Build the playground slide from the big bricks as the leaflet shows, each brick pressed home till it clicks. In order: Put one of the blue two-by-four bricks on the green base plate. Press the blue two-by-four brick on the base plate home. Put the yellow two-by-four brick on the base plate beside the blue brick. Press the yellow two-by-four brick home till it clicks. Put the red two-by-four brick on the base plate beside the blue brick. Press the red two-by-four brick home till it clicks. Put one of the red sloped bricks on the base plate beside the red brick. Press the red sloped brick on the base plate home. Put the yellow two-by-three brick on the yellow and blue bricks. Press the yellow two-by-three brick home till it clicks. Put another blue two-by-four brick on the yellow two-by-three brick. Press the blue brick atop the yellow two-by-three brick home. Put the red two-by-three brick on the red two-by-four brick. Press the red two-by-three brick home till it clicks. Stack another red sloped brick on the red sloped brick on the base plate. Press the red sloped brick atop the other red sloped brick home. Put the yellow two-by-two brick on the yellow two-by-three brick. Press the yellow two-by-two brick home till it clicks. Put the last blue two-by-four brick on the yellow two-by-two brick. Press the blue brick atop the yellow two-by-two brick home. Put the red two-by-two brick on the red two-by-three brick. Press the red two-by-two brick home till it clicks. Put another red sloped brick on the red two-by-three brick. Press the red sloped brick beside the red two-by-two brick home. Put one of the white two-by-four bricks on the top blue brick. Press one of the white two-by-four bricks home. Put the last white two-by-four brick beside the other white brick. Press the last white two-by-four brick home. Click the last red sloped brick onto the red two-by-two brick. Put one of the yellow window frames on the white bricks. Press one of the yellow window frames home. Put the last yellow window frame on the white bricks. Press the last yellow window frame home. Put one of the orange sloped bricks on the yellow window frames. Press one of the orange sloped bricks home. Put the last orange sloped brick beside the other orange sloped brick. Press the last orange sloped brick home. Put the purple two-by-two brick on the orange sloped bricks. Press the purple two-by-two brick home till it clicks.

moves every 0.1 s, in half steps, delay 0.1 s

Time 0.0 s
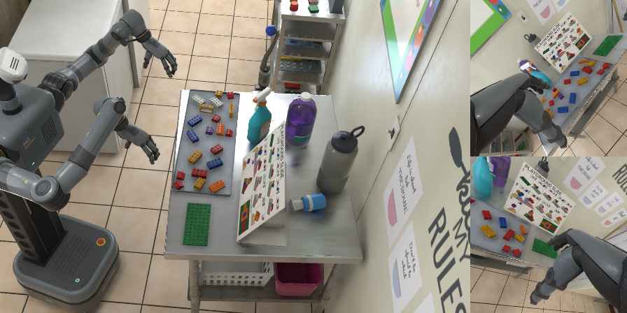C549 R434835545500600499594499467096t517487622i529606624m506607625r482607621e376806473 L440819642499600500406499533096t517513622i529394623m506393625r482393621e366838681

hold
R500496500 L500496500
R500486500e500486500 L500486500e500486500
R500474500e500472500 L500474500e500474500
R498462499e500462500 L498462499e500464500
R498452499e500458500 L498454499e502456501
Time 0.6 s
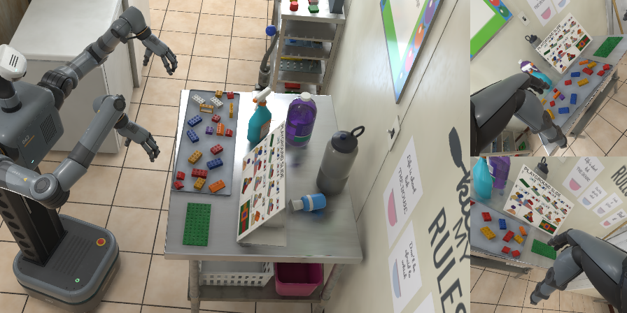C549 R434830545500600499594499467096t517487622i529606624m506607625r482607621e376801473 L440814643499600500406499533096t517513622i529394623m506393625r482393621e366832681

R498448499e500456500 L498448499e502452501
R500454500e500456500 L500452500e502454501
R500458500e500458500 L500456500e502458501
R500462500e500462500 L500462500e500462500
R500462500e500462500 L500462500e500462500
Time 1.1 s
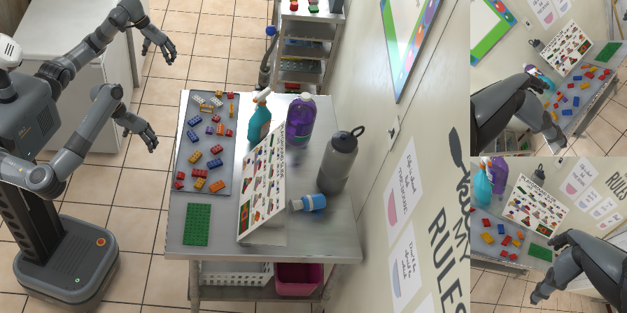C549 R434817545500600499594499467096t517487622i529606624m506607625r482607621e376789474 L440801643499600500406499533096t517513622i529394623m506393625r482393621e366820681

R500464500e500462500 L500464500e500464500
R498466499e500464500 L498466499e500466500
R498466499e501466498 L498466499e498466499
R500462500e500462500 L500462500e500460500
R500462500e500462500 L501462498e500462500
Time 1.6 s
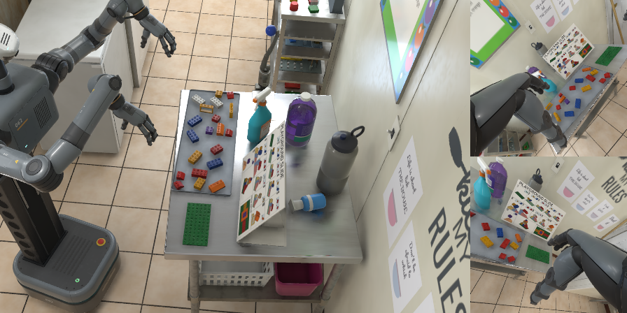C549 R434807545500600499594499467096t517487622i529606624m506607625r482607621e376779474 L440791643499600500406499533096t517513622i529394623m506393625r482393621e366810681

R501462498e500462500 L500462500e500462500
R500462500e500462500 L500462500e500462500
R500464500e500464500 L498464499e500464500
R498468499e500466500 L498468499e498468499
R498478499e501472498 L500478500e496474500
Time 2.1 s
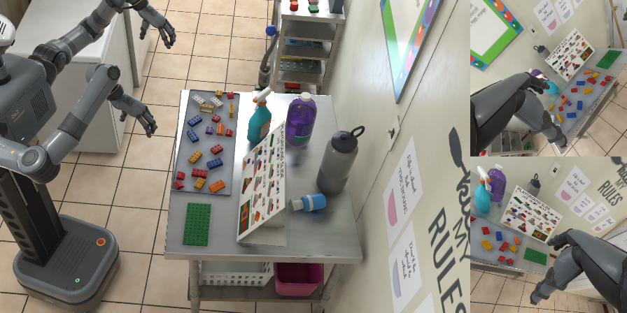C549 R434797545500600499594500467096t517487622i529606624m506607625r482607621e376769473 L440781643499600500406499533096t517513622i529394623m506393625r482393621e366800681

hold
hold
hold
R502496501
hold
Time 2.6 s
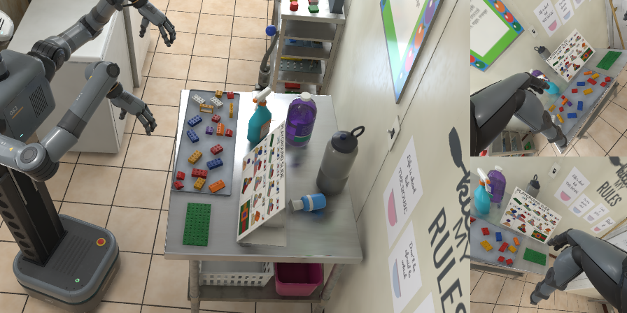C549 R434796545500600499594500467096t517487622i529606623m506607625r482607621e376767473 L440781643499600500406499533096t517513622i529394623m506393625r482393621e366799681

hold
L498498499 B506500500
B518500500
B530500500
B541500500
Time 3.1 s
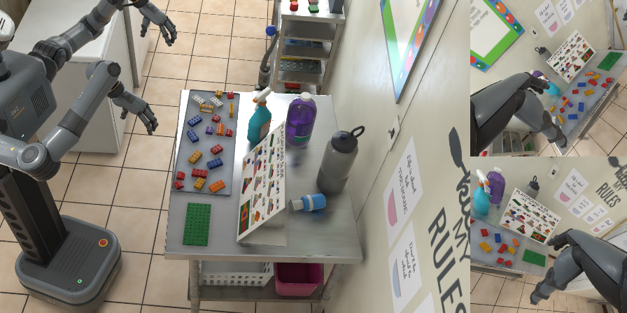C549 R439795544501600499594499467096t517487622i529606624m506607625r482607621e382767471 L444780641500600500406500533096t517513622i529394623m506393625r482393621e372799678

B550500500
B557500500
R503502497 B560500500
B561500500
B560500500
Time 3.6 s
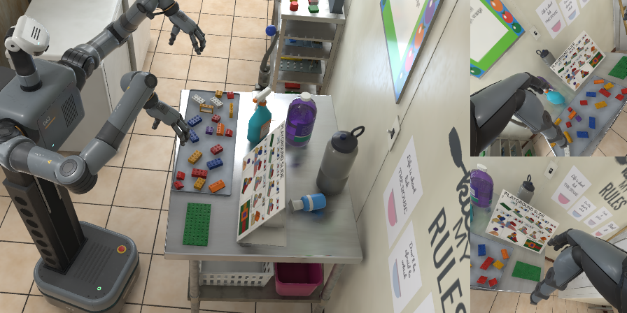C549 R470796533500600499594500467096t517487622i529606624m506607625r482607621e411767461 L475780630499600500406499533096t517513622i529394623m506393625r482393621e401799668

B556500500
B549500500
B539500500
B528500500
B517500500
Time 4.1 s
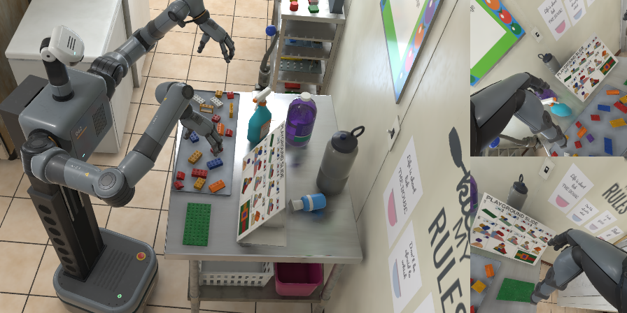C549 R494797524500600499594500467096t517487622i529606623m506607625r482607621e434767453 L500781622499600501406498533096t517513622i529394623m506393625r482393621e424799660

B507500503
B507500516
B514500535
R503500503 L503500503 B521501551
R516506504 L514506503 B524501556
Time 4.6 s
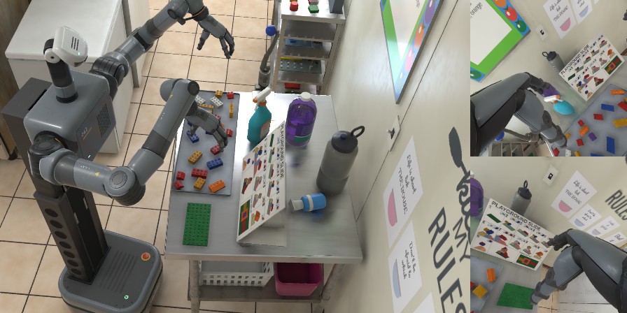C549 R499795534501600500597499475096t517487622i529606623m506607625r482607621e448767457 L496779631500600501403500524096t517513622i529394623m506393625r482393621e420799663

L513506505 B522501549
B516501534
L490496498 B507500515
R484492492 L484492492
hold
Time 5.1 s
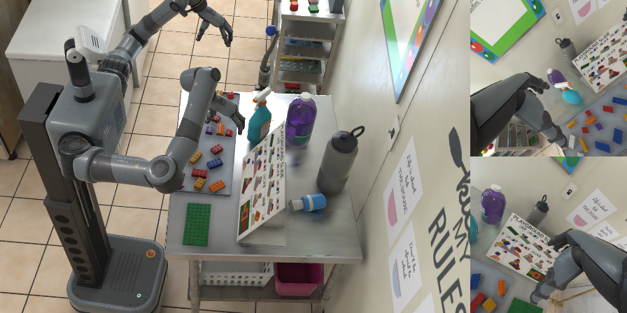C549 R507796547500600499599499486096t517487622i529606623m506607625r482607621e464767465 L494780643499600500401499514096t517513622i529394623m506393625r482393621e414799666

R494498493
hold
hold
hold
R497498501
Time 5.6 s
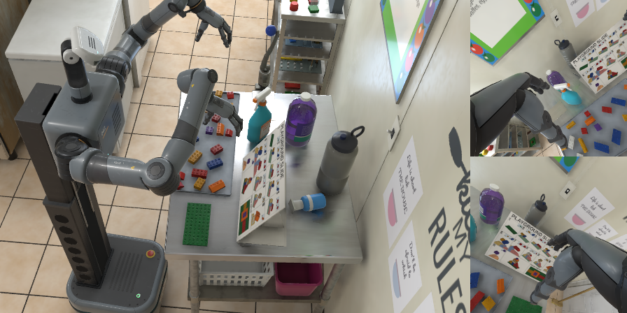C549 R508797546500600499599500485096t517487622i529606623m506607625r482607621e464767464 L495781643499600500401499514096t517513622i529394623m506393625r482393621e414799666

hold
hold
hold
Lm500507500r500502500
Lm500533495r502520501
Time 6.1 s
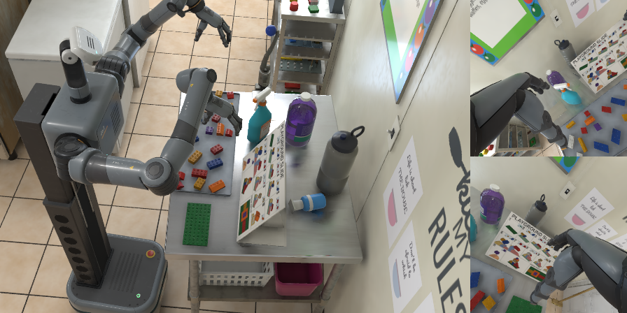C549 R508796546500600499599499486096t517487622i529606623m506607625r482607621e464767464 L494780643499600500401499514096t517513622i529394623m506398625r482395621e414799666

Lm500555474r504551488
Li500501500m500551458r505562459
Lm500528462r503542450
Lm500508479
Lm500502492r500502486
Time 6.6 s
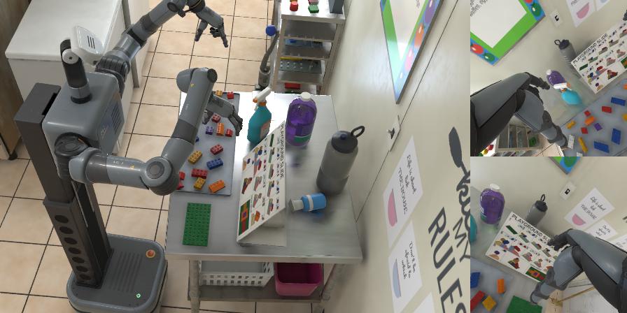C549 R507796546500600499599499486096t517487622i529606623m506607625r482607621e464767464 L494780643499600500401499514071t517513622i529395624m506456581r487460574e414799666

Lm500500494r500501494
R499500497 L501500498t500497501i499507502m500500496r500499495
R493498484500502500500 L500500483500504500500t500495501e492488503
R488496465500506500500 L502500462500512500500e491476505
R479494434500512500500e474478447 L507498434500524500500t500497501i500502500e502472505
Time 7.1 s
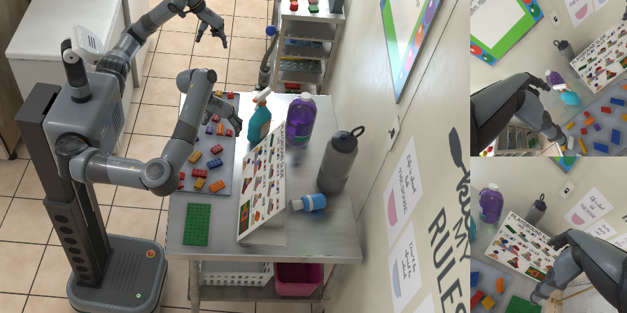C549 R506796543500600499599499484096t517487622i529606623m506607625r482607621e463767461 L495781639499600500402499518063t517508623i528402625m506456575r487459567e413796666

R470492407500516500500e459474424 L511498412500538500500t500495501i500501500e516472502
R464490389500518500500e444470413 L512498404500550500500t500491502i500505501m500500498r500500499e524472499
R462492384499520502500e434474412 L510500409498558499500t500499500i500499500m500500499r500501500e527472498
R463490387499520502500e428484416 L508514426498560499500m500500501
R462490388499520502500 L505534444498556499500t500503499m500500501r500500501e524502494
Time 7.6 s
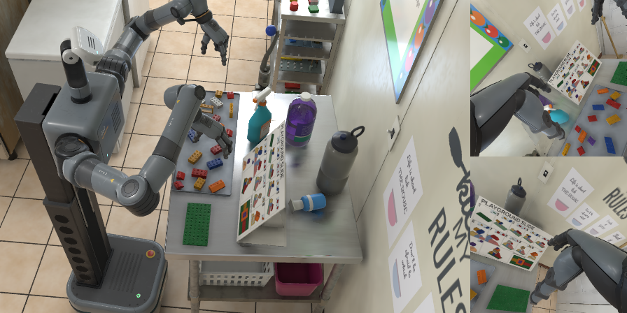C549 R497794514501600500594499467096t517487622i529606623m506607625r482607621e448761438 L498782616499600501420498560058t517504624i528403626m506456574r487460566e419788666

R462490388500520500500 L505564455498552499500e517528494
R462490388500520500500 L505590461498548499500
R463490387499522502500 L506606464498546499500
R464490385499522502500 L506612464499546497500
R462490384497520501500 L503614465499548497500
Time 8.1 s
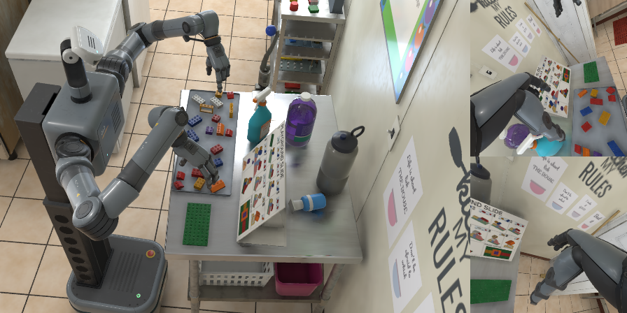C549 R488791483501600500586500449096t517487622i529606623m506607625r482607621e421760420 L500806605499600500455499590060t517505623i528402625m506456575r487460567e422798665

R461490386497520501500 L502614467500550500500
R462490388499520502500 L504616467500552500500
R464490389499520502500 L505616465500554500500
R465490387500520500500 L505616465501556498500
R463490387500522500500 L505614465501556498500
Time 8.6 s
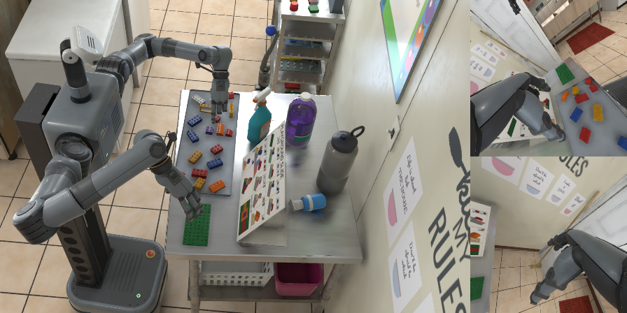C549 R478788452500600500575500434096t517487622i529606623m506607625r482607621e386754418 L501838596499600500504500600060t517505623i528402625m506456575r487460567e429807660

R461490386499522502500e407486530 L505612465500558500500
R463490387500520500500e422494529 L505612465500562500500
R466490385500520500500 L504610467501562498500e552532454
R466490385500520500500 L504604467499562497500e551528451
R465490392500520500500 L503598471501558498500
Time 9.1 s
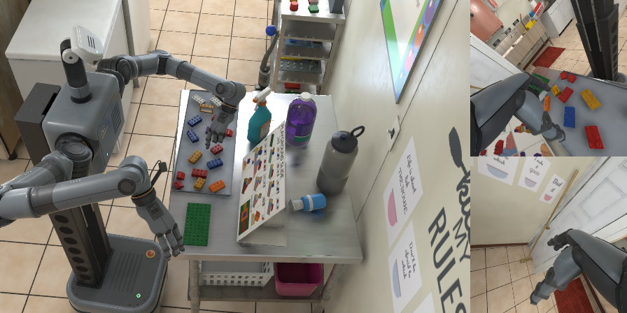C549 R467785418500600501560500420096t517487622i529606623m506607625r482607621e365752426 L502871586499600500563501578060t517505623i528402625m506456575r487460567e444818648

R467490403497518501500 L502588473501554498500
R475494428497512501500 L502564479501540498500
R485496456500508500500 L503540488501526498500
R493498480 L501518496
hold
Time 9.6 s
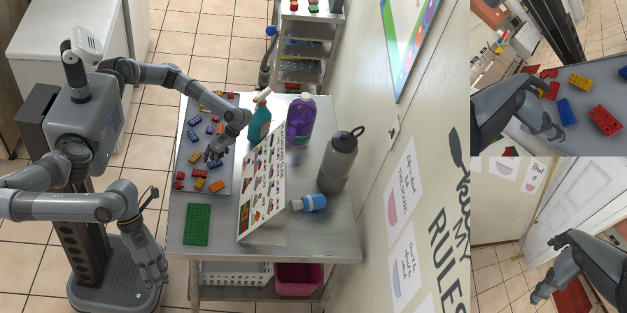C549 R462784404500600501553501415096t517487622i529606623m506607625r482607621e361751428 L503883582500600500581500558060t517505623i528402625m506456575r487460567e451823638

R499498502 L499500502500500500500
L499500502
L499500502t500498500i500502500
L501502509t500496501r500500499
L504504517500502500500t500488502i499510502m500500498r500500498
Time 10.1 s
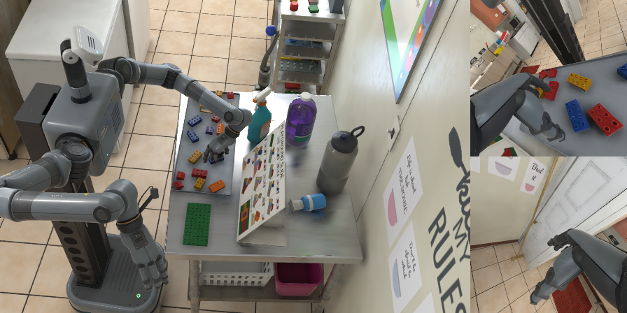C549 R462784404500600500553500415096t517487622i529606623m506607625r482607621e361751428 L503884583500600500581500558057t517503624i528403625m506456575r487460567e451823638

L505508526t500499500i501500500m500501500r500500499
L503510529500502500500t500494501i500506501m500500499r500500499
L503510525500502500500t500488500i499511500m500500497r500500497
L503510519500502500500t500484501i499516501m500500497
L503506510t500509498i501492498m500500502r500500502
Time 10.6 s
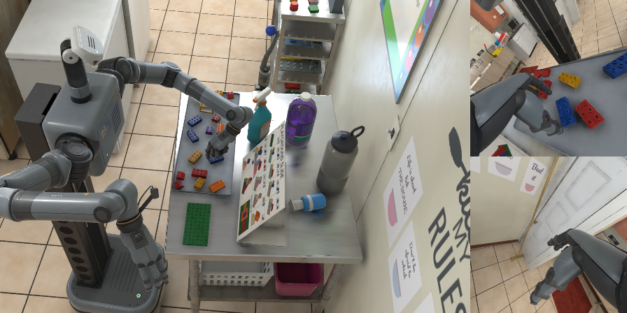C549 R462784404500600500553500415096t517487622i529606623m506607625r482607621e361751428 L504886589500600500582500557035t517488625i527418627m506456572r487460563e450823639

hold
R498500499 Li501487498
hold
R500500500 Lt500502500
Le511476511
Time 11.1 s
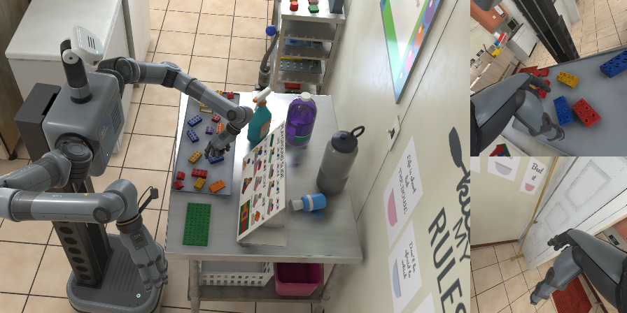C549 R462784404500600500553500415096t517487622i529606623m506607625r482607621e361751429 L504886589500600500582500557057t517504623i528404625m506456575r487460567e450823639

Le521452519
Le523444518
Le523444513
Le525446508
Le525448503
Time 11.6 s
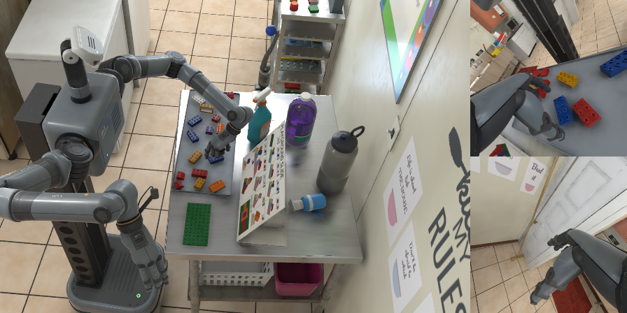C549 R462784404500600500553500415096t517487622i529606623m506607625r482607621e361751428 L504886589500600501582500557057t517504624i528404625m506456575r487460567e456809643

Le523448501
Le523450496
Le519456495
L500500500
hold
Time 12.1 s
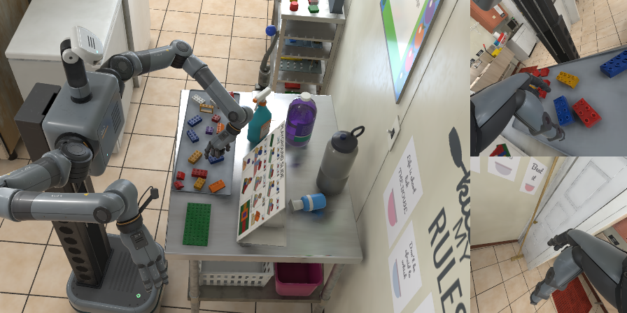C549 R462784404500600500553500415096t517487622i529606623m506607625r482607621e361751429 L504886589500600500582500557057t517504624i528404625m506456575r487460567e462798642

hold
hold
L497502503t500496500i500504500
L493508506498500499500t500495500i499505500
L493518508t500495500i500505500
L493526506498500499500t500495500i500505500
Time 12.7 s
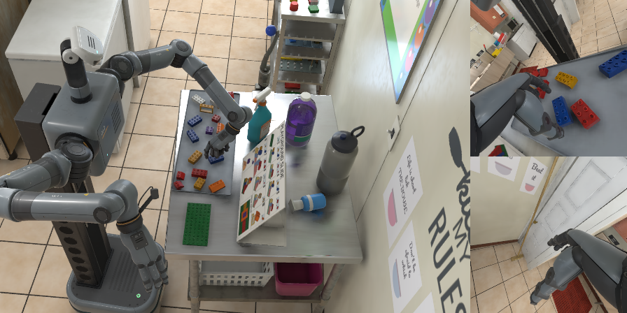C549 R462784404500600500553500415096t517487622i529606623m506607625r482607621e361751429 L503888591500600500582500557050t517499624i528409625m506456575r487460567e461798643

L495530502t500495500i500506500e499508497
L497530501t500495500i500506500e506510491
L500520500t500495500i500505500
L501510498t500496500i500505500
Lt500501500i500501500
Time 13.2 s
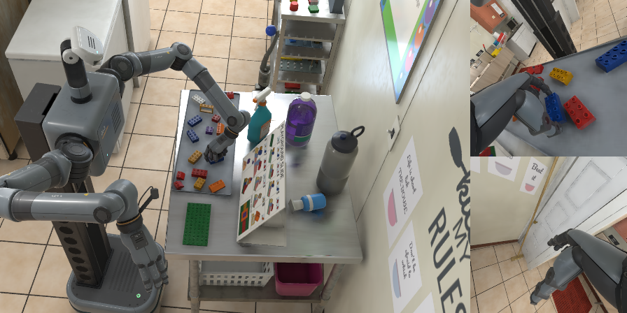C549 R462784404500600500553500415096t517487622i529606623m506607625r482607621e361751429 L502894591500600499582500557040t517493624i527416625m506456575r487460567e461801642

Lt500497500i500505500m500500499r500500499
Lt500492500i499508500m500500497r500500497
L499498502t500489500i499510499
L500486500m500500497r500500497
L501472498t501489500i499511499m500500497r500500497
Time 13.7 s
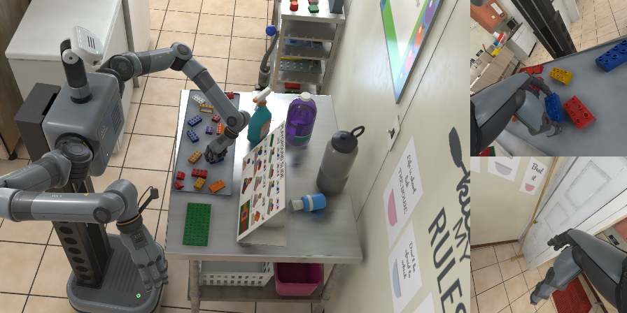C549 R462784404500600500553500415096t517487622i529606623m506607625r482607621e361751429 L502893591500600499582500557039t516493624i527418625m506456572r487460564e461800642

L498462484501502498500t502489500m500500497r500500497
L491458464500506500500m500500497r500500497
L484468431500512500500m500500497r500500497
R500500500 L479484406500518500500e530506462
L475494389500520500500m500500497r500499498e538514446
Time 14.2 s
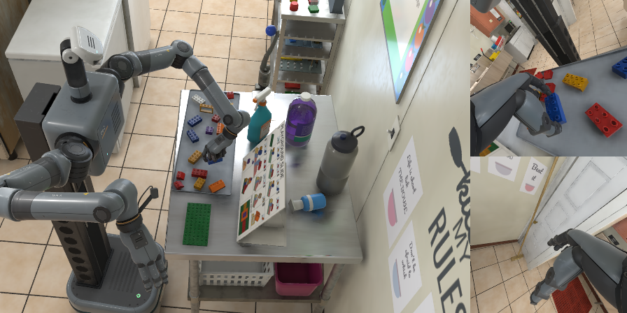C549 R462784404500600500553500415096t517487622i529606623m506607625r482607621e361751429 L499885577501600499587500549039t516493624i527418625m506456567r487460559e464798639

L476498381500522500500e541520434
L474500380500522500500e537526427
L474498380500522500500m500499498r500499499e537520416
L472500381500522500500
L472500381498522499500
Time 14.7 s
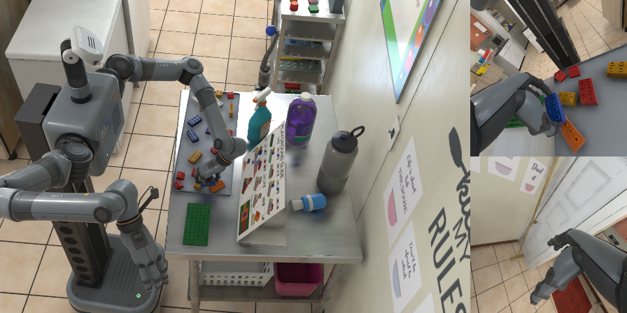C549 R462784404500600500553500415096t517487622i529606623m506607625r482607621e361751429 L493885545500600500595500530039t516493624i527418625m506455564r487458557e475804618

L472504381498520499500
L475508385500520500500e512518389
L478514397500518500500e503512394
L482518415499516497500e495512410
L486518447499510497500e493510441
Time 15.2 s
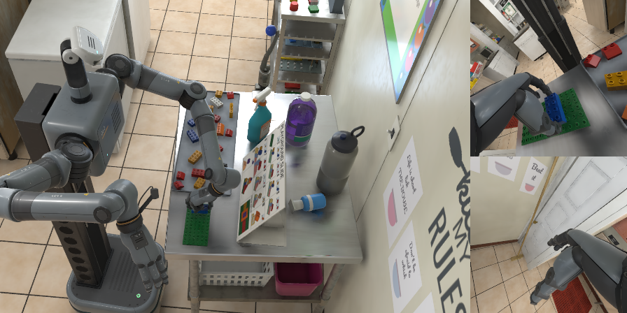C549 R462784403500600500553500415096t517487622i529606623m506607625r482607621e361751429 L486889514500600499599500512039t516493624i527418625m506455564r487458557e477809590

L494512476498504499500
L498506493
hold
L501500503t503489500r500499499
hold
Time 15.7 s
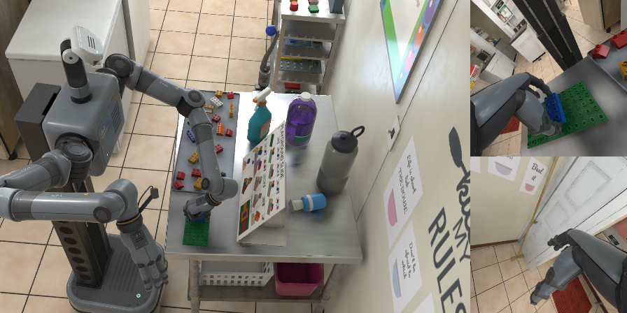C549 R462784404500600500553500415096t517487622i529606623m506607625r482607621e361751429 L486890512500600499599500511040t516493624i527418625m506455564r486457557e477810586

hold
L499502502
L500506504
L500510504
L499512502
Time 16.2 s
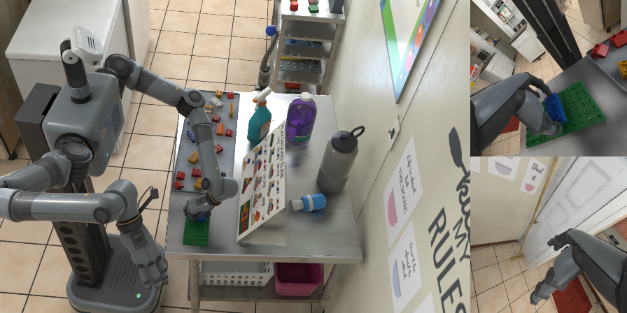C549 R462784404500600500553500415096t517487622i529606623m506607625r482607621e361751429 L486891513500600499599500511040t517493624i527418625m506455564r486457556e476811586

L499514502
L499514502
R498500499 L500510500
R500500500 L500508500
R500500500 L500506500
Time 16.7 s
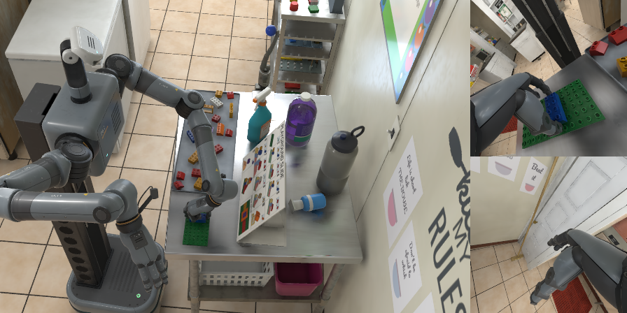C549 R462784404500600500553500415096t517487622i529606623m506607625r482607621e361751429 L486893513500600499599500511040t518493624i527418625m506455564r486457556e476812585

L500504500
L500502500
R503500499 Lt500488500
R502500501
hold
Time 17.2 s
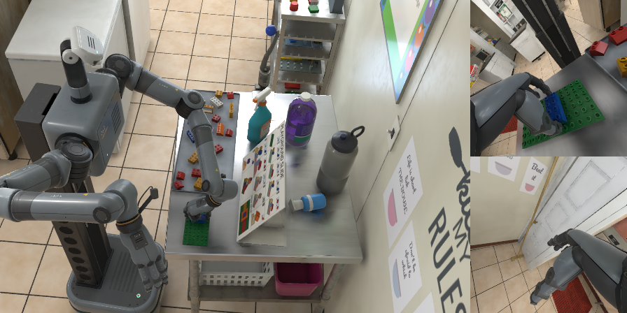C549 R462784404500600500553500415096t517487622i529606623m506607625r482607621e361751429 L486893513500600499599500511039t517493624i527418625m506455564r486457556e476812585

hold
L500498500
L500494500
L500492500
L499490502
L499492502
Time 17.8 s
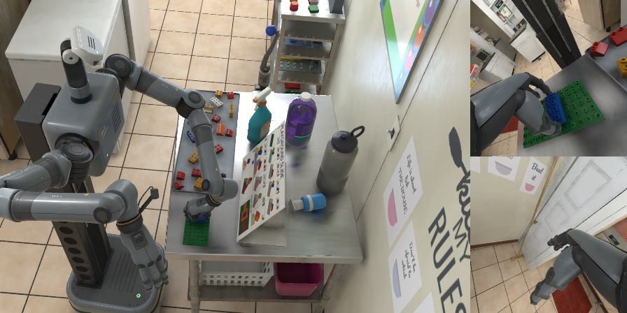C549 R462784404500600500553500415096t517487622i529606623m506607625r482607621e361751429 L486892513500600499599500511039t516492624i527418625m506455564r486457556e476811586

hold
hold
hold
L499504497502498501500
L499508497t503489499
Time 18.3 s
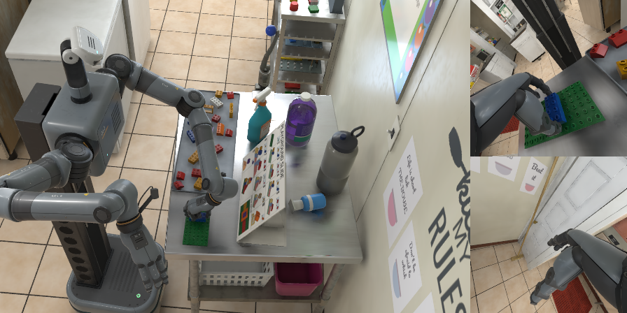C549 R462784404500600500553500415096t517487622i529606623m506607625r482607621e361751429 L486891513500600499599500511039t516492624i527418625m506455564r486457556e476811586

L500512500
L500512500
L498510499
L500508500
L500506500
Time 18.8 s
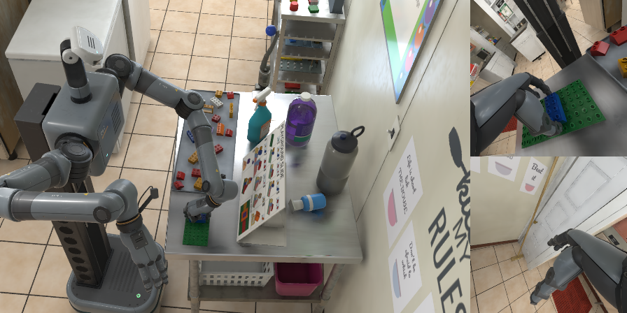C549 R462784404500600500553500415096t517487622i529606623m506607625r482607621e361751429 L486893513500600499599500512039t517493623i527418625m506455564r486457556e476812585

L500502500
hold
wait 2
Lt501492500i499508500
L500500500t501497500i500503500
Lt500501500i500499500
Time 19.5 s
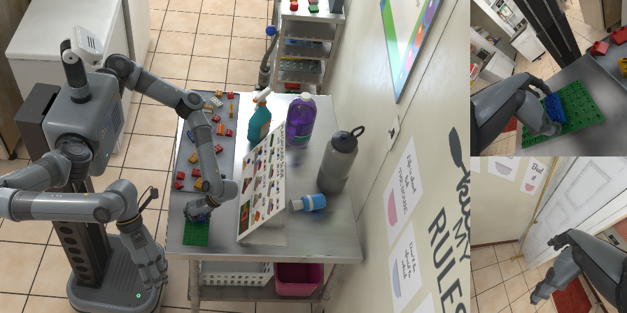C549 R462784404500600500553500415096t517487622i529606623m506607625r482607621e361751429 L486893513500600500599500512041t517494623i527417625m506455564r486457556e476812585

L500498500t500501500i500499500
Lt500502500i500498500
L500496500t500502500i500498500
L499486502t501505500i501494500m500500502r500501502
L495476502i501494500m500501505r500501505
L480476501t500502500m500502507r500501505
L465484501m500501507r500501505e506490517
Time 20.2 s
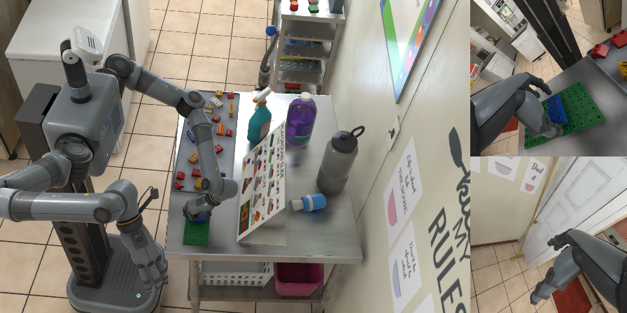C549 R462784404500600500553500415096t517487622i529606623m506607625r482607621e361751429 L485890513500600499599500512049t517499623i527410625m506456567r487458559e477811588

L452492502m500500506r500501505
L450500502r500501504
L463508502r500501503
L482512502m500500501
L494520500
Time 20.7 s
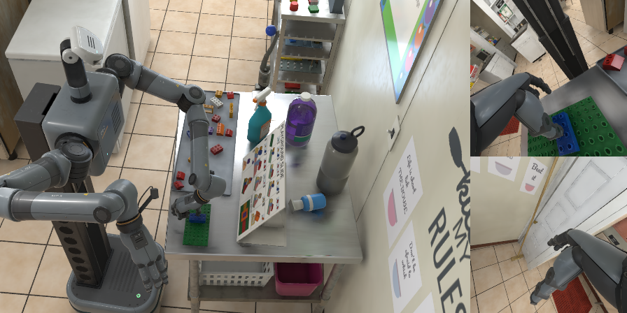C549 R462784404500600500553500415096t517487622i529606623m506607625r482607621e361750429 L474889513500600500599500512049t517498623i528409625m506456574r487460566e477811591

L498528499r500500501
L500530500
L501534503t499499501
L503532503t500498501
R508502497 L503532503
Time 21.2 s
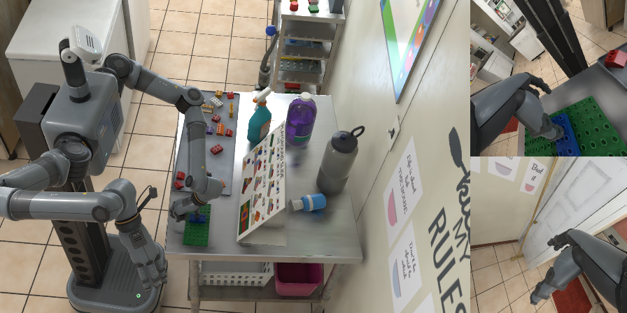C549 R461784404500600500553500415096t517487622i529606623m506607625r482607621e361750429 L473892512504600499599496512052t517501623i528409625m506456575r487460567e476812590

Lt499495501
L509528506
R512502498 L509516506t499493501
L507504505t499493502
L506492502t500493502
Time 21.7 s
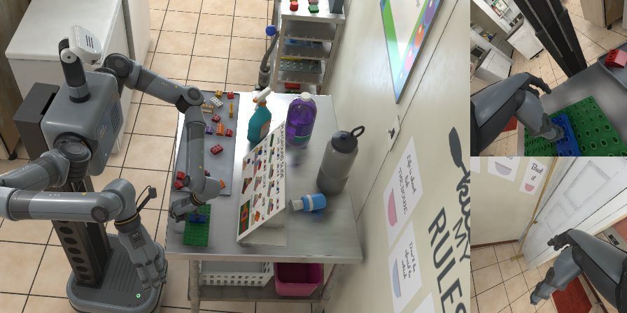C549 R461784404500600500553500415096t517487622i529606623m506607625r482607621e361751429 L474892513505600500599495512051t516500623i528409625m506456575r487460567e476812591

L501484503
L497478501e506488500
L497476501t500500499
L499484502t500503499
Lt500504499
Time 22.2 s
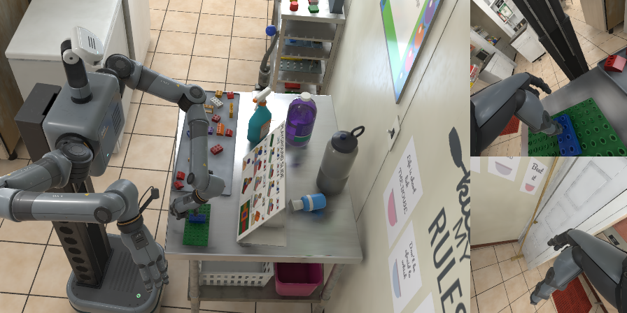C549 R462784404500600500553500415096t517487622i529606623m506607625r482607621e361751428 L474887513501600499599500512045t516495624i528409625m506456575r487460567e477810592

hold
hold
L500498511500502500500t501499500i500503500
L500494528500504500500t500493500i499509500
L503494557500510500500t500499500i500502500
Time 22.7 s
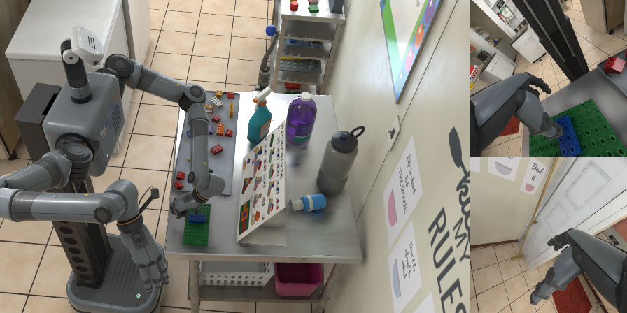C549 R462784403500600500553500415096t517487622i529606623m506607625r482607621e361751428 L474887514500600499599500511047t517497624i527411625m506456575r487460567e477809595

L506494584500516500500t500495500i500505500m500500499r500500499
L508496604500518500500t500500499m500499500r500500499e500478577
L508498615500518500500t500497500i499505500m500500501r500501500e496474582
L508498617500520500500t500497500m500500501r500500501e489474584
L508498617502522501500t500496500i500502500e482476579
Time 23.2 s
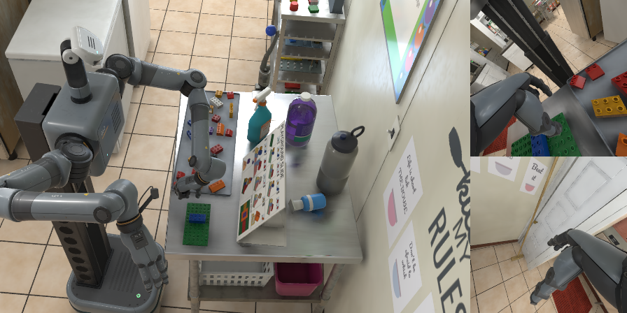C549 R462784404500600500553500415096t517487622i529606623m506607625r482607621e361751428 L476886540501600499600499496038t517492623i527419625m506456575r487460566e476804616

L508498617502520501500e479470576
L508498617502520501500t500501500
R498500499 L508500617502520501500t500498500i500505500m500500499r500500499
L508500615500520500500t500499500i500501500m500500499
R499500502 L508500611500520500500t500498500i500502500
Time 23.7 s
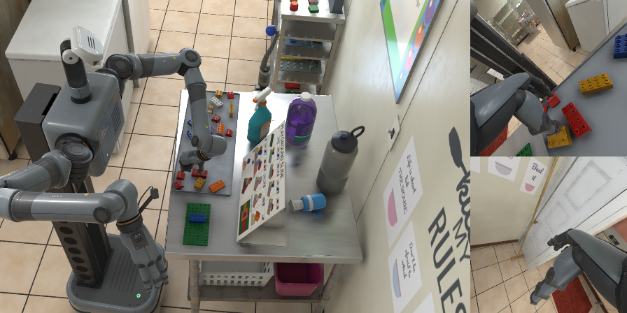C549 R462784404500600500553500415096t517487622i529606623m506607625r482607621e361751429 L477885572500600499597500477033t517489623i526422625m506456575r487460567e468796636

L506500599502518501500i500498500m500500501
R500500500 L505502575502512501500t500499500i500498500m500500501
L503502546501508498500r500500501
L503500520
hold
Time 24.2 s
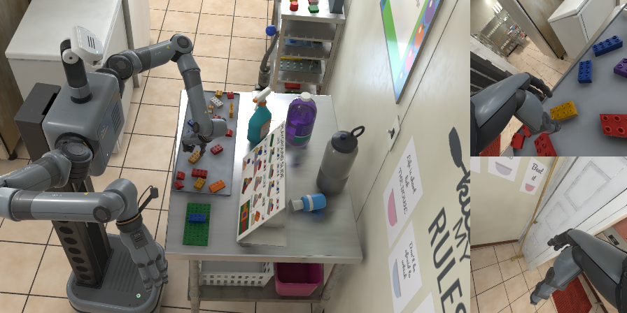C549 R462784404500600500553500415096t517487622i529606623m506607625r482607621e361751429 L478885592500600498594499465033t517488623i527420625m506456575r487460567e461792645

L501500498502500501500
hold
Lt500497500i500503500
L500506500t500495500i500505500
L501514498t500495500e507500492
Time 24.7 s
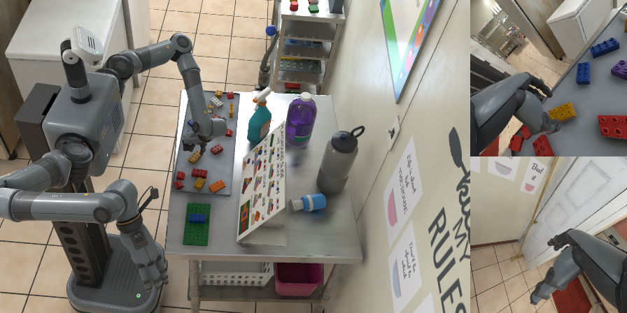C549 R462784404500600500553500415096t517487622i529606623m506607625r482607621e361751429 L478885592500600499594500465031t517486623i526422625m506456575r487460567e461792644

L501526496t500496500i500505500e509510488
L501534496500498500500t500496500i500505500
L501534498i500505500
L500528500t500496500i500505500
L499518502t500496500i500505500
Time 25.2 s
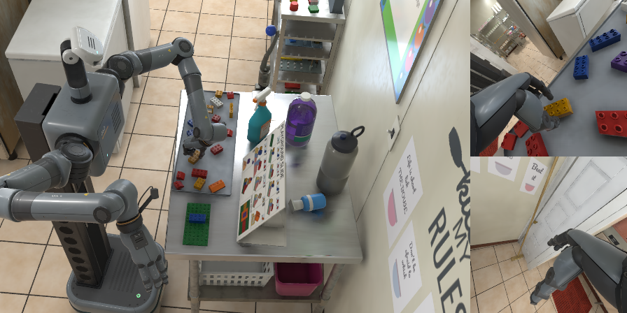C549 R462784404500600500553500415096t517487622i529606623m506607625r482607621e361751429 L479893592500600499594500466021t517480624i526430625m506456575r487460567e463796642

Lt500496500i500505500
Lt500496500i500505500
L500500500t500498499i500502499r500500499
Lt500494499i499506498m500500498r500500498
L500498500t501490498i499509497m500500497r500500497
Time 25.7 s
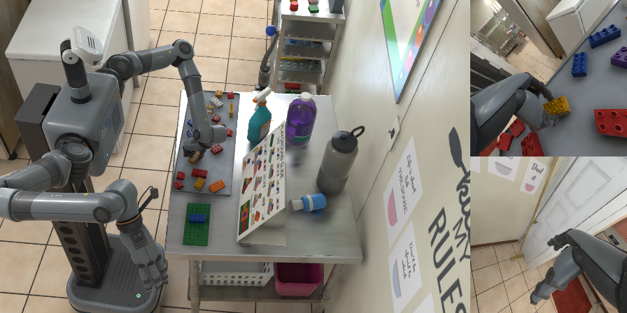C549 R462784404500600500553500415096t517487622i529606623m506607625r482607621e361751429 L478894592500600499594500466016t517478623i525434625m506456575r487460566e463797641

L500490500i499510497m500500497r500500497
L501478498t501490498m500500497r500500497
L501464487500498500500t502490498m500500497r500500497
L501458470499494502500m500500497r500500497
L506466442499486502500m500500497r500500497
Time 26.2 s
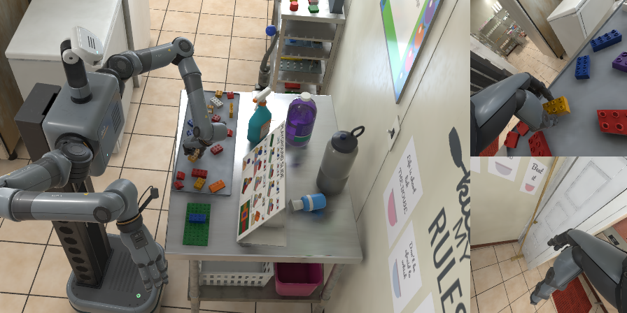C549 R462784404500600500553500415096t517487622i529606623m506607625r482607621e361751429 L479887589500600499595500468015t516476623i525434624m506456570r487460561e463794642

L508478413500480500500
L513488391500474500500m500500497r500499497e538518442
L512496382500472500500e540520432
L511498380500472500500m500500497
L510498381500472500500m500500497r500499499
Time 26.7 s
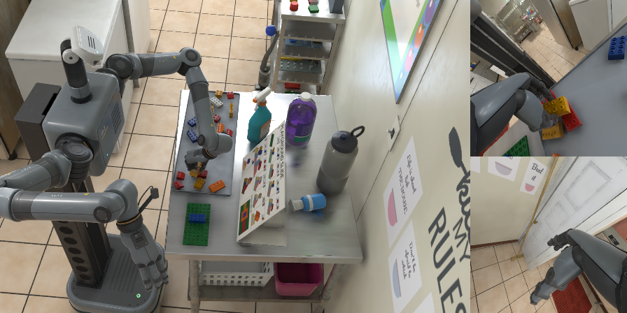C549 R462784404500600500553500415096t517487622i529606623m506607625r482607621e361751429 L482884557500600500600500493015t516476623i525434624m506456565r487459558e473799626

L511496384498472499500
L511500384498472499500
L509504394498474499500e514520426
L508510409498478499500e509514433
L505520438498486499500
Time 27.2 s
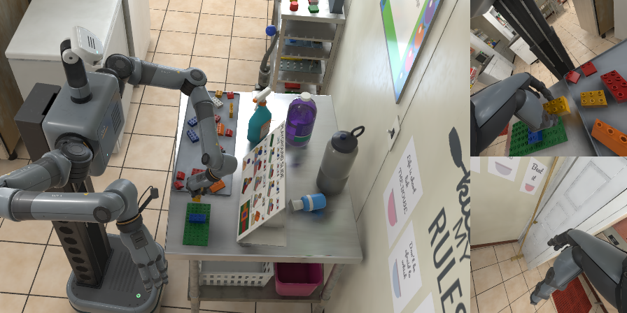C549 R462784404500600500553500415096t517487622i529606623m506607625r482607621e361750429 L485885531500600500599500515015t516476623i525434624m506456563r487458557e478806606

L503528465498492499500
L503524488
L502516501
L500510504
hold
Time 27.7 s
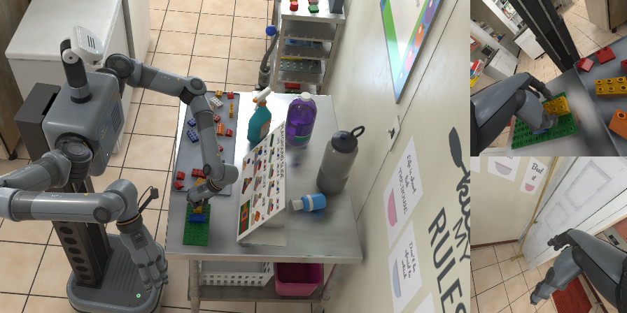C549 R462784404500600500553500415096t517487622i529606623m506607625r482607621e361750429 L486890526500600499598500518015t516476623i525434624m506456563r487458557e477809601

hold
hold
L501502496501498498500
L501504492501494498500
L501506492
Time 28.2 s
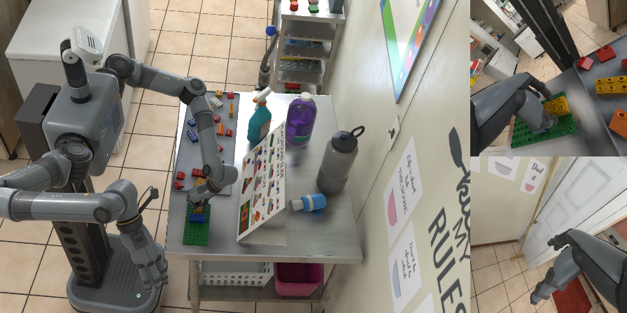C549 R462784404500600500553500415096t517487622i529606623m506607625r482607621e361750429 L486891525501600500598499520015t516476623i525434624m506456563r487458557e477809601

L500510494498496499500
L500512496
R500500500 L500512500
L500510500
hold
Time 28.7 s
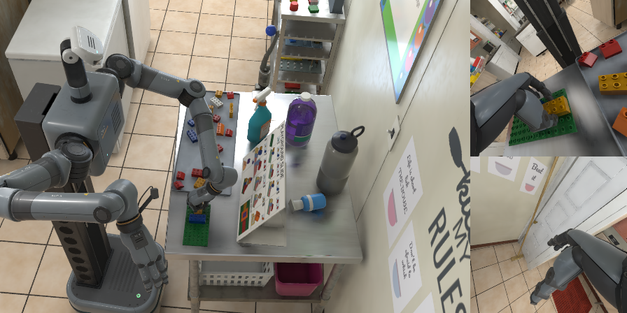C549 R462784404500600500553500415096t517487622i529606623m506607625r482607621e361750429 L486893524501600499598499522015t516476623i525434624m506456563r487458557e476811600

hold
L502502501
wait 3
L499500502t502495499i500505499
Lt501500500i500501500
L502498501t500501500i500499500
L502496501t500501500i500498500
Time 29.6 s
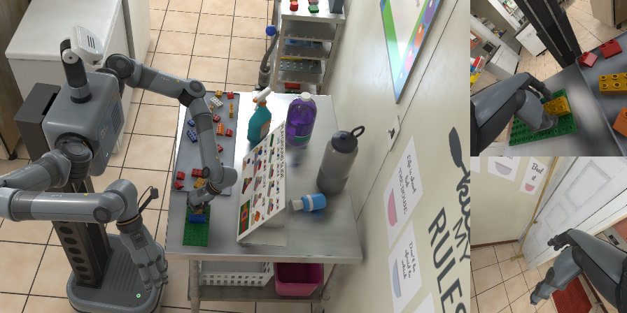C549 R462784404500600500553500415096t517487622i529606623m506607625r482607621e361750429 L486893524501600499598499522016t516478623i525433625m506456563r487458557e477811600

L499484502t500502500i500498500
L494472500t500503500i500497500
L475474499t500504500i500494500m500501504r500501504
L458486498m500501507r500501505e502492516
L461500500m500501507r500501505e503494510
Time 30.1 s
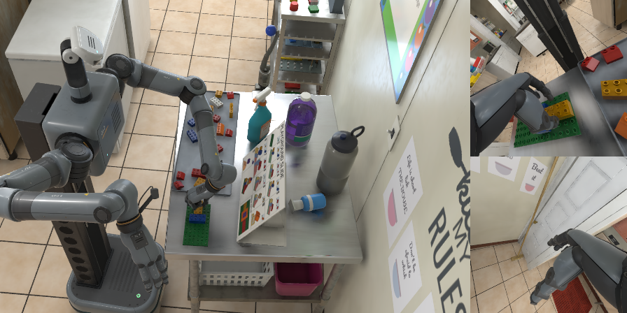C549 R462784404500600500553500415096t517487622i529606623m506607625r482607621e361751429 L483889524502600499598499522022t516481623i526428625m506457566r487459559e477808603

L477510499i500498500m500500506r500501505e499502502
L491522501m500499505r500501505
L498530499
L500528500
L499532502t499501501
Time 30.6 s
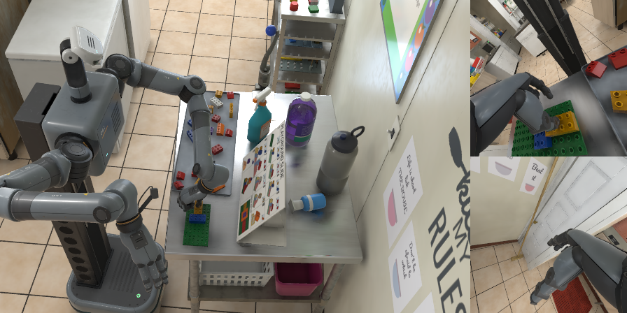C549 R462784404500600500553500415096t517487622i529606623m506607625r482607621e361750429 L478891524503600499598498522025t517482623i526425625m506456574r487460566e477809603

R503502497 L500532500
hold
L501534503
L503530503
L503520503
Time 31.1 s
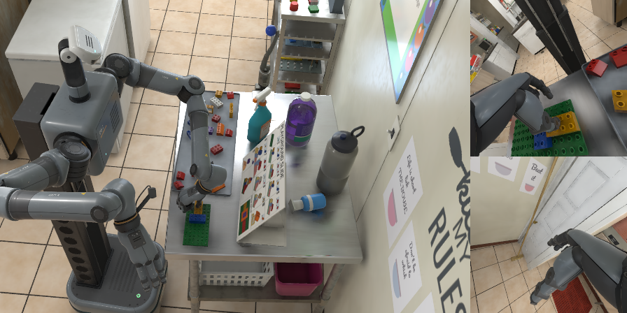C549 R461784404500600500553500415096t517487622i529606623m506607625r482607621e361750429 L478892524505600499597495522026t518483623i526425625m506456575r487460567e477809603

L503506503t498499501
L501496503t498499501
L502484501500500506500t499499501
R501498503 L499476502
L497476501
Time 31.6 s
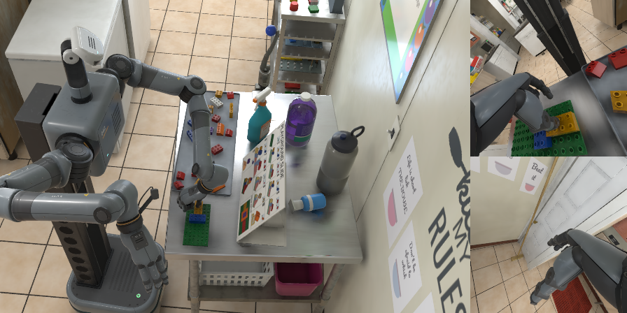C549 R462784404500600500553500415096t517487622i529606623m506607625r482607621e361751429 L479889524502600500598498522025t516482624i526425625m506456575r487460567e477809604

L497486501t501500499
Lt501501499
hold
hold
L502498507500494500500t500503500i500497500
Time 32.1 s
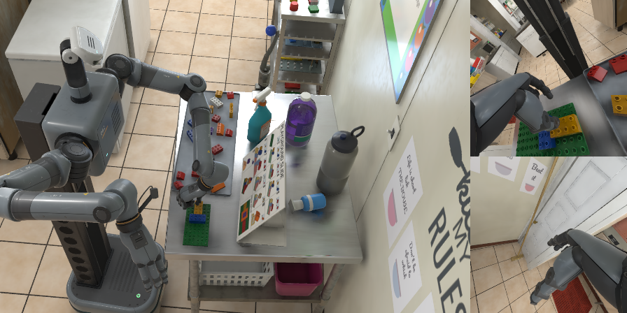C549 R462784404500600500553500415096t517487622i529606623m506607625r482607621e361751429 L478887524502600499598499522025t517482623i526425625m506456575r487460567e477808604

L502494518500486500500t500505500i501495500
L503492536499472502500e493488555
L504492549499456502500e486482578
L506494561497446501500
L508496568497444501500
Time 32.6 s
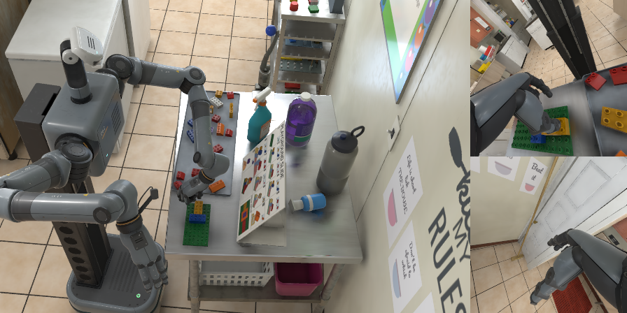C549 R462784404500600501553500415096t517487622i529606623m506607625r482607621e361751429 L479885532501600500588499547032t517487623i527420625m506456575r487460567e473805621

L507498569499442502500
L505498569500440500500
L506498567500440500500
R499500497 L506500567499442502500e447462574
L506502567499442502500e444464566
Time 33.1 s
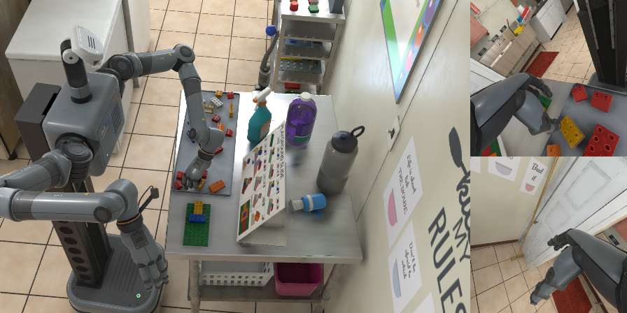C549 R462784404500600500553500415096t517487622i529606623m506607625r482607621e361751429 L481885551501600500550500587032t517487623i527420625m506456575r487460567e460797645

L508500568500442500500e440466560
L507500565500444500500e441466552
L505502558497450501500e447468542
L503502542497464501500
L502500527500476500500
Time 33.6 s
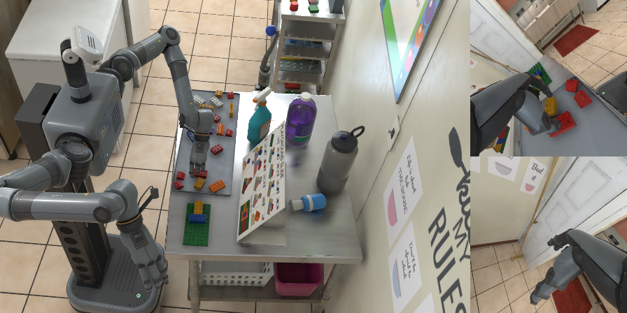C549 R462784404500600500553500415096t517487622i529606623m506607625r482607621e361751429 L482885568501600499501501600032t517487623i527420625m506456575r487460567e445789657

L502500512
hold
L500500500500500500500
hold
R499500502 Lt500496500i500503500
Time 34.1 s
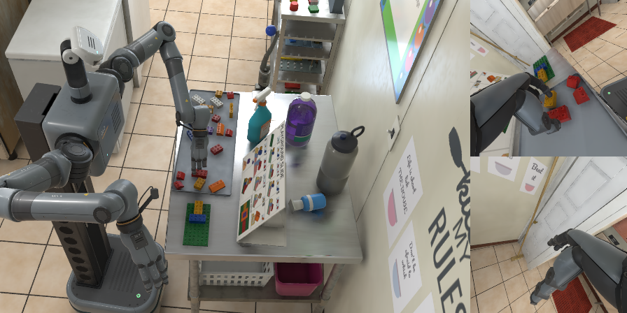C549 R462784404500600500553500415096t517487622i529606623m506607625r482607621e361751429 L482885570501600500494500600032t517487623i527420625m506456575r487460567e443788658

L502506501t500494500i500505500
L502516501503500499500t500494500
L501528503t500496500i500504500
L501538503t500497500i500504500
L500536500t500497500i500504500
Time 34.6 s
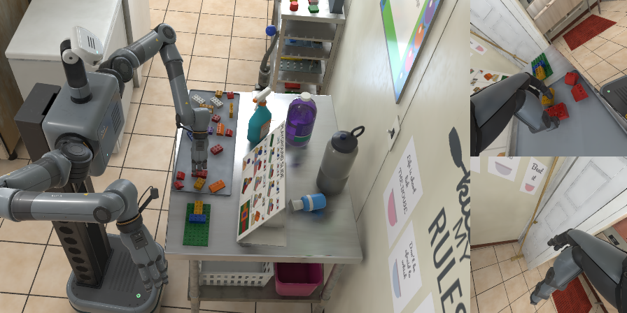C549 R462784404500600500553500415096t517487622i529606623m506607625r482607621e361751429 L482890571501600501494499600023t517481623i526427625m506456575r487460567e444792657

L500530500t500497500i500504500
L502518501t500496500i500504500
L500508500t500496500i500504500
Lt500496500i500504500
Lt500501500i500499500
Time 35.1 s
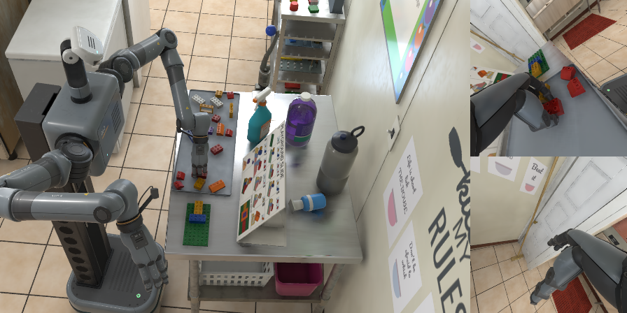C549 R462784404500600500553500415096t517487622i529606623m506607625r482607621e361751429 L483895571501600501494499600016t517477624i525432625m506456575r487460567e445795656

L500498500t501497499i500503499m500500499r500500499
L500496500t501492498i500507498m500500497r500500497
L500482500t501490498i499510498
L500468500m500500497r500500497
L499454491502506501500m500500497r500500497
L501448477502514501500t501491498m500500497r500500497
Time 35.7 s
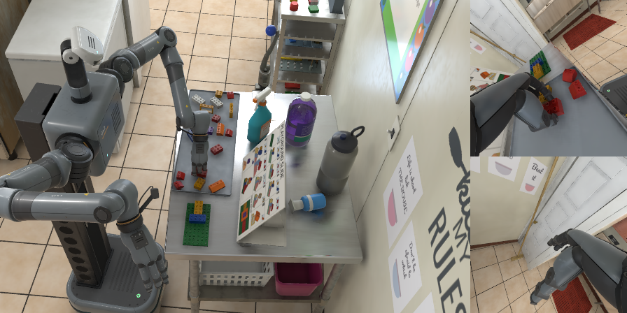C549 R462784404500600500553500415096t517487622i529606623m506607625r482607621e361751429 L483890571501600501494499600014t516475623i525433625m506456571r487460563e445791657

L501456449500530500500m500500497r500500497
L502468423499546502500m500500497r500500497
L504478407499556502500
L505484399500562500500i499509497m500500497r500499498e585532415
L503488394500564500500
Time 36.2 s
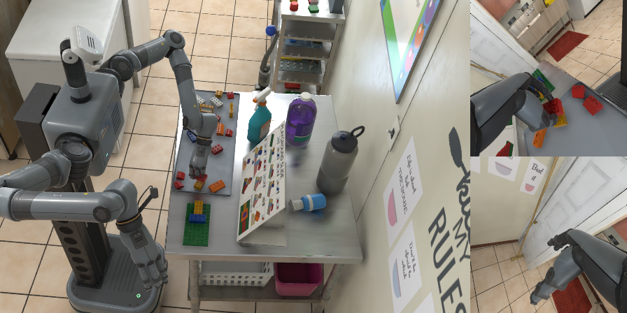C549 R462784404500600500553500415096t517487622i529606623m506607625r482607621e361751429 L483880553501600500532500595014t516475623i525433625m506456567r487460559e461796644

L502488396500564500500
L502490397500562500500t503491499i499509498m500499498r500499499
L502494397500562500500
L502498396500564500500
L502500397499564497500e528512352
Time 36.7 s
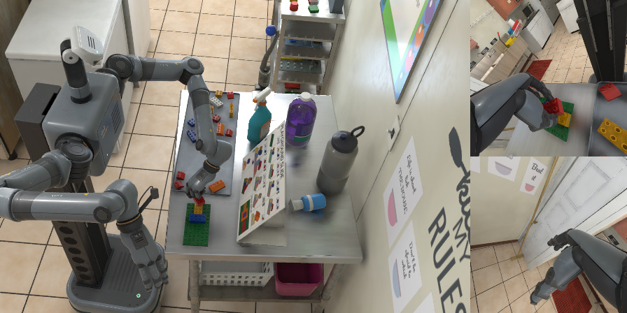C549 R462784404500600500553500415096t517487622i529606623m506607625r482607621e361751429 L485878522500600500584500554015t517475623i525433625m506455563r487458557e477804610

L501504406499556497500e514502360
L499510420501548498500
L499524448500532500500
L499536474498516499500
L500542494499506497500
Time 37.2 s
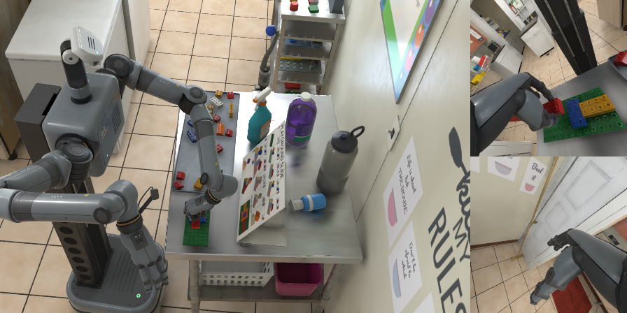C549 R462784403500600500553500415096t517487622i529606623m506607625r482607621e361751429 L485882504500600499598501520015t517475623i525433625m506455563r487458557e477807581

L502540501
L501532503
L500520500
L501510498
hold
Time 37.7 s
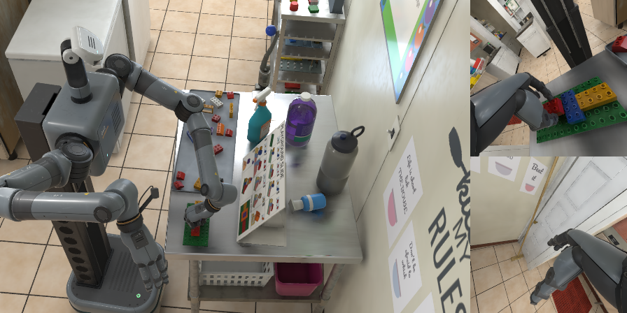C549 R462784404500600500553500415096t517487622i529606623m506607625r482607621e361751429 L485890503501600499598500519015t517475623i525433625m506455563r487458557e475811579

L500500500500500500500
hold
hold
R498500499 L500502504497500501500
L502504507496500500500
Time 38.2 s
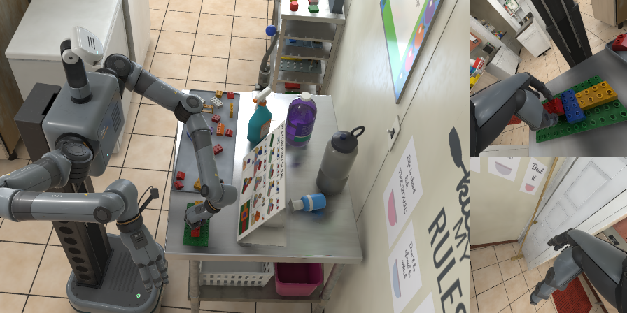C549 R462784404500600500553500415096t517487622i529606623m506607625r482607621e361751429 L486891503500600498598500519015t517475623i525433625m506455563r487458557e475811579

L503508508494500500500
R501498503 L504510506493500502500
L503512503
L501512503
L500508500
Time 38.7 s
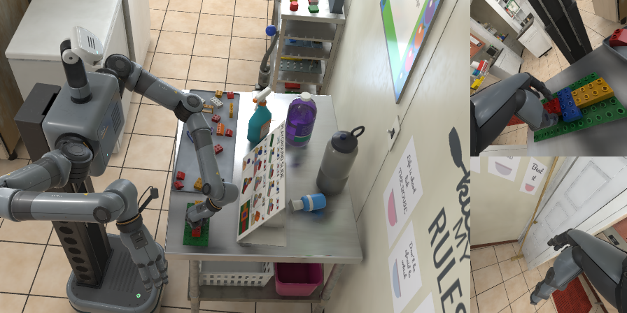C549 R462784404500600500553500415096t517487622i529606623m506607625r482607621e361751429 L486893505500600494598502519015t517475623i525433625m506455563r487458557e475813581

hold
hold
L500500500
hold
hold
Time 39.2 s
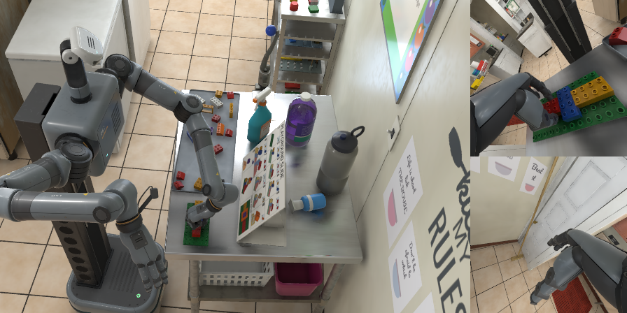C549 R462784404500600500553500415096t517487622i529606623m506607625r482607621e361751429 L486893504500600494598501519015t517475623i525433625m506455563r487458557e475813581

R500500500
hold
Lt501493498i499507498r500499500
Lt500498500i500502500
L500498500t500501500i500499500r500501500
Lt500501500i500499500r500501500
L500496500t500502500i500498500
L497488501t500502500i500498500
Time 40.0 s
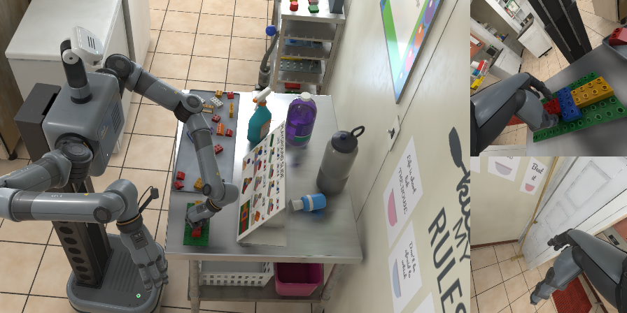C549 R462784404500600500553500415096t517487622i529606623m506607625r482607621e361751429 L486893504500600494598501519018t517477624i526431625m506455563r487458557e475813581

L497478501t500505500i500495500m500500502r500500502
L489476496m500501506r500501505e508484507
L478478491i500496500m500502507r500502506
L467488485m500501507r500501506
L462500483m500500506r500500505
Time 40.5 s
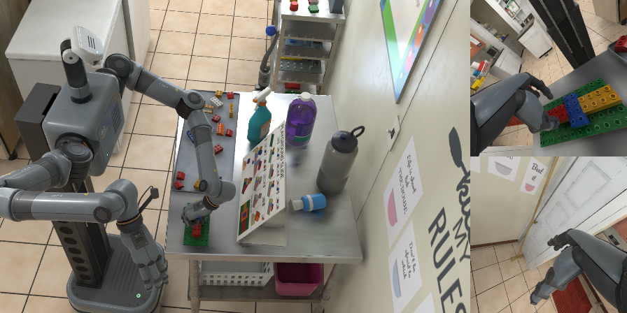C549 R462784404500600500553500415096t517487622i529606623m506607625r482607621e361751429 L482888503500600494598501519024t516482624i526425625m506457570r487460563e476810583

L470508488
L485512494
L496520499
L500528500
L502528501
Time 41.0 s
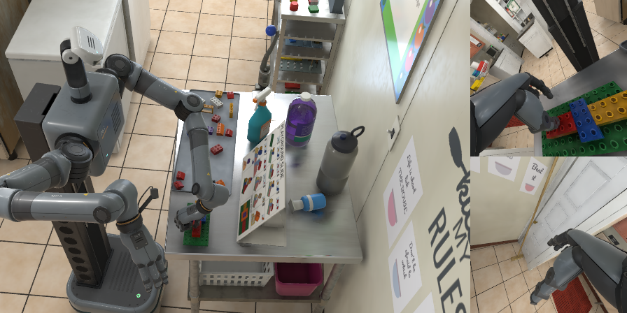C549 R462784404500600500553500415096t517487622i529606623m506607625r482607621e361751429 L478891500500600494598501519024t517481623i526425625m506457574r487460566e475812581

L501534503
L501534503t500502501
R507504494 L502534501
hold
L501530503
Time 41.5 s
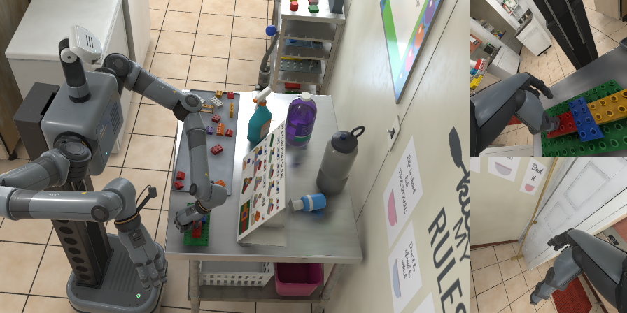C549 R461784404500600500553500415096t517487622i529606623m506607625r482607621e361751429 L478891500504600495598498519025t517482623i526425625m506457574r487460566e475812581

L501520503
L501506503
L503496503
L501484503t500501501e506490502
R501498503 L501476503t500501501
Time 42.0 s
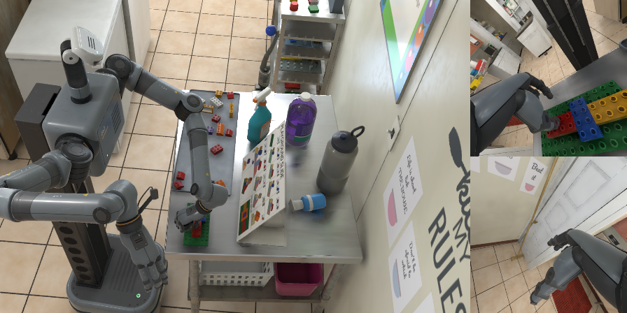C549 R462784403500600500553500415096t517487622i529606623m506607625r482607621e361751429 L478890500501600495598500519026t517483624i526425625m506457574r487460566e476812582

L499476502
L497486501t500499499
Lt500499499
hold
L502500501
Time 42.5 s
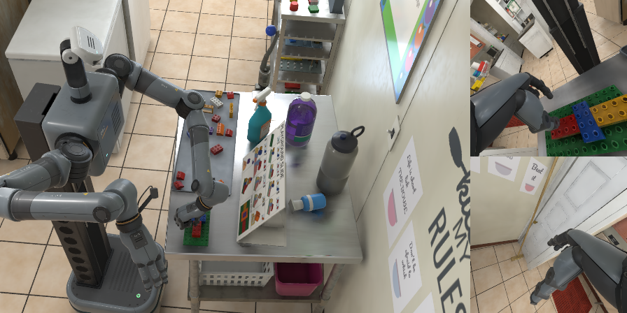C549 R462784404500600500553500415096t517487622i529606623m506607625r482607621e361751429 L478887501500600494598501519025t517482624i526425625m506457574r487460566e476810583

L499500502t500503500i500497500
L497498514500506500500t500505500i500495500
L492496531501514498500
L483494560501528498500
L477494586503542499500
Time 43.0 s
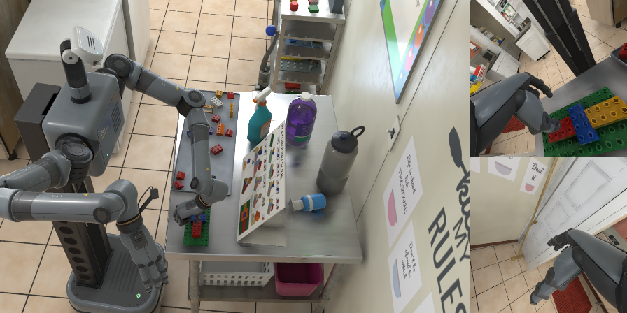C549 R462784404500600500553500415096t517487622i529606623m506607625r482607621e361751429 L476886507500600495600500507032t517487624i527420625m506457574r487460566e477809588

L472494603503550497500e511478558
L471496611503554497500e510474562
L469498617504558500500e506474562
L468498614504558500500
L470498609504554500500
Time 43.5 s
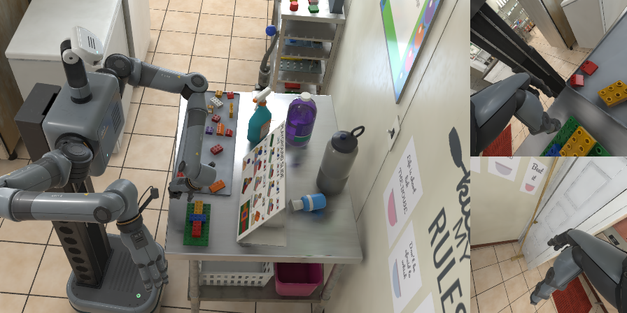C549 R462784404500600500553500415096t517487622i529606623m506607625r482607621e361751429 L468885537500600497591499458032t517487624i527420625m506457574r487460566e479803605

L474500599504548500500
R498500499 L480502572503536499500
R500500500 L488500547503524499500
L496500522
L498500506502504501500
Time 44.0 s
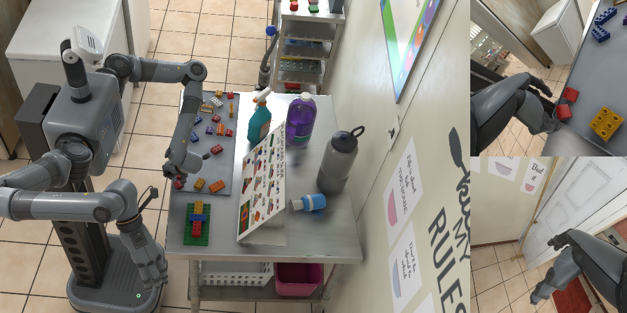C549 R462784404500600500553500415096t517487622i529606623m506607625r482607621e361751429 L463885554500600498575499434032t517487624i527420625m506457574r487460566e477800615

hold
hold
L500508500t500496500i500503500
L501516498502498501500t500494500i500505500
L501528498t500494500
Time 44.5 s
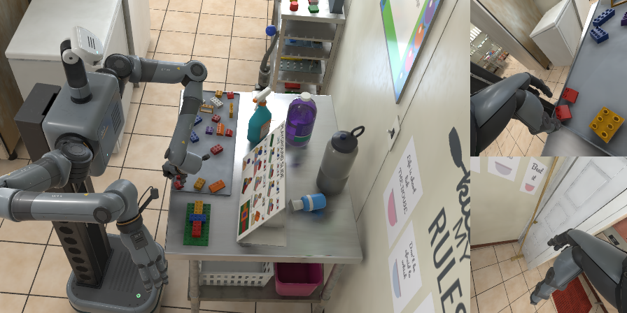C549 R462784404500600500553500415096t517487622i529606623m506607625r482607621e361751429 L463886554499600499575500434028t517484624i526423625m506457574r487460566e477801614

L503538499t500496500i500505500
L503536499t500496500i500505500
L500526500i500505500
L500516500t500496500i500505500
Lt500496500i500505500
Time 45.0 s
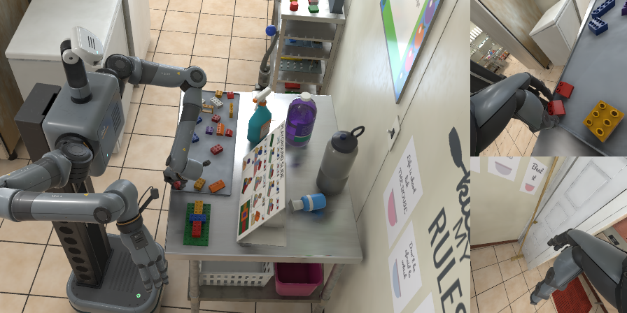C549 R462784404500600500553500415096t517487622i529606623m506607625r482607621e361751429 L463894554499600500575500434018t517478624i526430625m506457574r487460566e477805612

Lt500496500i500505500
Lt500500499i500501500
L500498500t501496499i500504499e503492499
L500494500t501492498i500508497m500500497r500500497
L498480499t501489498i499510497
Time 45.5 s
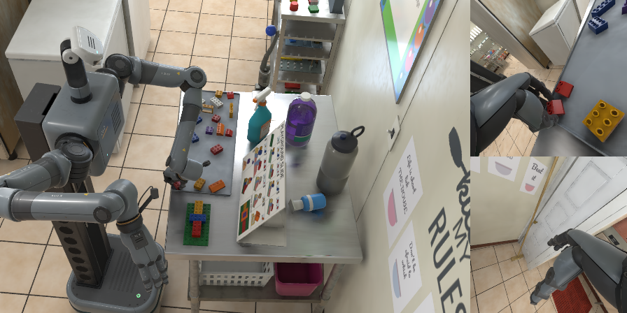C549 R462784404500600500553500415096t517487622i529606623m506607625r482607621e361750429 L463894554499600499575500434015t517477623i525433625m506456574r487460566e477804611

L500466496500496500500m500500497r500500497
L510460476500488500500m500500497r500500497
L518462455500476500500m500500497r500500497
L524474434502460501500m500500497r500500497
L526488422502448501500
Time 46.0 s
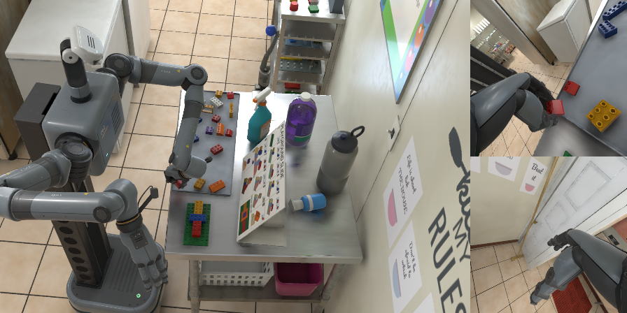C549 R462784404500600500553500415096t517487622i529606623m506607625r482607621e361750429 L466885545500600500586500449014t516476623i525433624m506456569r487460561e478802608

L525496426500440500500m500500497r500499497
L522498438500436500500e499510487
L518498449500434500500e498506499
L517498457498434499500m500499498r500499499e497508507
L515500461498434499500e495508517
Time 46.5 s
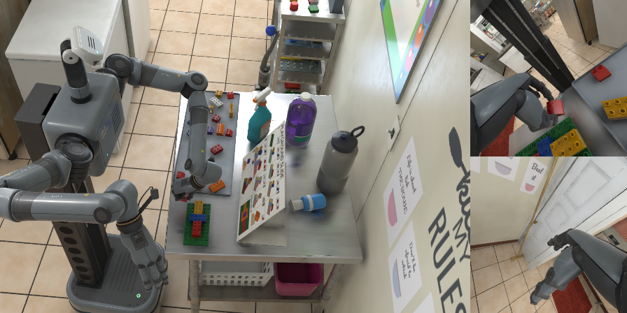C549 R462784404500600500553500415096t517487622i529606623m506607625r482607621e361751429 L472884528499600501600501506014t516476623i525433624m506456565r487458558e478805605

L515500461498436499500e494506521
L513498462500436500500e493506523
L511498466500434500500e493504528
L510500469498434499500e493502529
L512500470498434499500e493500528
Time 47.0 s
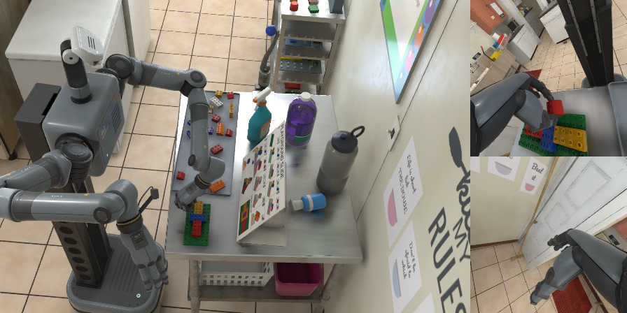C549 R462784404500600500553500415096t517487622i529606623m506607625r482607621e361751429 L476884518499600501578500563015t516476623i525433624m506455564r487458557e476806611

L509500471498436499500
L508500473498436499500
L508500473501434498500
L508500475500434500500
L506500474498436499500
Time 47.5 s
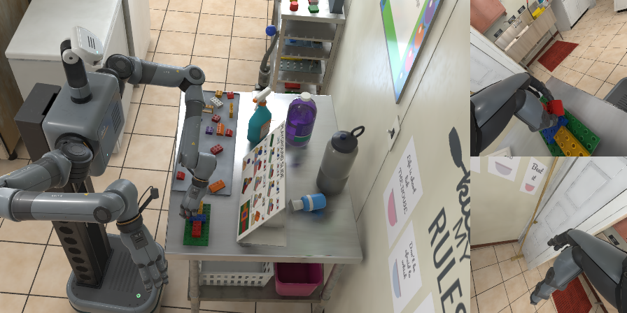C549 R462784404500600500553500415096t517487622i529606623m506607625r482607621e361751429 L479884510499600501527499596015t516476623i525433624m506455564r487458557e475807616

L506500474499436497500
L506500474499436497500
L507500477501434498500t503490499m500500499r500499499
L507500477501434498500
L507500477501434498500
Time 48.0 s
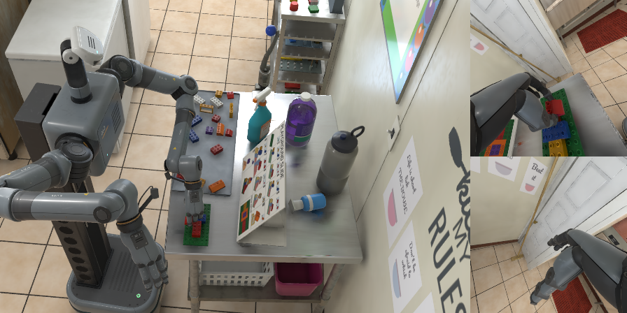C549 R462784404500600500553500415096t517487622i529606623m506607625r482607621e361751429 L481884504498600501467498594015t517476624i525433625m506455563r486457556e466824615

L508500480501434498500
L508500480501434498500
L506500479501434496500
L506500479501434496500
L506500479501434498500e473530433
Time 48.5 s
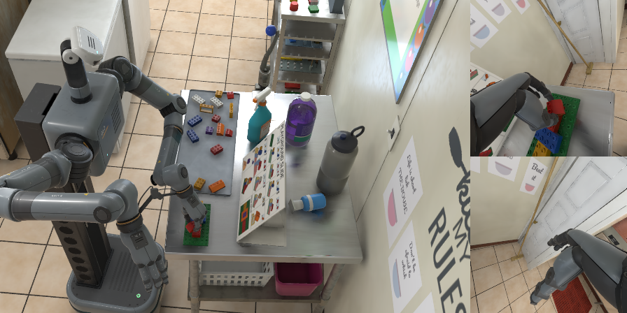C549 R462784404500600500553500415096t517487622i529606623m506607625r482607621e361751429 L484884497498600500415498552015t517476624i525433625m506455563r486457556e455839602

L506500479501436498500
L505500481503436499500
L507502481503436499500
L505504481503438497500
L504508484501446498500e480500432
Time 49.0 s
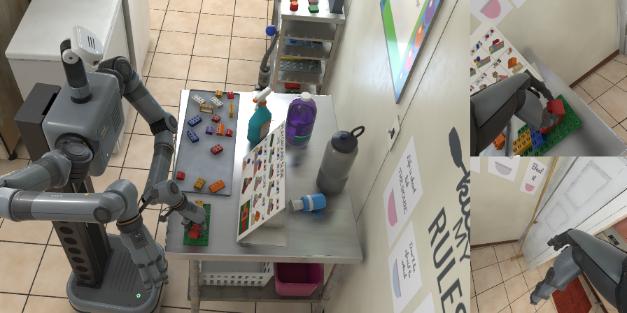C549 R462784404500600500553500415096t517487622i529606623m506607625r482607621e361751429 L486884492499600501400499501015t517476624i525433625m506455563r486457556e448843582

L503518488501462498500e496492455
L502526494501478498500e508488475
L503524499500490500500e506492490
L502518501
L500510500
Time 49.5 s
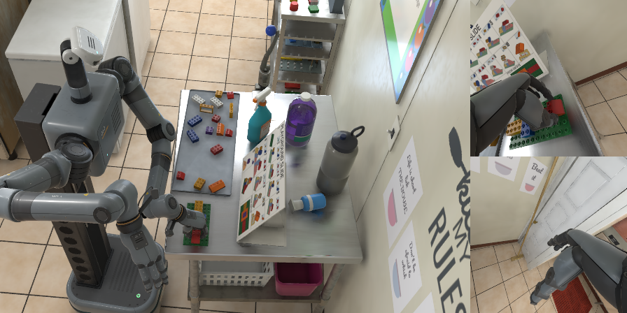C549 R462784404500600500553500415096t517487622i529606623m506607625r482607621e361751429 L486890491499600501402499480015t517476624i525433625m506455563r486457556e448842575

hold
hold
hold
L500502504502500501500
L501504509504498501500
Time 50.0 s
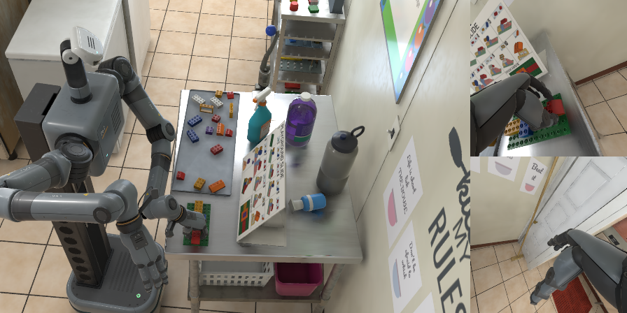C549 R462784404500600500553500415096t517487622i529606623m506607625r482607621e361751429 L486891491499600502402499481015t517476624i525433625m506455563r486457556e448842575

L501508509504498501500
L500510506504498501500e509492499
L499514502e515490500
L502514501e513492501
L500512500e506496500
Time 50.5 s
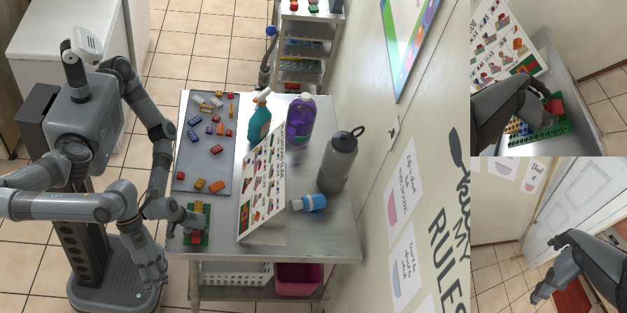C549 R462784404500600500553500415096t517487622i529606623m506607625r482607621e361751429 L486893492498600504402499479015t517476624i525433625m506455563r486457556e450840575

L499508502
hold
L500504500
L500502500
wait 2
Lt501495499i500505499
L500502500t499500500i500501500
L500500500t500501500i500499500
L499496502t500502500i500498500
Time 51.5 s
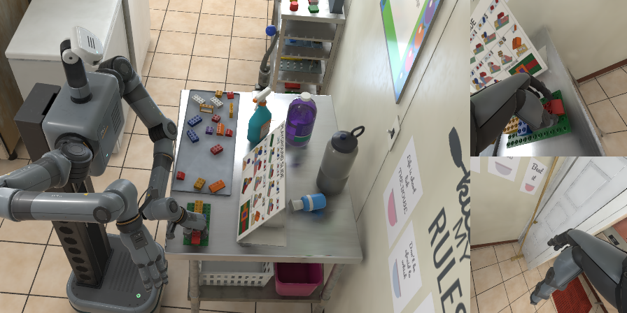C549 R462784404500600500553500415096t517487622i529606623m506607625r482607621e361751429 L486893492498600504402499479017t516477624i525432625m506455563r486457556e450840575

L502486501i500498500
L506476500t500503500i500497500
L523476496t500505500i500495500m500501504r500502504
L537486493m500500506r500503506
L533500494i500497500m500500506r500503507
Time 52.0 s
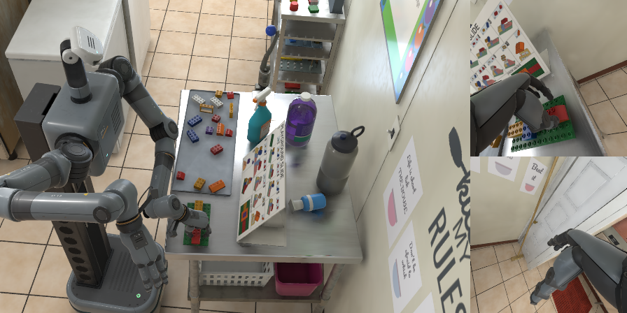C549 R462784404500600500553500415096t517487622i529606623m506607625r482607621e361751429 L491889491498600504402499479024t516482624i526427625m506456567r487459560e452838574

L519510495t500501500m500500506r500501506
L508518497i500499500m500500505r500500504e505494498
L502524501t501499500m500500504e509494499
L499524502r500500501e508494501
L500526504r500500501e506496502
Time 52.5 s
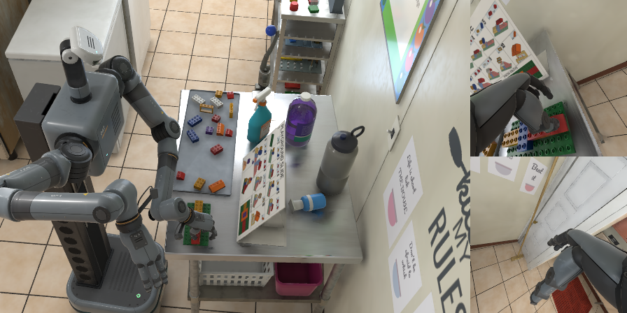C549 R461784404500600500553500415096t517487622i529606623m506607625r482607621e361751429 L493891490498600503402498480026t515484624i526425625m506456574r487460566e454836573

L502528505t503498500m500500501
L503526503
L502518505
L500508504t504499501
L500498504
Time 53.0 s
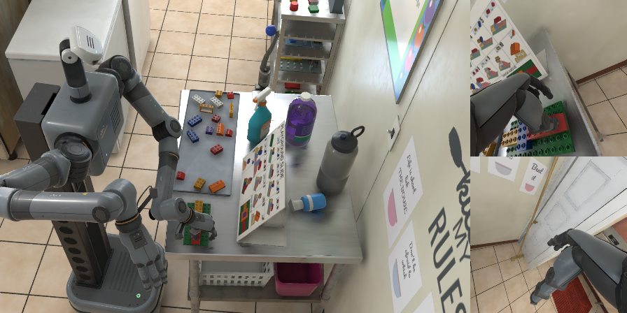C549 R462784404500600500553500415096t517487622i529606623m506607625r482607621e361751429 L493892490496600504402497480025t516482623i526425625m506456575r487460567e455836573

L501488503t503499501
L502480501
L500478500t499501500
L497486501
hold
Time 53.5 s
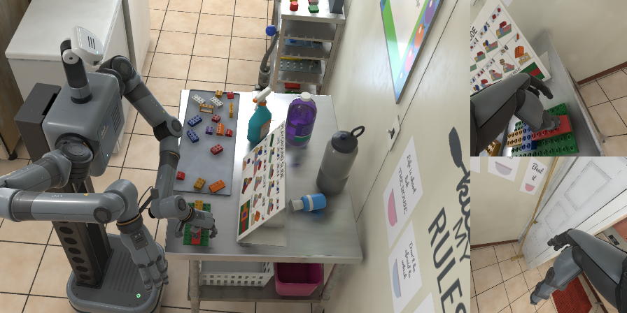C549 R462784404500600500553500415096t517487622i529606623m506607625r482607621e361751429 L493888491498600504402499479025t518482624i526425625m506456575r487460567e455835574

hold
Lt499500500
hold
L500506500
L500512500
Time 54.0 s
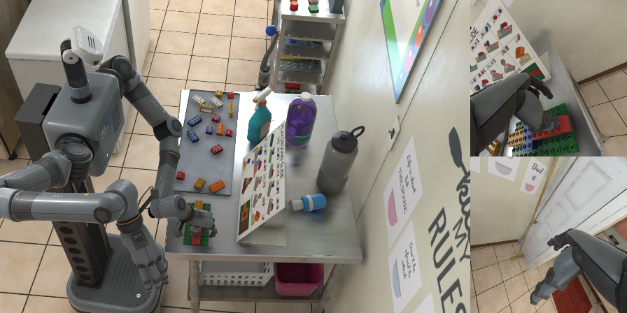C549 R462784404500600500553500415096t517487622i529606623m506607625r482607621e361751429 L493888491498600504402499479025t517483624i526425625m506456575r487460567e455836574

L500514500
L501514498
L500516500
L500518500
L499520502
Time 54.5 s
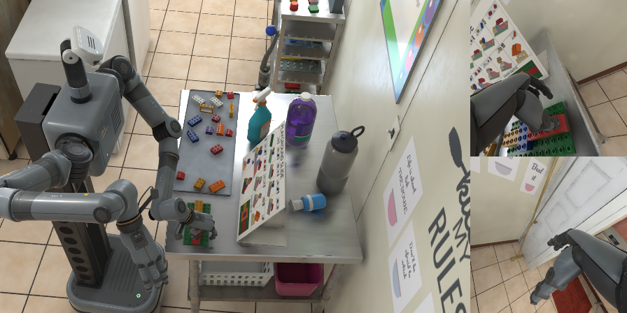C549 R462784404500600500553500415096t517487622i529606623m506607625r482607621e361751429 L493891490498600504402499479025t516482624i526425625m506456575r487460567e454836573

L499524502
L501528503t502500500
hold
L502518505t503502500
L502506505t504502501e506498507
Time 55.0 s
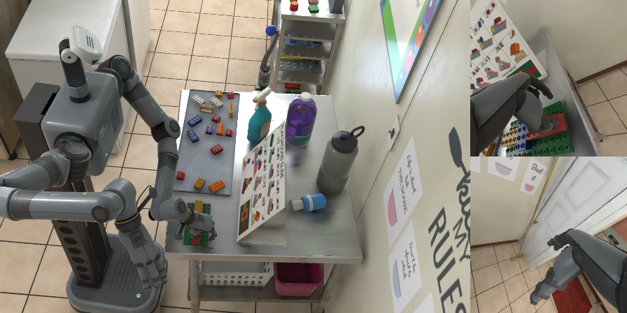C549 R461784404500600500553500415096t517487622i529606623m506607625r482607621e361751429 L493892490496600503402497480024t515481623i526425625m506456575r487460567e454836573

L502496505
L501486503t503502501
L499478502
L497476501t499499500
L498484499
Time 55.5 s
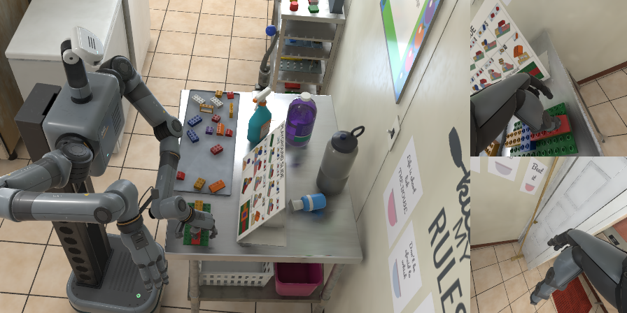C549 R462784404500600500553500415096t517487622i529606623m506607625r482607621e361751429 L493888491498600504402498479026t519484624i526425625m506456575r487460567e456835574

Lt498499500
hold
hold
L500498504500508500500t500503500i500497500
L499494508500516500500t500505500i500495500
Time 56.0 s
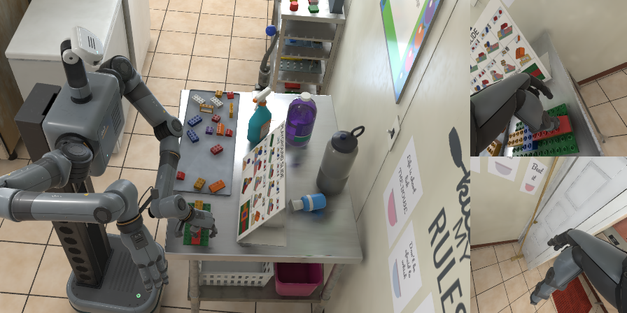C549 R462784404500600500553500415096t517487622i529606623m506607625r482607621e361751429 L493887491498600504402499481026t517483624i526425625m506456575r487460567e456835574

L497494512500530500500
L497496518499544502500
L499498523499556504500e531488574
L499498523497560503500e531480579
L498498523497562501500e528478577
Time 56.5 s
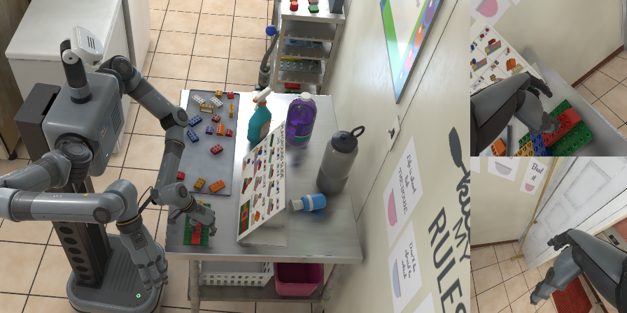C549 R462784404500600500553500415096t517487622i529606623m506607625r482607621e361751429 L493886495498600504403497524032t517487624i527421625m506456575r487460567e462833590

L497500525497562501500e523474573
L497500525499562504500
L499498525499562504500
L499498525497562501500
L498500527497562501500
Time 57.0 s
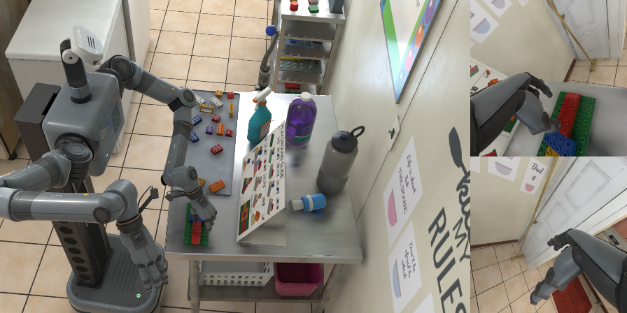C549 R462784404500600500553500415096t517487622i529606623m506607625r482607621e361751429 L492886502499600503433497574032t517487624i527420625m506456575r487460567e467824608

L498500527499562504500e528440539
L500498528499562504500e532430528
L498500527499562502500e534422518
L497500529499562502500e535416505
L499498530499562502500e533412492
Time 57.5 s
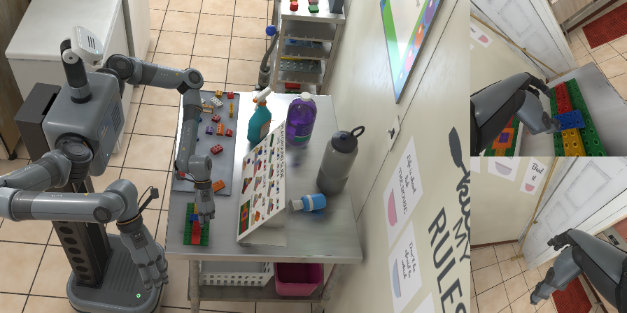C549 R462784404500600500553500415096t517487622i529606623m506607625r482607621e361751429 L491886510499600503486497599032t517487624i527420625m506456575r487460567e475806615

L500500532499562502500e527420485
L502500533499562502500e517450483
L500498532501562503500e504490489
L496498533501564503500e498512495
L492500536499564502500e497522492
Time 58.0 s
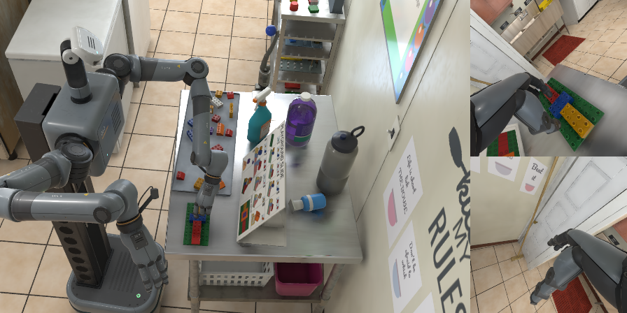C549 R462784404500600500553500415096t517487622i529606623m506607625r482607621e361750429 L491886518500600502543499590032t517487624i527420625m506456575r487460567e479796613

L494500538499564502500e499516491
L495498539501564503500
L497500542502564501500
L495500545502564501500
L494500549500564500500
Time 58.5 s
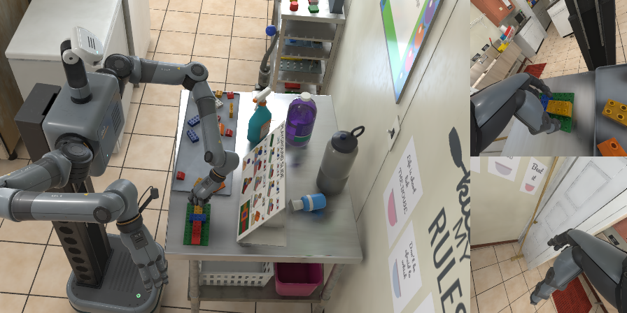C549 R462784404500600500553500415096t517487622i529606623m506607625r482607621e361751429 L489885529500600500586500551032t517487624i527420625m506456575r487460567e479800611

L493500555500564500500e504494491
L494502564502562501500e503488499
L495502573502560501500e501488509
L494500581500556500500e496486526
L492500585501550498500e495480535
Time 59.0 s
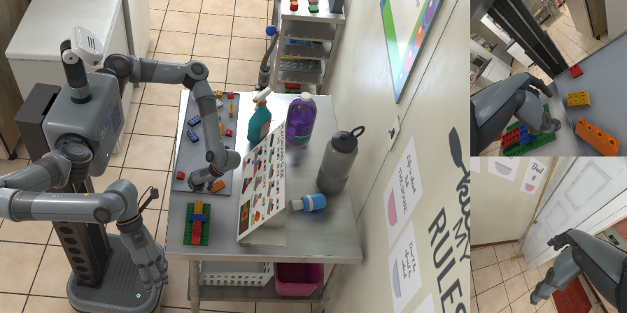C549 R462784404500600500553500415096t517487622i529606623m506607625r482607621e361751429 L487885550500600498600500492032t517487624i527420625m506456575r487460567e479797613

L492500570501534498500e494484532
L496500548500520500500
L498500523
hold
L500500500
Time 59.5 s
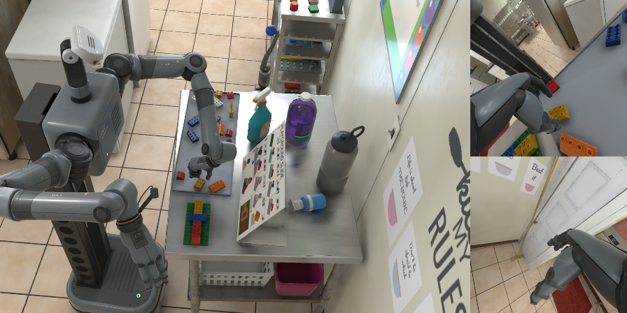C549 R462784404500600500553500415096t517487622i529606623m506607625r482607621e361751429 L486885558500600498598500479032t517487624i527420625m506456575r487460567e477795619

L501500498
L500502500t500496500i500503500
L500506500501500498500t500494500i499505500
L500514500t500494500
L501528498t500495500i499505500
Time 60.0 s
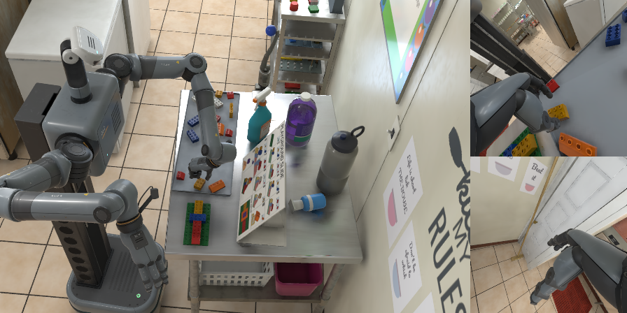C549 R462784404500600500553500415096t517487622i529606623m506607625r482607621e361751429 L486888558500600499598499479025t517482624i526425625m506456575r487460567e477795618

L503538499502500501500t500496500i500505500
L501536498t500496500i500505500
L500526500t500496500i500505500
L500516500t500495500i500505500
Lt500495500i500505500
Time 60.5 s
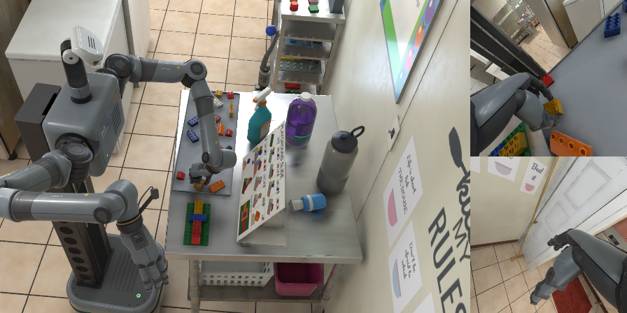C549 R462784404500600500553500415096t517487622i529606623m506607625r482607621e361751429 L486895558500600500598500479016t517477624i525432625m506456575r487460567e477800616

Lt500498500i500502500
Lt501495499i500505499m500500498r500500499
Lt501490497i499509497m500500497r500500497
L500496500t501489497m500500497
L500482500t501488497i499511497m500500497r500500497
L500466496500498500500t502489498m500500497r500500497
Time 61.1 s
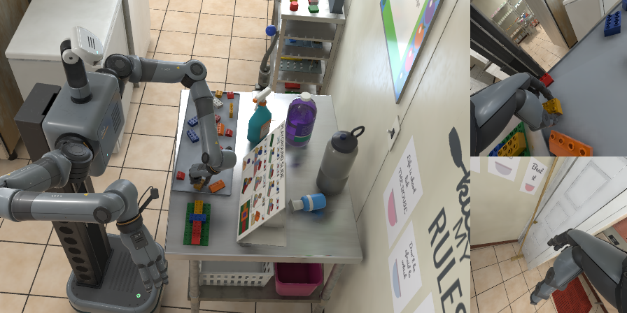C549 R462784404500600500553500415096t517487622i529606623m506607625r482607621e361751429 L486893558500600499598500479014t516475623i525433625m506456571r487460563e477800616

L499458476500490500500m500500497r500500497
L498458450500482500500m500500497r500500497e508484484
L496470417500470500500e513494462
L498488392500462500500m500500497r500499497e511512444
L498498390499462502500e507522438
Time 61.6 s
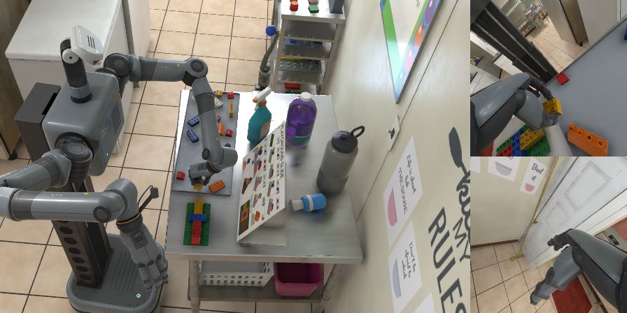C549 R462784404500600500553500415096t517487622i529606623m506607625r482607621e361751429 L486885544500600500600499497014t516475623i525433625m506456568r487460560e479798609

L498504402497466501500m500500497e504518446
L496508434498476499500t503489498r500499499
L498506467498486499500
L500504489
hold
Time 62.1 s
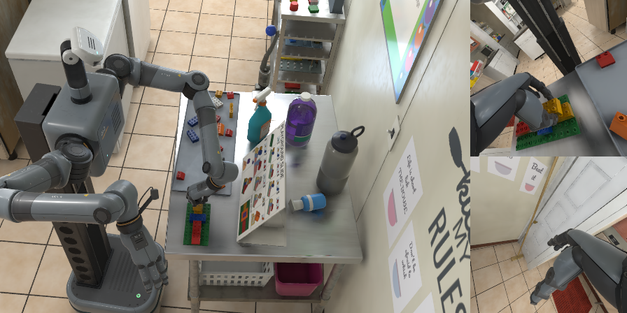C549 R462784403500600500553500415096t517487622i529606623m506607625r482607621e361751429 L486886525500600499598500519014t516475623i525433625m506456564r487458557e480801600

hold
L500500500
hold
L501502498500498500500
L503504499
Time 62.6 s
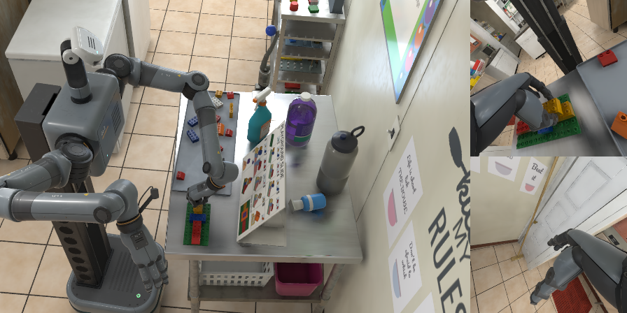C549 R462784404500600500553500415096t517487622i529606623m506607625r482607621e361751429 L486887525500600499598500520014t516475623i525433625m506456564r487458557e480802600

L504508500497498501500
L504510500497498501500
L502512501499498502500
L500512500
L500508500
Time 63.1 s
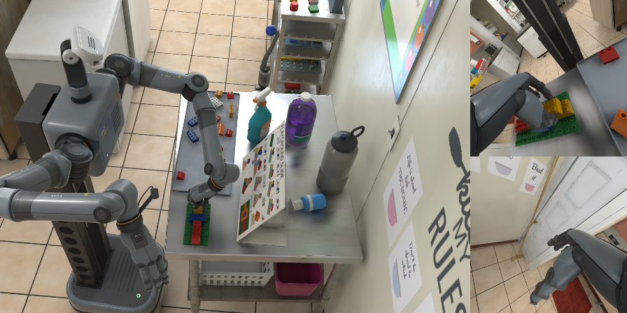C549 R462784404500600500553500415096t517487622i529606623m506607625r482607621e361751429 L487889525499600498598501521014t516475623i525433625m506456564r487458557e479803599

hold
hold
L500502500
hold
hold
hold
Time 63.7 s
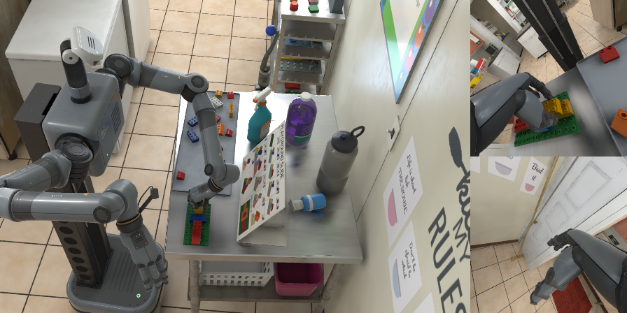C549 R462784404500600500553500415096t517487622i529606623m506607625r482607621e361751429 L487889525499600498598501521015t516475624i525433625m506456564r487458557e479804599

L500500500t501494499i499506499
Lt500499500i500500501
L499498502t500501500i500499500
L499496502t500502500i500499500
L498482499t500502500i500498499
L494470498t500503500i500498500
L479472494t501505500i501494500m500501504r500501503
L463480490m500500506r500501505
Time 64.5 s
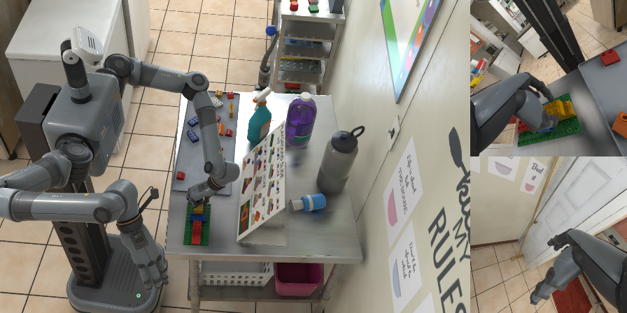C549 R462784404500600500553500415096t517487622i529606623m506607625r482607621e361751429 L486885525499600498598501521020t516479624i526430625m506456564r487458557e480801601

L465496491m500500506r500502506
L477510493m500500506r500501506e500500496
L489522496m500500505
L499526497r500500503
L500526500
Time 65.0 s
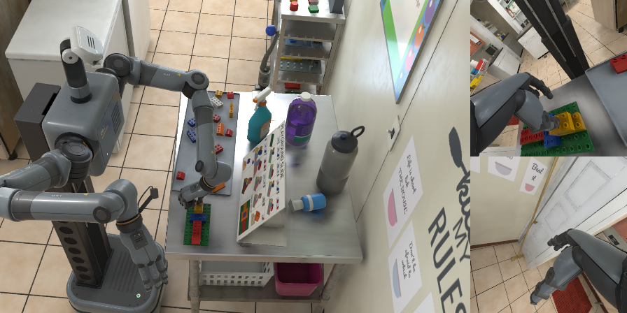C549 R462784404500600500553500415096t517487622i529606623m506607625r482607621e361750429 L479886522500600498598501521024t517481623i526425625m506457574r487460566e480802601

L499528502
L501528503
Lt499502501
L501518503
R508502497 L501506503t498502501
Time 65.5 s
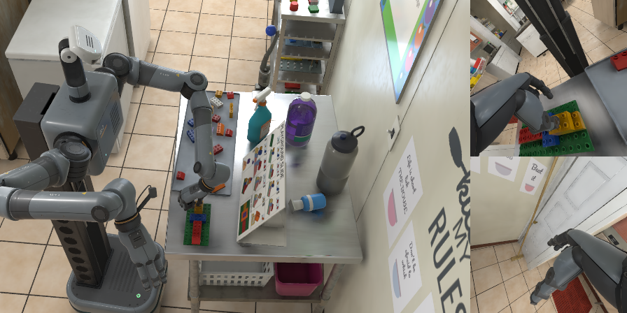C549 R461784404500600500553500415096t517487622i529606623m506607625r482607621e361750429 L479886522502600498598498522024t517481623i526425625m506456575r487460567e480802601

L502496501t499502501
L502486501t499503501
L500478500
L499476502t500501500
L499486502t500499500
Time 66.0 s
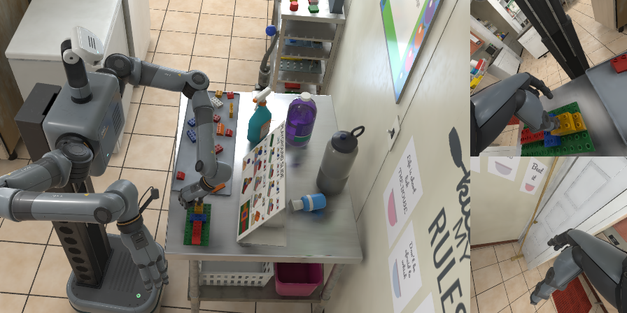C549 R462784404500600500553500415096t517487622i529606623m506607625r482607621e361750429 L480883522500600498598501521027t516484624i526425625m506456575r487460567e480801602

hold
L500500500
hold
hold
L500506494
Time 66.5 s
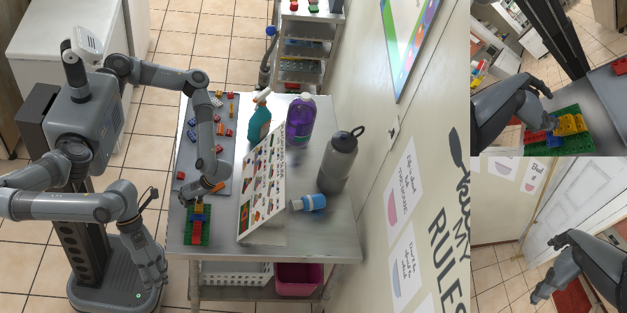C549 R462784404500600500553500415096t517487622i529606623m506607625r482607621e361750429 L480882523499600498598501521026t516483624i526425625m506456575r487460567e480800602

R499500502 L500512489e502502484
L500514489
L503514493
L501518496
L500520500
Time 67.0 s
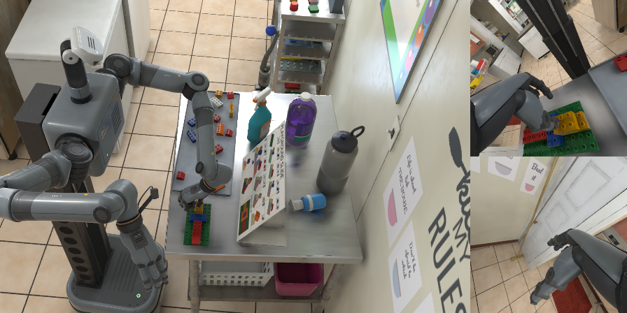C549 R462784404500600500553500415096t517487622i529606623m506607625r482607621e361751429 L480885520499600498598501521026t516483624i526425625m506456575r487460567e480802599

L499524502
L499530502t500500499
R504502495 L500530500
Lt501499500
L502520501t501498501
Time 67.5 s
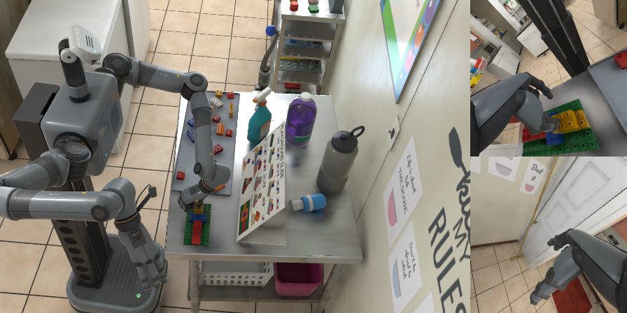C549 R461784404500600500553500415096t517487622i529606623m506607625r482607621e361751429 L480886520502600498598498522027t517484623i526425625m506456575r487460567e480802599

L501508503
L499498502t500498501
L499490502
L499482502
R499498502 L499478502
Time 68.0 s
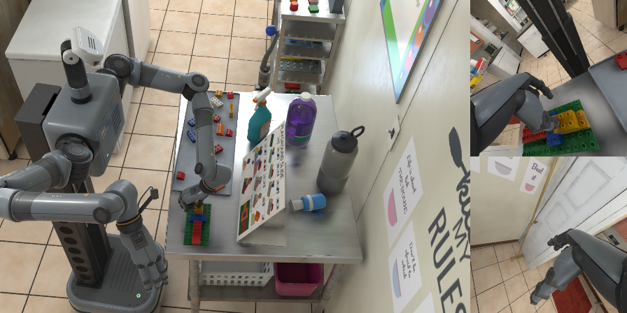C549 R462784403500600500553500415096t517487622i529606623m506607625r482607621e361751429 L480884520500600498598501521024t517482624i526425625m506456575r487460567e480801600

L497484501t500501500
hold
hold
hold
L500500517500506500500t500505500i501495500e502490507
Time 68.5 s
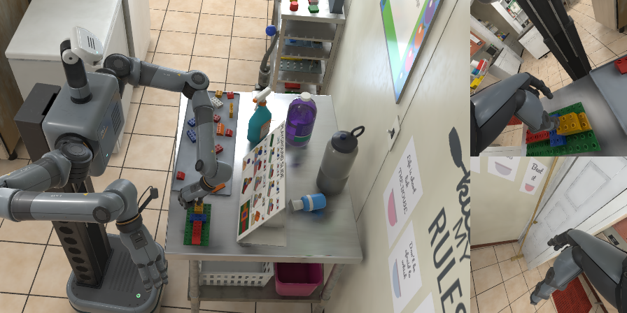C549 R462784404500600500553500415096t517487622i529606623m506607625r482607621e361751429 L480882520499600498598501521025t517482624i526425625m506456575r487460567e480801600

L497498540500512500500t500511500i501489500
L497498572500522500500t500515500i501485500
L495500601500530500500t500517500i501484500
L495500621501536498500e488478573
L495502627501540498500e487468572
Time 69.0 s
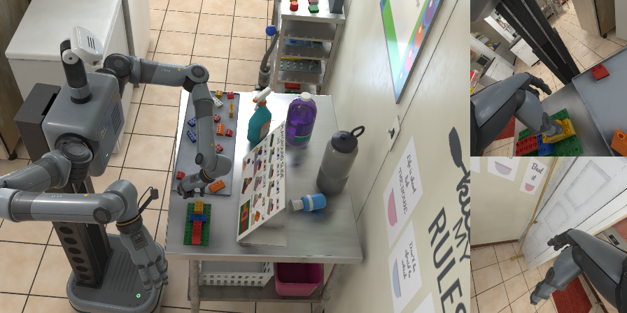C549 R462784403500600501553500415096t517487622i529606623m506607625r482607621e361751429 L479881538499600498600501503052t517500624i528407625m506456575r487460567e478796614

L495504627500540500500e481470570
L495506627502540501500e474476571
L495508627503540499500e471472568
L494508629503540499500
L494506629503540499500
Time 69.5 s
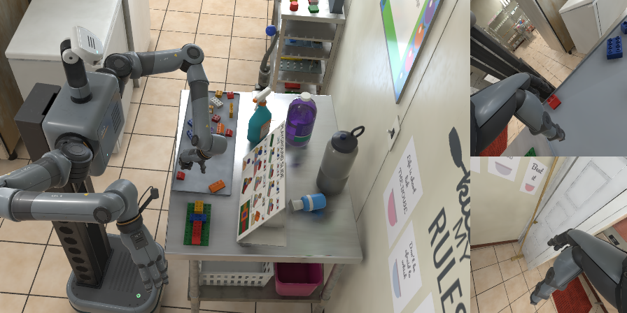C549 R462784404500600500553500415096t517487622i529606623m506607625r482607621e361751429 L477883573499600498594500466057t517504624i528404625m506456575r487460567e471789633

R499500502 L494508629502540501500
L494508629500540500500
L495508627501540498500
L495508623503538499500e445468552
L494508614503534499500e449470542
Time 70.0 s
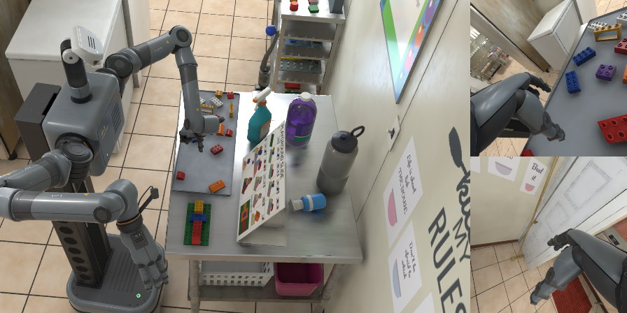C549 R462784404500600500553500415096t517487622i529606623m506607625r482607621e361751429 L475885607499600498575500434057t517504624i528404625m506456575r487460567e456781650

L497504585501526498500
L498502555500518500500
L501502526
L502502507503502499500
hold
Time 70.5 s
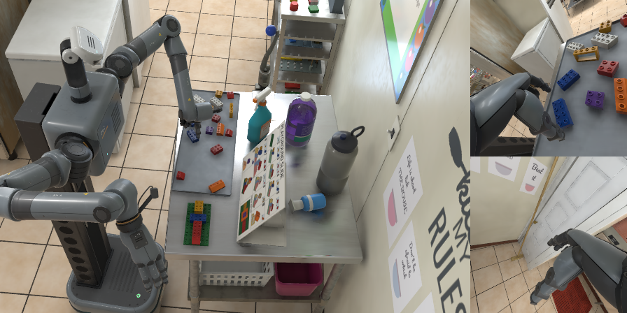C549 R462784404500600500553500415096t517487622i529606623m506607625r482607621e361751429 L474886624499600498563499422057t517504624i528404625m506456575r487460567e449778655

hold
hold
hold
L498506499t500495500i500504500
L498514499
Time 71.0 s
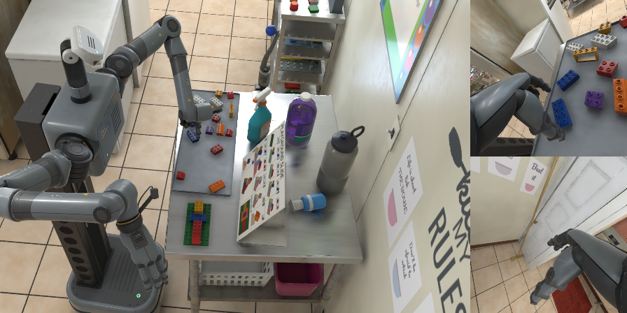C549 R462784404500600500553500415096t517487622i529606623m506607625r482607621e361751429 L473886624499600499563500422055t517503624i528405625m506456575r487460567e450778654

L498526499
L499536497t500496500i500503500
L501534498t500496500i500503500
L500526500t500496500i500503500
L500516500t500496500i500503500
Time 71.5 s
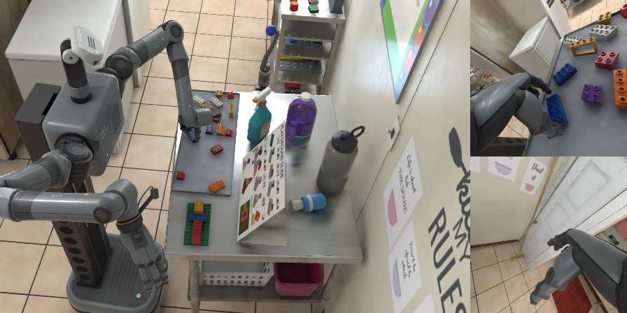C549 R462784404500600500553500415096t517487622i529606623m506607625r482607621e361751429 L473894623499600499563500422046t517496624i527411625m506456575r487460567e453783653

Lt500496500i500503500
Li500503500
Lt500497500i500504500
hold
L500496500t500501500i500499500
L500484500t500498500i500502500
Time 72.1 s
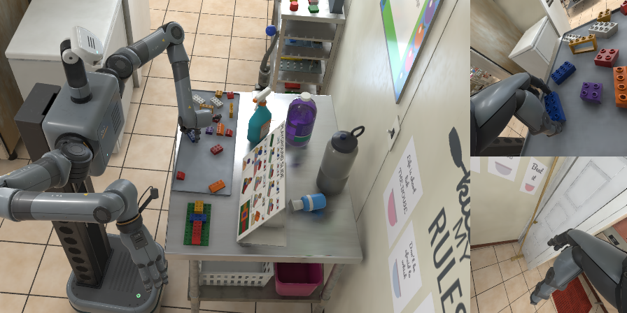C549 R462784404500600500553500415096t517487622i529606623m506607625r482607621e361751429 L473895623499600499563500422040t517492624i527415625m506456575r487460567e453783653

L500472494500498500500t500494500i499507500m500500497r500500498
L503464471500492500500t500491500i499510500r500500497
L505460444500484500500m500500497r500500497
L508466413499478502500t501490499i499509499m500500497r500500497
L513474391499472502500m500500497r500500497e555510453
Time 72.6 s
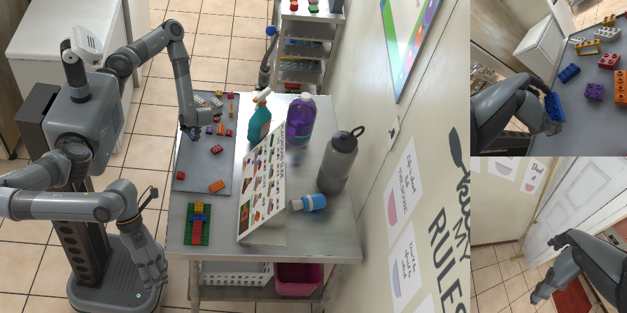C549 R462784404500600500553500415096t517487622i529606623m506607625r482607621e361751429 L474886615500600499569500428038t516491624i527416625m506456571r487460564e456782650

L513480380500468500500t502490500m500500497r500500497
R501500498 L512480378500468500500m500500497r500500497
R500500500 L509480379499468502500
L511478380499468502500m500500497r500499497
L511480380500468500500e542518433
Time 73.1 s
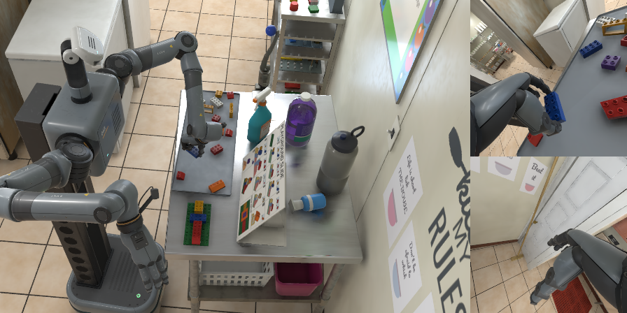C549 R462784404500600500553500415096t517487622i529606623m506607625r482607621e361751429 L478880579499600499588500453038t516491624i527416625m506456566r487460559e470787634

L512480378498468499500e539512427
L513480378498468499500m500499498r500499499
L513480378498470499500
L511484380498470499500
L511490380498468499500e519514419
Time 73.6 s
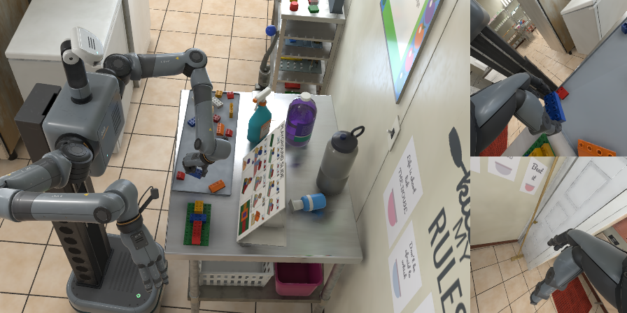C549 R462784404500600500553500415096t517487622i529606623m506607625r482607621e361751429 L482875549500600499598500478039t516491624i527416625m506455564r487458557e479792613

L513494380498468499500
L513498380498468499500
L511506390498470499500
L511514407498476499500e496520429
L507526443498484499500e495518447
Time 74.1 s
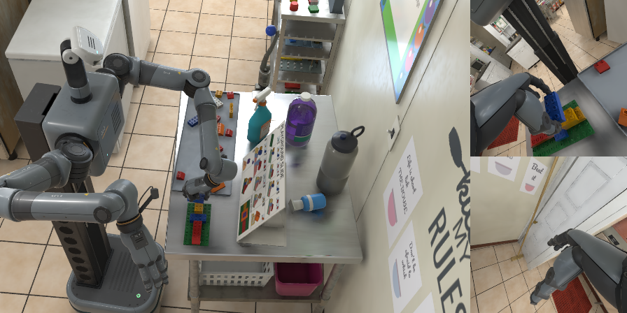C549 R462784403500600500553500415096t517487622i529606623m506607625r482607621e361751429 L485875515499600500600501509039t516491624i527416625m506455563r487458557e481797591

L505536472499492497500e494520467
L503542493e493522484
L502542501e493520491
L501534503e494516493
L502520501
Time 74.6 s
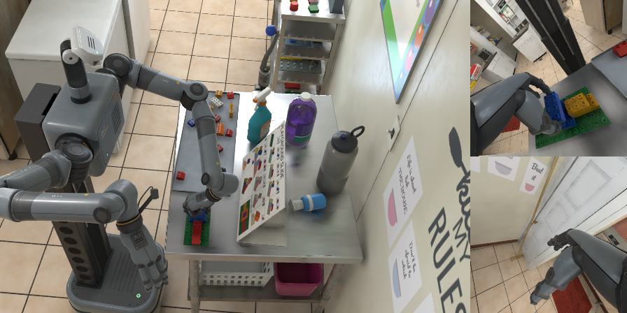C549 R462784404500600500553500415096t517487622i529606623m506607625r482607621e361751429 L486885512500600499599500512039t516491624i527416625m506455563r487458557e479802585

L500510500
hold
hold
hold
L502502505500498500500
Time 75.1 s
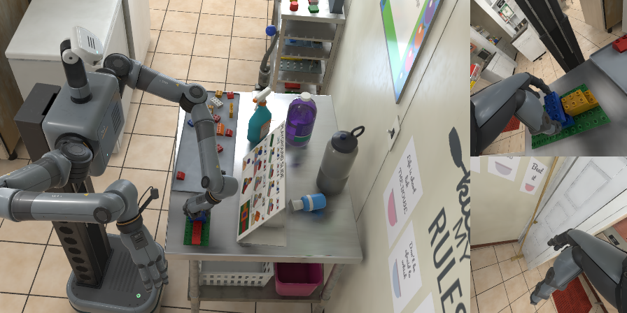C549 R462784404500600500553500415096t517487622i529606623m506607625r482607621e361751429 L486886512501600499599500512039t516491624i527416625m506455563r487458557e479803585

L506504507
L506506507501498498500
L504508506501496498500
L500512504
L499512502
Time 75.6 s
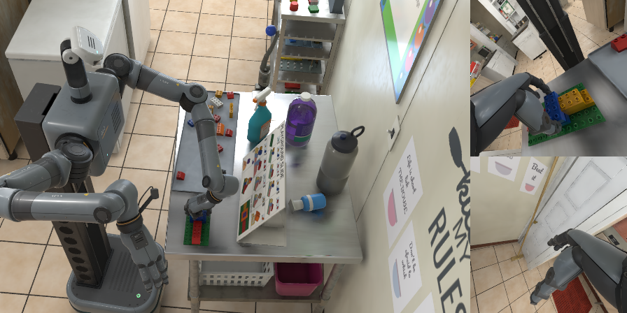C549 R462784404500600500553500415096t517487622i529606623m506607625r482607621e361751429 L487889513501600500599499515039t516491624i527416625m506455563r487458557e479804586

L500508500
L500506500
L500502500
hold
L500500500
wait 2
Lt501493500i499507500r500499500
L500500500t501498500i500502500
L500498500t500501500i500499500r500501500
Lt500501500i500499500r500501500
L500496500t500502500i500498500
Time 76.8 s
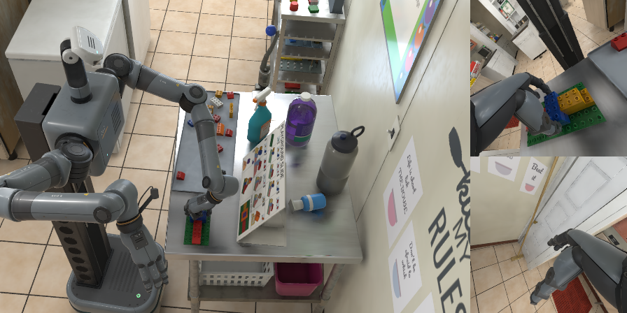C549 R462784404500600500553500415096t517487622i529606623m506607625r482607621e361751429 L487889513501600500599499515041t516492624i527415625m506455563r487459557e479804586

L500494500t500502500i500498500
L500486500t500505500i500495500m500500502r500500502
L496476500m500501506r500501505
L480476501m500502507r500502506
L463482501t501502500m500501507r500501506e506484517
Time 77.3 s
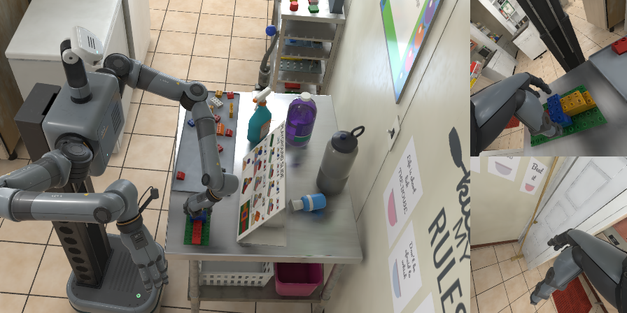C549 R462784404500600500553500415096t517487622i529606623m506607625r482607621e361751429 L485885513501600500599499515048t516497624i528410625m506456569r487460561e480802588

L451492500m500500505r500500505e504488517
L446500500m500499504e502496516
L461506502
L480512501r500500501
L494522500
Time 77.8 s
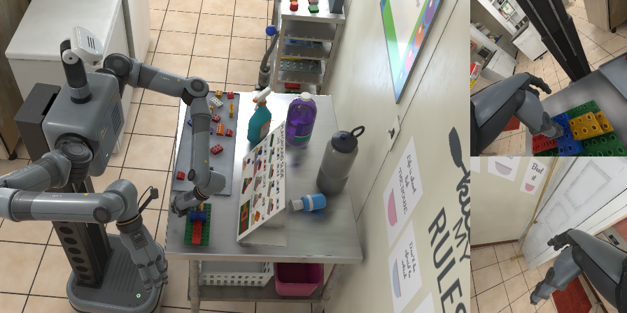C549 R462784404500600500553500415096t517487622i529606623m506607625r482607621e361751429 L475885513502600500599498515049t517498624i528409625m506456575r487460566e480801591

L500528500
L499528502
L499534502t499499500
L504532501
Lt499496501
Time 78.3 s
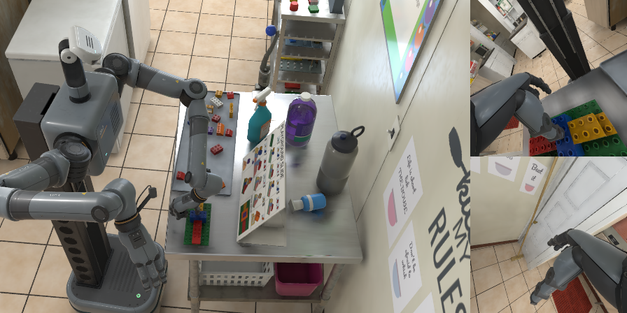C549 R461784404500600500553500415096t517487622i529606623m506607625r482607621e361751429 L474888512505600500599495515053t517502623i528409625m506456575r487460567e480803590

L507530503t499494501
L507528503
L507516505t499493501
L507504505t498493501
L506492502t499493501
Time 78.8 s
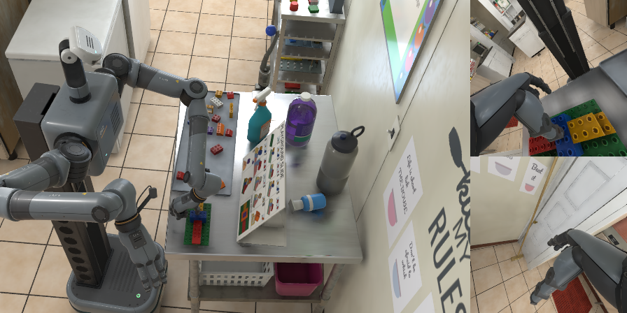C549 R462784404500600500553500415096t517487622i529606623m506607625r482607621e361751429 L475887513505600500599495515050t516500623i528409625m506456575r487460567e480802591

L502482501t500494501
L497476501e504488501
L497476501t501501500
L497486501t501503500
Lt500504500
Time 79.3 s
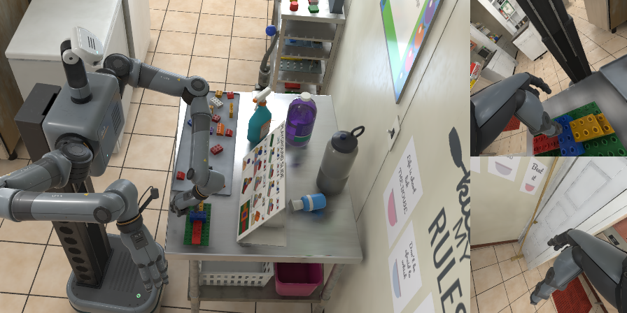C549 R462784404500600500553500415096t517487622i529606623m506607625r482607621e361751429 L474883513502600500599498515046t517496624i528409625m506456575r487460567e481800592

hold
L503500499
L502498501t500499500i500503500
L502496512500504500500t500494500i499508500
L506494528500508500500t500491500i499510500
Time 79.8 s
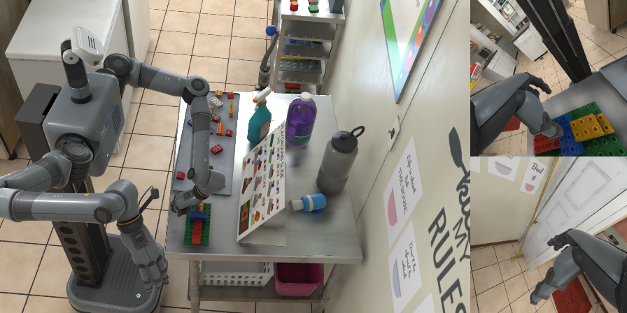C549 R462784404500600500553500415096t517487622i529606623m506607625r482607621e361751429 L475882514501600500599499514046t517496624i527413625m506456575r487460567e481800592

L517494556500514500500t500491500i499505500
L527496584500520500500t500502500e502484550
L532498603500526500500t501499500i500505500m500500499r500500499e500478560
L535502613500528500500t500502499i500502500m500500501r500499500e496480565
L536504617501530503500t500499499r500500501e492484564
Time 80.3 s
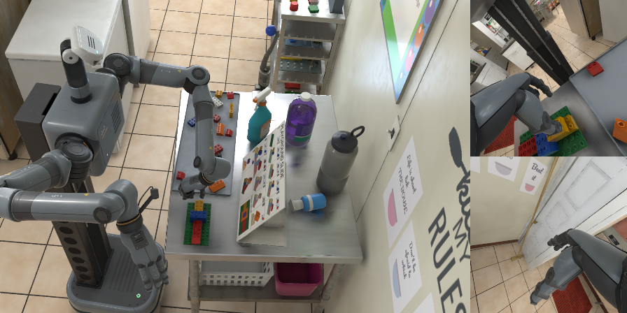C549 R462784404500600500553500415096t517487622i529606623m506607625r482607621e361751429 L483881540501600498600499491036t517491624i526421625m506456575r487459566e480796607

L534506616502530501500t500497500m500500501r500500501e489484560
L534508615502530501500t500498500i500502500e485484559
L536508615502530501500t500494500i499506499m500500498r500500498e486480552
R498500499 L536508615502530501500t500499500i500501500m500500499r500500499
L536508615500530500500t500499500i500497500
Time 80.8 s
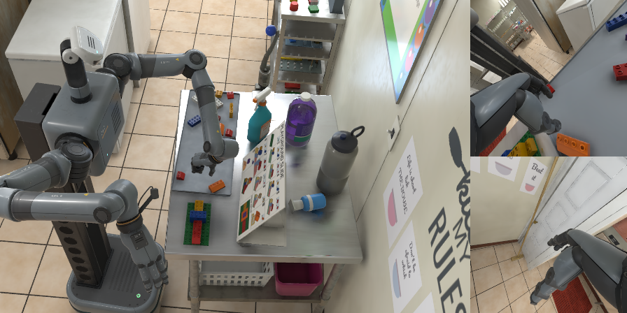C549 R462784404500600500553500415096t517487622i529606623m506607625r482607621e361751429 L491883568500600498594500466030t517487624i526424624m506456574r487460566e476791623

R499498502 L536508615501530498500m500500501r500500501
L536510615503528499500e479482543
R502500501 L534508610502528501500e482480536
L531506600500526500500
L523506573501520498500
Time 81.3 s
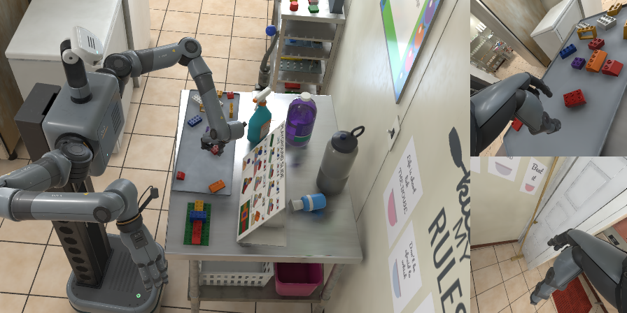C549 R462784404500600500553500415096t517487622i529606623m506607625r482607621e361751428 L499885599499600498582500443032t517487624i527420625m506456575r487460567e470787635

L514504546503512499500
R498500499 L506502522
hold
L501500498500500500500
hold
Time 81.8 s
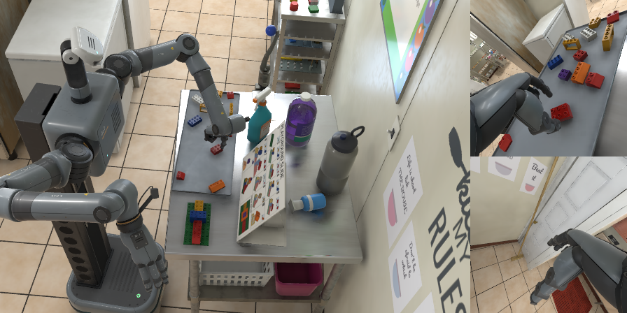C549 R462784404500600500553500415096t517487622i529606623m506607625r482607621e361751429 L501886605499600499579500438033t517487624i527420625m506456575r487460567e469786637

L500500500
Lt500497500i500503500
L500506500t500495500i500505500
L498516499t500495500
L499528497t500496500i500505500
L501536498t500496500i500505500
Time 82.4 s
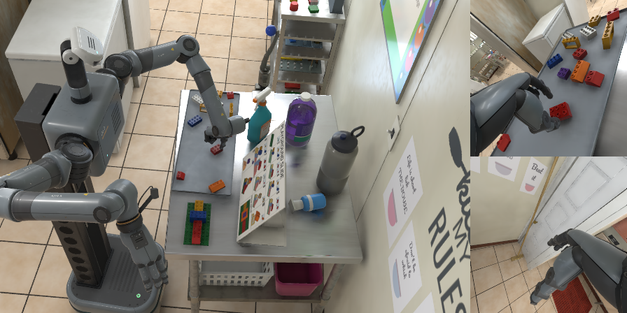C549 R462784404500600500553500415096t517487622i529606623m506607625r482607621e361751429 L501889605499600499579500438025t517482624i526425625m506456575r487460567e469788636

L500536500t500496500i500504500
L498528499t500496500i500504500
L500514500t500496500i500504500
Lt500496500i500504500
L500500500t500496500i500504500
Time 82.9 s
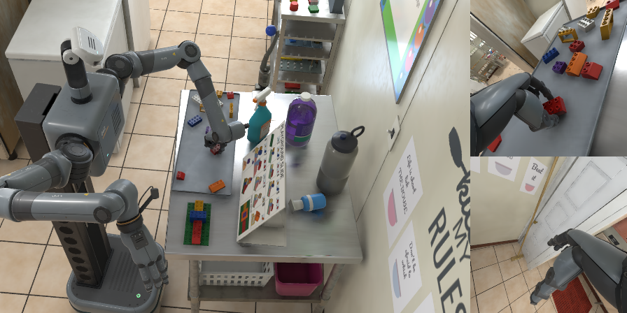C549 R462784404500600500553500415096t517487622i529606623m506607625r482607621e361751429 L501895605499600499579500438016t517477624i525432625m506456575r487460567e470792634

Lt500499500i500501500
Lt500495499i499505499m500500498r500500499
L500496500t500491498i499509498m500500497r500500497
L499482497501498498500t501490497i499510497m500500497
L498468488501496498500t502489498i499511497m500500497r500500497
L493460463500492500500i499511497m500500497r500500497
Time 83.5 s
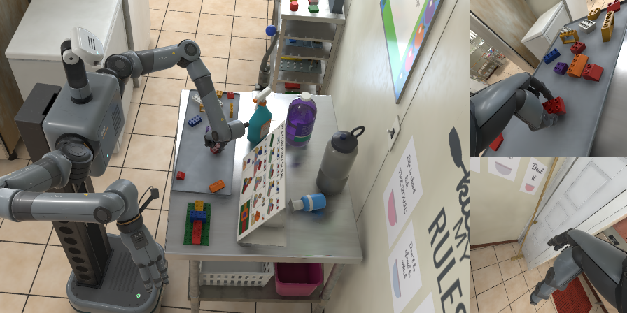C549 R462784404500600500553500415096t517487622i529606623m506607625r482607621e361751429 L501891604500600499580499440014t516475623i525433625m506456572r487460564e469790635

L489458435499484502500m500500497r500500497e514486480
L484464405499478502500m500500497r500500497e523492464
R499502497 L483472386500474500500e527502453
L479478378500472500500m500500497r500499497e528510446
L479476378500470500500e524514445
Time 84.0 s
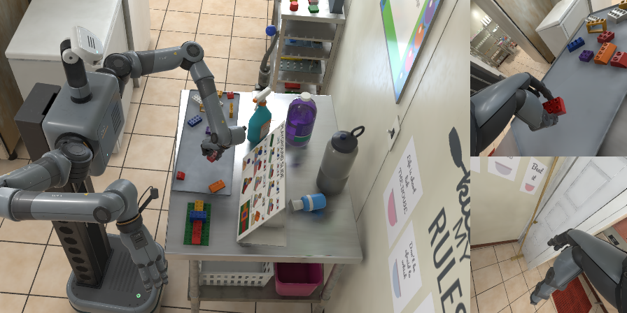C549 R462784404500600500553500415096t517487622i529606623m506607625r482607621e361751429 L497883578500600499590499457014t516475624i525433625m506456567r487459559e475789625

R501498503 L479476380499470502500m500500497r500499498e523510440
L479478380499470502500
L479476378498470499500m500499498r500499499
L479476378498470499500
L479482380497470501500e512506432
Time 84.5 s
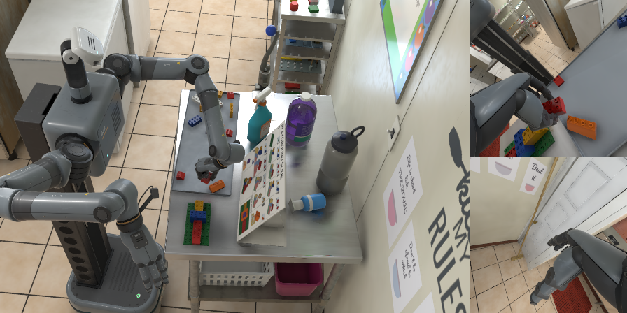C549 R462784404500600500553500415096t517487622i529606623m506607625r482607621e361751429 L492876544500600500599500484015t516475624i525433625m506455564r487458557e481793609

L479486378497470501500
L480490376498470499500
L479498380498472499500e498516422
L481504389498474499500e494514422
L486512404498476499500e489518429
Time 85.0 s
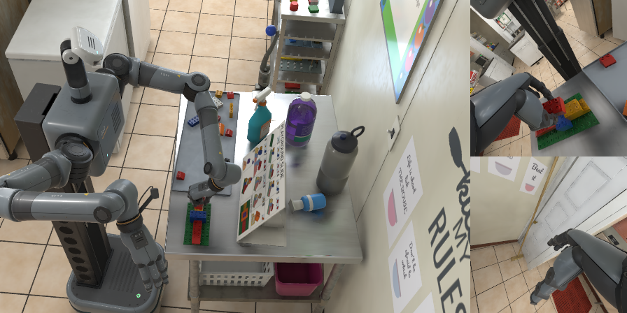C549 R462784404500600500553500415096t517487622i529606623m506607625r482607621e361751429 L487875509500600499599500513015t516475624i525433625m506455563r486458557e481796587

L491524436498484499500e488520448
L495536468499492497500
L500542489
L501544498
L501534503
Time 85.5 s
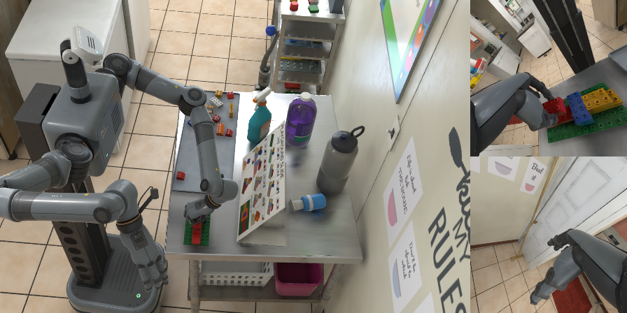C549 R462784404500600500553500415096t517487622i529606623m506607625r482607621e361751429 L486884502501600499598500519015t516475624i525433625m506455563r486458557e478802577

L501520503
L500510500
hold
Lt503489498
hold
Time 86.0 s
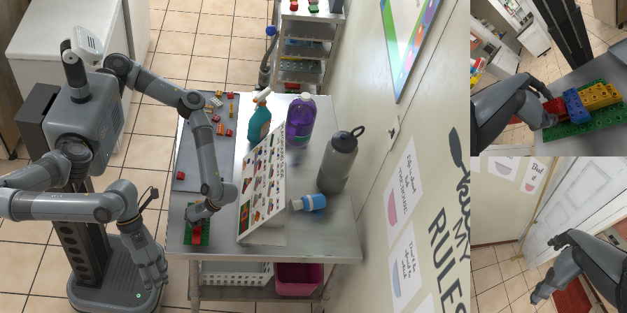C549 R462784404500600500553500415096t517487622i529606623m506607625r482607621e361751429 L486887502501600499598499519015t516475624i525433625m506455563r486458557e478804577

hold
L503500503499498502500
L504504506501496503500
L503508508501496503500
L502510505501496503500
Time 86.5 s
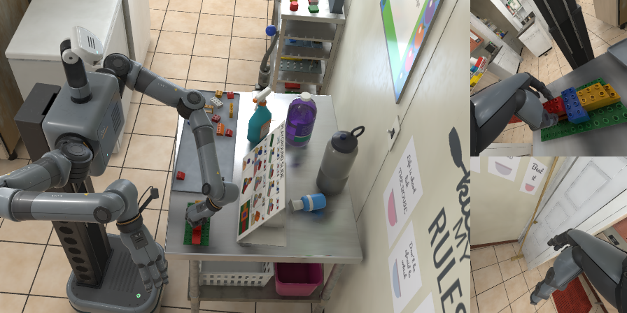C549 R462784404500600500553500415096t517487622i529606623m506607625r482607621e361751429 L486887503500600500598501521015t517475624i525433625m506455563r486458557e477804577

L501512503
L499512502
L499508502
hold
L502504501
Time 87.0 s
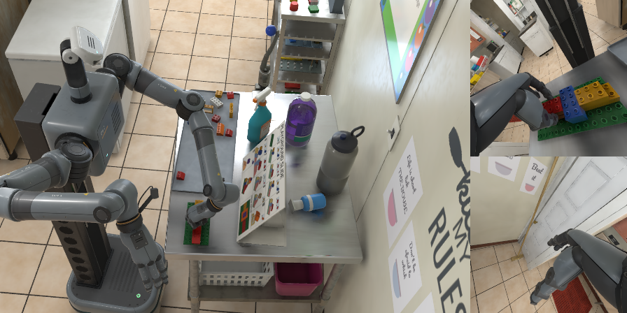C549 R462784404500600500553500415096t517487622i529606623m506607625r482607621e361750429 L487889503499600500598501522015t517475624i525433625m506455563r486458557e477806577

L502502501
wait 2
L500500500t502492498i499508498
Lt501497500i500503500
L500498500t500501500i500499500
L500494500t500501500i500499500
L500484500t500502500i500498500e507484505
L496472500t500502500i500498500
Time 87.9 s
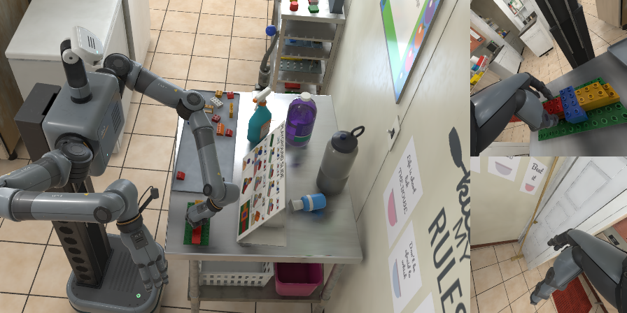C549 R462784404500600500553500415096t517487622i529606623m506607625r482607621e361751429 L487887503499600500598501522018t516478624i526431625m506455563r486458557e478804577

L478472500t500505500i500495500m500501502r500501501
L463482501i500495500m500501505r500501505
L465496501m500500506r500502506
L478510502m500500506r500501506
L489522500m500500506r500501505
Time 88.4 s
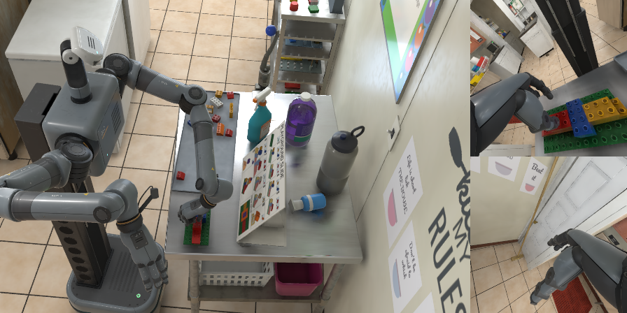C549 R462784404500600500553500415096t517487622i529606623m506607625r482607621e361751429 L480884503499600500598501522025t516482624i526426625m506456570r487460563e479802581

L498526499m500501505
L500530500r500500502
L499534502t500498500
R504502495 L500534500
L502534501
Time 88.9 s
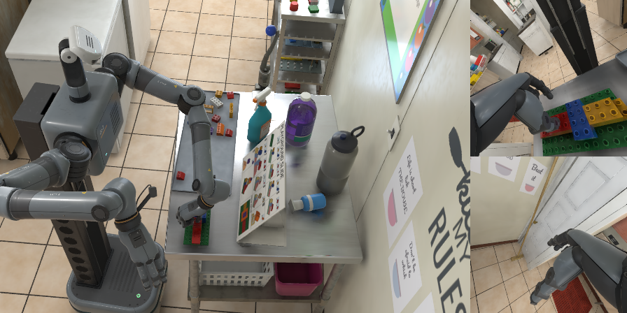C549 R461784404500600500553500415096t517487622i529606623m506607625r482607621e361751429 L479886503502600500597498522026t517484623i526425625m506457575r487460566e479803581

L502524501t500497501
L504512501
L504502501e499500497
L502492501
L500484500
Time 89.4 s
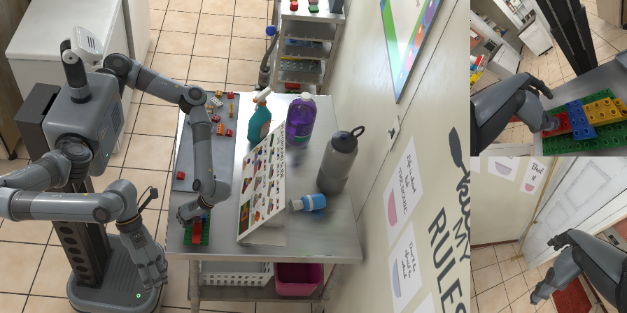C549 R462784403500600500553500415096t517487622i529606623m506607625r482607621e361751429 L480885503500600500598500522024t517482624i526425625m506457575r487460566e479802581

R499500502 L497478501
L497484503t500501500
L499494502
hold
hold
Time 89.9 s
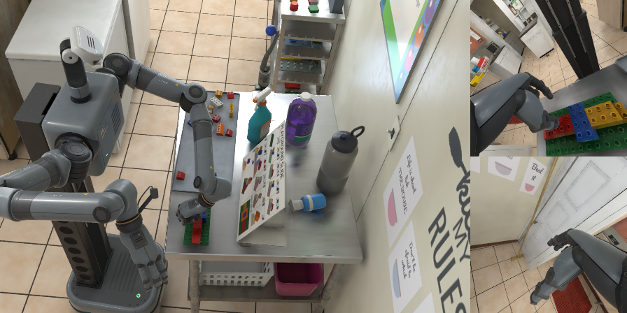C549 R462784404500600500553500415096t517487622i529606623m506607625r482607621e361750429 L479882503499600500598501522024t517482624i526425625m506457575r487460566e479801582

hold
hold
L498498510500506500500t500505500i501495500
L495498524500516500500
L491498544500532500500
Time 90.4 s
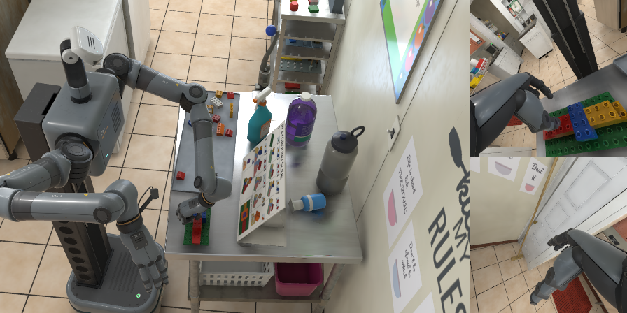C549 R462784404500600500553500415096t517487622i529606623m506607625r482607621e361750429 L479882505499600500599501517029t517485624i526422625m506457575r487460566e480801583

L487498559500546500500
L484498573500554500500i500499500e508486523
L482500579500558500500e509480527
L481500581500560500500e507480531
L481502581500562500500e505482530
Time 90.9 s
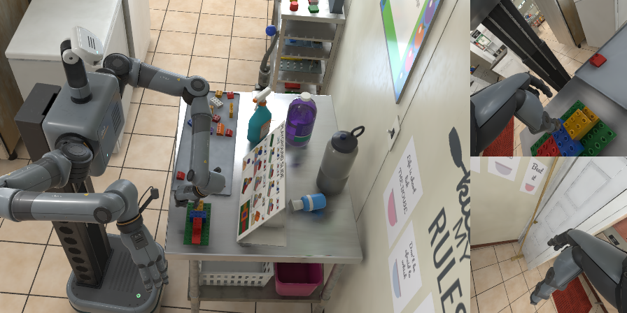C549 R462784404500600500553500415096t517487622i529606623m506607625r482607621e361751429 L474881524499600499594501467032t517487624i527420625m506457575r487460566e481797591

L481504581500562500500
L483506581501562498500
L483508581501562498500
L481508581502562501500
L481510581502560501500e501476530
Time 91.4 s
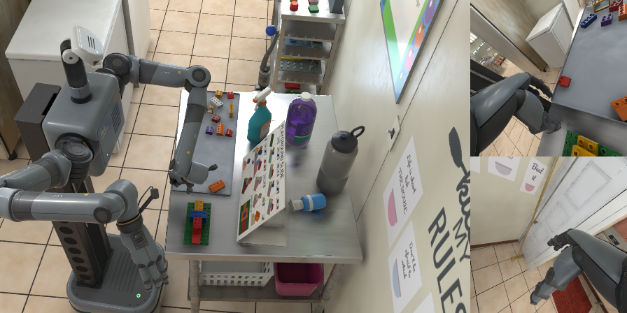C549 R462784404500600500553500415096t517487622i529606623m506607625r482607621e361751429 L469883546499600499560500420032t517487624i527420625m506457575r487460566e482792601

L483510581500560500500
L483510577500558500500
L484508569501552498500
L488506551501538498500
L491504533500524500500
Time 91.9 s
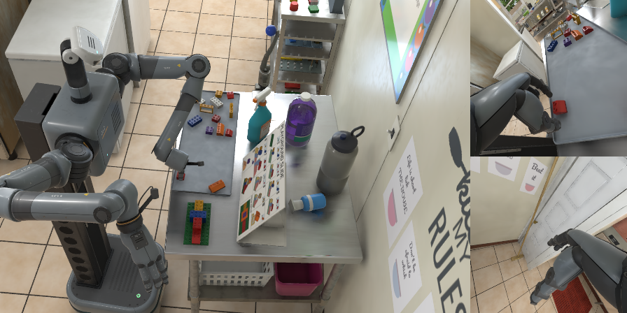C549 R462784404500600500553500415096t517487622i529606623m506607625r482607621e361751429 L464885566499600499513499401032t517487624i527420625m506457575r487460566e481787610

L496502516500512500500
hold
hold
hold
hold
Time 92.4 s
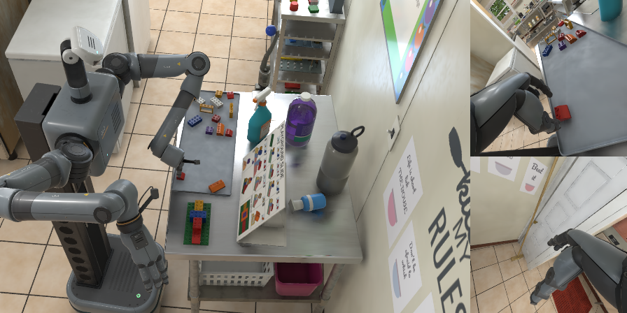C549 R462784404500600500553500415096t517487622i529606623m506607625r482607621e361751429 L464886567499600499510499400032t517487624i527420625m506457575r487460566e481786611

Le495518513
Le488540525
Le483550532
Le480550533
Le482542523
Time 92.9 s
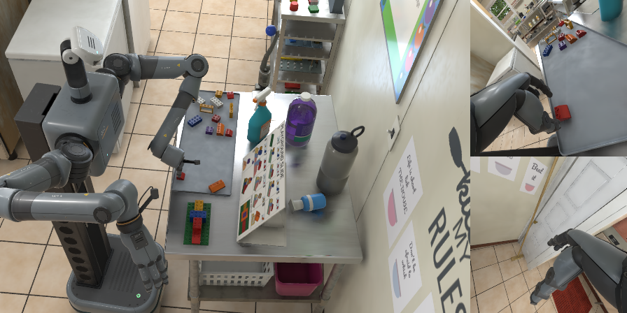C549 R462784404500600500553500415096t517487622i529606623m506607625r482607621e361751429 L464886567499600499510500401032t517487624i527420625m506457575r487460566e477795618

hold
hold
hold
L498508499t500495500i500505500
L498516499e506496485
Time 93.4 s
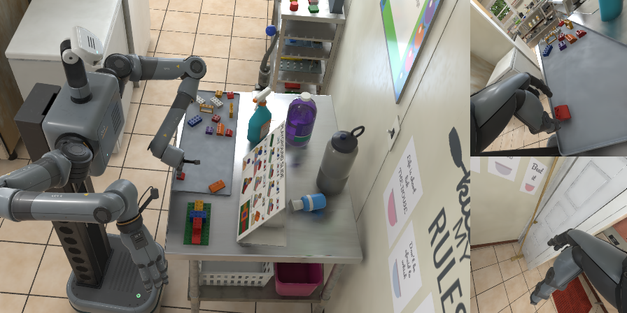C549 R462784404500600500553500415096t517487622i529606623m506607625r482607621e361751429 L464887567499600499510500401029t517485624i526423625m506457575r487460566e476798619

L500528500t500495500i500505500e510494476
L501536498502500501500t500496500i500506500e506506479
L501534498t500496500i500506500e501514487
L500526500t500496500i500506500
L499514502t500495500i500506500
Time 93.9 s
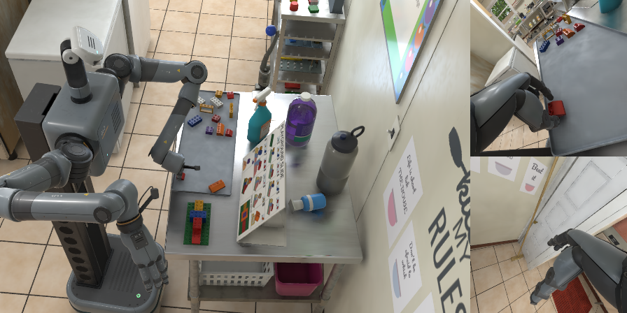C549 R462784404500600500553500415096t517487622i529606623m506607625r482607621e361750429 L464894567499600500510501401019t517479624i526430625m506457575r487460566e477800614

L499506502t500495500i500506500
Lt500498500i500501500
Lt500495499i499504499
L500498500t501491498i500508498m500500497r500500498
L500494500500498500500t501489497i499511496r500500497
L501480498500496500500m500500497
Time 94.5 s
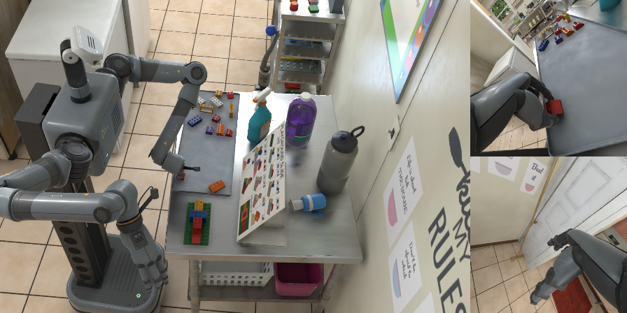C549 R462784404500600500553500415096t517487622i529606623m506607625r482607621e361750429 L464895567499600500510500401015t517476624i525433625m506456573r487460565e477800615

L500468496500492500500t502488498i499513497m500500497r500500497
L503466488500478500500t502488498i499512497m500500497r500500497
L505468481500462500500m500500497
L508478473500448500500m500500497r500500497
L511488468502440501500
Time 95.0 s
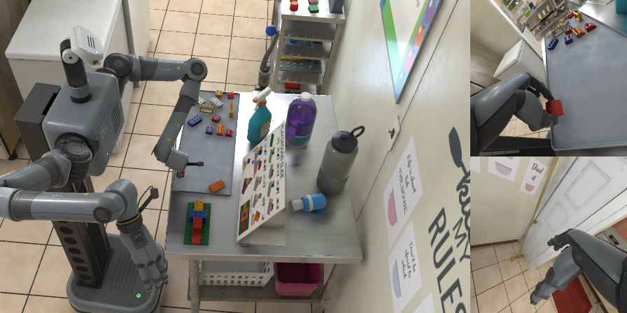C549 R462784404500600500553500415096t517487622i529606623m506607625r482607621e361750429 L465887564499600500532500405014t516476624i525434625m506456568r487460561e477798616

L512492464502436501500m500500497r500499497
L511492466500434500500
L511492468500434500500
L509492467500434500500t503488498m500499498r500499499e498504506
L509490465500434500500e494510510
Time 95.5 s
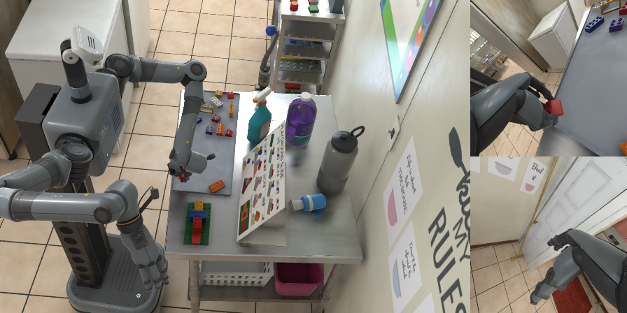C549 R462784404500600500553500415096t517487622i529606623m506607625r482607621e361751429 L468885555499600501581501441014t516476624i525434625m506456565r487459558e477801616

L511490466500436500500e490516515
L511492468500436500500e491510518
L511492468500434500500
L509492467500434500500
L511490466500436500500
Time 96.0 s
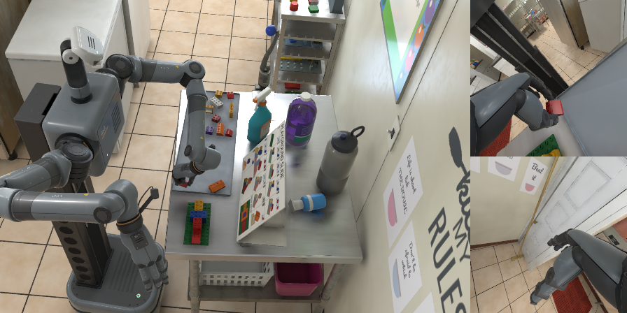C549 R462784404500600500553500415096t517487622i529606623m506607625r482607621e361751429 L471882544499600501600501505015t516476624i525434625m506455564r487458557e474804620

L509490465500436500500
L509492467500434500500
L509492467500434500500e489494528
L509492467500436500500
L509490467498436499500
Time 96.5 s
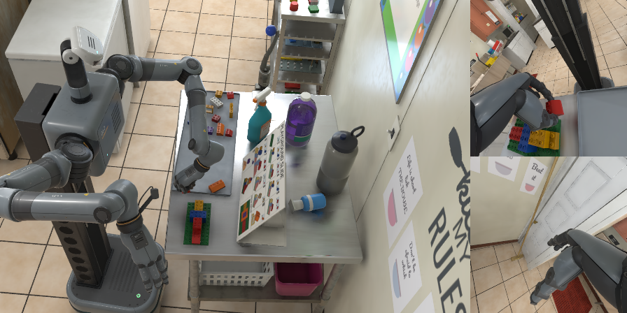C549 R462784404500600500553500415096t517487622i529606623m506607625r482607621e361751429 L474880536498600502582500557015t516476624i525434625m506455564r487458557e471803626

L509492467499434497500
L509492467501434498500
L509492467500434500500
L509494465500436500500
L509496465501436498500
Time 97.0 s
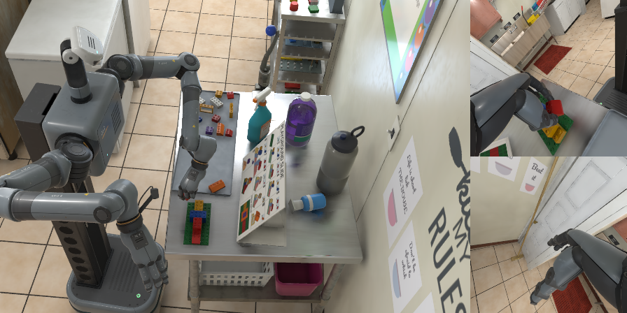C549 R462784404500600500553500415096t517487622i529606623m506607625r482607621e361751429 L477878527498600502533499594015t516476624i525434625m506455564r487458557e468805631

L507498466501434498500
L505500465499434497500
L508502464501434498500
L509500465501434498500
L511500466501434496500
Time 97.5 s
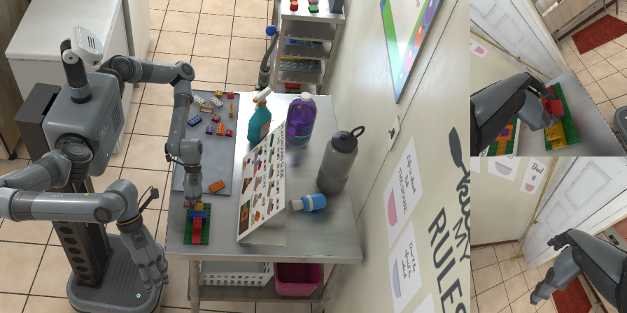C549 R462784404500600500553500415096t517487622i529606623m506607625r482607621e361751429 L480877516497600501466498594015t516476624i525434625m506455564r487458557e462821628

L511502466501434496500
L509502465501434496500
L509500465503434497500
L509500465503434497500t504488497r500499499e484544421
L509500465503434497500e485536417
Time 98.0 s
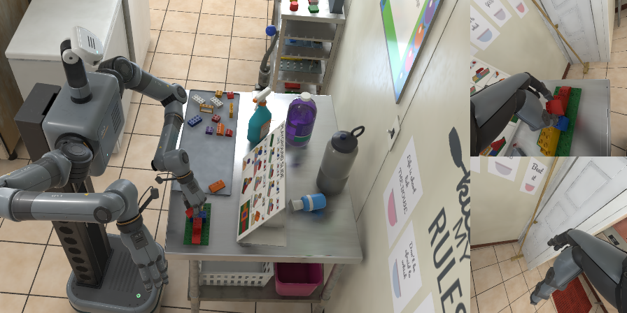C549 R462784404500600500553500415096t517487622i529606623m506607625r482607621e361751429 L482877508498600501422497562015t516476624i525434625m506455564r487458557e456836611

L509500465501434496500e481532411
L509500465501434498500e483522407
L509500465503434499500e490508406
L509502467503438497500e489502408
L507510472503448497500e483504424
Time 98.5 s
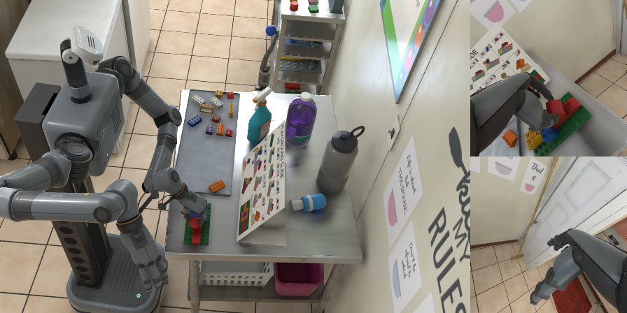C549 R462784404500600500553500415096t517487622i529606623m506607625r482607621e361750429 L485878498498600502400498505015t518476624i525434625m506455564r486457556e452841586

L504520480501462498500e482504443
L502532490500478500500
L501538498
L500532500t501488498
L501520503
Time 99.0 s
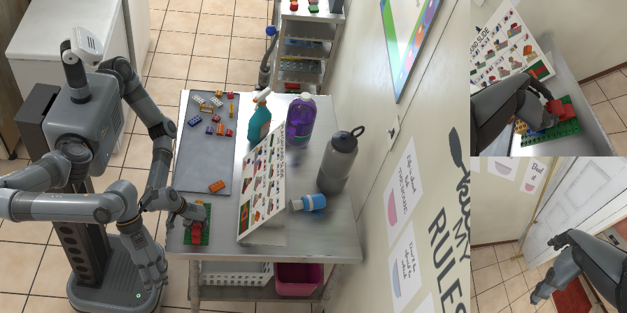C549 R462784404500600500553500415096t517487622i529606623m506607625r482607621e361751429 L486885495498600502402499480015t518476624i525434625m506455564r486457556e449842578

L500510500
L500504500
hold
hold
L500500504502498501500
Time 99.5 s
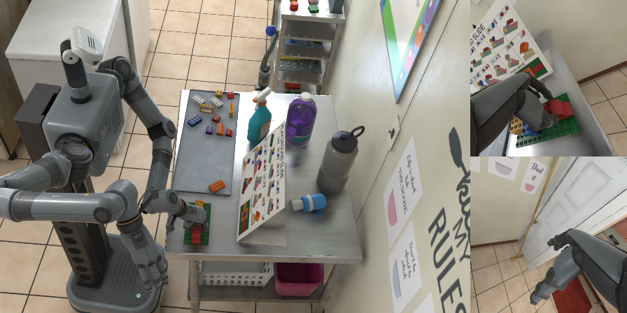C549 R462784404500600500553500415096t517487622i529606623m506607625r482607621e361751429 L486887495499600502402499481015t517476624i525434625m506455564r486457556e448843579

L502502507503496499500
L502506507503496499500
L502510507
L500512504502498501500
L499512502
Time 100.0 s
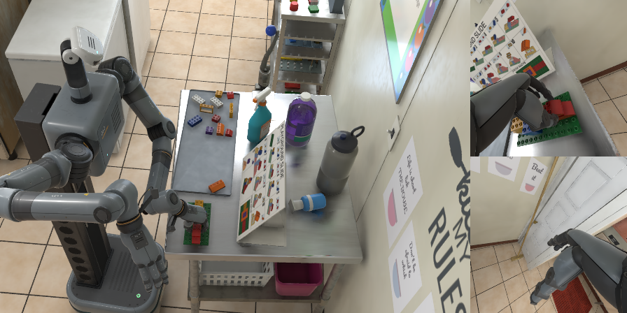C549 R462784404500600500553500415096t517487622i529606623m506607625r482607621e361751429 L487889496499600504402500478015t517476624i525434625m506455564r486457556e448843579

L500508500
hold
L500504500
L500502500
hold
hold
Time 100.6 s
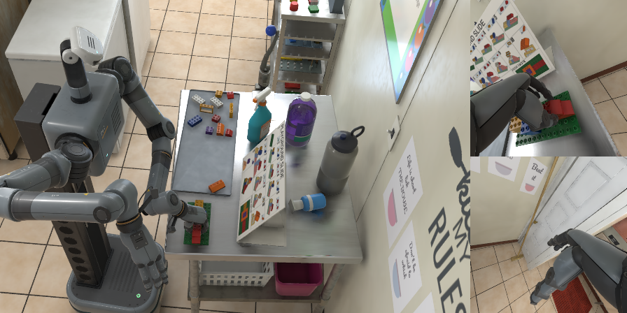C549 R462784404500600500553500415096t517487622i529606623m506607625r482607621e361751429 L487889496499600504403500478015t516477624i525434625m506455564r486457556e448843578

hold
L500500500t502494499i500506499
Lt500501500i500501500
L500498500i500499500
L500496500t500501500i500499500
L500484500t500502500i500498500
L504472500t500503500i500497500
L520472497t501506500i501492500m500501504r500502504
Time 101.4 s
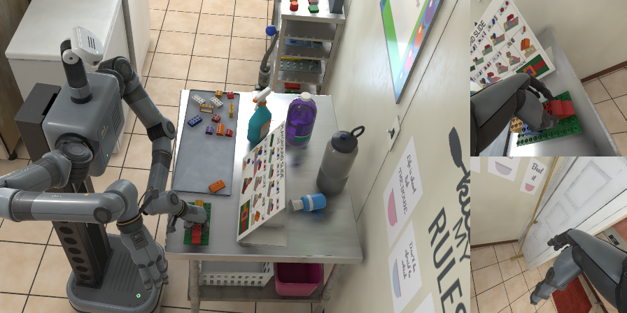C549 R462784404500600500553500415096t517487622i529606623m506607625r482607621e361751429 L487887496498600504402499478019t516479624i525432625m506455564r486457556e448843578

L534484496t501503500i501494500m500501507r500503506
L532498495m500501508r500502508e515486495
L520508497m500500506
L509520499m500500504r500500504
L502522501
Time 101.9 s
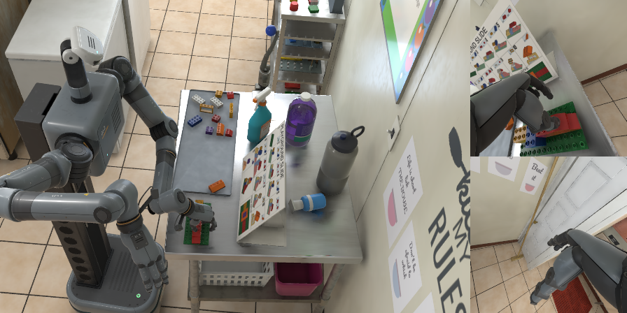C549 R462784404500600500553500415096t517487622i529606623m506607625r482607621e361751429 L494886495498600504402499478026t517483624i526425625m506457573r487460565e451840577

L497522501m500500502r500500502
L499524502t501498500
L501526503
Lt502499500
L502516505
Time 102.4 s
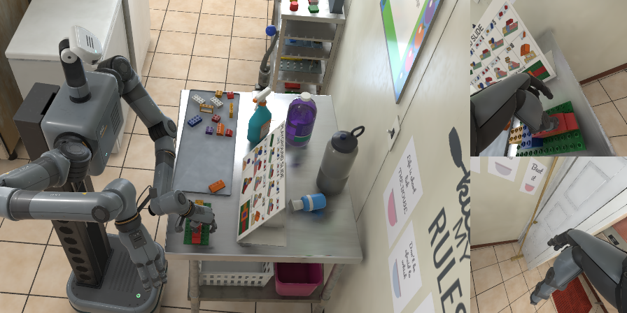C549 R461784404500600500553500415096t517487622i529606623m506607625r482607621e361750429 L493887495498600504402499478024t515481623i526425625m506457575r487460567e450840576

L502506505t503501501
L500494504t503501501
L499486502
L500478500
L500476500t499500500
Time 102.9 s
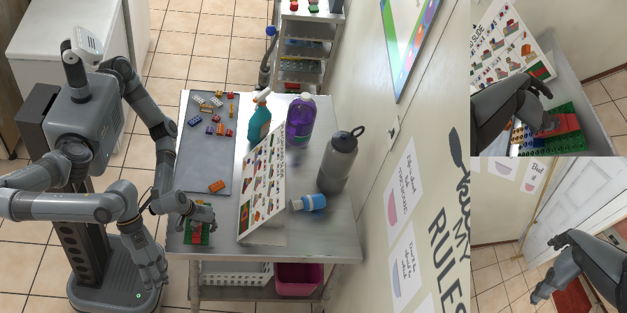C549 R462784404500600500553500415096t517487622i529606623m506607625r482607621e361751429 L493885495498600504403499478025t518483624i526425625m506457575r487460567e451840577

hold
hold
L500500500
hold
L499498502t500502500i500498500
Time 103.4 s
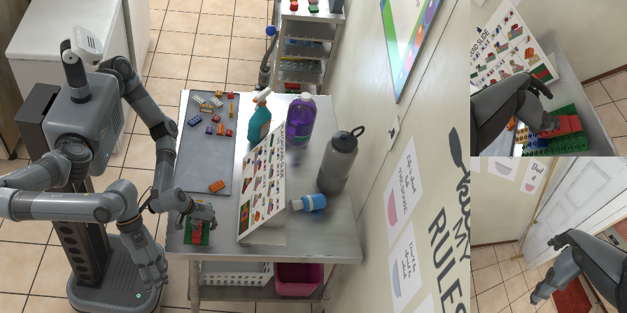C549 R462784404500600500553500415096t517487622i529606623m506607625r482607621e361751429 L493883495498600504403499478025t517483624i526425625m506457575r487460567e451840577

L500496515t500503500i501496500
L502494533
L504496566500496500500e506512562
L507496597e502514589
L508498617498494499500e491514606
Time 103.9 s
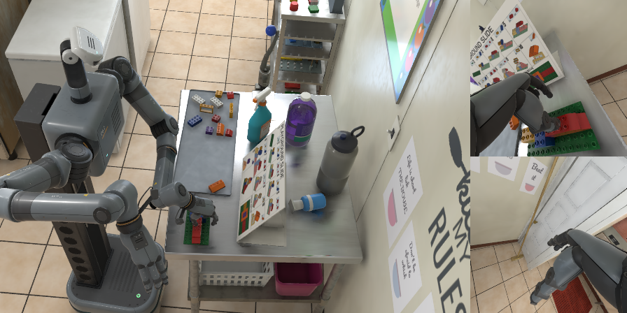C549 R462784403500600501553500415096t517487622i529606623m506607625r482607621e361751429 L494881506499600504403500476029t517485624i526422625m506457575r487460567e451842589

L508500628498492499500e482510611
L507502630500492500500e476504611
L508500628502490501500e469496606
L507500625500488500500e464488602
L507502625500486500500e459482600
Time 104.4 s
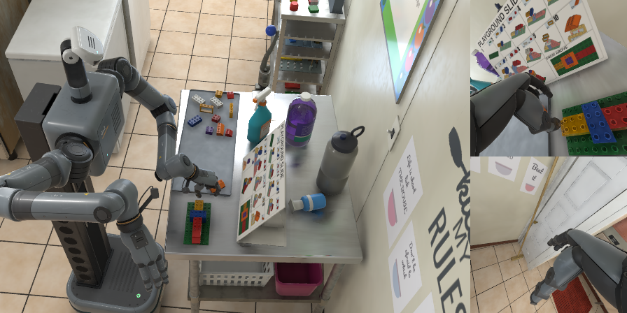C549 R462784404500600500553500415096t517487622i529606623m506607625r482607621e361751429 L495881540499600503405500469030t517485624i526421625m506457575r487460567e443843620

R498500499 L508502628500484500500e454476594
L508502628500482500500e452468589
R499498502 L508502628500480500500e450462583
L508502628502480501500e450456579
L508502628502478501500e448454572
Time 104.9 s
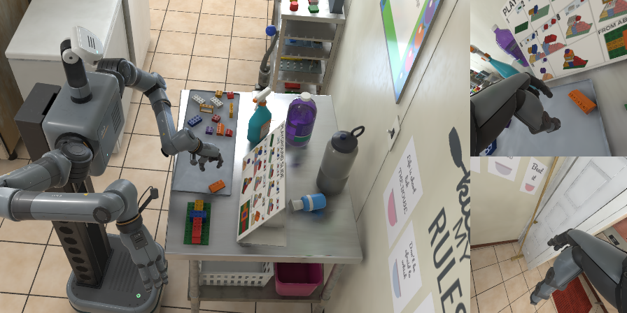C549 R462784404500600500553500415096t517487622i529606623m506607625r482607621e361750429 L497882575498600501411499454030t517485624i526421625m506457575r487460567e429833644

L508502628500476500500e449450564
L508500628500476500500e449446557
L508500628501474498500e455444549
L508502628501472498500
L508502628500470500500
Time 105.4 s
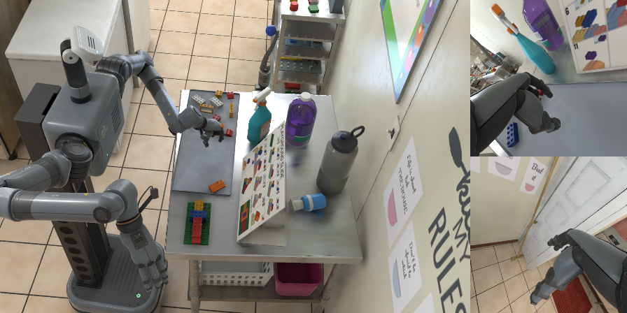C549 R462784404500600500553500415096t517487622i529606623m506607625r482607621e361751429 L498882610498600501424499435030t517485624i526421625m506457575r487460567e416819658

L508500628500468500500
L508500628502466501500e475462520
L508502628502466501500e481466516
L508500626500464500500e485474511
L508500628500462500500e491486505
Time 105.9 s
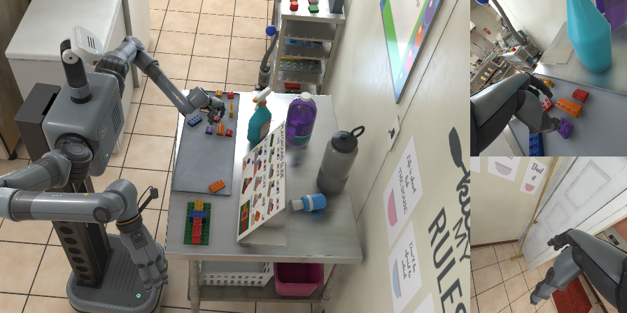C549 R462784404500600500553500415096t517487622i529606623m506607625r482607621e361751429 L500882645498600500447499415030t517485624i526421625m506457575r487460567e409809663

L508502628502462501500e499494502
L508502628502460501500e506498500
L507502625502458501500
L508506621502458501500
L506512610502460501500
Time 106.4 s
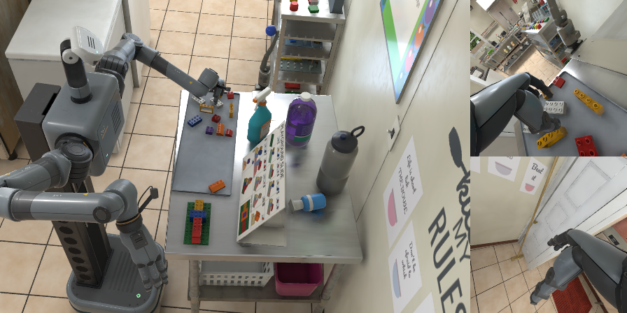C549 R462784404500600500553500415096t517487622i529606623m506607625r482607621e361751429 L501883679498600499483498402030t517485624i526421625m506457575r487460567e411810663

L505512581503470499500
L504512551503482499500
L502506522502492501500
L500502504
L499500497500500500500
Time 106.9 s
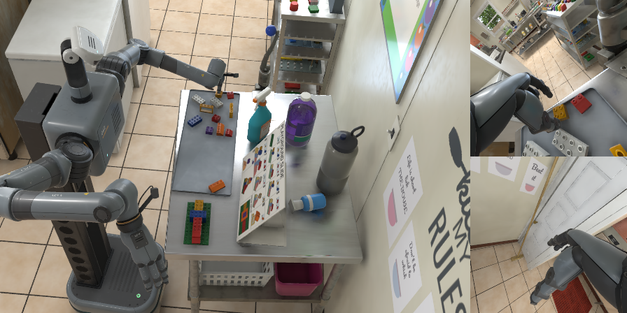C549 R462784404500600500553500415096t517487622i529606623m506607625r482607621e361751429 L502885696498600499503499400030t517485624i526421625m506457575r487460567e416813661

hold
L500500500t500496500i500504500
R502500501 L502508501t500494500i500506500
L502516501i500506500
L503528499t500495500i500507500
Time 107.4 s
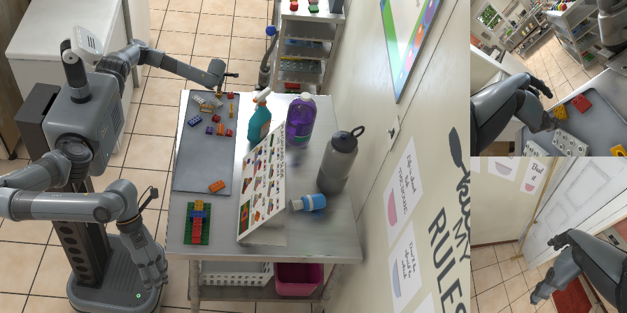C549 R462784404500600500553500415096t517487622i529606623m506607625r482607621e361751429 L502886695498600499503499400023t517481624i526426625m506457575r487460567e416814661

L502534501t500496500i500507500e509512493
L500532500t500496500i500507500e511512494
L500526500t500496500i500507500e505510493
L498516499t499495500i499507500
Lt500497499i499504498
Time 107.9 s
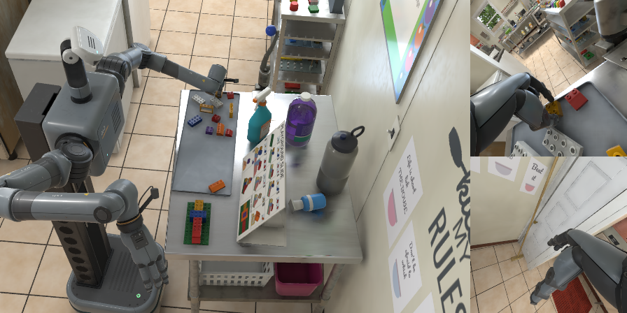C549 R462784404500600500553500415096t517487622i529606623m506607625r482607621e361750429 L502894695498600499503499400015t517477624i525434626m506457575r487460567e418816659

L500506500500498500500t501492498i499508497m500500498r500500498
L500504500t502490497i499511496m500500497r500500497
L500496500t502489498m500500497
L498486499500502500500t502488498i499512497m500500497r500500497
L498464493500504500500m500500497r500500497
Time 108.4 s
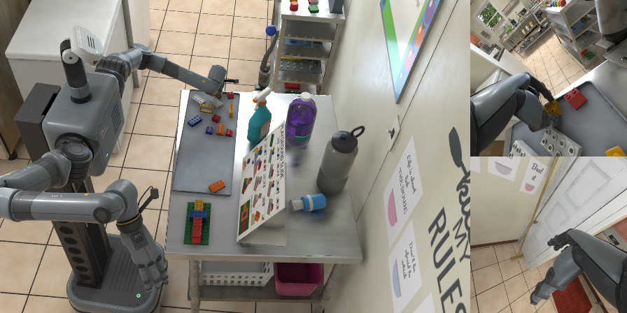C549 R462784404500600500553500415096t517487622i529606623m506607625r482607621e361750429 L502893695498600499504499400014t516477623i525435625m506457572r487460564e417816659

L497446481500508500500
L495446453500522500500m500500497r500500497
L491454425500538500500e459456522
L488470401500550500500t503488498m500500497r500500497e456456519
L488486383500558500500t501493499i500506498m500500497r500499498e460464514
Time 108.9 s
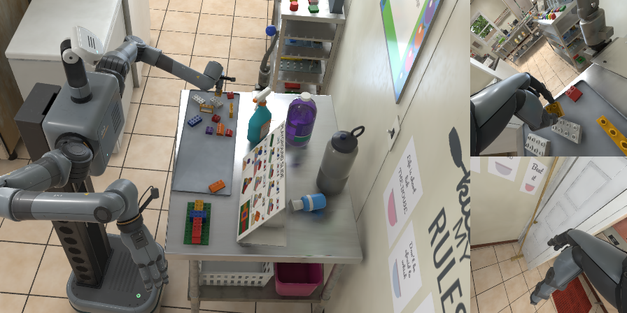C549 R462784404500600500553500415096t517487622i529606623m506607625r482607621e361750429 L501881683498600500482499402001t517468622i524444623m506457568r487460560e408806664

L488494377498560499500i500504499m500500497r500499498e468472509
L487500375498562499500t498503502i500497503m500500509r500500508e476476508
L489500386498556499500t498502502r500501509e485482505
L491502434498532499500t499500501i500499502e495490502
L499500480t500496500i500504500e497496501
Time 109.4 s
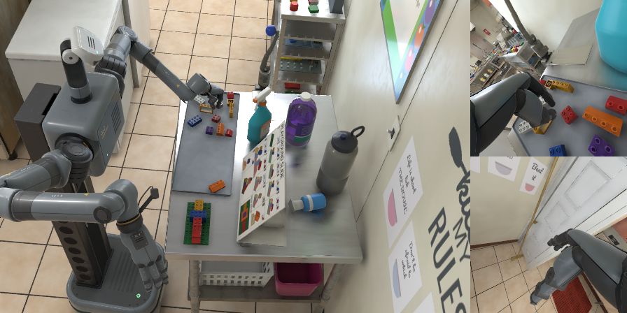C549 R462784404500600500553500415096t517487622i529606623m506607625r482607621e361751429 L498880652499600500435499424000t517466623i524444625m506457574r487460566e403801666

Lt500495500i499505500
Lt500496500
Lt500496500
Lt500496500
Lt501499500i500503499
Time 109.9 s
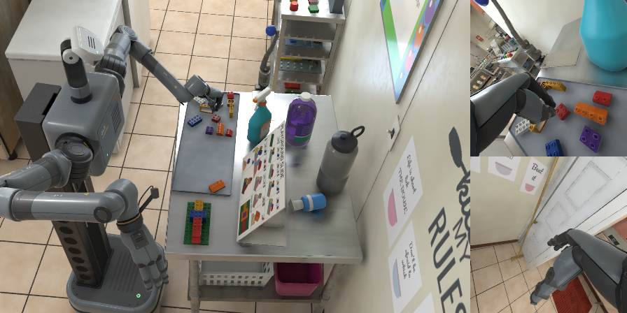C549 R462784404500600500553500415096t517487622i529606623m506607625r482607621e361751429 L498880651499600500434499425000t517461624i524448625m506456575r487460567e403801666

L500496500t500505500i500497500
L500494500t500517501i502483502
L500494500t500524500i503473500
L500496500t500521499i502476499
L500496500
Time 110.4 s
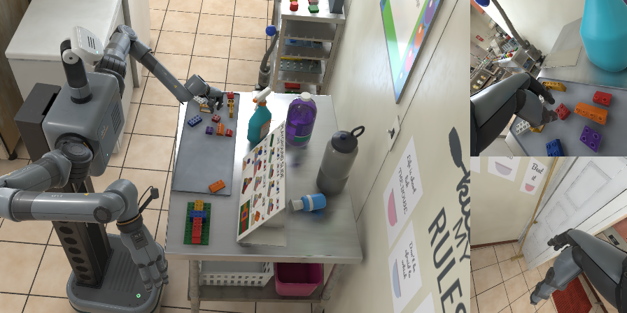C549 R462784404500600500553500415096t517487622i529606623m506607625r482607621e361751429 L498879651499600500434499425020t517479624i526429626m506456575r487460567e403800666

hold
Lt500502500
hold
hold
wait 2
Le493514497
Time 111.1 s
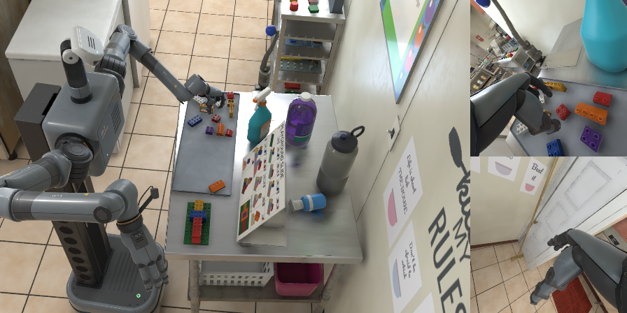C549 R462784404500600500553500415096t517487622i529606623m506607625r482607621e361751429 L498879651499600500434499425033t517487623i527420625m506456575r487460567e403800666

Le483540489
L500500500e473562481
Le472570474
Le474572468
Le477568465
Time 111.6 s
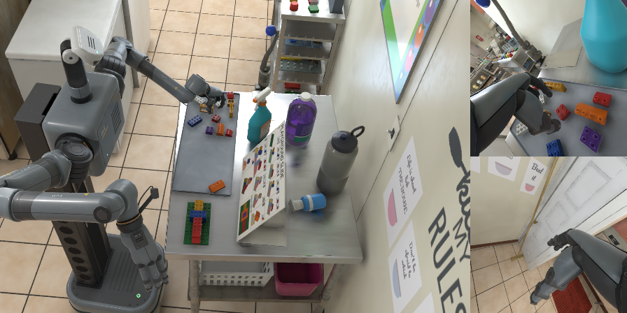C549 R462784404500600500553500415096t517487622i529606623m506607625r482607621e361751429 L498879651499600499434499425033t517487623i527420625m506456575r487460567e397815660

Le480566462
Le483564457
Le489550463
hold
hold
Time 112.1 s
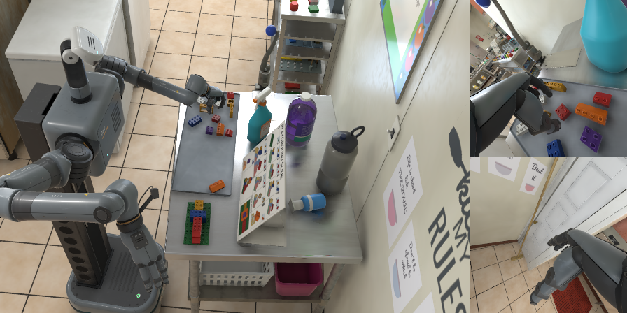C549 R462784404500600500553500415096t517487622i529606623m506607625r482607621e361751429 L498879651499600499434499425033t517487623i527420625m506456575r487460567e393829652

hold
L506500511496506500500t501497500i500502500
L515500523491514501500t501493500i500506500m500500498r500500498
L525500540485526500500t500498500i500502500m500499500r500500499
L534502556477536499500t500501500r500500501
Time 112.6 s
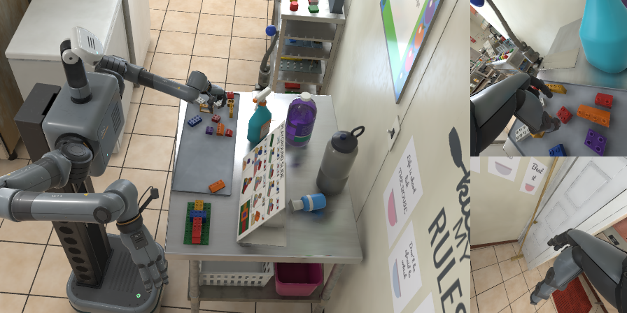C549 R462784404500600500553500415096t517487622i529606623m506607625r482607621e361751429 L501879655497600493426493433027t517483623i526424625m506456574r487460566e394826654

L542500568472542495500i500498500m500500501r500500501
L546500574468546494500
L547502577467546491500
L548506575468544488500
L542514564474536485500
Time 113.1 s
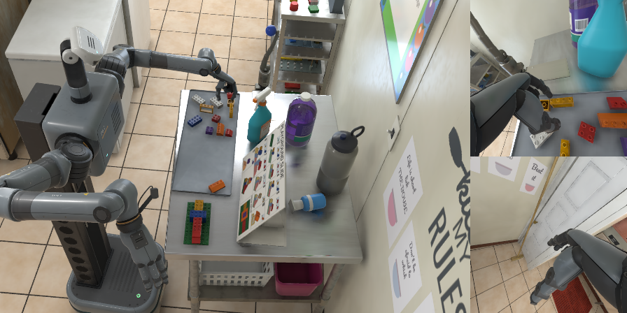C549 R462784404500600500553500415096t517487622i529606623m506607625r482607621e361751429 L513880674495594466405484472030t517486623i526422625m506456575r487460567e407818660

L533522547477528487500
L519526527486518492500
L508522512495510496500
L498514506
L497506501
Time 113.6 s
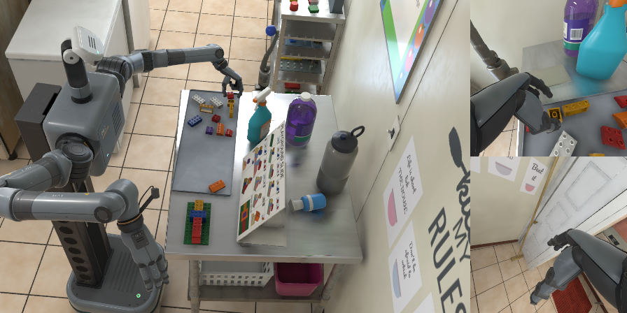C549 R462784404500600500553500415096t517487622i529606623m506607625r482607621e361751429 L518885681495589455401489488030t517486623i526422625m506456575r487460567e421821656

hold
hold
hold
L500508500t500497500i500503500
L500516500500502500500t500495500i500505500
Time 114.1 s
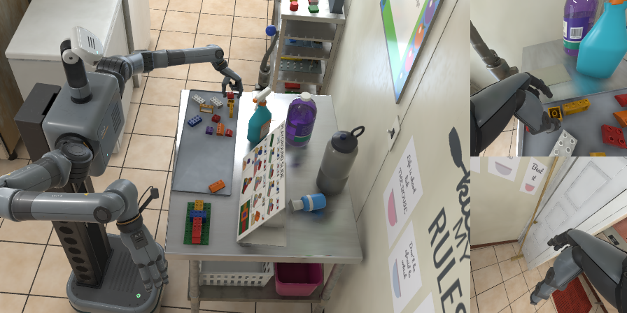C549 R462784404500600500553500415096t517487622i529606623m506607625r482607621e361751429 L517887681495590456401489488028t517484624i526423625m506456575r487460567e422821656

L499528497t500495500
L499536497t500496500i500505500
L501538498t500496500i500505500
L500532500t500496500i500505500
L500520500t500496500i500505500
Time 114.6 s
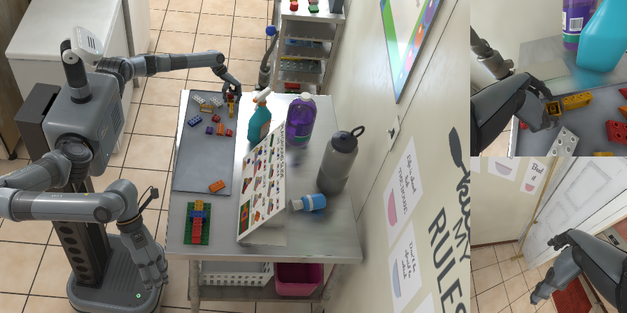C549 R462784404500600500553500415096t517487622i529606623m506607625r482607621e361751429 L518895680495589456401489489019t517478624i526431625m506456575r487460567e426824653

L500508500t500496500i500505500
L499502502t500501500i500501500
L499498502t500494499i499506499m500500499r500500499
L500490500t501486497i499512496m500500497r500500497
L500476500t502481495i499517494
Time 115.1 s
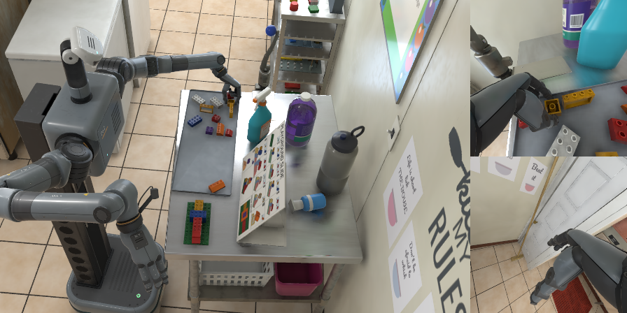C549 R462784404500600500553500415096t517487622i529606623m506607625r482607621e361751429 L518895680495590456401489489015t516476623i525434625m506456574r487460565e426824653

L498456499m500500497r500500497
L497440497t503481495i499517494m500500497r500500497
L493438484509500499500m500500497r500500497
L486446464520500499500m500500497r500500497
L476466435531500497500
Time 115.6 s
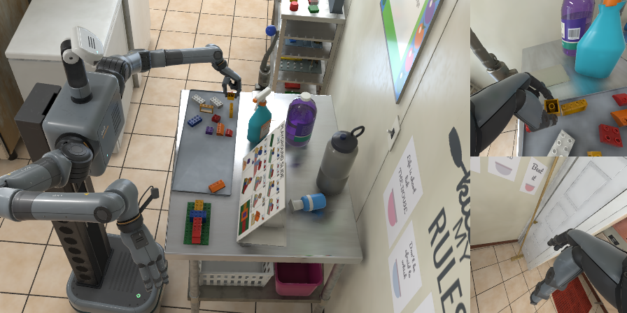C549 R462784404500600500553500415096t517487622i529606623m506607625r482607621e361751429 L516881677495593463401490488013t515475623i525434625m506456569r487460561e414819658

L470482413540502496500m500500497r500499497
L467494399545502496500e429478511
L467498392547502495500t505482495m500500497r500499498e447498498
L467502388548502493500
L464504385552500495500
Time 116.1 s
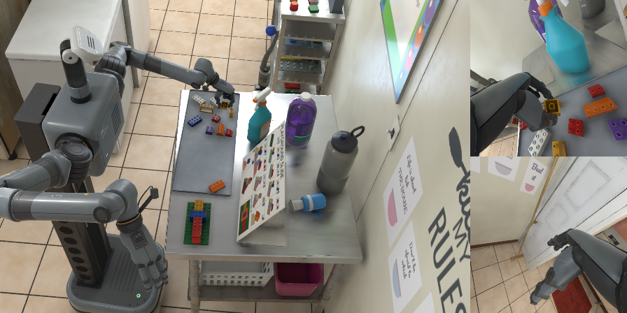C549 R462784404500600500553500415096t517487622i529606623m506607625r482607621e361751429 L508879652498600505401499487014t516475623i525434625m506456565r487458557e396818659

L461504379558500495500t504482496i498518494m500499498r500499499
L463502376561500494500
L461504375563500493500
L460506377562500494500e557566447
L463510387558500495500e563564439
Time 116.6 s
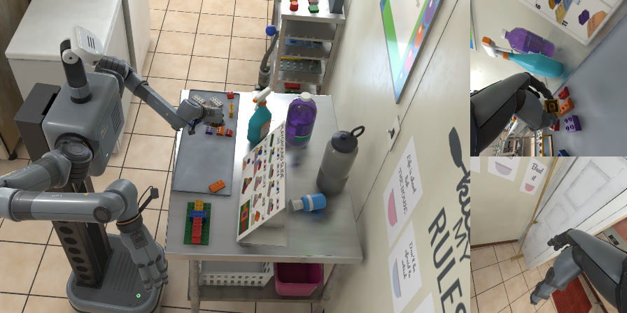C549 R462784404500600500553500415096t517487622i529606623m506607625r482607621e361751429 L497880621503582558401511489014t516475623i525434625m506455563r486458556e402835647

L471524409545500496500e552554439
L480540436531500497500
L488550470518500498500
L497554492506500500500
L499546502
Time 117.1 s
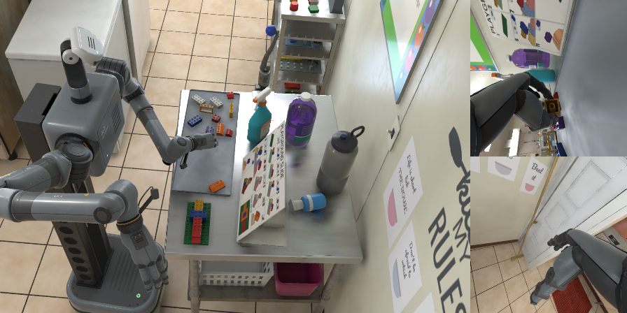C549 R462784404500600500553500415096t517487622i529606623m506607625r482607621e361751429 L493891607504564577402516492014t516475623i525434625m506455563r486458556e410845636

L501532503
L500518500
L501510498
hold
hold
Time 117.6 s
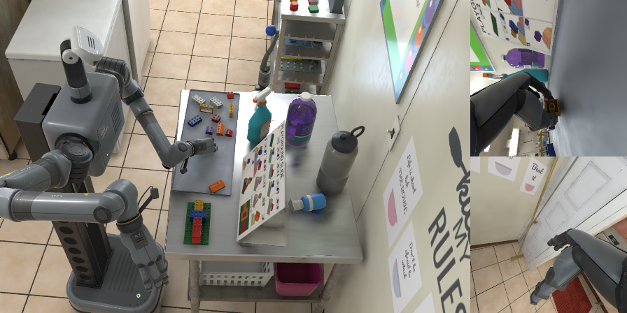C549 R462784404500600500553500415096t517487622i529606623m506607625r482607621e361751429 L493894607504564577402516492014t516475623i525434625m506455563r486458556e410846634

Lt505481495
L501502503
Lt504486497i499513496
Lt501495499i499505499
Lt500501500i500499500
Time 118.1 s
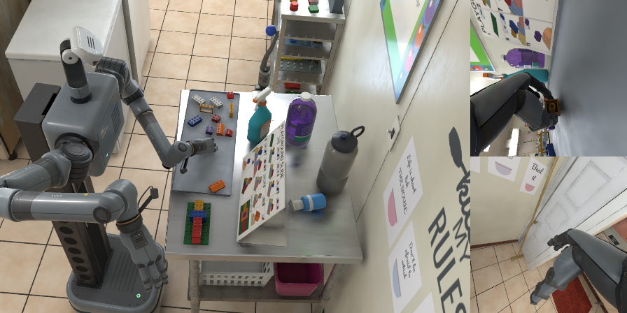C549 R462784404500600500553500415096t517487622i529606623m506607625r482607621e361751429 L493894607505564577402516492015t516476623i525434625m506455563r486458556e410846634

Lt500501500i500499500
Lt500501500i500498500
Lt500502500i500498500
Lt500505500i500494500m500500502r500501502
Lt501507500i501492500m500501506r500501505
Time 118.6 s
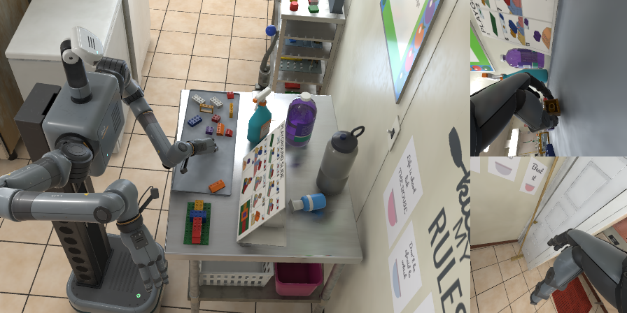C549 R462784404500600500553500415096t517487622i529606623m506607625r482607621e361751429 L493894607504564577402516492021t516480624i526430625m506455563r487458557e410846634

Lt501505500m500500506r500501505
Lm500500506r500501506
Lm500500506r500501505
Lr500501504
Lm500501503
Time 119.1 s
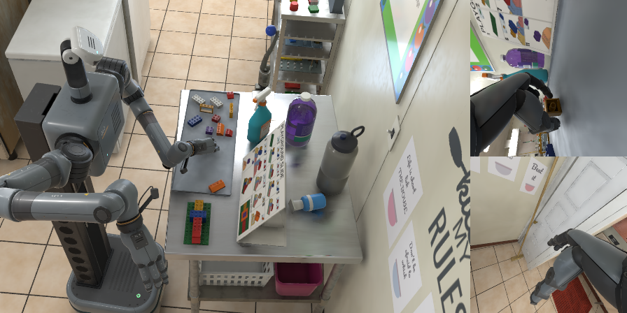C549 R462784404500600500553500415096t517487622i529606623m506607625r482607621e361751429 L493894607504564577402516492028t516485624i526424625m506456573r487460565e410846634

L500490500r500500501
L500480500m500500501
L500464500497500501500
L499454502493500502500
L499454504482500502500e491484522
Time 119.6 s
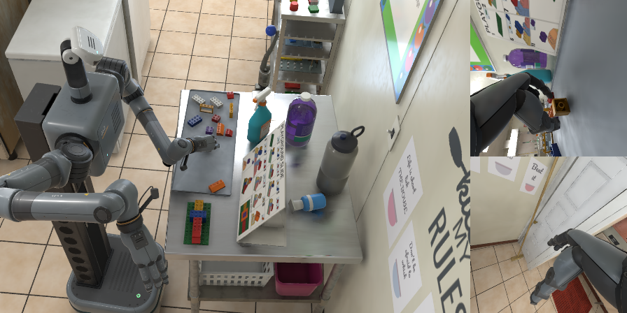C549 R462784404500600500553500415096t517487622i529606623m506607625r482607621e361751429 L493887607504566575401515492028t516485624i526424625m506456575r487460566e409844636

L500462504469500503500
L500474506455500504500
L501484509447502505500
L501486509443502503500
L501488509441502503500
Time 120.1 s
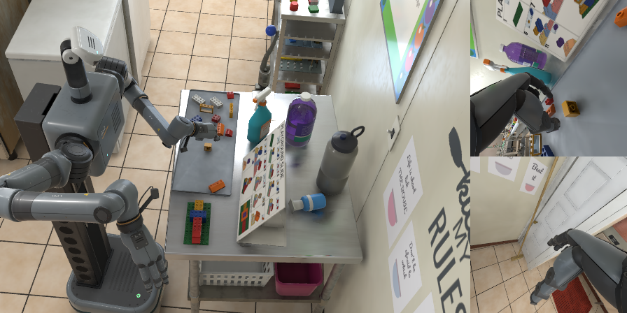C549 R462784404500600500553500415096t517487622i529606623m506607625r482607621e361751429 L493882607502591541401508488028t517485624i526424625m506456575r487460566e399838644

L501490509445502504500
L501492509451500504500e460472521
L500494506463500502500e470478516
L500496504476500501500
L499498502489500500500
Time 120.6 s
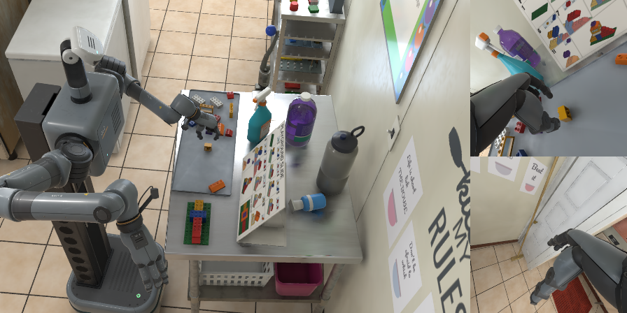C549 R462784404500600500553500415096t517487622i529606623m506607625r482607621e361751429 L493880608500600502401500487028t517485624i526424625m506456575r487460566e390832648

hold
hold
hold
L501502503493500502500t500503500i500496500
L500502504484500502500
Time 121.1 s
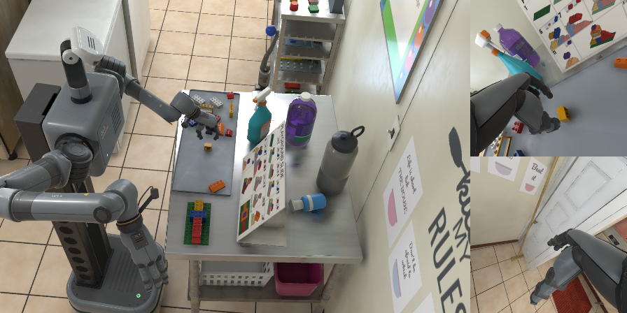C549 R462784404500600500553500415096t517487622i529606623m506607625r482607621e361751429 L493880608500600498401500487029t516485624i526423625m506456575r487460566e389832648

L501502509471500503500
L501502509460500504500
L502502512453498505500
L502506512448498505500
L503516510450500506500
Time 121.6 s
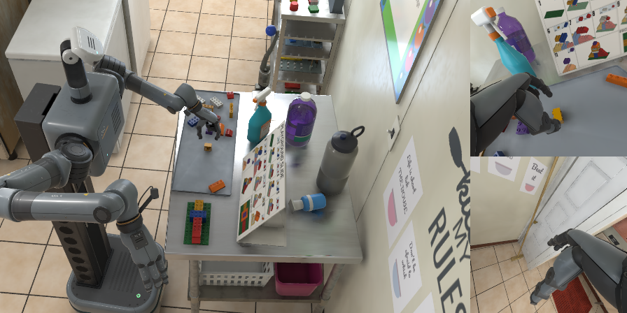C549 R462784404500600500553500415096t517487622i529606623m506607625r482607621e361751429 L493881609497592462401491488033t516487624i527420625m506456575r487460566e384827651

L501524509457500507500
L502524507469500503500
L501520503482498502500
L500512500491498501500
hold
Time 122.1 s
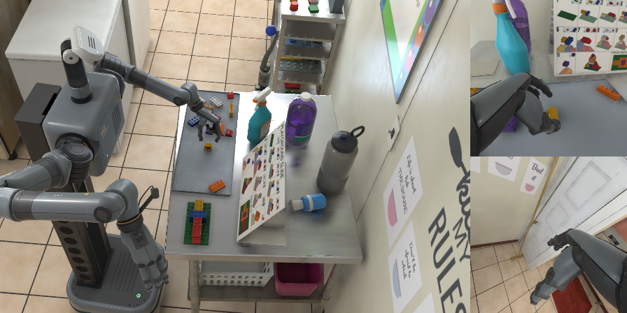C549 R462784404500600500553500415096t517487622i529606623m506607625r482607621e361751429 L493886609495579439401486490033t516487624i527420625m506456575r487460566e385824653

L498502499
hold
hold
hold
L500506500502502501500t500494500i499505500
L498514499501502503500
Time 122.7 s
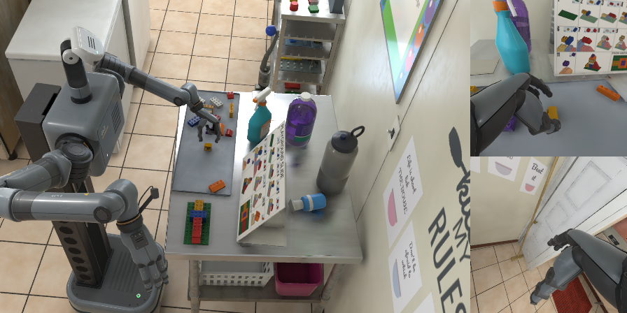C549 R462784404500600500553500415096t517487622i529606623m506607625r482607621e361751429 L493887609495580440401486491031t516486624i526421625m506456575r487460566e385825653

L498526499499502502500i499505500
L500536500t500496500i499505500
L500536500t500497500
L500528500t500496500i499505500
L500518500t500496500i499505500
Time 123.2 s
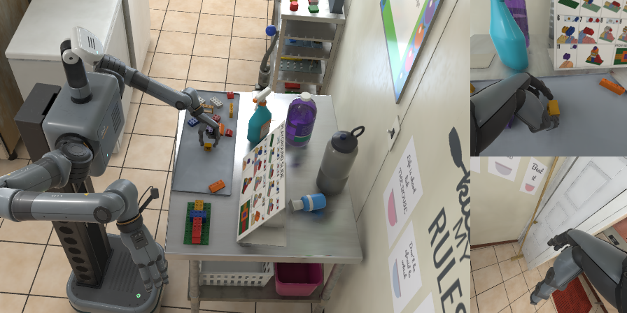C549 R462784404500600500553500415096t517487622i529606623m506607625r482607621e361751429 L493895609493579439401485492020t517479624i526429625m506456575r487460566e387827652

L500508500t500496500
Lt500496500i499505500
L500500500t501500500i500501500
L500492500t501494498i500507498m500500499r500500499
L500480500t501486497i499513496m500500497r500500497
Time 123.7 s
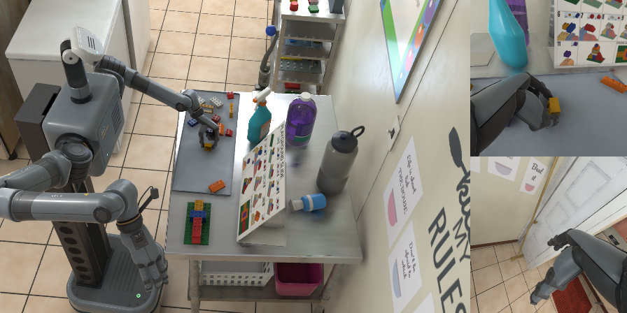C549 R462784404500600500553500415096t517487622i529606623m506607625r482607621e361751429 L493895609493579439401485492016t517477624i525433625m506456575r487460566e387827651

L500462500504500501500t501481495i498517494
L499452497508502501500m500500497r500500497
L498458495520502497500t503482496i498517495m500500497r500500497
L498468493536500497500m500500497
L497482490549500496500t505483496m500500497r500500497
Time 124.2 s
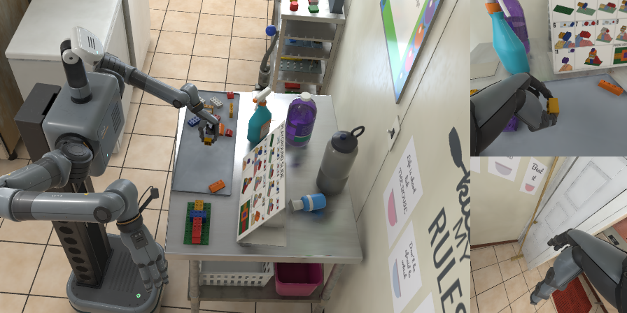C549 R462784404500600500553500415096t517487622i529606623m506607625r482607621e361751429 L492886609493588453401487490013t514474623i525434625m506456570r487460561e385825652

L500492489558500495500
L501496487561500494500i499518494m500500497r500499497
L501498487563500493500
L500500489563500493500m500500497r500499498
L500502489563500493500
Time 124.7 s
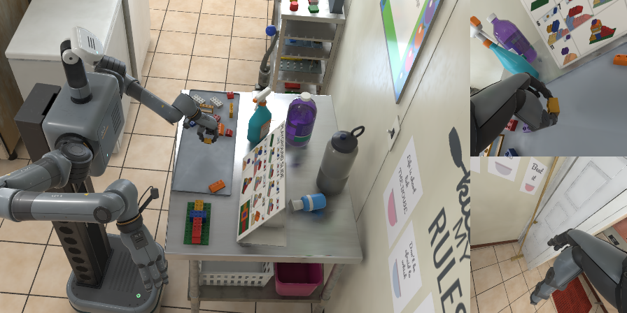C549 R462784404500600500553500415096t517487622i529606623m506607625r482607621e361751429 L492885608499599513401500486013t515475623i525434625m506456565r487459557e391834647

L500502489563500493500
L502504490561500494500m500499498r500499499e556526479
L501510492555500496500e552522477
L500520494547500495500e542522476
L500532496531500497500
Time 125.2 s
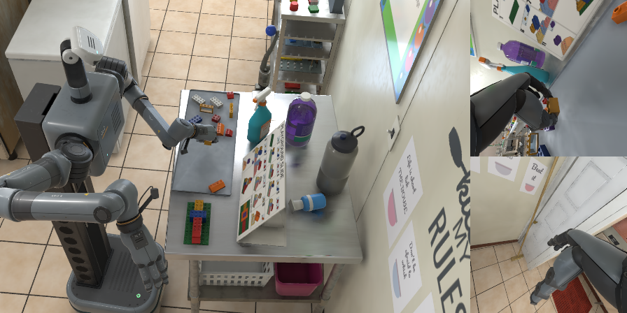C549 R462784404500600500553500415096t517487622i529606623m506607625r482607621e361751429 L493886607503582557401511489014t515475623i525434625m506455563r486458556e404841641

L499538497515500500500
L498534499
L499528502
L499518502500502500500
L500508500
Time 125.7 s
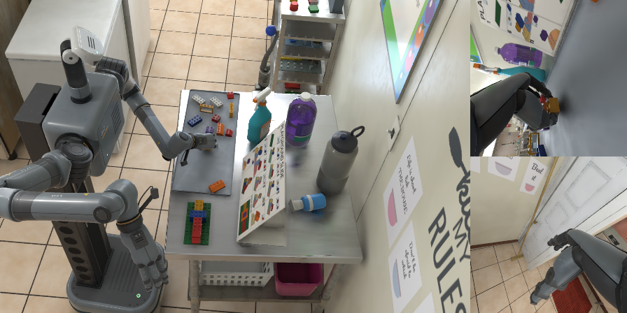C549 R462784404500600500553500415096t517487622i529606623m506607625r482607621e361751429 L493894607503577563401512490014t515475623i525434625m506455563r486458556e406843638

L500504500500500500500
hold
hold
hold
Lt505483496
Lt504487497i499514496
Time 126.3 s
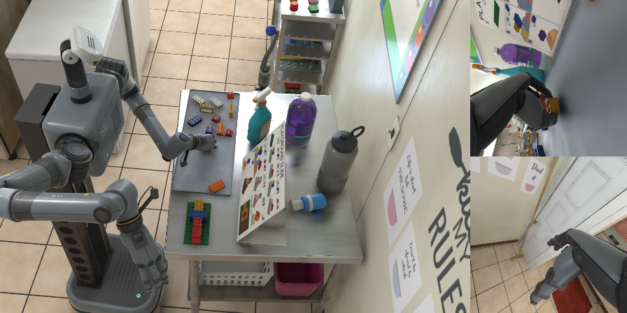C549 R462784404500600500553500415096t517487622i529606623m506607625r482607621e361751429 L493895607503577563401512490014t515475623i525434625m506455563r486458556e406843638

Lt501496499i499505499
Lt499500500i500499500
Lt499501500i500499500
Lt500501500i500498500
Lt500502500i500498500
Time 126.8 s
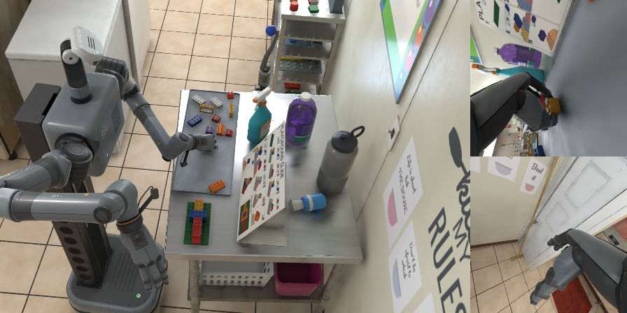C549 R462784404500600500553500415096t517487622i529606623m506607625r482607621e361751429 L493895607503577563401512490017t515477623i525432625m506455563r486458556e406843638

Lt501505500i501494500m500500502r500501502
Lt501507500i501492500m500501506r500501505
Lm500500506r500501505
Lm500500506r500501506
Lt501501500m500500506r500501505
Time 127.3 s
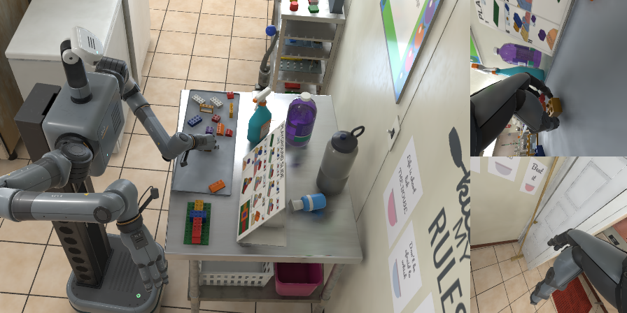C549 R462784404500600500553500415096t517487622i529606623m506607625r482607621e361751429 L493895607503577563401512490028t516484623i526423625m506455569r487459561e406843638

Lr500501504
L500498500m500501503
L500490500r500500501
L500478500m500500501r500500501
L500462500497500501500
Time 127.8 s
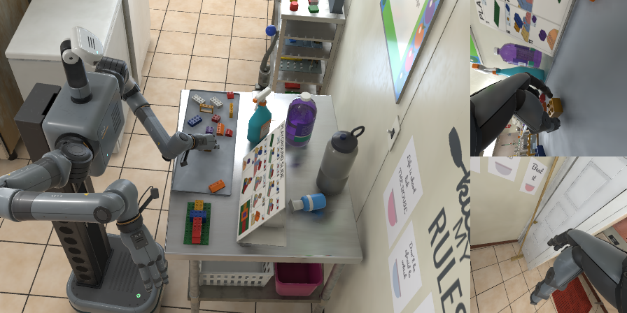C549 R462784404500600500553500415096t517487622i529606623m506607625r482607621e361751429 L493893607503578563401512490028t517484623i526423625m506456574r487460566e406843639

L499452502491500501500
L500454504478500500500
L500464504467500502500e476476527
L502476507454502503500
L501484509445502504500
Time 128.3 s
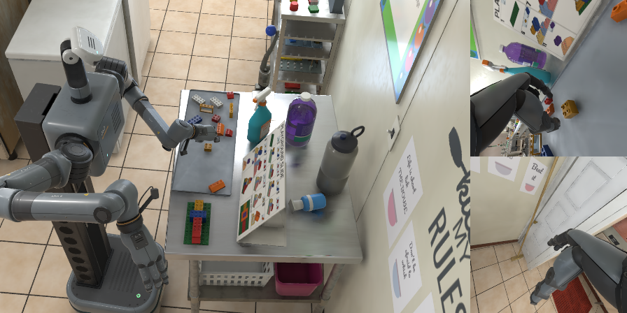C549 R462784404500600500553500415096t517487622i529606623m506607625r482607621e361750429 L493883607502588547401509488028t517484623i526423625m506456575r487460567e400838644

L500488511442502505500
L501490509447502503500
L502494505463500502500
L501496503476500501500
L502498501487500499500
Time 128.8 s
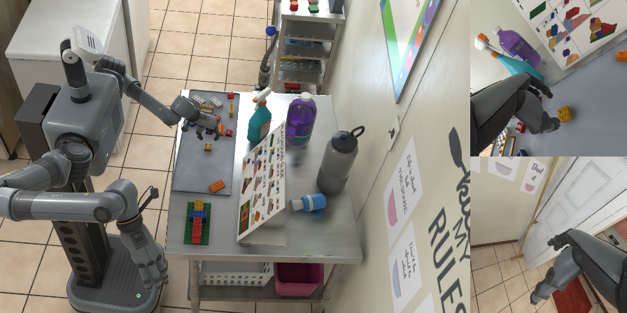C549 R462784404500600500553500415096t517487622i529606623m506607625r482607621e361751429 L493881608500600504401501487028t517484623i526423625m506456575r487460567e390832648

hold
hold
hold
L499508504501498503500t500503500i500497500
L500516506
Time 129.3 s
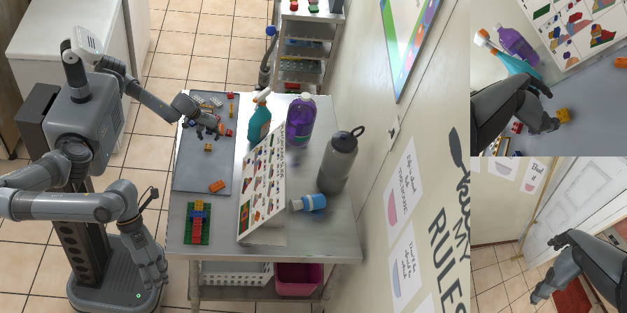C549 R462784404500600500553500415096t517487622i529606623m506607625r482607621e361751429 L493882608500600500401500487029t517485623i526422625m506456575r487460567e389832648

L500520504501498503500
L500518504504496501500
L501512503
hold
hold
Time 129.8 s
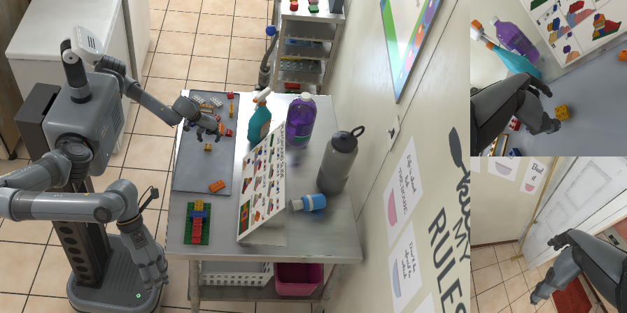C549 R462784404500600500553500415096t517487622i529606623m506607625r482607621e361751429 L493885609499600502401499485032t517487623i527420625m506456575r487460567e390833647

hold
L497506501t500494500i500505500
L497516501499500502500
L500528500i500505500
L501536498t500496500i500505500
L500534500t500497500i500505500
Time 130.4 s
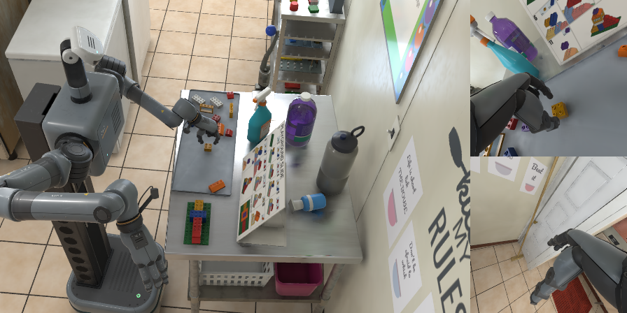C549 R462784404500600500553500415096t517487622i529606623m506607625r482607621e361751429 L493891609498600502401498485023t517481623i526426625m506456575r487460567e390835646

L500526500t500497500i500505500
L500516500t500496500i500506500
L500506500t500496500i500506500
Lt500496500i500506500
Lt500498500i500503499
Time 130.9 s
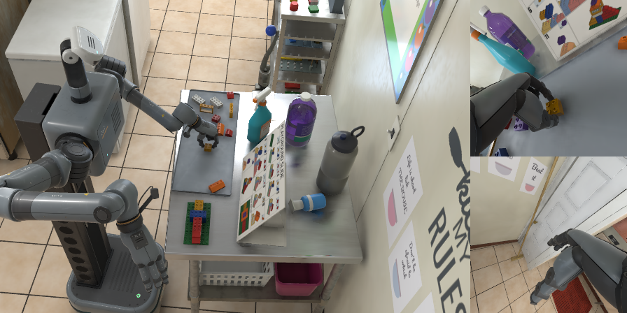C549 R462784404500600500553500415096t517487622i529606623m506607625r482607621e361751429 L493895609498600502401498485016t517477624i525433626m506456575r487460567e389836644

Lt501494499i500506498m500500498r500500498
L500496500t501490498i499510497m500500497r500500497
L499482497m500500497
L498468488500502500500t501489498i499511497m500500497r500500497e506492511
L496462462500506500500m500500497r500500497e514498508
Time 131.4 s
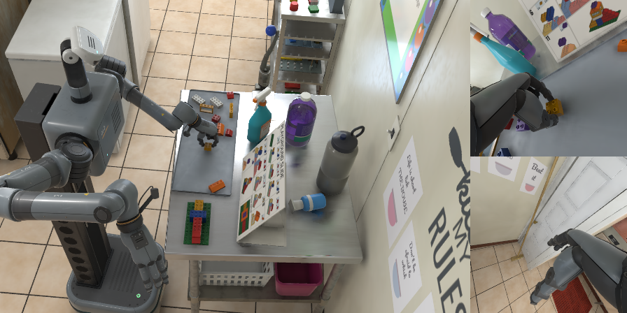C549 R462784404500600500553500415096t517487622i529606623m506607625r482607621e361751429 L493891608498600502401498485015t516476624i525434625m506456571r487460563e390835645

L495462431498510499500m500500497r500500497
L495470403498518499500m500500497r500500497
L492478383500526500500
L492482374500536500500t503489498m500500497r500499497
L491482376500544500500
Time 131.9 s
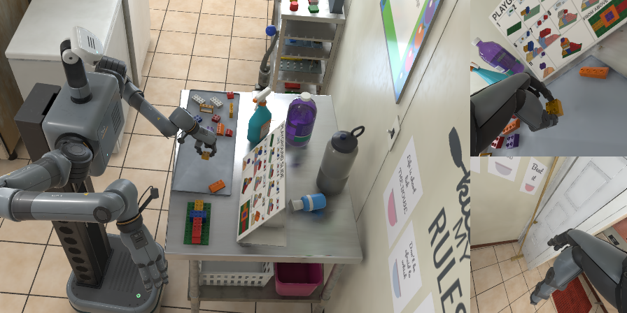C549 R462784404500600500553500415096t517487622i529606623m506607625r482607621e361751429 L491883578499600502400499510015t516476624i525434625m506456566r487459558e399841641

L490484378500552500500m500500497e568512486
L490486382498558499500r500499499e574506486
L492490389498562499500e576502487
L494492396497564501500
L494496405499564502500
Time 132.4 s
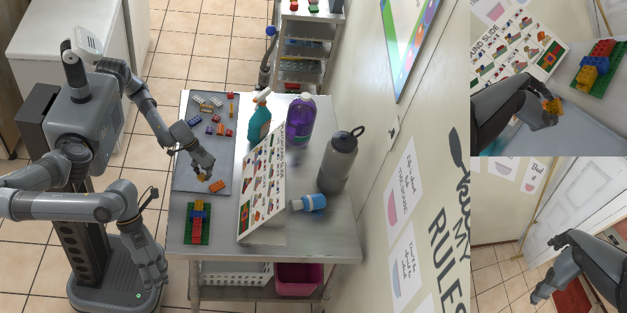C549 R462784404500600500553500415096t517487622i529606623m506607625r482607621e361751429 L489880550500600502417499556015t516476624i525434625m506456564r487458557e420843637

L495498410500566500500
L494500416498566499500
L494500422497564501500
L496502434499560502500
L498504445499552502500
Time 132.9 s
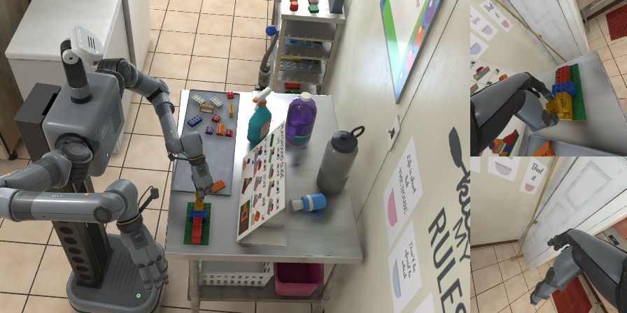C549 R462784404500600500553500415096t517487622i529606623m506607625r482607621e361751429 L488880528501600503463498593015t516476624i525434625m506456564r487458557e441838630

L498506463499534502500
L499506480497518501500
L500504494
L500502500500502500500
L500500500500500500500
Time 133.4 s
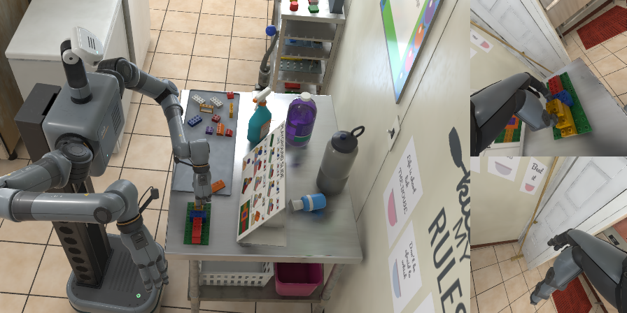C549 R462784404500600500553500415096t517487622i529606623m506607625r482607621e361751429 L488882523501600502480498598015t516476624i525434625m506456564r487458557e447836626

hold
hold
L500504500500496500500
L500508500501494498500
L498510499
L498512499501498498500
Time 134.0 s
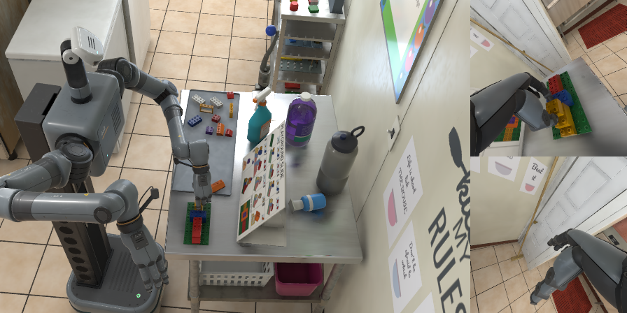C549 R462784404500600500553500415096t517487622i529606623m506607625r482607621e361751429 L488883522502600502478498597015t516476624i525434625m506456564r487458557e446837626

L500512500
L500508500500498500500
L500504500
L500502500
hold
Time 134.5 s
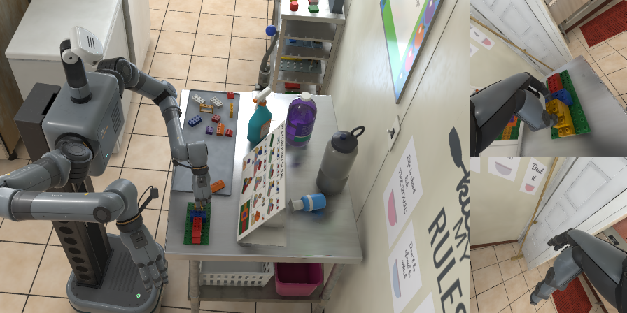C549 R462784404500600500553500415096t517487622i529606623m506607625r482607621e361751429 L488884522502600502476498597015t516476624i525434625m506456564r487458557e446838626

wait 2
L500500500t502494499i500505499
Lt500501500i500501500
L502498501i500499500
L502496501t500501500i500498500
L500484500t500502500i500498500
L500472496t500503500i500498500
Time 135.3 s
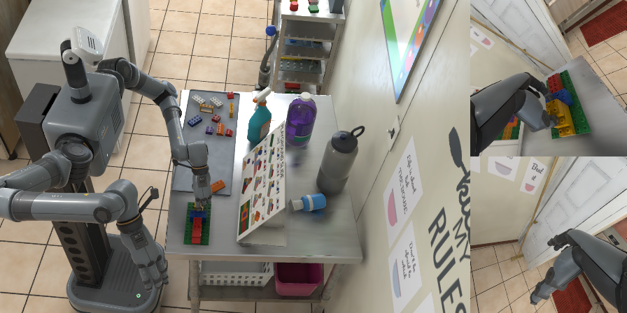C549 R462784404500600500553500415096t517487622i529606623m506607625r482607621e361751429 L488882522502600503477498597018t516479624i525432625m506456564r487458557e446837626

L501476477t501505500i501493500m500501504r500501504
L502486458t501503500m500500506r500501505
L502500462m500500506r500502506
L502510477m500500506r500501506
L501520492m500500505
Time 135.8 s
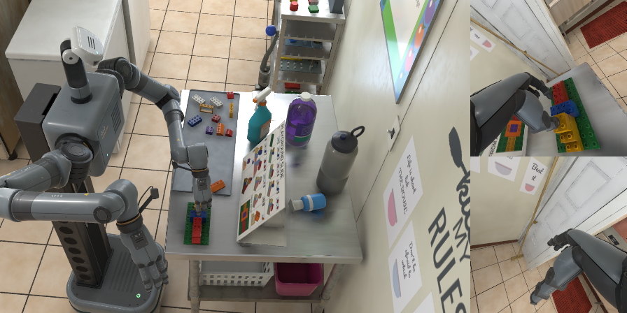C549 R462784403500600500553500415096t517487622i529606623m506607625r482607621e361751429 L489880515502600503476498597025t517482624i526425625m506457571r487460564e450838620

L500524500
L499522504
L499524504
L501524503r500500501
hold
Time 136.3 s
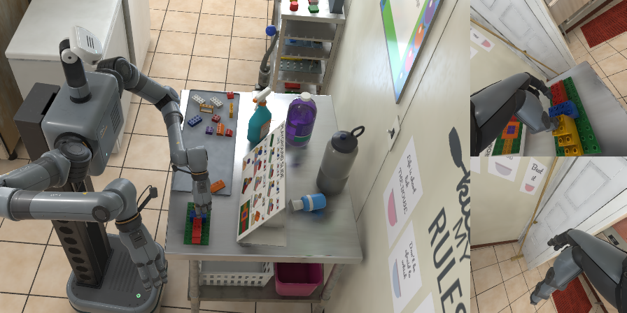C549 R461784404500600500553500415096t517487622i529606623m506607625r482607621e361751429 L489882514503600503477498597025t516483623i526425625m506456574r487460566e450839618

L501516503
L500506504t502499501
L500496504
L501486503
L499478502
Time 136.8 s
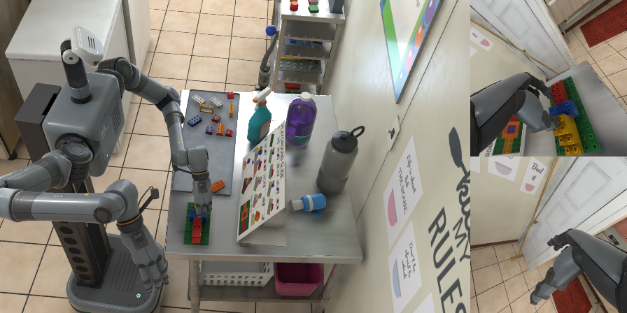C549 R462784404500600500553500415096t517487622i529606623m506607625r482607621e361751429 L489880515502600503476498597025t518482624i526425625m506456574r487460567e450838619

L497476501
L498484499t499500500
hold
hold
hold
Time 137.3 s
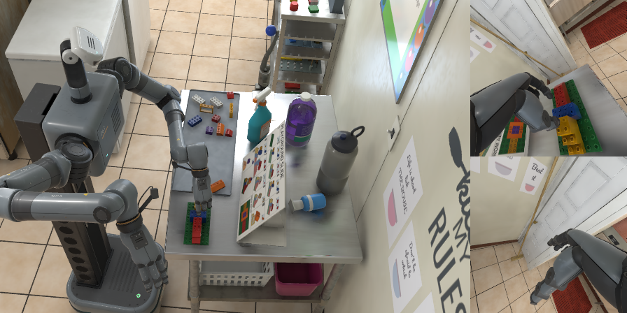C549 R462784404500600500553500415096t517487622i529606623m506607625r482607621e361751429 L489877515502600503476498597025t517482624i526425625m506456574r487460567e451838619

L499500514500504500500t500502500i500498500
L496498531500506500500t500508500i501493500
L495496561500510500500t500513500i501488500
L493496588499516502500t500517500i501484500
L492500608499520502500t500515500i501486500
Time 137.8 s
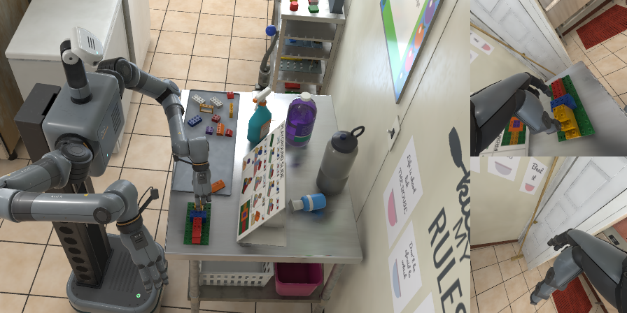C549 R462784403500600501553500415096t517487622i529606623m506607625r482607621e361751429 L487877527502600502484498599043t517494624i527413625m506456574r487460567e448833631

L492500617500522500500t500509499
L492504619502522501500
L491506617501522503500
L491508617501522503500
L492510617502522501500
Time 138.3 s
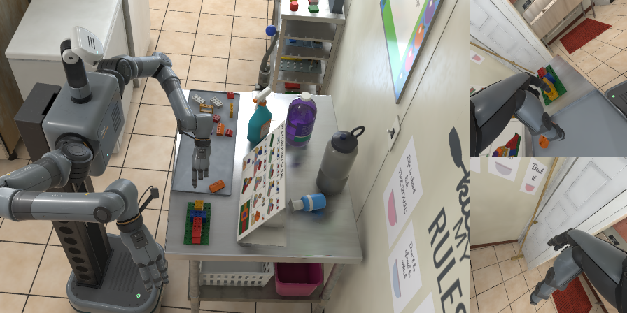C549 R462784404500600500553500415096t517487622i529606623m506607625r482607621e361751429 L485878558502600502505498600056t517503623i528404625m506456574r487460567e437816653

L492512619500524500500
L492512619499524502500e459442538
L492512619501522503500e462446530
L492512619501522503500
L494510620502522501500
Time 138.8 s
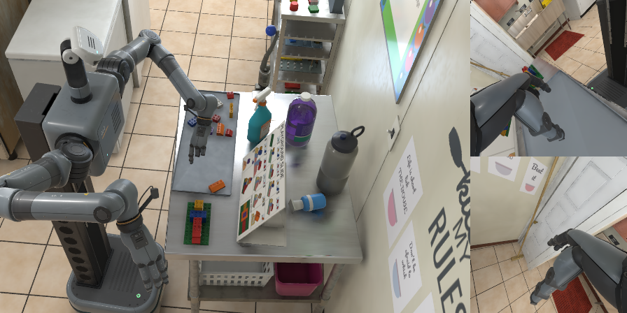C549 R462784404500600500553500415096t517487622i529606623m506607625r482607621e361751429 L481881590502600501526499597056t517503623i528404625m506456574r487460567e426799663

L494510620502522501500
L492512619502522501500
L492512619501522503500
L492512619501522503500
L492510617500522500500
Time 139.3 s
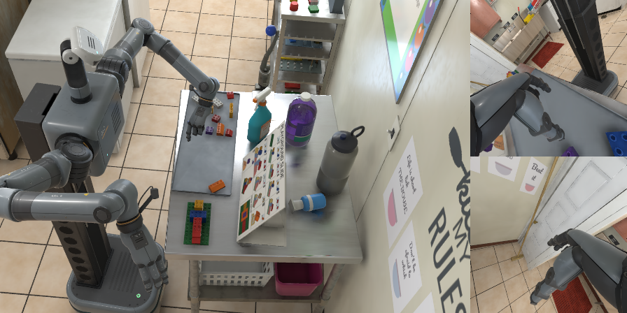C549 R462784404500600500553500415096t517487622i529606623m506607625r482607621e361751429 L479883623501600500545499589056t517503623i528404625m506456574r487460567e421790666

L491510610500522500500
L493510600502520501500e500498500
L494508575502514501500e507498498
L496504548502508501500e500500500
L498502523502504501500e500502500
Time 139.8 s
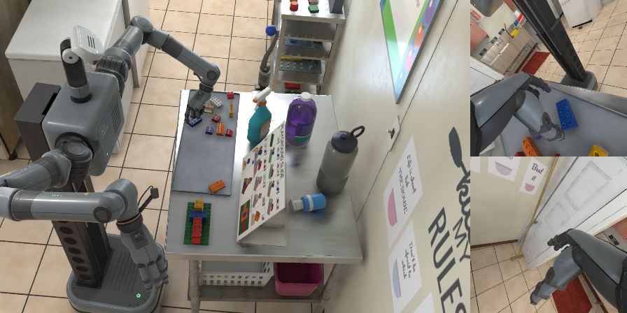C549 R462784404500600500553500415096t517487622i529606623m506607625r482607621e361750429 L476885646501600499558500581056t517503623i528404625m506456574r487460567e420789666

hold
hold
hold
L501508498t500496500i500502500
L501516498t500494500i499504500
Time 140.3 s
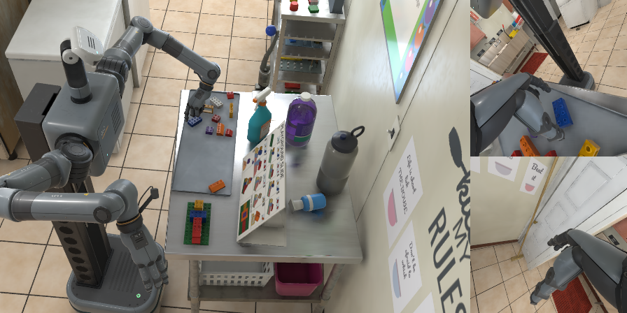C549 R462784404500600500553500415096t517487622i529606623m506607625r482607621e361751429 L476886646501600500559500581055t517502623i528405625m506456574r487460567e421790666

L499528497500502500500t500494500
L499536497t500494500i500504500
L501534498t500494500i500504500
L501528498502500501500t500494500i500504500
L500518500t500495500i500504500
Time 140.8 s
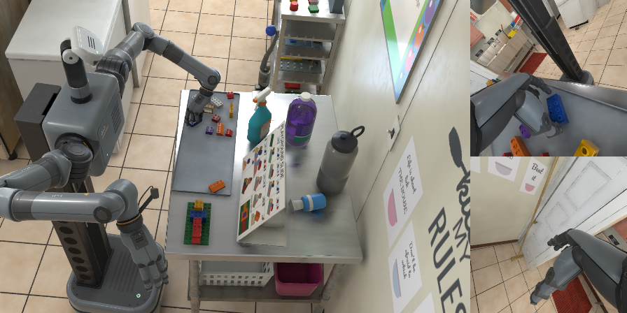C549 R462784404500600500553500415096t517487622i529606623m506607625r482607621e361751429 L476894646501600500559500580042t517493623i527411625m506456574r487460567e422797665

Lt500496500i500504500
Lt500496500i500504500
L500500500t500499500i500501500
Lt501496500i500504500m500500499r500500498
L500498500t501492500i500509500m500500497r500500497
L500486500t500490500i499510500r500500497
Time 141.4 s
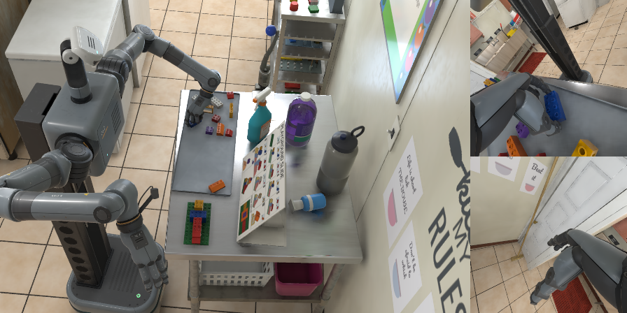C549 R462784404500600500553500415096t517487622i529606623m506607625r482607621e361751429 L476895646501600500559499580038t517490623i527414625m506456573r487460565e422798665

L499472497t500490500i499510500m500500497r500500497
L500460483500502500500t501490499m500500497r500500497
L502452462500506500500m500500497r500500497
L504458431500512500500m500500497r500500497
L506470403500518500500
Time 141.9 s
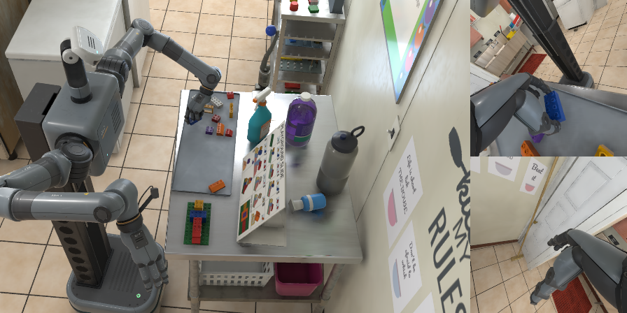C549 R462784404500600500553500415096t517487622i529606623m506607625r482607621e361751429 L477885638501600500563499578037t516489623i527414625m506456568r487460560e421791666

L508476387500520500500m500500497r500499497
L508480381497520501500e531536486
L507482378497520501500m500500497e540542481
L507480378500520500500m500499498r500499499
L506480380500520500500
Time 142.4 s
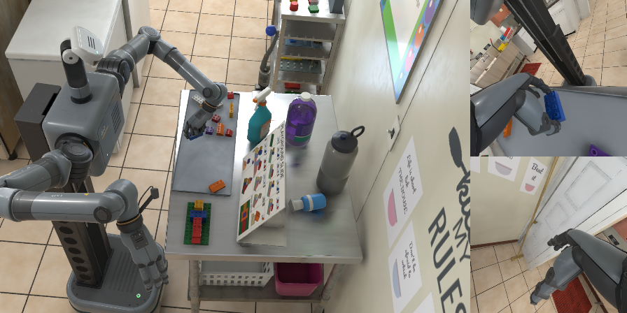C549 R462784404500600500553500415096t517487622i529606623m506607625r482607621e361751429 L480879606501600500577499564037t516489623i527414625m506456564r487459557e431801661

L506480380498520499500
L507480378498520499500t502490500i499510499r500499499
L507480378498520499500
L506482380500522500500
L506482380500522500500
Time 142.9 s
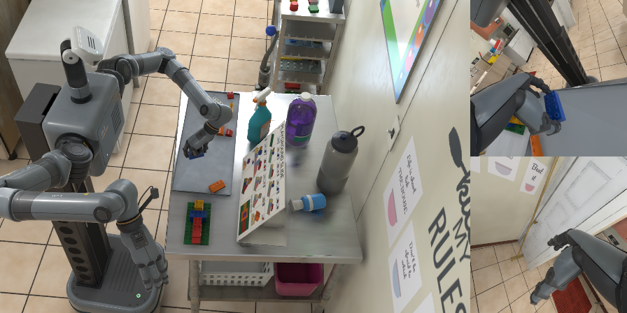C549 R462784404500600500553500415096t517487622i529606623m506607625r482607621e361751429 L482874573501600500588499547038t516489624i527415625m506455564r486457556e448816646

L507480378498520499500
L506480380498520499500
L505484379500520500500
L505490377500520500500
L507496378498520499500
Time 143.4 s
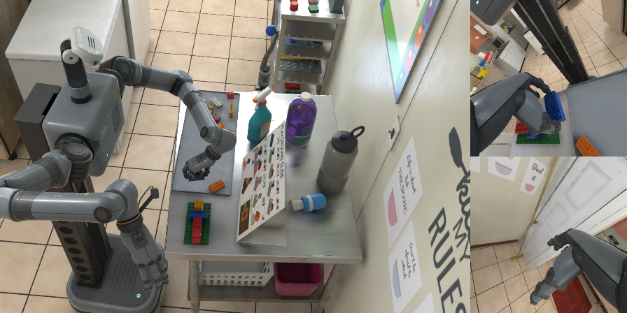C549 R462784404500600500553500415096t517487622i529606623m506607625r482607621e361751429 L485870540500600500596500529038t516489624i527415625m506455564r486457556e466822619

L506498382498520499500
L505504394500520500500
L505512412501516498500
L504524441499510497500
L503536471
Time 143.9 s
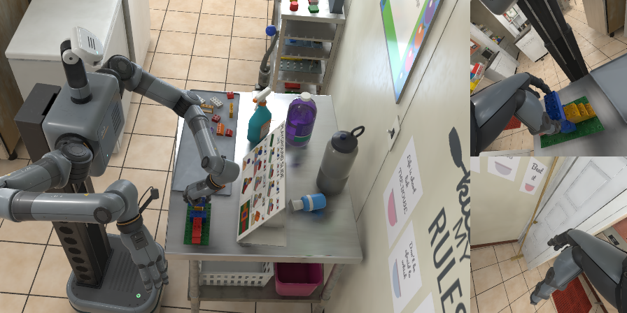C549 R462784403500600500553500415096t517487622i529606623m506607625r482607621e361751429 L486873513500600501599499513038t516489624i527415625m506455564r486457556e472820591

L503542493
L501540503498500499500
L499530502
L500520500
L500510500
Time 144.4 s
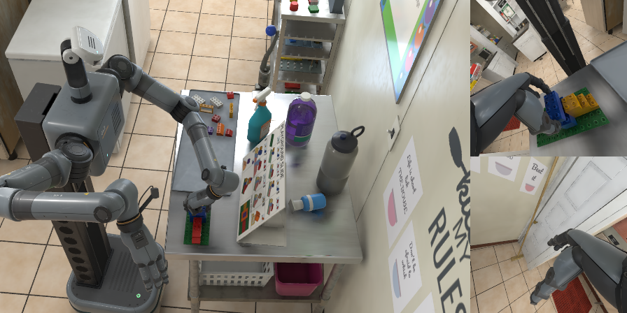C549 R462784404500600500553500415096t517487622i529606623m506607625r482607621e361751429 L487882512501600500599499513038t516489624i527415625m506455564r486457556e470823588

hold
hold
hold
hold
L501502503
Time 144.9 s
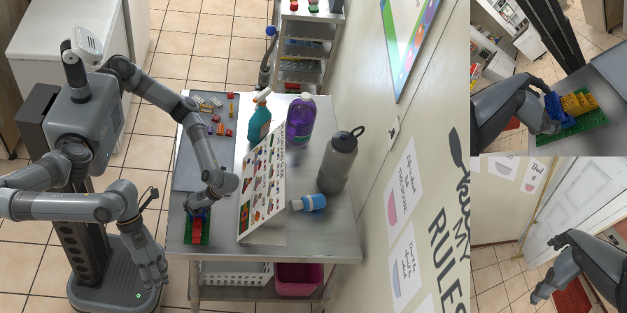C549 R462784404500600500553500415096t517487622i529606623m506607625r482607621e361751429 L487882512501600500599499513038t516489624i527415625m506455564r486457556e470823588

L503504503
L502508505500498500500
L502510505
L503510503
L502510501
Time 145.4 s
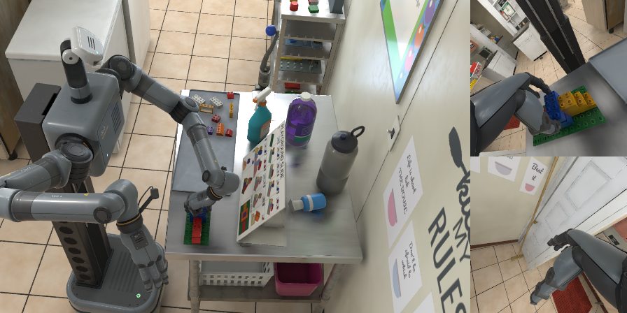C549 R462784404500600500553500415096t517487622i529606623m506607625r482607621e361751429 L487884513501600500599499514038t516489624i527415625m506455564r486457556e470823589

L500508500
hold
L499504502
L499502502
L500500500t503490499m500500499
hold
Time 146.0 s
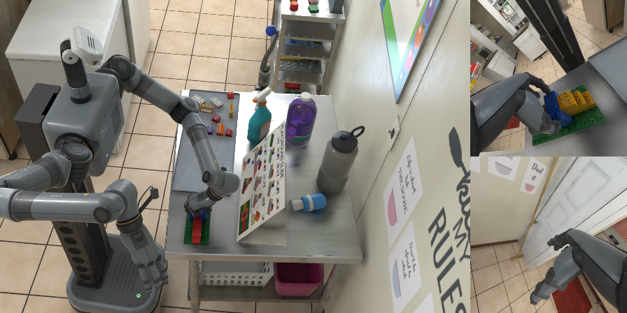C549 R462784404500600500553500415096t517487622i529606623m506607625r482607621e361751429 L487884513501600500599499514038t516489624i527415625m506455564r486457556e470823589

hold
Lt501495500i499505500
Lt499500500i500499500m500500501
L499498502t500501500
Lt500501500i500498500
L500496500t500502500i500498500
L500494500t500503500i500497500
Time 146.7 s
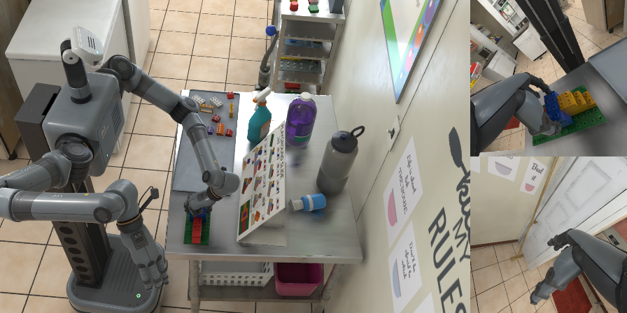C549 R462784404500600500553500415096t517487622i529606623m506607625r482607621e361751429 L487884513501600500599499514041t516492623i527412625m506455564r486457556e470823589

L500484500t500506500i500496500m500501504r500501504
L496476500m500500506r500501505e507490509
L480476501t501504500i500499500m500500506r500500506e504494517
L461482500m500500506r500501505
L448492501m500501505r500501505
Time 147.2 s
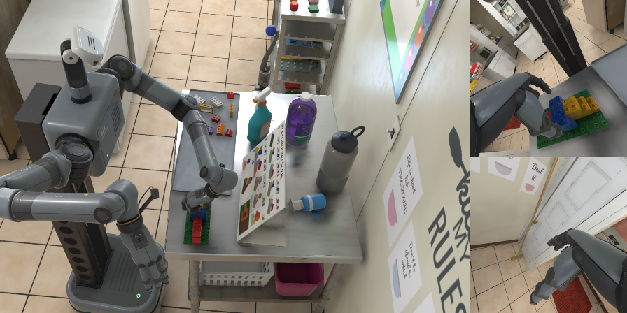C549 R462784404500600500553500415096t517487622i529606623m506607625r482607621e361751429 L482879513501600500599499514049t517498623i528409625m506456572r487459564e470823592

L445500502
L461506502m500500502
L480512501
L494522500500500500500
L498528499r500500501
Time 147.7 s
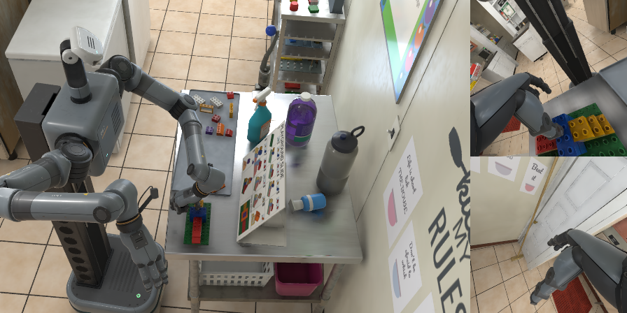C549 R462784404500600500553500415096t517487622i529606623m506607625r482607621e361751429 L474881513502600499599499514049t517499623i528409625m506456575r487459566e468826595

L500530500
L501534503
L504530501t499498501
L506532502t499497501
hold
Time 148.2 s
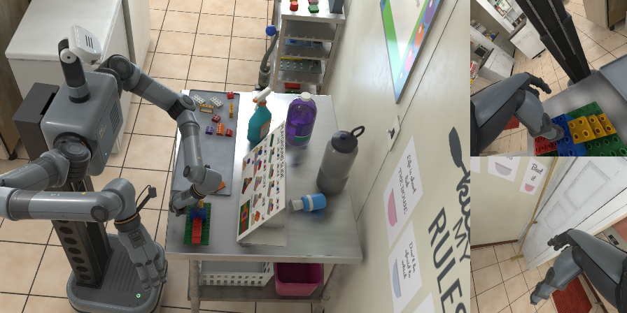C549 R461784404500600500553500415096t517487622i529606623m506607625r482607621e361751429 L474883513506600500599494514052t518502623i528409625m506456575r487459567e468826595

L507528503t498495501
L507516503t498494501
L507504505
L506492502t499494501
L502484501t500495501
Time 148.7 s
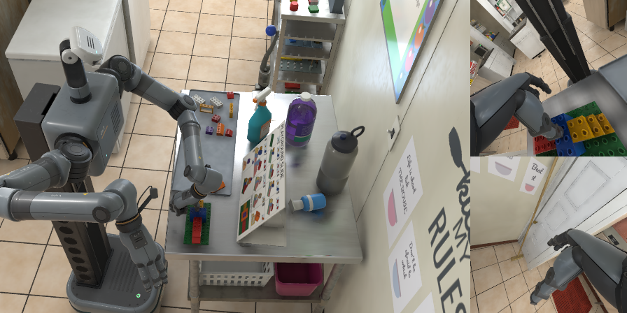C549 R462784404500600500553500415096t517487622i529606623m506607625r482607621e361751429 L474882513504600500599496514049t516498624i528409625m506456575r487459567e468826595

L500478500
L498476499t500500501
L497484501t500503500
hold
L502500501t501502499
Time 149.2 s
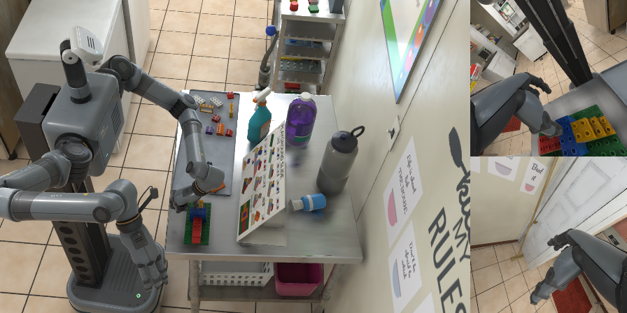C549 R462784404500600500553500415096t517487622i529606623m506607625r482607621e361751429 L474878513502600500599498514048t516497624i528409625m506456575r487459567e469825595

hold
L502500501500498500500i500504500
L502496512500494500500t500495500i499506500
L504494527500484500500t500495500i500506500
L511494558499468502500i500506500
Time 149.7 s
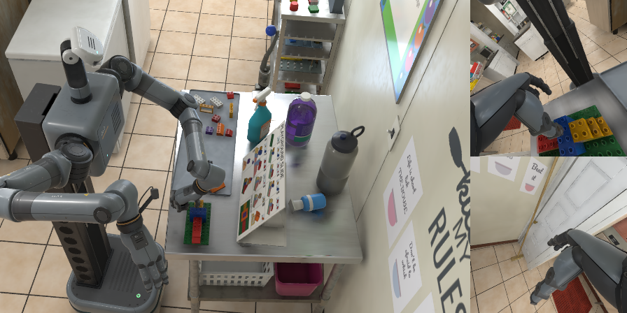C549 R462784403500600501553500415096t517487622i529606623m506607625r482607621e361751429 L475877516502600500598498520043t517495624i527415625m506456575r487459567e468826599

L518496586499454502500t500496500
L523498606499444502500
L524500615500438500500t500497500
L523502616500436500500t500497500
L522504614499436502500t500501500i500502500
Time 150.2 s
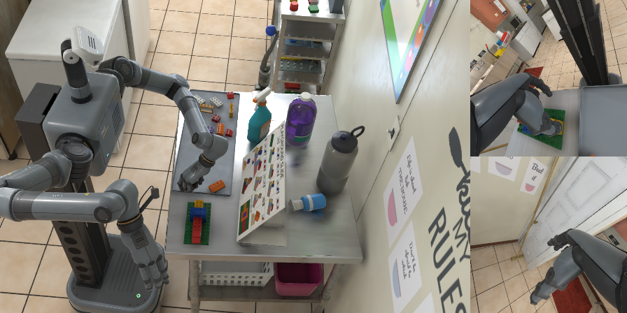C549 R462784404500600500553500415096t517487622i529606623m506607625r482607621e361751429 L481877547501600500570499571036t517490624i527418625m506456575r487459567e454826632

L523506612499436502500t500497500i500506500m500500499r500500499e419466608
L524506613500436500500t500501500i500501500m500499500r500501500
L525506615502436501500t500499500i500498500m500500501
L524508615502436501500m500500501
L524508615500436500500t500499500
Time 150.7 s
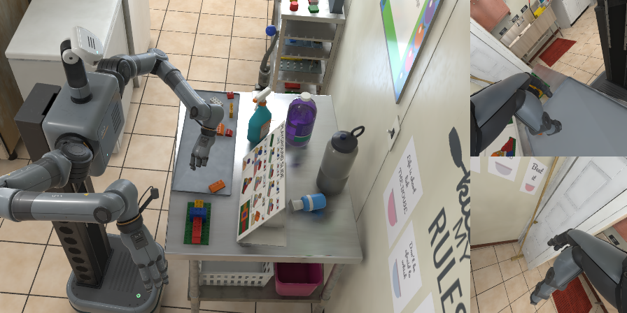C549 R462784404500600500553500415096t517487622i529606623m506607625r482607621e361751429 L486878575500600501522499597035t517490624i527419625m506456575r487460567e431815657

L524506615500436500500
L524506615500438500500
L524508615500438500500
L524508615502436501500
L524508615502436501500
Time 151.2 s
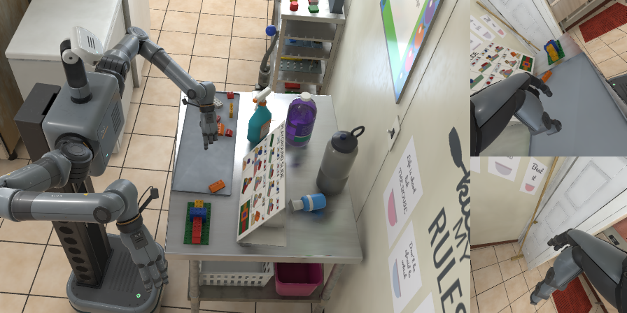C549 R462784404500600500553500415096t517487622i529606623m506607625r482607621e361751429 L492880607500600501463499593035t517489624i527419625m506456575r487460567e412798666

L524506615501436498500
L524506615501436498500
L524508615502436501500
L522508614502436501500
L522508608503440499500
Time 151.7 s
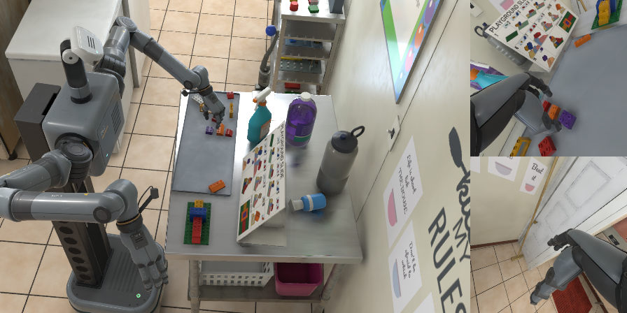C549 R462784404500600500553500415096t517487622i529606623m506607625r482607621e361751429 L498881638499600501416499555035t517489624i527419625m506456575r487460567e402791667

L518508595503448499500
L514508568500462500500
L508508540500476500500
L504506517
hold
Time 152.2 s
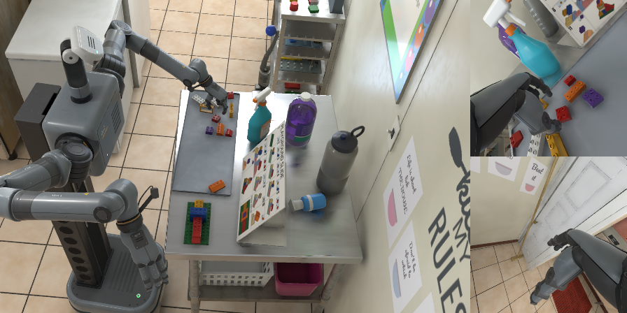C549 R462784404500600500553500415096t517487622i529606623m506607625r482607621e361751429 L501883654499600501404499527035t517489624i527419625m506456575r487460567e398796667

L500500500502500501500
hold
hold
L499508497t500498500i500503500
L499516497t500495500i500505500
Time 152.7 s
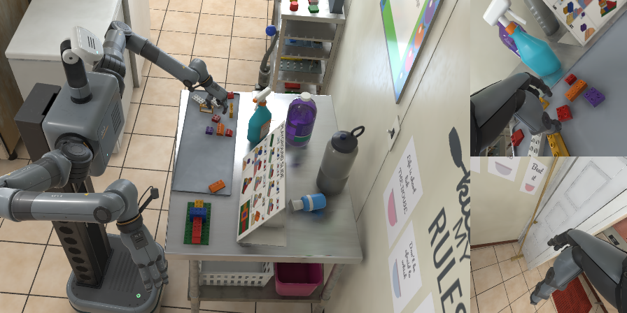C549 R462784404500600500553500415096t517487622i529606623m506607625r482607621e361751429 L501883654499600502404498527035t517489624i527419625m506456575r487460567e398797667

L499528497
L501538498t500496500i500505500
L500542500t500497500i500505500
L500540500t500497500i500505500
L500530500t500496500i500504500
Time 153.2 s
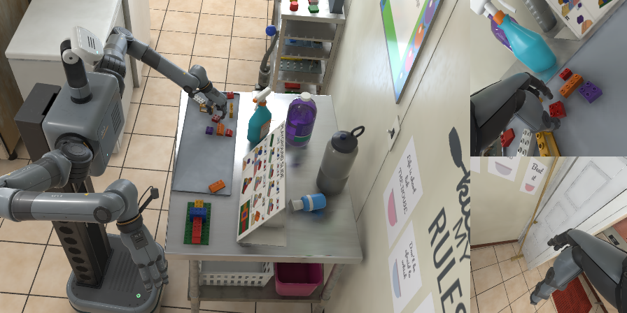C549 R462784404500600500553500415096t517487622i529606623m506607625r482607621e361751429 L501893654499600502404498527025t517483624i526427625m506456575r487460567e400804665

L500518500t500496500i500504500
Lt500496500i500504500
Lt500495500i500504500
Lt500495500i500504500
Lt500495500i500505500
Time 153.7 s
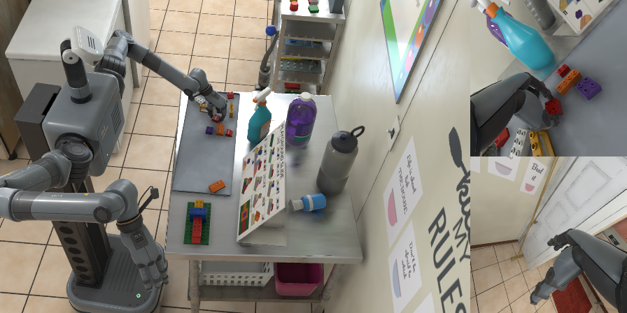C549 R462784404500600500553500415096t517487622i529606623m506607625r482607621e361751429 L501895654499600502404498527017t517477624i525432625m506456575r487460567e400805665

L500494500t500497499i500503499m500500499
L500486500t500494498i499507498m500500497r500500498
L498468499t501490498i499510497r500500497
L499452497500502500500t501490498m500500497r500500497
L498442484500508500500t502489498i499510497m500500497r500500497
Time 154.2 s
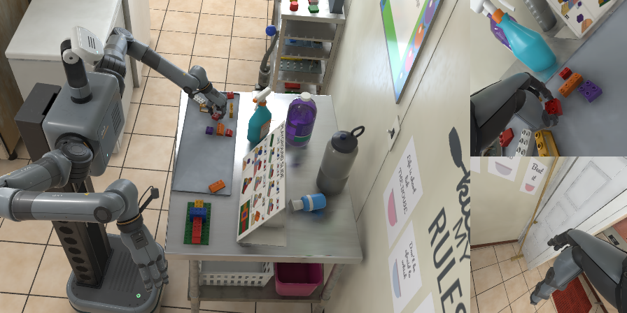C549 R462784404500600500553500415096t517487622i529606623m506607625r482607621e361751429 L501889653499600502404499527015t516476623i525434625m506456572r487460564e399800666

L496444466500518500500m500500497r500500497
L491460434500534500500m500500497r500500497
L491474404499550502500
L489484386499558502500m500500497r500500497
L487486379497562501500
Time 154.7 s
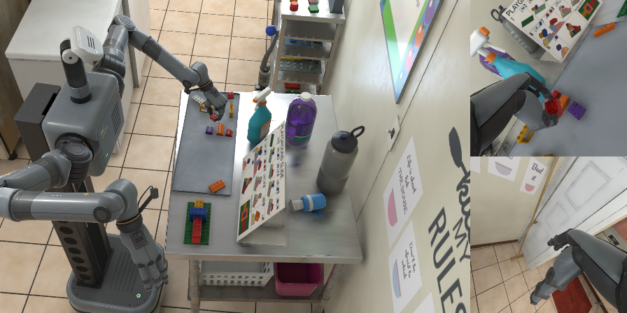C549 R462784404500600500553500415096t517487622i529606623m506607625r482607621e361751429 L499879634499600502419498559015t516476623i525434625m506456568r487460560e405789668

L486488376497564501500m500500497r500499498
L484488376498564499500
L484488376498564499500m500500497r500499499
L486488376499566502500
L487488375499564502500
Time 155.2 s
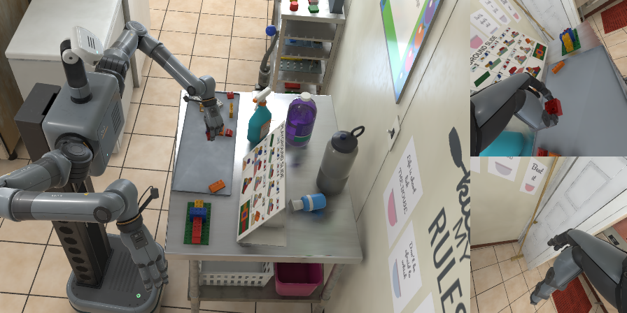C549 R462784404500600500553500415096t517487622i529606623m506607625r482607621e361751429 L495876600500600501467499594015t516476623i525434625m506456564r487459558e418799665

L487488375498564499500t503489498m500499500r500499499
L487486375498564499500
L486486376500564500500
L486488378500562500500
L486488376499562502500
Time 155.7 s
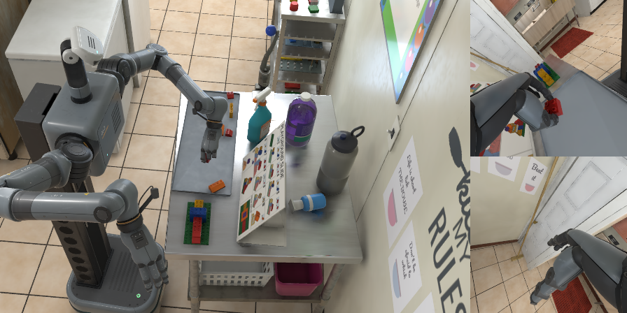C549 R462784404500600500553500415096t517487622i529606623m506607625r482607621e361751429 L492873567501600501527499596015t517476623i525434625m506455564r487458557e440816651

L486488376499562502500
L486488376498564499500
L486490378498564499500
L484492378501562498500
L484494378501562498500
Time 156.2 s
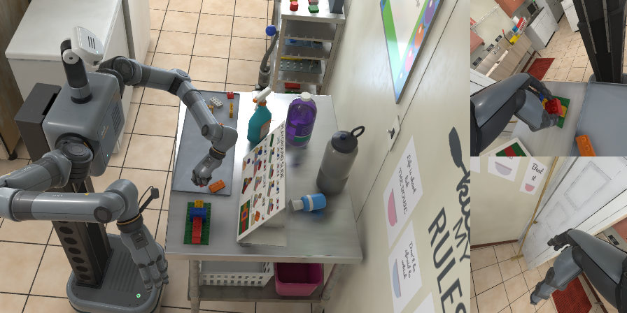C549 R462784404500600500553500415096t517487622i529606623m506607625r482607621e361751429 L489870530501600501580499559015t517476623i525434625m506455564r487458557e464823621

L486498378498562499500
L486504389498556499500
L487512407499546497500
L491524441501530498500
L497534471500516500500
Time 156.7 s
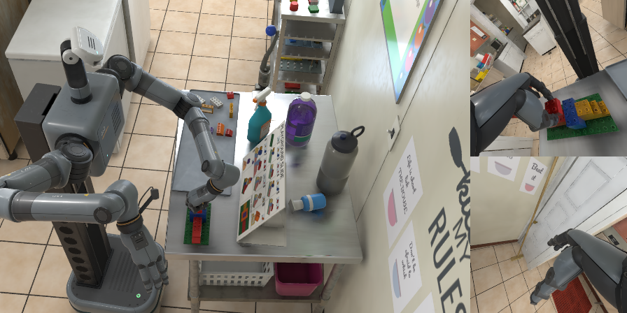C549 R462784403500600500553500415096t517487622i529606623m506607625r482607621e361751429 L486873506501600500597499522015t517476623i525434625m506455564r487458557e473819586

L499540491498506499500
L500540500
L501532503
L502520501
L501510498
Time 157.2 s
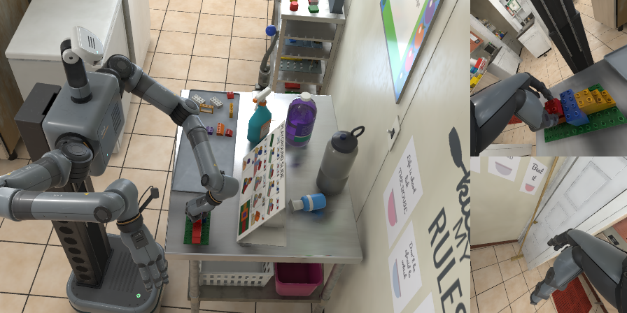C549 R462784404500600500553500415096t517487622i529606623m506607625r482607621e361751429 L486882505501600500598499520015t517476623i525434625m506455564r487458557e471821583

hold
hold
hold
hold
hold
L500502504
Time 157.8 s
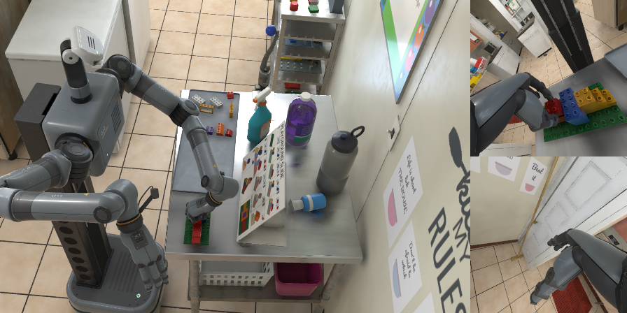C549 R462784404500600500553500415096t517487622i529606623m506607625r482607621e361751429 L486882505501600500598499520015t517476623i525434625m506455564r487458557e471821583

L500506506499498502500
L500510506
L500512506501498503500
L500512504
L499508502
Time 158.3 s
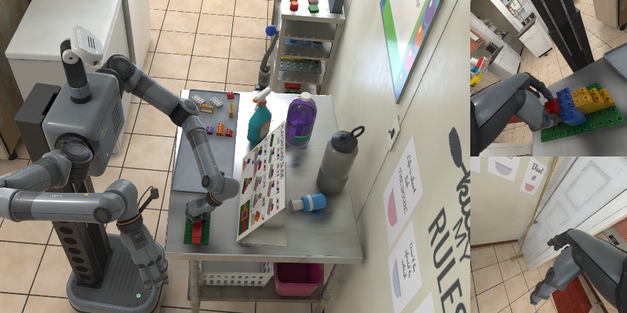C549 R462784404500600500553500415096t517487622i529606623m506607625r482607621e361751429 L486884506499600500598501521015t517476623i525434625m506455564r487458557e470822583

L500504500
L500500500
hold
hold
hold
hold
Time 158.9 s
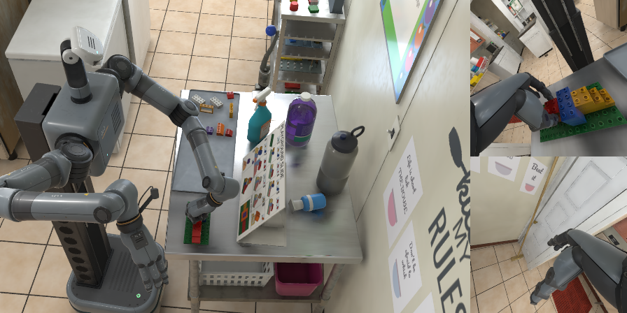C549 R462784404500600500553500415096t517487622i529606623m506607625r482607621e361751429 L486885506499600500598501521016t517477623i525434625m506455564r487458557e470822583

L500500500t501495499i499505499
L500498500t500499500i500500501
Lt500501500i500499500
L500494500t500502500i500499500
L500482500t500502500i500498499
L496470500t500503500i500497500
L476470501t500504500i500494500m500501504r500501504e507496520
L460480499m500500506r500501505e501502524
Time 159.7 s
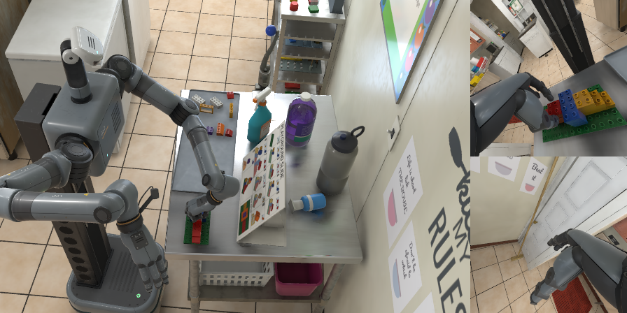C549 R462784404500600500553500415096t517487622i529606623m506607625r482607621e361751429 L486880506499600500598501521021t517480624i526430625m506455564r487458557e471821586

L461496500m500500506r500501505
L475512499i500498500m500500506r500501506
L489520500m500501505
L496524499m500501504
L500522500
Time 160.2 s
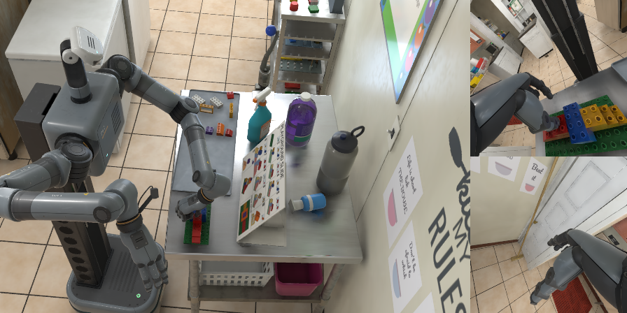C549 R462784404500600500553500415096t517487622i529606623m506607625r482607621e361751429 L479881506500600500598500521025t517482623i526425625m506456573r487460566e470823587

L502522501m500500501r500500501
L501524503
hold
L501514503t499499501
L502504501
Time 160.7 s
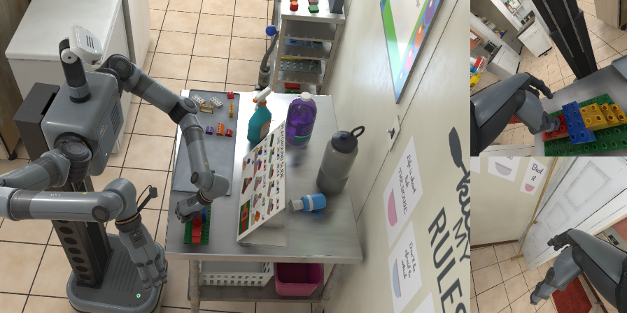C549 R461784404500600500553500415096t517487622i529606623m506607625r482607621e361751429 L478882506502600500598498521026t517483623i526425625m506456575r487460567e470823587

L502494501
L502484501t500499500
L500478500
L497476501
L497486501
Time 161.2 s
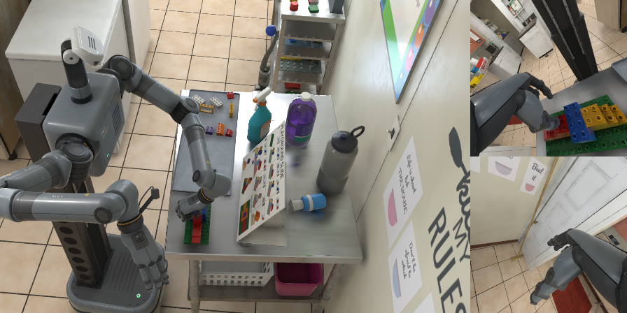C549 R462784404500600500553500415096t517487622i529606623m506607625r482607621e361751429 L479878506500600500598500521025t517482624i526425625m506456575r487460567e470822588

Lt500501500
L502500501
hold
L501500503500498500500t500503500i500497500
L502498516500492500500t500505500i500495500
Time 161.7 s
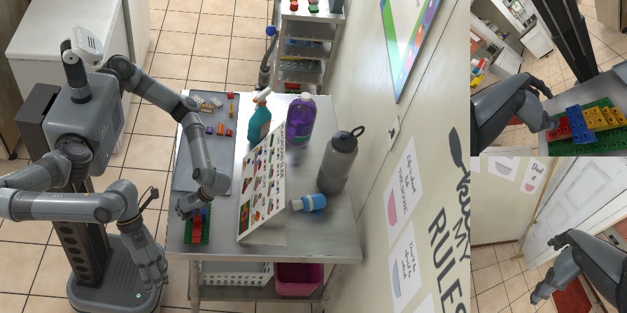C549 R462784404500600500553500415096t517487622i529606623m506607625r482607621e361751429 L479877506499600500598501521025t517482624i526425625m506456575r487460567e471822588

L506496535500484500500
L514496563499468502500
L522498592499454502500
L524500613500444500500
L525500622500440500500
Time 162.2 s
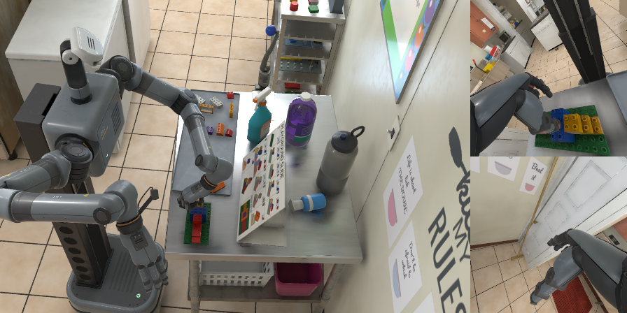C549 R462784403500600501553501415096t517487622i529606623m506607625r482607621e361751429 L482876522499600500588501548032t516487624i527420625m506456575r487460567e465825613

L525502622499440502500e441488634
L525504622501440503500e435478623
L526504620502440501500
L526504620502440501500
L528506621502440501500
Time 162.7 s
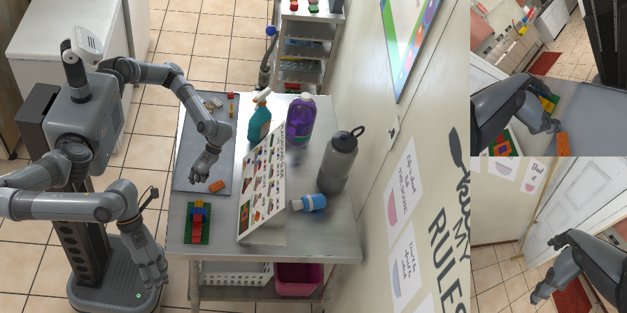C549 R462784404500600501553500415096t517487622i529606623m506607625r482607621e361751429 L488877555499600500547501588032t517487624i527420625m506456575r487460567e446820646

L527506622502440501500
L527506622502440501500
L526506620500440500500
L526506620500440500500
L526504620502440501500
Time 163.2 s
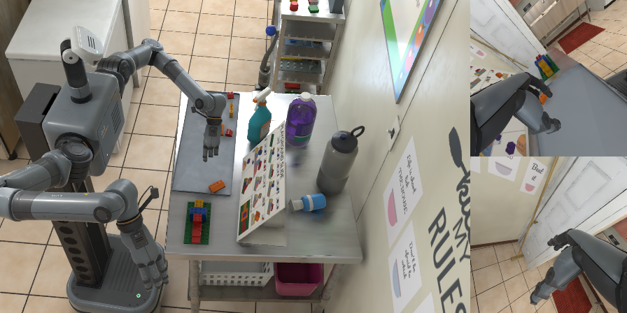C549 R462784404500600500553500415096t517487622i529606623m506607625r482607621e361751429 L495878588499600500491500600032t517487624i527420625m506456575r487460567e425805662

L526504620502440501500
L527506622503438499500e460434521
L527506622503438499500
L528506621502440501500
L526506620502440501500
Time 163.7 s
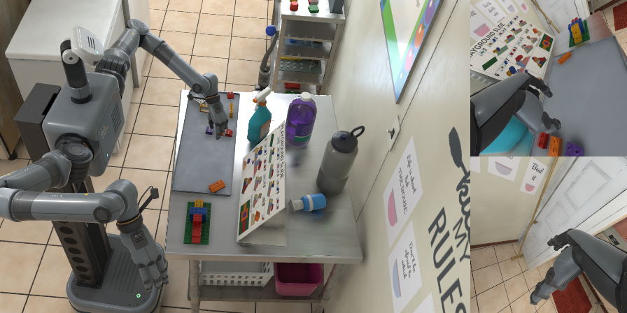C549 R462784404500600500553500415096t517487622i529606623m506607625r482607621e361751429 L502880622498600500438499578032t517487624i527420625m506456575r487460567e414790667

L525504622503440499500
L525504622503440499500
L526506620501440498500
L526506620501440498500
L525506622502440501500
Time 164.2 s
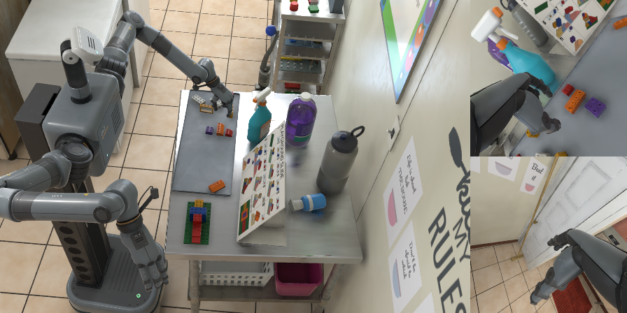C549 R462784404500600500553500415096t517487622i529606623m506607625r482607621e361751429 L508881655499600500405499532032t517487624i527420625m506456575r487460567e412785667

L527506622502438501500
L528508621503438499500
L524512615503442499500
L522516603503448499500
L517518576502460501500
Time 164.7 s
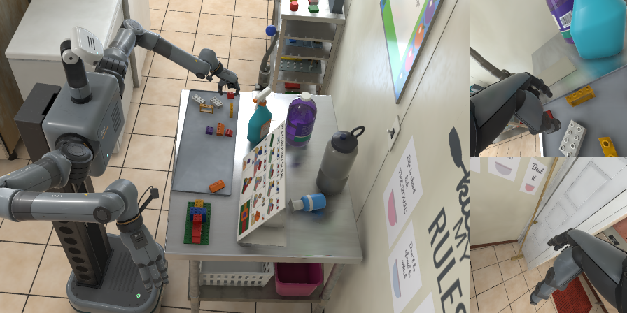C549 R462784404500600500553500415096t517487622i529606623m506607625r482607621e361751429 L515882687499600500403499477032t517487624i527420625m506456575r487460567e412799666

L512516546502476501500
L505510519502488501500
L500504504502496501500
hold
hold
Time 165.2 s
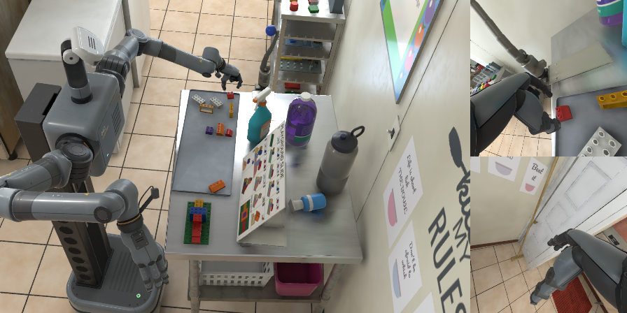C549 R462784404500600500553500415096t517487622i529606623m506607625r482607621e361751429 L516885696498600501408499461032t517487624i527420625m506456575r487460567e414803665

L501508498t500496500i500503500
L501516498t500494500i499505500
L500528500t500494500
L498536499t500495500i499505500
L499536497t500496500i499505500
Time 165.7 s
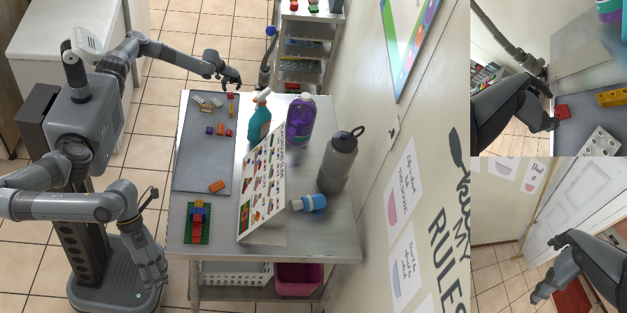C549 R462784404500600500553500415096t517487622i529606623m506607625r482607621e361751429 L516890696498600501408499462024t517482624i526425625m506456575r487460567e415807663

L501526498t500496500i499505500
L500514500t500496500i499505500
Lt500496500i499505500
Lt500495500i499505500
Lt500499499i500502499
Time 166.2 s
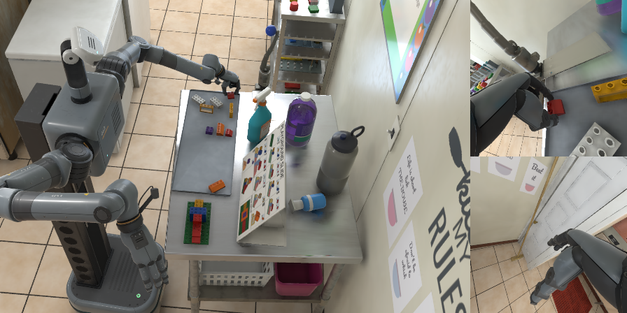C549 R462784404500600500553500415096t517487622i529606623m506607625r482607621e361751429 L516894696498600501408499462016t517477624i525432625m506456575r487460567e416810662

Lt501495499i500505499m500500499r500500499
L500494500t501491498i499509498m500500497r500500497
L500480500t501489498i499510497
L500462496t501488498i499511497m500500497r500500497
L494448476m500500497r500500497
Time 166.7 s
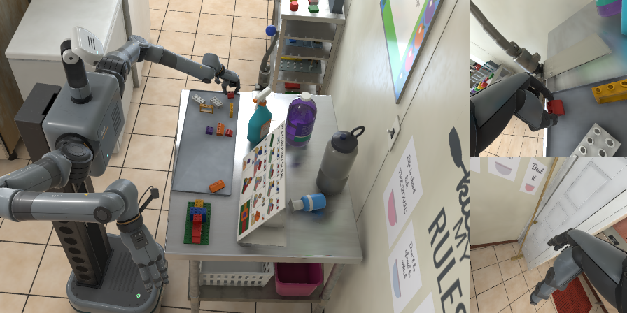C549 R462784404500600500553500415096t517487622i529606623m506607625r482607621e361751429 L516892696498600501408499462014t516476623i525433625m506456572r487460564e414807664

L490440453500502500500m500500497r500500497e472450517
L486452421500504500500t503489497m500500497r500500497e467458513
L483466395500504500500
L480482382t503489498m500500497r500499497
L479490378500504500500
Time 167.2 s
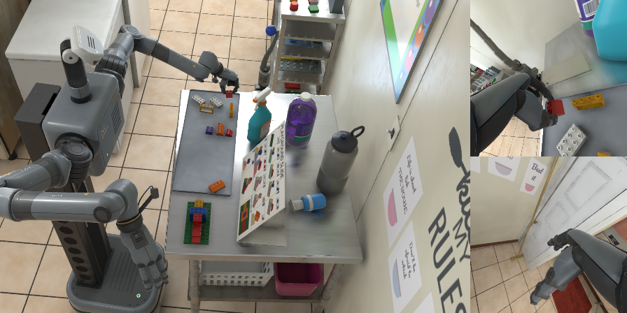C549 R462784404500600500553500415096t517487622i529606623m506607625r482607621e361751429 L513879676499600502407499464014t516475623i525433625m506456568r487460560e405800666

L480492376m500500497r500499498
L480492376499504502500e493518495
L478492375497504501500e502518494
L479492373497504501500m500499499r500499499e507526492
L479492373499504502500e517534490
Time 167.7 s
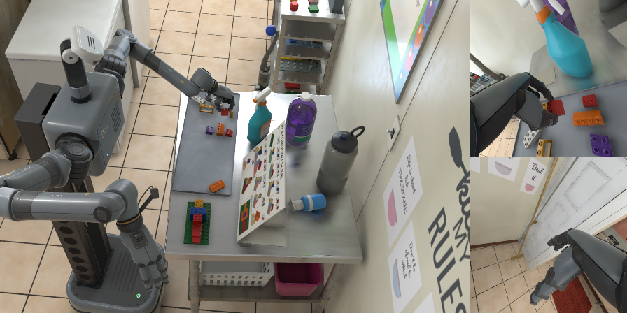C549 R462784404500600500553500415096t517487622i529606623m506607625r482607621e361751429 L508877642499600502406499466014t516475624i525433625m506456564r487459557e403807664

L480490376500504500500e523540485
L480492376500504500500e529546481
L480492376499504502500e538552474
L480492376497504501500e543558467
L478492375498504499500e547562458
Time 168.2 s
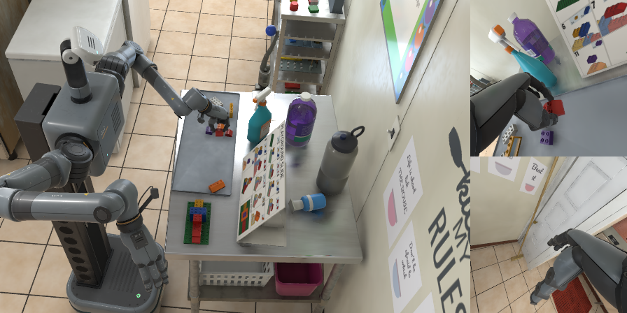C549 R462784404500600500553500415096t517487622i529606623m506607625r482607621e361751429 L503874608498600502405499470014t516475624i525433625m506455564r486458556e413820658

L478492375500504500500e553562448
L480490376499504502500e557562438
L480492376499504502500e558560428
L480492376500504500500e559556420
L478492375500504500500e558550413
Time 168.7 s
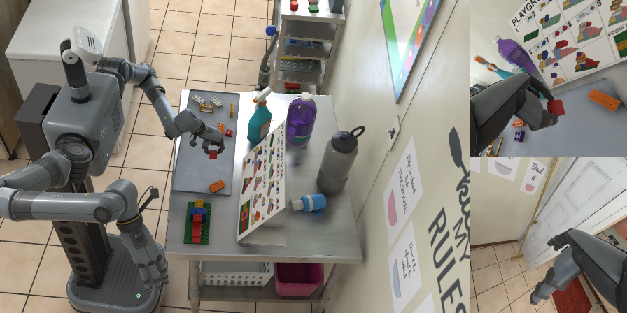C549 R462784404500600500553500415096t517487622i529606623m506607625r482607621e361751429 L498872574499600502404499473014t516475624i525433625m506455564r486458556e428837640

L478492375497504501500e554544407
L478490375497504501500e550536401
L479490378499504502500e546526395
L480494376500504500500e540518393
L478496375500504500500e534510391
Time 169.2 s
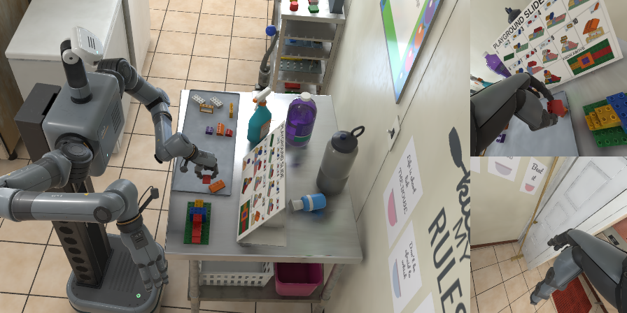C549 R462784404500600500553500415096t517487622i529606623m506607625r482607621e361751429 L493870540498600502403499476014t516475624i525433625m506455564r486458556e442846613

L478498375500504500500e528504391
L479498378498504499500e521498392
L479504389498504499500e512492404
L482510403t504489498i499511497r500499500
L489522435
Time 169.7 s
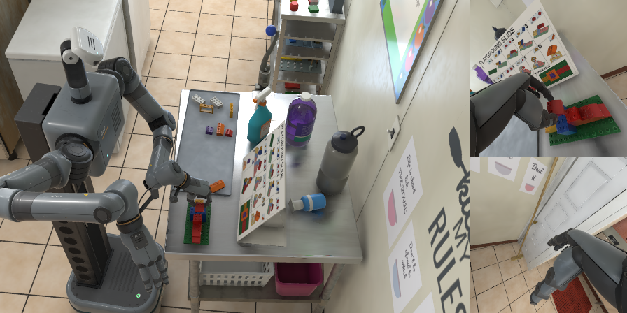C549 R462784404500600500553500415096t517487622i529606623m506607625r482607621e361751429 L488870507499600503402500479014t516475624i525433625m506455564r486458556e447845585

L496534466497502501500
L498542488
L500544500
L500534504
L501520503
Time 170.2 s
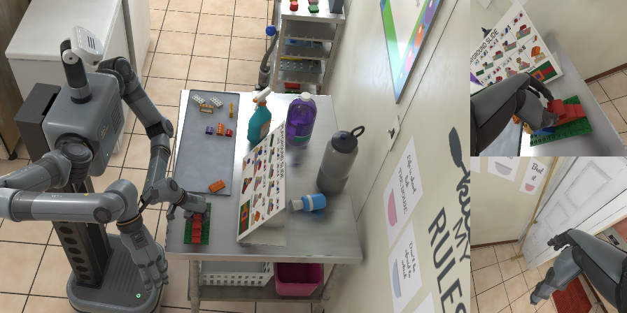C549 R462784404500600500553500415096t517487622i529606623m506607625r482607621e361751429 L487880500499600502402499480015t518475624i525433625m506455564r486457556e445845583

L500510500
Lt501489497
hold
hold
L500502504503500499500
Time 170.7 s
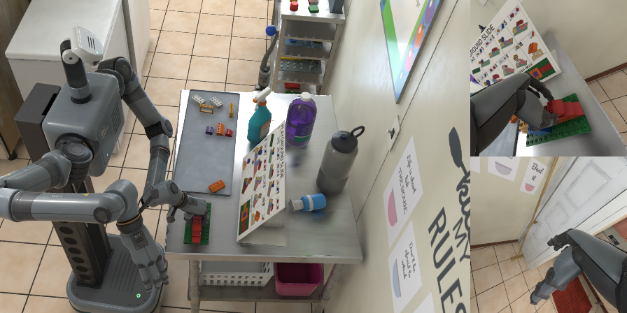C549 R462784404500600500553500415096t517487622i529606623m506607625r482607621e361751429 L487882500499600502402499480014t517475623i525433625m506455564r486457556e445846583

L500504506
L500508506503500499500
L499512504
L499510502
L499506502
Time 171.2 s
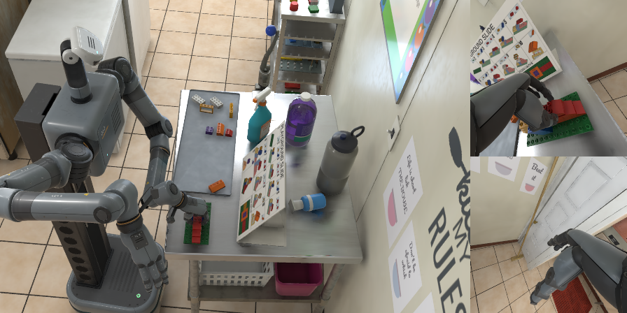C549 R462784404500600500553500415096t517487622i529606623m506607625r482607621e361751429 L487884502500600504402500480014t517475623i525433625m506455564r486457556e445846583

L499502502
L500500500
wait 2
L500498500t501492499i499508498
Lt501497500i500503500
L500498500t500501500i500499500
L500494500t500501500i500499500
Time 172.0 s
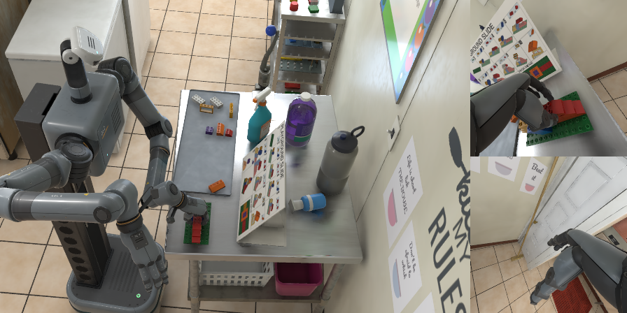C549 R462784404500600500553500415096t517487622i529606623m506607625r482607621e361751429 L487883502499600504402500480016t516476624i525433625m506455564r486457556e445846583

L502484501t500502500i500498500e511494500
L506474500t500502500i500498500
L523478496t500505500i500494500m500500502r500501502
L536488491m500501505r500501505
L532500491m500500506r500501505
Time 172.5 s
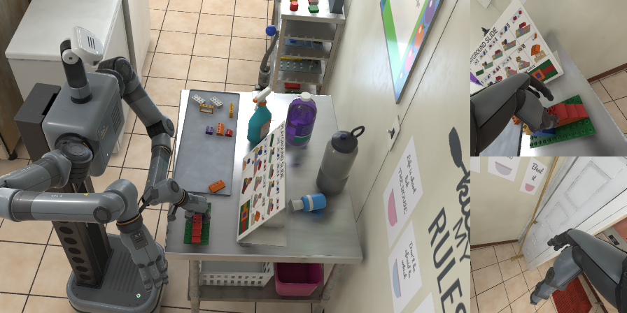C549 R462784404500600500553500415096t517487622i529606623m506607625r482607621e361751429 L490879501499600504402500480022t516480624i526428625m506455565r486457558e448844582

L521510495m500500506r500501505
L509518499m500500506r500501505
L502522501r500501504
L497520501r500501503
L499522502t501499500m500500501
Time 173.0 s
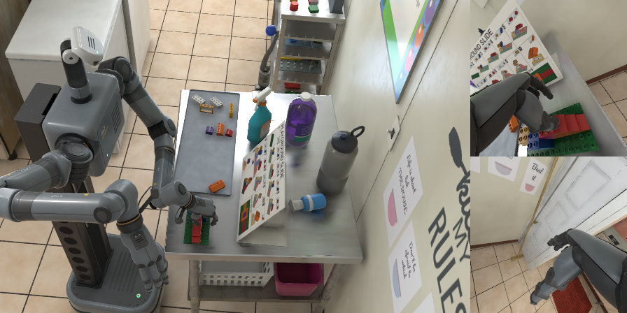C549 R462784404500600500553500415096t517487622i529606623m506607625r482607621e361751429 L494882500499600503402500480025t516482623i526425625m506456574r487459566e448843581

L501524503
Lt502502501
L500514504
L500504504t503502501
L501494503t503503501
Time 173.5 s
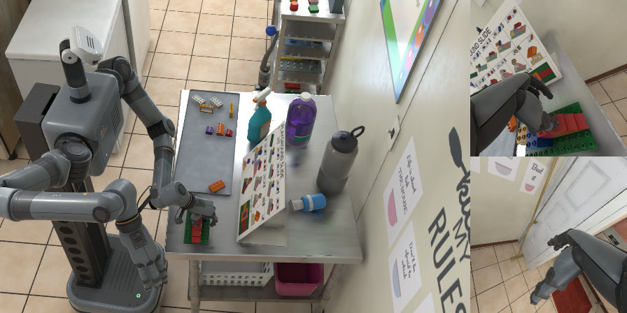C549 R462784404500600500553500415096t517487622i529606623m506607625r482607621e361751429 L493882500498600503402499480023t516481623i526425625m506456574r487460567e448843581

L499486502
L499476502t500501500
L499476502t499499500
L500486500
Lt499499500
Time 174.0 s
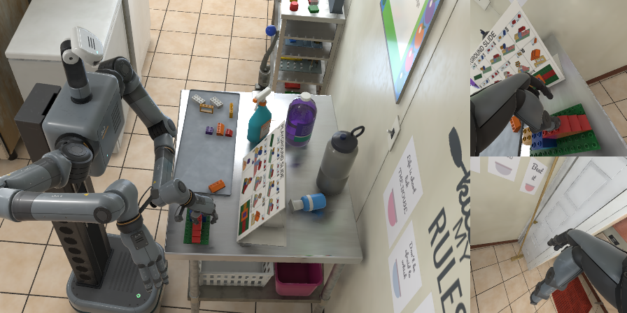C549 R462784404500600500553500415096t517487622i529606623m506607625r482607621e361751429 L494878500499600504402500480026t518483624i526425625m506456574r487460567e448843581

L500500500
hold
L499500504t500502500i500498500
L500498515t500506500i501494500
L502496533e505502532
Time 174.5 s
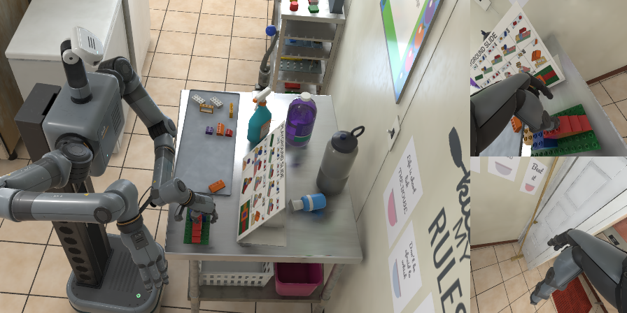C549 R462784404500600500553500415096t517487622i529606623m506607625r482607621e361751429 L494877501499600504402500480026t517483624i526424625m506456574r487460567e448843582

L504496566500498500500e502508561
L505496597e492514585
L506498616500496500500e481514602
L505500623500496500500e475506608
L507502625500494500500e468498608
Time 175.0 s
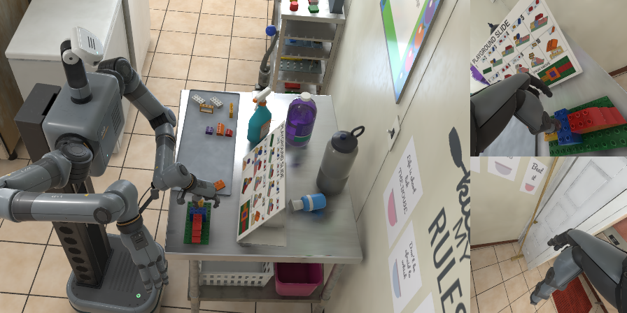C549 R462784404500600500553500415096t517487622i529606623m506607625r482607621e361751429 L495876527500600503402500478034t517488624i527420625m506456574r487460567e445846605

L507504625500492500500e465492606
L507504625500492500500e459484604
L507506625502492501500e452476599
L507506625502490501500e450468594
L505506624500490500500e447462591
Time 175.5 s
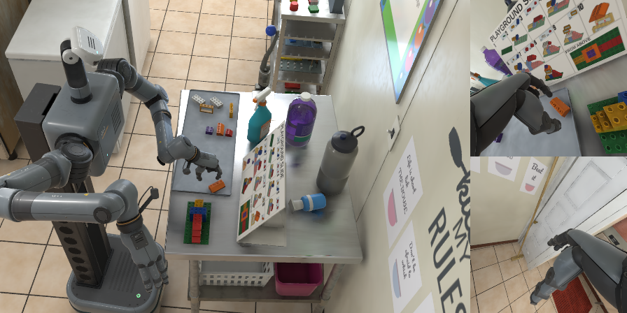C549 R462784404500600501553500415096t517487622i529606623m506607625r482607621e361751429 L496878558499600503404500472034t517488624i527420625m506456574r487460567e432841633

L505504624500488500500e443456585
L507504625500486500500e443448579
L507506625500486500500e444440570
L507506625500486500500
L507506625500484500500
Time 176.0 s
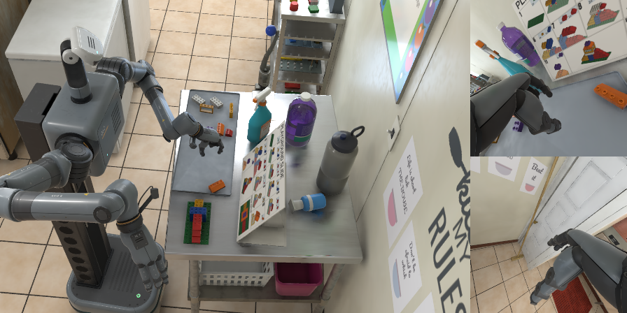C549 R462784404500600500553500415096t517487622i529606623m506607625r482607621e361751429 L497879592499600502408500461034t517488624i527420625m506456574r487460567e416826654

L507504625500484500500
L507504625500482500500e457436537
L507506625502482501500e462440530
L507506625503480499500e463450522
L507504625501480498500e468458515
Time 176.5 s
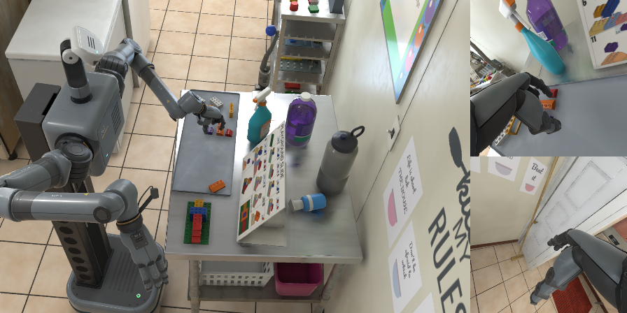C549 R462784404500600500553500415096t517487622i529606623m506607625r482607621e361751429 L498880626498600501416499446034t517488624i527420625m506456574r487460567e404810663

L507504625500478500500e474466511
L507504625500478500500e478476506
L507506625502476501500e488484504
L505506623502476501500e495490502
L506506616501476498500e497494501
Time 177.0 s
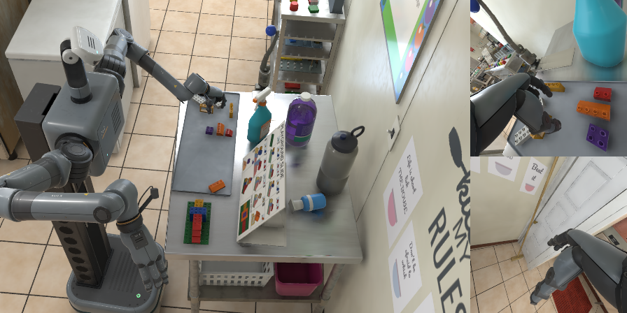C549 R462784404500600500553500415096t517487622i529606623m506607625r482607621e361751429 L499882660498600500429499430034t517488624i527420625m506456574r487460567e399803665

L504506605501478498500
L503506574502484501500
L503504542502492501500
L502502518502496501500
L500500504
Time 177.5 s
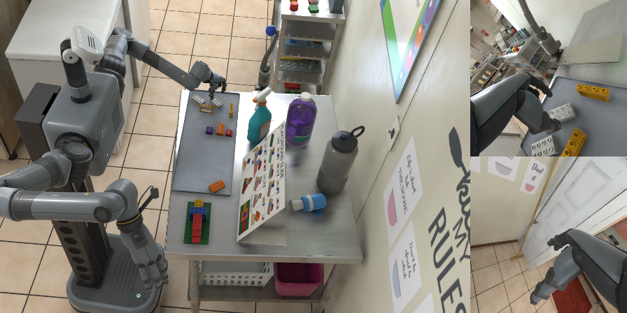C549 R462784404500600500553500415096t517487622i529606623m506607625r482607621e361751429 L500883681498600500440499420034t517488624i527420625m506456574r487460567e400803665

hold
hold
hold
Le488530491
Le478560479
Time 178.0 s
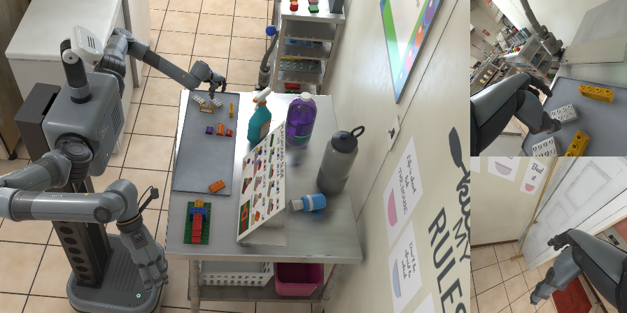C549 R462784404500600500553500415096t517487622i529606623m506607625r482607621e361751429 L500883681498600501440499420034t517488624i527420625m506456574r487460567e399806664

Le478574470
Le482574465
Le488572461
Le492570456
Le498568452
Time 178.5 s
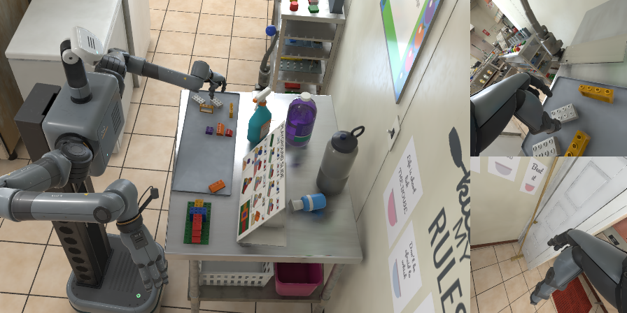C549 R462784404500600500553500415096t517487622i529606623m506607625r482607621e361751429 L500883681498600500440499420034t517488624i527420625m506456574r487460567e395825654

Le503566448
L500498500e507562445
L500500500e508548454
Le505524476
hold
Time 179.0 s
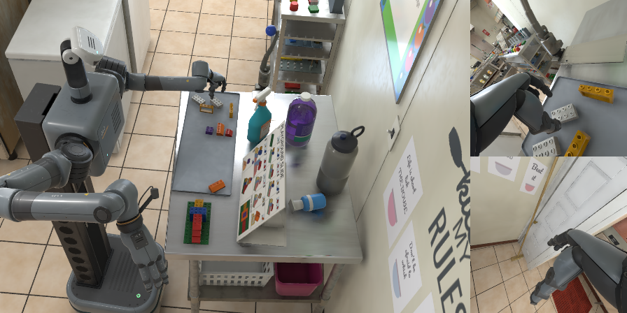C549 R462784404500600500553500415096t517487622i529606623m506607625r482607621e361751429 L500883681498600500440499420034t517488624i527420625m506456574r487460567e397839643

hold
hold
L500506500t500493500i500505500
L499516497
L499528497i500505500
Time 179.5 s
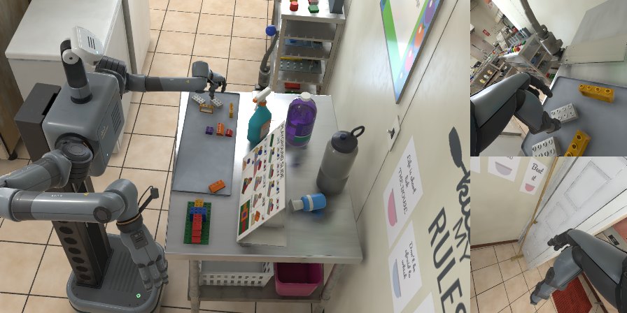C549 R462784404500600500553500415096t517487622i529606623m506607625r482607621e361751429 L500885681498600501440499420027t517483624i526423625m506456574r487460567e397839642

L499540497t500496500i500506500
L498542499t500496500i500506500
L500536500t500496500i500506500
L500524500t500495500i500506500
L500512500t500495500i500506500
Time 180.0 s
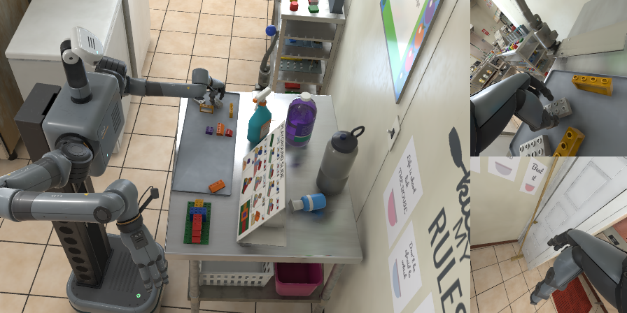C549 R462784404500600500553500415096t517487622i529606623m506607625r482607621e361751429 L499894681498600501440499420017t517478624i525432625m506456574r487460567e397841640

L500506500t500498500
Lt500496499i499505499
Lt501491498i500508497m500500498r500500498
L500498500t501488497i499511496m500500497r500500497
L500488500m500500497
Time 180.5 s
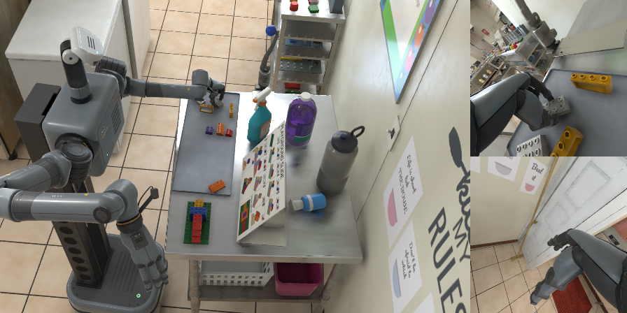C549 R462784404500600500553500415096t517487622i529606623m506607625r482607621e361751429 L499895681498600500440499420015t516476624i525434625m506456573r487460565e398842640

L500474500i499511497m500500497r500500497
L498454499m500500497r500500497
L498440493500504500500t503489498m500500497r500500497
L497444475498516499500
L495458453497532501500m500500497r500500497e469478518
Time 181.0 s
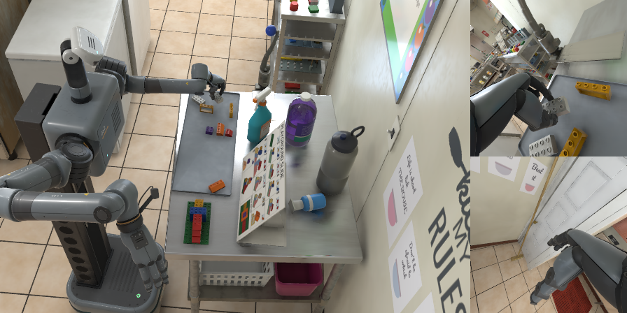C549 R462784404500600500553500415096t517487622i529606623m506607625r482607621e361751429 L499883678498600500436499423014t516476624i525434625m506456568r487460561e395839642

L491476430499548502500e458474518
L490490412500558500500e454474514
L488496405498564499500m500500497r500499498
L487496402498566499500
L489496401498566499500
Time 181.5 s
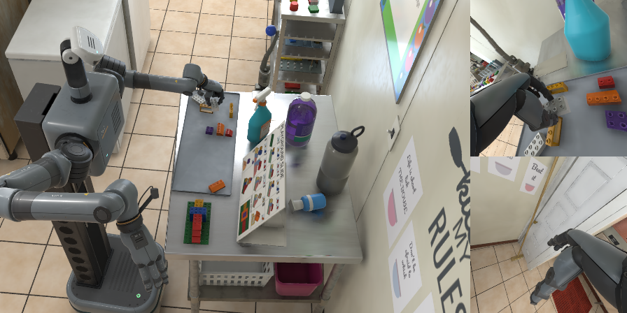C549 R462784404500600500553500415096t517487622i529606623m506607625r482607621e361751429 L497879655498600501406498467014t516476624i525434625m506456564r487459557e384832647

L489498401496566499500m500499499r500498499
L489496401496566499500
L489496401498566499500
L489496401498566499500
L489496401497566501500
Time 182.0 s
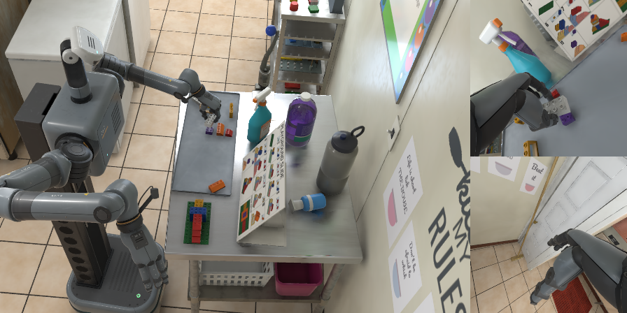C549 R462784404500600500553500415096t517487622i529606623m506607625r482607621e361751429 L494878628499600501404499528015t516476624i525434625m506455563r486457556e385822654

L489496403497566501500
L489496403498568499500
L491496402498566499500
L491496402498566499500
L491496402498566499500
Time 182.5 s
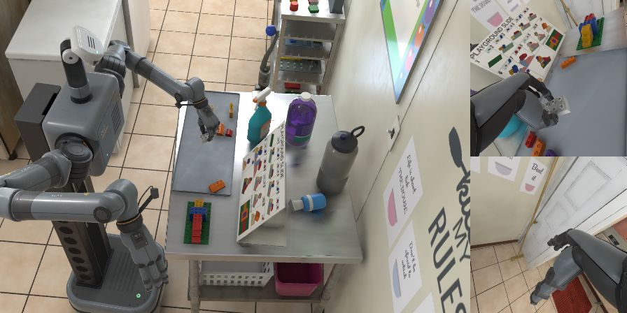C549 R462784404500600500553500415096t517487622i529606623m506607625r482607621e361751429 L491877602499600500439499579015t516476624i525434625m506455563r486457556e400814661

L491496402498566499500
L491494402498566499500e585524482
L491494402498566499500e587534470
L489496401500566500500e592536459
L489496401500566500500e593536449
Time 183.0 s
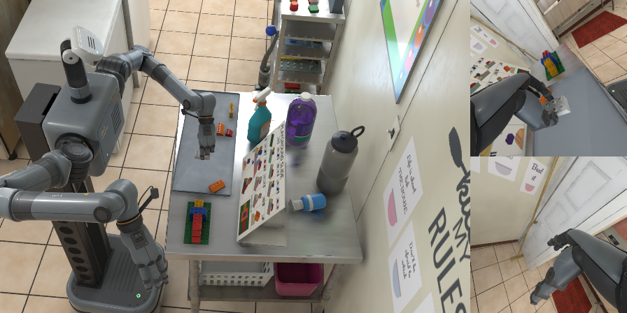C549 R462784404500600500553500415096t517487622i529606623m506607625r482607621e361751429 L489876575500600500496500600015t516476624i525434625m506455563r486457556e424820656

L489494401498566499500
L489494401498566499500
L489496401500566500500
L489496401501564498500
L489496403501564498500
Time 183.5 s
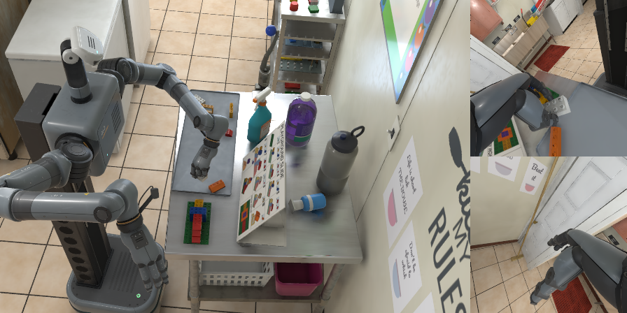C549 R462784404500600500553500415096t517487622i529606623m506607625r482607621e361751429 L486875545500600500561500579015t516476624i525434625m506455563r486457556e449828636

L487498402500564500500
L487500402500564500500
L489500403499564497500
L490502412499560497500
L491504425501550498500
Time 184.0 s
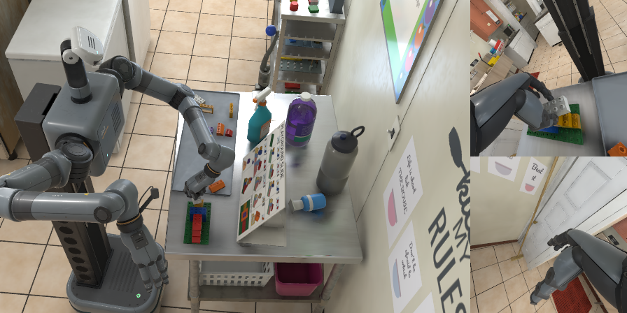C549 R462784404500600500553500415096t517487622i529606623m506607625r482607621e361751429 L483876520501600500595499532015t516476624i525434625m506455563r486457556e467826605

L492506450500534500500
L496506473500518500500
L499504491t504488498i499512497
L500500500498502499500
hold
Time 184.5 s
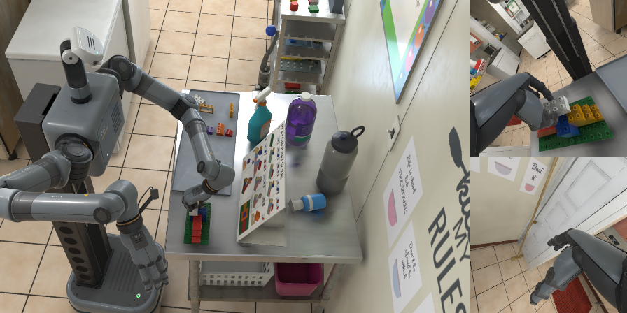C549 R462784404500600500553500415096t517487622i529606623m506607625r482607621e361751429 L483877514501600500598499519015t517476624i525434625m506455563r486457556e469824594

hold
L501504498500502500500
L499508497499504502500
L498510499t501488498
L500512500
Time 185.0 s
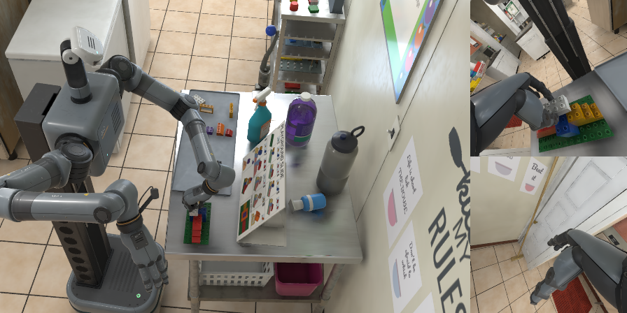C549 R462784404500600500553500415096t517487622i529606623m506607625r482607621e361751429 L483878514500600499599500517015t518476624i525434625m506455563r486457556e469825593

L500512500498500499500
hold
hold
L500502500
hold
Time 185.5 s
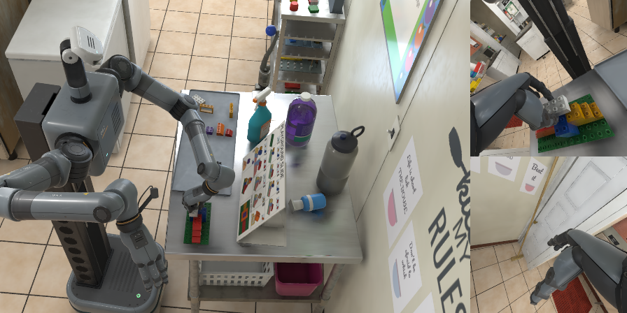C549 R462784404500600500553500415096t517487622i529606623m506607625r482607621e361751429 L483879514500600498599500517015t517476624i525434625m506455563r486457556e469825594

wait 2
L500500500t501491498i499509498
Lt501497499i500503499
L500500500t500501500i500499500
L500496500t500501500i500499500
L497484501t500502500i500498500
L494474500t500502500i500498500
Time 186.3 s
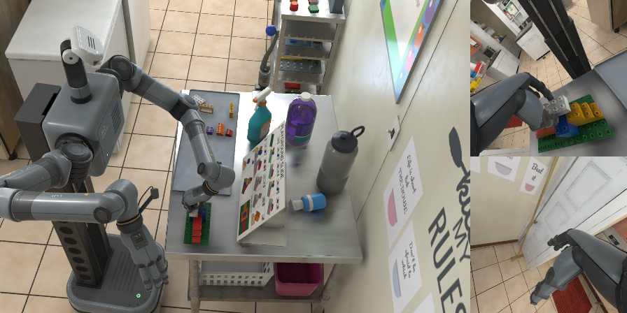C549 R462784404500600500553500415096t517487622i529606623m506607625r482607621e361751429 L483877514500600498599500517018t517478624i525432625m506455563r486457556e469825594

L478476502t500505500i500495500m500500502r500501502
L463484502t500505500i500494500m500501506r500501505
L465498501t500503500m500500506r500501505
L478510500m500500506r500501505
L491520501m500500505r500501505
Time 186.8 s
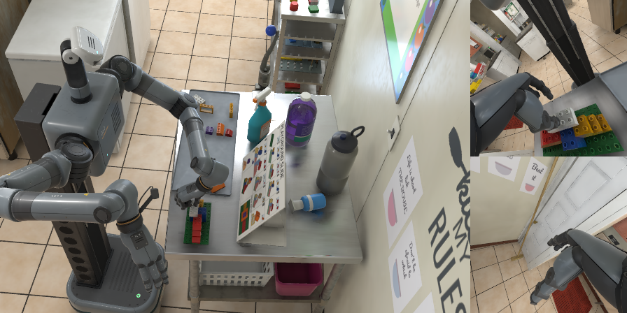C549 R462784404500600500553500415096t517487622i529606623m506607625r482607621e361751429 L476874514501600498599500517026t517483624i526425625m506455569r487458561e468826597

L498526499m500501505r500501505
L500526500
L500530500
L502528501t499500500
hold
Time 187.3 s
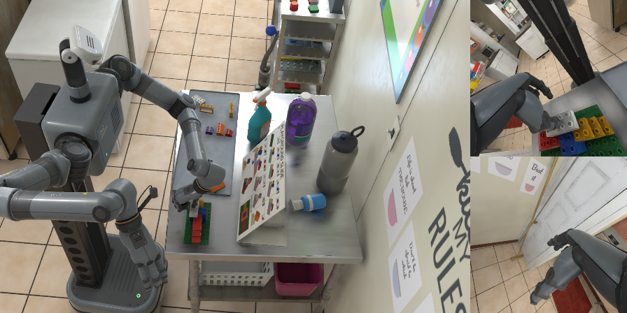C549 R461784404500600500553500415096t517487622i529606623m506607625r482607621e361751429 L475877514503600498598498517026t517483624i526425625m506456574r487459566e467827596

L504518501
L504506501t499499500
L504496501
L502486501
L500476500
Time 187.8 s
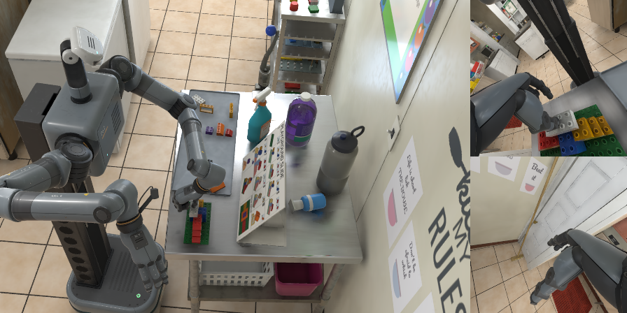C549 R462784404500600500553500415096t517487622i529606623m506607625r482607621e361751429 L475876514501600499598499517025t517482623i526425625m506456574r487459567e468827597

L497476501
L497486501
hold
hold
hold
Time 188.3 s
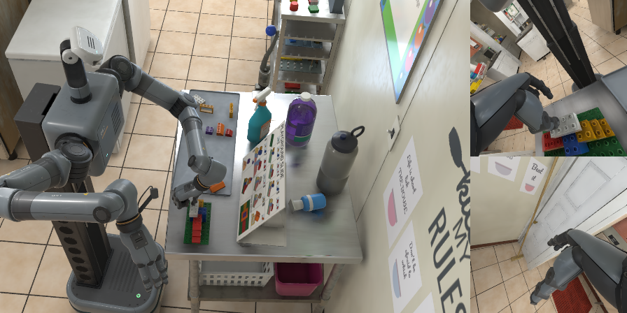C549 R462784404500600500553500415096t517487622i529606623m506607625r482607621e361751429 L475873514500600498599500517025t516482623i526425625m506456574r487459567e468826597

L501498513500496500500t500503501i500498500
L501494530500488500500t501508501i501492500
L501496563500474500500t500513500i501487500
L503496591499464502500t500516500i501484500
L505498612499456502500t500514500i501487500
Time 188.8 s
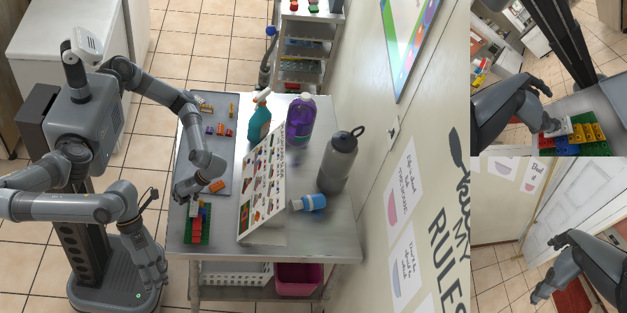C549 R462784403500600501553501415096t517487622i529606623m506607625r482607621e361751429 L475872524501600498595500531040t517492624i527415625m506456575r487459567e464828612

L506502621501452503500
L504504622501452503500
L504506620502452501500
L504508620502452501500
L504510620502452501500
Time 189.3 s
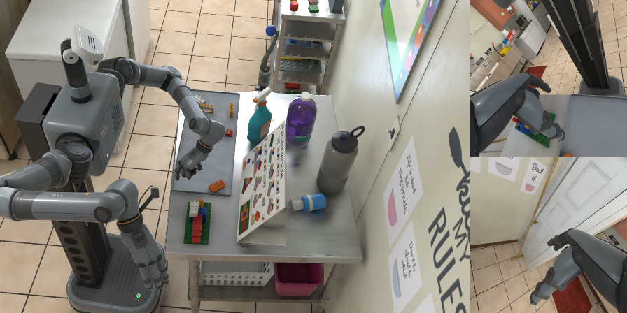C549 R462784404500600500553500415096t517487622i529606623m506607625r482607621e361751429 L476872556500600499572501569056t517503624i528405625m506456575r487459567e443823645

L504510620502452501500
L504510620502450501500
L505510623500450500500
L504510620500452500500
L504512620501452503500
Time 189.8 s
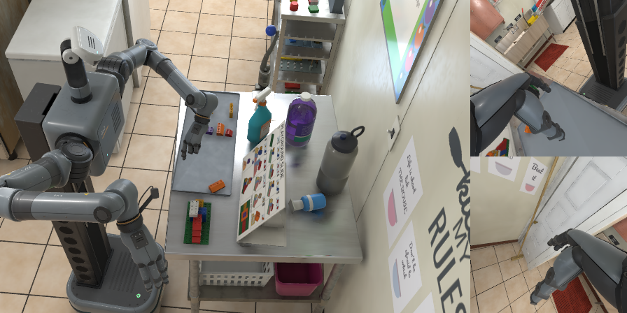C549 R462784404500600500553500415096t517487622i529606623m506607625r482607621e361751429 L477875589501600499533500594056t517503624i528405625m506456575r487459567e417805664

L504512620502452501500
L504510622502452501500
L504510622502452501500
L505512623502450501500
L505512623502450501500e443496497
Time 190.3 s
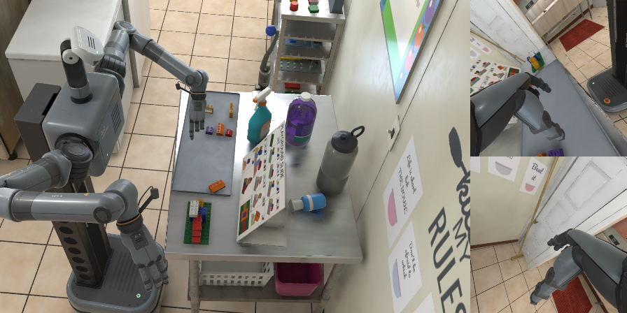C549 R462784404500600500553500415096t517487622i529606623m506607625r482607621e361751429 L478877622500600500488500599056t517503624i528405625m506456575r487459567e398795667

L504510622502452501500e450498495
L504510620503452499500e457502494
L504510620502450501500e466506493
L504510620500450500500e474506494
L504510620501452498500
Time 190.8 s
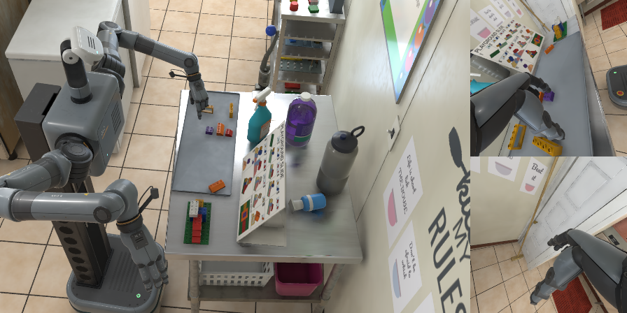C549 R462784404500600500553500415096t517487622i529606623m506607625r482607621e361751429 L478880655500600501444499583056t517503624i528405625m506456575r487459567e387797665

L503512617503454499500
L504514598502460501500
L505518575502468501500e509510499
L504516545502482501500e509506499
L501512520503492499500e503506499
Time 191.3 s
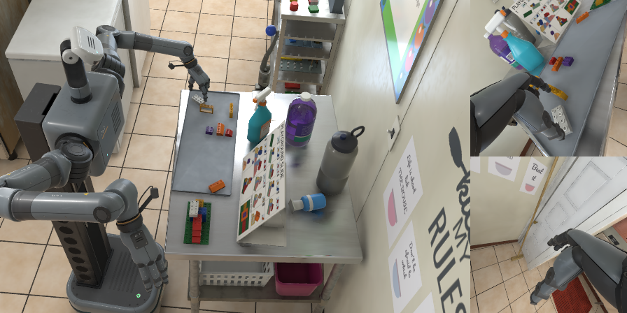C549 R462784404500600500553500415096t517487622i529606623m506607625r482607621e361750429 L479884682500600501418499557056t517503624i528405625m506456575r487459567e388800664

L500508504e500502500
L498504499500500500500e500500500
Le502498501
hold
Li500501500
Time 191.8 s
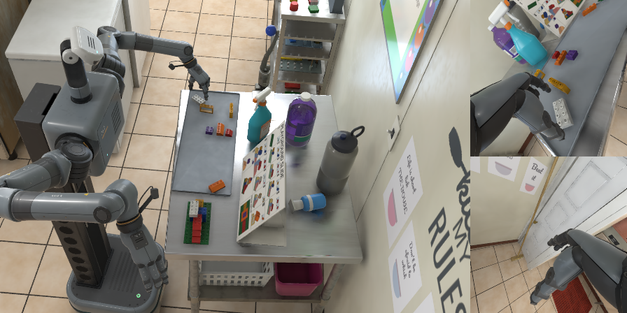C549 R462784404500600500553500415096t517487622i529606623m506607625r482607621e361750429 L479885683500600501417499555056t517503624i528405625m506456575r487459567e388800664

L500506500t500497500i500503500
L500514500
L501526498i500503499
L503534499t500498499i500503499
L502534501t500498500i500504500
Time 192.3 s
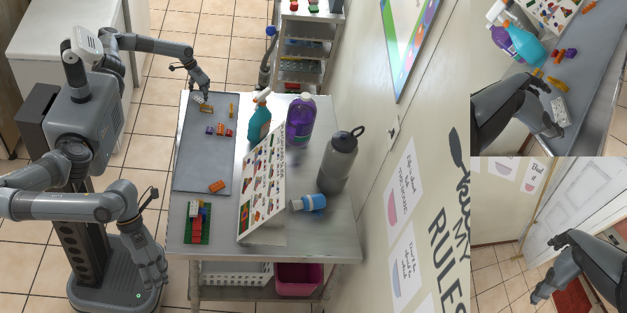C549 R462784404500600500553500415096t517487622i529606623m506607625r482607621e361751429 L479889683500600501417499555051t517500624i528409625m506456575r487459567e389804664

L500528500t500497499i499506500
L501516498t500496500i499506500
L500506500t500496500i500505500
Lt500495500i500506500
hold
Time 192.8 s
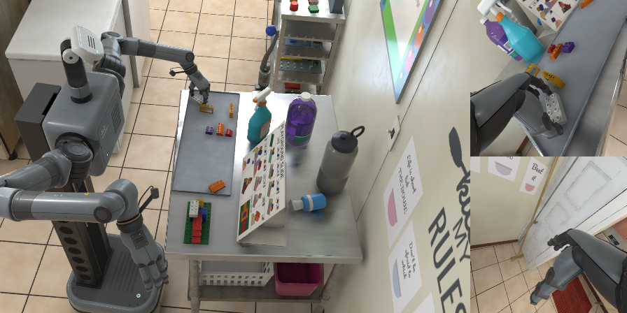C549 R462784404500600500553500415096t517487622i529606623m506607625r482607621e361750429 L479894683500600501417499555042t517495624i527417625m506456575r487459567e390806663

Lt500501500i500501500
L500496500t500497500i500504500r500500499
L500484500t500492500i499508499m500500497r500500497
L498470499t500489500i499510499
L499452497t501490500m500500497r500500497e490466509
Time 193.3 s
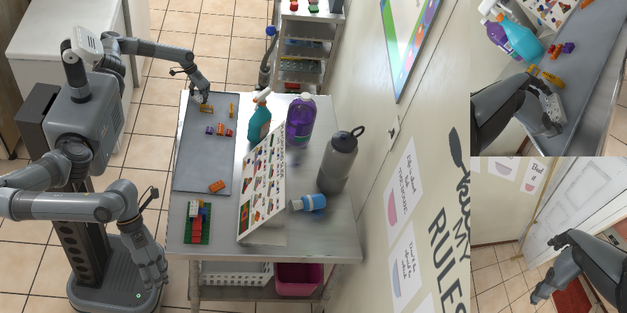C549 R462784404500600500553500415096t517487622i529606623m506607625r482607621e361750429 L479892683500600501417499556040t516494623i527419625m506456573r487459565e389804663

L499440491500502500500t502488500i499511499m500500497r500500497
L501444470500508500500m500500497r500500497
L503456443499516502500t502489500m500500497r500500497
L508472415499522502500m500500497r500500497e499476504
L508484392500528500500e505480504
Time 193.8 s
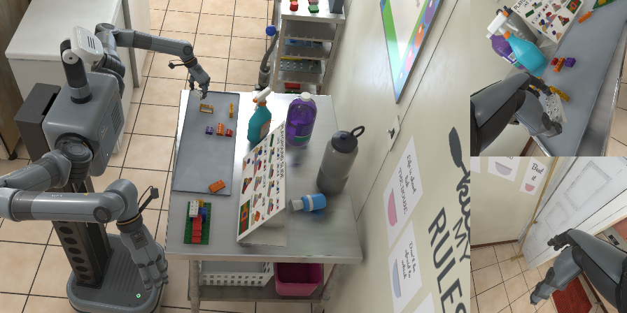C549 R462784404500600500553500415096t517487622i529606623m506607625r482607621e361751429 L480879674500600502422499562039t516494624i527419625m506456568r487459560e386795665

L509492379500530500500m500500497r500499498e507480505
L510492377500530500500e517482507
L508492376500528500500e528486507
L508492376498526499500m500499498r500499499e534484507
L510490377498524499500e545484507
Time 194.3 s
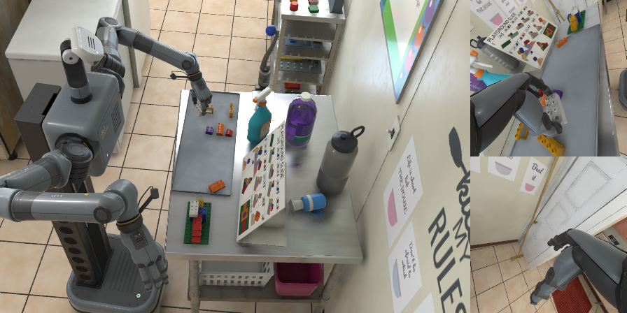C549 R462784404500600500553500415096t517487622i529606623m506607625r482607621e361751429 L483876641500600503441498581039t516494624i527419625m506456565r487458558e392790667

L509492379497524501500e555482507
L507492378498522499500
L508492376500522500500
L508490376500520500500
L509490379498518499500e561540492
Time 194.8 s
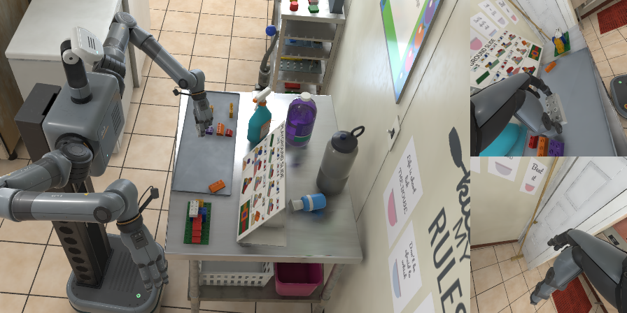C549 R462784404500600500553500415096t517487622i529606623m506607625r482607621e361751429 L485874608500600503460498592040t516494624i527419625m506455563r486458557e411786668

L510492377498516499500e551582486
L510492377498516499500
L510490377498516499500
L510492377498514499500
L510492377498512499500
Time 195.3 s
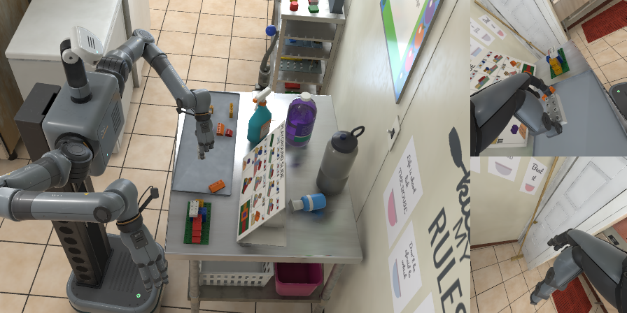C549 R462784404500600500553500415096t517487622i529606623m506607625r482607621e361751429 L488872575500600502474498597040t516494624i527419625m506455563r486458557e427810660

L508492376500510500500
L508492376500510500500
L508494376499508497500
L507496378499506497500
L508498381498506499500
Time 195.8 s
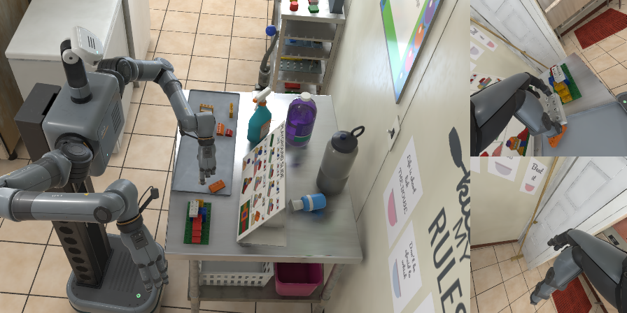C549 R462784404500600500553500415096t517487622i529606623m506607625r482607621e361751429 L491871541501600502483498599040t516494624i527419625m506455563r486458557e447828638

L507502389498506499500
L506508403
L505520433
L503528465498500499500
L501524487
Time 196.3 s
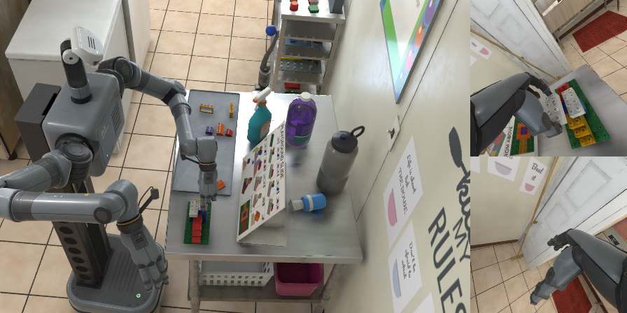C549 R462784403500600500553500415096t517487622i529606623m506607625r482607621e361751429 L493874515501600502487498599040t516494624i527419625m506455563r486458557e456833619

L500518500
hold
hold
hold
hold
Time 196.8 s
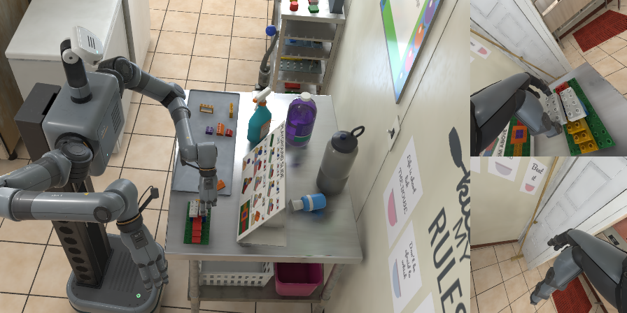C549 R462784404500600500553500415096t517487622i529606623m506607625r482607621e361751429 L494877515501600502487499599040t516494624i527419625m506455563r486458557e455834619

L498502499
L496504500
L494508500499498502500
L494510500
L496512499
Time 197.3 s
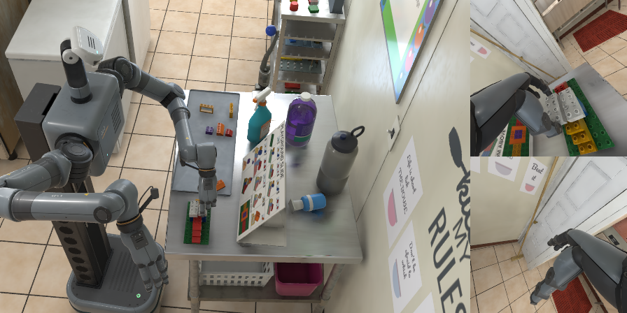C549 R462784404500600500553500415096t517487622i529606623m506607625r482607621e361751429 L493878515500600501486499599040t516494624i527419625m506455563r486458557e454835619

L498512499t503489500
hold
L499506502
L500504500
L500502500
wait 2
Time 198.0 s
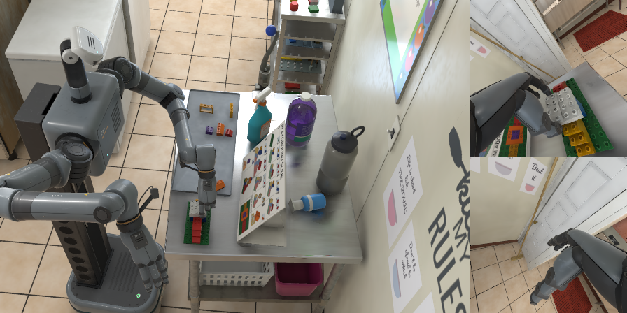C549 R462784404500600500553500415096t517487622i529606623m506607625r482607621e361751429 L492879515501600501486499599041t516495623i527419625m506455563r486458557e454835619

L499502502t501494500i499505500
L499500502t499500500i500501500
Lt500501500i500499500
L500498500t500502500i500499500
Lt500502500i500498500
L500494500t500503500i500498500
L500486500t501505500i501492500m500501504r500501504
L499478497t501503500m500500506r500501505
L498478482t501500500m500499507r500501505
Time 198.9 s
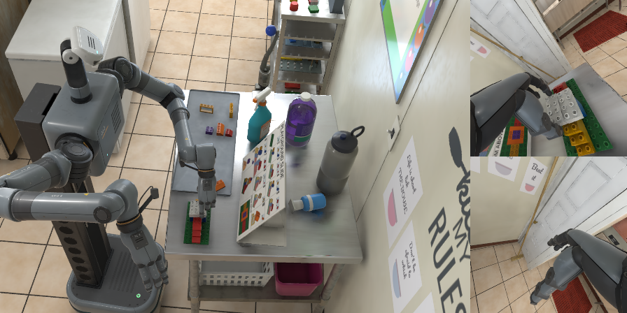C549 R462784404500600500553500415096t517487622i529606623m506607625r482607621e361751429 L492877514501600501486499599049t517500623i527413625m506456566r487458559e455834619

L497484464t500498500m500500506r500501505
L497494454m500501505r500501505
L496500451m500501504
L497506464
L498512482
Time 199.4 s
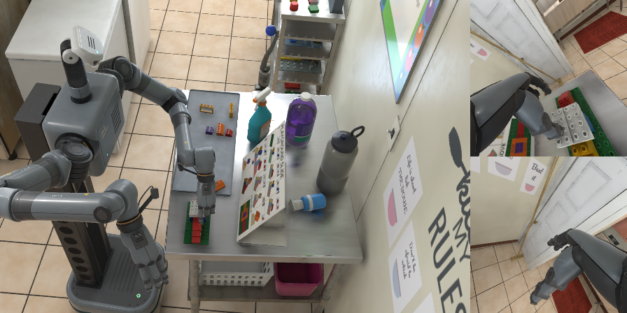C549 R462784404500600500553500415096t517487622i529606623m506607625r482607621e361751429 L492875504500600502486499599049t517498623i528410625m506456574r487460566e458835610

L500518496
L499524502
L499528504
L501530503
L501530503
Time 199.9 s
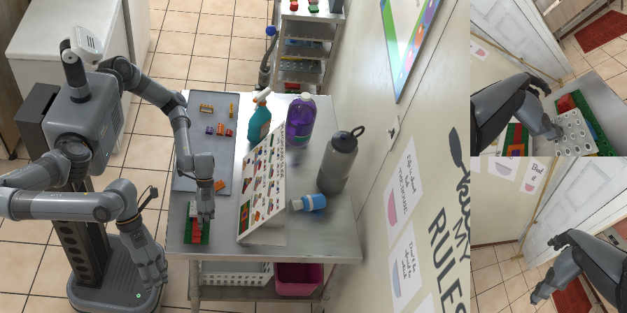C549 R462784404500600500553500415096t517487622i529606623m506607625r482607621e361750429 L492877503501600502486498599050t516500623i528410625m506456575r487460566e458835608

L500528504t502497501
L500518506
L500506506t502496501
L500496504t503496501
L499486502t503497501
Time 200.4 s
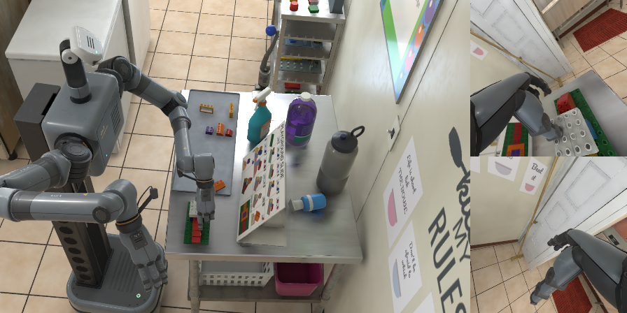C549 R462784404500600500553500415096t517487622i529606623m506607625r482607621e361751429 L492877503501600503486497599050t516499623i528410625m506456575r487460566e458835609

L497480501t502497501
L497478501t500499500
L499484502t499501500
hold
L502500501t499502500
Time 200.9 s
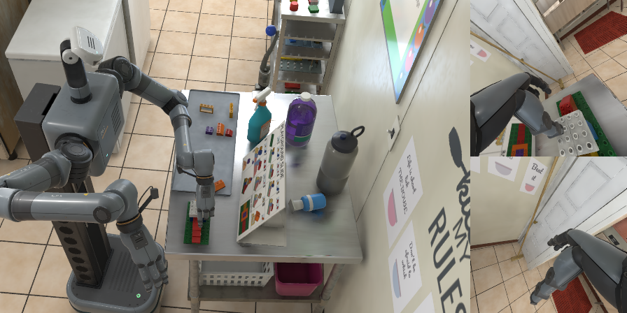C549 R462784404500600500553500415096t517487622i529606623m506607625r482607621e361751429 L491873503501600501486499599047t518497624i528410625m506456575r487460566e458834610

hold
hold
R498500499 L501500503 B500500498
R493500497 L502500507500498500500 B500500493
R486500492500502500500 L503500510 B500500488
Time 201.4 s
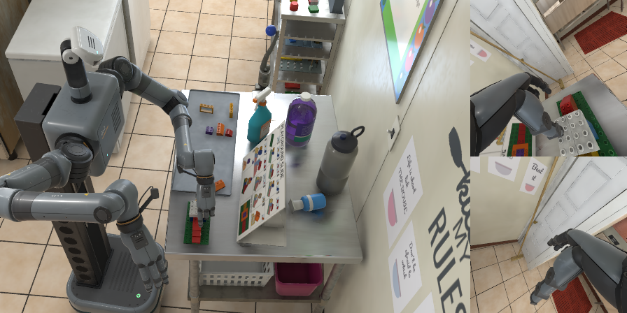C549 R462784403500600500553500415096t517487622i529606623m506607625r482607621e360751429 L492873503501600501486499599049t517499624i528410625m506456575r487460566e459834610

R480500490500504500500 L503500510500498500500 B500500483
R478500489500504500500 L504500512500496500500 B500500481
R484500492500504500500 L506500517500494500500 B500500480
R489500496 L508500523500494500500 B500500480
L509500527500494500500 B500500481
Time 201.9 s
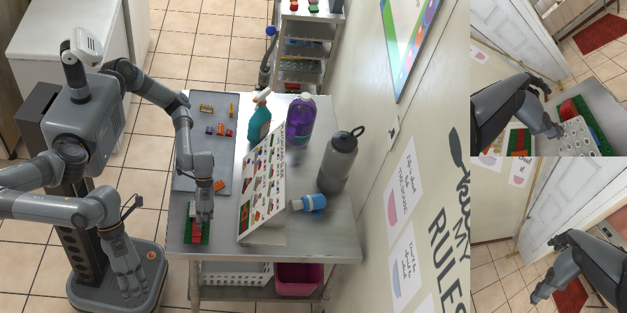C549 R446784395500600500543500410096t517487622i529606623m506607625r482607621e349750433 L490873500500600501489499599049t517499624i528410625m506456575r487460566e462835608

R503500503 L511500528500492500500 B500500483
R509498506 L511500526500492500500 B500500487
R513500505500498500500 L510500523500494500500 B500500491
R517500507500496500500 L507500520500496500500 B500500495
R519500507500496500500 L507500516500496500500
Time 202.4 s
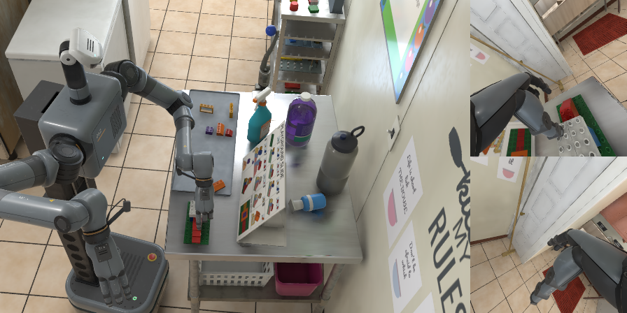C549 R442784394500600500540500408096t517487622i529606623m506607625r482607621e346750433 L491873501501600501487499599049t517499624i528410625m506456575r487460566e463835609

R517500507 L506500513
R513500505500498500500 L505500510500498500500
hold
R502500501 L499500502
hold
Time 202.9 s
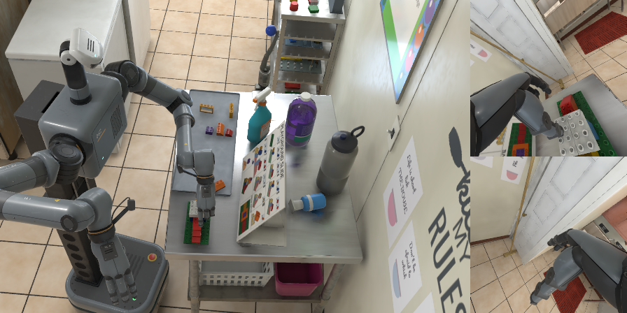C549 R445784395500600500542500409096t517487622i529606623m506607625r482607621e347750432 L492873503501600501486499599049t517499624i528410625m506456575r487460566e462835611

L500500500
hold
hold
hold
L503500499 B499500500
L507500498 B497500500
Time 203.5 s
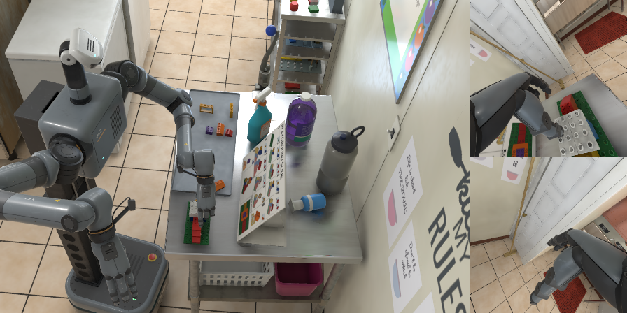C549 R445784395500600500542500409096t517487622i529606623m506607625r482607621e347750432 L492873503501600501486499599049t517499624i528410625m506456575r487460566e462834611

L512500496 B493500500
L517498496 B490500500
L519498495 B488500499
L524498494 B487500499
L524498492 B486500499
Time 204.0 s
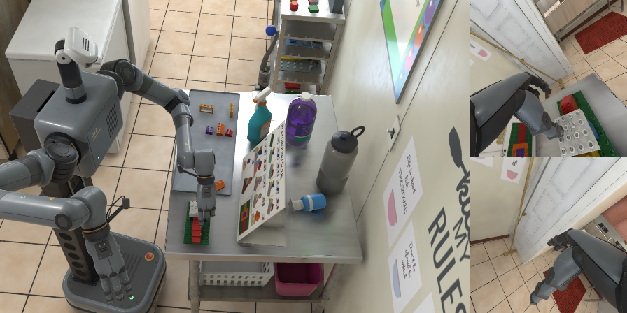C549 R440784396500600500542500409096t517487622i529606623m506607625r482607621e342750433 L492873503500600501486499599049t517499624i528410625m506456575r487460566e460833610

L526500493 B487500500
L524500494 B489500500
L519500497 B491500500
L512500498 B494500500
L505500498
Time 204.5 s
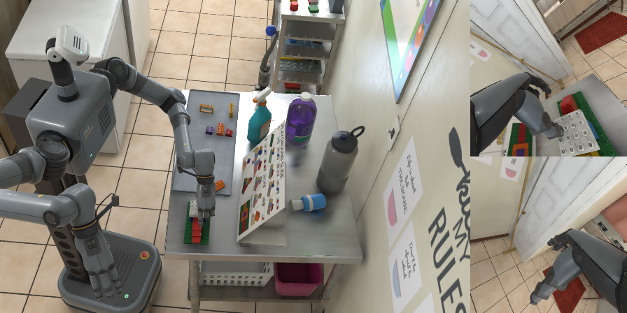C549 R434784398500600500542500409096t517487622i529606623m506607625r482607621e337750435 L492873503501600501486499599049t517499624i528410625m506456575r487460566e456832609

hold
hold
hold
hold
hold
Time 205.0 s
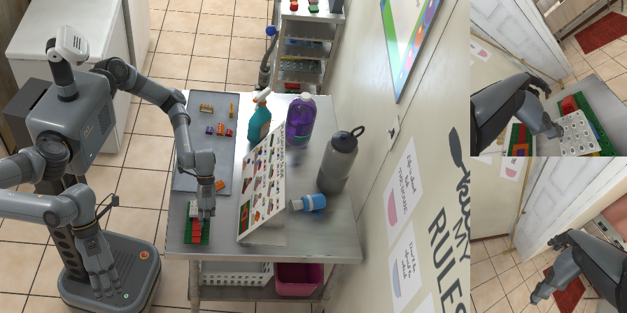C549 R435784398500600501542500409096t517487622i529606623m506607625r482607621e337750435 L492873503500600501486499599049t517499624i528410625m506456575r487460566e456832609

hold
R500504500 L500498500
R502514501e500514500 Le504510500
R500524500e500526500 Le506518500
R500530500e500534500 Le508524501
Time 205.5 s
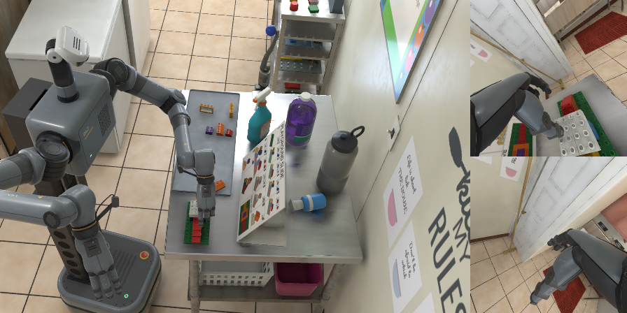C549 R434787398500600501542500409096t517487622i529606623m506607625r482607621e337753435 L492873503501600501486499599049t517499624i528410625m506456575r487460566e457834609

R500530500e500532500 Le509522499
R500528500e500530500 Le509522499
R500522500e500524500 L500500500e506516500
R500516500e500516500 Le504512500
Re500506500
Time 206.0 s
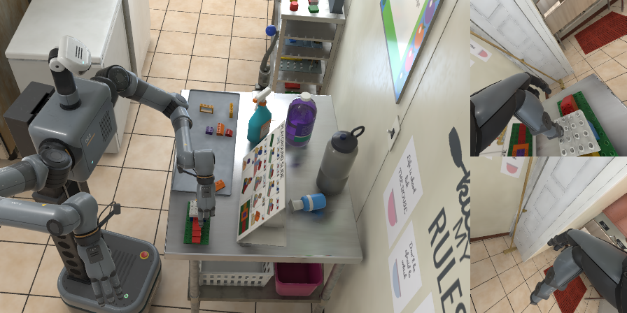C549 R434794398500600500542500409096t517487622i529606623m506607625r482607621e337760435 L492873503501600501486499599049t517499624i528410625m506456575r487460566e459839609

hold
hold
R499500502
hold
R500498500
R500492500e500494500 L500502500e497496501
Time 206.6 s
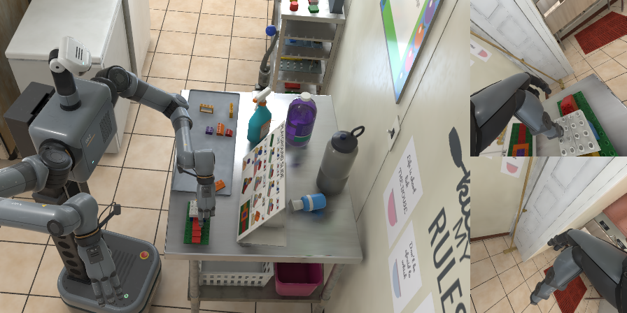C549 R434794398500600500542500409096t517487622i529606623m506607625r482607621e337760435 L492873503501600501486499599049t517499624i528410625m506456575r487460566e459839609

R500484500e500484500 Le496488500
R499474502e500474500 Le493482502
R499470502e500468500 Le491478501
R500468500e500468500 Le491478501
R500472500e500470500 L499500502e491480501
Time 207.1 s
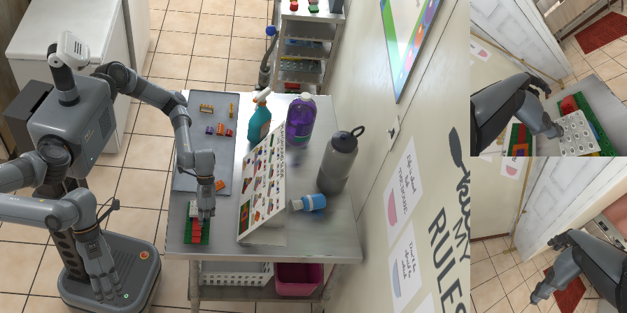C549 R434787398500600500542500409096t517487622i529606623m506607625r482607621e337753435 L492873503501600501486499599049t517499624i528410625m506456575r487460566e457834609

R500480500e500478500 Le494484500
R500488500e500488500 L500498500
L500500500
hold
hold
hold
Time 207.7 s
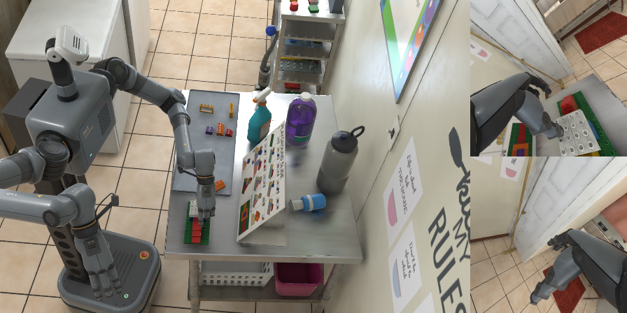C549 R434784398500600500542500409096t517487622i529606623m506607625r482607621e337750435 L492873503501600501486499599049t517499624i528410625m506456575r487460566e456832609

R500502500 L500498500
R500510500e500508500 L500496500e502506501
R500520500e500520500 Le504514500
R500526500e500530500 Le508520501
R500530500e500534500 Le508522501
R499530502e500532500 L500500500e509522499
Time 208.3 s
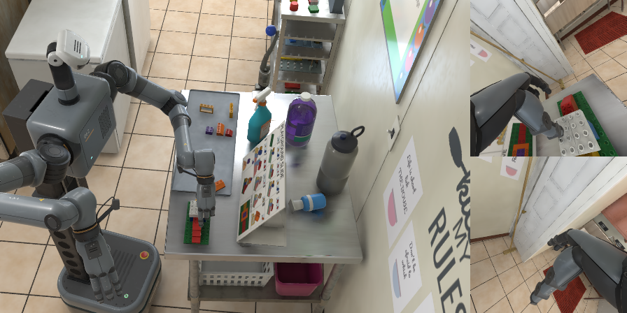C549 R434790398500600500542500409096t517487622i529606623m506607625r482607621e337756435 L492873503501600501486499599049t517499624i528410625m506456575r487460566e458836609

R499526502e500528500 Le506520500
R500518500e500520500
R500508500
hold
hold
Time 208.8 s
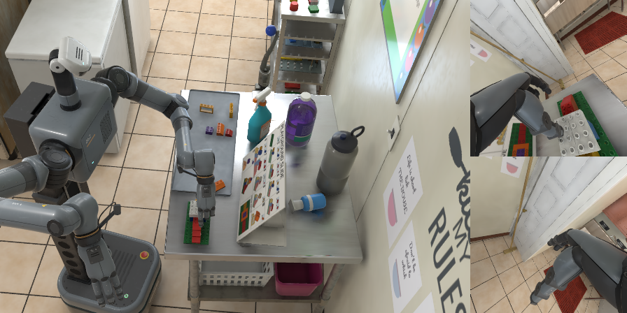C549 R434794398500600500542500409096t517487622i529606623m506607625r482607621e337760435 L492873503501600501486499599049t517499624i528410625m506456575r487460566e459839609

hold
L502500516i500502500
L508498535t500494500i500506500
L514496568t500490500
L520498596t500490500i500506500
L525500615500502500500t500498499i500505500
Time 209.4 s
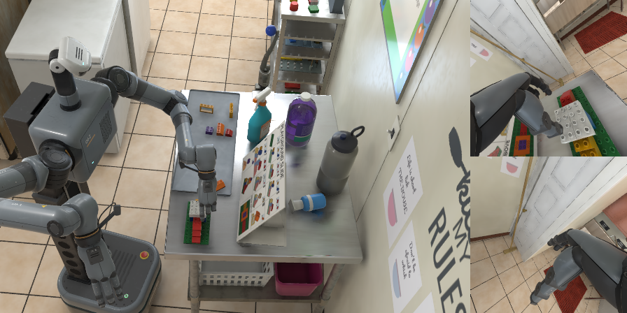C549 R434794397500600501542501409096t517487622i529606623m506607625r482607621e337760435 L494872514501600501486499599039t517492624i527415625m506456575r487460566e456837620

L526502624t500499500i500504500
L526508624t500498500
L527514622i500504500m500500499
L527518622t500501500i500501500m500499500
L527518622502502501500t500500499i500502500m500500501
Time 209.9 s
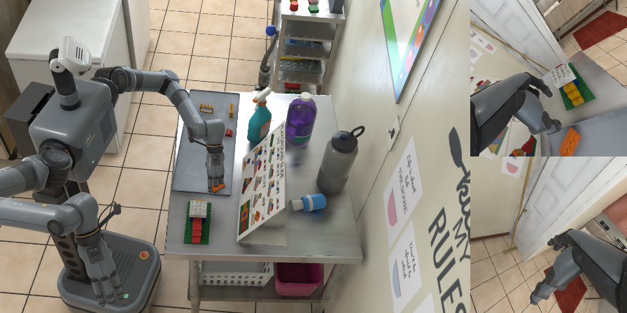C549 R434794398500600501542500409096t517487622i529606623m506607625r482607621e337760435 L501874547501600500487500599033t517488624i526421625m506456574r487460566e444829643

L526518624t500499500i500499500m500500501
L526520624
L526520624
L527518622500502500500
L527518622
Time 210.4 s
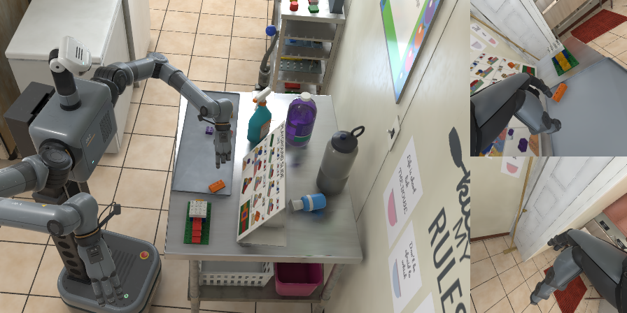C549 R434794398500600501542500409096t517487622i529606623m506607625r482607621e337760435 L507879581501600500488500599032t517487624i527420625m506456575r487460566e433820655

L527520622
L527520622
L527518622502502501500
L526518620
L524516608
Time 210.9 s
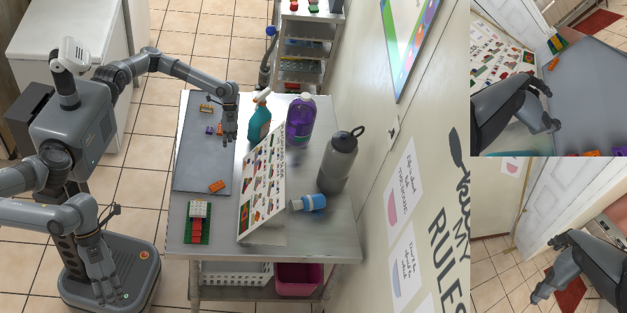C549 R434794398500600501542500409096t517487622i529606623m506607625r482607621e337760435 L514884615501600500489500599032t517487624i527420625m506456575r487460566e430819657

L518514580
L510508551
L506504524
L502500507
hold
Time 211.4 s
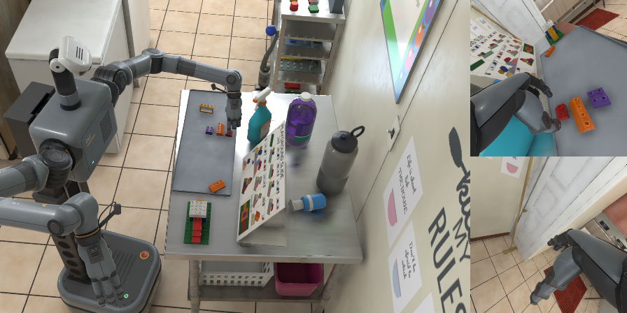C549 R434794398500600500542500409096t517487622i529606623m506607625r482607621e337760435 L517887631501600500489500599032t517487624i527420625m506456575r487460566e432819655

hold
L501508498t500498500i500503500
L501516498503500499500t500495500i500505500
L501528498
L500536500t500496500i500505500
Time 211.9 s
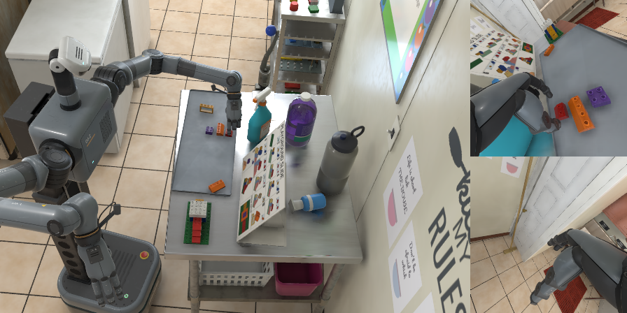C549 R434794398500600500542500409096t517487622i529606623m506607625r482607621e337760435 L517889630501600501489499599028t517484624i526424625m506456575r487460566e432821655

L500534500t500496500i500505500
L500526500t500496500i500505500
L500514500t500496500i500505500
Lt500496500i500505500
Lt500495500i500505500
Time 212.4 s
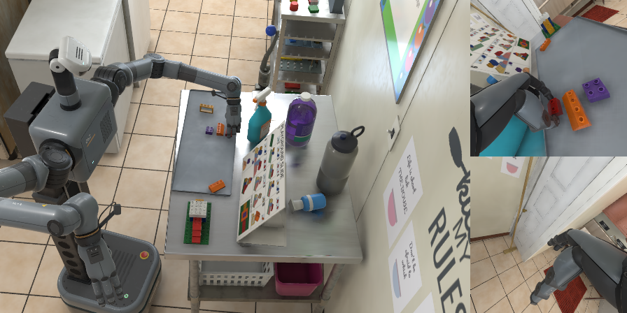C549 R434794398500600500542500409096t517487622i529606623m506607625r482607621e337760435 L517896630501600501489499599018t517479624i525431625m506456575r487460566e433824653

Lt500495500i500505500
L500498500t500497499i500503499m500500499
L500494500t500493498i499507498m500500497r500500498
L499478497t501490498i499510497r500500497
L498464493t501490498m500500497e495476513
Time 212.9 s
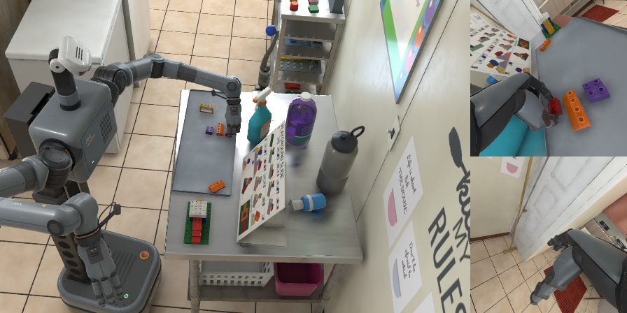C549 R434794398500600500542500409096t517487622i529606623m506607625r482607621e337760435 L517895630501600502489499599015t516477623i525433625m506456573r487460565e433823654

R498500499 L491454473500502500500t502489498i499511497m500500497r500500497
L484452447500504500500m500500497r500500497
L478460414500508500500m500500497r500500497
L474470391499510502500
L472476381499514502500m500500497r500500497
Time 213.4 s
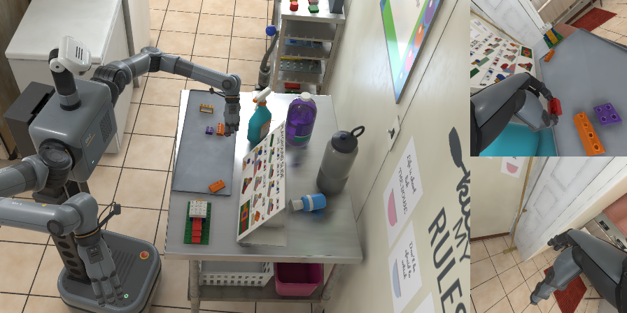C549 R434794398500600500542500409096t517487622i529606623m506607625r482607621e337760435 L513884616501600502494498600015t516476623i525434625m506456569r487460561e431818657

L470476379497518501500
L469476378497522501500m500500497r500499498e526510482
L468476380498526499500e536512475
L468476380498530499500m500499497r500499499
L469476378499532502500
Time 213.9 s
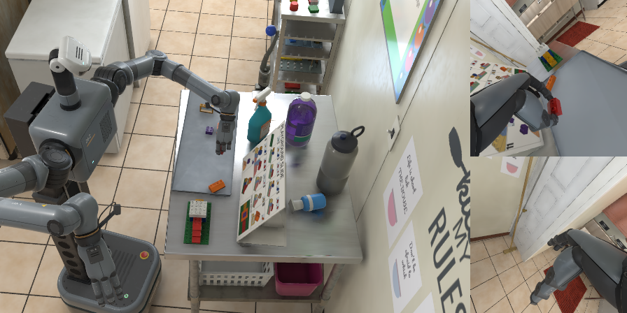C549 R434794398500600500542500409096t517487622i529606623m506607625r482607621e337760435 L506877583501600501514499599015t516476623i525434625m506456565r487459558e439822651

L470476379499536502500
L470476379498540499500t503489498r500499499
L470476379498544499500
L468476380500548500500
L468478380500550500500
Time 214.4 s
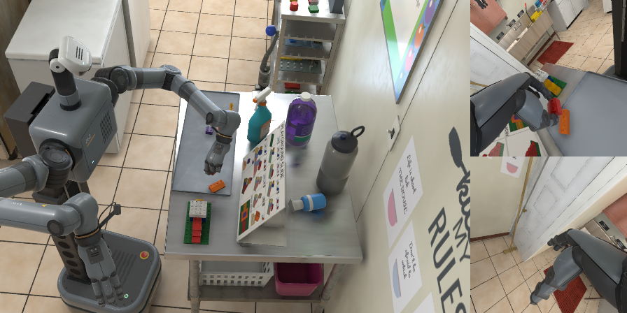C549 R434794398500600500542500409096t517487622i529606623m506607625r482607621e337760435 L498871549501600500549499587015t517476624i525434625m506455563r486458557e456828631

L469482378500554500500
L470488379498558499500
L470494381498560499500
L470498385500562500500
L472502397500560500500
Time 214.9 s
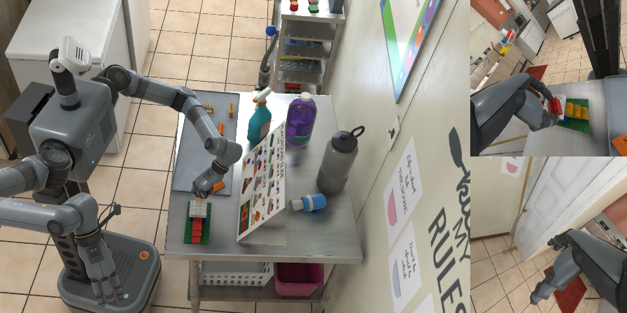C549 R434794398500600500542500409096t517487622i529606623m506607625r482607621e337760435 L490868516501600500587500549015t517476624i525434625m506455563r486458556e470826596

L478514420498546499500
L486526447498530499500
L494534476499514497500
L498538495
L501532503500500500500
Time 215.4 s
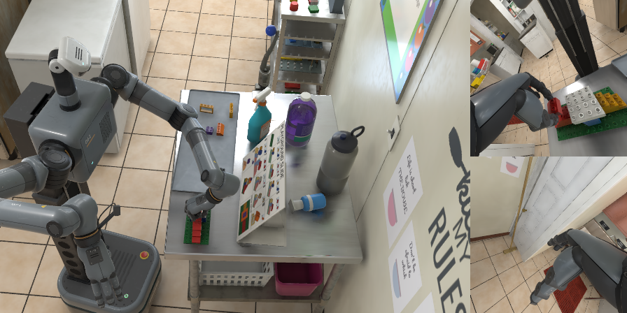C549 R434794397500600501542500409096t517487622i529606623m506607625r482607621e337760435 L486874500501600499598499519015t517476624i525434625m506455563r486458556e469824579

L502522501
L500510500
hold
L500500500
hold
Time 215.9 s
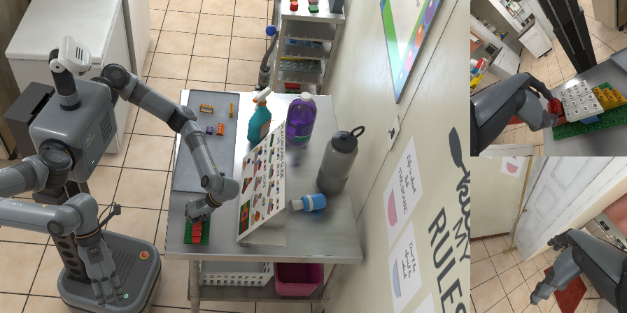C549 R434794397500600501542500409096t517487622i529606623m506607625r482607621e337760435 L486878501501600500598500519015t517476624i525434625m506455563r486458556e469825578

L499500502
L500500504
L501504509497498501500
L501506509
L499510508499498502500
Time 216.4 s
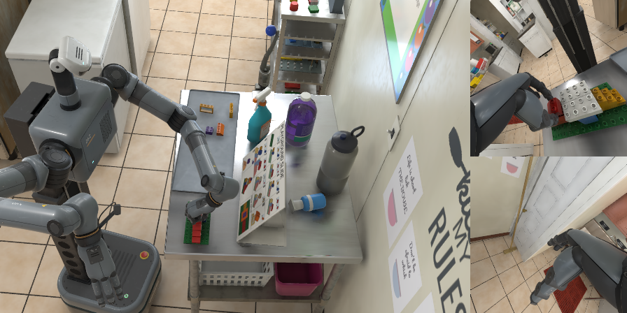C549 R434794397500600501542500409096t517487622i529606623m506607625r482607621e337760435 L487879502500600498598500520015t517476624i525434625m506455563r486458556e468826580

L500512504
L501512503
L500508500
L500506500
L499504502
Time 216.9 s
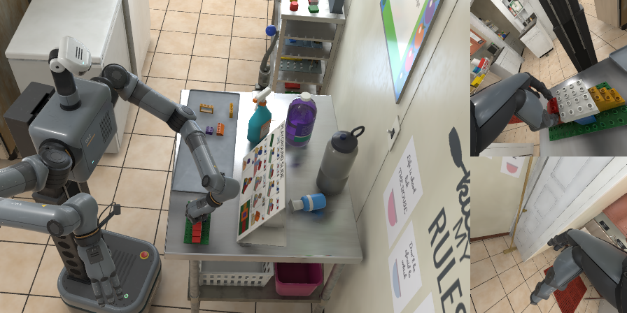C549 R434794398500600500542500409096t517487622i529606623m506607625r482607621e337760435 L487881502500600498598501521015t517476624i525434625m506455563r486458556e468826580

L499500502
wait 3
L500500500t502492499i499508498
Lt501497500i500503500
L500498500t500501500i500499500
L500494500t500501500i500499500
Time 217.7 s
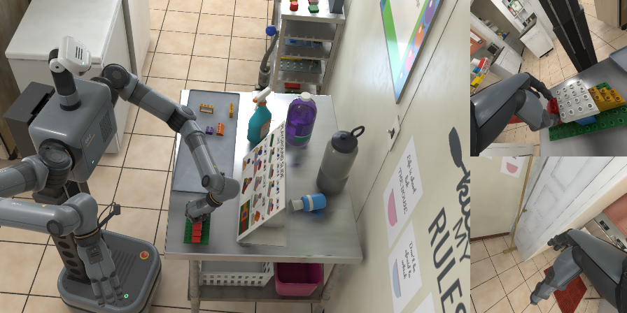C549 R434794398500600500542500409096t517487622i529606623m506607625r482607621e337760435 L486880502500600498598501521016t517477624i525433625m506455563r486458556e468827580

L500482500t500502500i500498500
L496470500t500502500i500498500e509488510
L478470500t500505500i500494500m500500502r500501502
L465480497t500504500i501494500m500501505r500501505
L467496498m500500506r500501505
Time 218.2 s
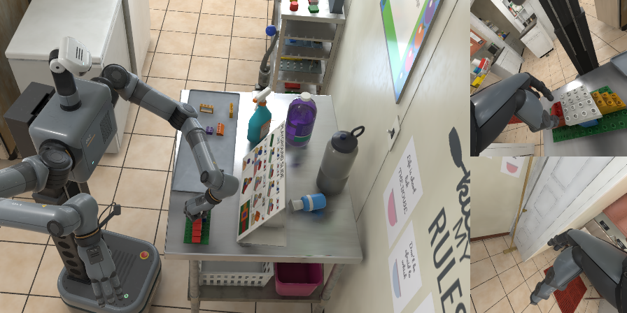C549 R434794398500600501542500409096t517487622i529606623m506607625r482607621e337760435 L483875502500600498598501521023t517481624i526428625m506455564r487458558e469826583

L479508498m500500506r500501506
L490518498m500500506r500501505
L496524499m500501505r500501504
L500524500t500499500
L502524501r500500501
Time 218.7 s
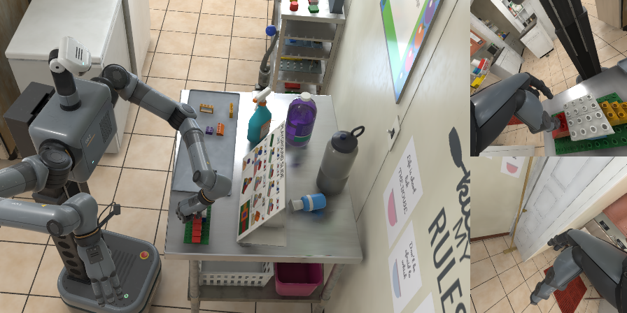C549 R434794398500600500542500409096t517487622i529606623m506607625r482607621e337760435 L479877502500600498598500521026t517483624i526425625m506456574r487460566e468827583

L502526501m500500501
Lt500498500
L504516501
L504508501t499497500
L502498501
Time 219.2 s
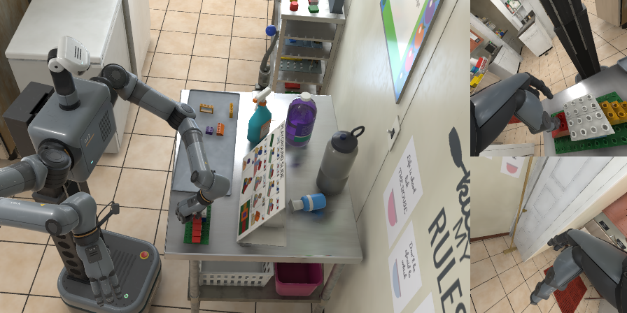C549 R434794398500600500542500409096t517487622i529606623m506607625r482607621e337760435 L479877502502600499598498521026t517483623i526425625m506456575r487460566e468827583

L499488502
L499478502
L500476500t500501500
L500486500
hold
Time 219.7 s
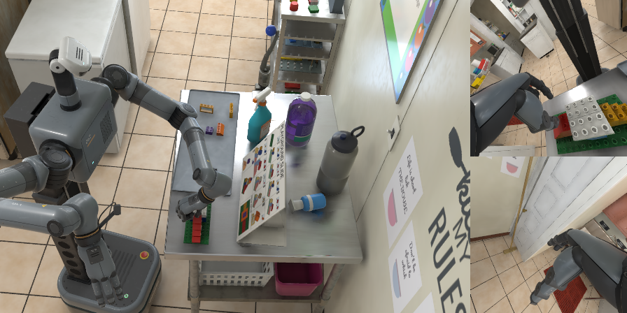C549 R434794398500600500542500409096t517487622i529606623m506607625r482607621e337760435 L480873502500600498598500521024t516481623i526425625m506456575r487460566e469826583

L500500500
hold
L499500502500498500500t500502500i500498500
L500496515500492500500t501508500i501492500
L502494533500484500500t500513500i501487500
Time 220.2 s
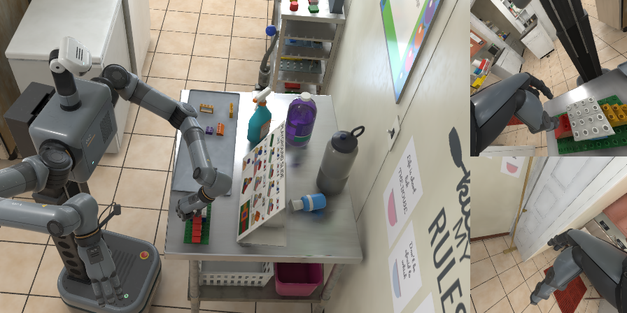C549 R434794397500600501542500409096t517487622i529606623m506607625r482607621e337760435 L480873502500600499598501522026t516483623i526424625m506456575r487460566e469827585

L506496562499470502500t500517500i501484500
L508496594499454502500t500514500i501487500
L508498615499444502500
L509502624501440503500e451506651
L508506626501438503500
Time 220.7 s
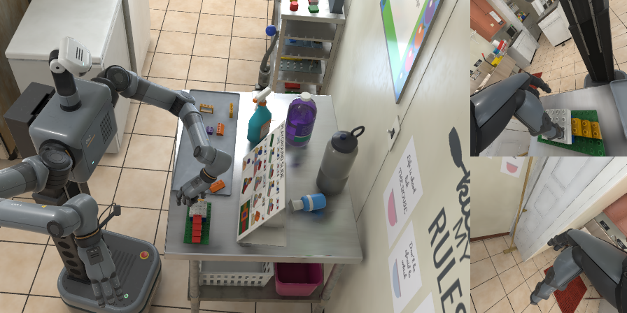C549 R435794398500600501542501409096t517487622i529606623m506607625r482607621e337760435 L481872524500600498582501557055t517503624i528405625m506456575r487460566e461831618

L508506621501438503500
L508508621501438503500
L510510622502438501500
L509512624502440501500
L509512624501440503500
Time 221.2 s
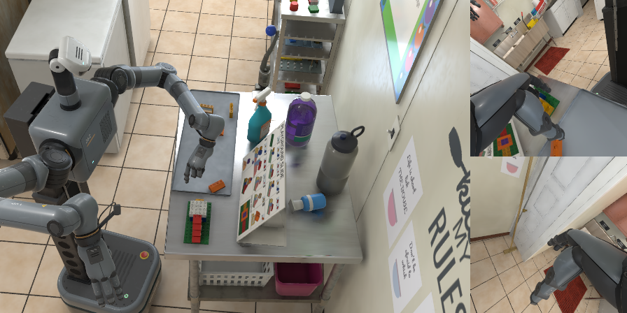C549 R434794398500600501542501409096t517487622i529606623m506607625r482607621e337760435 L483874558500600499536501593056t517503624i528405625m506456575r487460566e437823651

L509512624501438503500
L509512624502438501500
L507512623502438501500
L507512623502438501500
L507512623502438501500e403478518
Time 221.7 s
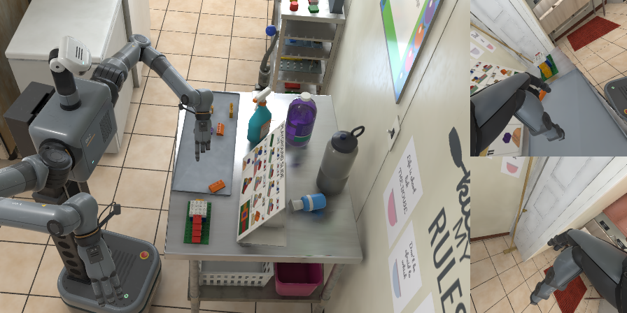C549 R434794398500600501542501409096t517487622i529606623m506607625r482607621e337760435 L485876592499600499478501598056t517503624i528405625m506456575r487460566e410805666

L508512626504438501500
L510514628504438501500
L510514628502438501500
L508514628502436501500
L508512628502436501500e437528486
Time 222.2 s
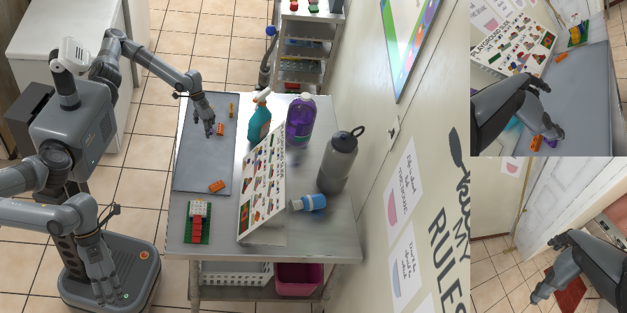C549 R434794398500600501542500409096t517487622i529606623m506607625r482607621e337760435 L487879625499600500428500569056t517503624i528405625m506456575r487460566e387806666

L508514628502436501500e447542481
L508516626502436501500e460538482
L507516619504440501500e474530485
L505514607502446501500
L503514579502460501500
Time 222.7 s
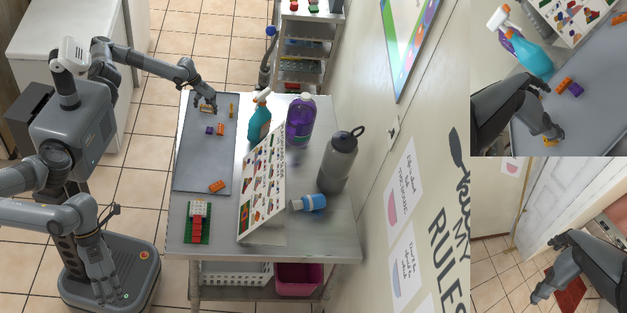C549 R434794398500600500542500409096t517487622i529606623m506607625r482607621e337760435 L489881658499600501402499519056t517503624i528405625m506456575r487460566e379814662

L501512548502476501500
L498508521502488501500
hold
L500502500
hold
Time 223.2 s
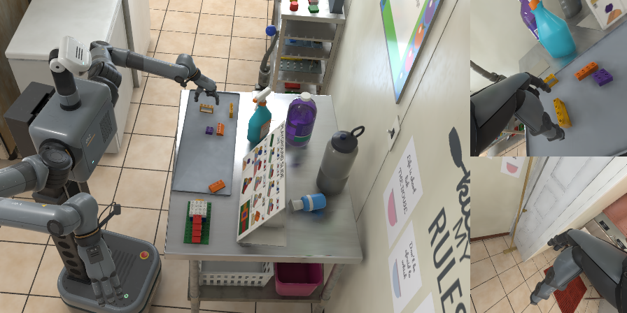C549 R434794398500600500542500409096t517487622i529606623m506607625r482607621e337760435 L489883667499600501400499503056t517503624i528405625m506456575r487460566e378817661

L500502500t500497500i500501500
L500508500t500495500i500503500
L501516498t500495500
L501526498t500495500i500503500
L500536500499502502500t500495500i500503500
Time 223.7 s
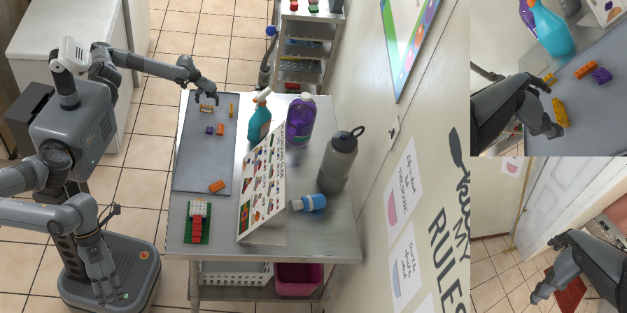C549 R434794398500600500542500409096t517487622i529606623m506607625r482607621e337760435 L489887667498600501400498503049t517497624i528408625m506456575r487460566e379818660

L500534500t500495500i500503500
L500526500t500496500i500503500
L500516500t500496500i500503500
Lt500496500i500503500
Li500503500
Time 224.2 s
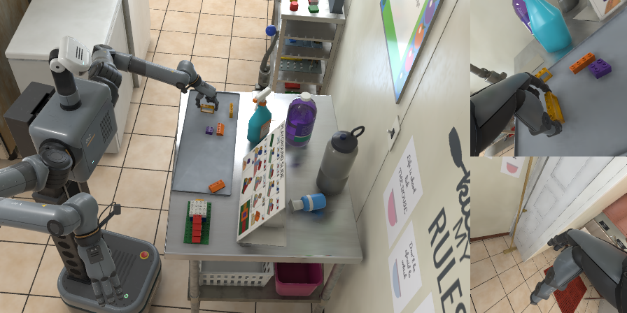C549 R434794398500600500542500409096t517487622i529606623m506607625r482607621e337760435 L489892667498600501400498504039t517490624i527413625m506456575r487460566e380820660

L500500500t500497500i500503500
Lt500499500i500501500
L500498500t500495500i500505500m500500498r500500499
L498486499t500491500i499509500m500500497r500500497
L498472493500502500500m500500497
L500462472500514500500t501490499i499510499m500500497r500500497
L502460447500526500500m500500497r500500497
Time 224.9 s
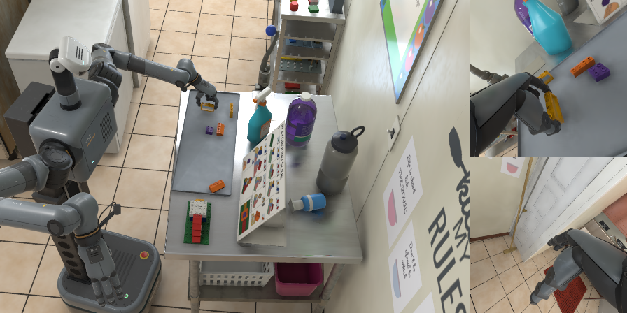C549 R434794398500600500542500409096t517487622i529606623m506607625r482607621e337760435 L489887665498600501400498508037t516489624i527415625m506456571r487460563e380818661

L503464417500538500500m500500497r500500497
L501474393500548500500m500500497r500500497
L501480382500552500500
L503482379497552501500t502490500i499509500m500500497r500499497e540478514
L503484377497550501500e551480513
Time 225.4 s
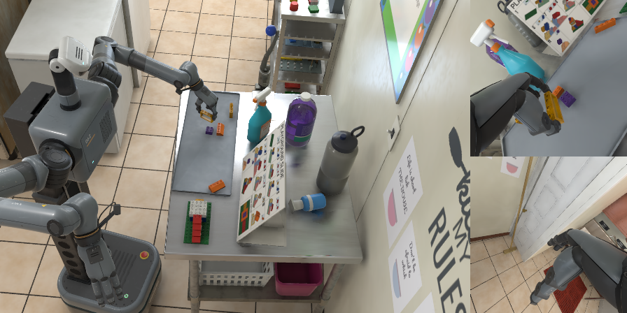C549 R434794398500600500542500409096t517487622i529606623m506607625r482607621e337760435 L490880637499600502413498549037t516489623i527415625m506456567r487459559e385811664

L503484377500548500500m500500497e556486511
L502484376500546500500i499510500r500499499e564488508
L501482378497542501500
L503482379497538501500m500499499r500499499
L503482379498536499500
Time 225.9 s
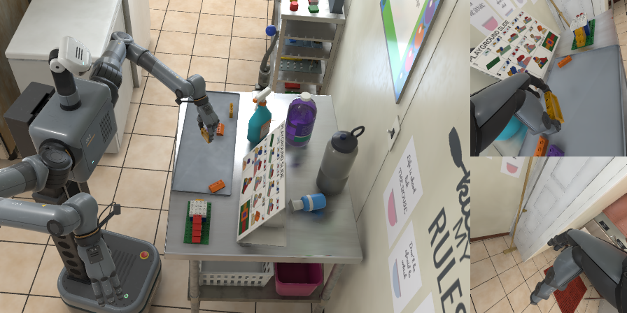C549 R434794398500600500542500409096t517487622i529606623m506607625r482607621e337760435 L491875600499600502443498582037t516489624i527414625m506456564r486458557e403808666

L503482379498534499500
L503484377498532499500
L503482377498528499500
L503482377498526499500
L502482376498524499500
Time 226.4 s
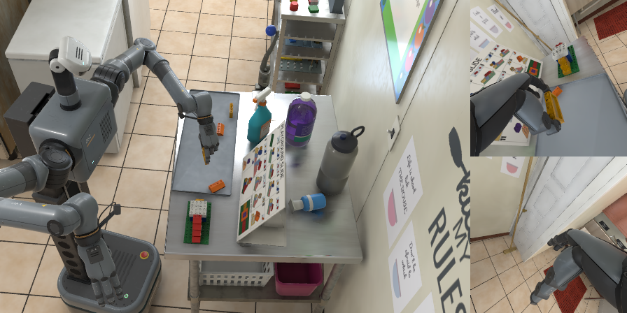C549 R434794398500600500542500409096t517487622i529606623m506607625r482607621e337760435 L492871570500600502466498594038t516489624i527414625m506455564r486458556e427815659

L502484376498522499500
L502486376498518499500
L502488376498516499500
L502492376498514499500
L502498380500512500500
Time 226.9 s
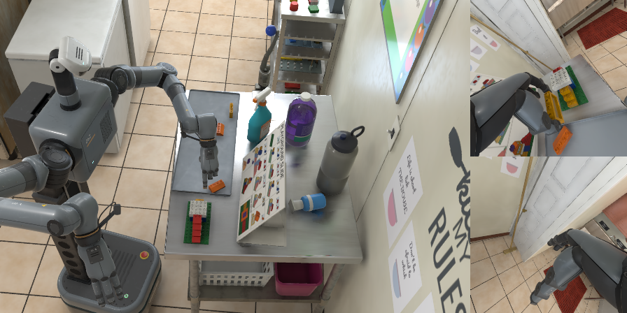C549 R434794398500600500542500409096t517487622i529606623m506607625r482607621e337760435 L494868537500600502482498598038t516489624i527414625m506455564r486458556e449829638

L502502391500508500500
L500504408499504497500
L498506439499502497500
L499506470498502499500
L502504490
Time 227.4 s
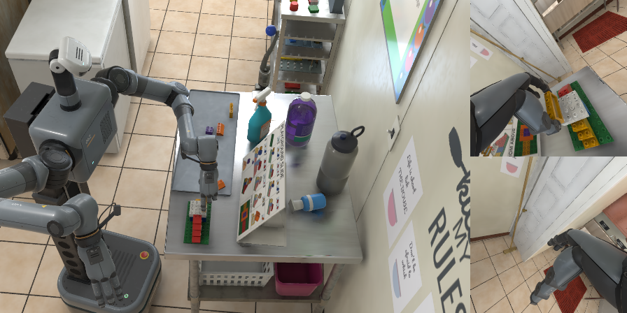C549 R434794397500600501542500409096t517487622i529606623m506607625r482607621e337760435 L494869515501600502488498599038t516489624i527414625m506455564r486458556e459834620

hold
hold
hold
L499502502
L499504504500498500500
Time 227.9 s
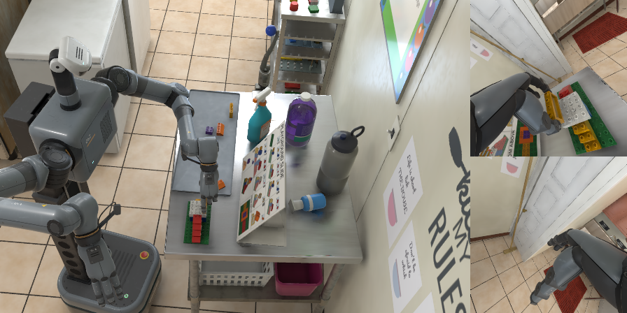C549 R434794398500600501542500409096t517487622i529606623m506607625r482607621e337760435 L494870515501600502488498599038t516489624i527414625m506455564r486458556e458834620

L500508506
L500510506t503491500
L501512503
L500510500
L500508500
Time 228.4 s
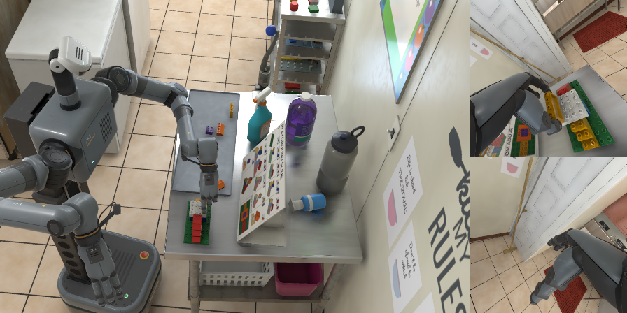C549 R434794398500600500542500409096t517487622i529606623m506607625r482607621e337760435 L494872516501600502487499599038t517489624i527415625m506455564r486458556e458835621

hold
L500504500
L500502500
hold
hold
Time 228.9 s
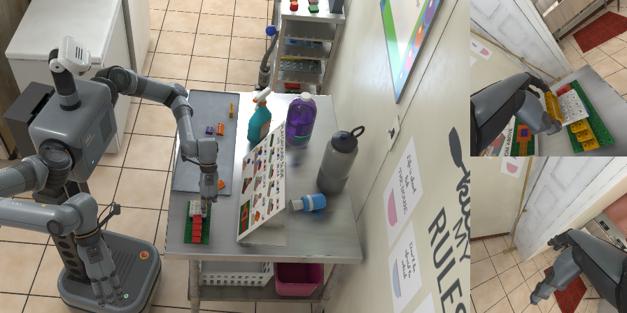C549 R434794398500600500542500409096t517487622i529606623m506607625r482607621e337760435 L494872516501600502487499599038t517490624i527415625m506455564r486458556e458835621

hold
L500500500t501495500i500505500
Lt500499500i500500501
L500498500t500501500i500499500
Lt500502500i500499500
L500496500t500502500i500498499
L500494500t500503500i500497500
L500484500t500503500i500497500
L501472498t500504500m500501505r500501504
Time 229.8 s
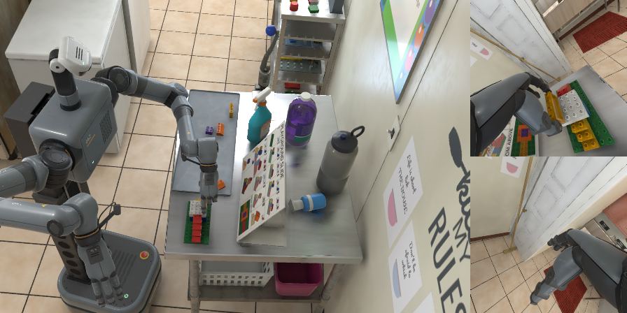C549 R434794398500600500542500409096t517487622i529606623m506607625r482607621e337760435 L494871516501600502487498599044t517493624i527411625m506455564r486458556e458834621

L500466489t500504500m500502507r500502506
L499468476m500501507r500502507
L498480456m500500506r500501506
L498496445m500499504r500500504
L498506456t500501500
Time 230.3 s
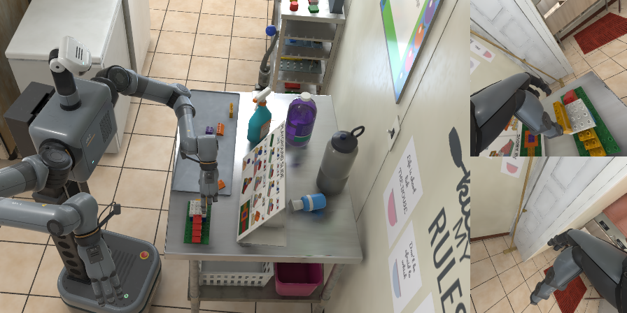C549 R434794398500600500542500409096t517487622i529606623m506607625r482607621e337760435 L494864509501600502487498599047t517497624i528410625m506457573r487460565e462833613

L501512477m500500502r500500501
L500520494500500500500m500500501r500500501
L499524502
L499526504
L501530503
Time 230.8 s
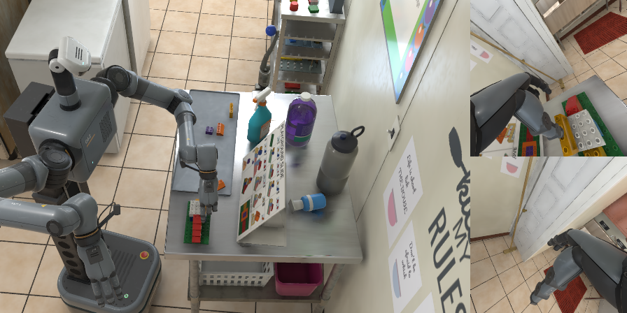C549 R434794398500600500542500409096t517487622i529606623m506607625r482607621e337760435 L494867504501600502487498599050t516500624i528410625m506456575r487460567e463833610

L503532503t501498500
hold
L503520508t502496500
L503508510
L503498508t502496501
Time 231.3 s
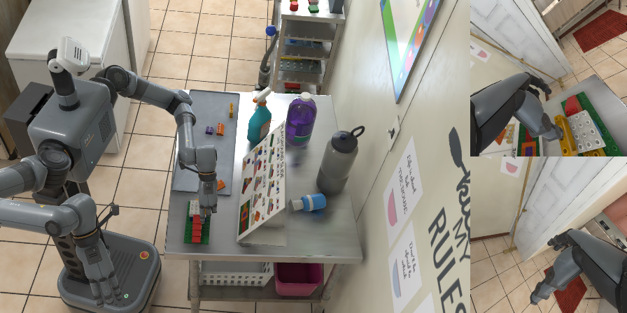C549 R434794397500600501542500409096t517487622i529606623m506607625r482607621e337760435 L494867504501600505487496599050t516500623i528410625m506456575r487460567e463833609

L502488505t502497501
L499480502
L498476499t500501500
L498484499t499502500
hold
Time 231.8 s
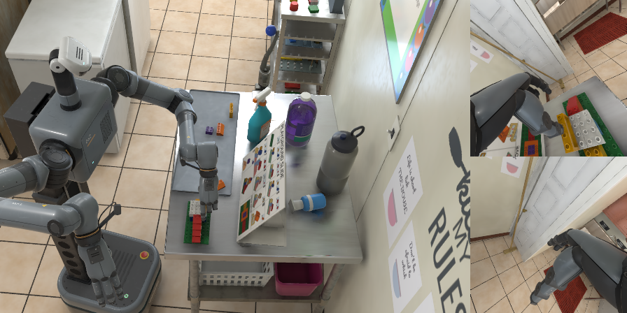C549 R434794398500600500542500409096t517487622i529606623m506607625r482607621e337760435 L494863505501600502487498599047t518497624i528410625m506456575r487460567e463832610

hold
hold
L500508500
L500514500
L500516500
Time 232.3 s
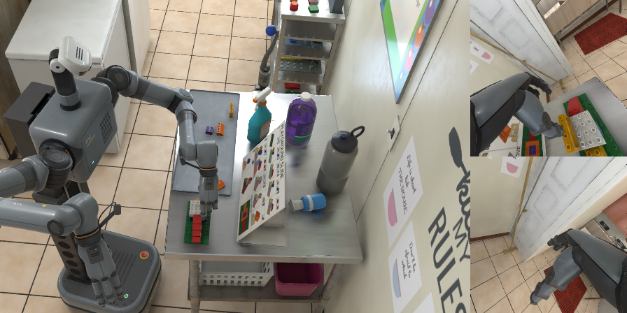C549 R434794398500600500542500409096t517487622i529606623m506607625r482607621e337760435 L494864505501600502487498599049t517498624i528410625m506456575r487460567e463833610

L500516500
L500520500
L502522501
L504526501
L503530503
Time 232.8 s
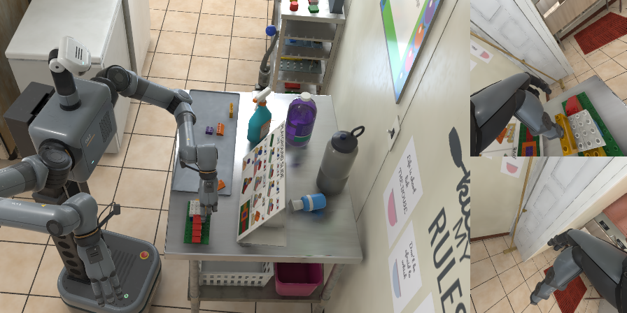C549 R433794398500600500542500409096t517487622i529606623m506607625r482607621e337760435 L494867504501600503487498599051t517500623i528410625m506456575r487460567e463834609

L504532506t500497500
L506532507
L505522509t501495501
L503510508t502494501
L504498506
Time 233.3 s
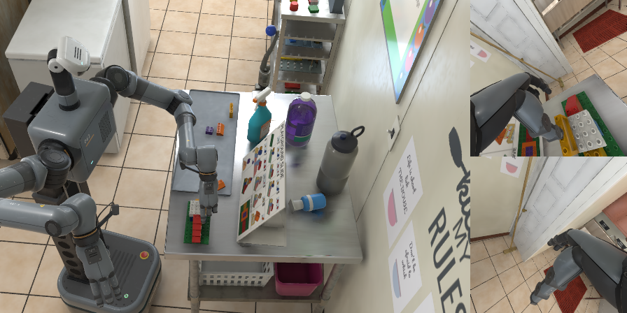C549 R434794397500600501542500409096t517487622i529606623m506607625r482607621e337760435 L494867504501600505487495599050t516500623i528410625m506456575r487460567e463833609

L503488503t502495501
L499480502
L497476501t500501500
L498484499
Lt499503500
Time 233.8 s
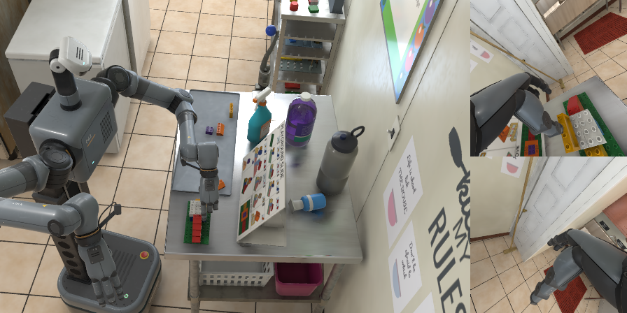C549 R434794398500600500542500409096t517487622i529606623m506607625r482607621e337760435 L495863505501600502487498599046t518496624i528410625m506456575r487460567e464832610

Lt499502500
hold
L501500503t500504500i501495500
L503498514t500505500
L505496532
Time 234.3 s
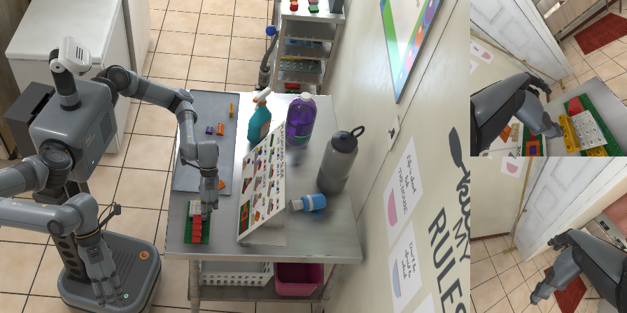C549 R434794398500600501542500409096t517487622i529606623m506607625r482607621e337760435 L495863505500600502487498599052t517500624i528407625m506456575r487460567e463832611

L509496564
L515498592i500499500
L519500611
L520504619
L519508621
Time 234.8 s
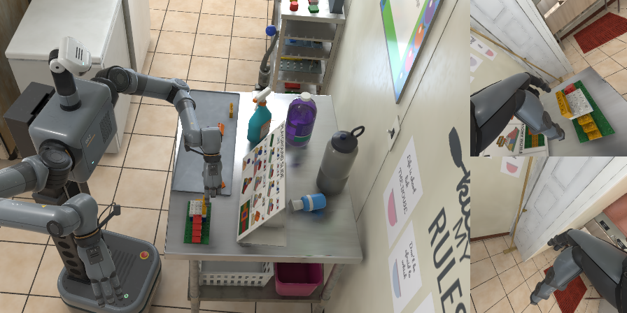C549 R434794398500600501542501409096t517487622i529606623m506607625r482607621e337760435 L498862527501600502487499599056t517503624i528404625m506456575r487460567e455829631

L520512619
L520516618
L522518618
L522518618500498500500
L521520620
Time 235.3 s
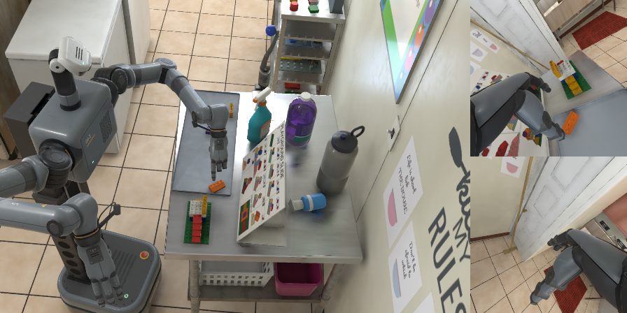C549 R434794398500600501542501409096t517487622i529606623m506607625r482607621e337760435 L503866560501600501487499599056t517503624i528404625m506456575r487460567e441821650

L520520619
L520518619
L520518618
L522520618
L521520620
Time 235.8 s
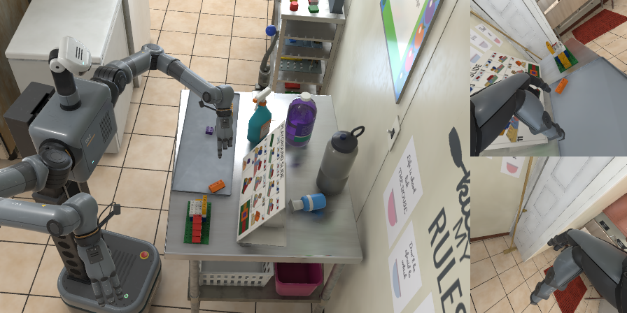C549 R434794398500600501542500409096t517487622i529606623m506607625r482607621e337760435 L508871592501600501486499599056t517503624i528404625m506456575r487460567e429814659

L520518619
L520518618
L520518618
L520520619
L520520619
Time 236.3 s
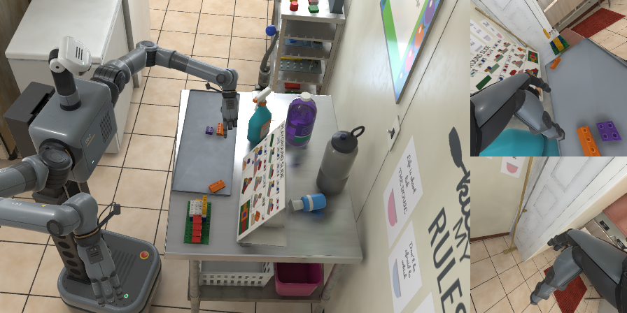C549 R434794398500600501542500409096t517487622i529606623m506607625r482607621e337760435 L513876625501600500486500599056t517503624i528404625m506456575r487460567e427814660

L522518618
L523518616
L521518611
L517518599
L513512572
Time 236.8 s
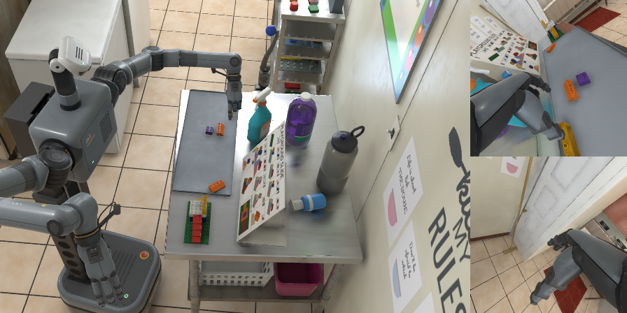C549 R434794398500600500542500409096t517487622i529606623m506607625r482607621e337760435 L518881656501600500486500599056t517503624i528404625m506456575r487460567e438817654

L507508542
L503504519
hold
hold
hold
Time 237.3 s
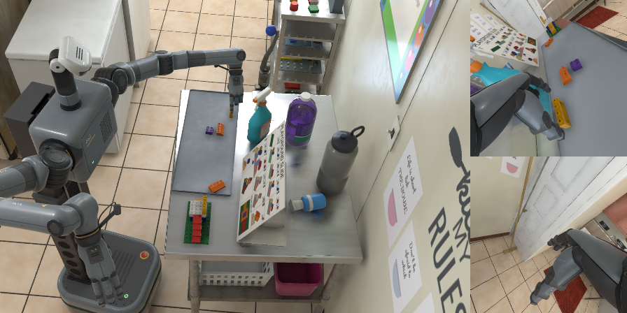C549 R434794398500600500542500409096t517487622i529606623m506607625r482607621e337760435 L519883665501600500486500599056t517503624i528404625m506456575r487460567e443817650

hold
L502500501e503486503
Le504474506
Le504472506
Le505474504
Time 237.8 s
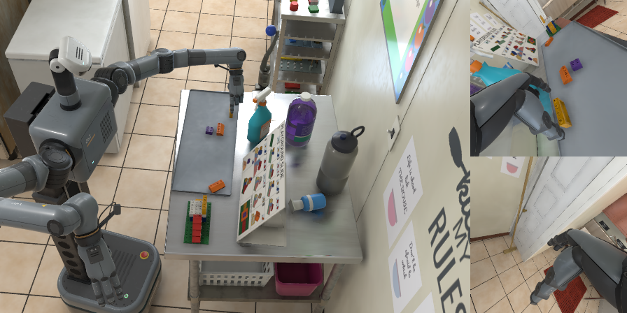C549 R434794398500600500542500409096t517487622i529606623m506607625r482607621e337760435 L519883665500600501486499599056t517503624i528404625m506456575r487460567e443813651

Le506476502
Le508478501
hold
hold
hold
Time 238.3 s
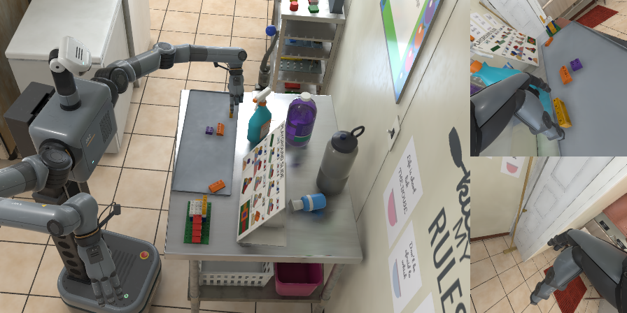C549 R434794398500600500542500409096t517487622i529606623m506607625r482607621e337760435 L519883665501600501486499599056t517503624i528404625m506456575r487460567e445808652

L498506499t500499500i500502500
L498516499t500497500i500504500
L498528499
L501534498t500497500i500504500
L501534498t500497500i500504500
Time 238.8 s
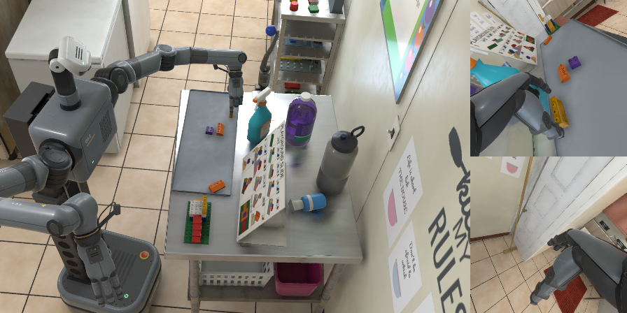C549 R434794398500600500542500409096t517487622i529606623m506607625r482607621e337760435 L519888664501600501486500599051t517500624i528408625m506456575r487460567e446811650

L500526500i500504500
L500514500t500498500i500504500
L500506500t500498500i500504500
Lt500498500i500504500
Lt500498500i500504500
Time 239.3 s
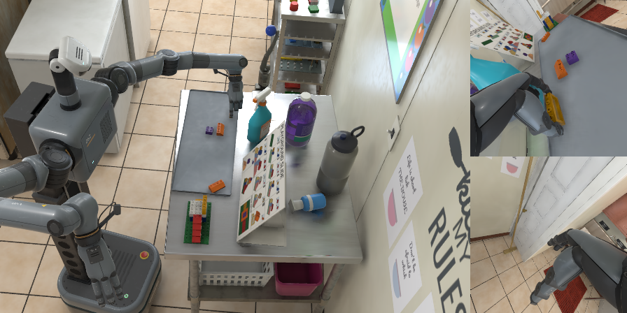C549 R434794398500600500542500409096t517487622i529606623m506607625r482607621e337760435 L519892664501600501486499599044t517497624i527415625m506456575r487460567e448814647

L500498500t500498500i500504500
L500496500i500504500
L499484497t500498500i500505500
L498472493t500499500i500502500
L492460476t500495500i500505499m500500498r500500498
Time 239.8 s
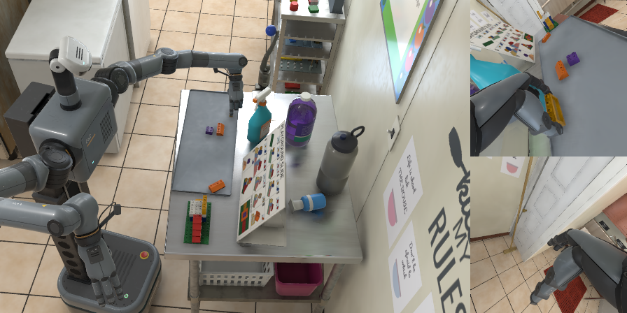C549 R434794398500600500542500409096t517487622i529606623m506607625r482607621e337760435 L519889664501600501486499599042t517496624i527419625m506456575r487460567e446812650

L487454452t500491500i499509499m500500497r500500497
L478458420t500490500m500500497e444438544
L473466395t501489500i499510499m500500497r500500497
L467472382m500500497r500500497
L468474380m500500497r500500497
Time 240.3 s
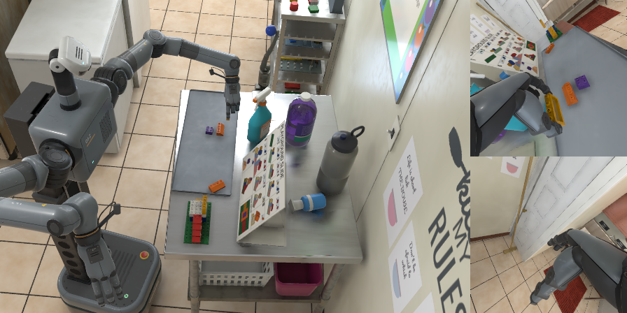C549 R434794398500600500542500409096t517487622i529606623m506607625r482607621e337760435 L513879642501600502486498599040t516494624i527420625m506456570r487460562e433797660

L470474381i499511499m500500497r500500497
L469474382
L469474382t502490500m500500497r500499497
L469474382
L469472382m500500497r500499498e506484496
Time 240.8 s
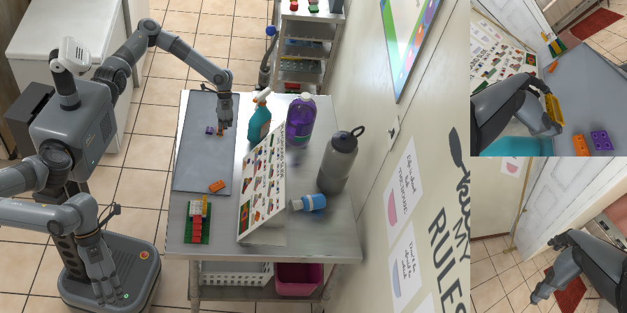C549 R434794398500600500542500409096t517487622i529606623m506607625r482607621e337760435 L505872609500600502486498599040t516494624i527420625m506456566r487459558e430787661

L471472383e510496495
L471474383e515508495
L469476382i499510499m500499499r500499499
L469474382
L468474384
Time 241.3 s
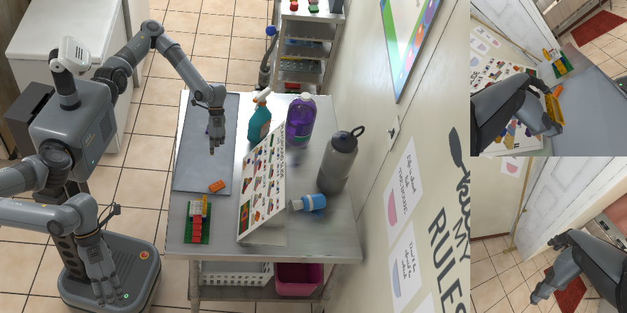C549 R434794398500600500542500409096t517487622i529606623m506607625r482607621e337760435 L497865577501600502486498599040t517494624i527420625m506455564r486458556e435791659

L468474384
L469474382
L471478383498502499500
L471484383
L469490382
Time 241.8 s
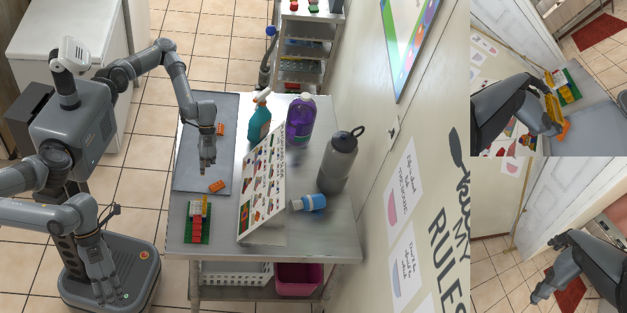C549 R434794398500600500542500409096t517487622i529606623m506607625r482607621e337760435 L490859545501600502487498599040t517494624i527420625m506455563r486457556e449807649

L469496382
L470502389
L472506401
L480518430
L488530459
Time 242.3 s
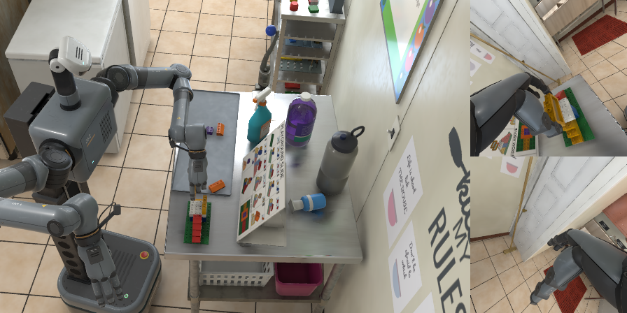C549 R434794397500600500542500409096t517487622i529606623m506607625r482607621e337760435 L483860518501600502487498599040t517494624i527420625m506455563r486457556e462820628

L495538485e501516486
L498540499
L501530503
L500520500500500500500
L500510500
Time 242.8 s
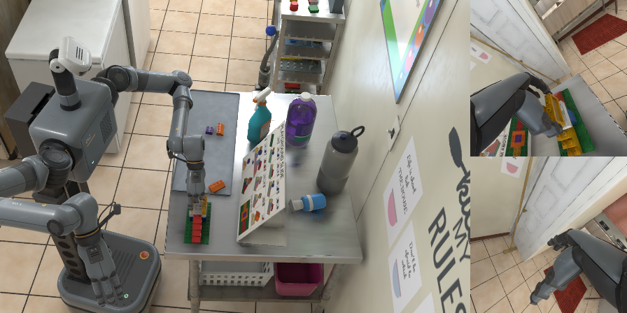C549 R434794398500600500542500409096t517487622i529606623m506607625r482607621e337760435 L482869515501600502487499599040t517494624i527420625m506455563r486457556e462824626

L500504500
hold
hold
L500502500501498498500
L498508499
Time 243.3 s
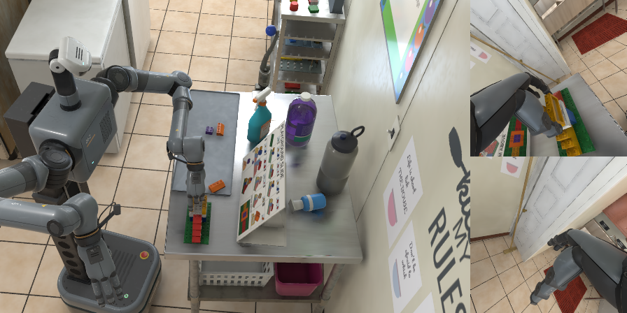C549 R434794398500600500542500409096t517487622i529606623m506607625r482607621e337760435 L483870515502600502486498599040t517494624i527420625m506455563r486457556e461824626

L496512499503498499500
L498514499
L500510500
L500508500
L500504500
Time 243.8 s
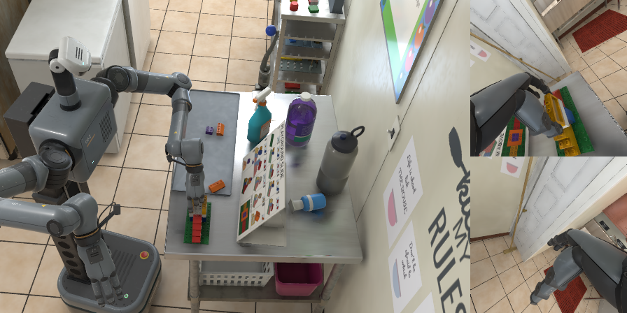C549 R434794398500600500542500409096t517487622i529606623m506607625r482607621e337760435 L482872515502600503485498599041t516495624i527420625m506455563r486457556e461826626

L500502500
hold
hold
L500500500
hold
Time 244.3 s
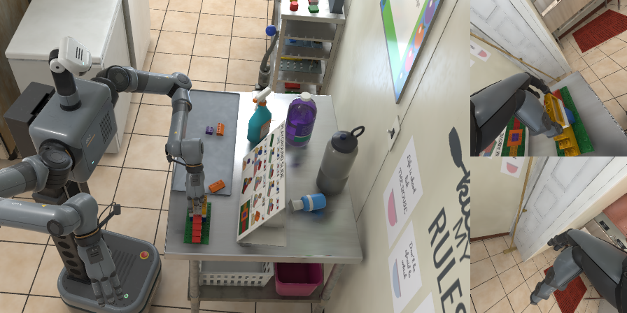C549 R434794398500600500542500409096t517487622i529606623m506607625r482607621e337760435 L482872515502600503485498599041t516495624i527420625m506455563r486457556e461826626

hold
L500498500
L500492500
L500490500
L500490500
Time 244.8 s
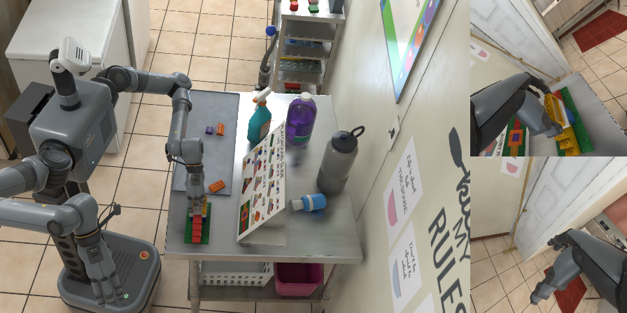C549 R434794398500600500542500409096t517487622i529606623m506607625r482607621e337760435 L482871515502600503485497599041t516495624i527420625m506455563r486457556e461825626

L500494500
hold
hold
L500504500
L500506500
L500510500
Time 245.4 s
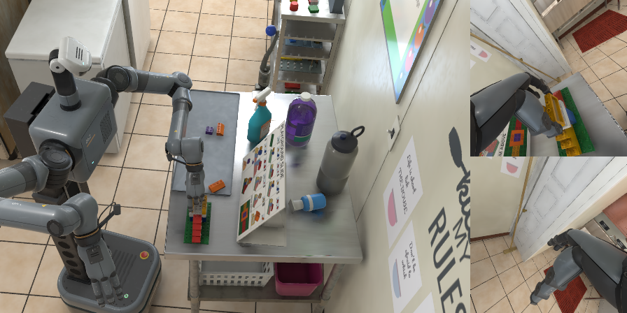C549 R434794398500600500542500409096t517487622i529606623m506607625r482607621e337760435 L482870515502600503485497599041t517495624i527420625m506455563r486457556e461825625

L500514500
L500512500
Lt503489500
hold
L500500500
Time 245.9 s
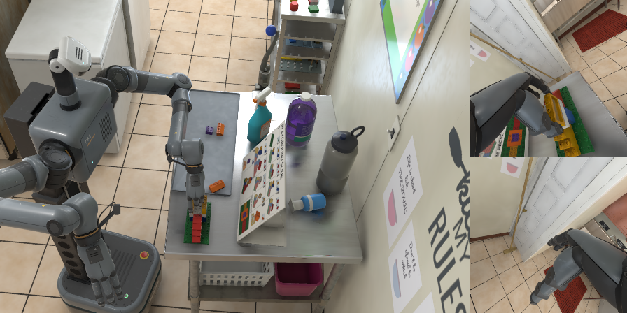C549 R434794398500600500542500409096t517487622i529606623m506607625r482607621e337760435 L482872515502600503485497599040t517495624i527420625m506455563r486457556e461826625

hold
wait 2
Lt502492500i499508499
L500498500t501497500i500503500
Lt500501500i500499500
L500496500t500501500i500499500
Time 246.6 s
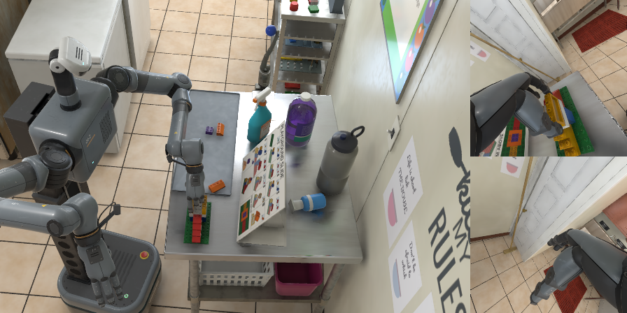C549 R434794398500600500542500409096t517487622i529606623m506607625r482607621e337760435 L482872515502600503486497599042t517496624i527419625m506455563r486457556e461826625

Lt500502500i500498500
L500494500t500502500i500498500
L500484500t500505500i500493500m500500502r500501502
L500474500t500503500i501492500m500501506r500501505
L499468491t500501500m500502507r500502506
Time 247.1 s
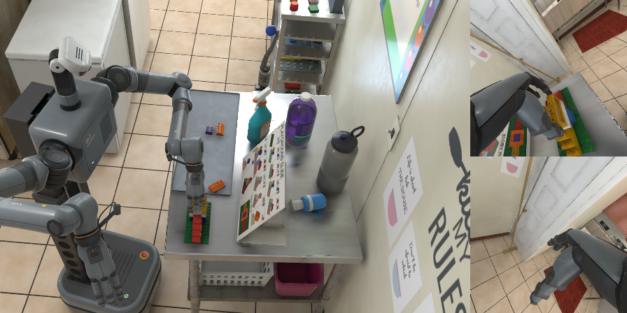C549 R434794398500600500542500409096t517487622i529606623m506607625r482607621e337760435 L482869515502600503485497599050t516501624i527412625m506456566r487458558e462824625

L499468480t500498500m500501507r500502506
L500480461m500500505r500501505
L502496451t500498500m500499504r500500504
L501506460
L500512478
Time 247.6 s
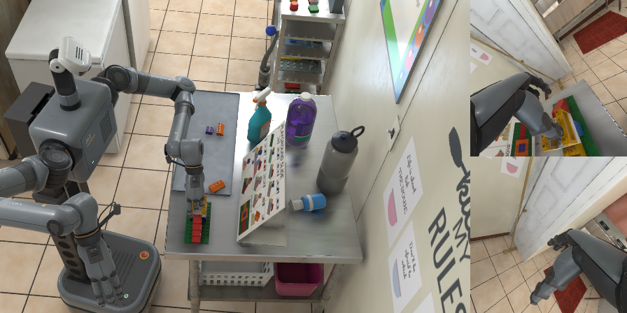C549 R434794397500600500542500409096t517487622i529606623m506607625r482607621e337760435 L482865506502600503485497599049t517498624i528410625m506456574r487460566e466825617

L500518494
L499522502
L499526504
L501528503
L503530503t501498501
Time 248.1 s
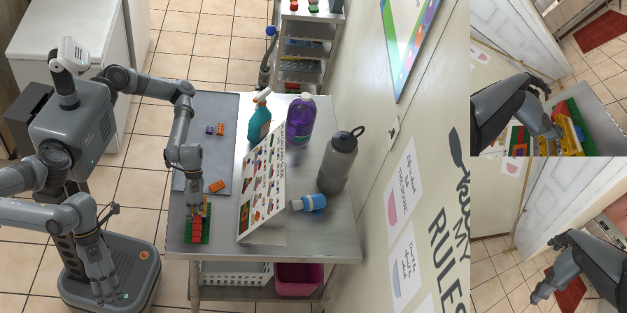C549 R433794398500600500542500409096t517487622i529606623m506607625r482607621e337760435 L482867504503600504485496599051t516501623i528410625m506456575r487460566e466826615

hold
L503520508497500501500t502496501
L505508510t502495501
L503498508t502495501
L502488505t502496500
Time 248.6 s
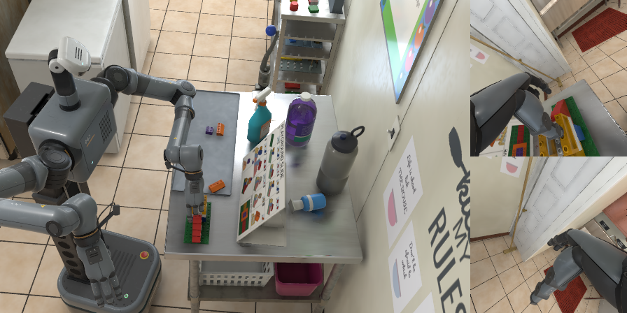C549 R434794398500600500542500409096t517487622i529606623m506607625r482607621e337761435 L483867505502600505485495599048t518498624i528410625m506456575r487460566e466825615

L499480502
L497478501t499501500
L498484499t499503500
hold
hold
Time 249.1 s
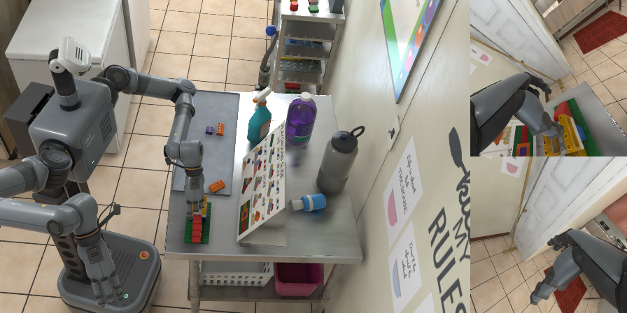C549 R434794398500600501542500409096t517487622i529606623m506607625r482607621e337760435 L482863505502600503485497599048t517498624i528410625m506456575r487460566e467824616

hold
L499508502
L497514501
L498516499
L500516500
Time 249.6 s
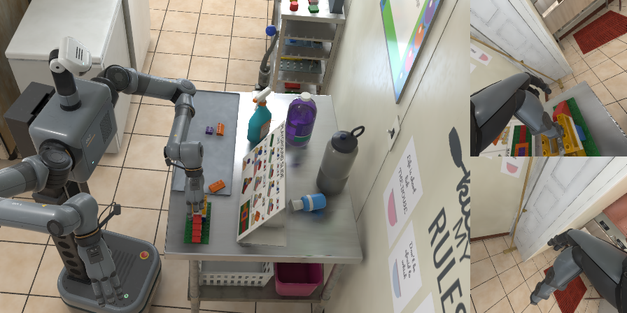C549 R434794398500600500542500409096t517487622i529606623m506607625r482607621e337760435 L482865505502600503485497599049t517498624i528410625m506456575r487460566e466825616

L500518500
L502522501
L502526501
L503530503t500498500
L504532506t500497500
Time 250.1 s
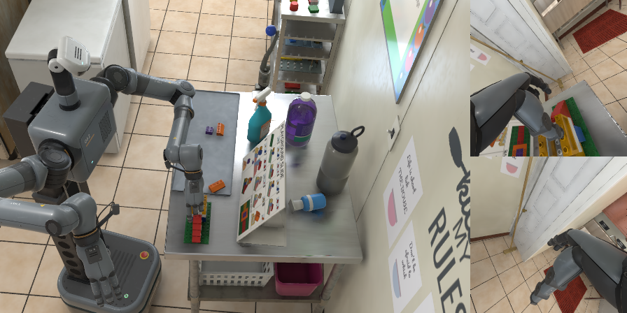C549 R433794398500600500542500409096t517487622i529606623m506607625r482607621e337760435 L482867504503600504486496599052t516502623i528410625m506456575r487460566e466826614

Lt501495500
L505522509t501494501
L503508508t502494501
L504498506
L501488503t502496501
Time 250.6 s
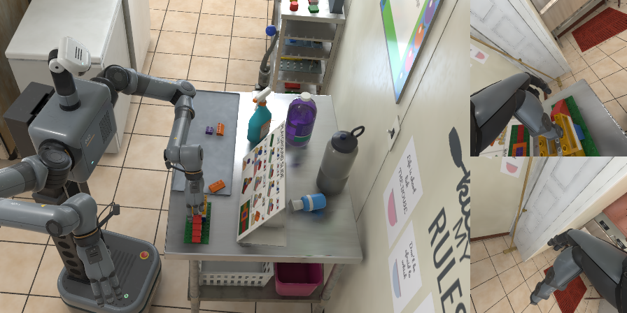C549 R434794398500600500542500409096t517487622i529606623m506607625r482607621e337761435 L483867505502600505485495599049t517498623i528410625m506456575r487460566e466826615

L499480502
L498476499t500501500
L498484499t499502500
Lt499503500
hold
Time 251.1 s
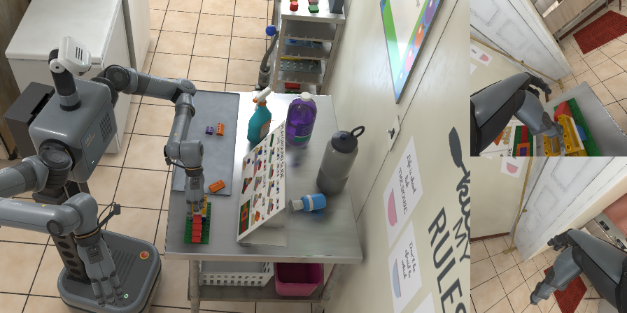C549 R434794398500600501542500409096t517487622i529606623m506607625r482607621e337760435 L482863505502600503485497599048t517498624i528410625m506456575r487460566e466825616

hold
L502500501
R500492500e500490500 L500490500e502484501
R500476500e500476500 L500476500e502470501
R499460502e500464500 L500462500e502460501
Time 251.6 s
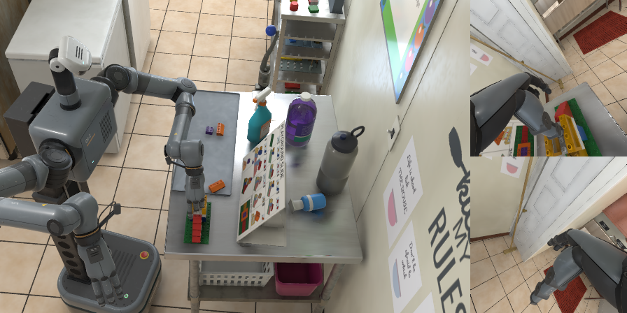C549 R434790398500600500542500409096t517487622i529606623m506607625r482607621e337758435 L483860505502600503485497599049t517499624i528410625m506456575r487460566e467821616

R499450502e500460500 L499450502e503456499
R499452502e501460498 L499450502e503456499
R500456500e500460500 L500456500e500458500
R500462500e500460500 L500462500e500460500
R500462500e500460500 L500462500e500462500
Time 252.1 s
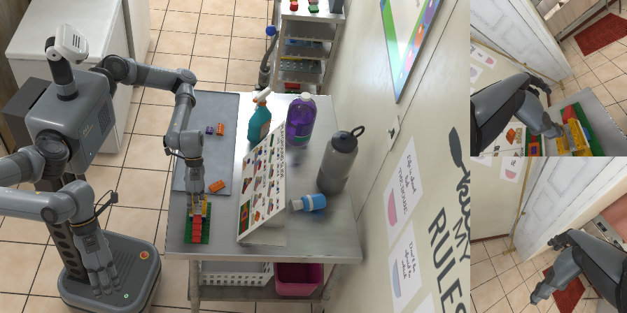C549 R434779398500600501542500409096t517487622i529606623m506607625r482607621e337747434 L483848505502600503485497599049t517499624i528410625m506456575r487460566e467810616

R500462500e500460500 L500464500e500462500
R500464500e497460501 L500466500e498462499
R499474502e497462501 L500474500e496466499
Re497478501
hold
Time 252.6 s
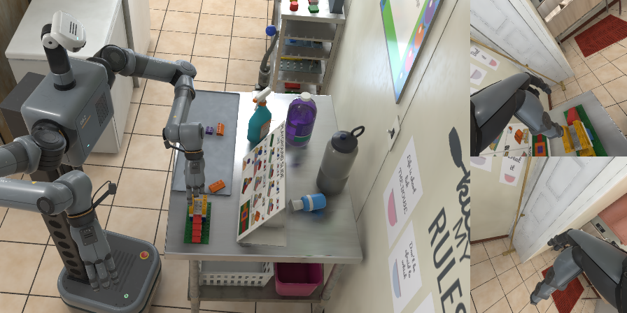C549 R434771398500600500542500409096t517487622i529606623m506607625r482607621e337737435 L483841505502600503485497599049t517499624i528410625m506456575r487460566e467801616

hold
hold
hold
L503498519t500504500i500495500
L505498541t500505500
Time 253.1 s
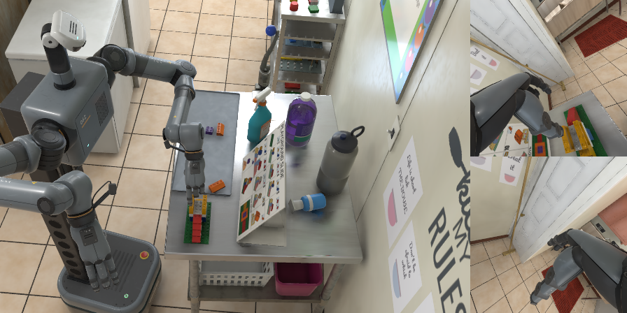C549 R434772398500600501542500409096t517487622i529606623m506607625r482607621e337738435 L483841506502600503485497599051t517500624i528408625m506456575r487460566e466801617

L513500572i500496500
R499498502 L519500598500502500500
L522504614
L523510621499502502500
L522524618
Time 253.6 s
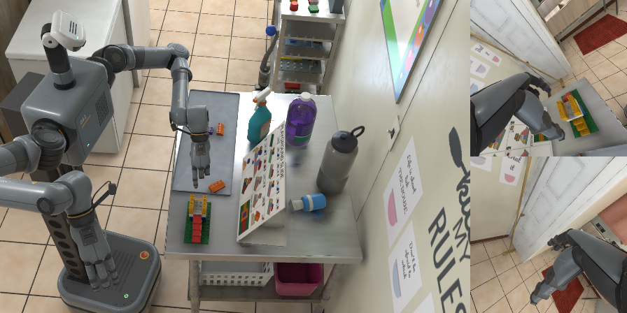C549 R434772398500600501542500409096t517487622i529606623m506607625r482607621e337738435 L488842532502600503486498599057t517504624i528404625m506456575r487460566e456793640

L522534614
L523544610
L523548610500502500500
L524550613
L524550613
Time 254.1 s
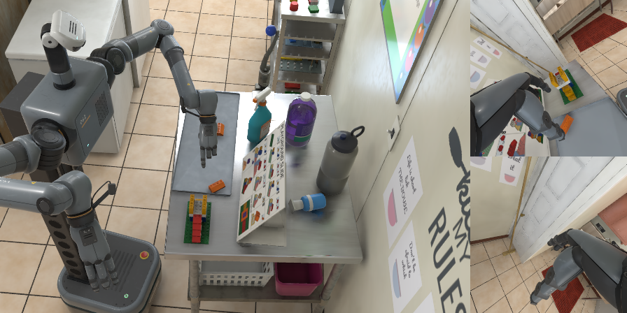C549 R434772398500600501542501409096t517487622i529606623m506607625r482607621e337738435 L493853563502600502488499599057t517504624i528404625m506456575r487460566e441781656

L523550612501502503500
L523548612
L523550612
L523550612
L523550612500502500500e492502503
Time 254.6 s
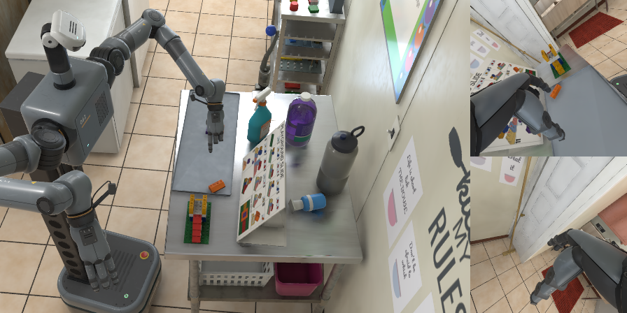C549 R434772398500600501542500409096t517487622i529606623m506607625r482607621e337738435 L499867594501600501488499599057t517504624i528404625m506456575r487460566e433776660

L523550612e492510503
L523548612
L521550611500502500500
L522546608
L518544597502502501500
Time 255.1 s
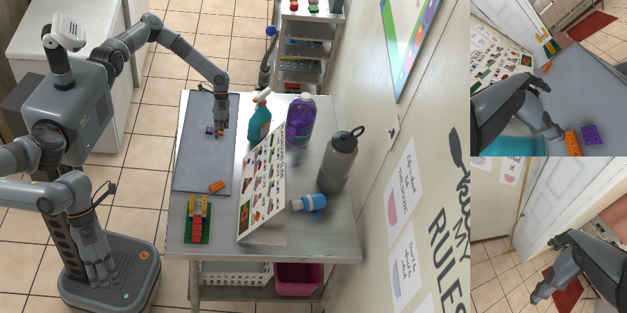C549 R434771398500600500542500409096t517487622i529606623m506607625r482607621e337739435 L504880624501600500490500599057t517504624i528404625m506456575r487460566e432784660

L514532572
L510520547
L506508522
L502502505
hold
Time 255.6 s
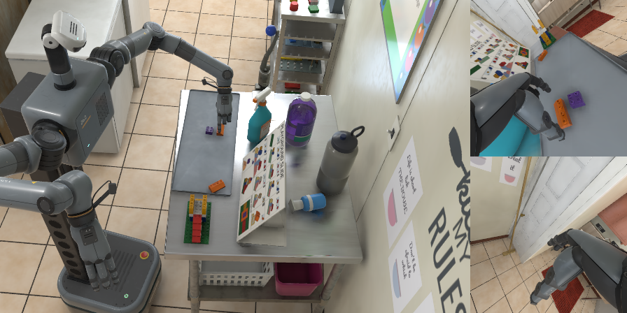C549 R434772398500600500542500409096t517487622i529606623m506607625r482607621e337739435 L506885636501600501491499600057t517504624i528404625m506456575r487460566e433789658

hold
L500506500t500499500i500503500
L500516500t500497500i499505500
L500528500500502500500
L501536498t500497500i500505500
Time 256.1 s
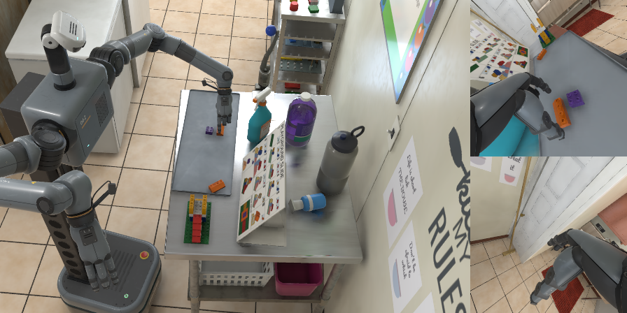C549 R434772398500600500542500409096t517487622i529606623m506607625r482607621e337739435 L506888636501600501491499600052t517501624i528409625m506456575r487460566e434792657

L501534498t500497500i500505500e512520485
L500530500i500505500
L500518500t500497500i500505500
L500508500i500505500
Lt500498500i500505500
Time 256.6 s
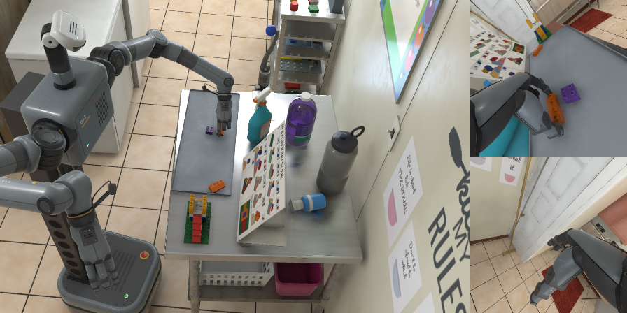C549 R434772398500600500542500409096t517487622i529606623m506607625r482607621e337738435 L506895636501600501492499600044t517497624i527416625m506456575r487460566e436796654

Lt500498500i500505500
Lt500498500i500505500
L500498500t500501500i500501500
L500488500t500496500i500504499m500500499r500500499
L499474497t500491500i499508499m500500497r500500497
L497458486t500490500i499509499
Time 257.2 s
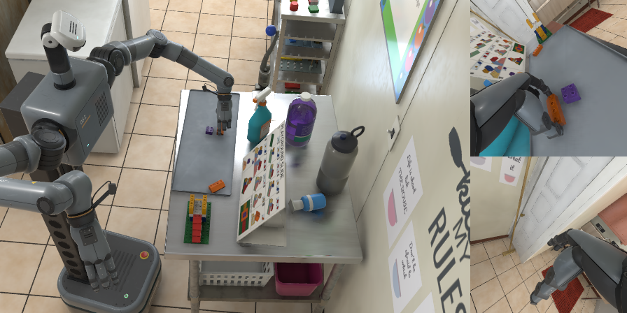C549 R434772398500600500542500409096t517487622i529606623m506607625r482607621e337738435 L506893636501600501491499600042t517497624i527420625m506456574r487460566e435794655

L493450469500502500500t501489500i499510499m500500497r500500497
L489452442500506500500i499511499m500500497r500500497
L484458414498508499500m500500497r500500497
L482464394497512501500m500500497r500500497e507472503
L480468387499516502500e514482497
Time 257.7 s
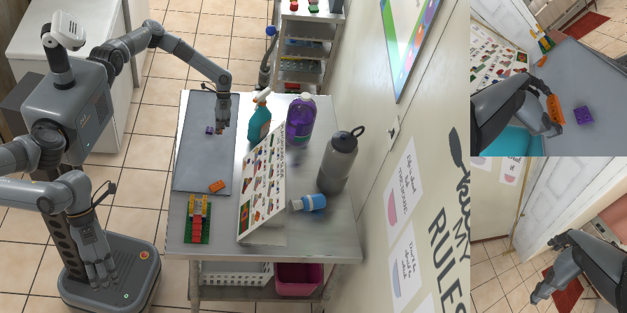C549 R434771398500600500542500409096t517487622i529606623m506607625r482607621e337738435 L504881620501600501496499600040t516495624i526421625m506456569r487460561e434785658

L481468385500518500500m500500497r500499497
L479468384498522499500
L480468382497528501500m500500497
L479468384499532502500r500499499
L479468384500534500500e544524466
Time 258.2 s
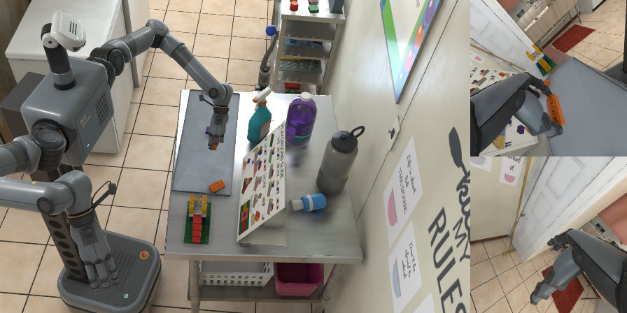C549 R434771398500600500542500409096t517487622i529606623m506607625r482607621e337738435 L499873589500600500518500598041t516495624i526421625m506456565r487459558e440788654

L479468384498538499500e549526457
L481468385498542499500e554532446
L479470384500544500500e559534433
L479472384500548500500
L479474384500552500500
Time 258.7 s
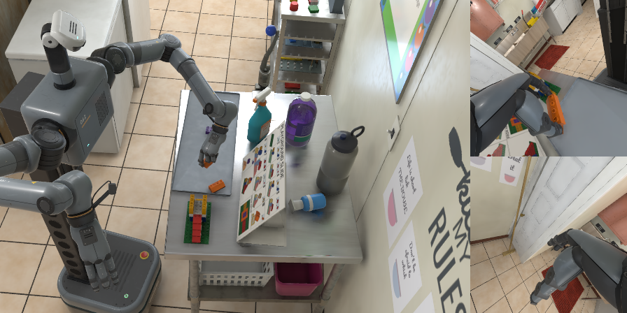C549 R434772398500600500542500409096t517487622i529606623m506607625r482607621e337738435 L494864557501600500554500584040t516495624i526421625m506456564r487458557e456796638

L481480385500556500500
L481488385500560500500
L479494389500560500500
L481498396501560498500
L482502409501556498500t503490500m500499499r500499499
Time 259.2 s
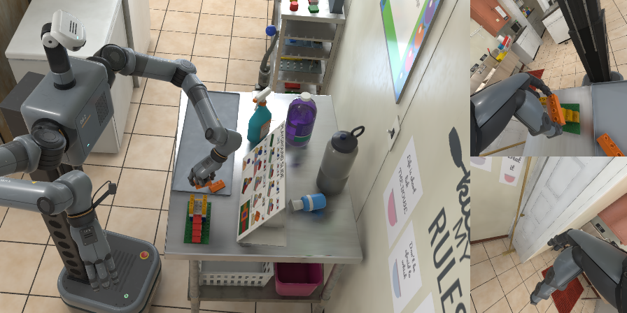C549 R434772398500600500542500409096t517487622i529606623m506607625r482607621e337738435 L489861523500600500592500538040t516495624i526421625m506456564r487458557e470801605

L484504425500546500500e514488394
L489506453498530499500
L494506476499516497500
L498504493
L502500501500502500500
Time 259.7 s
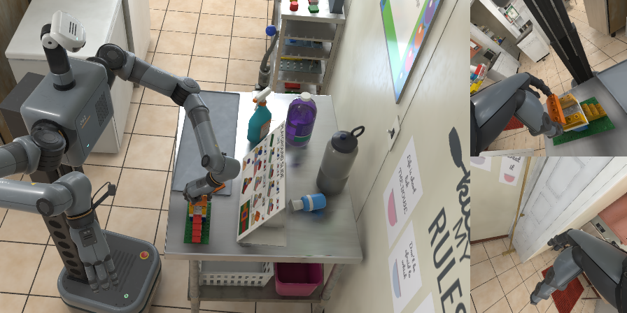C549 R434772397500600501542500409096t517487622i529606623m506607625r482607621e337738435 L486862511501600500599499514041t518496624i526421625m506455563r486457556e472799588

hold
hold
L499504497497500501500
L496506499497502501500
L496508499t500489500
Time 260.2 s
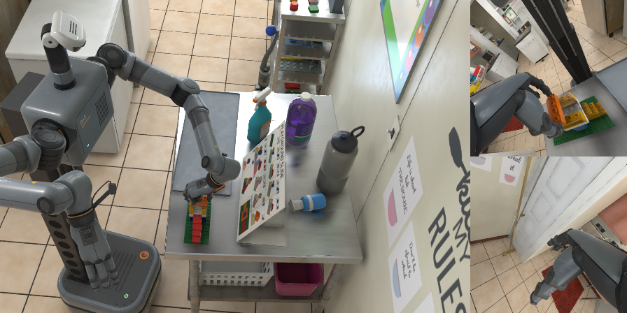C549 R434772397500600501542500409096t517487622i529606623m506607625r482607621e337738435 L486863511500600499599500513041t518496624i526421625m506455563r486457556e472800588

L498510499500502500500
L499512502
L499512502
L498510499
hold
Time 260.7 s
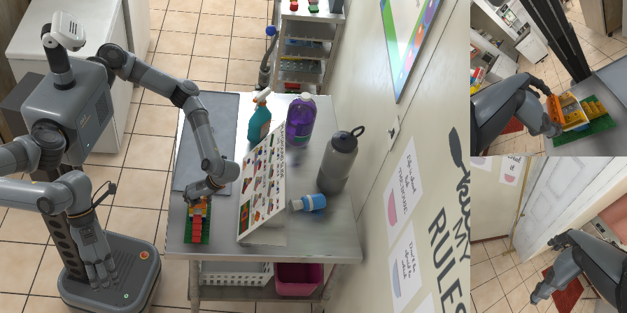C549 R434771398500600500542500409096t517487622i529606623m506607625r482607621e337738435 L486865511500600498599500511041t516496623i526421625m506455563r486457556e471800587

L500504500
L500502500
hold
hold
L500502500
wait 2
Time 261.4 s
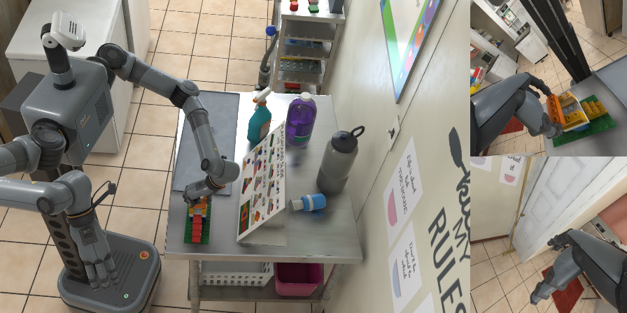C549 R434771398500600500542500409096t517487622i529606623m506607625r482607621e337738435 L486865511500600498599500511041t516496623i526422625m506455563r486457556e471800587

L500498500
L500494500t503489501
L500490500
L500490500
L500492500
hold
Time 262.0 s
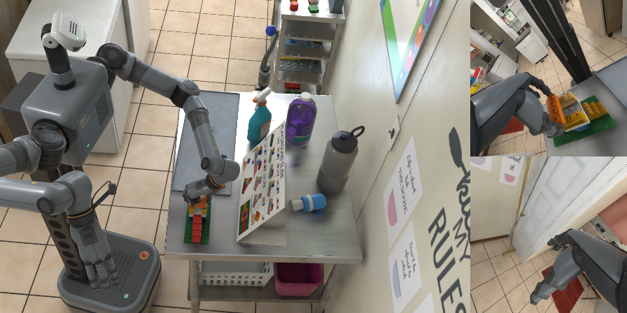C549 R434772398500600501542500409096t517487622i529606623m506607625r482607621e337738435 L486863511500600498599500511041t518496624i526421625m506455563r486457556e471800587

hold
Lt500489500i499510499
hold
L499504502498500499500
L499508502
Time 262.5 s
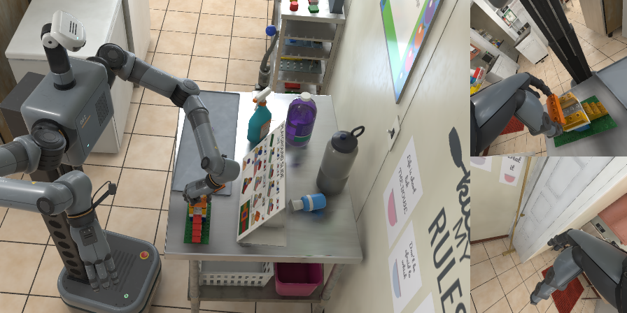C549 R434772398500600501542500409096t517487622i529606623m506607625r482607621e337738435 L486863511500600498599500512041t516496624i526421625m506455563r486457556e471800588

L499510502
L500512500
L500510500
L500506500
hold
L500502500
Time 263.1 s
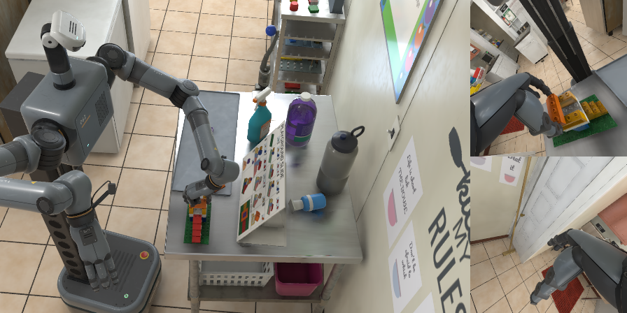C549 R434772398500600500542500409096t517487622i529606623m506607625r482607621e337738435 L486865511500600498599500512041t517496624i526421625m506455563r486457556e471801587

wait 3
L500500500t501492500i499508499
Lt501497500i500503500
L502498501t500501500i500499500
Lt500501500i500499500
L499498502t500502500i500498500
L499494502t500502500i500498500
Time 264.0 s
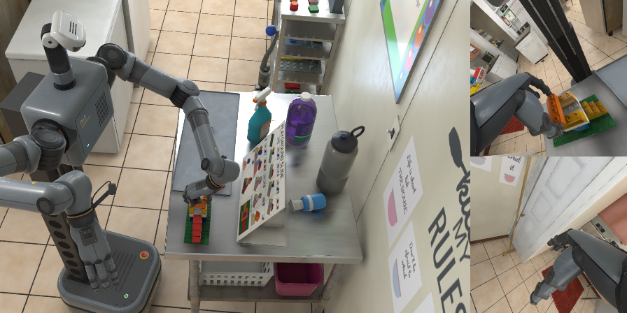C549 R434772398500600501542500409096t517487622i529606623m506607625r482607621e337738435 L486865511500600498599500511044t517497624i527419625m506455563r486457556e471801588

L500486500t500505500i501493500m500501502r500501502
L498478499i501491500m500501505r500501505
L486476499t500502500m500500506r500501505
L471480497t500498500m500500506r500501505
L458490497t500496500m500500506r500501505
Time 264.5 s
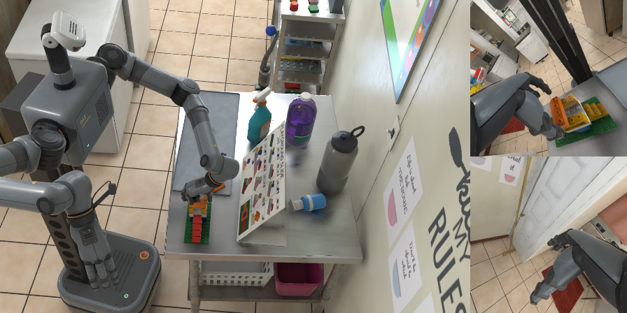C549 R434772398500600501542500409096t517487622i529606623m506607625r482607621e337738435 L484860511501600498599500511053t517502624i528410625m506456569r487458561e472800590

L454500497m500501505r500501505
L467508498
L484512498
L494518498e499502497
L500522500e499502497
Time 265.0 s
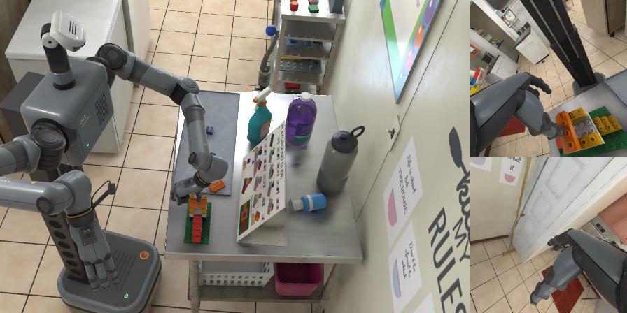C549 R434771398500600500542500409096t517487622i529606623m506607625r482607621e337738435 L476861510501600498599500512049t517498624i528410625m506457574r487459566e471802591

L502522501
L501522503
L502524501
hold
L506512502t499497501
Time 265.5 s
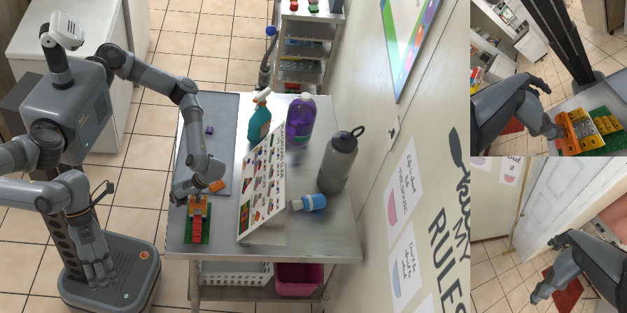C549 R433771398500600500542500409096t517487622i529606623m506607625r482607621e337738435 L475863510503600498599497512051t517501623i528410625m506457574r487459566e471802591

L507502503
L506492502t500497501
L504484501t500498500
L500478500499502504500t500500499
L497476501
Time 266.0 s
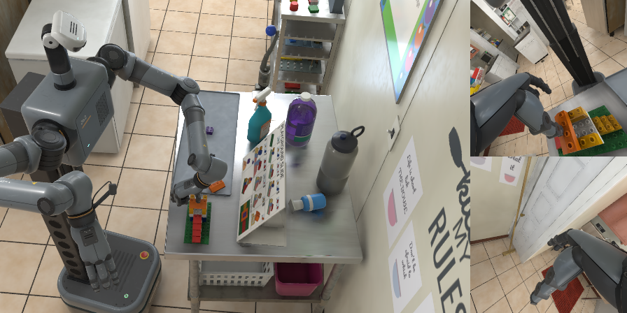C549 R435772397500600501542501409096t517487622i529606623m506607625r482607621e337738435 L476861510501600498599499512047t517497624i528410625m506457574r487459566e471801592

L497484501t500501500
Lt500501500
hold
hold
hold
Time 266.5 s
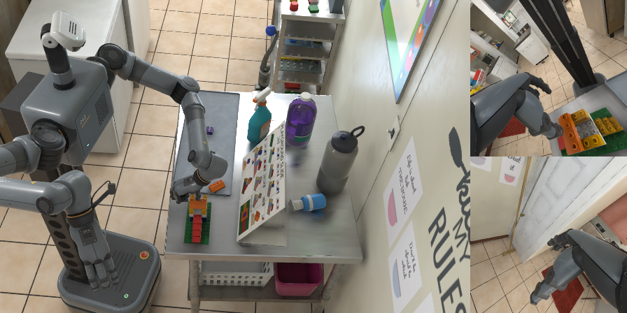C549 R434772398500600501542500409096t517487622i529606623m506607625r482607621e337738435 L476858510500600497599500511048t516498623i528410625m506457574r487459566e471800592

L505498509500496500500t500503500i500497500
L513494522500490500500t500505500i500495500
L529494546500480500500
L544496569502472501500
L557500585502464501500i500499500e493490583
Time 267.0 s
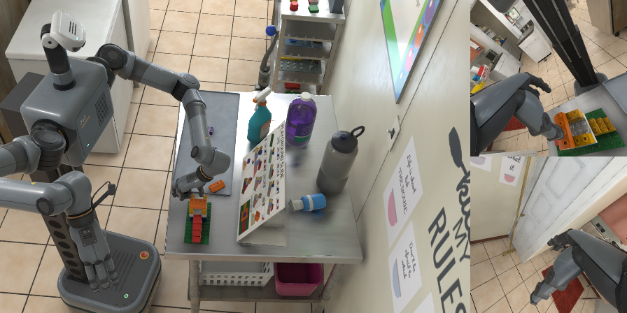C549 R434772397500600501542501409096t517487622i529606623m506607625r482607621e337738435 L482857519501600498597500524056t516503623i528405625m506457574r487459566e471800602

L561508591500462500500e488488585
L556524587500464500500
L551546578502466501500
L546566570502470501500
L542580562502472501500
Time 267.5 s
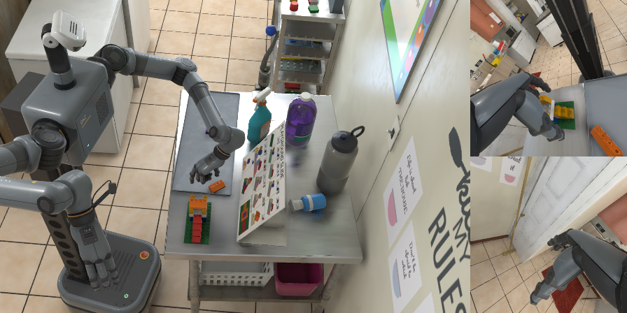C549 R434771398500600500542500409096t517487622i529606623m506607625r482607621e337738435 L495864540501600499585500553056t516503623i528404625m506457574r487459566e465801620

L538582556500474500500
L535576553501478498500
L525556540501484498500
L515536523501490498500
L507516509
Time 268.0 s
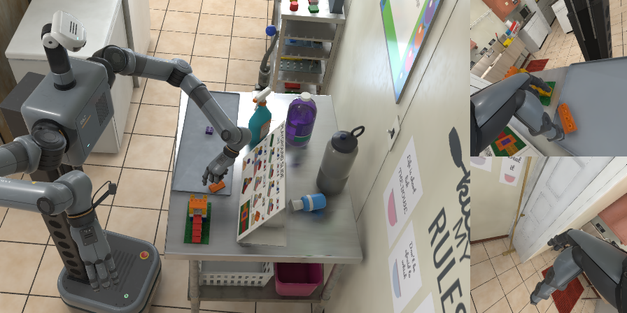C549 R434771398500600500542500409096t517487622i529606623m506607625r482607621e337738435 L503883554501600500573500569056t516503623i528404625m506457574r487459566e461806622

hold
L498498499500500500500
hold
L500502500t501496500i500502500
L500508500t501494500i500504500
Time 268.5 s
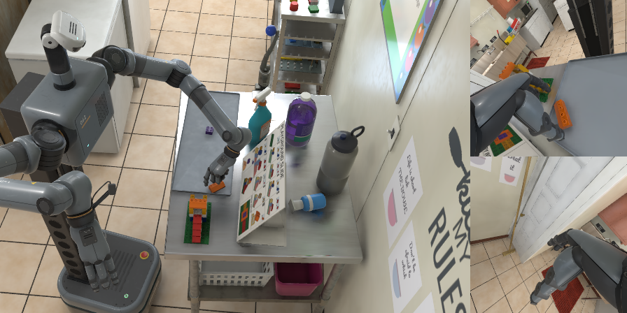C549 R434772397500600501542500409096t517487622i529606623m506607625r482607621e337738435 L504884554501600500572499569056t516503623i528404625m506457574r487459566e461806622

L501514498i499504500
L501526498t500494500i500504500e503504488
L500536500t500494500i500504500
L500536500t500494500i500504500
L500530500t500495500i500504500
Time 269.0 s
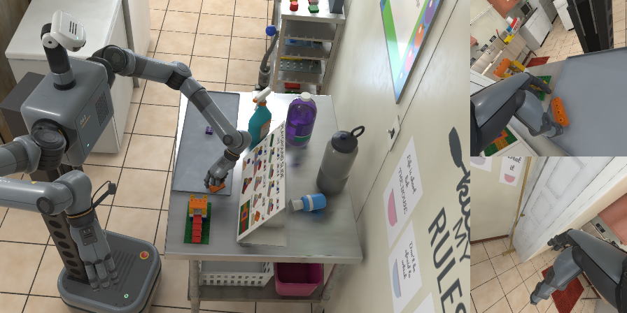C549 R434772398500600500542500409096t517487622i529606623m506607625r482607621e337738435 L504891554501600500572500569043t517494623i527411625m506457574r487459566e461808619

L500518500t500496500i500504500
Lt500496500i500504500
L499502502t500501500i500501500
Lt500497500i500504500
L500500500t500492500i499508500m500500497r500500497
L500496500t500489500i499510500
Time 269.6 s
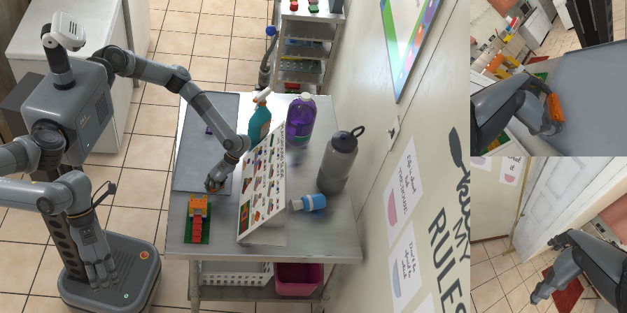C549 R434772398500600501542500409096t517487622i529606623m506607625r482607621e337738435 L504894554501600500572499569038t517491623i527415625m506457574r487459566e461809618

L500484500500498500500m500500497r500500497
L498468499500496500500t501489499i499510499m500500497r500500497
L496444494500486500500t502490499m500500497r500500497
L494422489500474500500m500500497r500500497
L488404480499458502500m500500497r500500497e489460560
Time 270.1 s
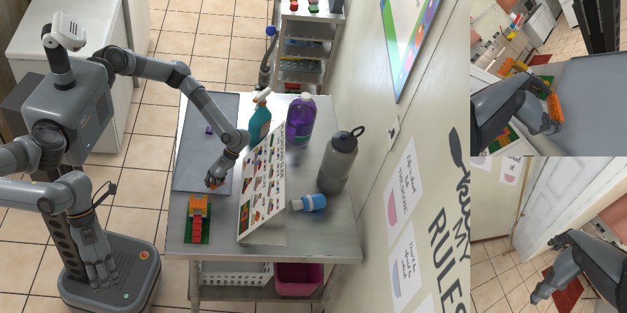C549 R434772398500600501542501409096t517487622i529606623m506607625r482607621e337738435 L503880552501600500561499579037t516490623i527415625m506456568r487459560e460805625

L486394475499444502500
L484396474499438502500i499510500m500500497r500499498
L483408472499438502500
L483434472499438502500
L486460471499436502500t502490500m500499498r500499499
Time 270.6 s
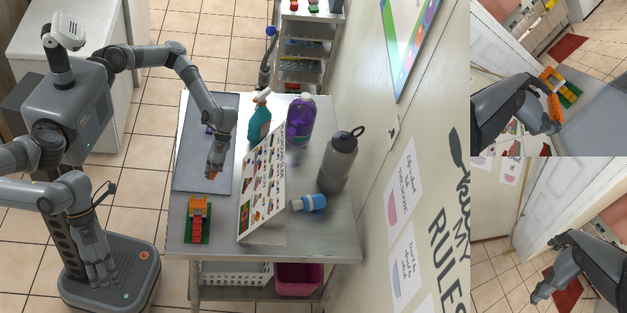C549 R434771398500600501542500409096t517487622i529606623m506607625r482607621e337738435 L500858546501600501514499599037t516490623i527415625m506456565r487458558e455794640

L483482472499436502500
L484494470497438501500
L483500472497438501500
L483500472500436500500
L486500471500436500500
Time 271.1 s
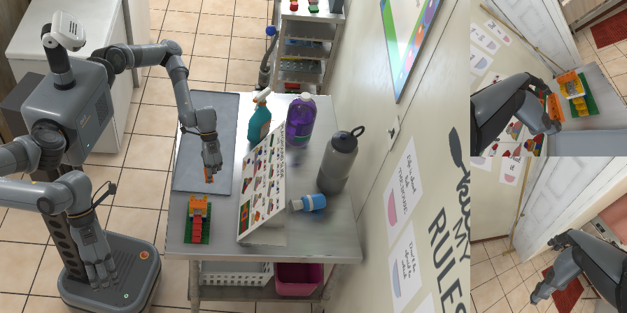C549 R434771398500600500542500409096t517487622i529606623m506607625r482607621e337738435 L495855538499600501456498590038t517490624i527415625m506455563r486458557e450801641

L486500471500436500500
L486500471500436500500
L488500471501436498500
L488502471503436499500
L486502471502436501500
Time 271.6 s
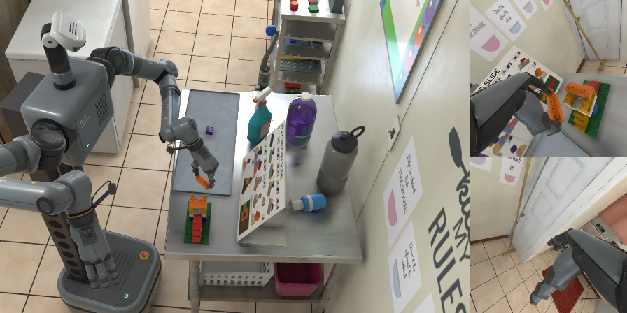C549 R434772398500600500542500409096t517487622i529606623m506607625r482607621e337738435 L491855529499600501410499544038t517490624i527415625m506455563r486458557e447818629

L486500471502436501500
L485502473503438499500
L486506475503442499500e500530418
L487512478503450499500e499522426
L491520484502466501500
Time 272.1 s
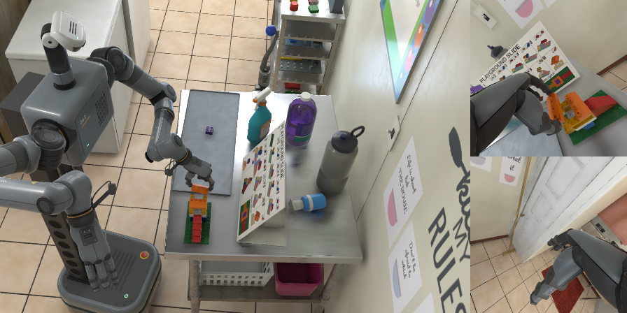C549 R434772397500600500542500409096t517487622i529606623m506607625r482607621e337738435 L488856523499600501400499496038t517490624i527415625m506455563r486458557e447828608

L497526492502480501500
L499526497
L498520499500498500500
L499510502
hold
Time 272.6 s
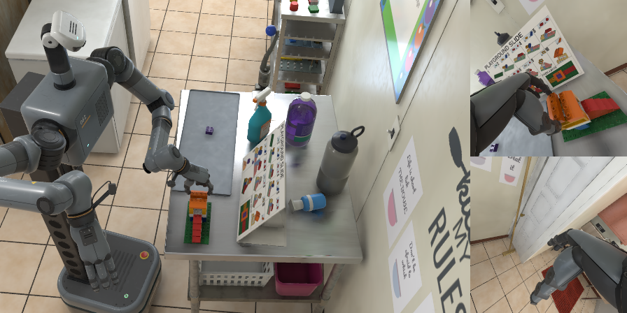C549 R434772398500600500542500409096t517487622i529606623m506607625r482607621e337738435 L487862522499600502401499486038t517490624i527415625m506455563r486458557e445830605

hold
hold
L499502497
L500504496500498500500
L498506493
L498510493
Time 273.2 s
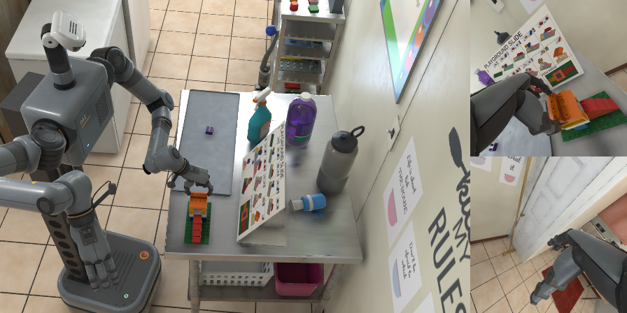C549 R434772398500600500542500409096t517487622i529606623m506607625r482607621e337738435 L487863520499600502401499486038t517490624i527415625m506455563r486458557e445831604

L500512496
L500512500
L498508499
L497508501
L500506500
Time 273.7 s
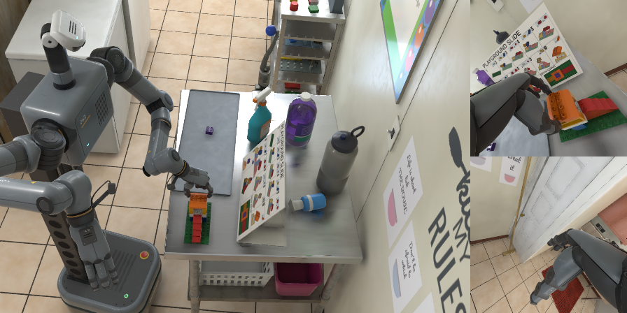C549 R434771398500600500542500409096t517487622i529606623m506607625r482607621e337738435 L487864520499600502401499486038t517490624i527415625m506455563r486458557e444831603

L500504500
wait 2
L498498499
L498494499
L500492500
L500490500
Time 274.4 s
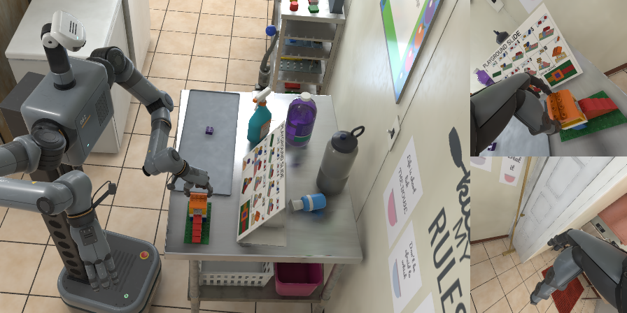C549 R434772398500600500542500409096t517487622i529606623m506607625r482607621e337738435 L487863520499600502401499486038t517490624i527415625m506455563r486458557e444831603

hold
hold
L500498500
hold
hold
hold
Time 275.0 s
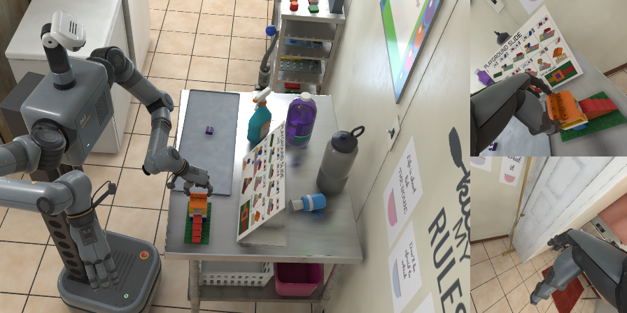C549 R434772398500600500542500409096t517487622i529606623m506607625r482607621e337738435 L487862520499600502401499486038t517490624i527415625m506455563r486458557e445831603

L499504502496500499500
L499508502494500500500
L499512502494500500500
L499512502496500499500
L500510500
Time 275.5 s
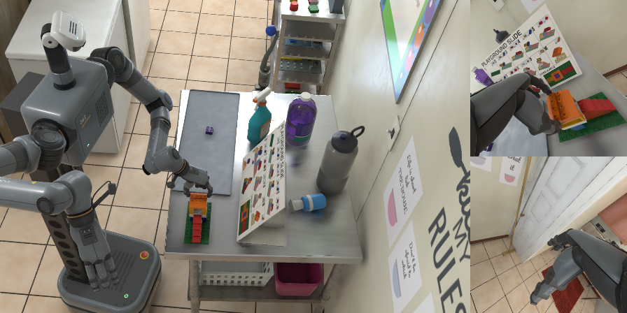C549 R434771398500600500542500409096t517487622i529606623m506607625r482607621e337738435 L487864520499600498401499486038t517490624i527415625m506455563r486458557e443831605

L500508500
L500504500
hold
L500502500
hold
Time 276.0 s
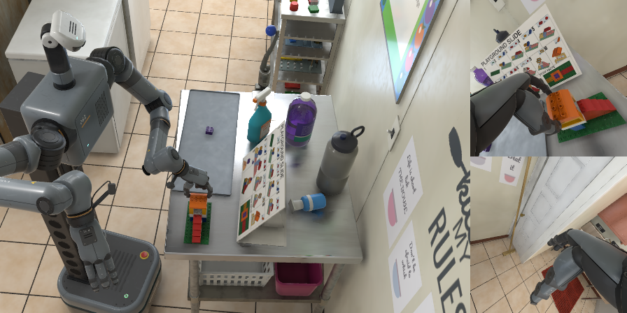C549 R434772398500600500542500409096t517487622i529606623m506607625r482607621e337738435 L487864520500600498401499486038t517490624i527415625m506455563r486458557e443832605

hold
Lt501495500i499505500
L500500500t500501500i500501500
Li500499500
L500498500t500502500i500499500e506494502
Lt500502500i500498500e507494503
L501494503t500503500i500497500
L501486503t500505500i500496500m500501504r500501503
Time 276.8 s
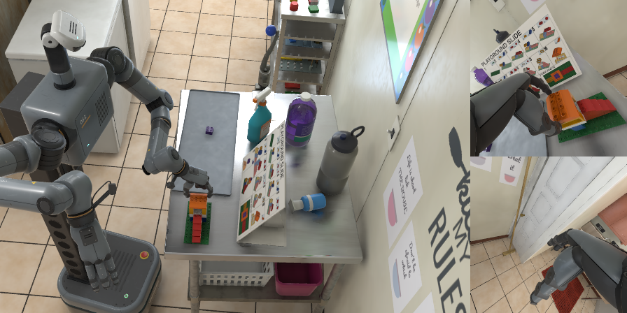C549 R434772398500600500542500409096t517487622i529606623m506607625r482607621e337738435 L487863520500600498401499486044t517494624i527411625m506455563r486458557e444831605

L504480501t500505500m500501507r500501505
L519480501m500501507r500501505
L537486504m500500506r500501505
L546494508m500500505r500501505
L548500508
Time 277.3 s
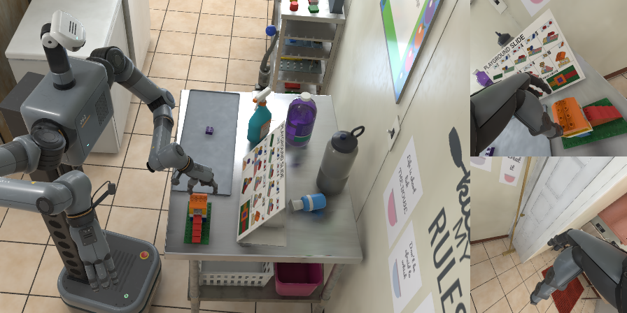C549 R434772398500600501542500409096t517487622i529606623m506607625r482607621e337738435 L494860521499600498401499486048t516498624i528409625m506457573r487460565e447829605

L534506507
L516512502
L504518501
L500522500
L499522502
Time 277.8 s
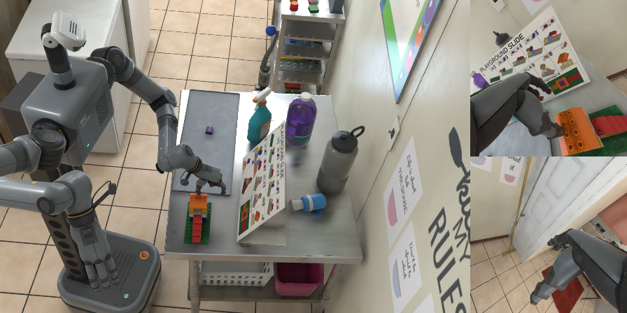C549 R434771398500600500542500409096t517487622i529606623m506607625r482607621e337738435 L499863522500600498401499486049t516499623i528409625m506457574r487460566e447828605

L497524501t501500500
L498524499t501500500
hold
L497516501
L496506500t502499501
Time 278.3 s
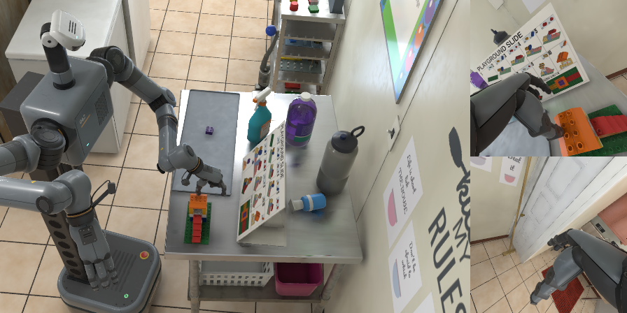C549 R434771398500600500542500409096t517487622i529606623m506607625r482607621e337738435 L499863522498600497401497486049t516499623i528409625m506457574r487460566e447829605

L496494500e505496504
L498486499
L499478502
L499476502
L500484500t499500500
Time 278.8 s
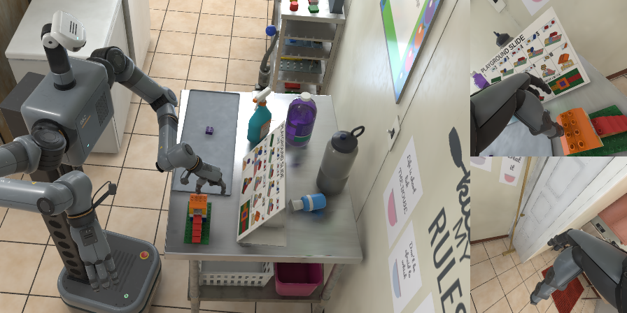C549 R434772398500600501542500409096t517487622i529606623m506607625r482607621e337738435 L498859522499600498401499486049t518498624i528409625m506457574r487460566e448828605

hold
L500500500
hold
L499500502t500499500i500502500
L499498513t500494500i499508500
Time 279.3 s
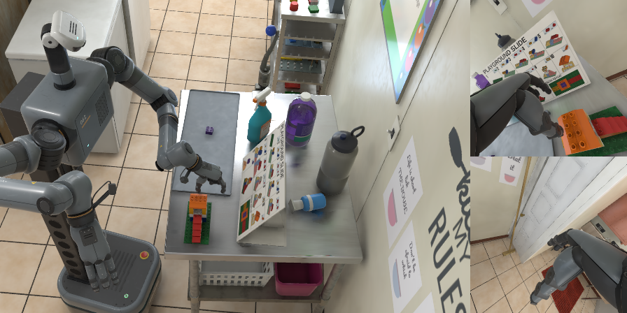C549 R434772398500600501542500409096t517487622i529606623m506607625r482607621e337738435 L498859522500600498401499486048t517498624i528410625m506457574r487460566e448828605

L498494527t500490500i499510500
L498494555500502500500t500491500i500504500
L497496583t500498500i500504500
L498500603502502501500t500499500e469484595
L498504613502502501500e462474603
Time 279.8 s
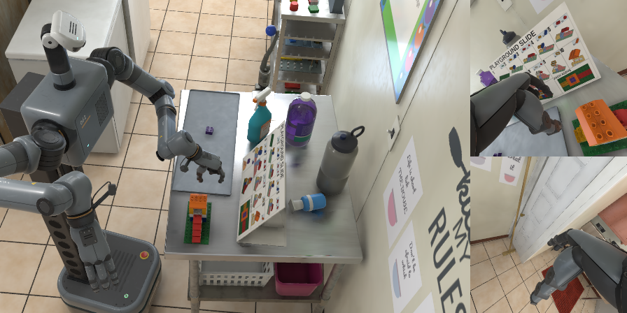C549 R434772397500600501542501409096t517487622i529606623m506607625r482607621e337738435 L498858539500600498401499487035t517490624i527419625m506457574r487460566e443826621

L497512617502502501500e452468606
L496520614502502501500t500502500i500501500
L497526611502504501500t500498500i499505500m500500499r500500499
L498534609t500500499i500500499m500499500r500500501
L498538609i500501500r500500501e439440577
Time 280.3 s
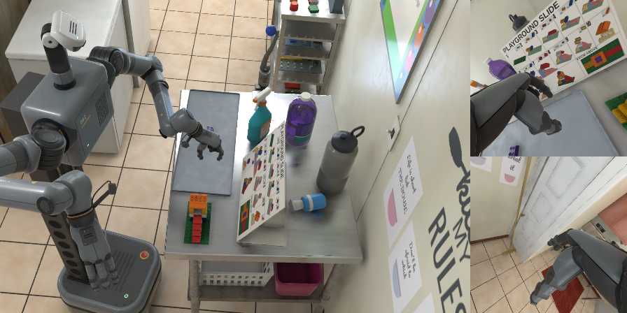C549 R434772398500600501542501409096t517487622i529606623m506607625r482607621e337738435 L496864570499600499401499490032t517489624i526423625m506456574r487460566e427815647

L497538611503502499500t500499500i500497500m500500501e445432569
L497536611e447430559
L497538611500502500500e451432547
L497538611500502500500e457432539
L495538610502502501500
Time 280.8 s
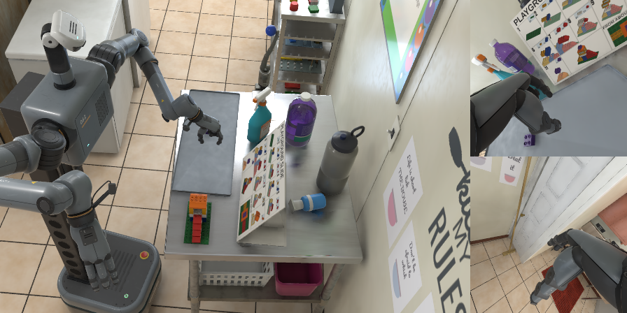C549 R434772398500600501542500409096t517487622i529606623m506607625r482607621e337738435 L495874600499600500400499492033t517488624i527420625m506456575r487460567e413796662

L498536609502504501500
L498538609
L498536604503502499500
L498532594
L499522568
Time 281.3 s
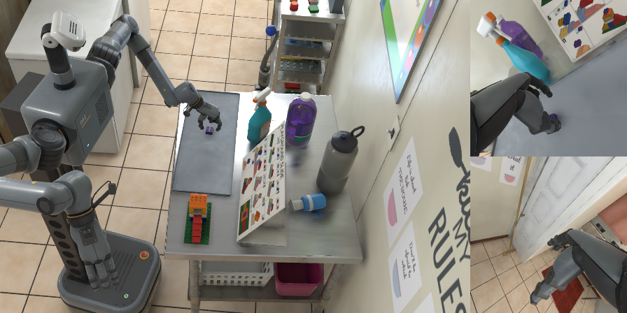C549 R434771398500600501542500409096t517487622i529606623m506607625r482607621e337738435 L494883629499600502400499494033t517488624i527420625m506456575r487460567e405786666

L498514542500500500500
L499508519e499492502
L500502506
hold
hold
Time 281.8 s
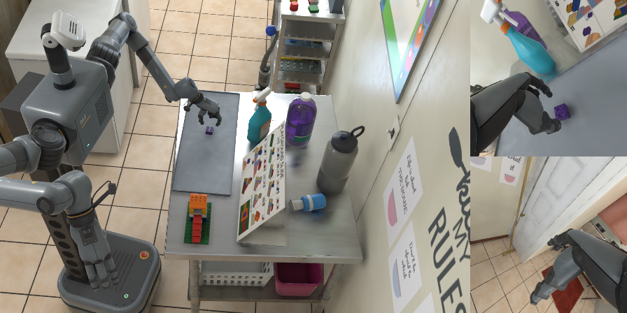C549 R434772398500600501542500409096t517487622i529606623m506607625r482607621e337738435 L494885635499600502400499494033t517488624i527420625m506456575r487460567e404785666

L501508498t500497500i500503500
L501516498500502500500t500495500i500505500
L501526498
L503534499t500496500i500505500
L501536498t500496500i500505500
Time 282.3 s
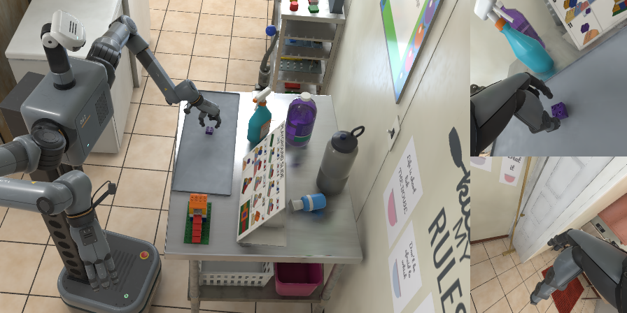C549 R434772398500600500542500409096t517487622i529606623m506607625r482607621e337738435 L494891635499600502400499495025t517483624i526425625m506456575r487460567e404791665

L501530498t500496500i500505500
L500518500t500496500i500505500
L499508502502500501500t500495500i500505500
Lt500495500i500505500
Lt500495500i500505500
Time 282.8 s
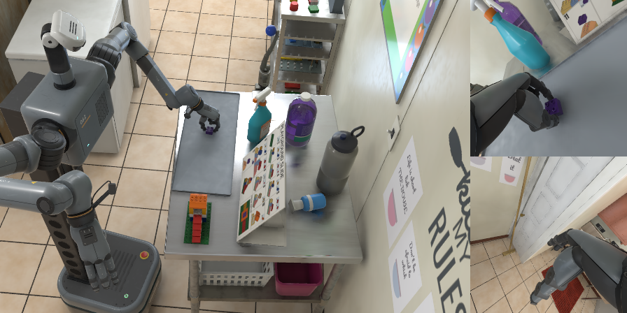C549 R434772398500600500542500409096t517487622i529606623m506607625r482607621e337738435 L494895635498600502400498495016t517477624i525432625m506456575r487460567e404795663

Lt500497499i500503499r500500499
L500498500t500493498i499507498m500500498r500500497
L499488497t501489497i499510497m500500497
L498474493500502500500m500500497r500500497
L498460478500508500500t502489498i499511497m500500497r500500497
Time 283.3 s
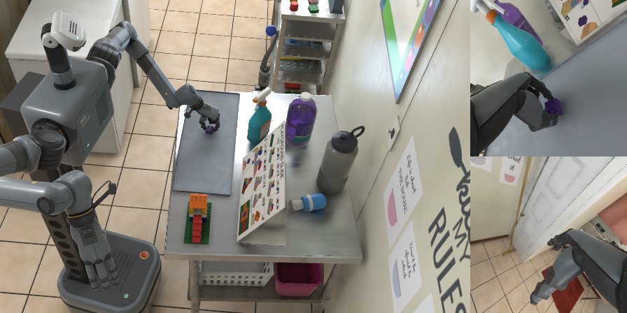C549 R434771398500600500542500409096t517487622i529606623m506607625r482607621e337738435 L494891633498600502400498497014t516475623i525433625m506456572r487460564e404793664

L497450454500516500500t502490498m500500497r500500497
L496450423500526500500m500500497r500500497
L494454401499534502500e535464503
L492456389497538501500m500500497r500500497e546468499
L493458388498540499500
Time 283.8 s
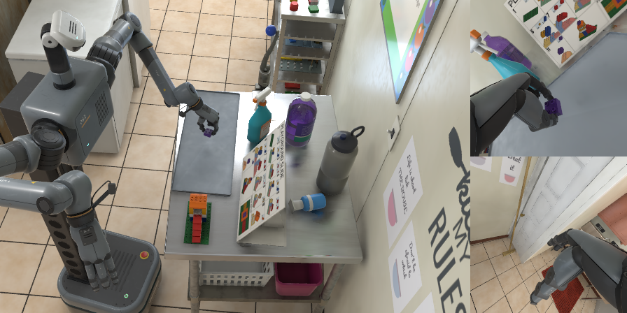C549 R434772398500600500542500409096t517487622i529606623m506607625r482607621e337738435 L493880612499600502402498521014t516476623i525433625m506456568r487460560e412783666

L493458388500540500500t503490498m500500497r500499498
L493458386499540502500
L492458385499540502500m500499497r500499499
L492458385498538499500
L493456386498538499500r500499499
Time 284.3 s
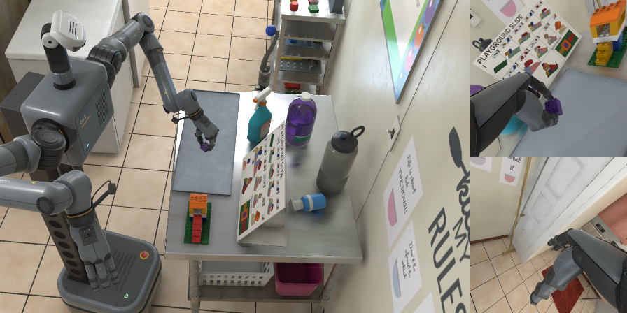C549 R434772398500600500542500409096t517487622i529606623m506607625r482607621e337738435 L491868581500600502417498555015t517476623i525433625m506455564r487458557e425785662

L493456386498540499500
L492458385500540500500
L491460387500540500500
L492466385499540502500
L492476383499540502500
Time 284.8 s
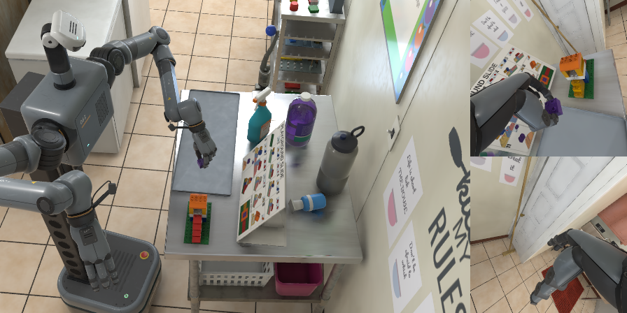C549 R434771398500600500542500409096t517487622i529606623m506607625r482607621e337738435 L490858550500600502443498582015t517476623i525433625m506455563r486458557e442794651

L494486379498540499500
L493494381498540499500
L493502392500538500500
L495504410500532500500
L496506440498520499500
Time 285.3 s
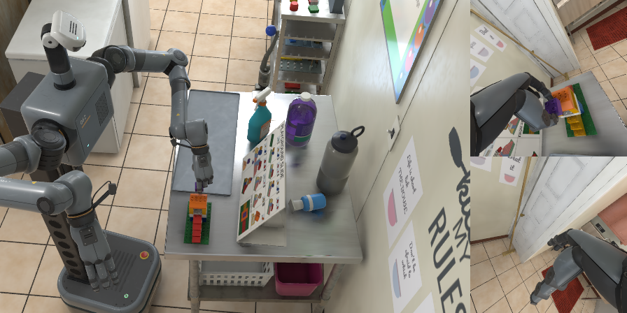C549 R434772397500600500542500409096t517487622i529606623m506607625r482607621e337738435 L488857520501600503476498597015t517476623i525433625m506455563r486458557e460802629

L497506469498510499500
L498504488
hold
hold
hold
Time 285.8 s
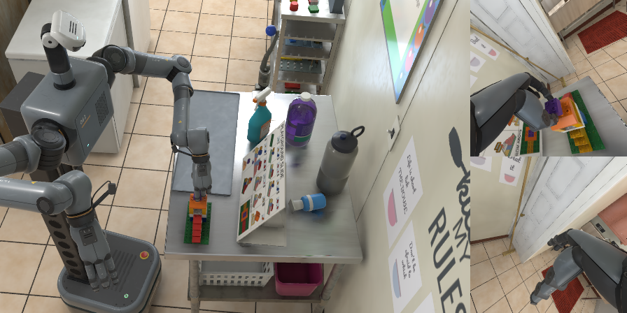C549 R434771398500600500542500409096t517487622i529606623m506607625r482607621e337738435 L488858515501600502480498598015t517476623i525433625m506455563r486458557e461803625

L501504503498500499500
L501508503496498499500
L501510503496498499500
L499512502
L499514502
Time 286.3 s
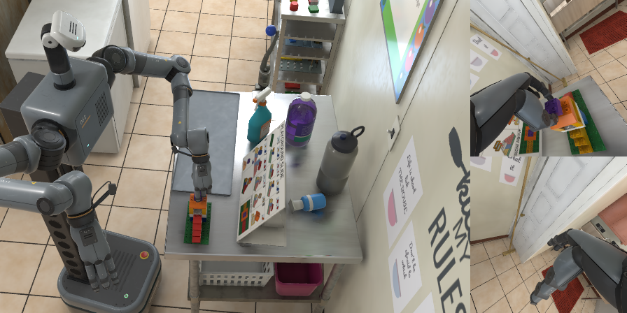C549 R434772398500600501542500409096t517487622i529606623m506607625r482607621e337738435 L488860516502600500480501598015t517476623i525433625m506455563r486458557e460805626

L500510500
L500504500
L500502500
hold
hold
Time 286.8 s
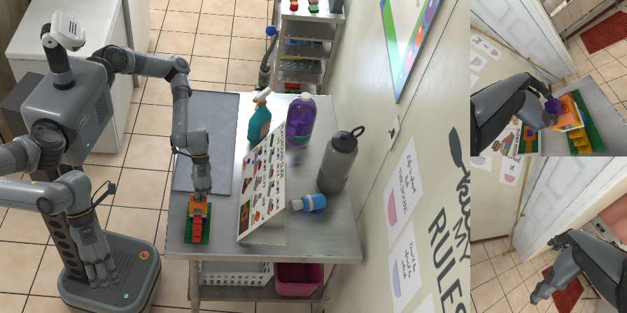C549 R434772398500600500542500409096t517487622i529606623m506607625r482607621e337738435 L488861516502600500480501598015t517476623i525434625m506455563r486458557e460805626

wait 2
L500500500t501495499i500506499
L500498500t500501500i500501500
Li500499500
L500494500t500501500i500498500
L500482500t500502500i500498500
L500468496t500503500i500497500
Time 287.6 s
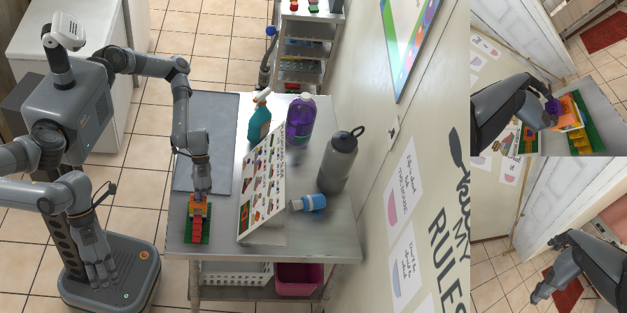C549 R434772398500600500542500409096t517487622i529606623m506607625r482607621e337738435 L488860516502600500480501598018t517478623i525432625m506455563r486458557e460804626

L501470477t500505500i500494500m500501504r500501504e516488482
L501482460t500503500m500500506r500501505e520496465
L502498462m500499507r500501505
L501510475m500500506r500501505
L500520489m500501505r500501505
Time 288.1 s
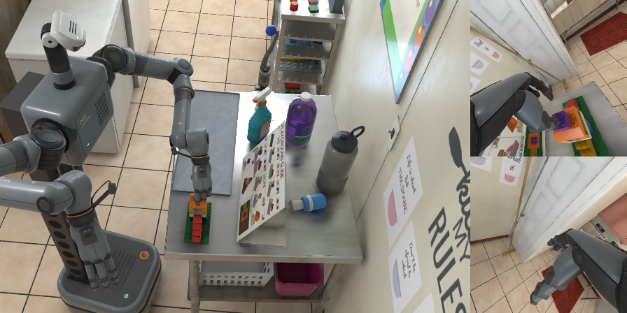C549 R434772397500600500542500409096t517487622i529606623m506607625r482607621e337738435 L489855509502600500480500598025t516482623i526426625m506455570r487459562e464804619

L499524497
L499522502m500500502
L500524504
L501526503
Lt502501501
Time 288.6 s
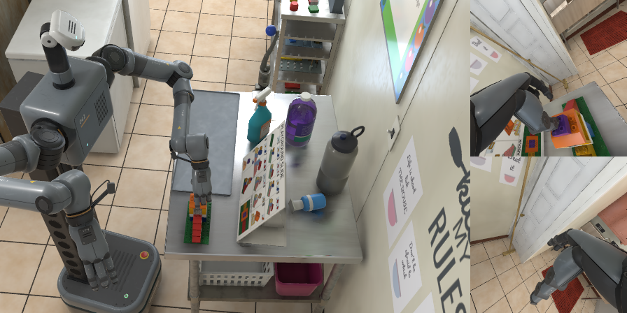C549 R434771398500600500542500409096t517487622i529606623m506607625r482607621e337738435 L488858508502600500480501598025t516482623i526425625m506456575r487460566e464805618

L503516503
L502504505
L501494503
L501484503
L499476502
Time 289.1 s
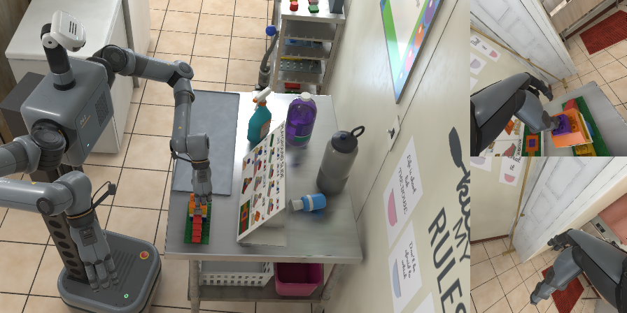C549 R435772397500600501542501409096t517487622i529606623m506607625r482607621e337738435 L489857508502600501480500598025t517483624i526425625m506456575r487460566e464804619

L497476501
L498486499t499499500
hold
L502500501
hold
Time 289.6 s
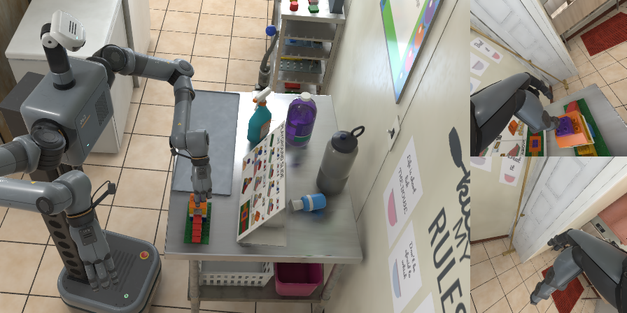C549 R434771398500600501542500409096t517487622i529606623m506607625r482607621e337738435 L489853508502600500480501598025t517482624i526425625m506456575r487460566e464803619

hold
hold
L500488500t500505500i500495500
L499476502t500510500i501490500
L502466516t500515500i501485500
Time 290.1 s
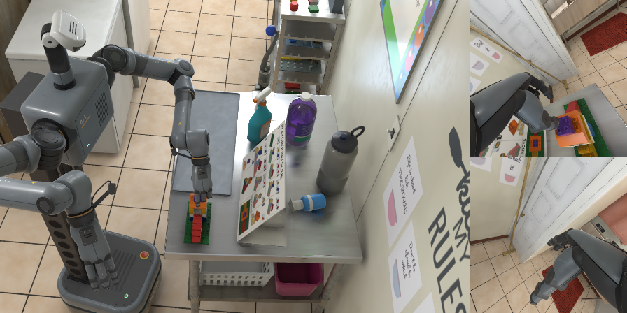C549 R434771398500600500542500409096t517487622i529606623m506607625r482607621e337738435 L489851508502600500479501598031t517486624i526421625m506456575r487460566e465802620

L505462536t500517500i501483500
L510470568t500518499i501483500
L513482598t500516498i501487499
L517492616i501492498
L518496623500500500500
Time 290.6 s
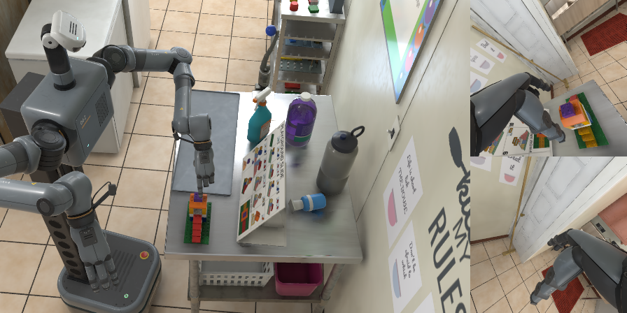C549 R434772398500600501542501409096t517487622i529606623m506607625r482607621e337738435 L491844528502600499479501598068t516511622i529397625m506456575r487460566e458793637

L520498624
L521498622e441422573
L519498615e446420556
L518498606
L513498582
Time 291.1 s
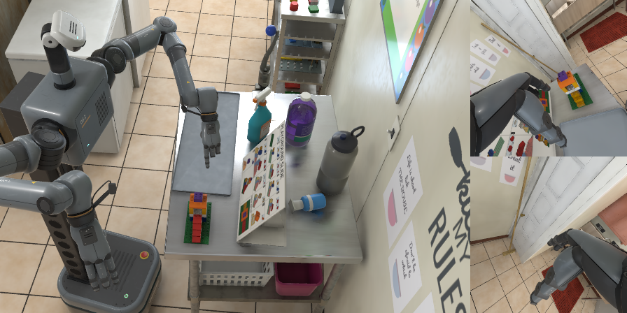C549 R434772398500600501542500409096t517487622i529606623m506607625r482607621e337738435 L495843558502600499480501598068t516512622i529399625m506456575r487460566e442773655

L509498553
L505500526
hold
hold
hold
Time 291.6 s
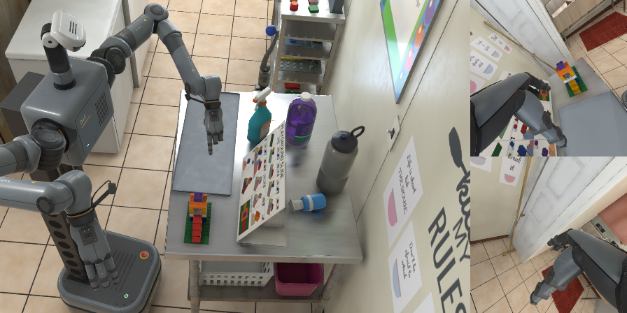C549 R434771398500600500542500409096t517487622i529606623m506607625r482607621e337738435 L497843568502600499480501598068t516512622i529399625m506456575r487460566e439768657

L500500500
hold
hold
hold
hold
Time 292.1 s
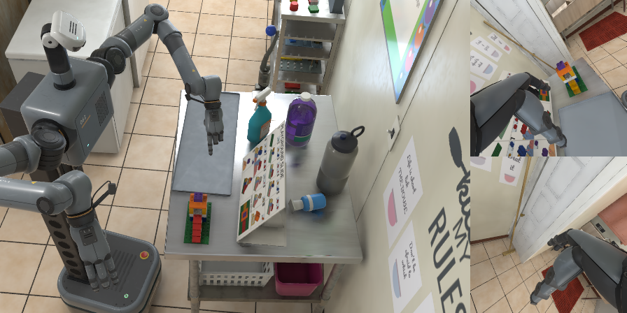C549 R434771398500600500542500409096t517487622i529606623m506607625r482607621e337738435 L497843568502600499480501598068t516512622i529399625m506456575r487460566e439769657

hold
hold
hold
hold
hold
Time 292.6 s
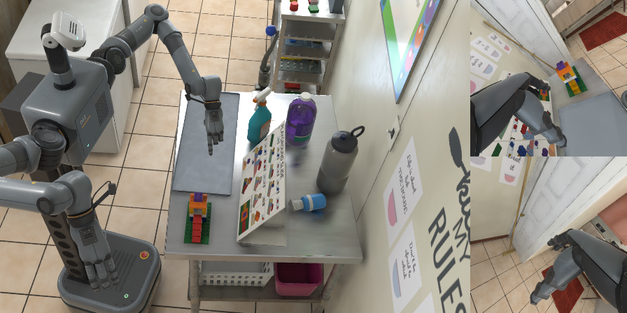C549 R434772398500600500542500409096t517487622i529606623m506607625r482607621e337738435 L497843568502600499480501598068t516512622i529399625m506456575r487460566e439769657

hold
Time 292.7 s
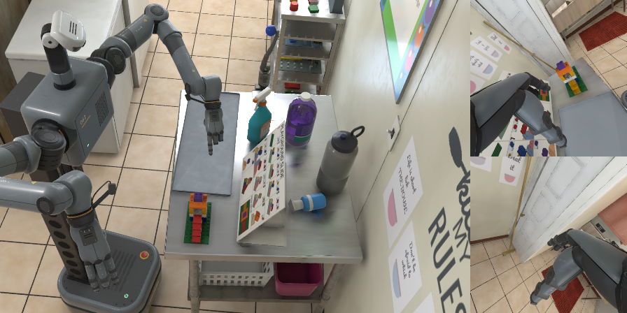C549 R434772398500600500542500409096t517487622i529606623m506607625r482607621e337738435 L497843568502600499480501598068t516512622i529399625m506456575r487460566e439769657

hold
hold
hold
hold
hold
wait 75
done
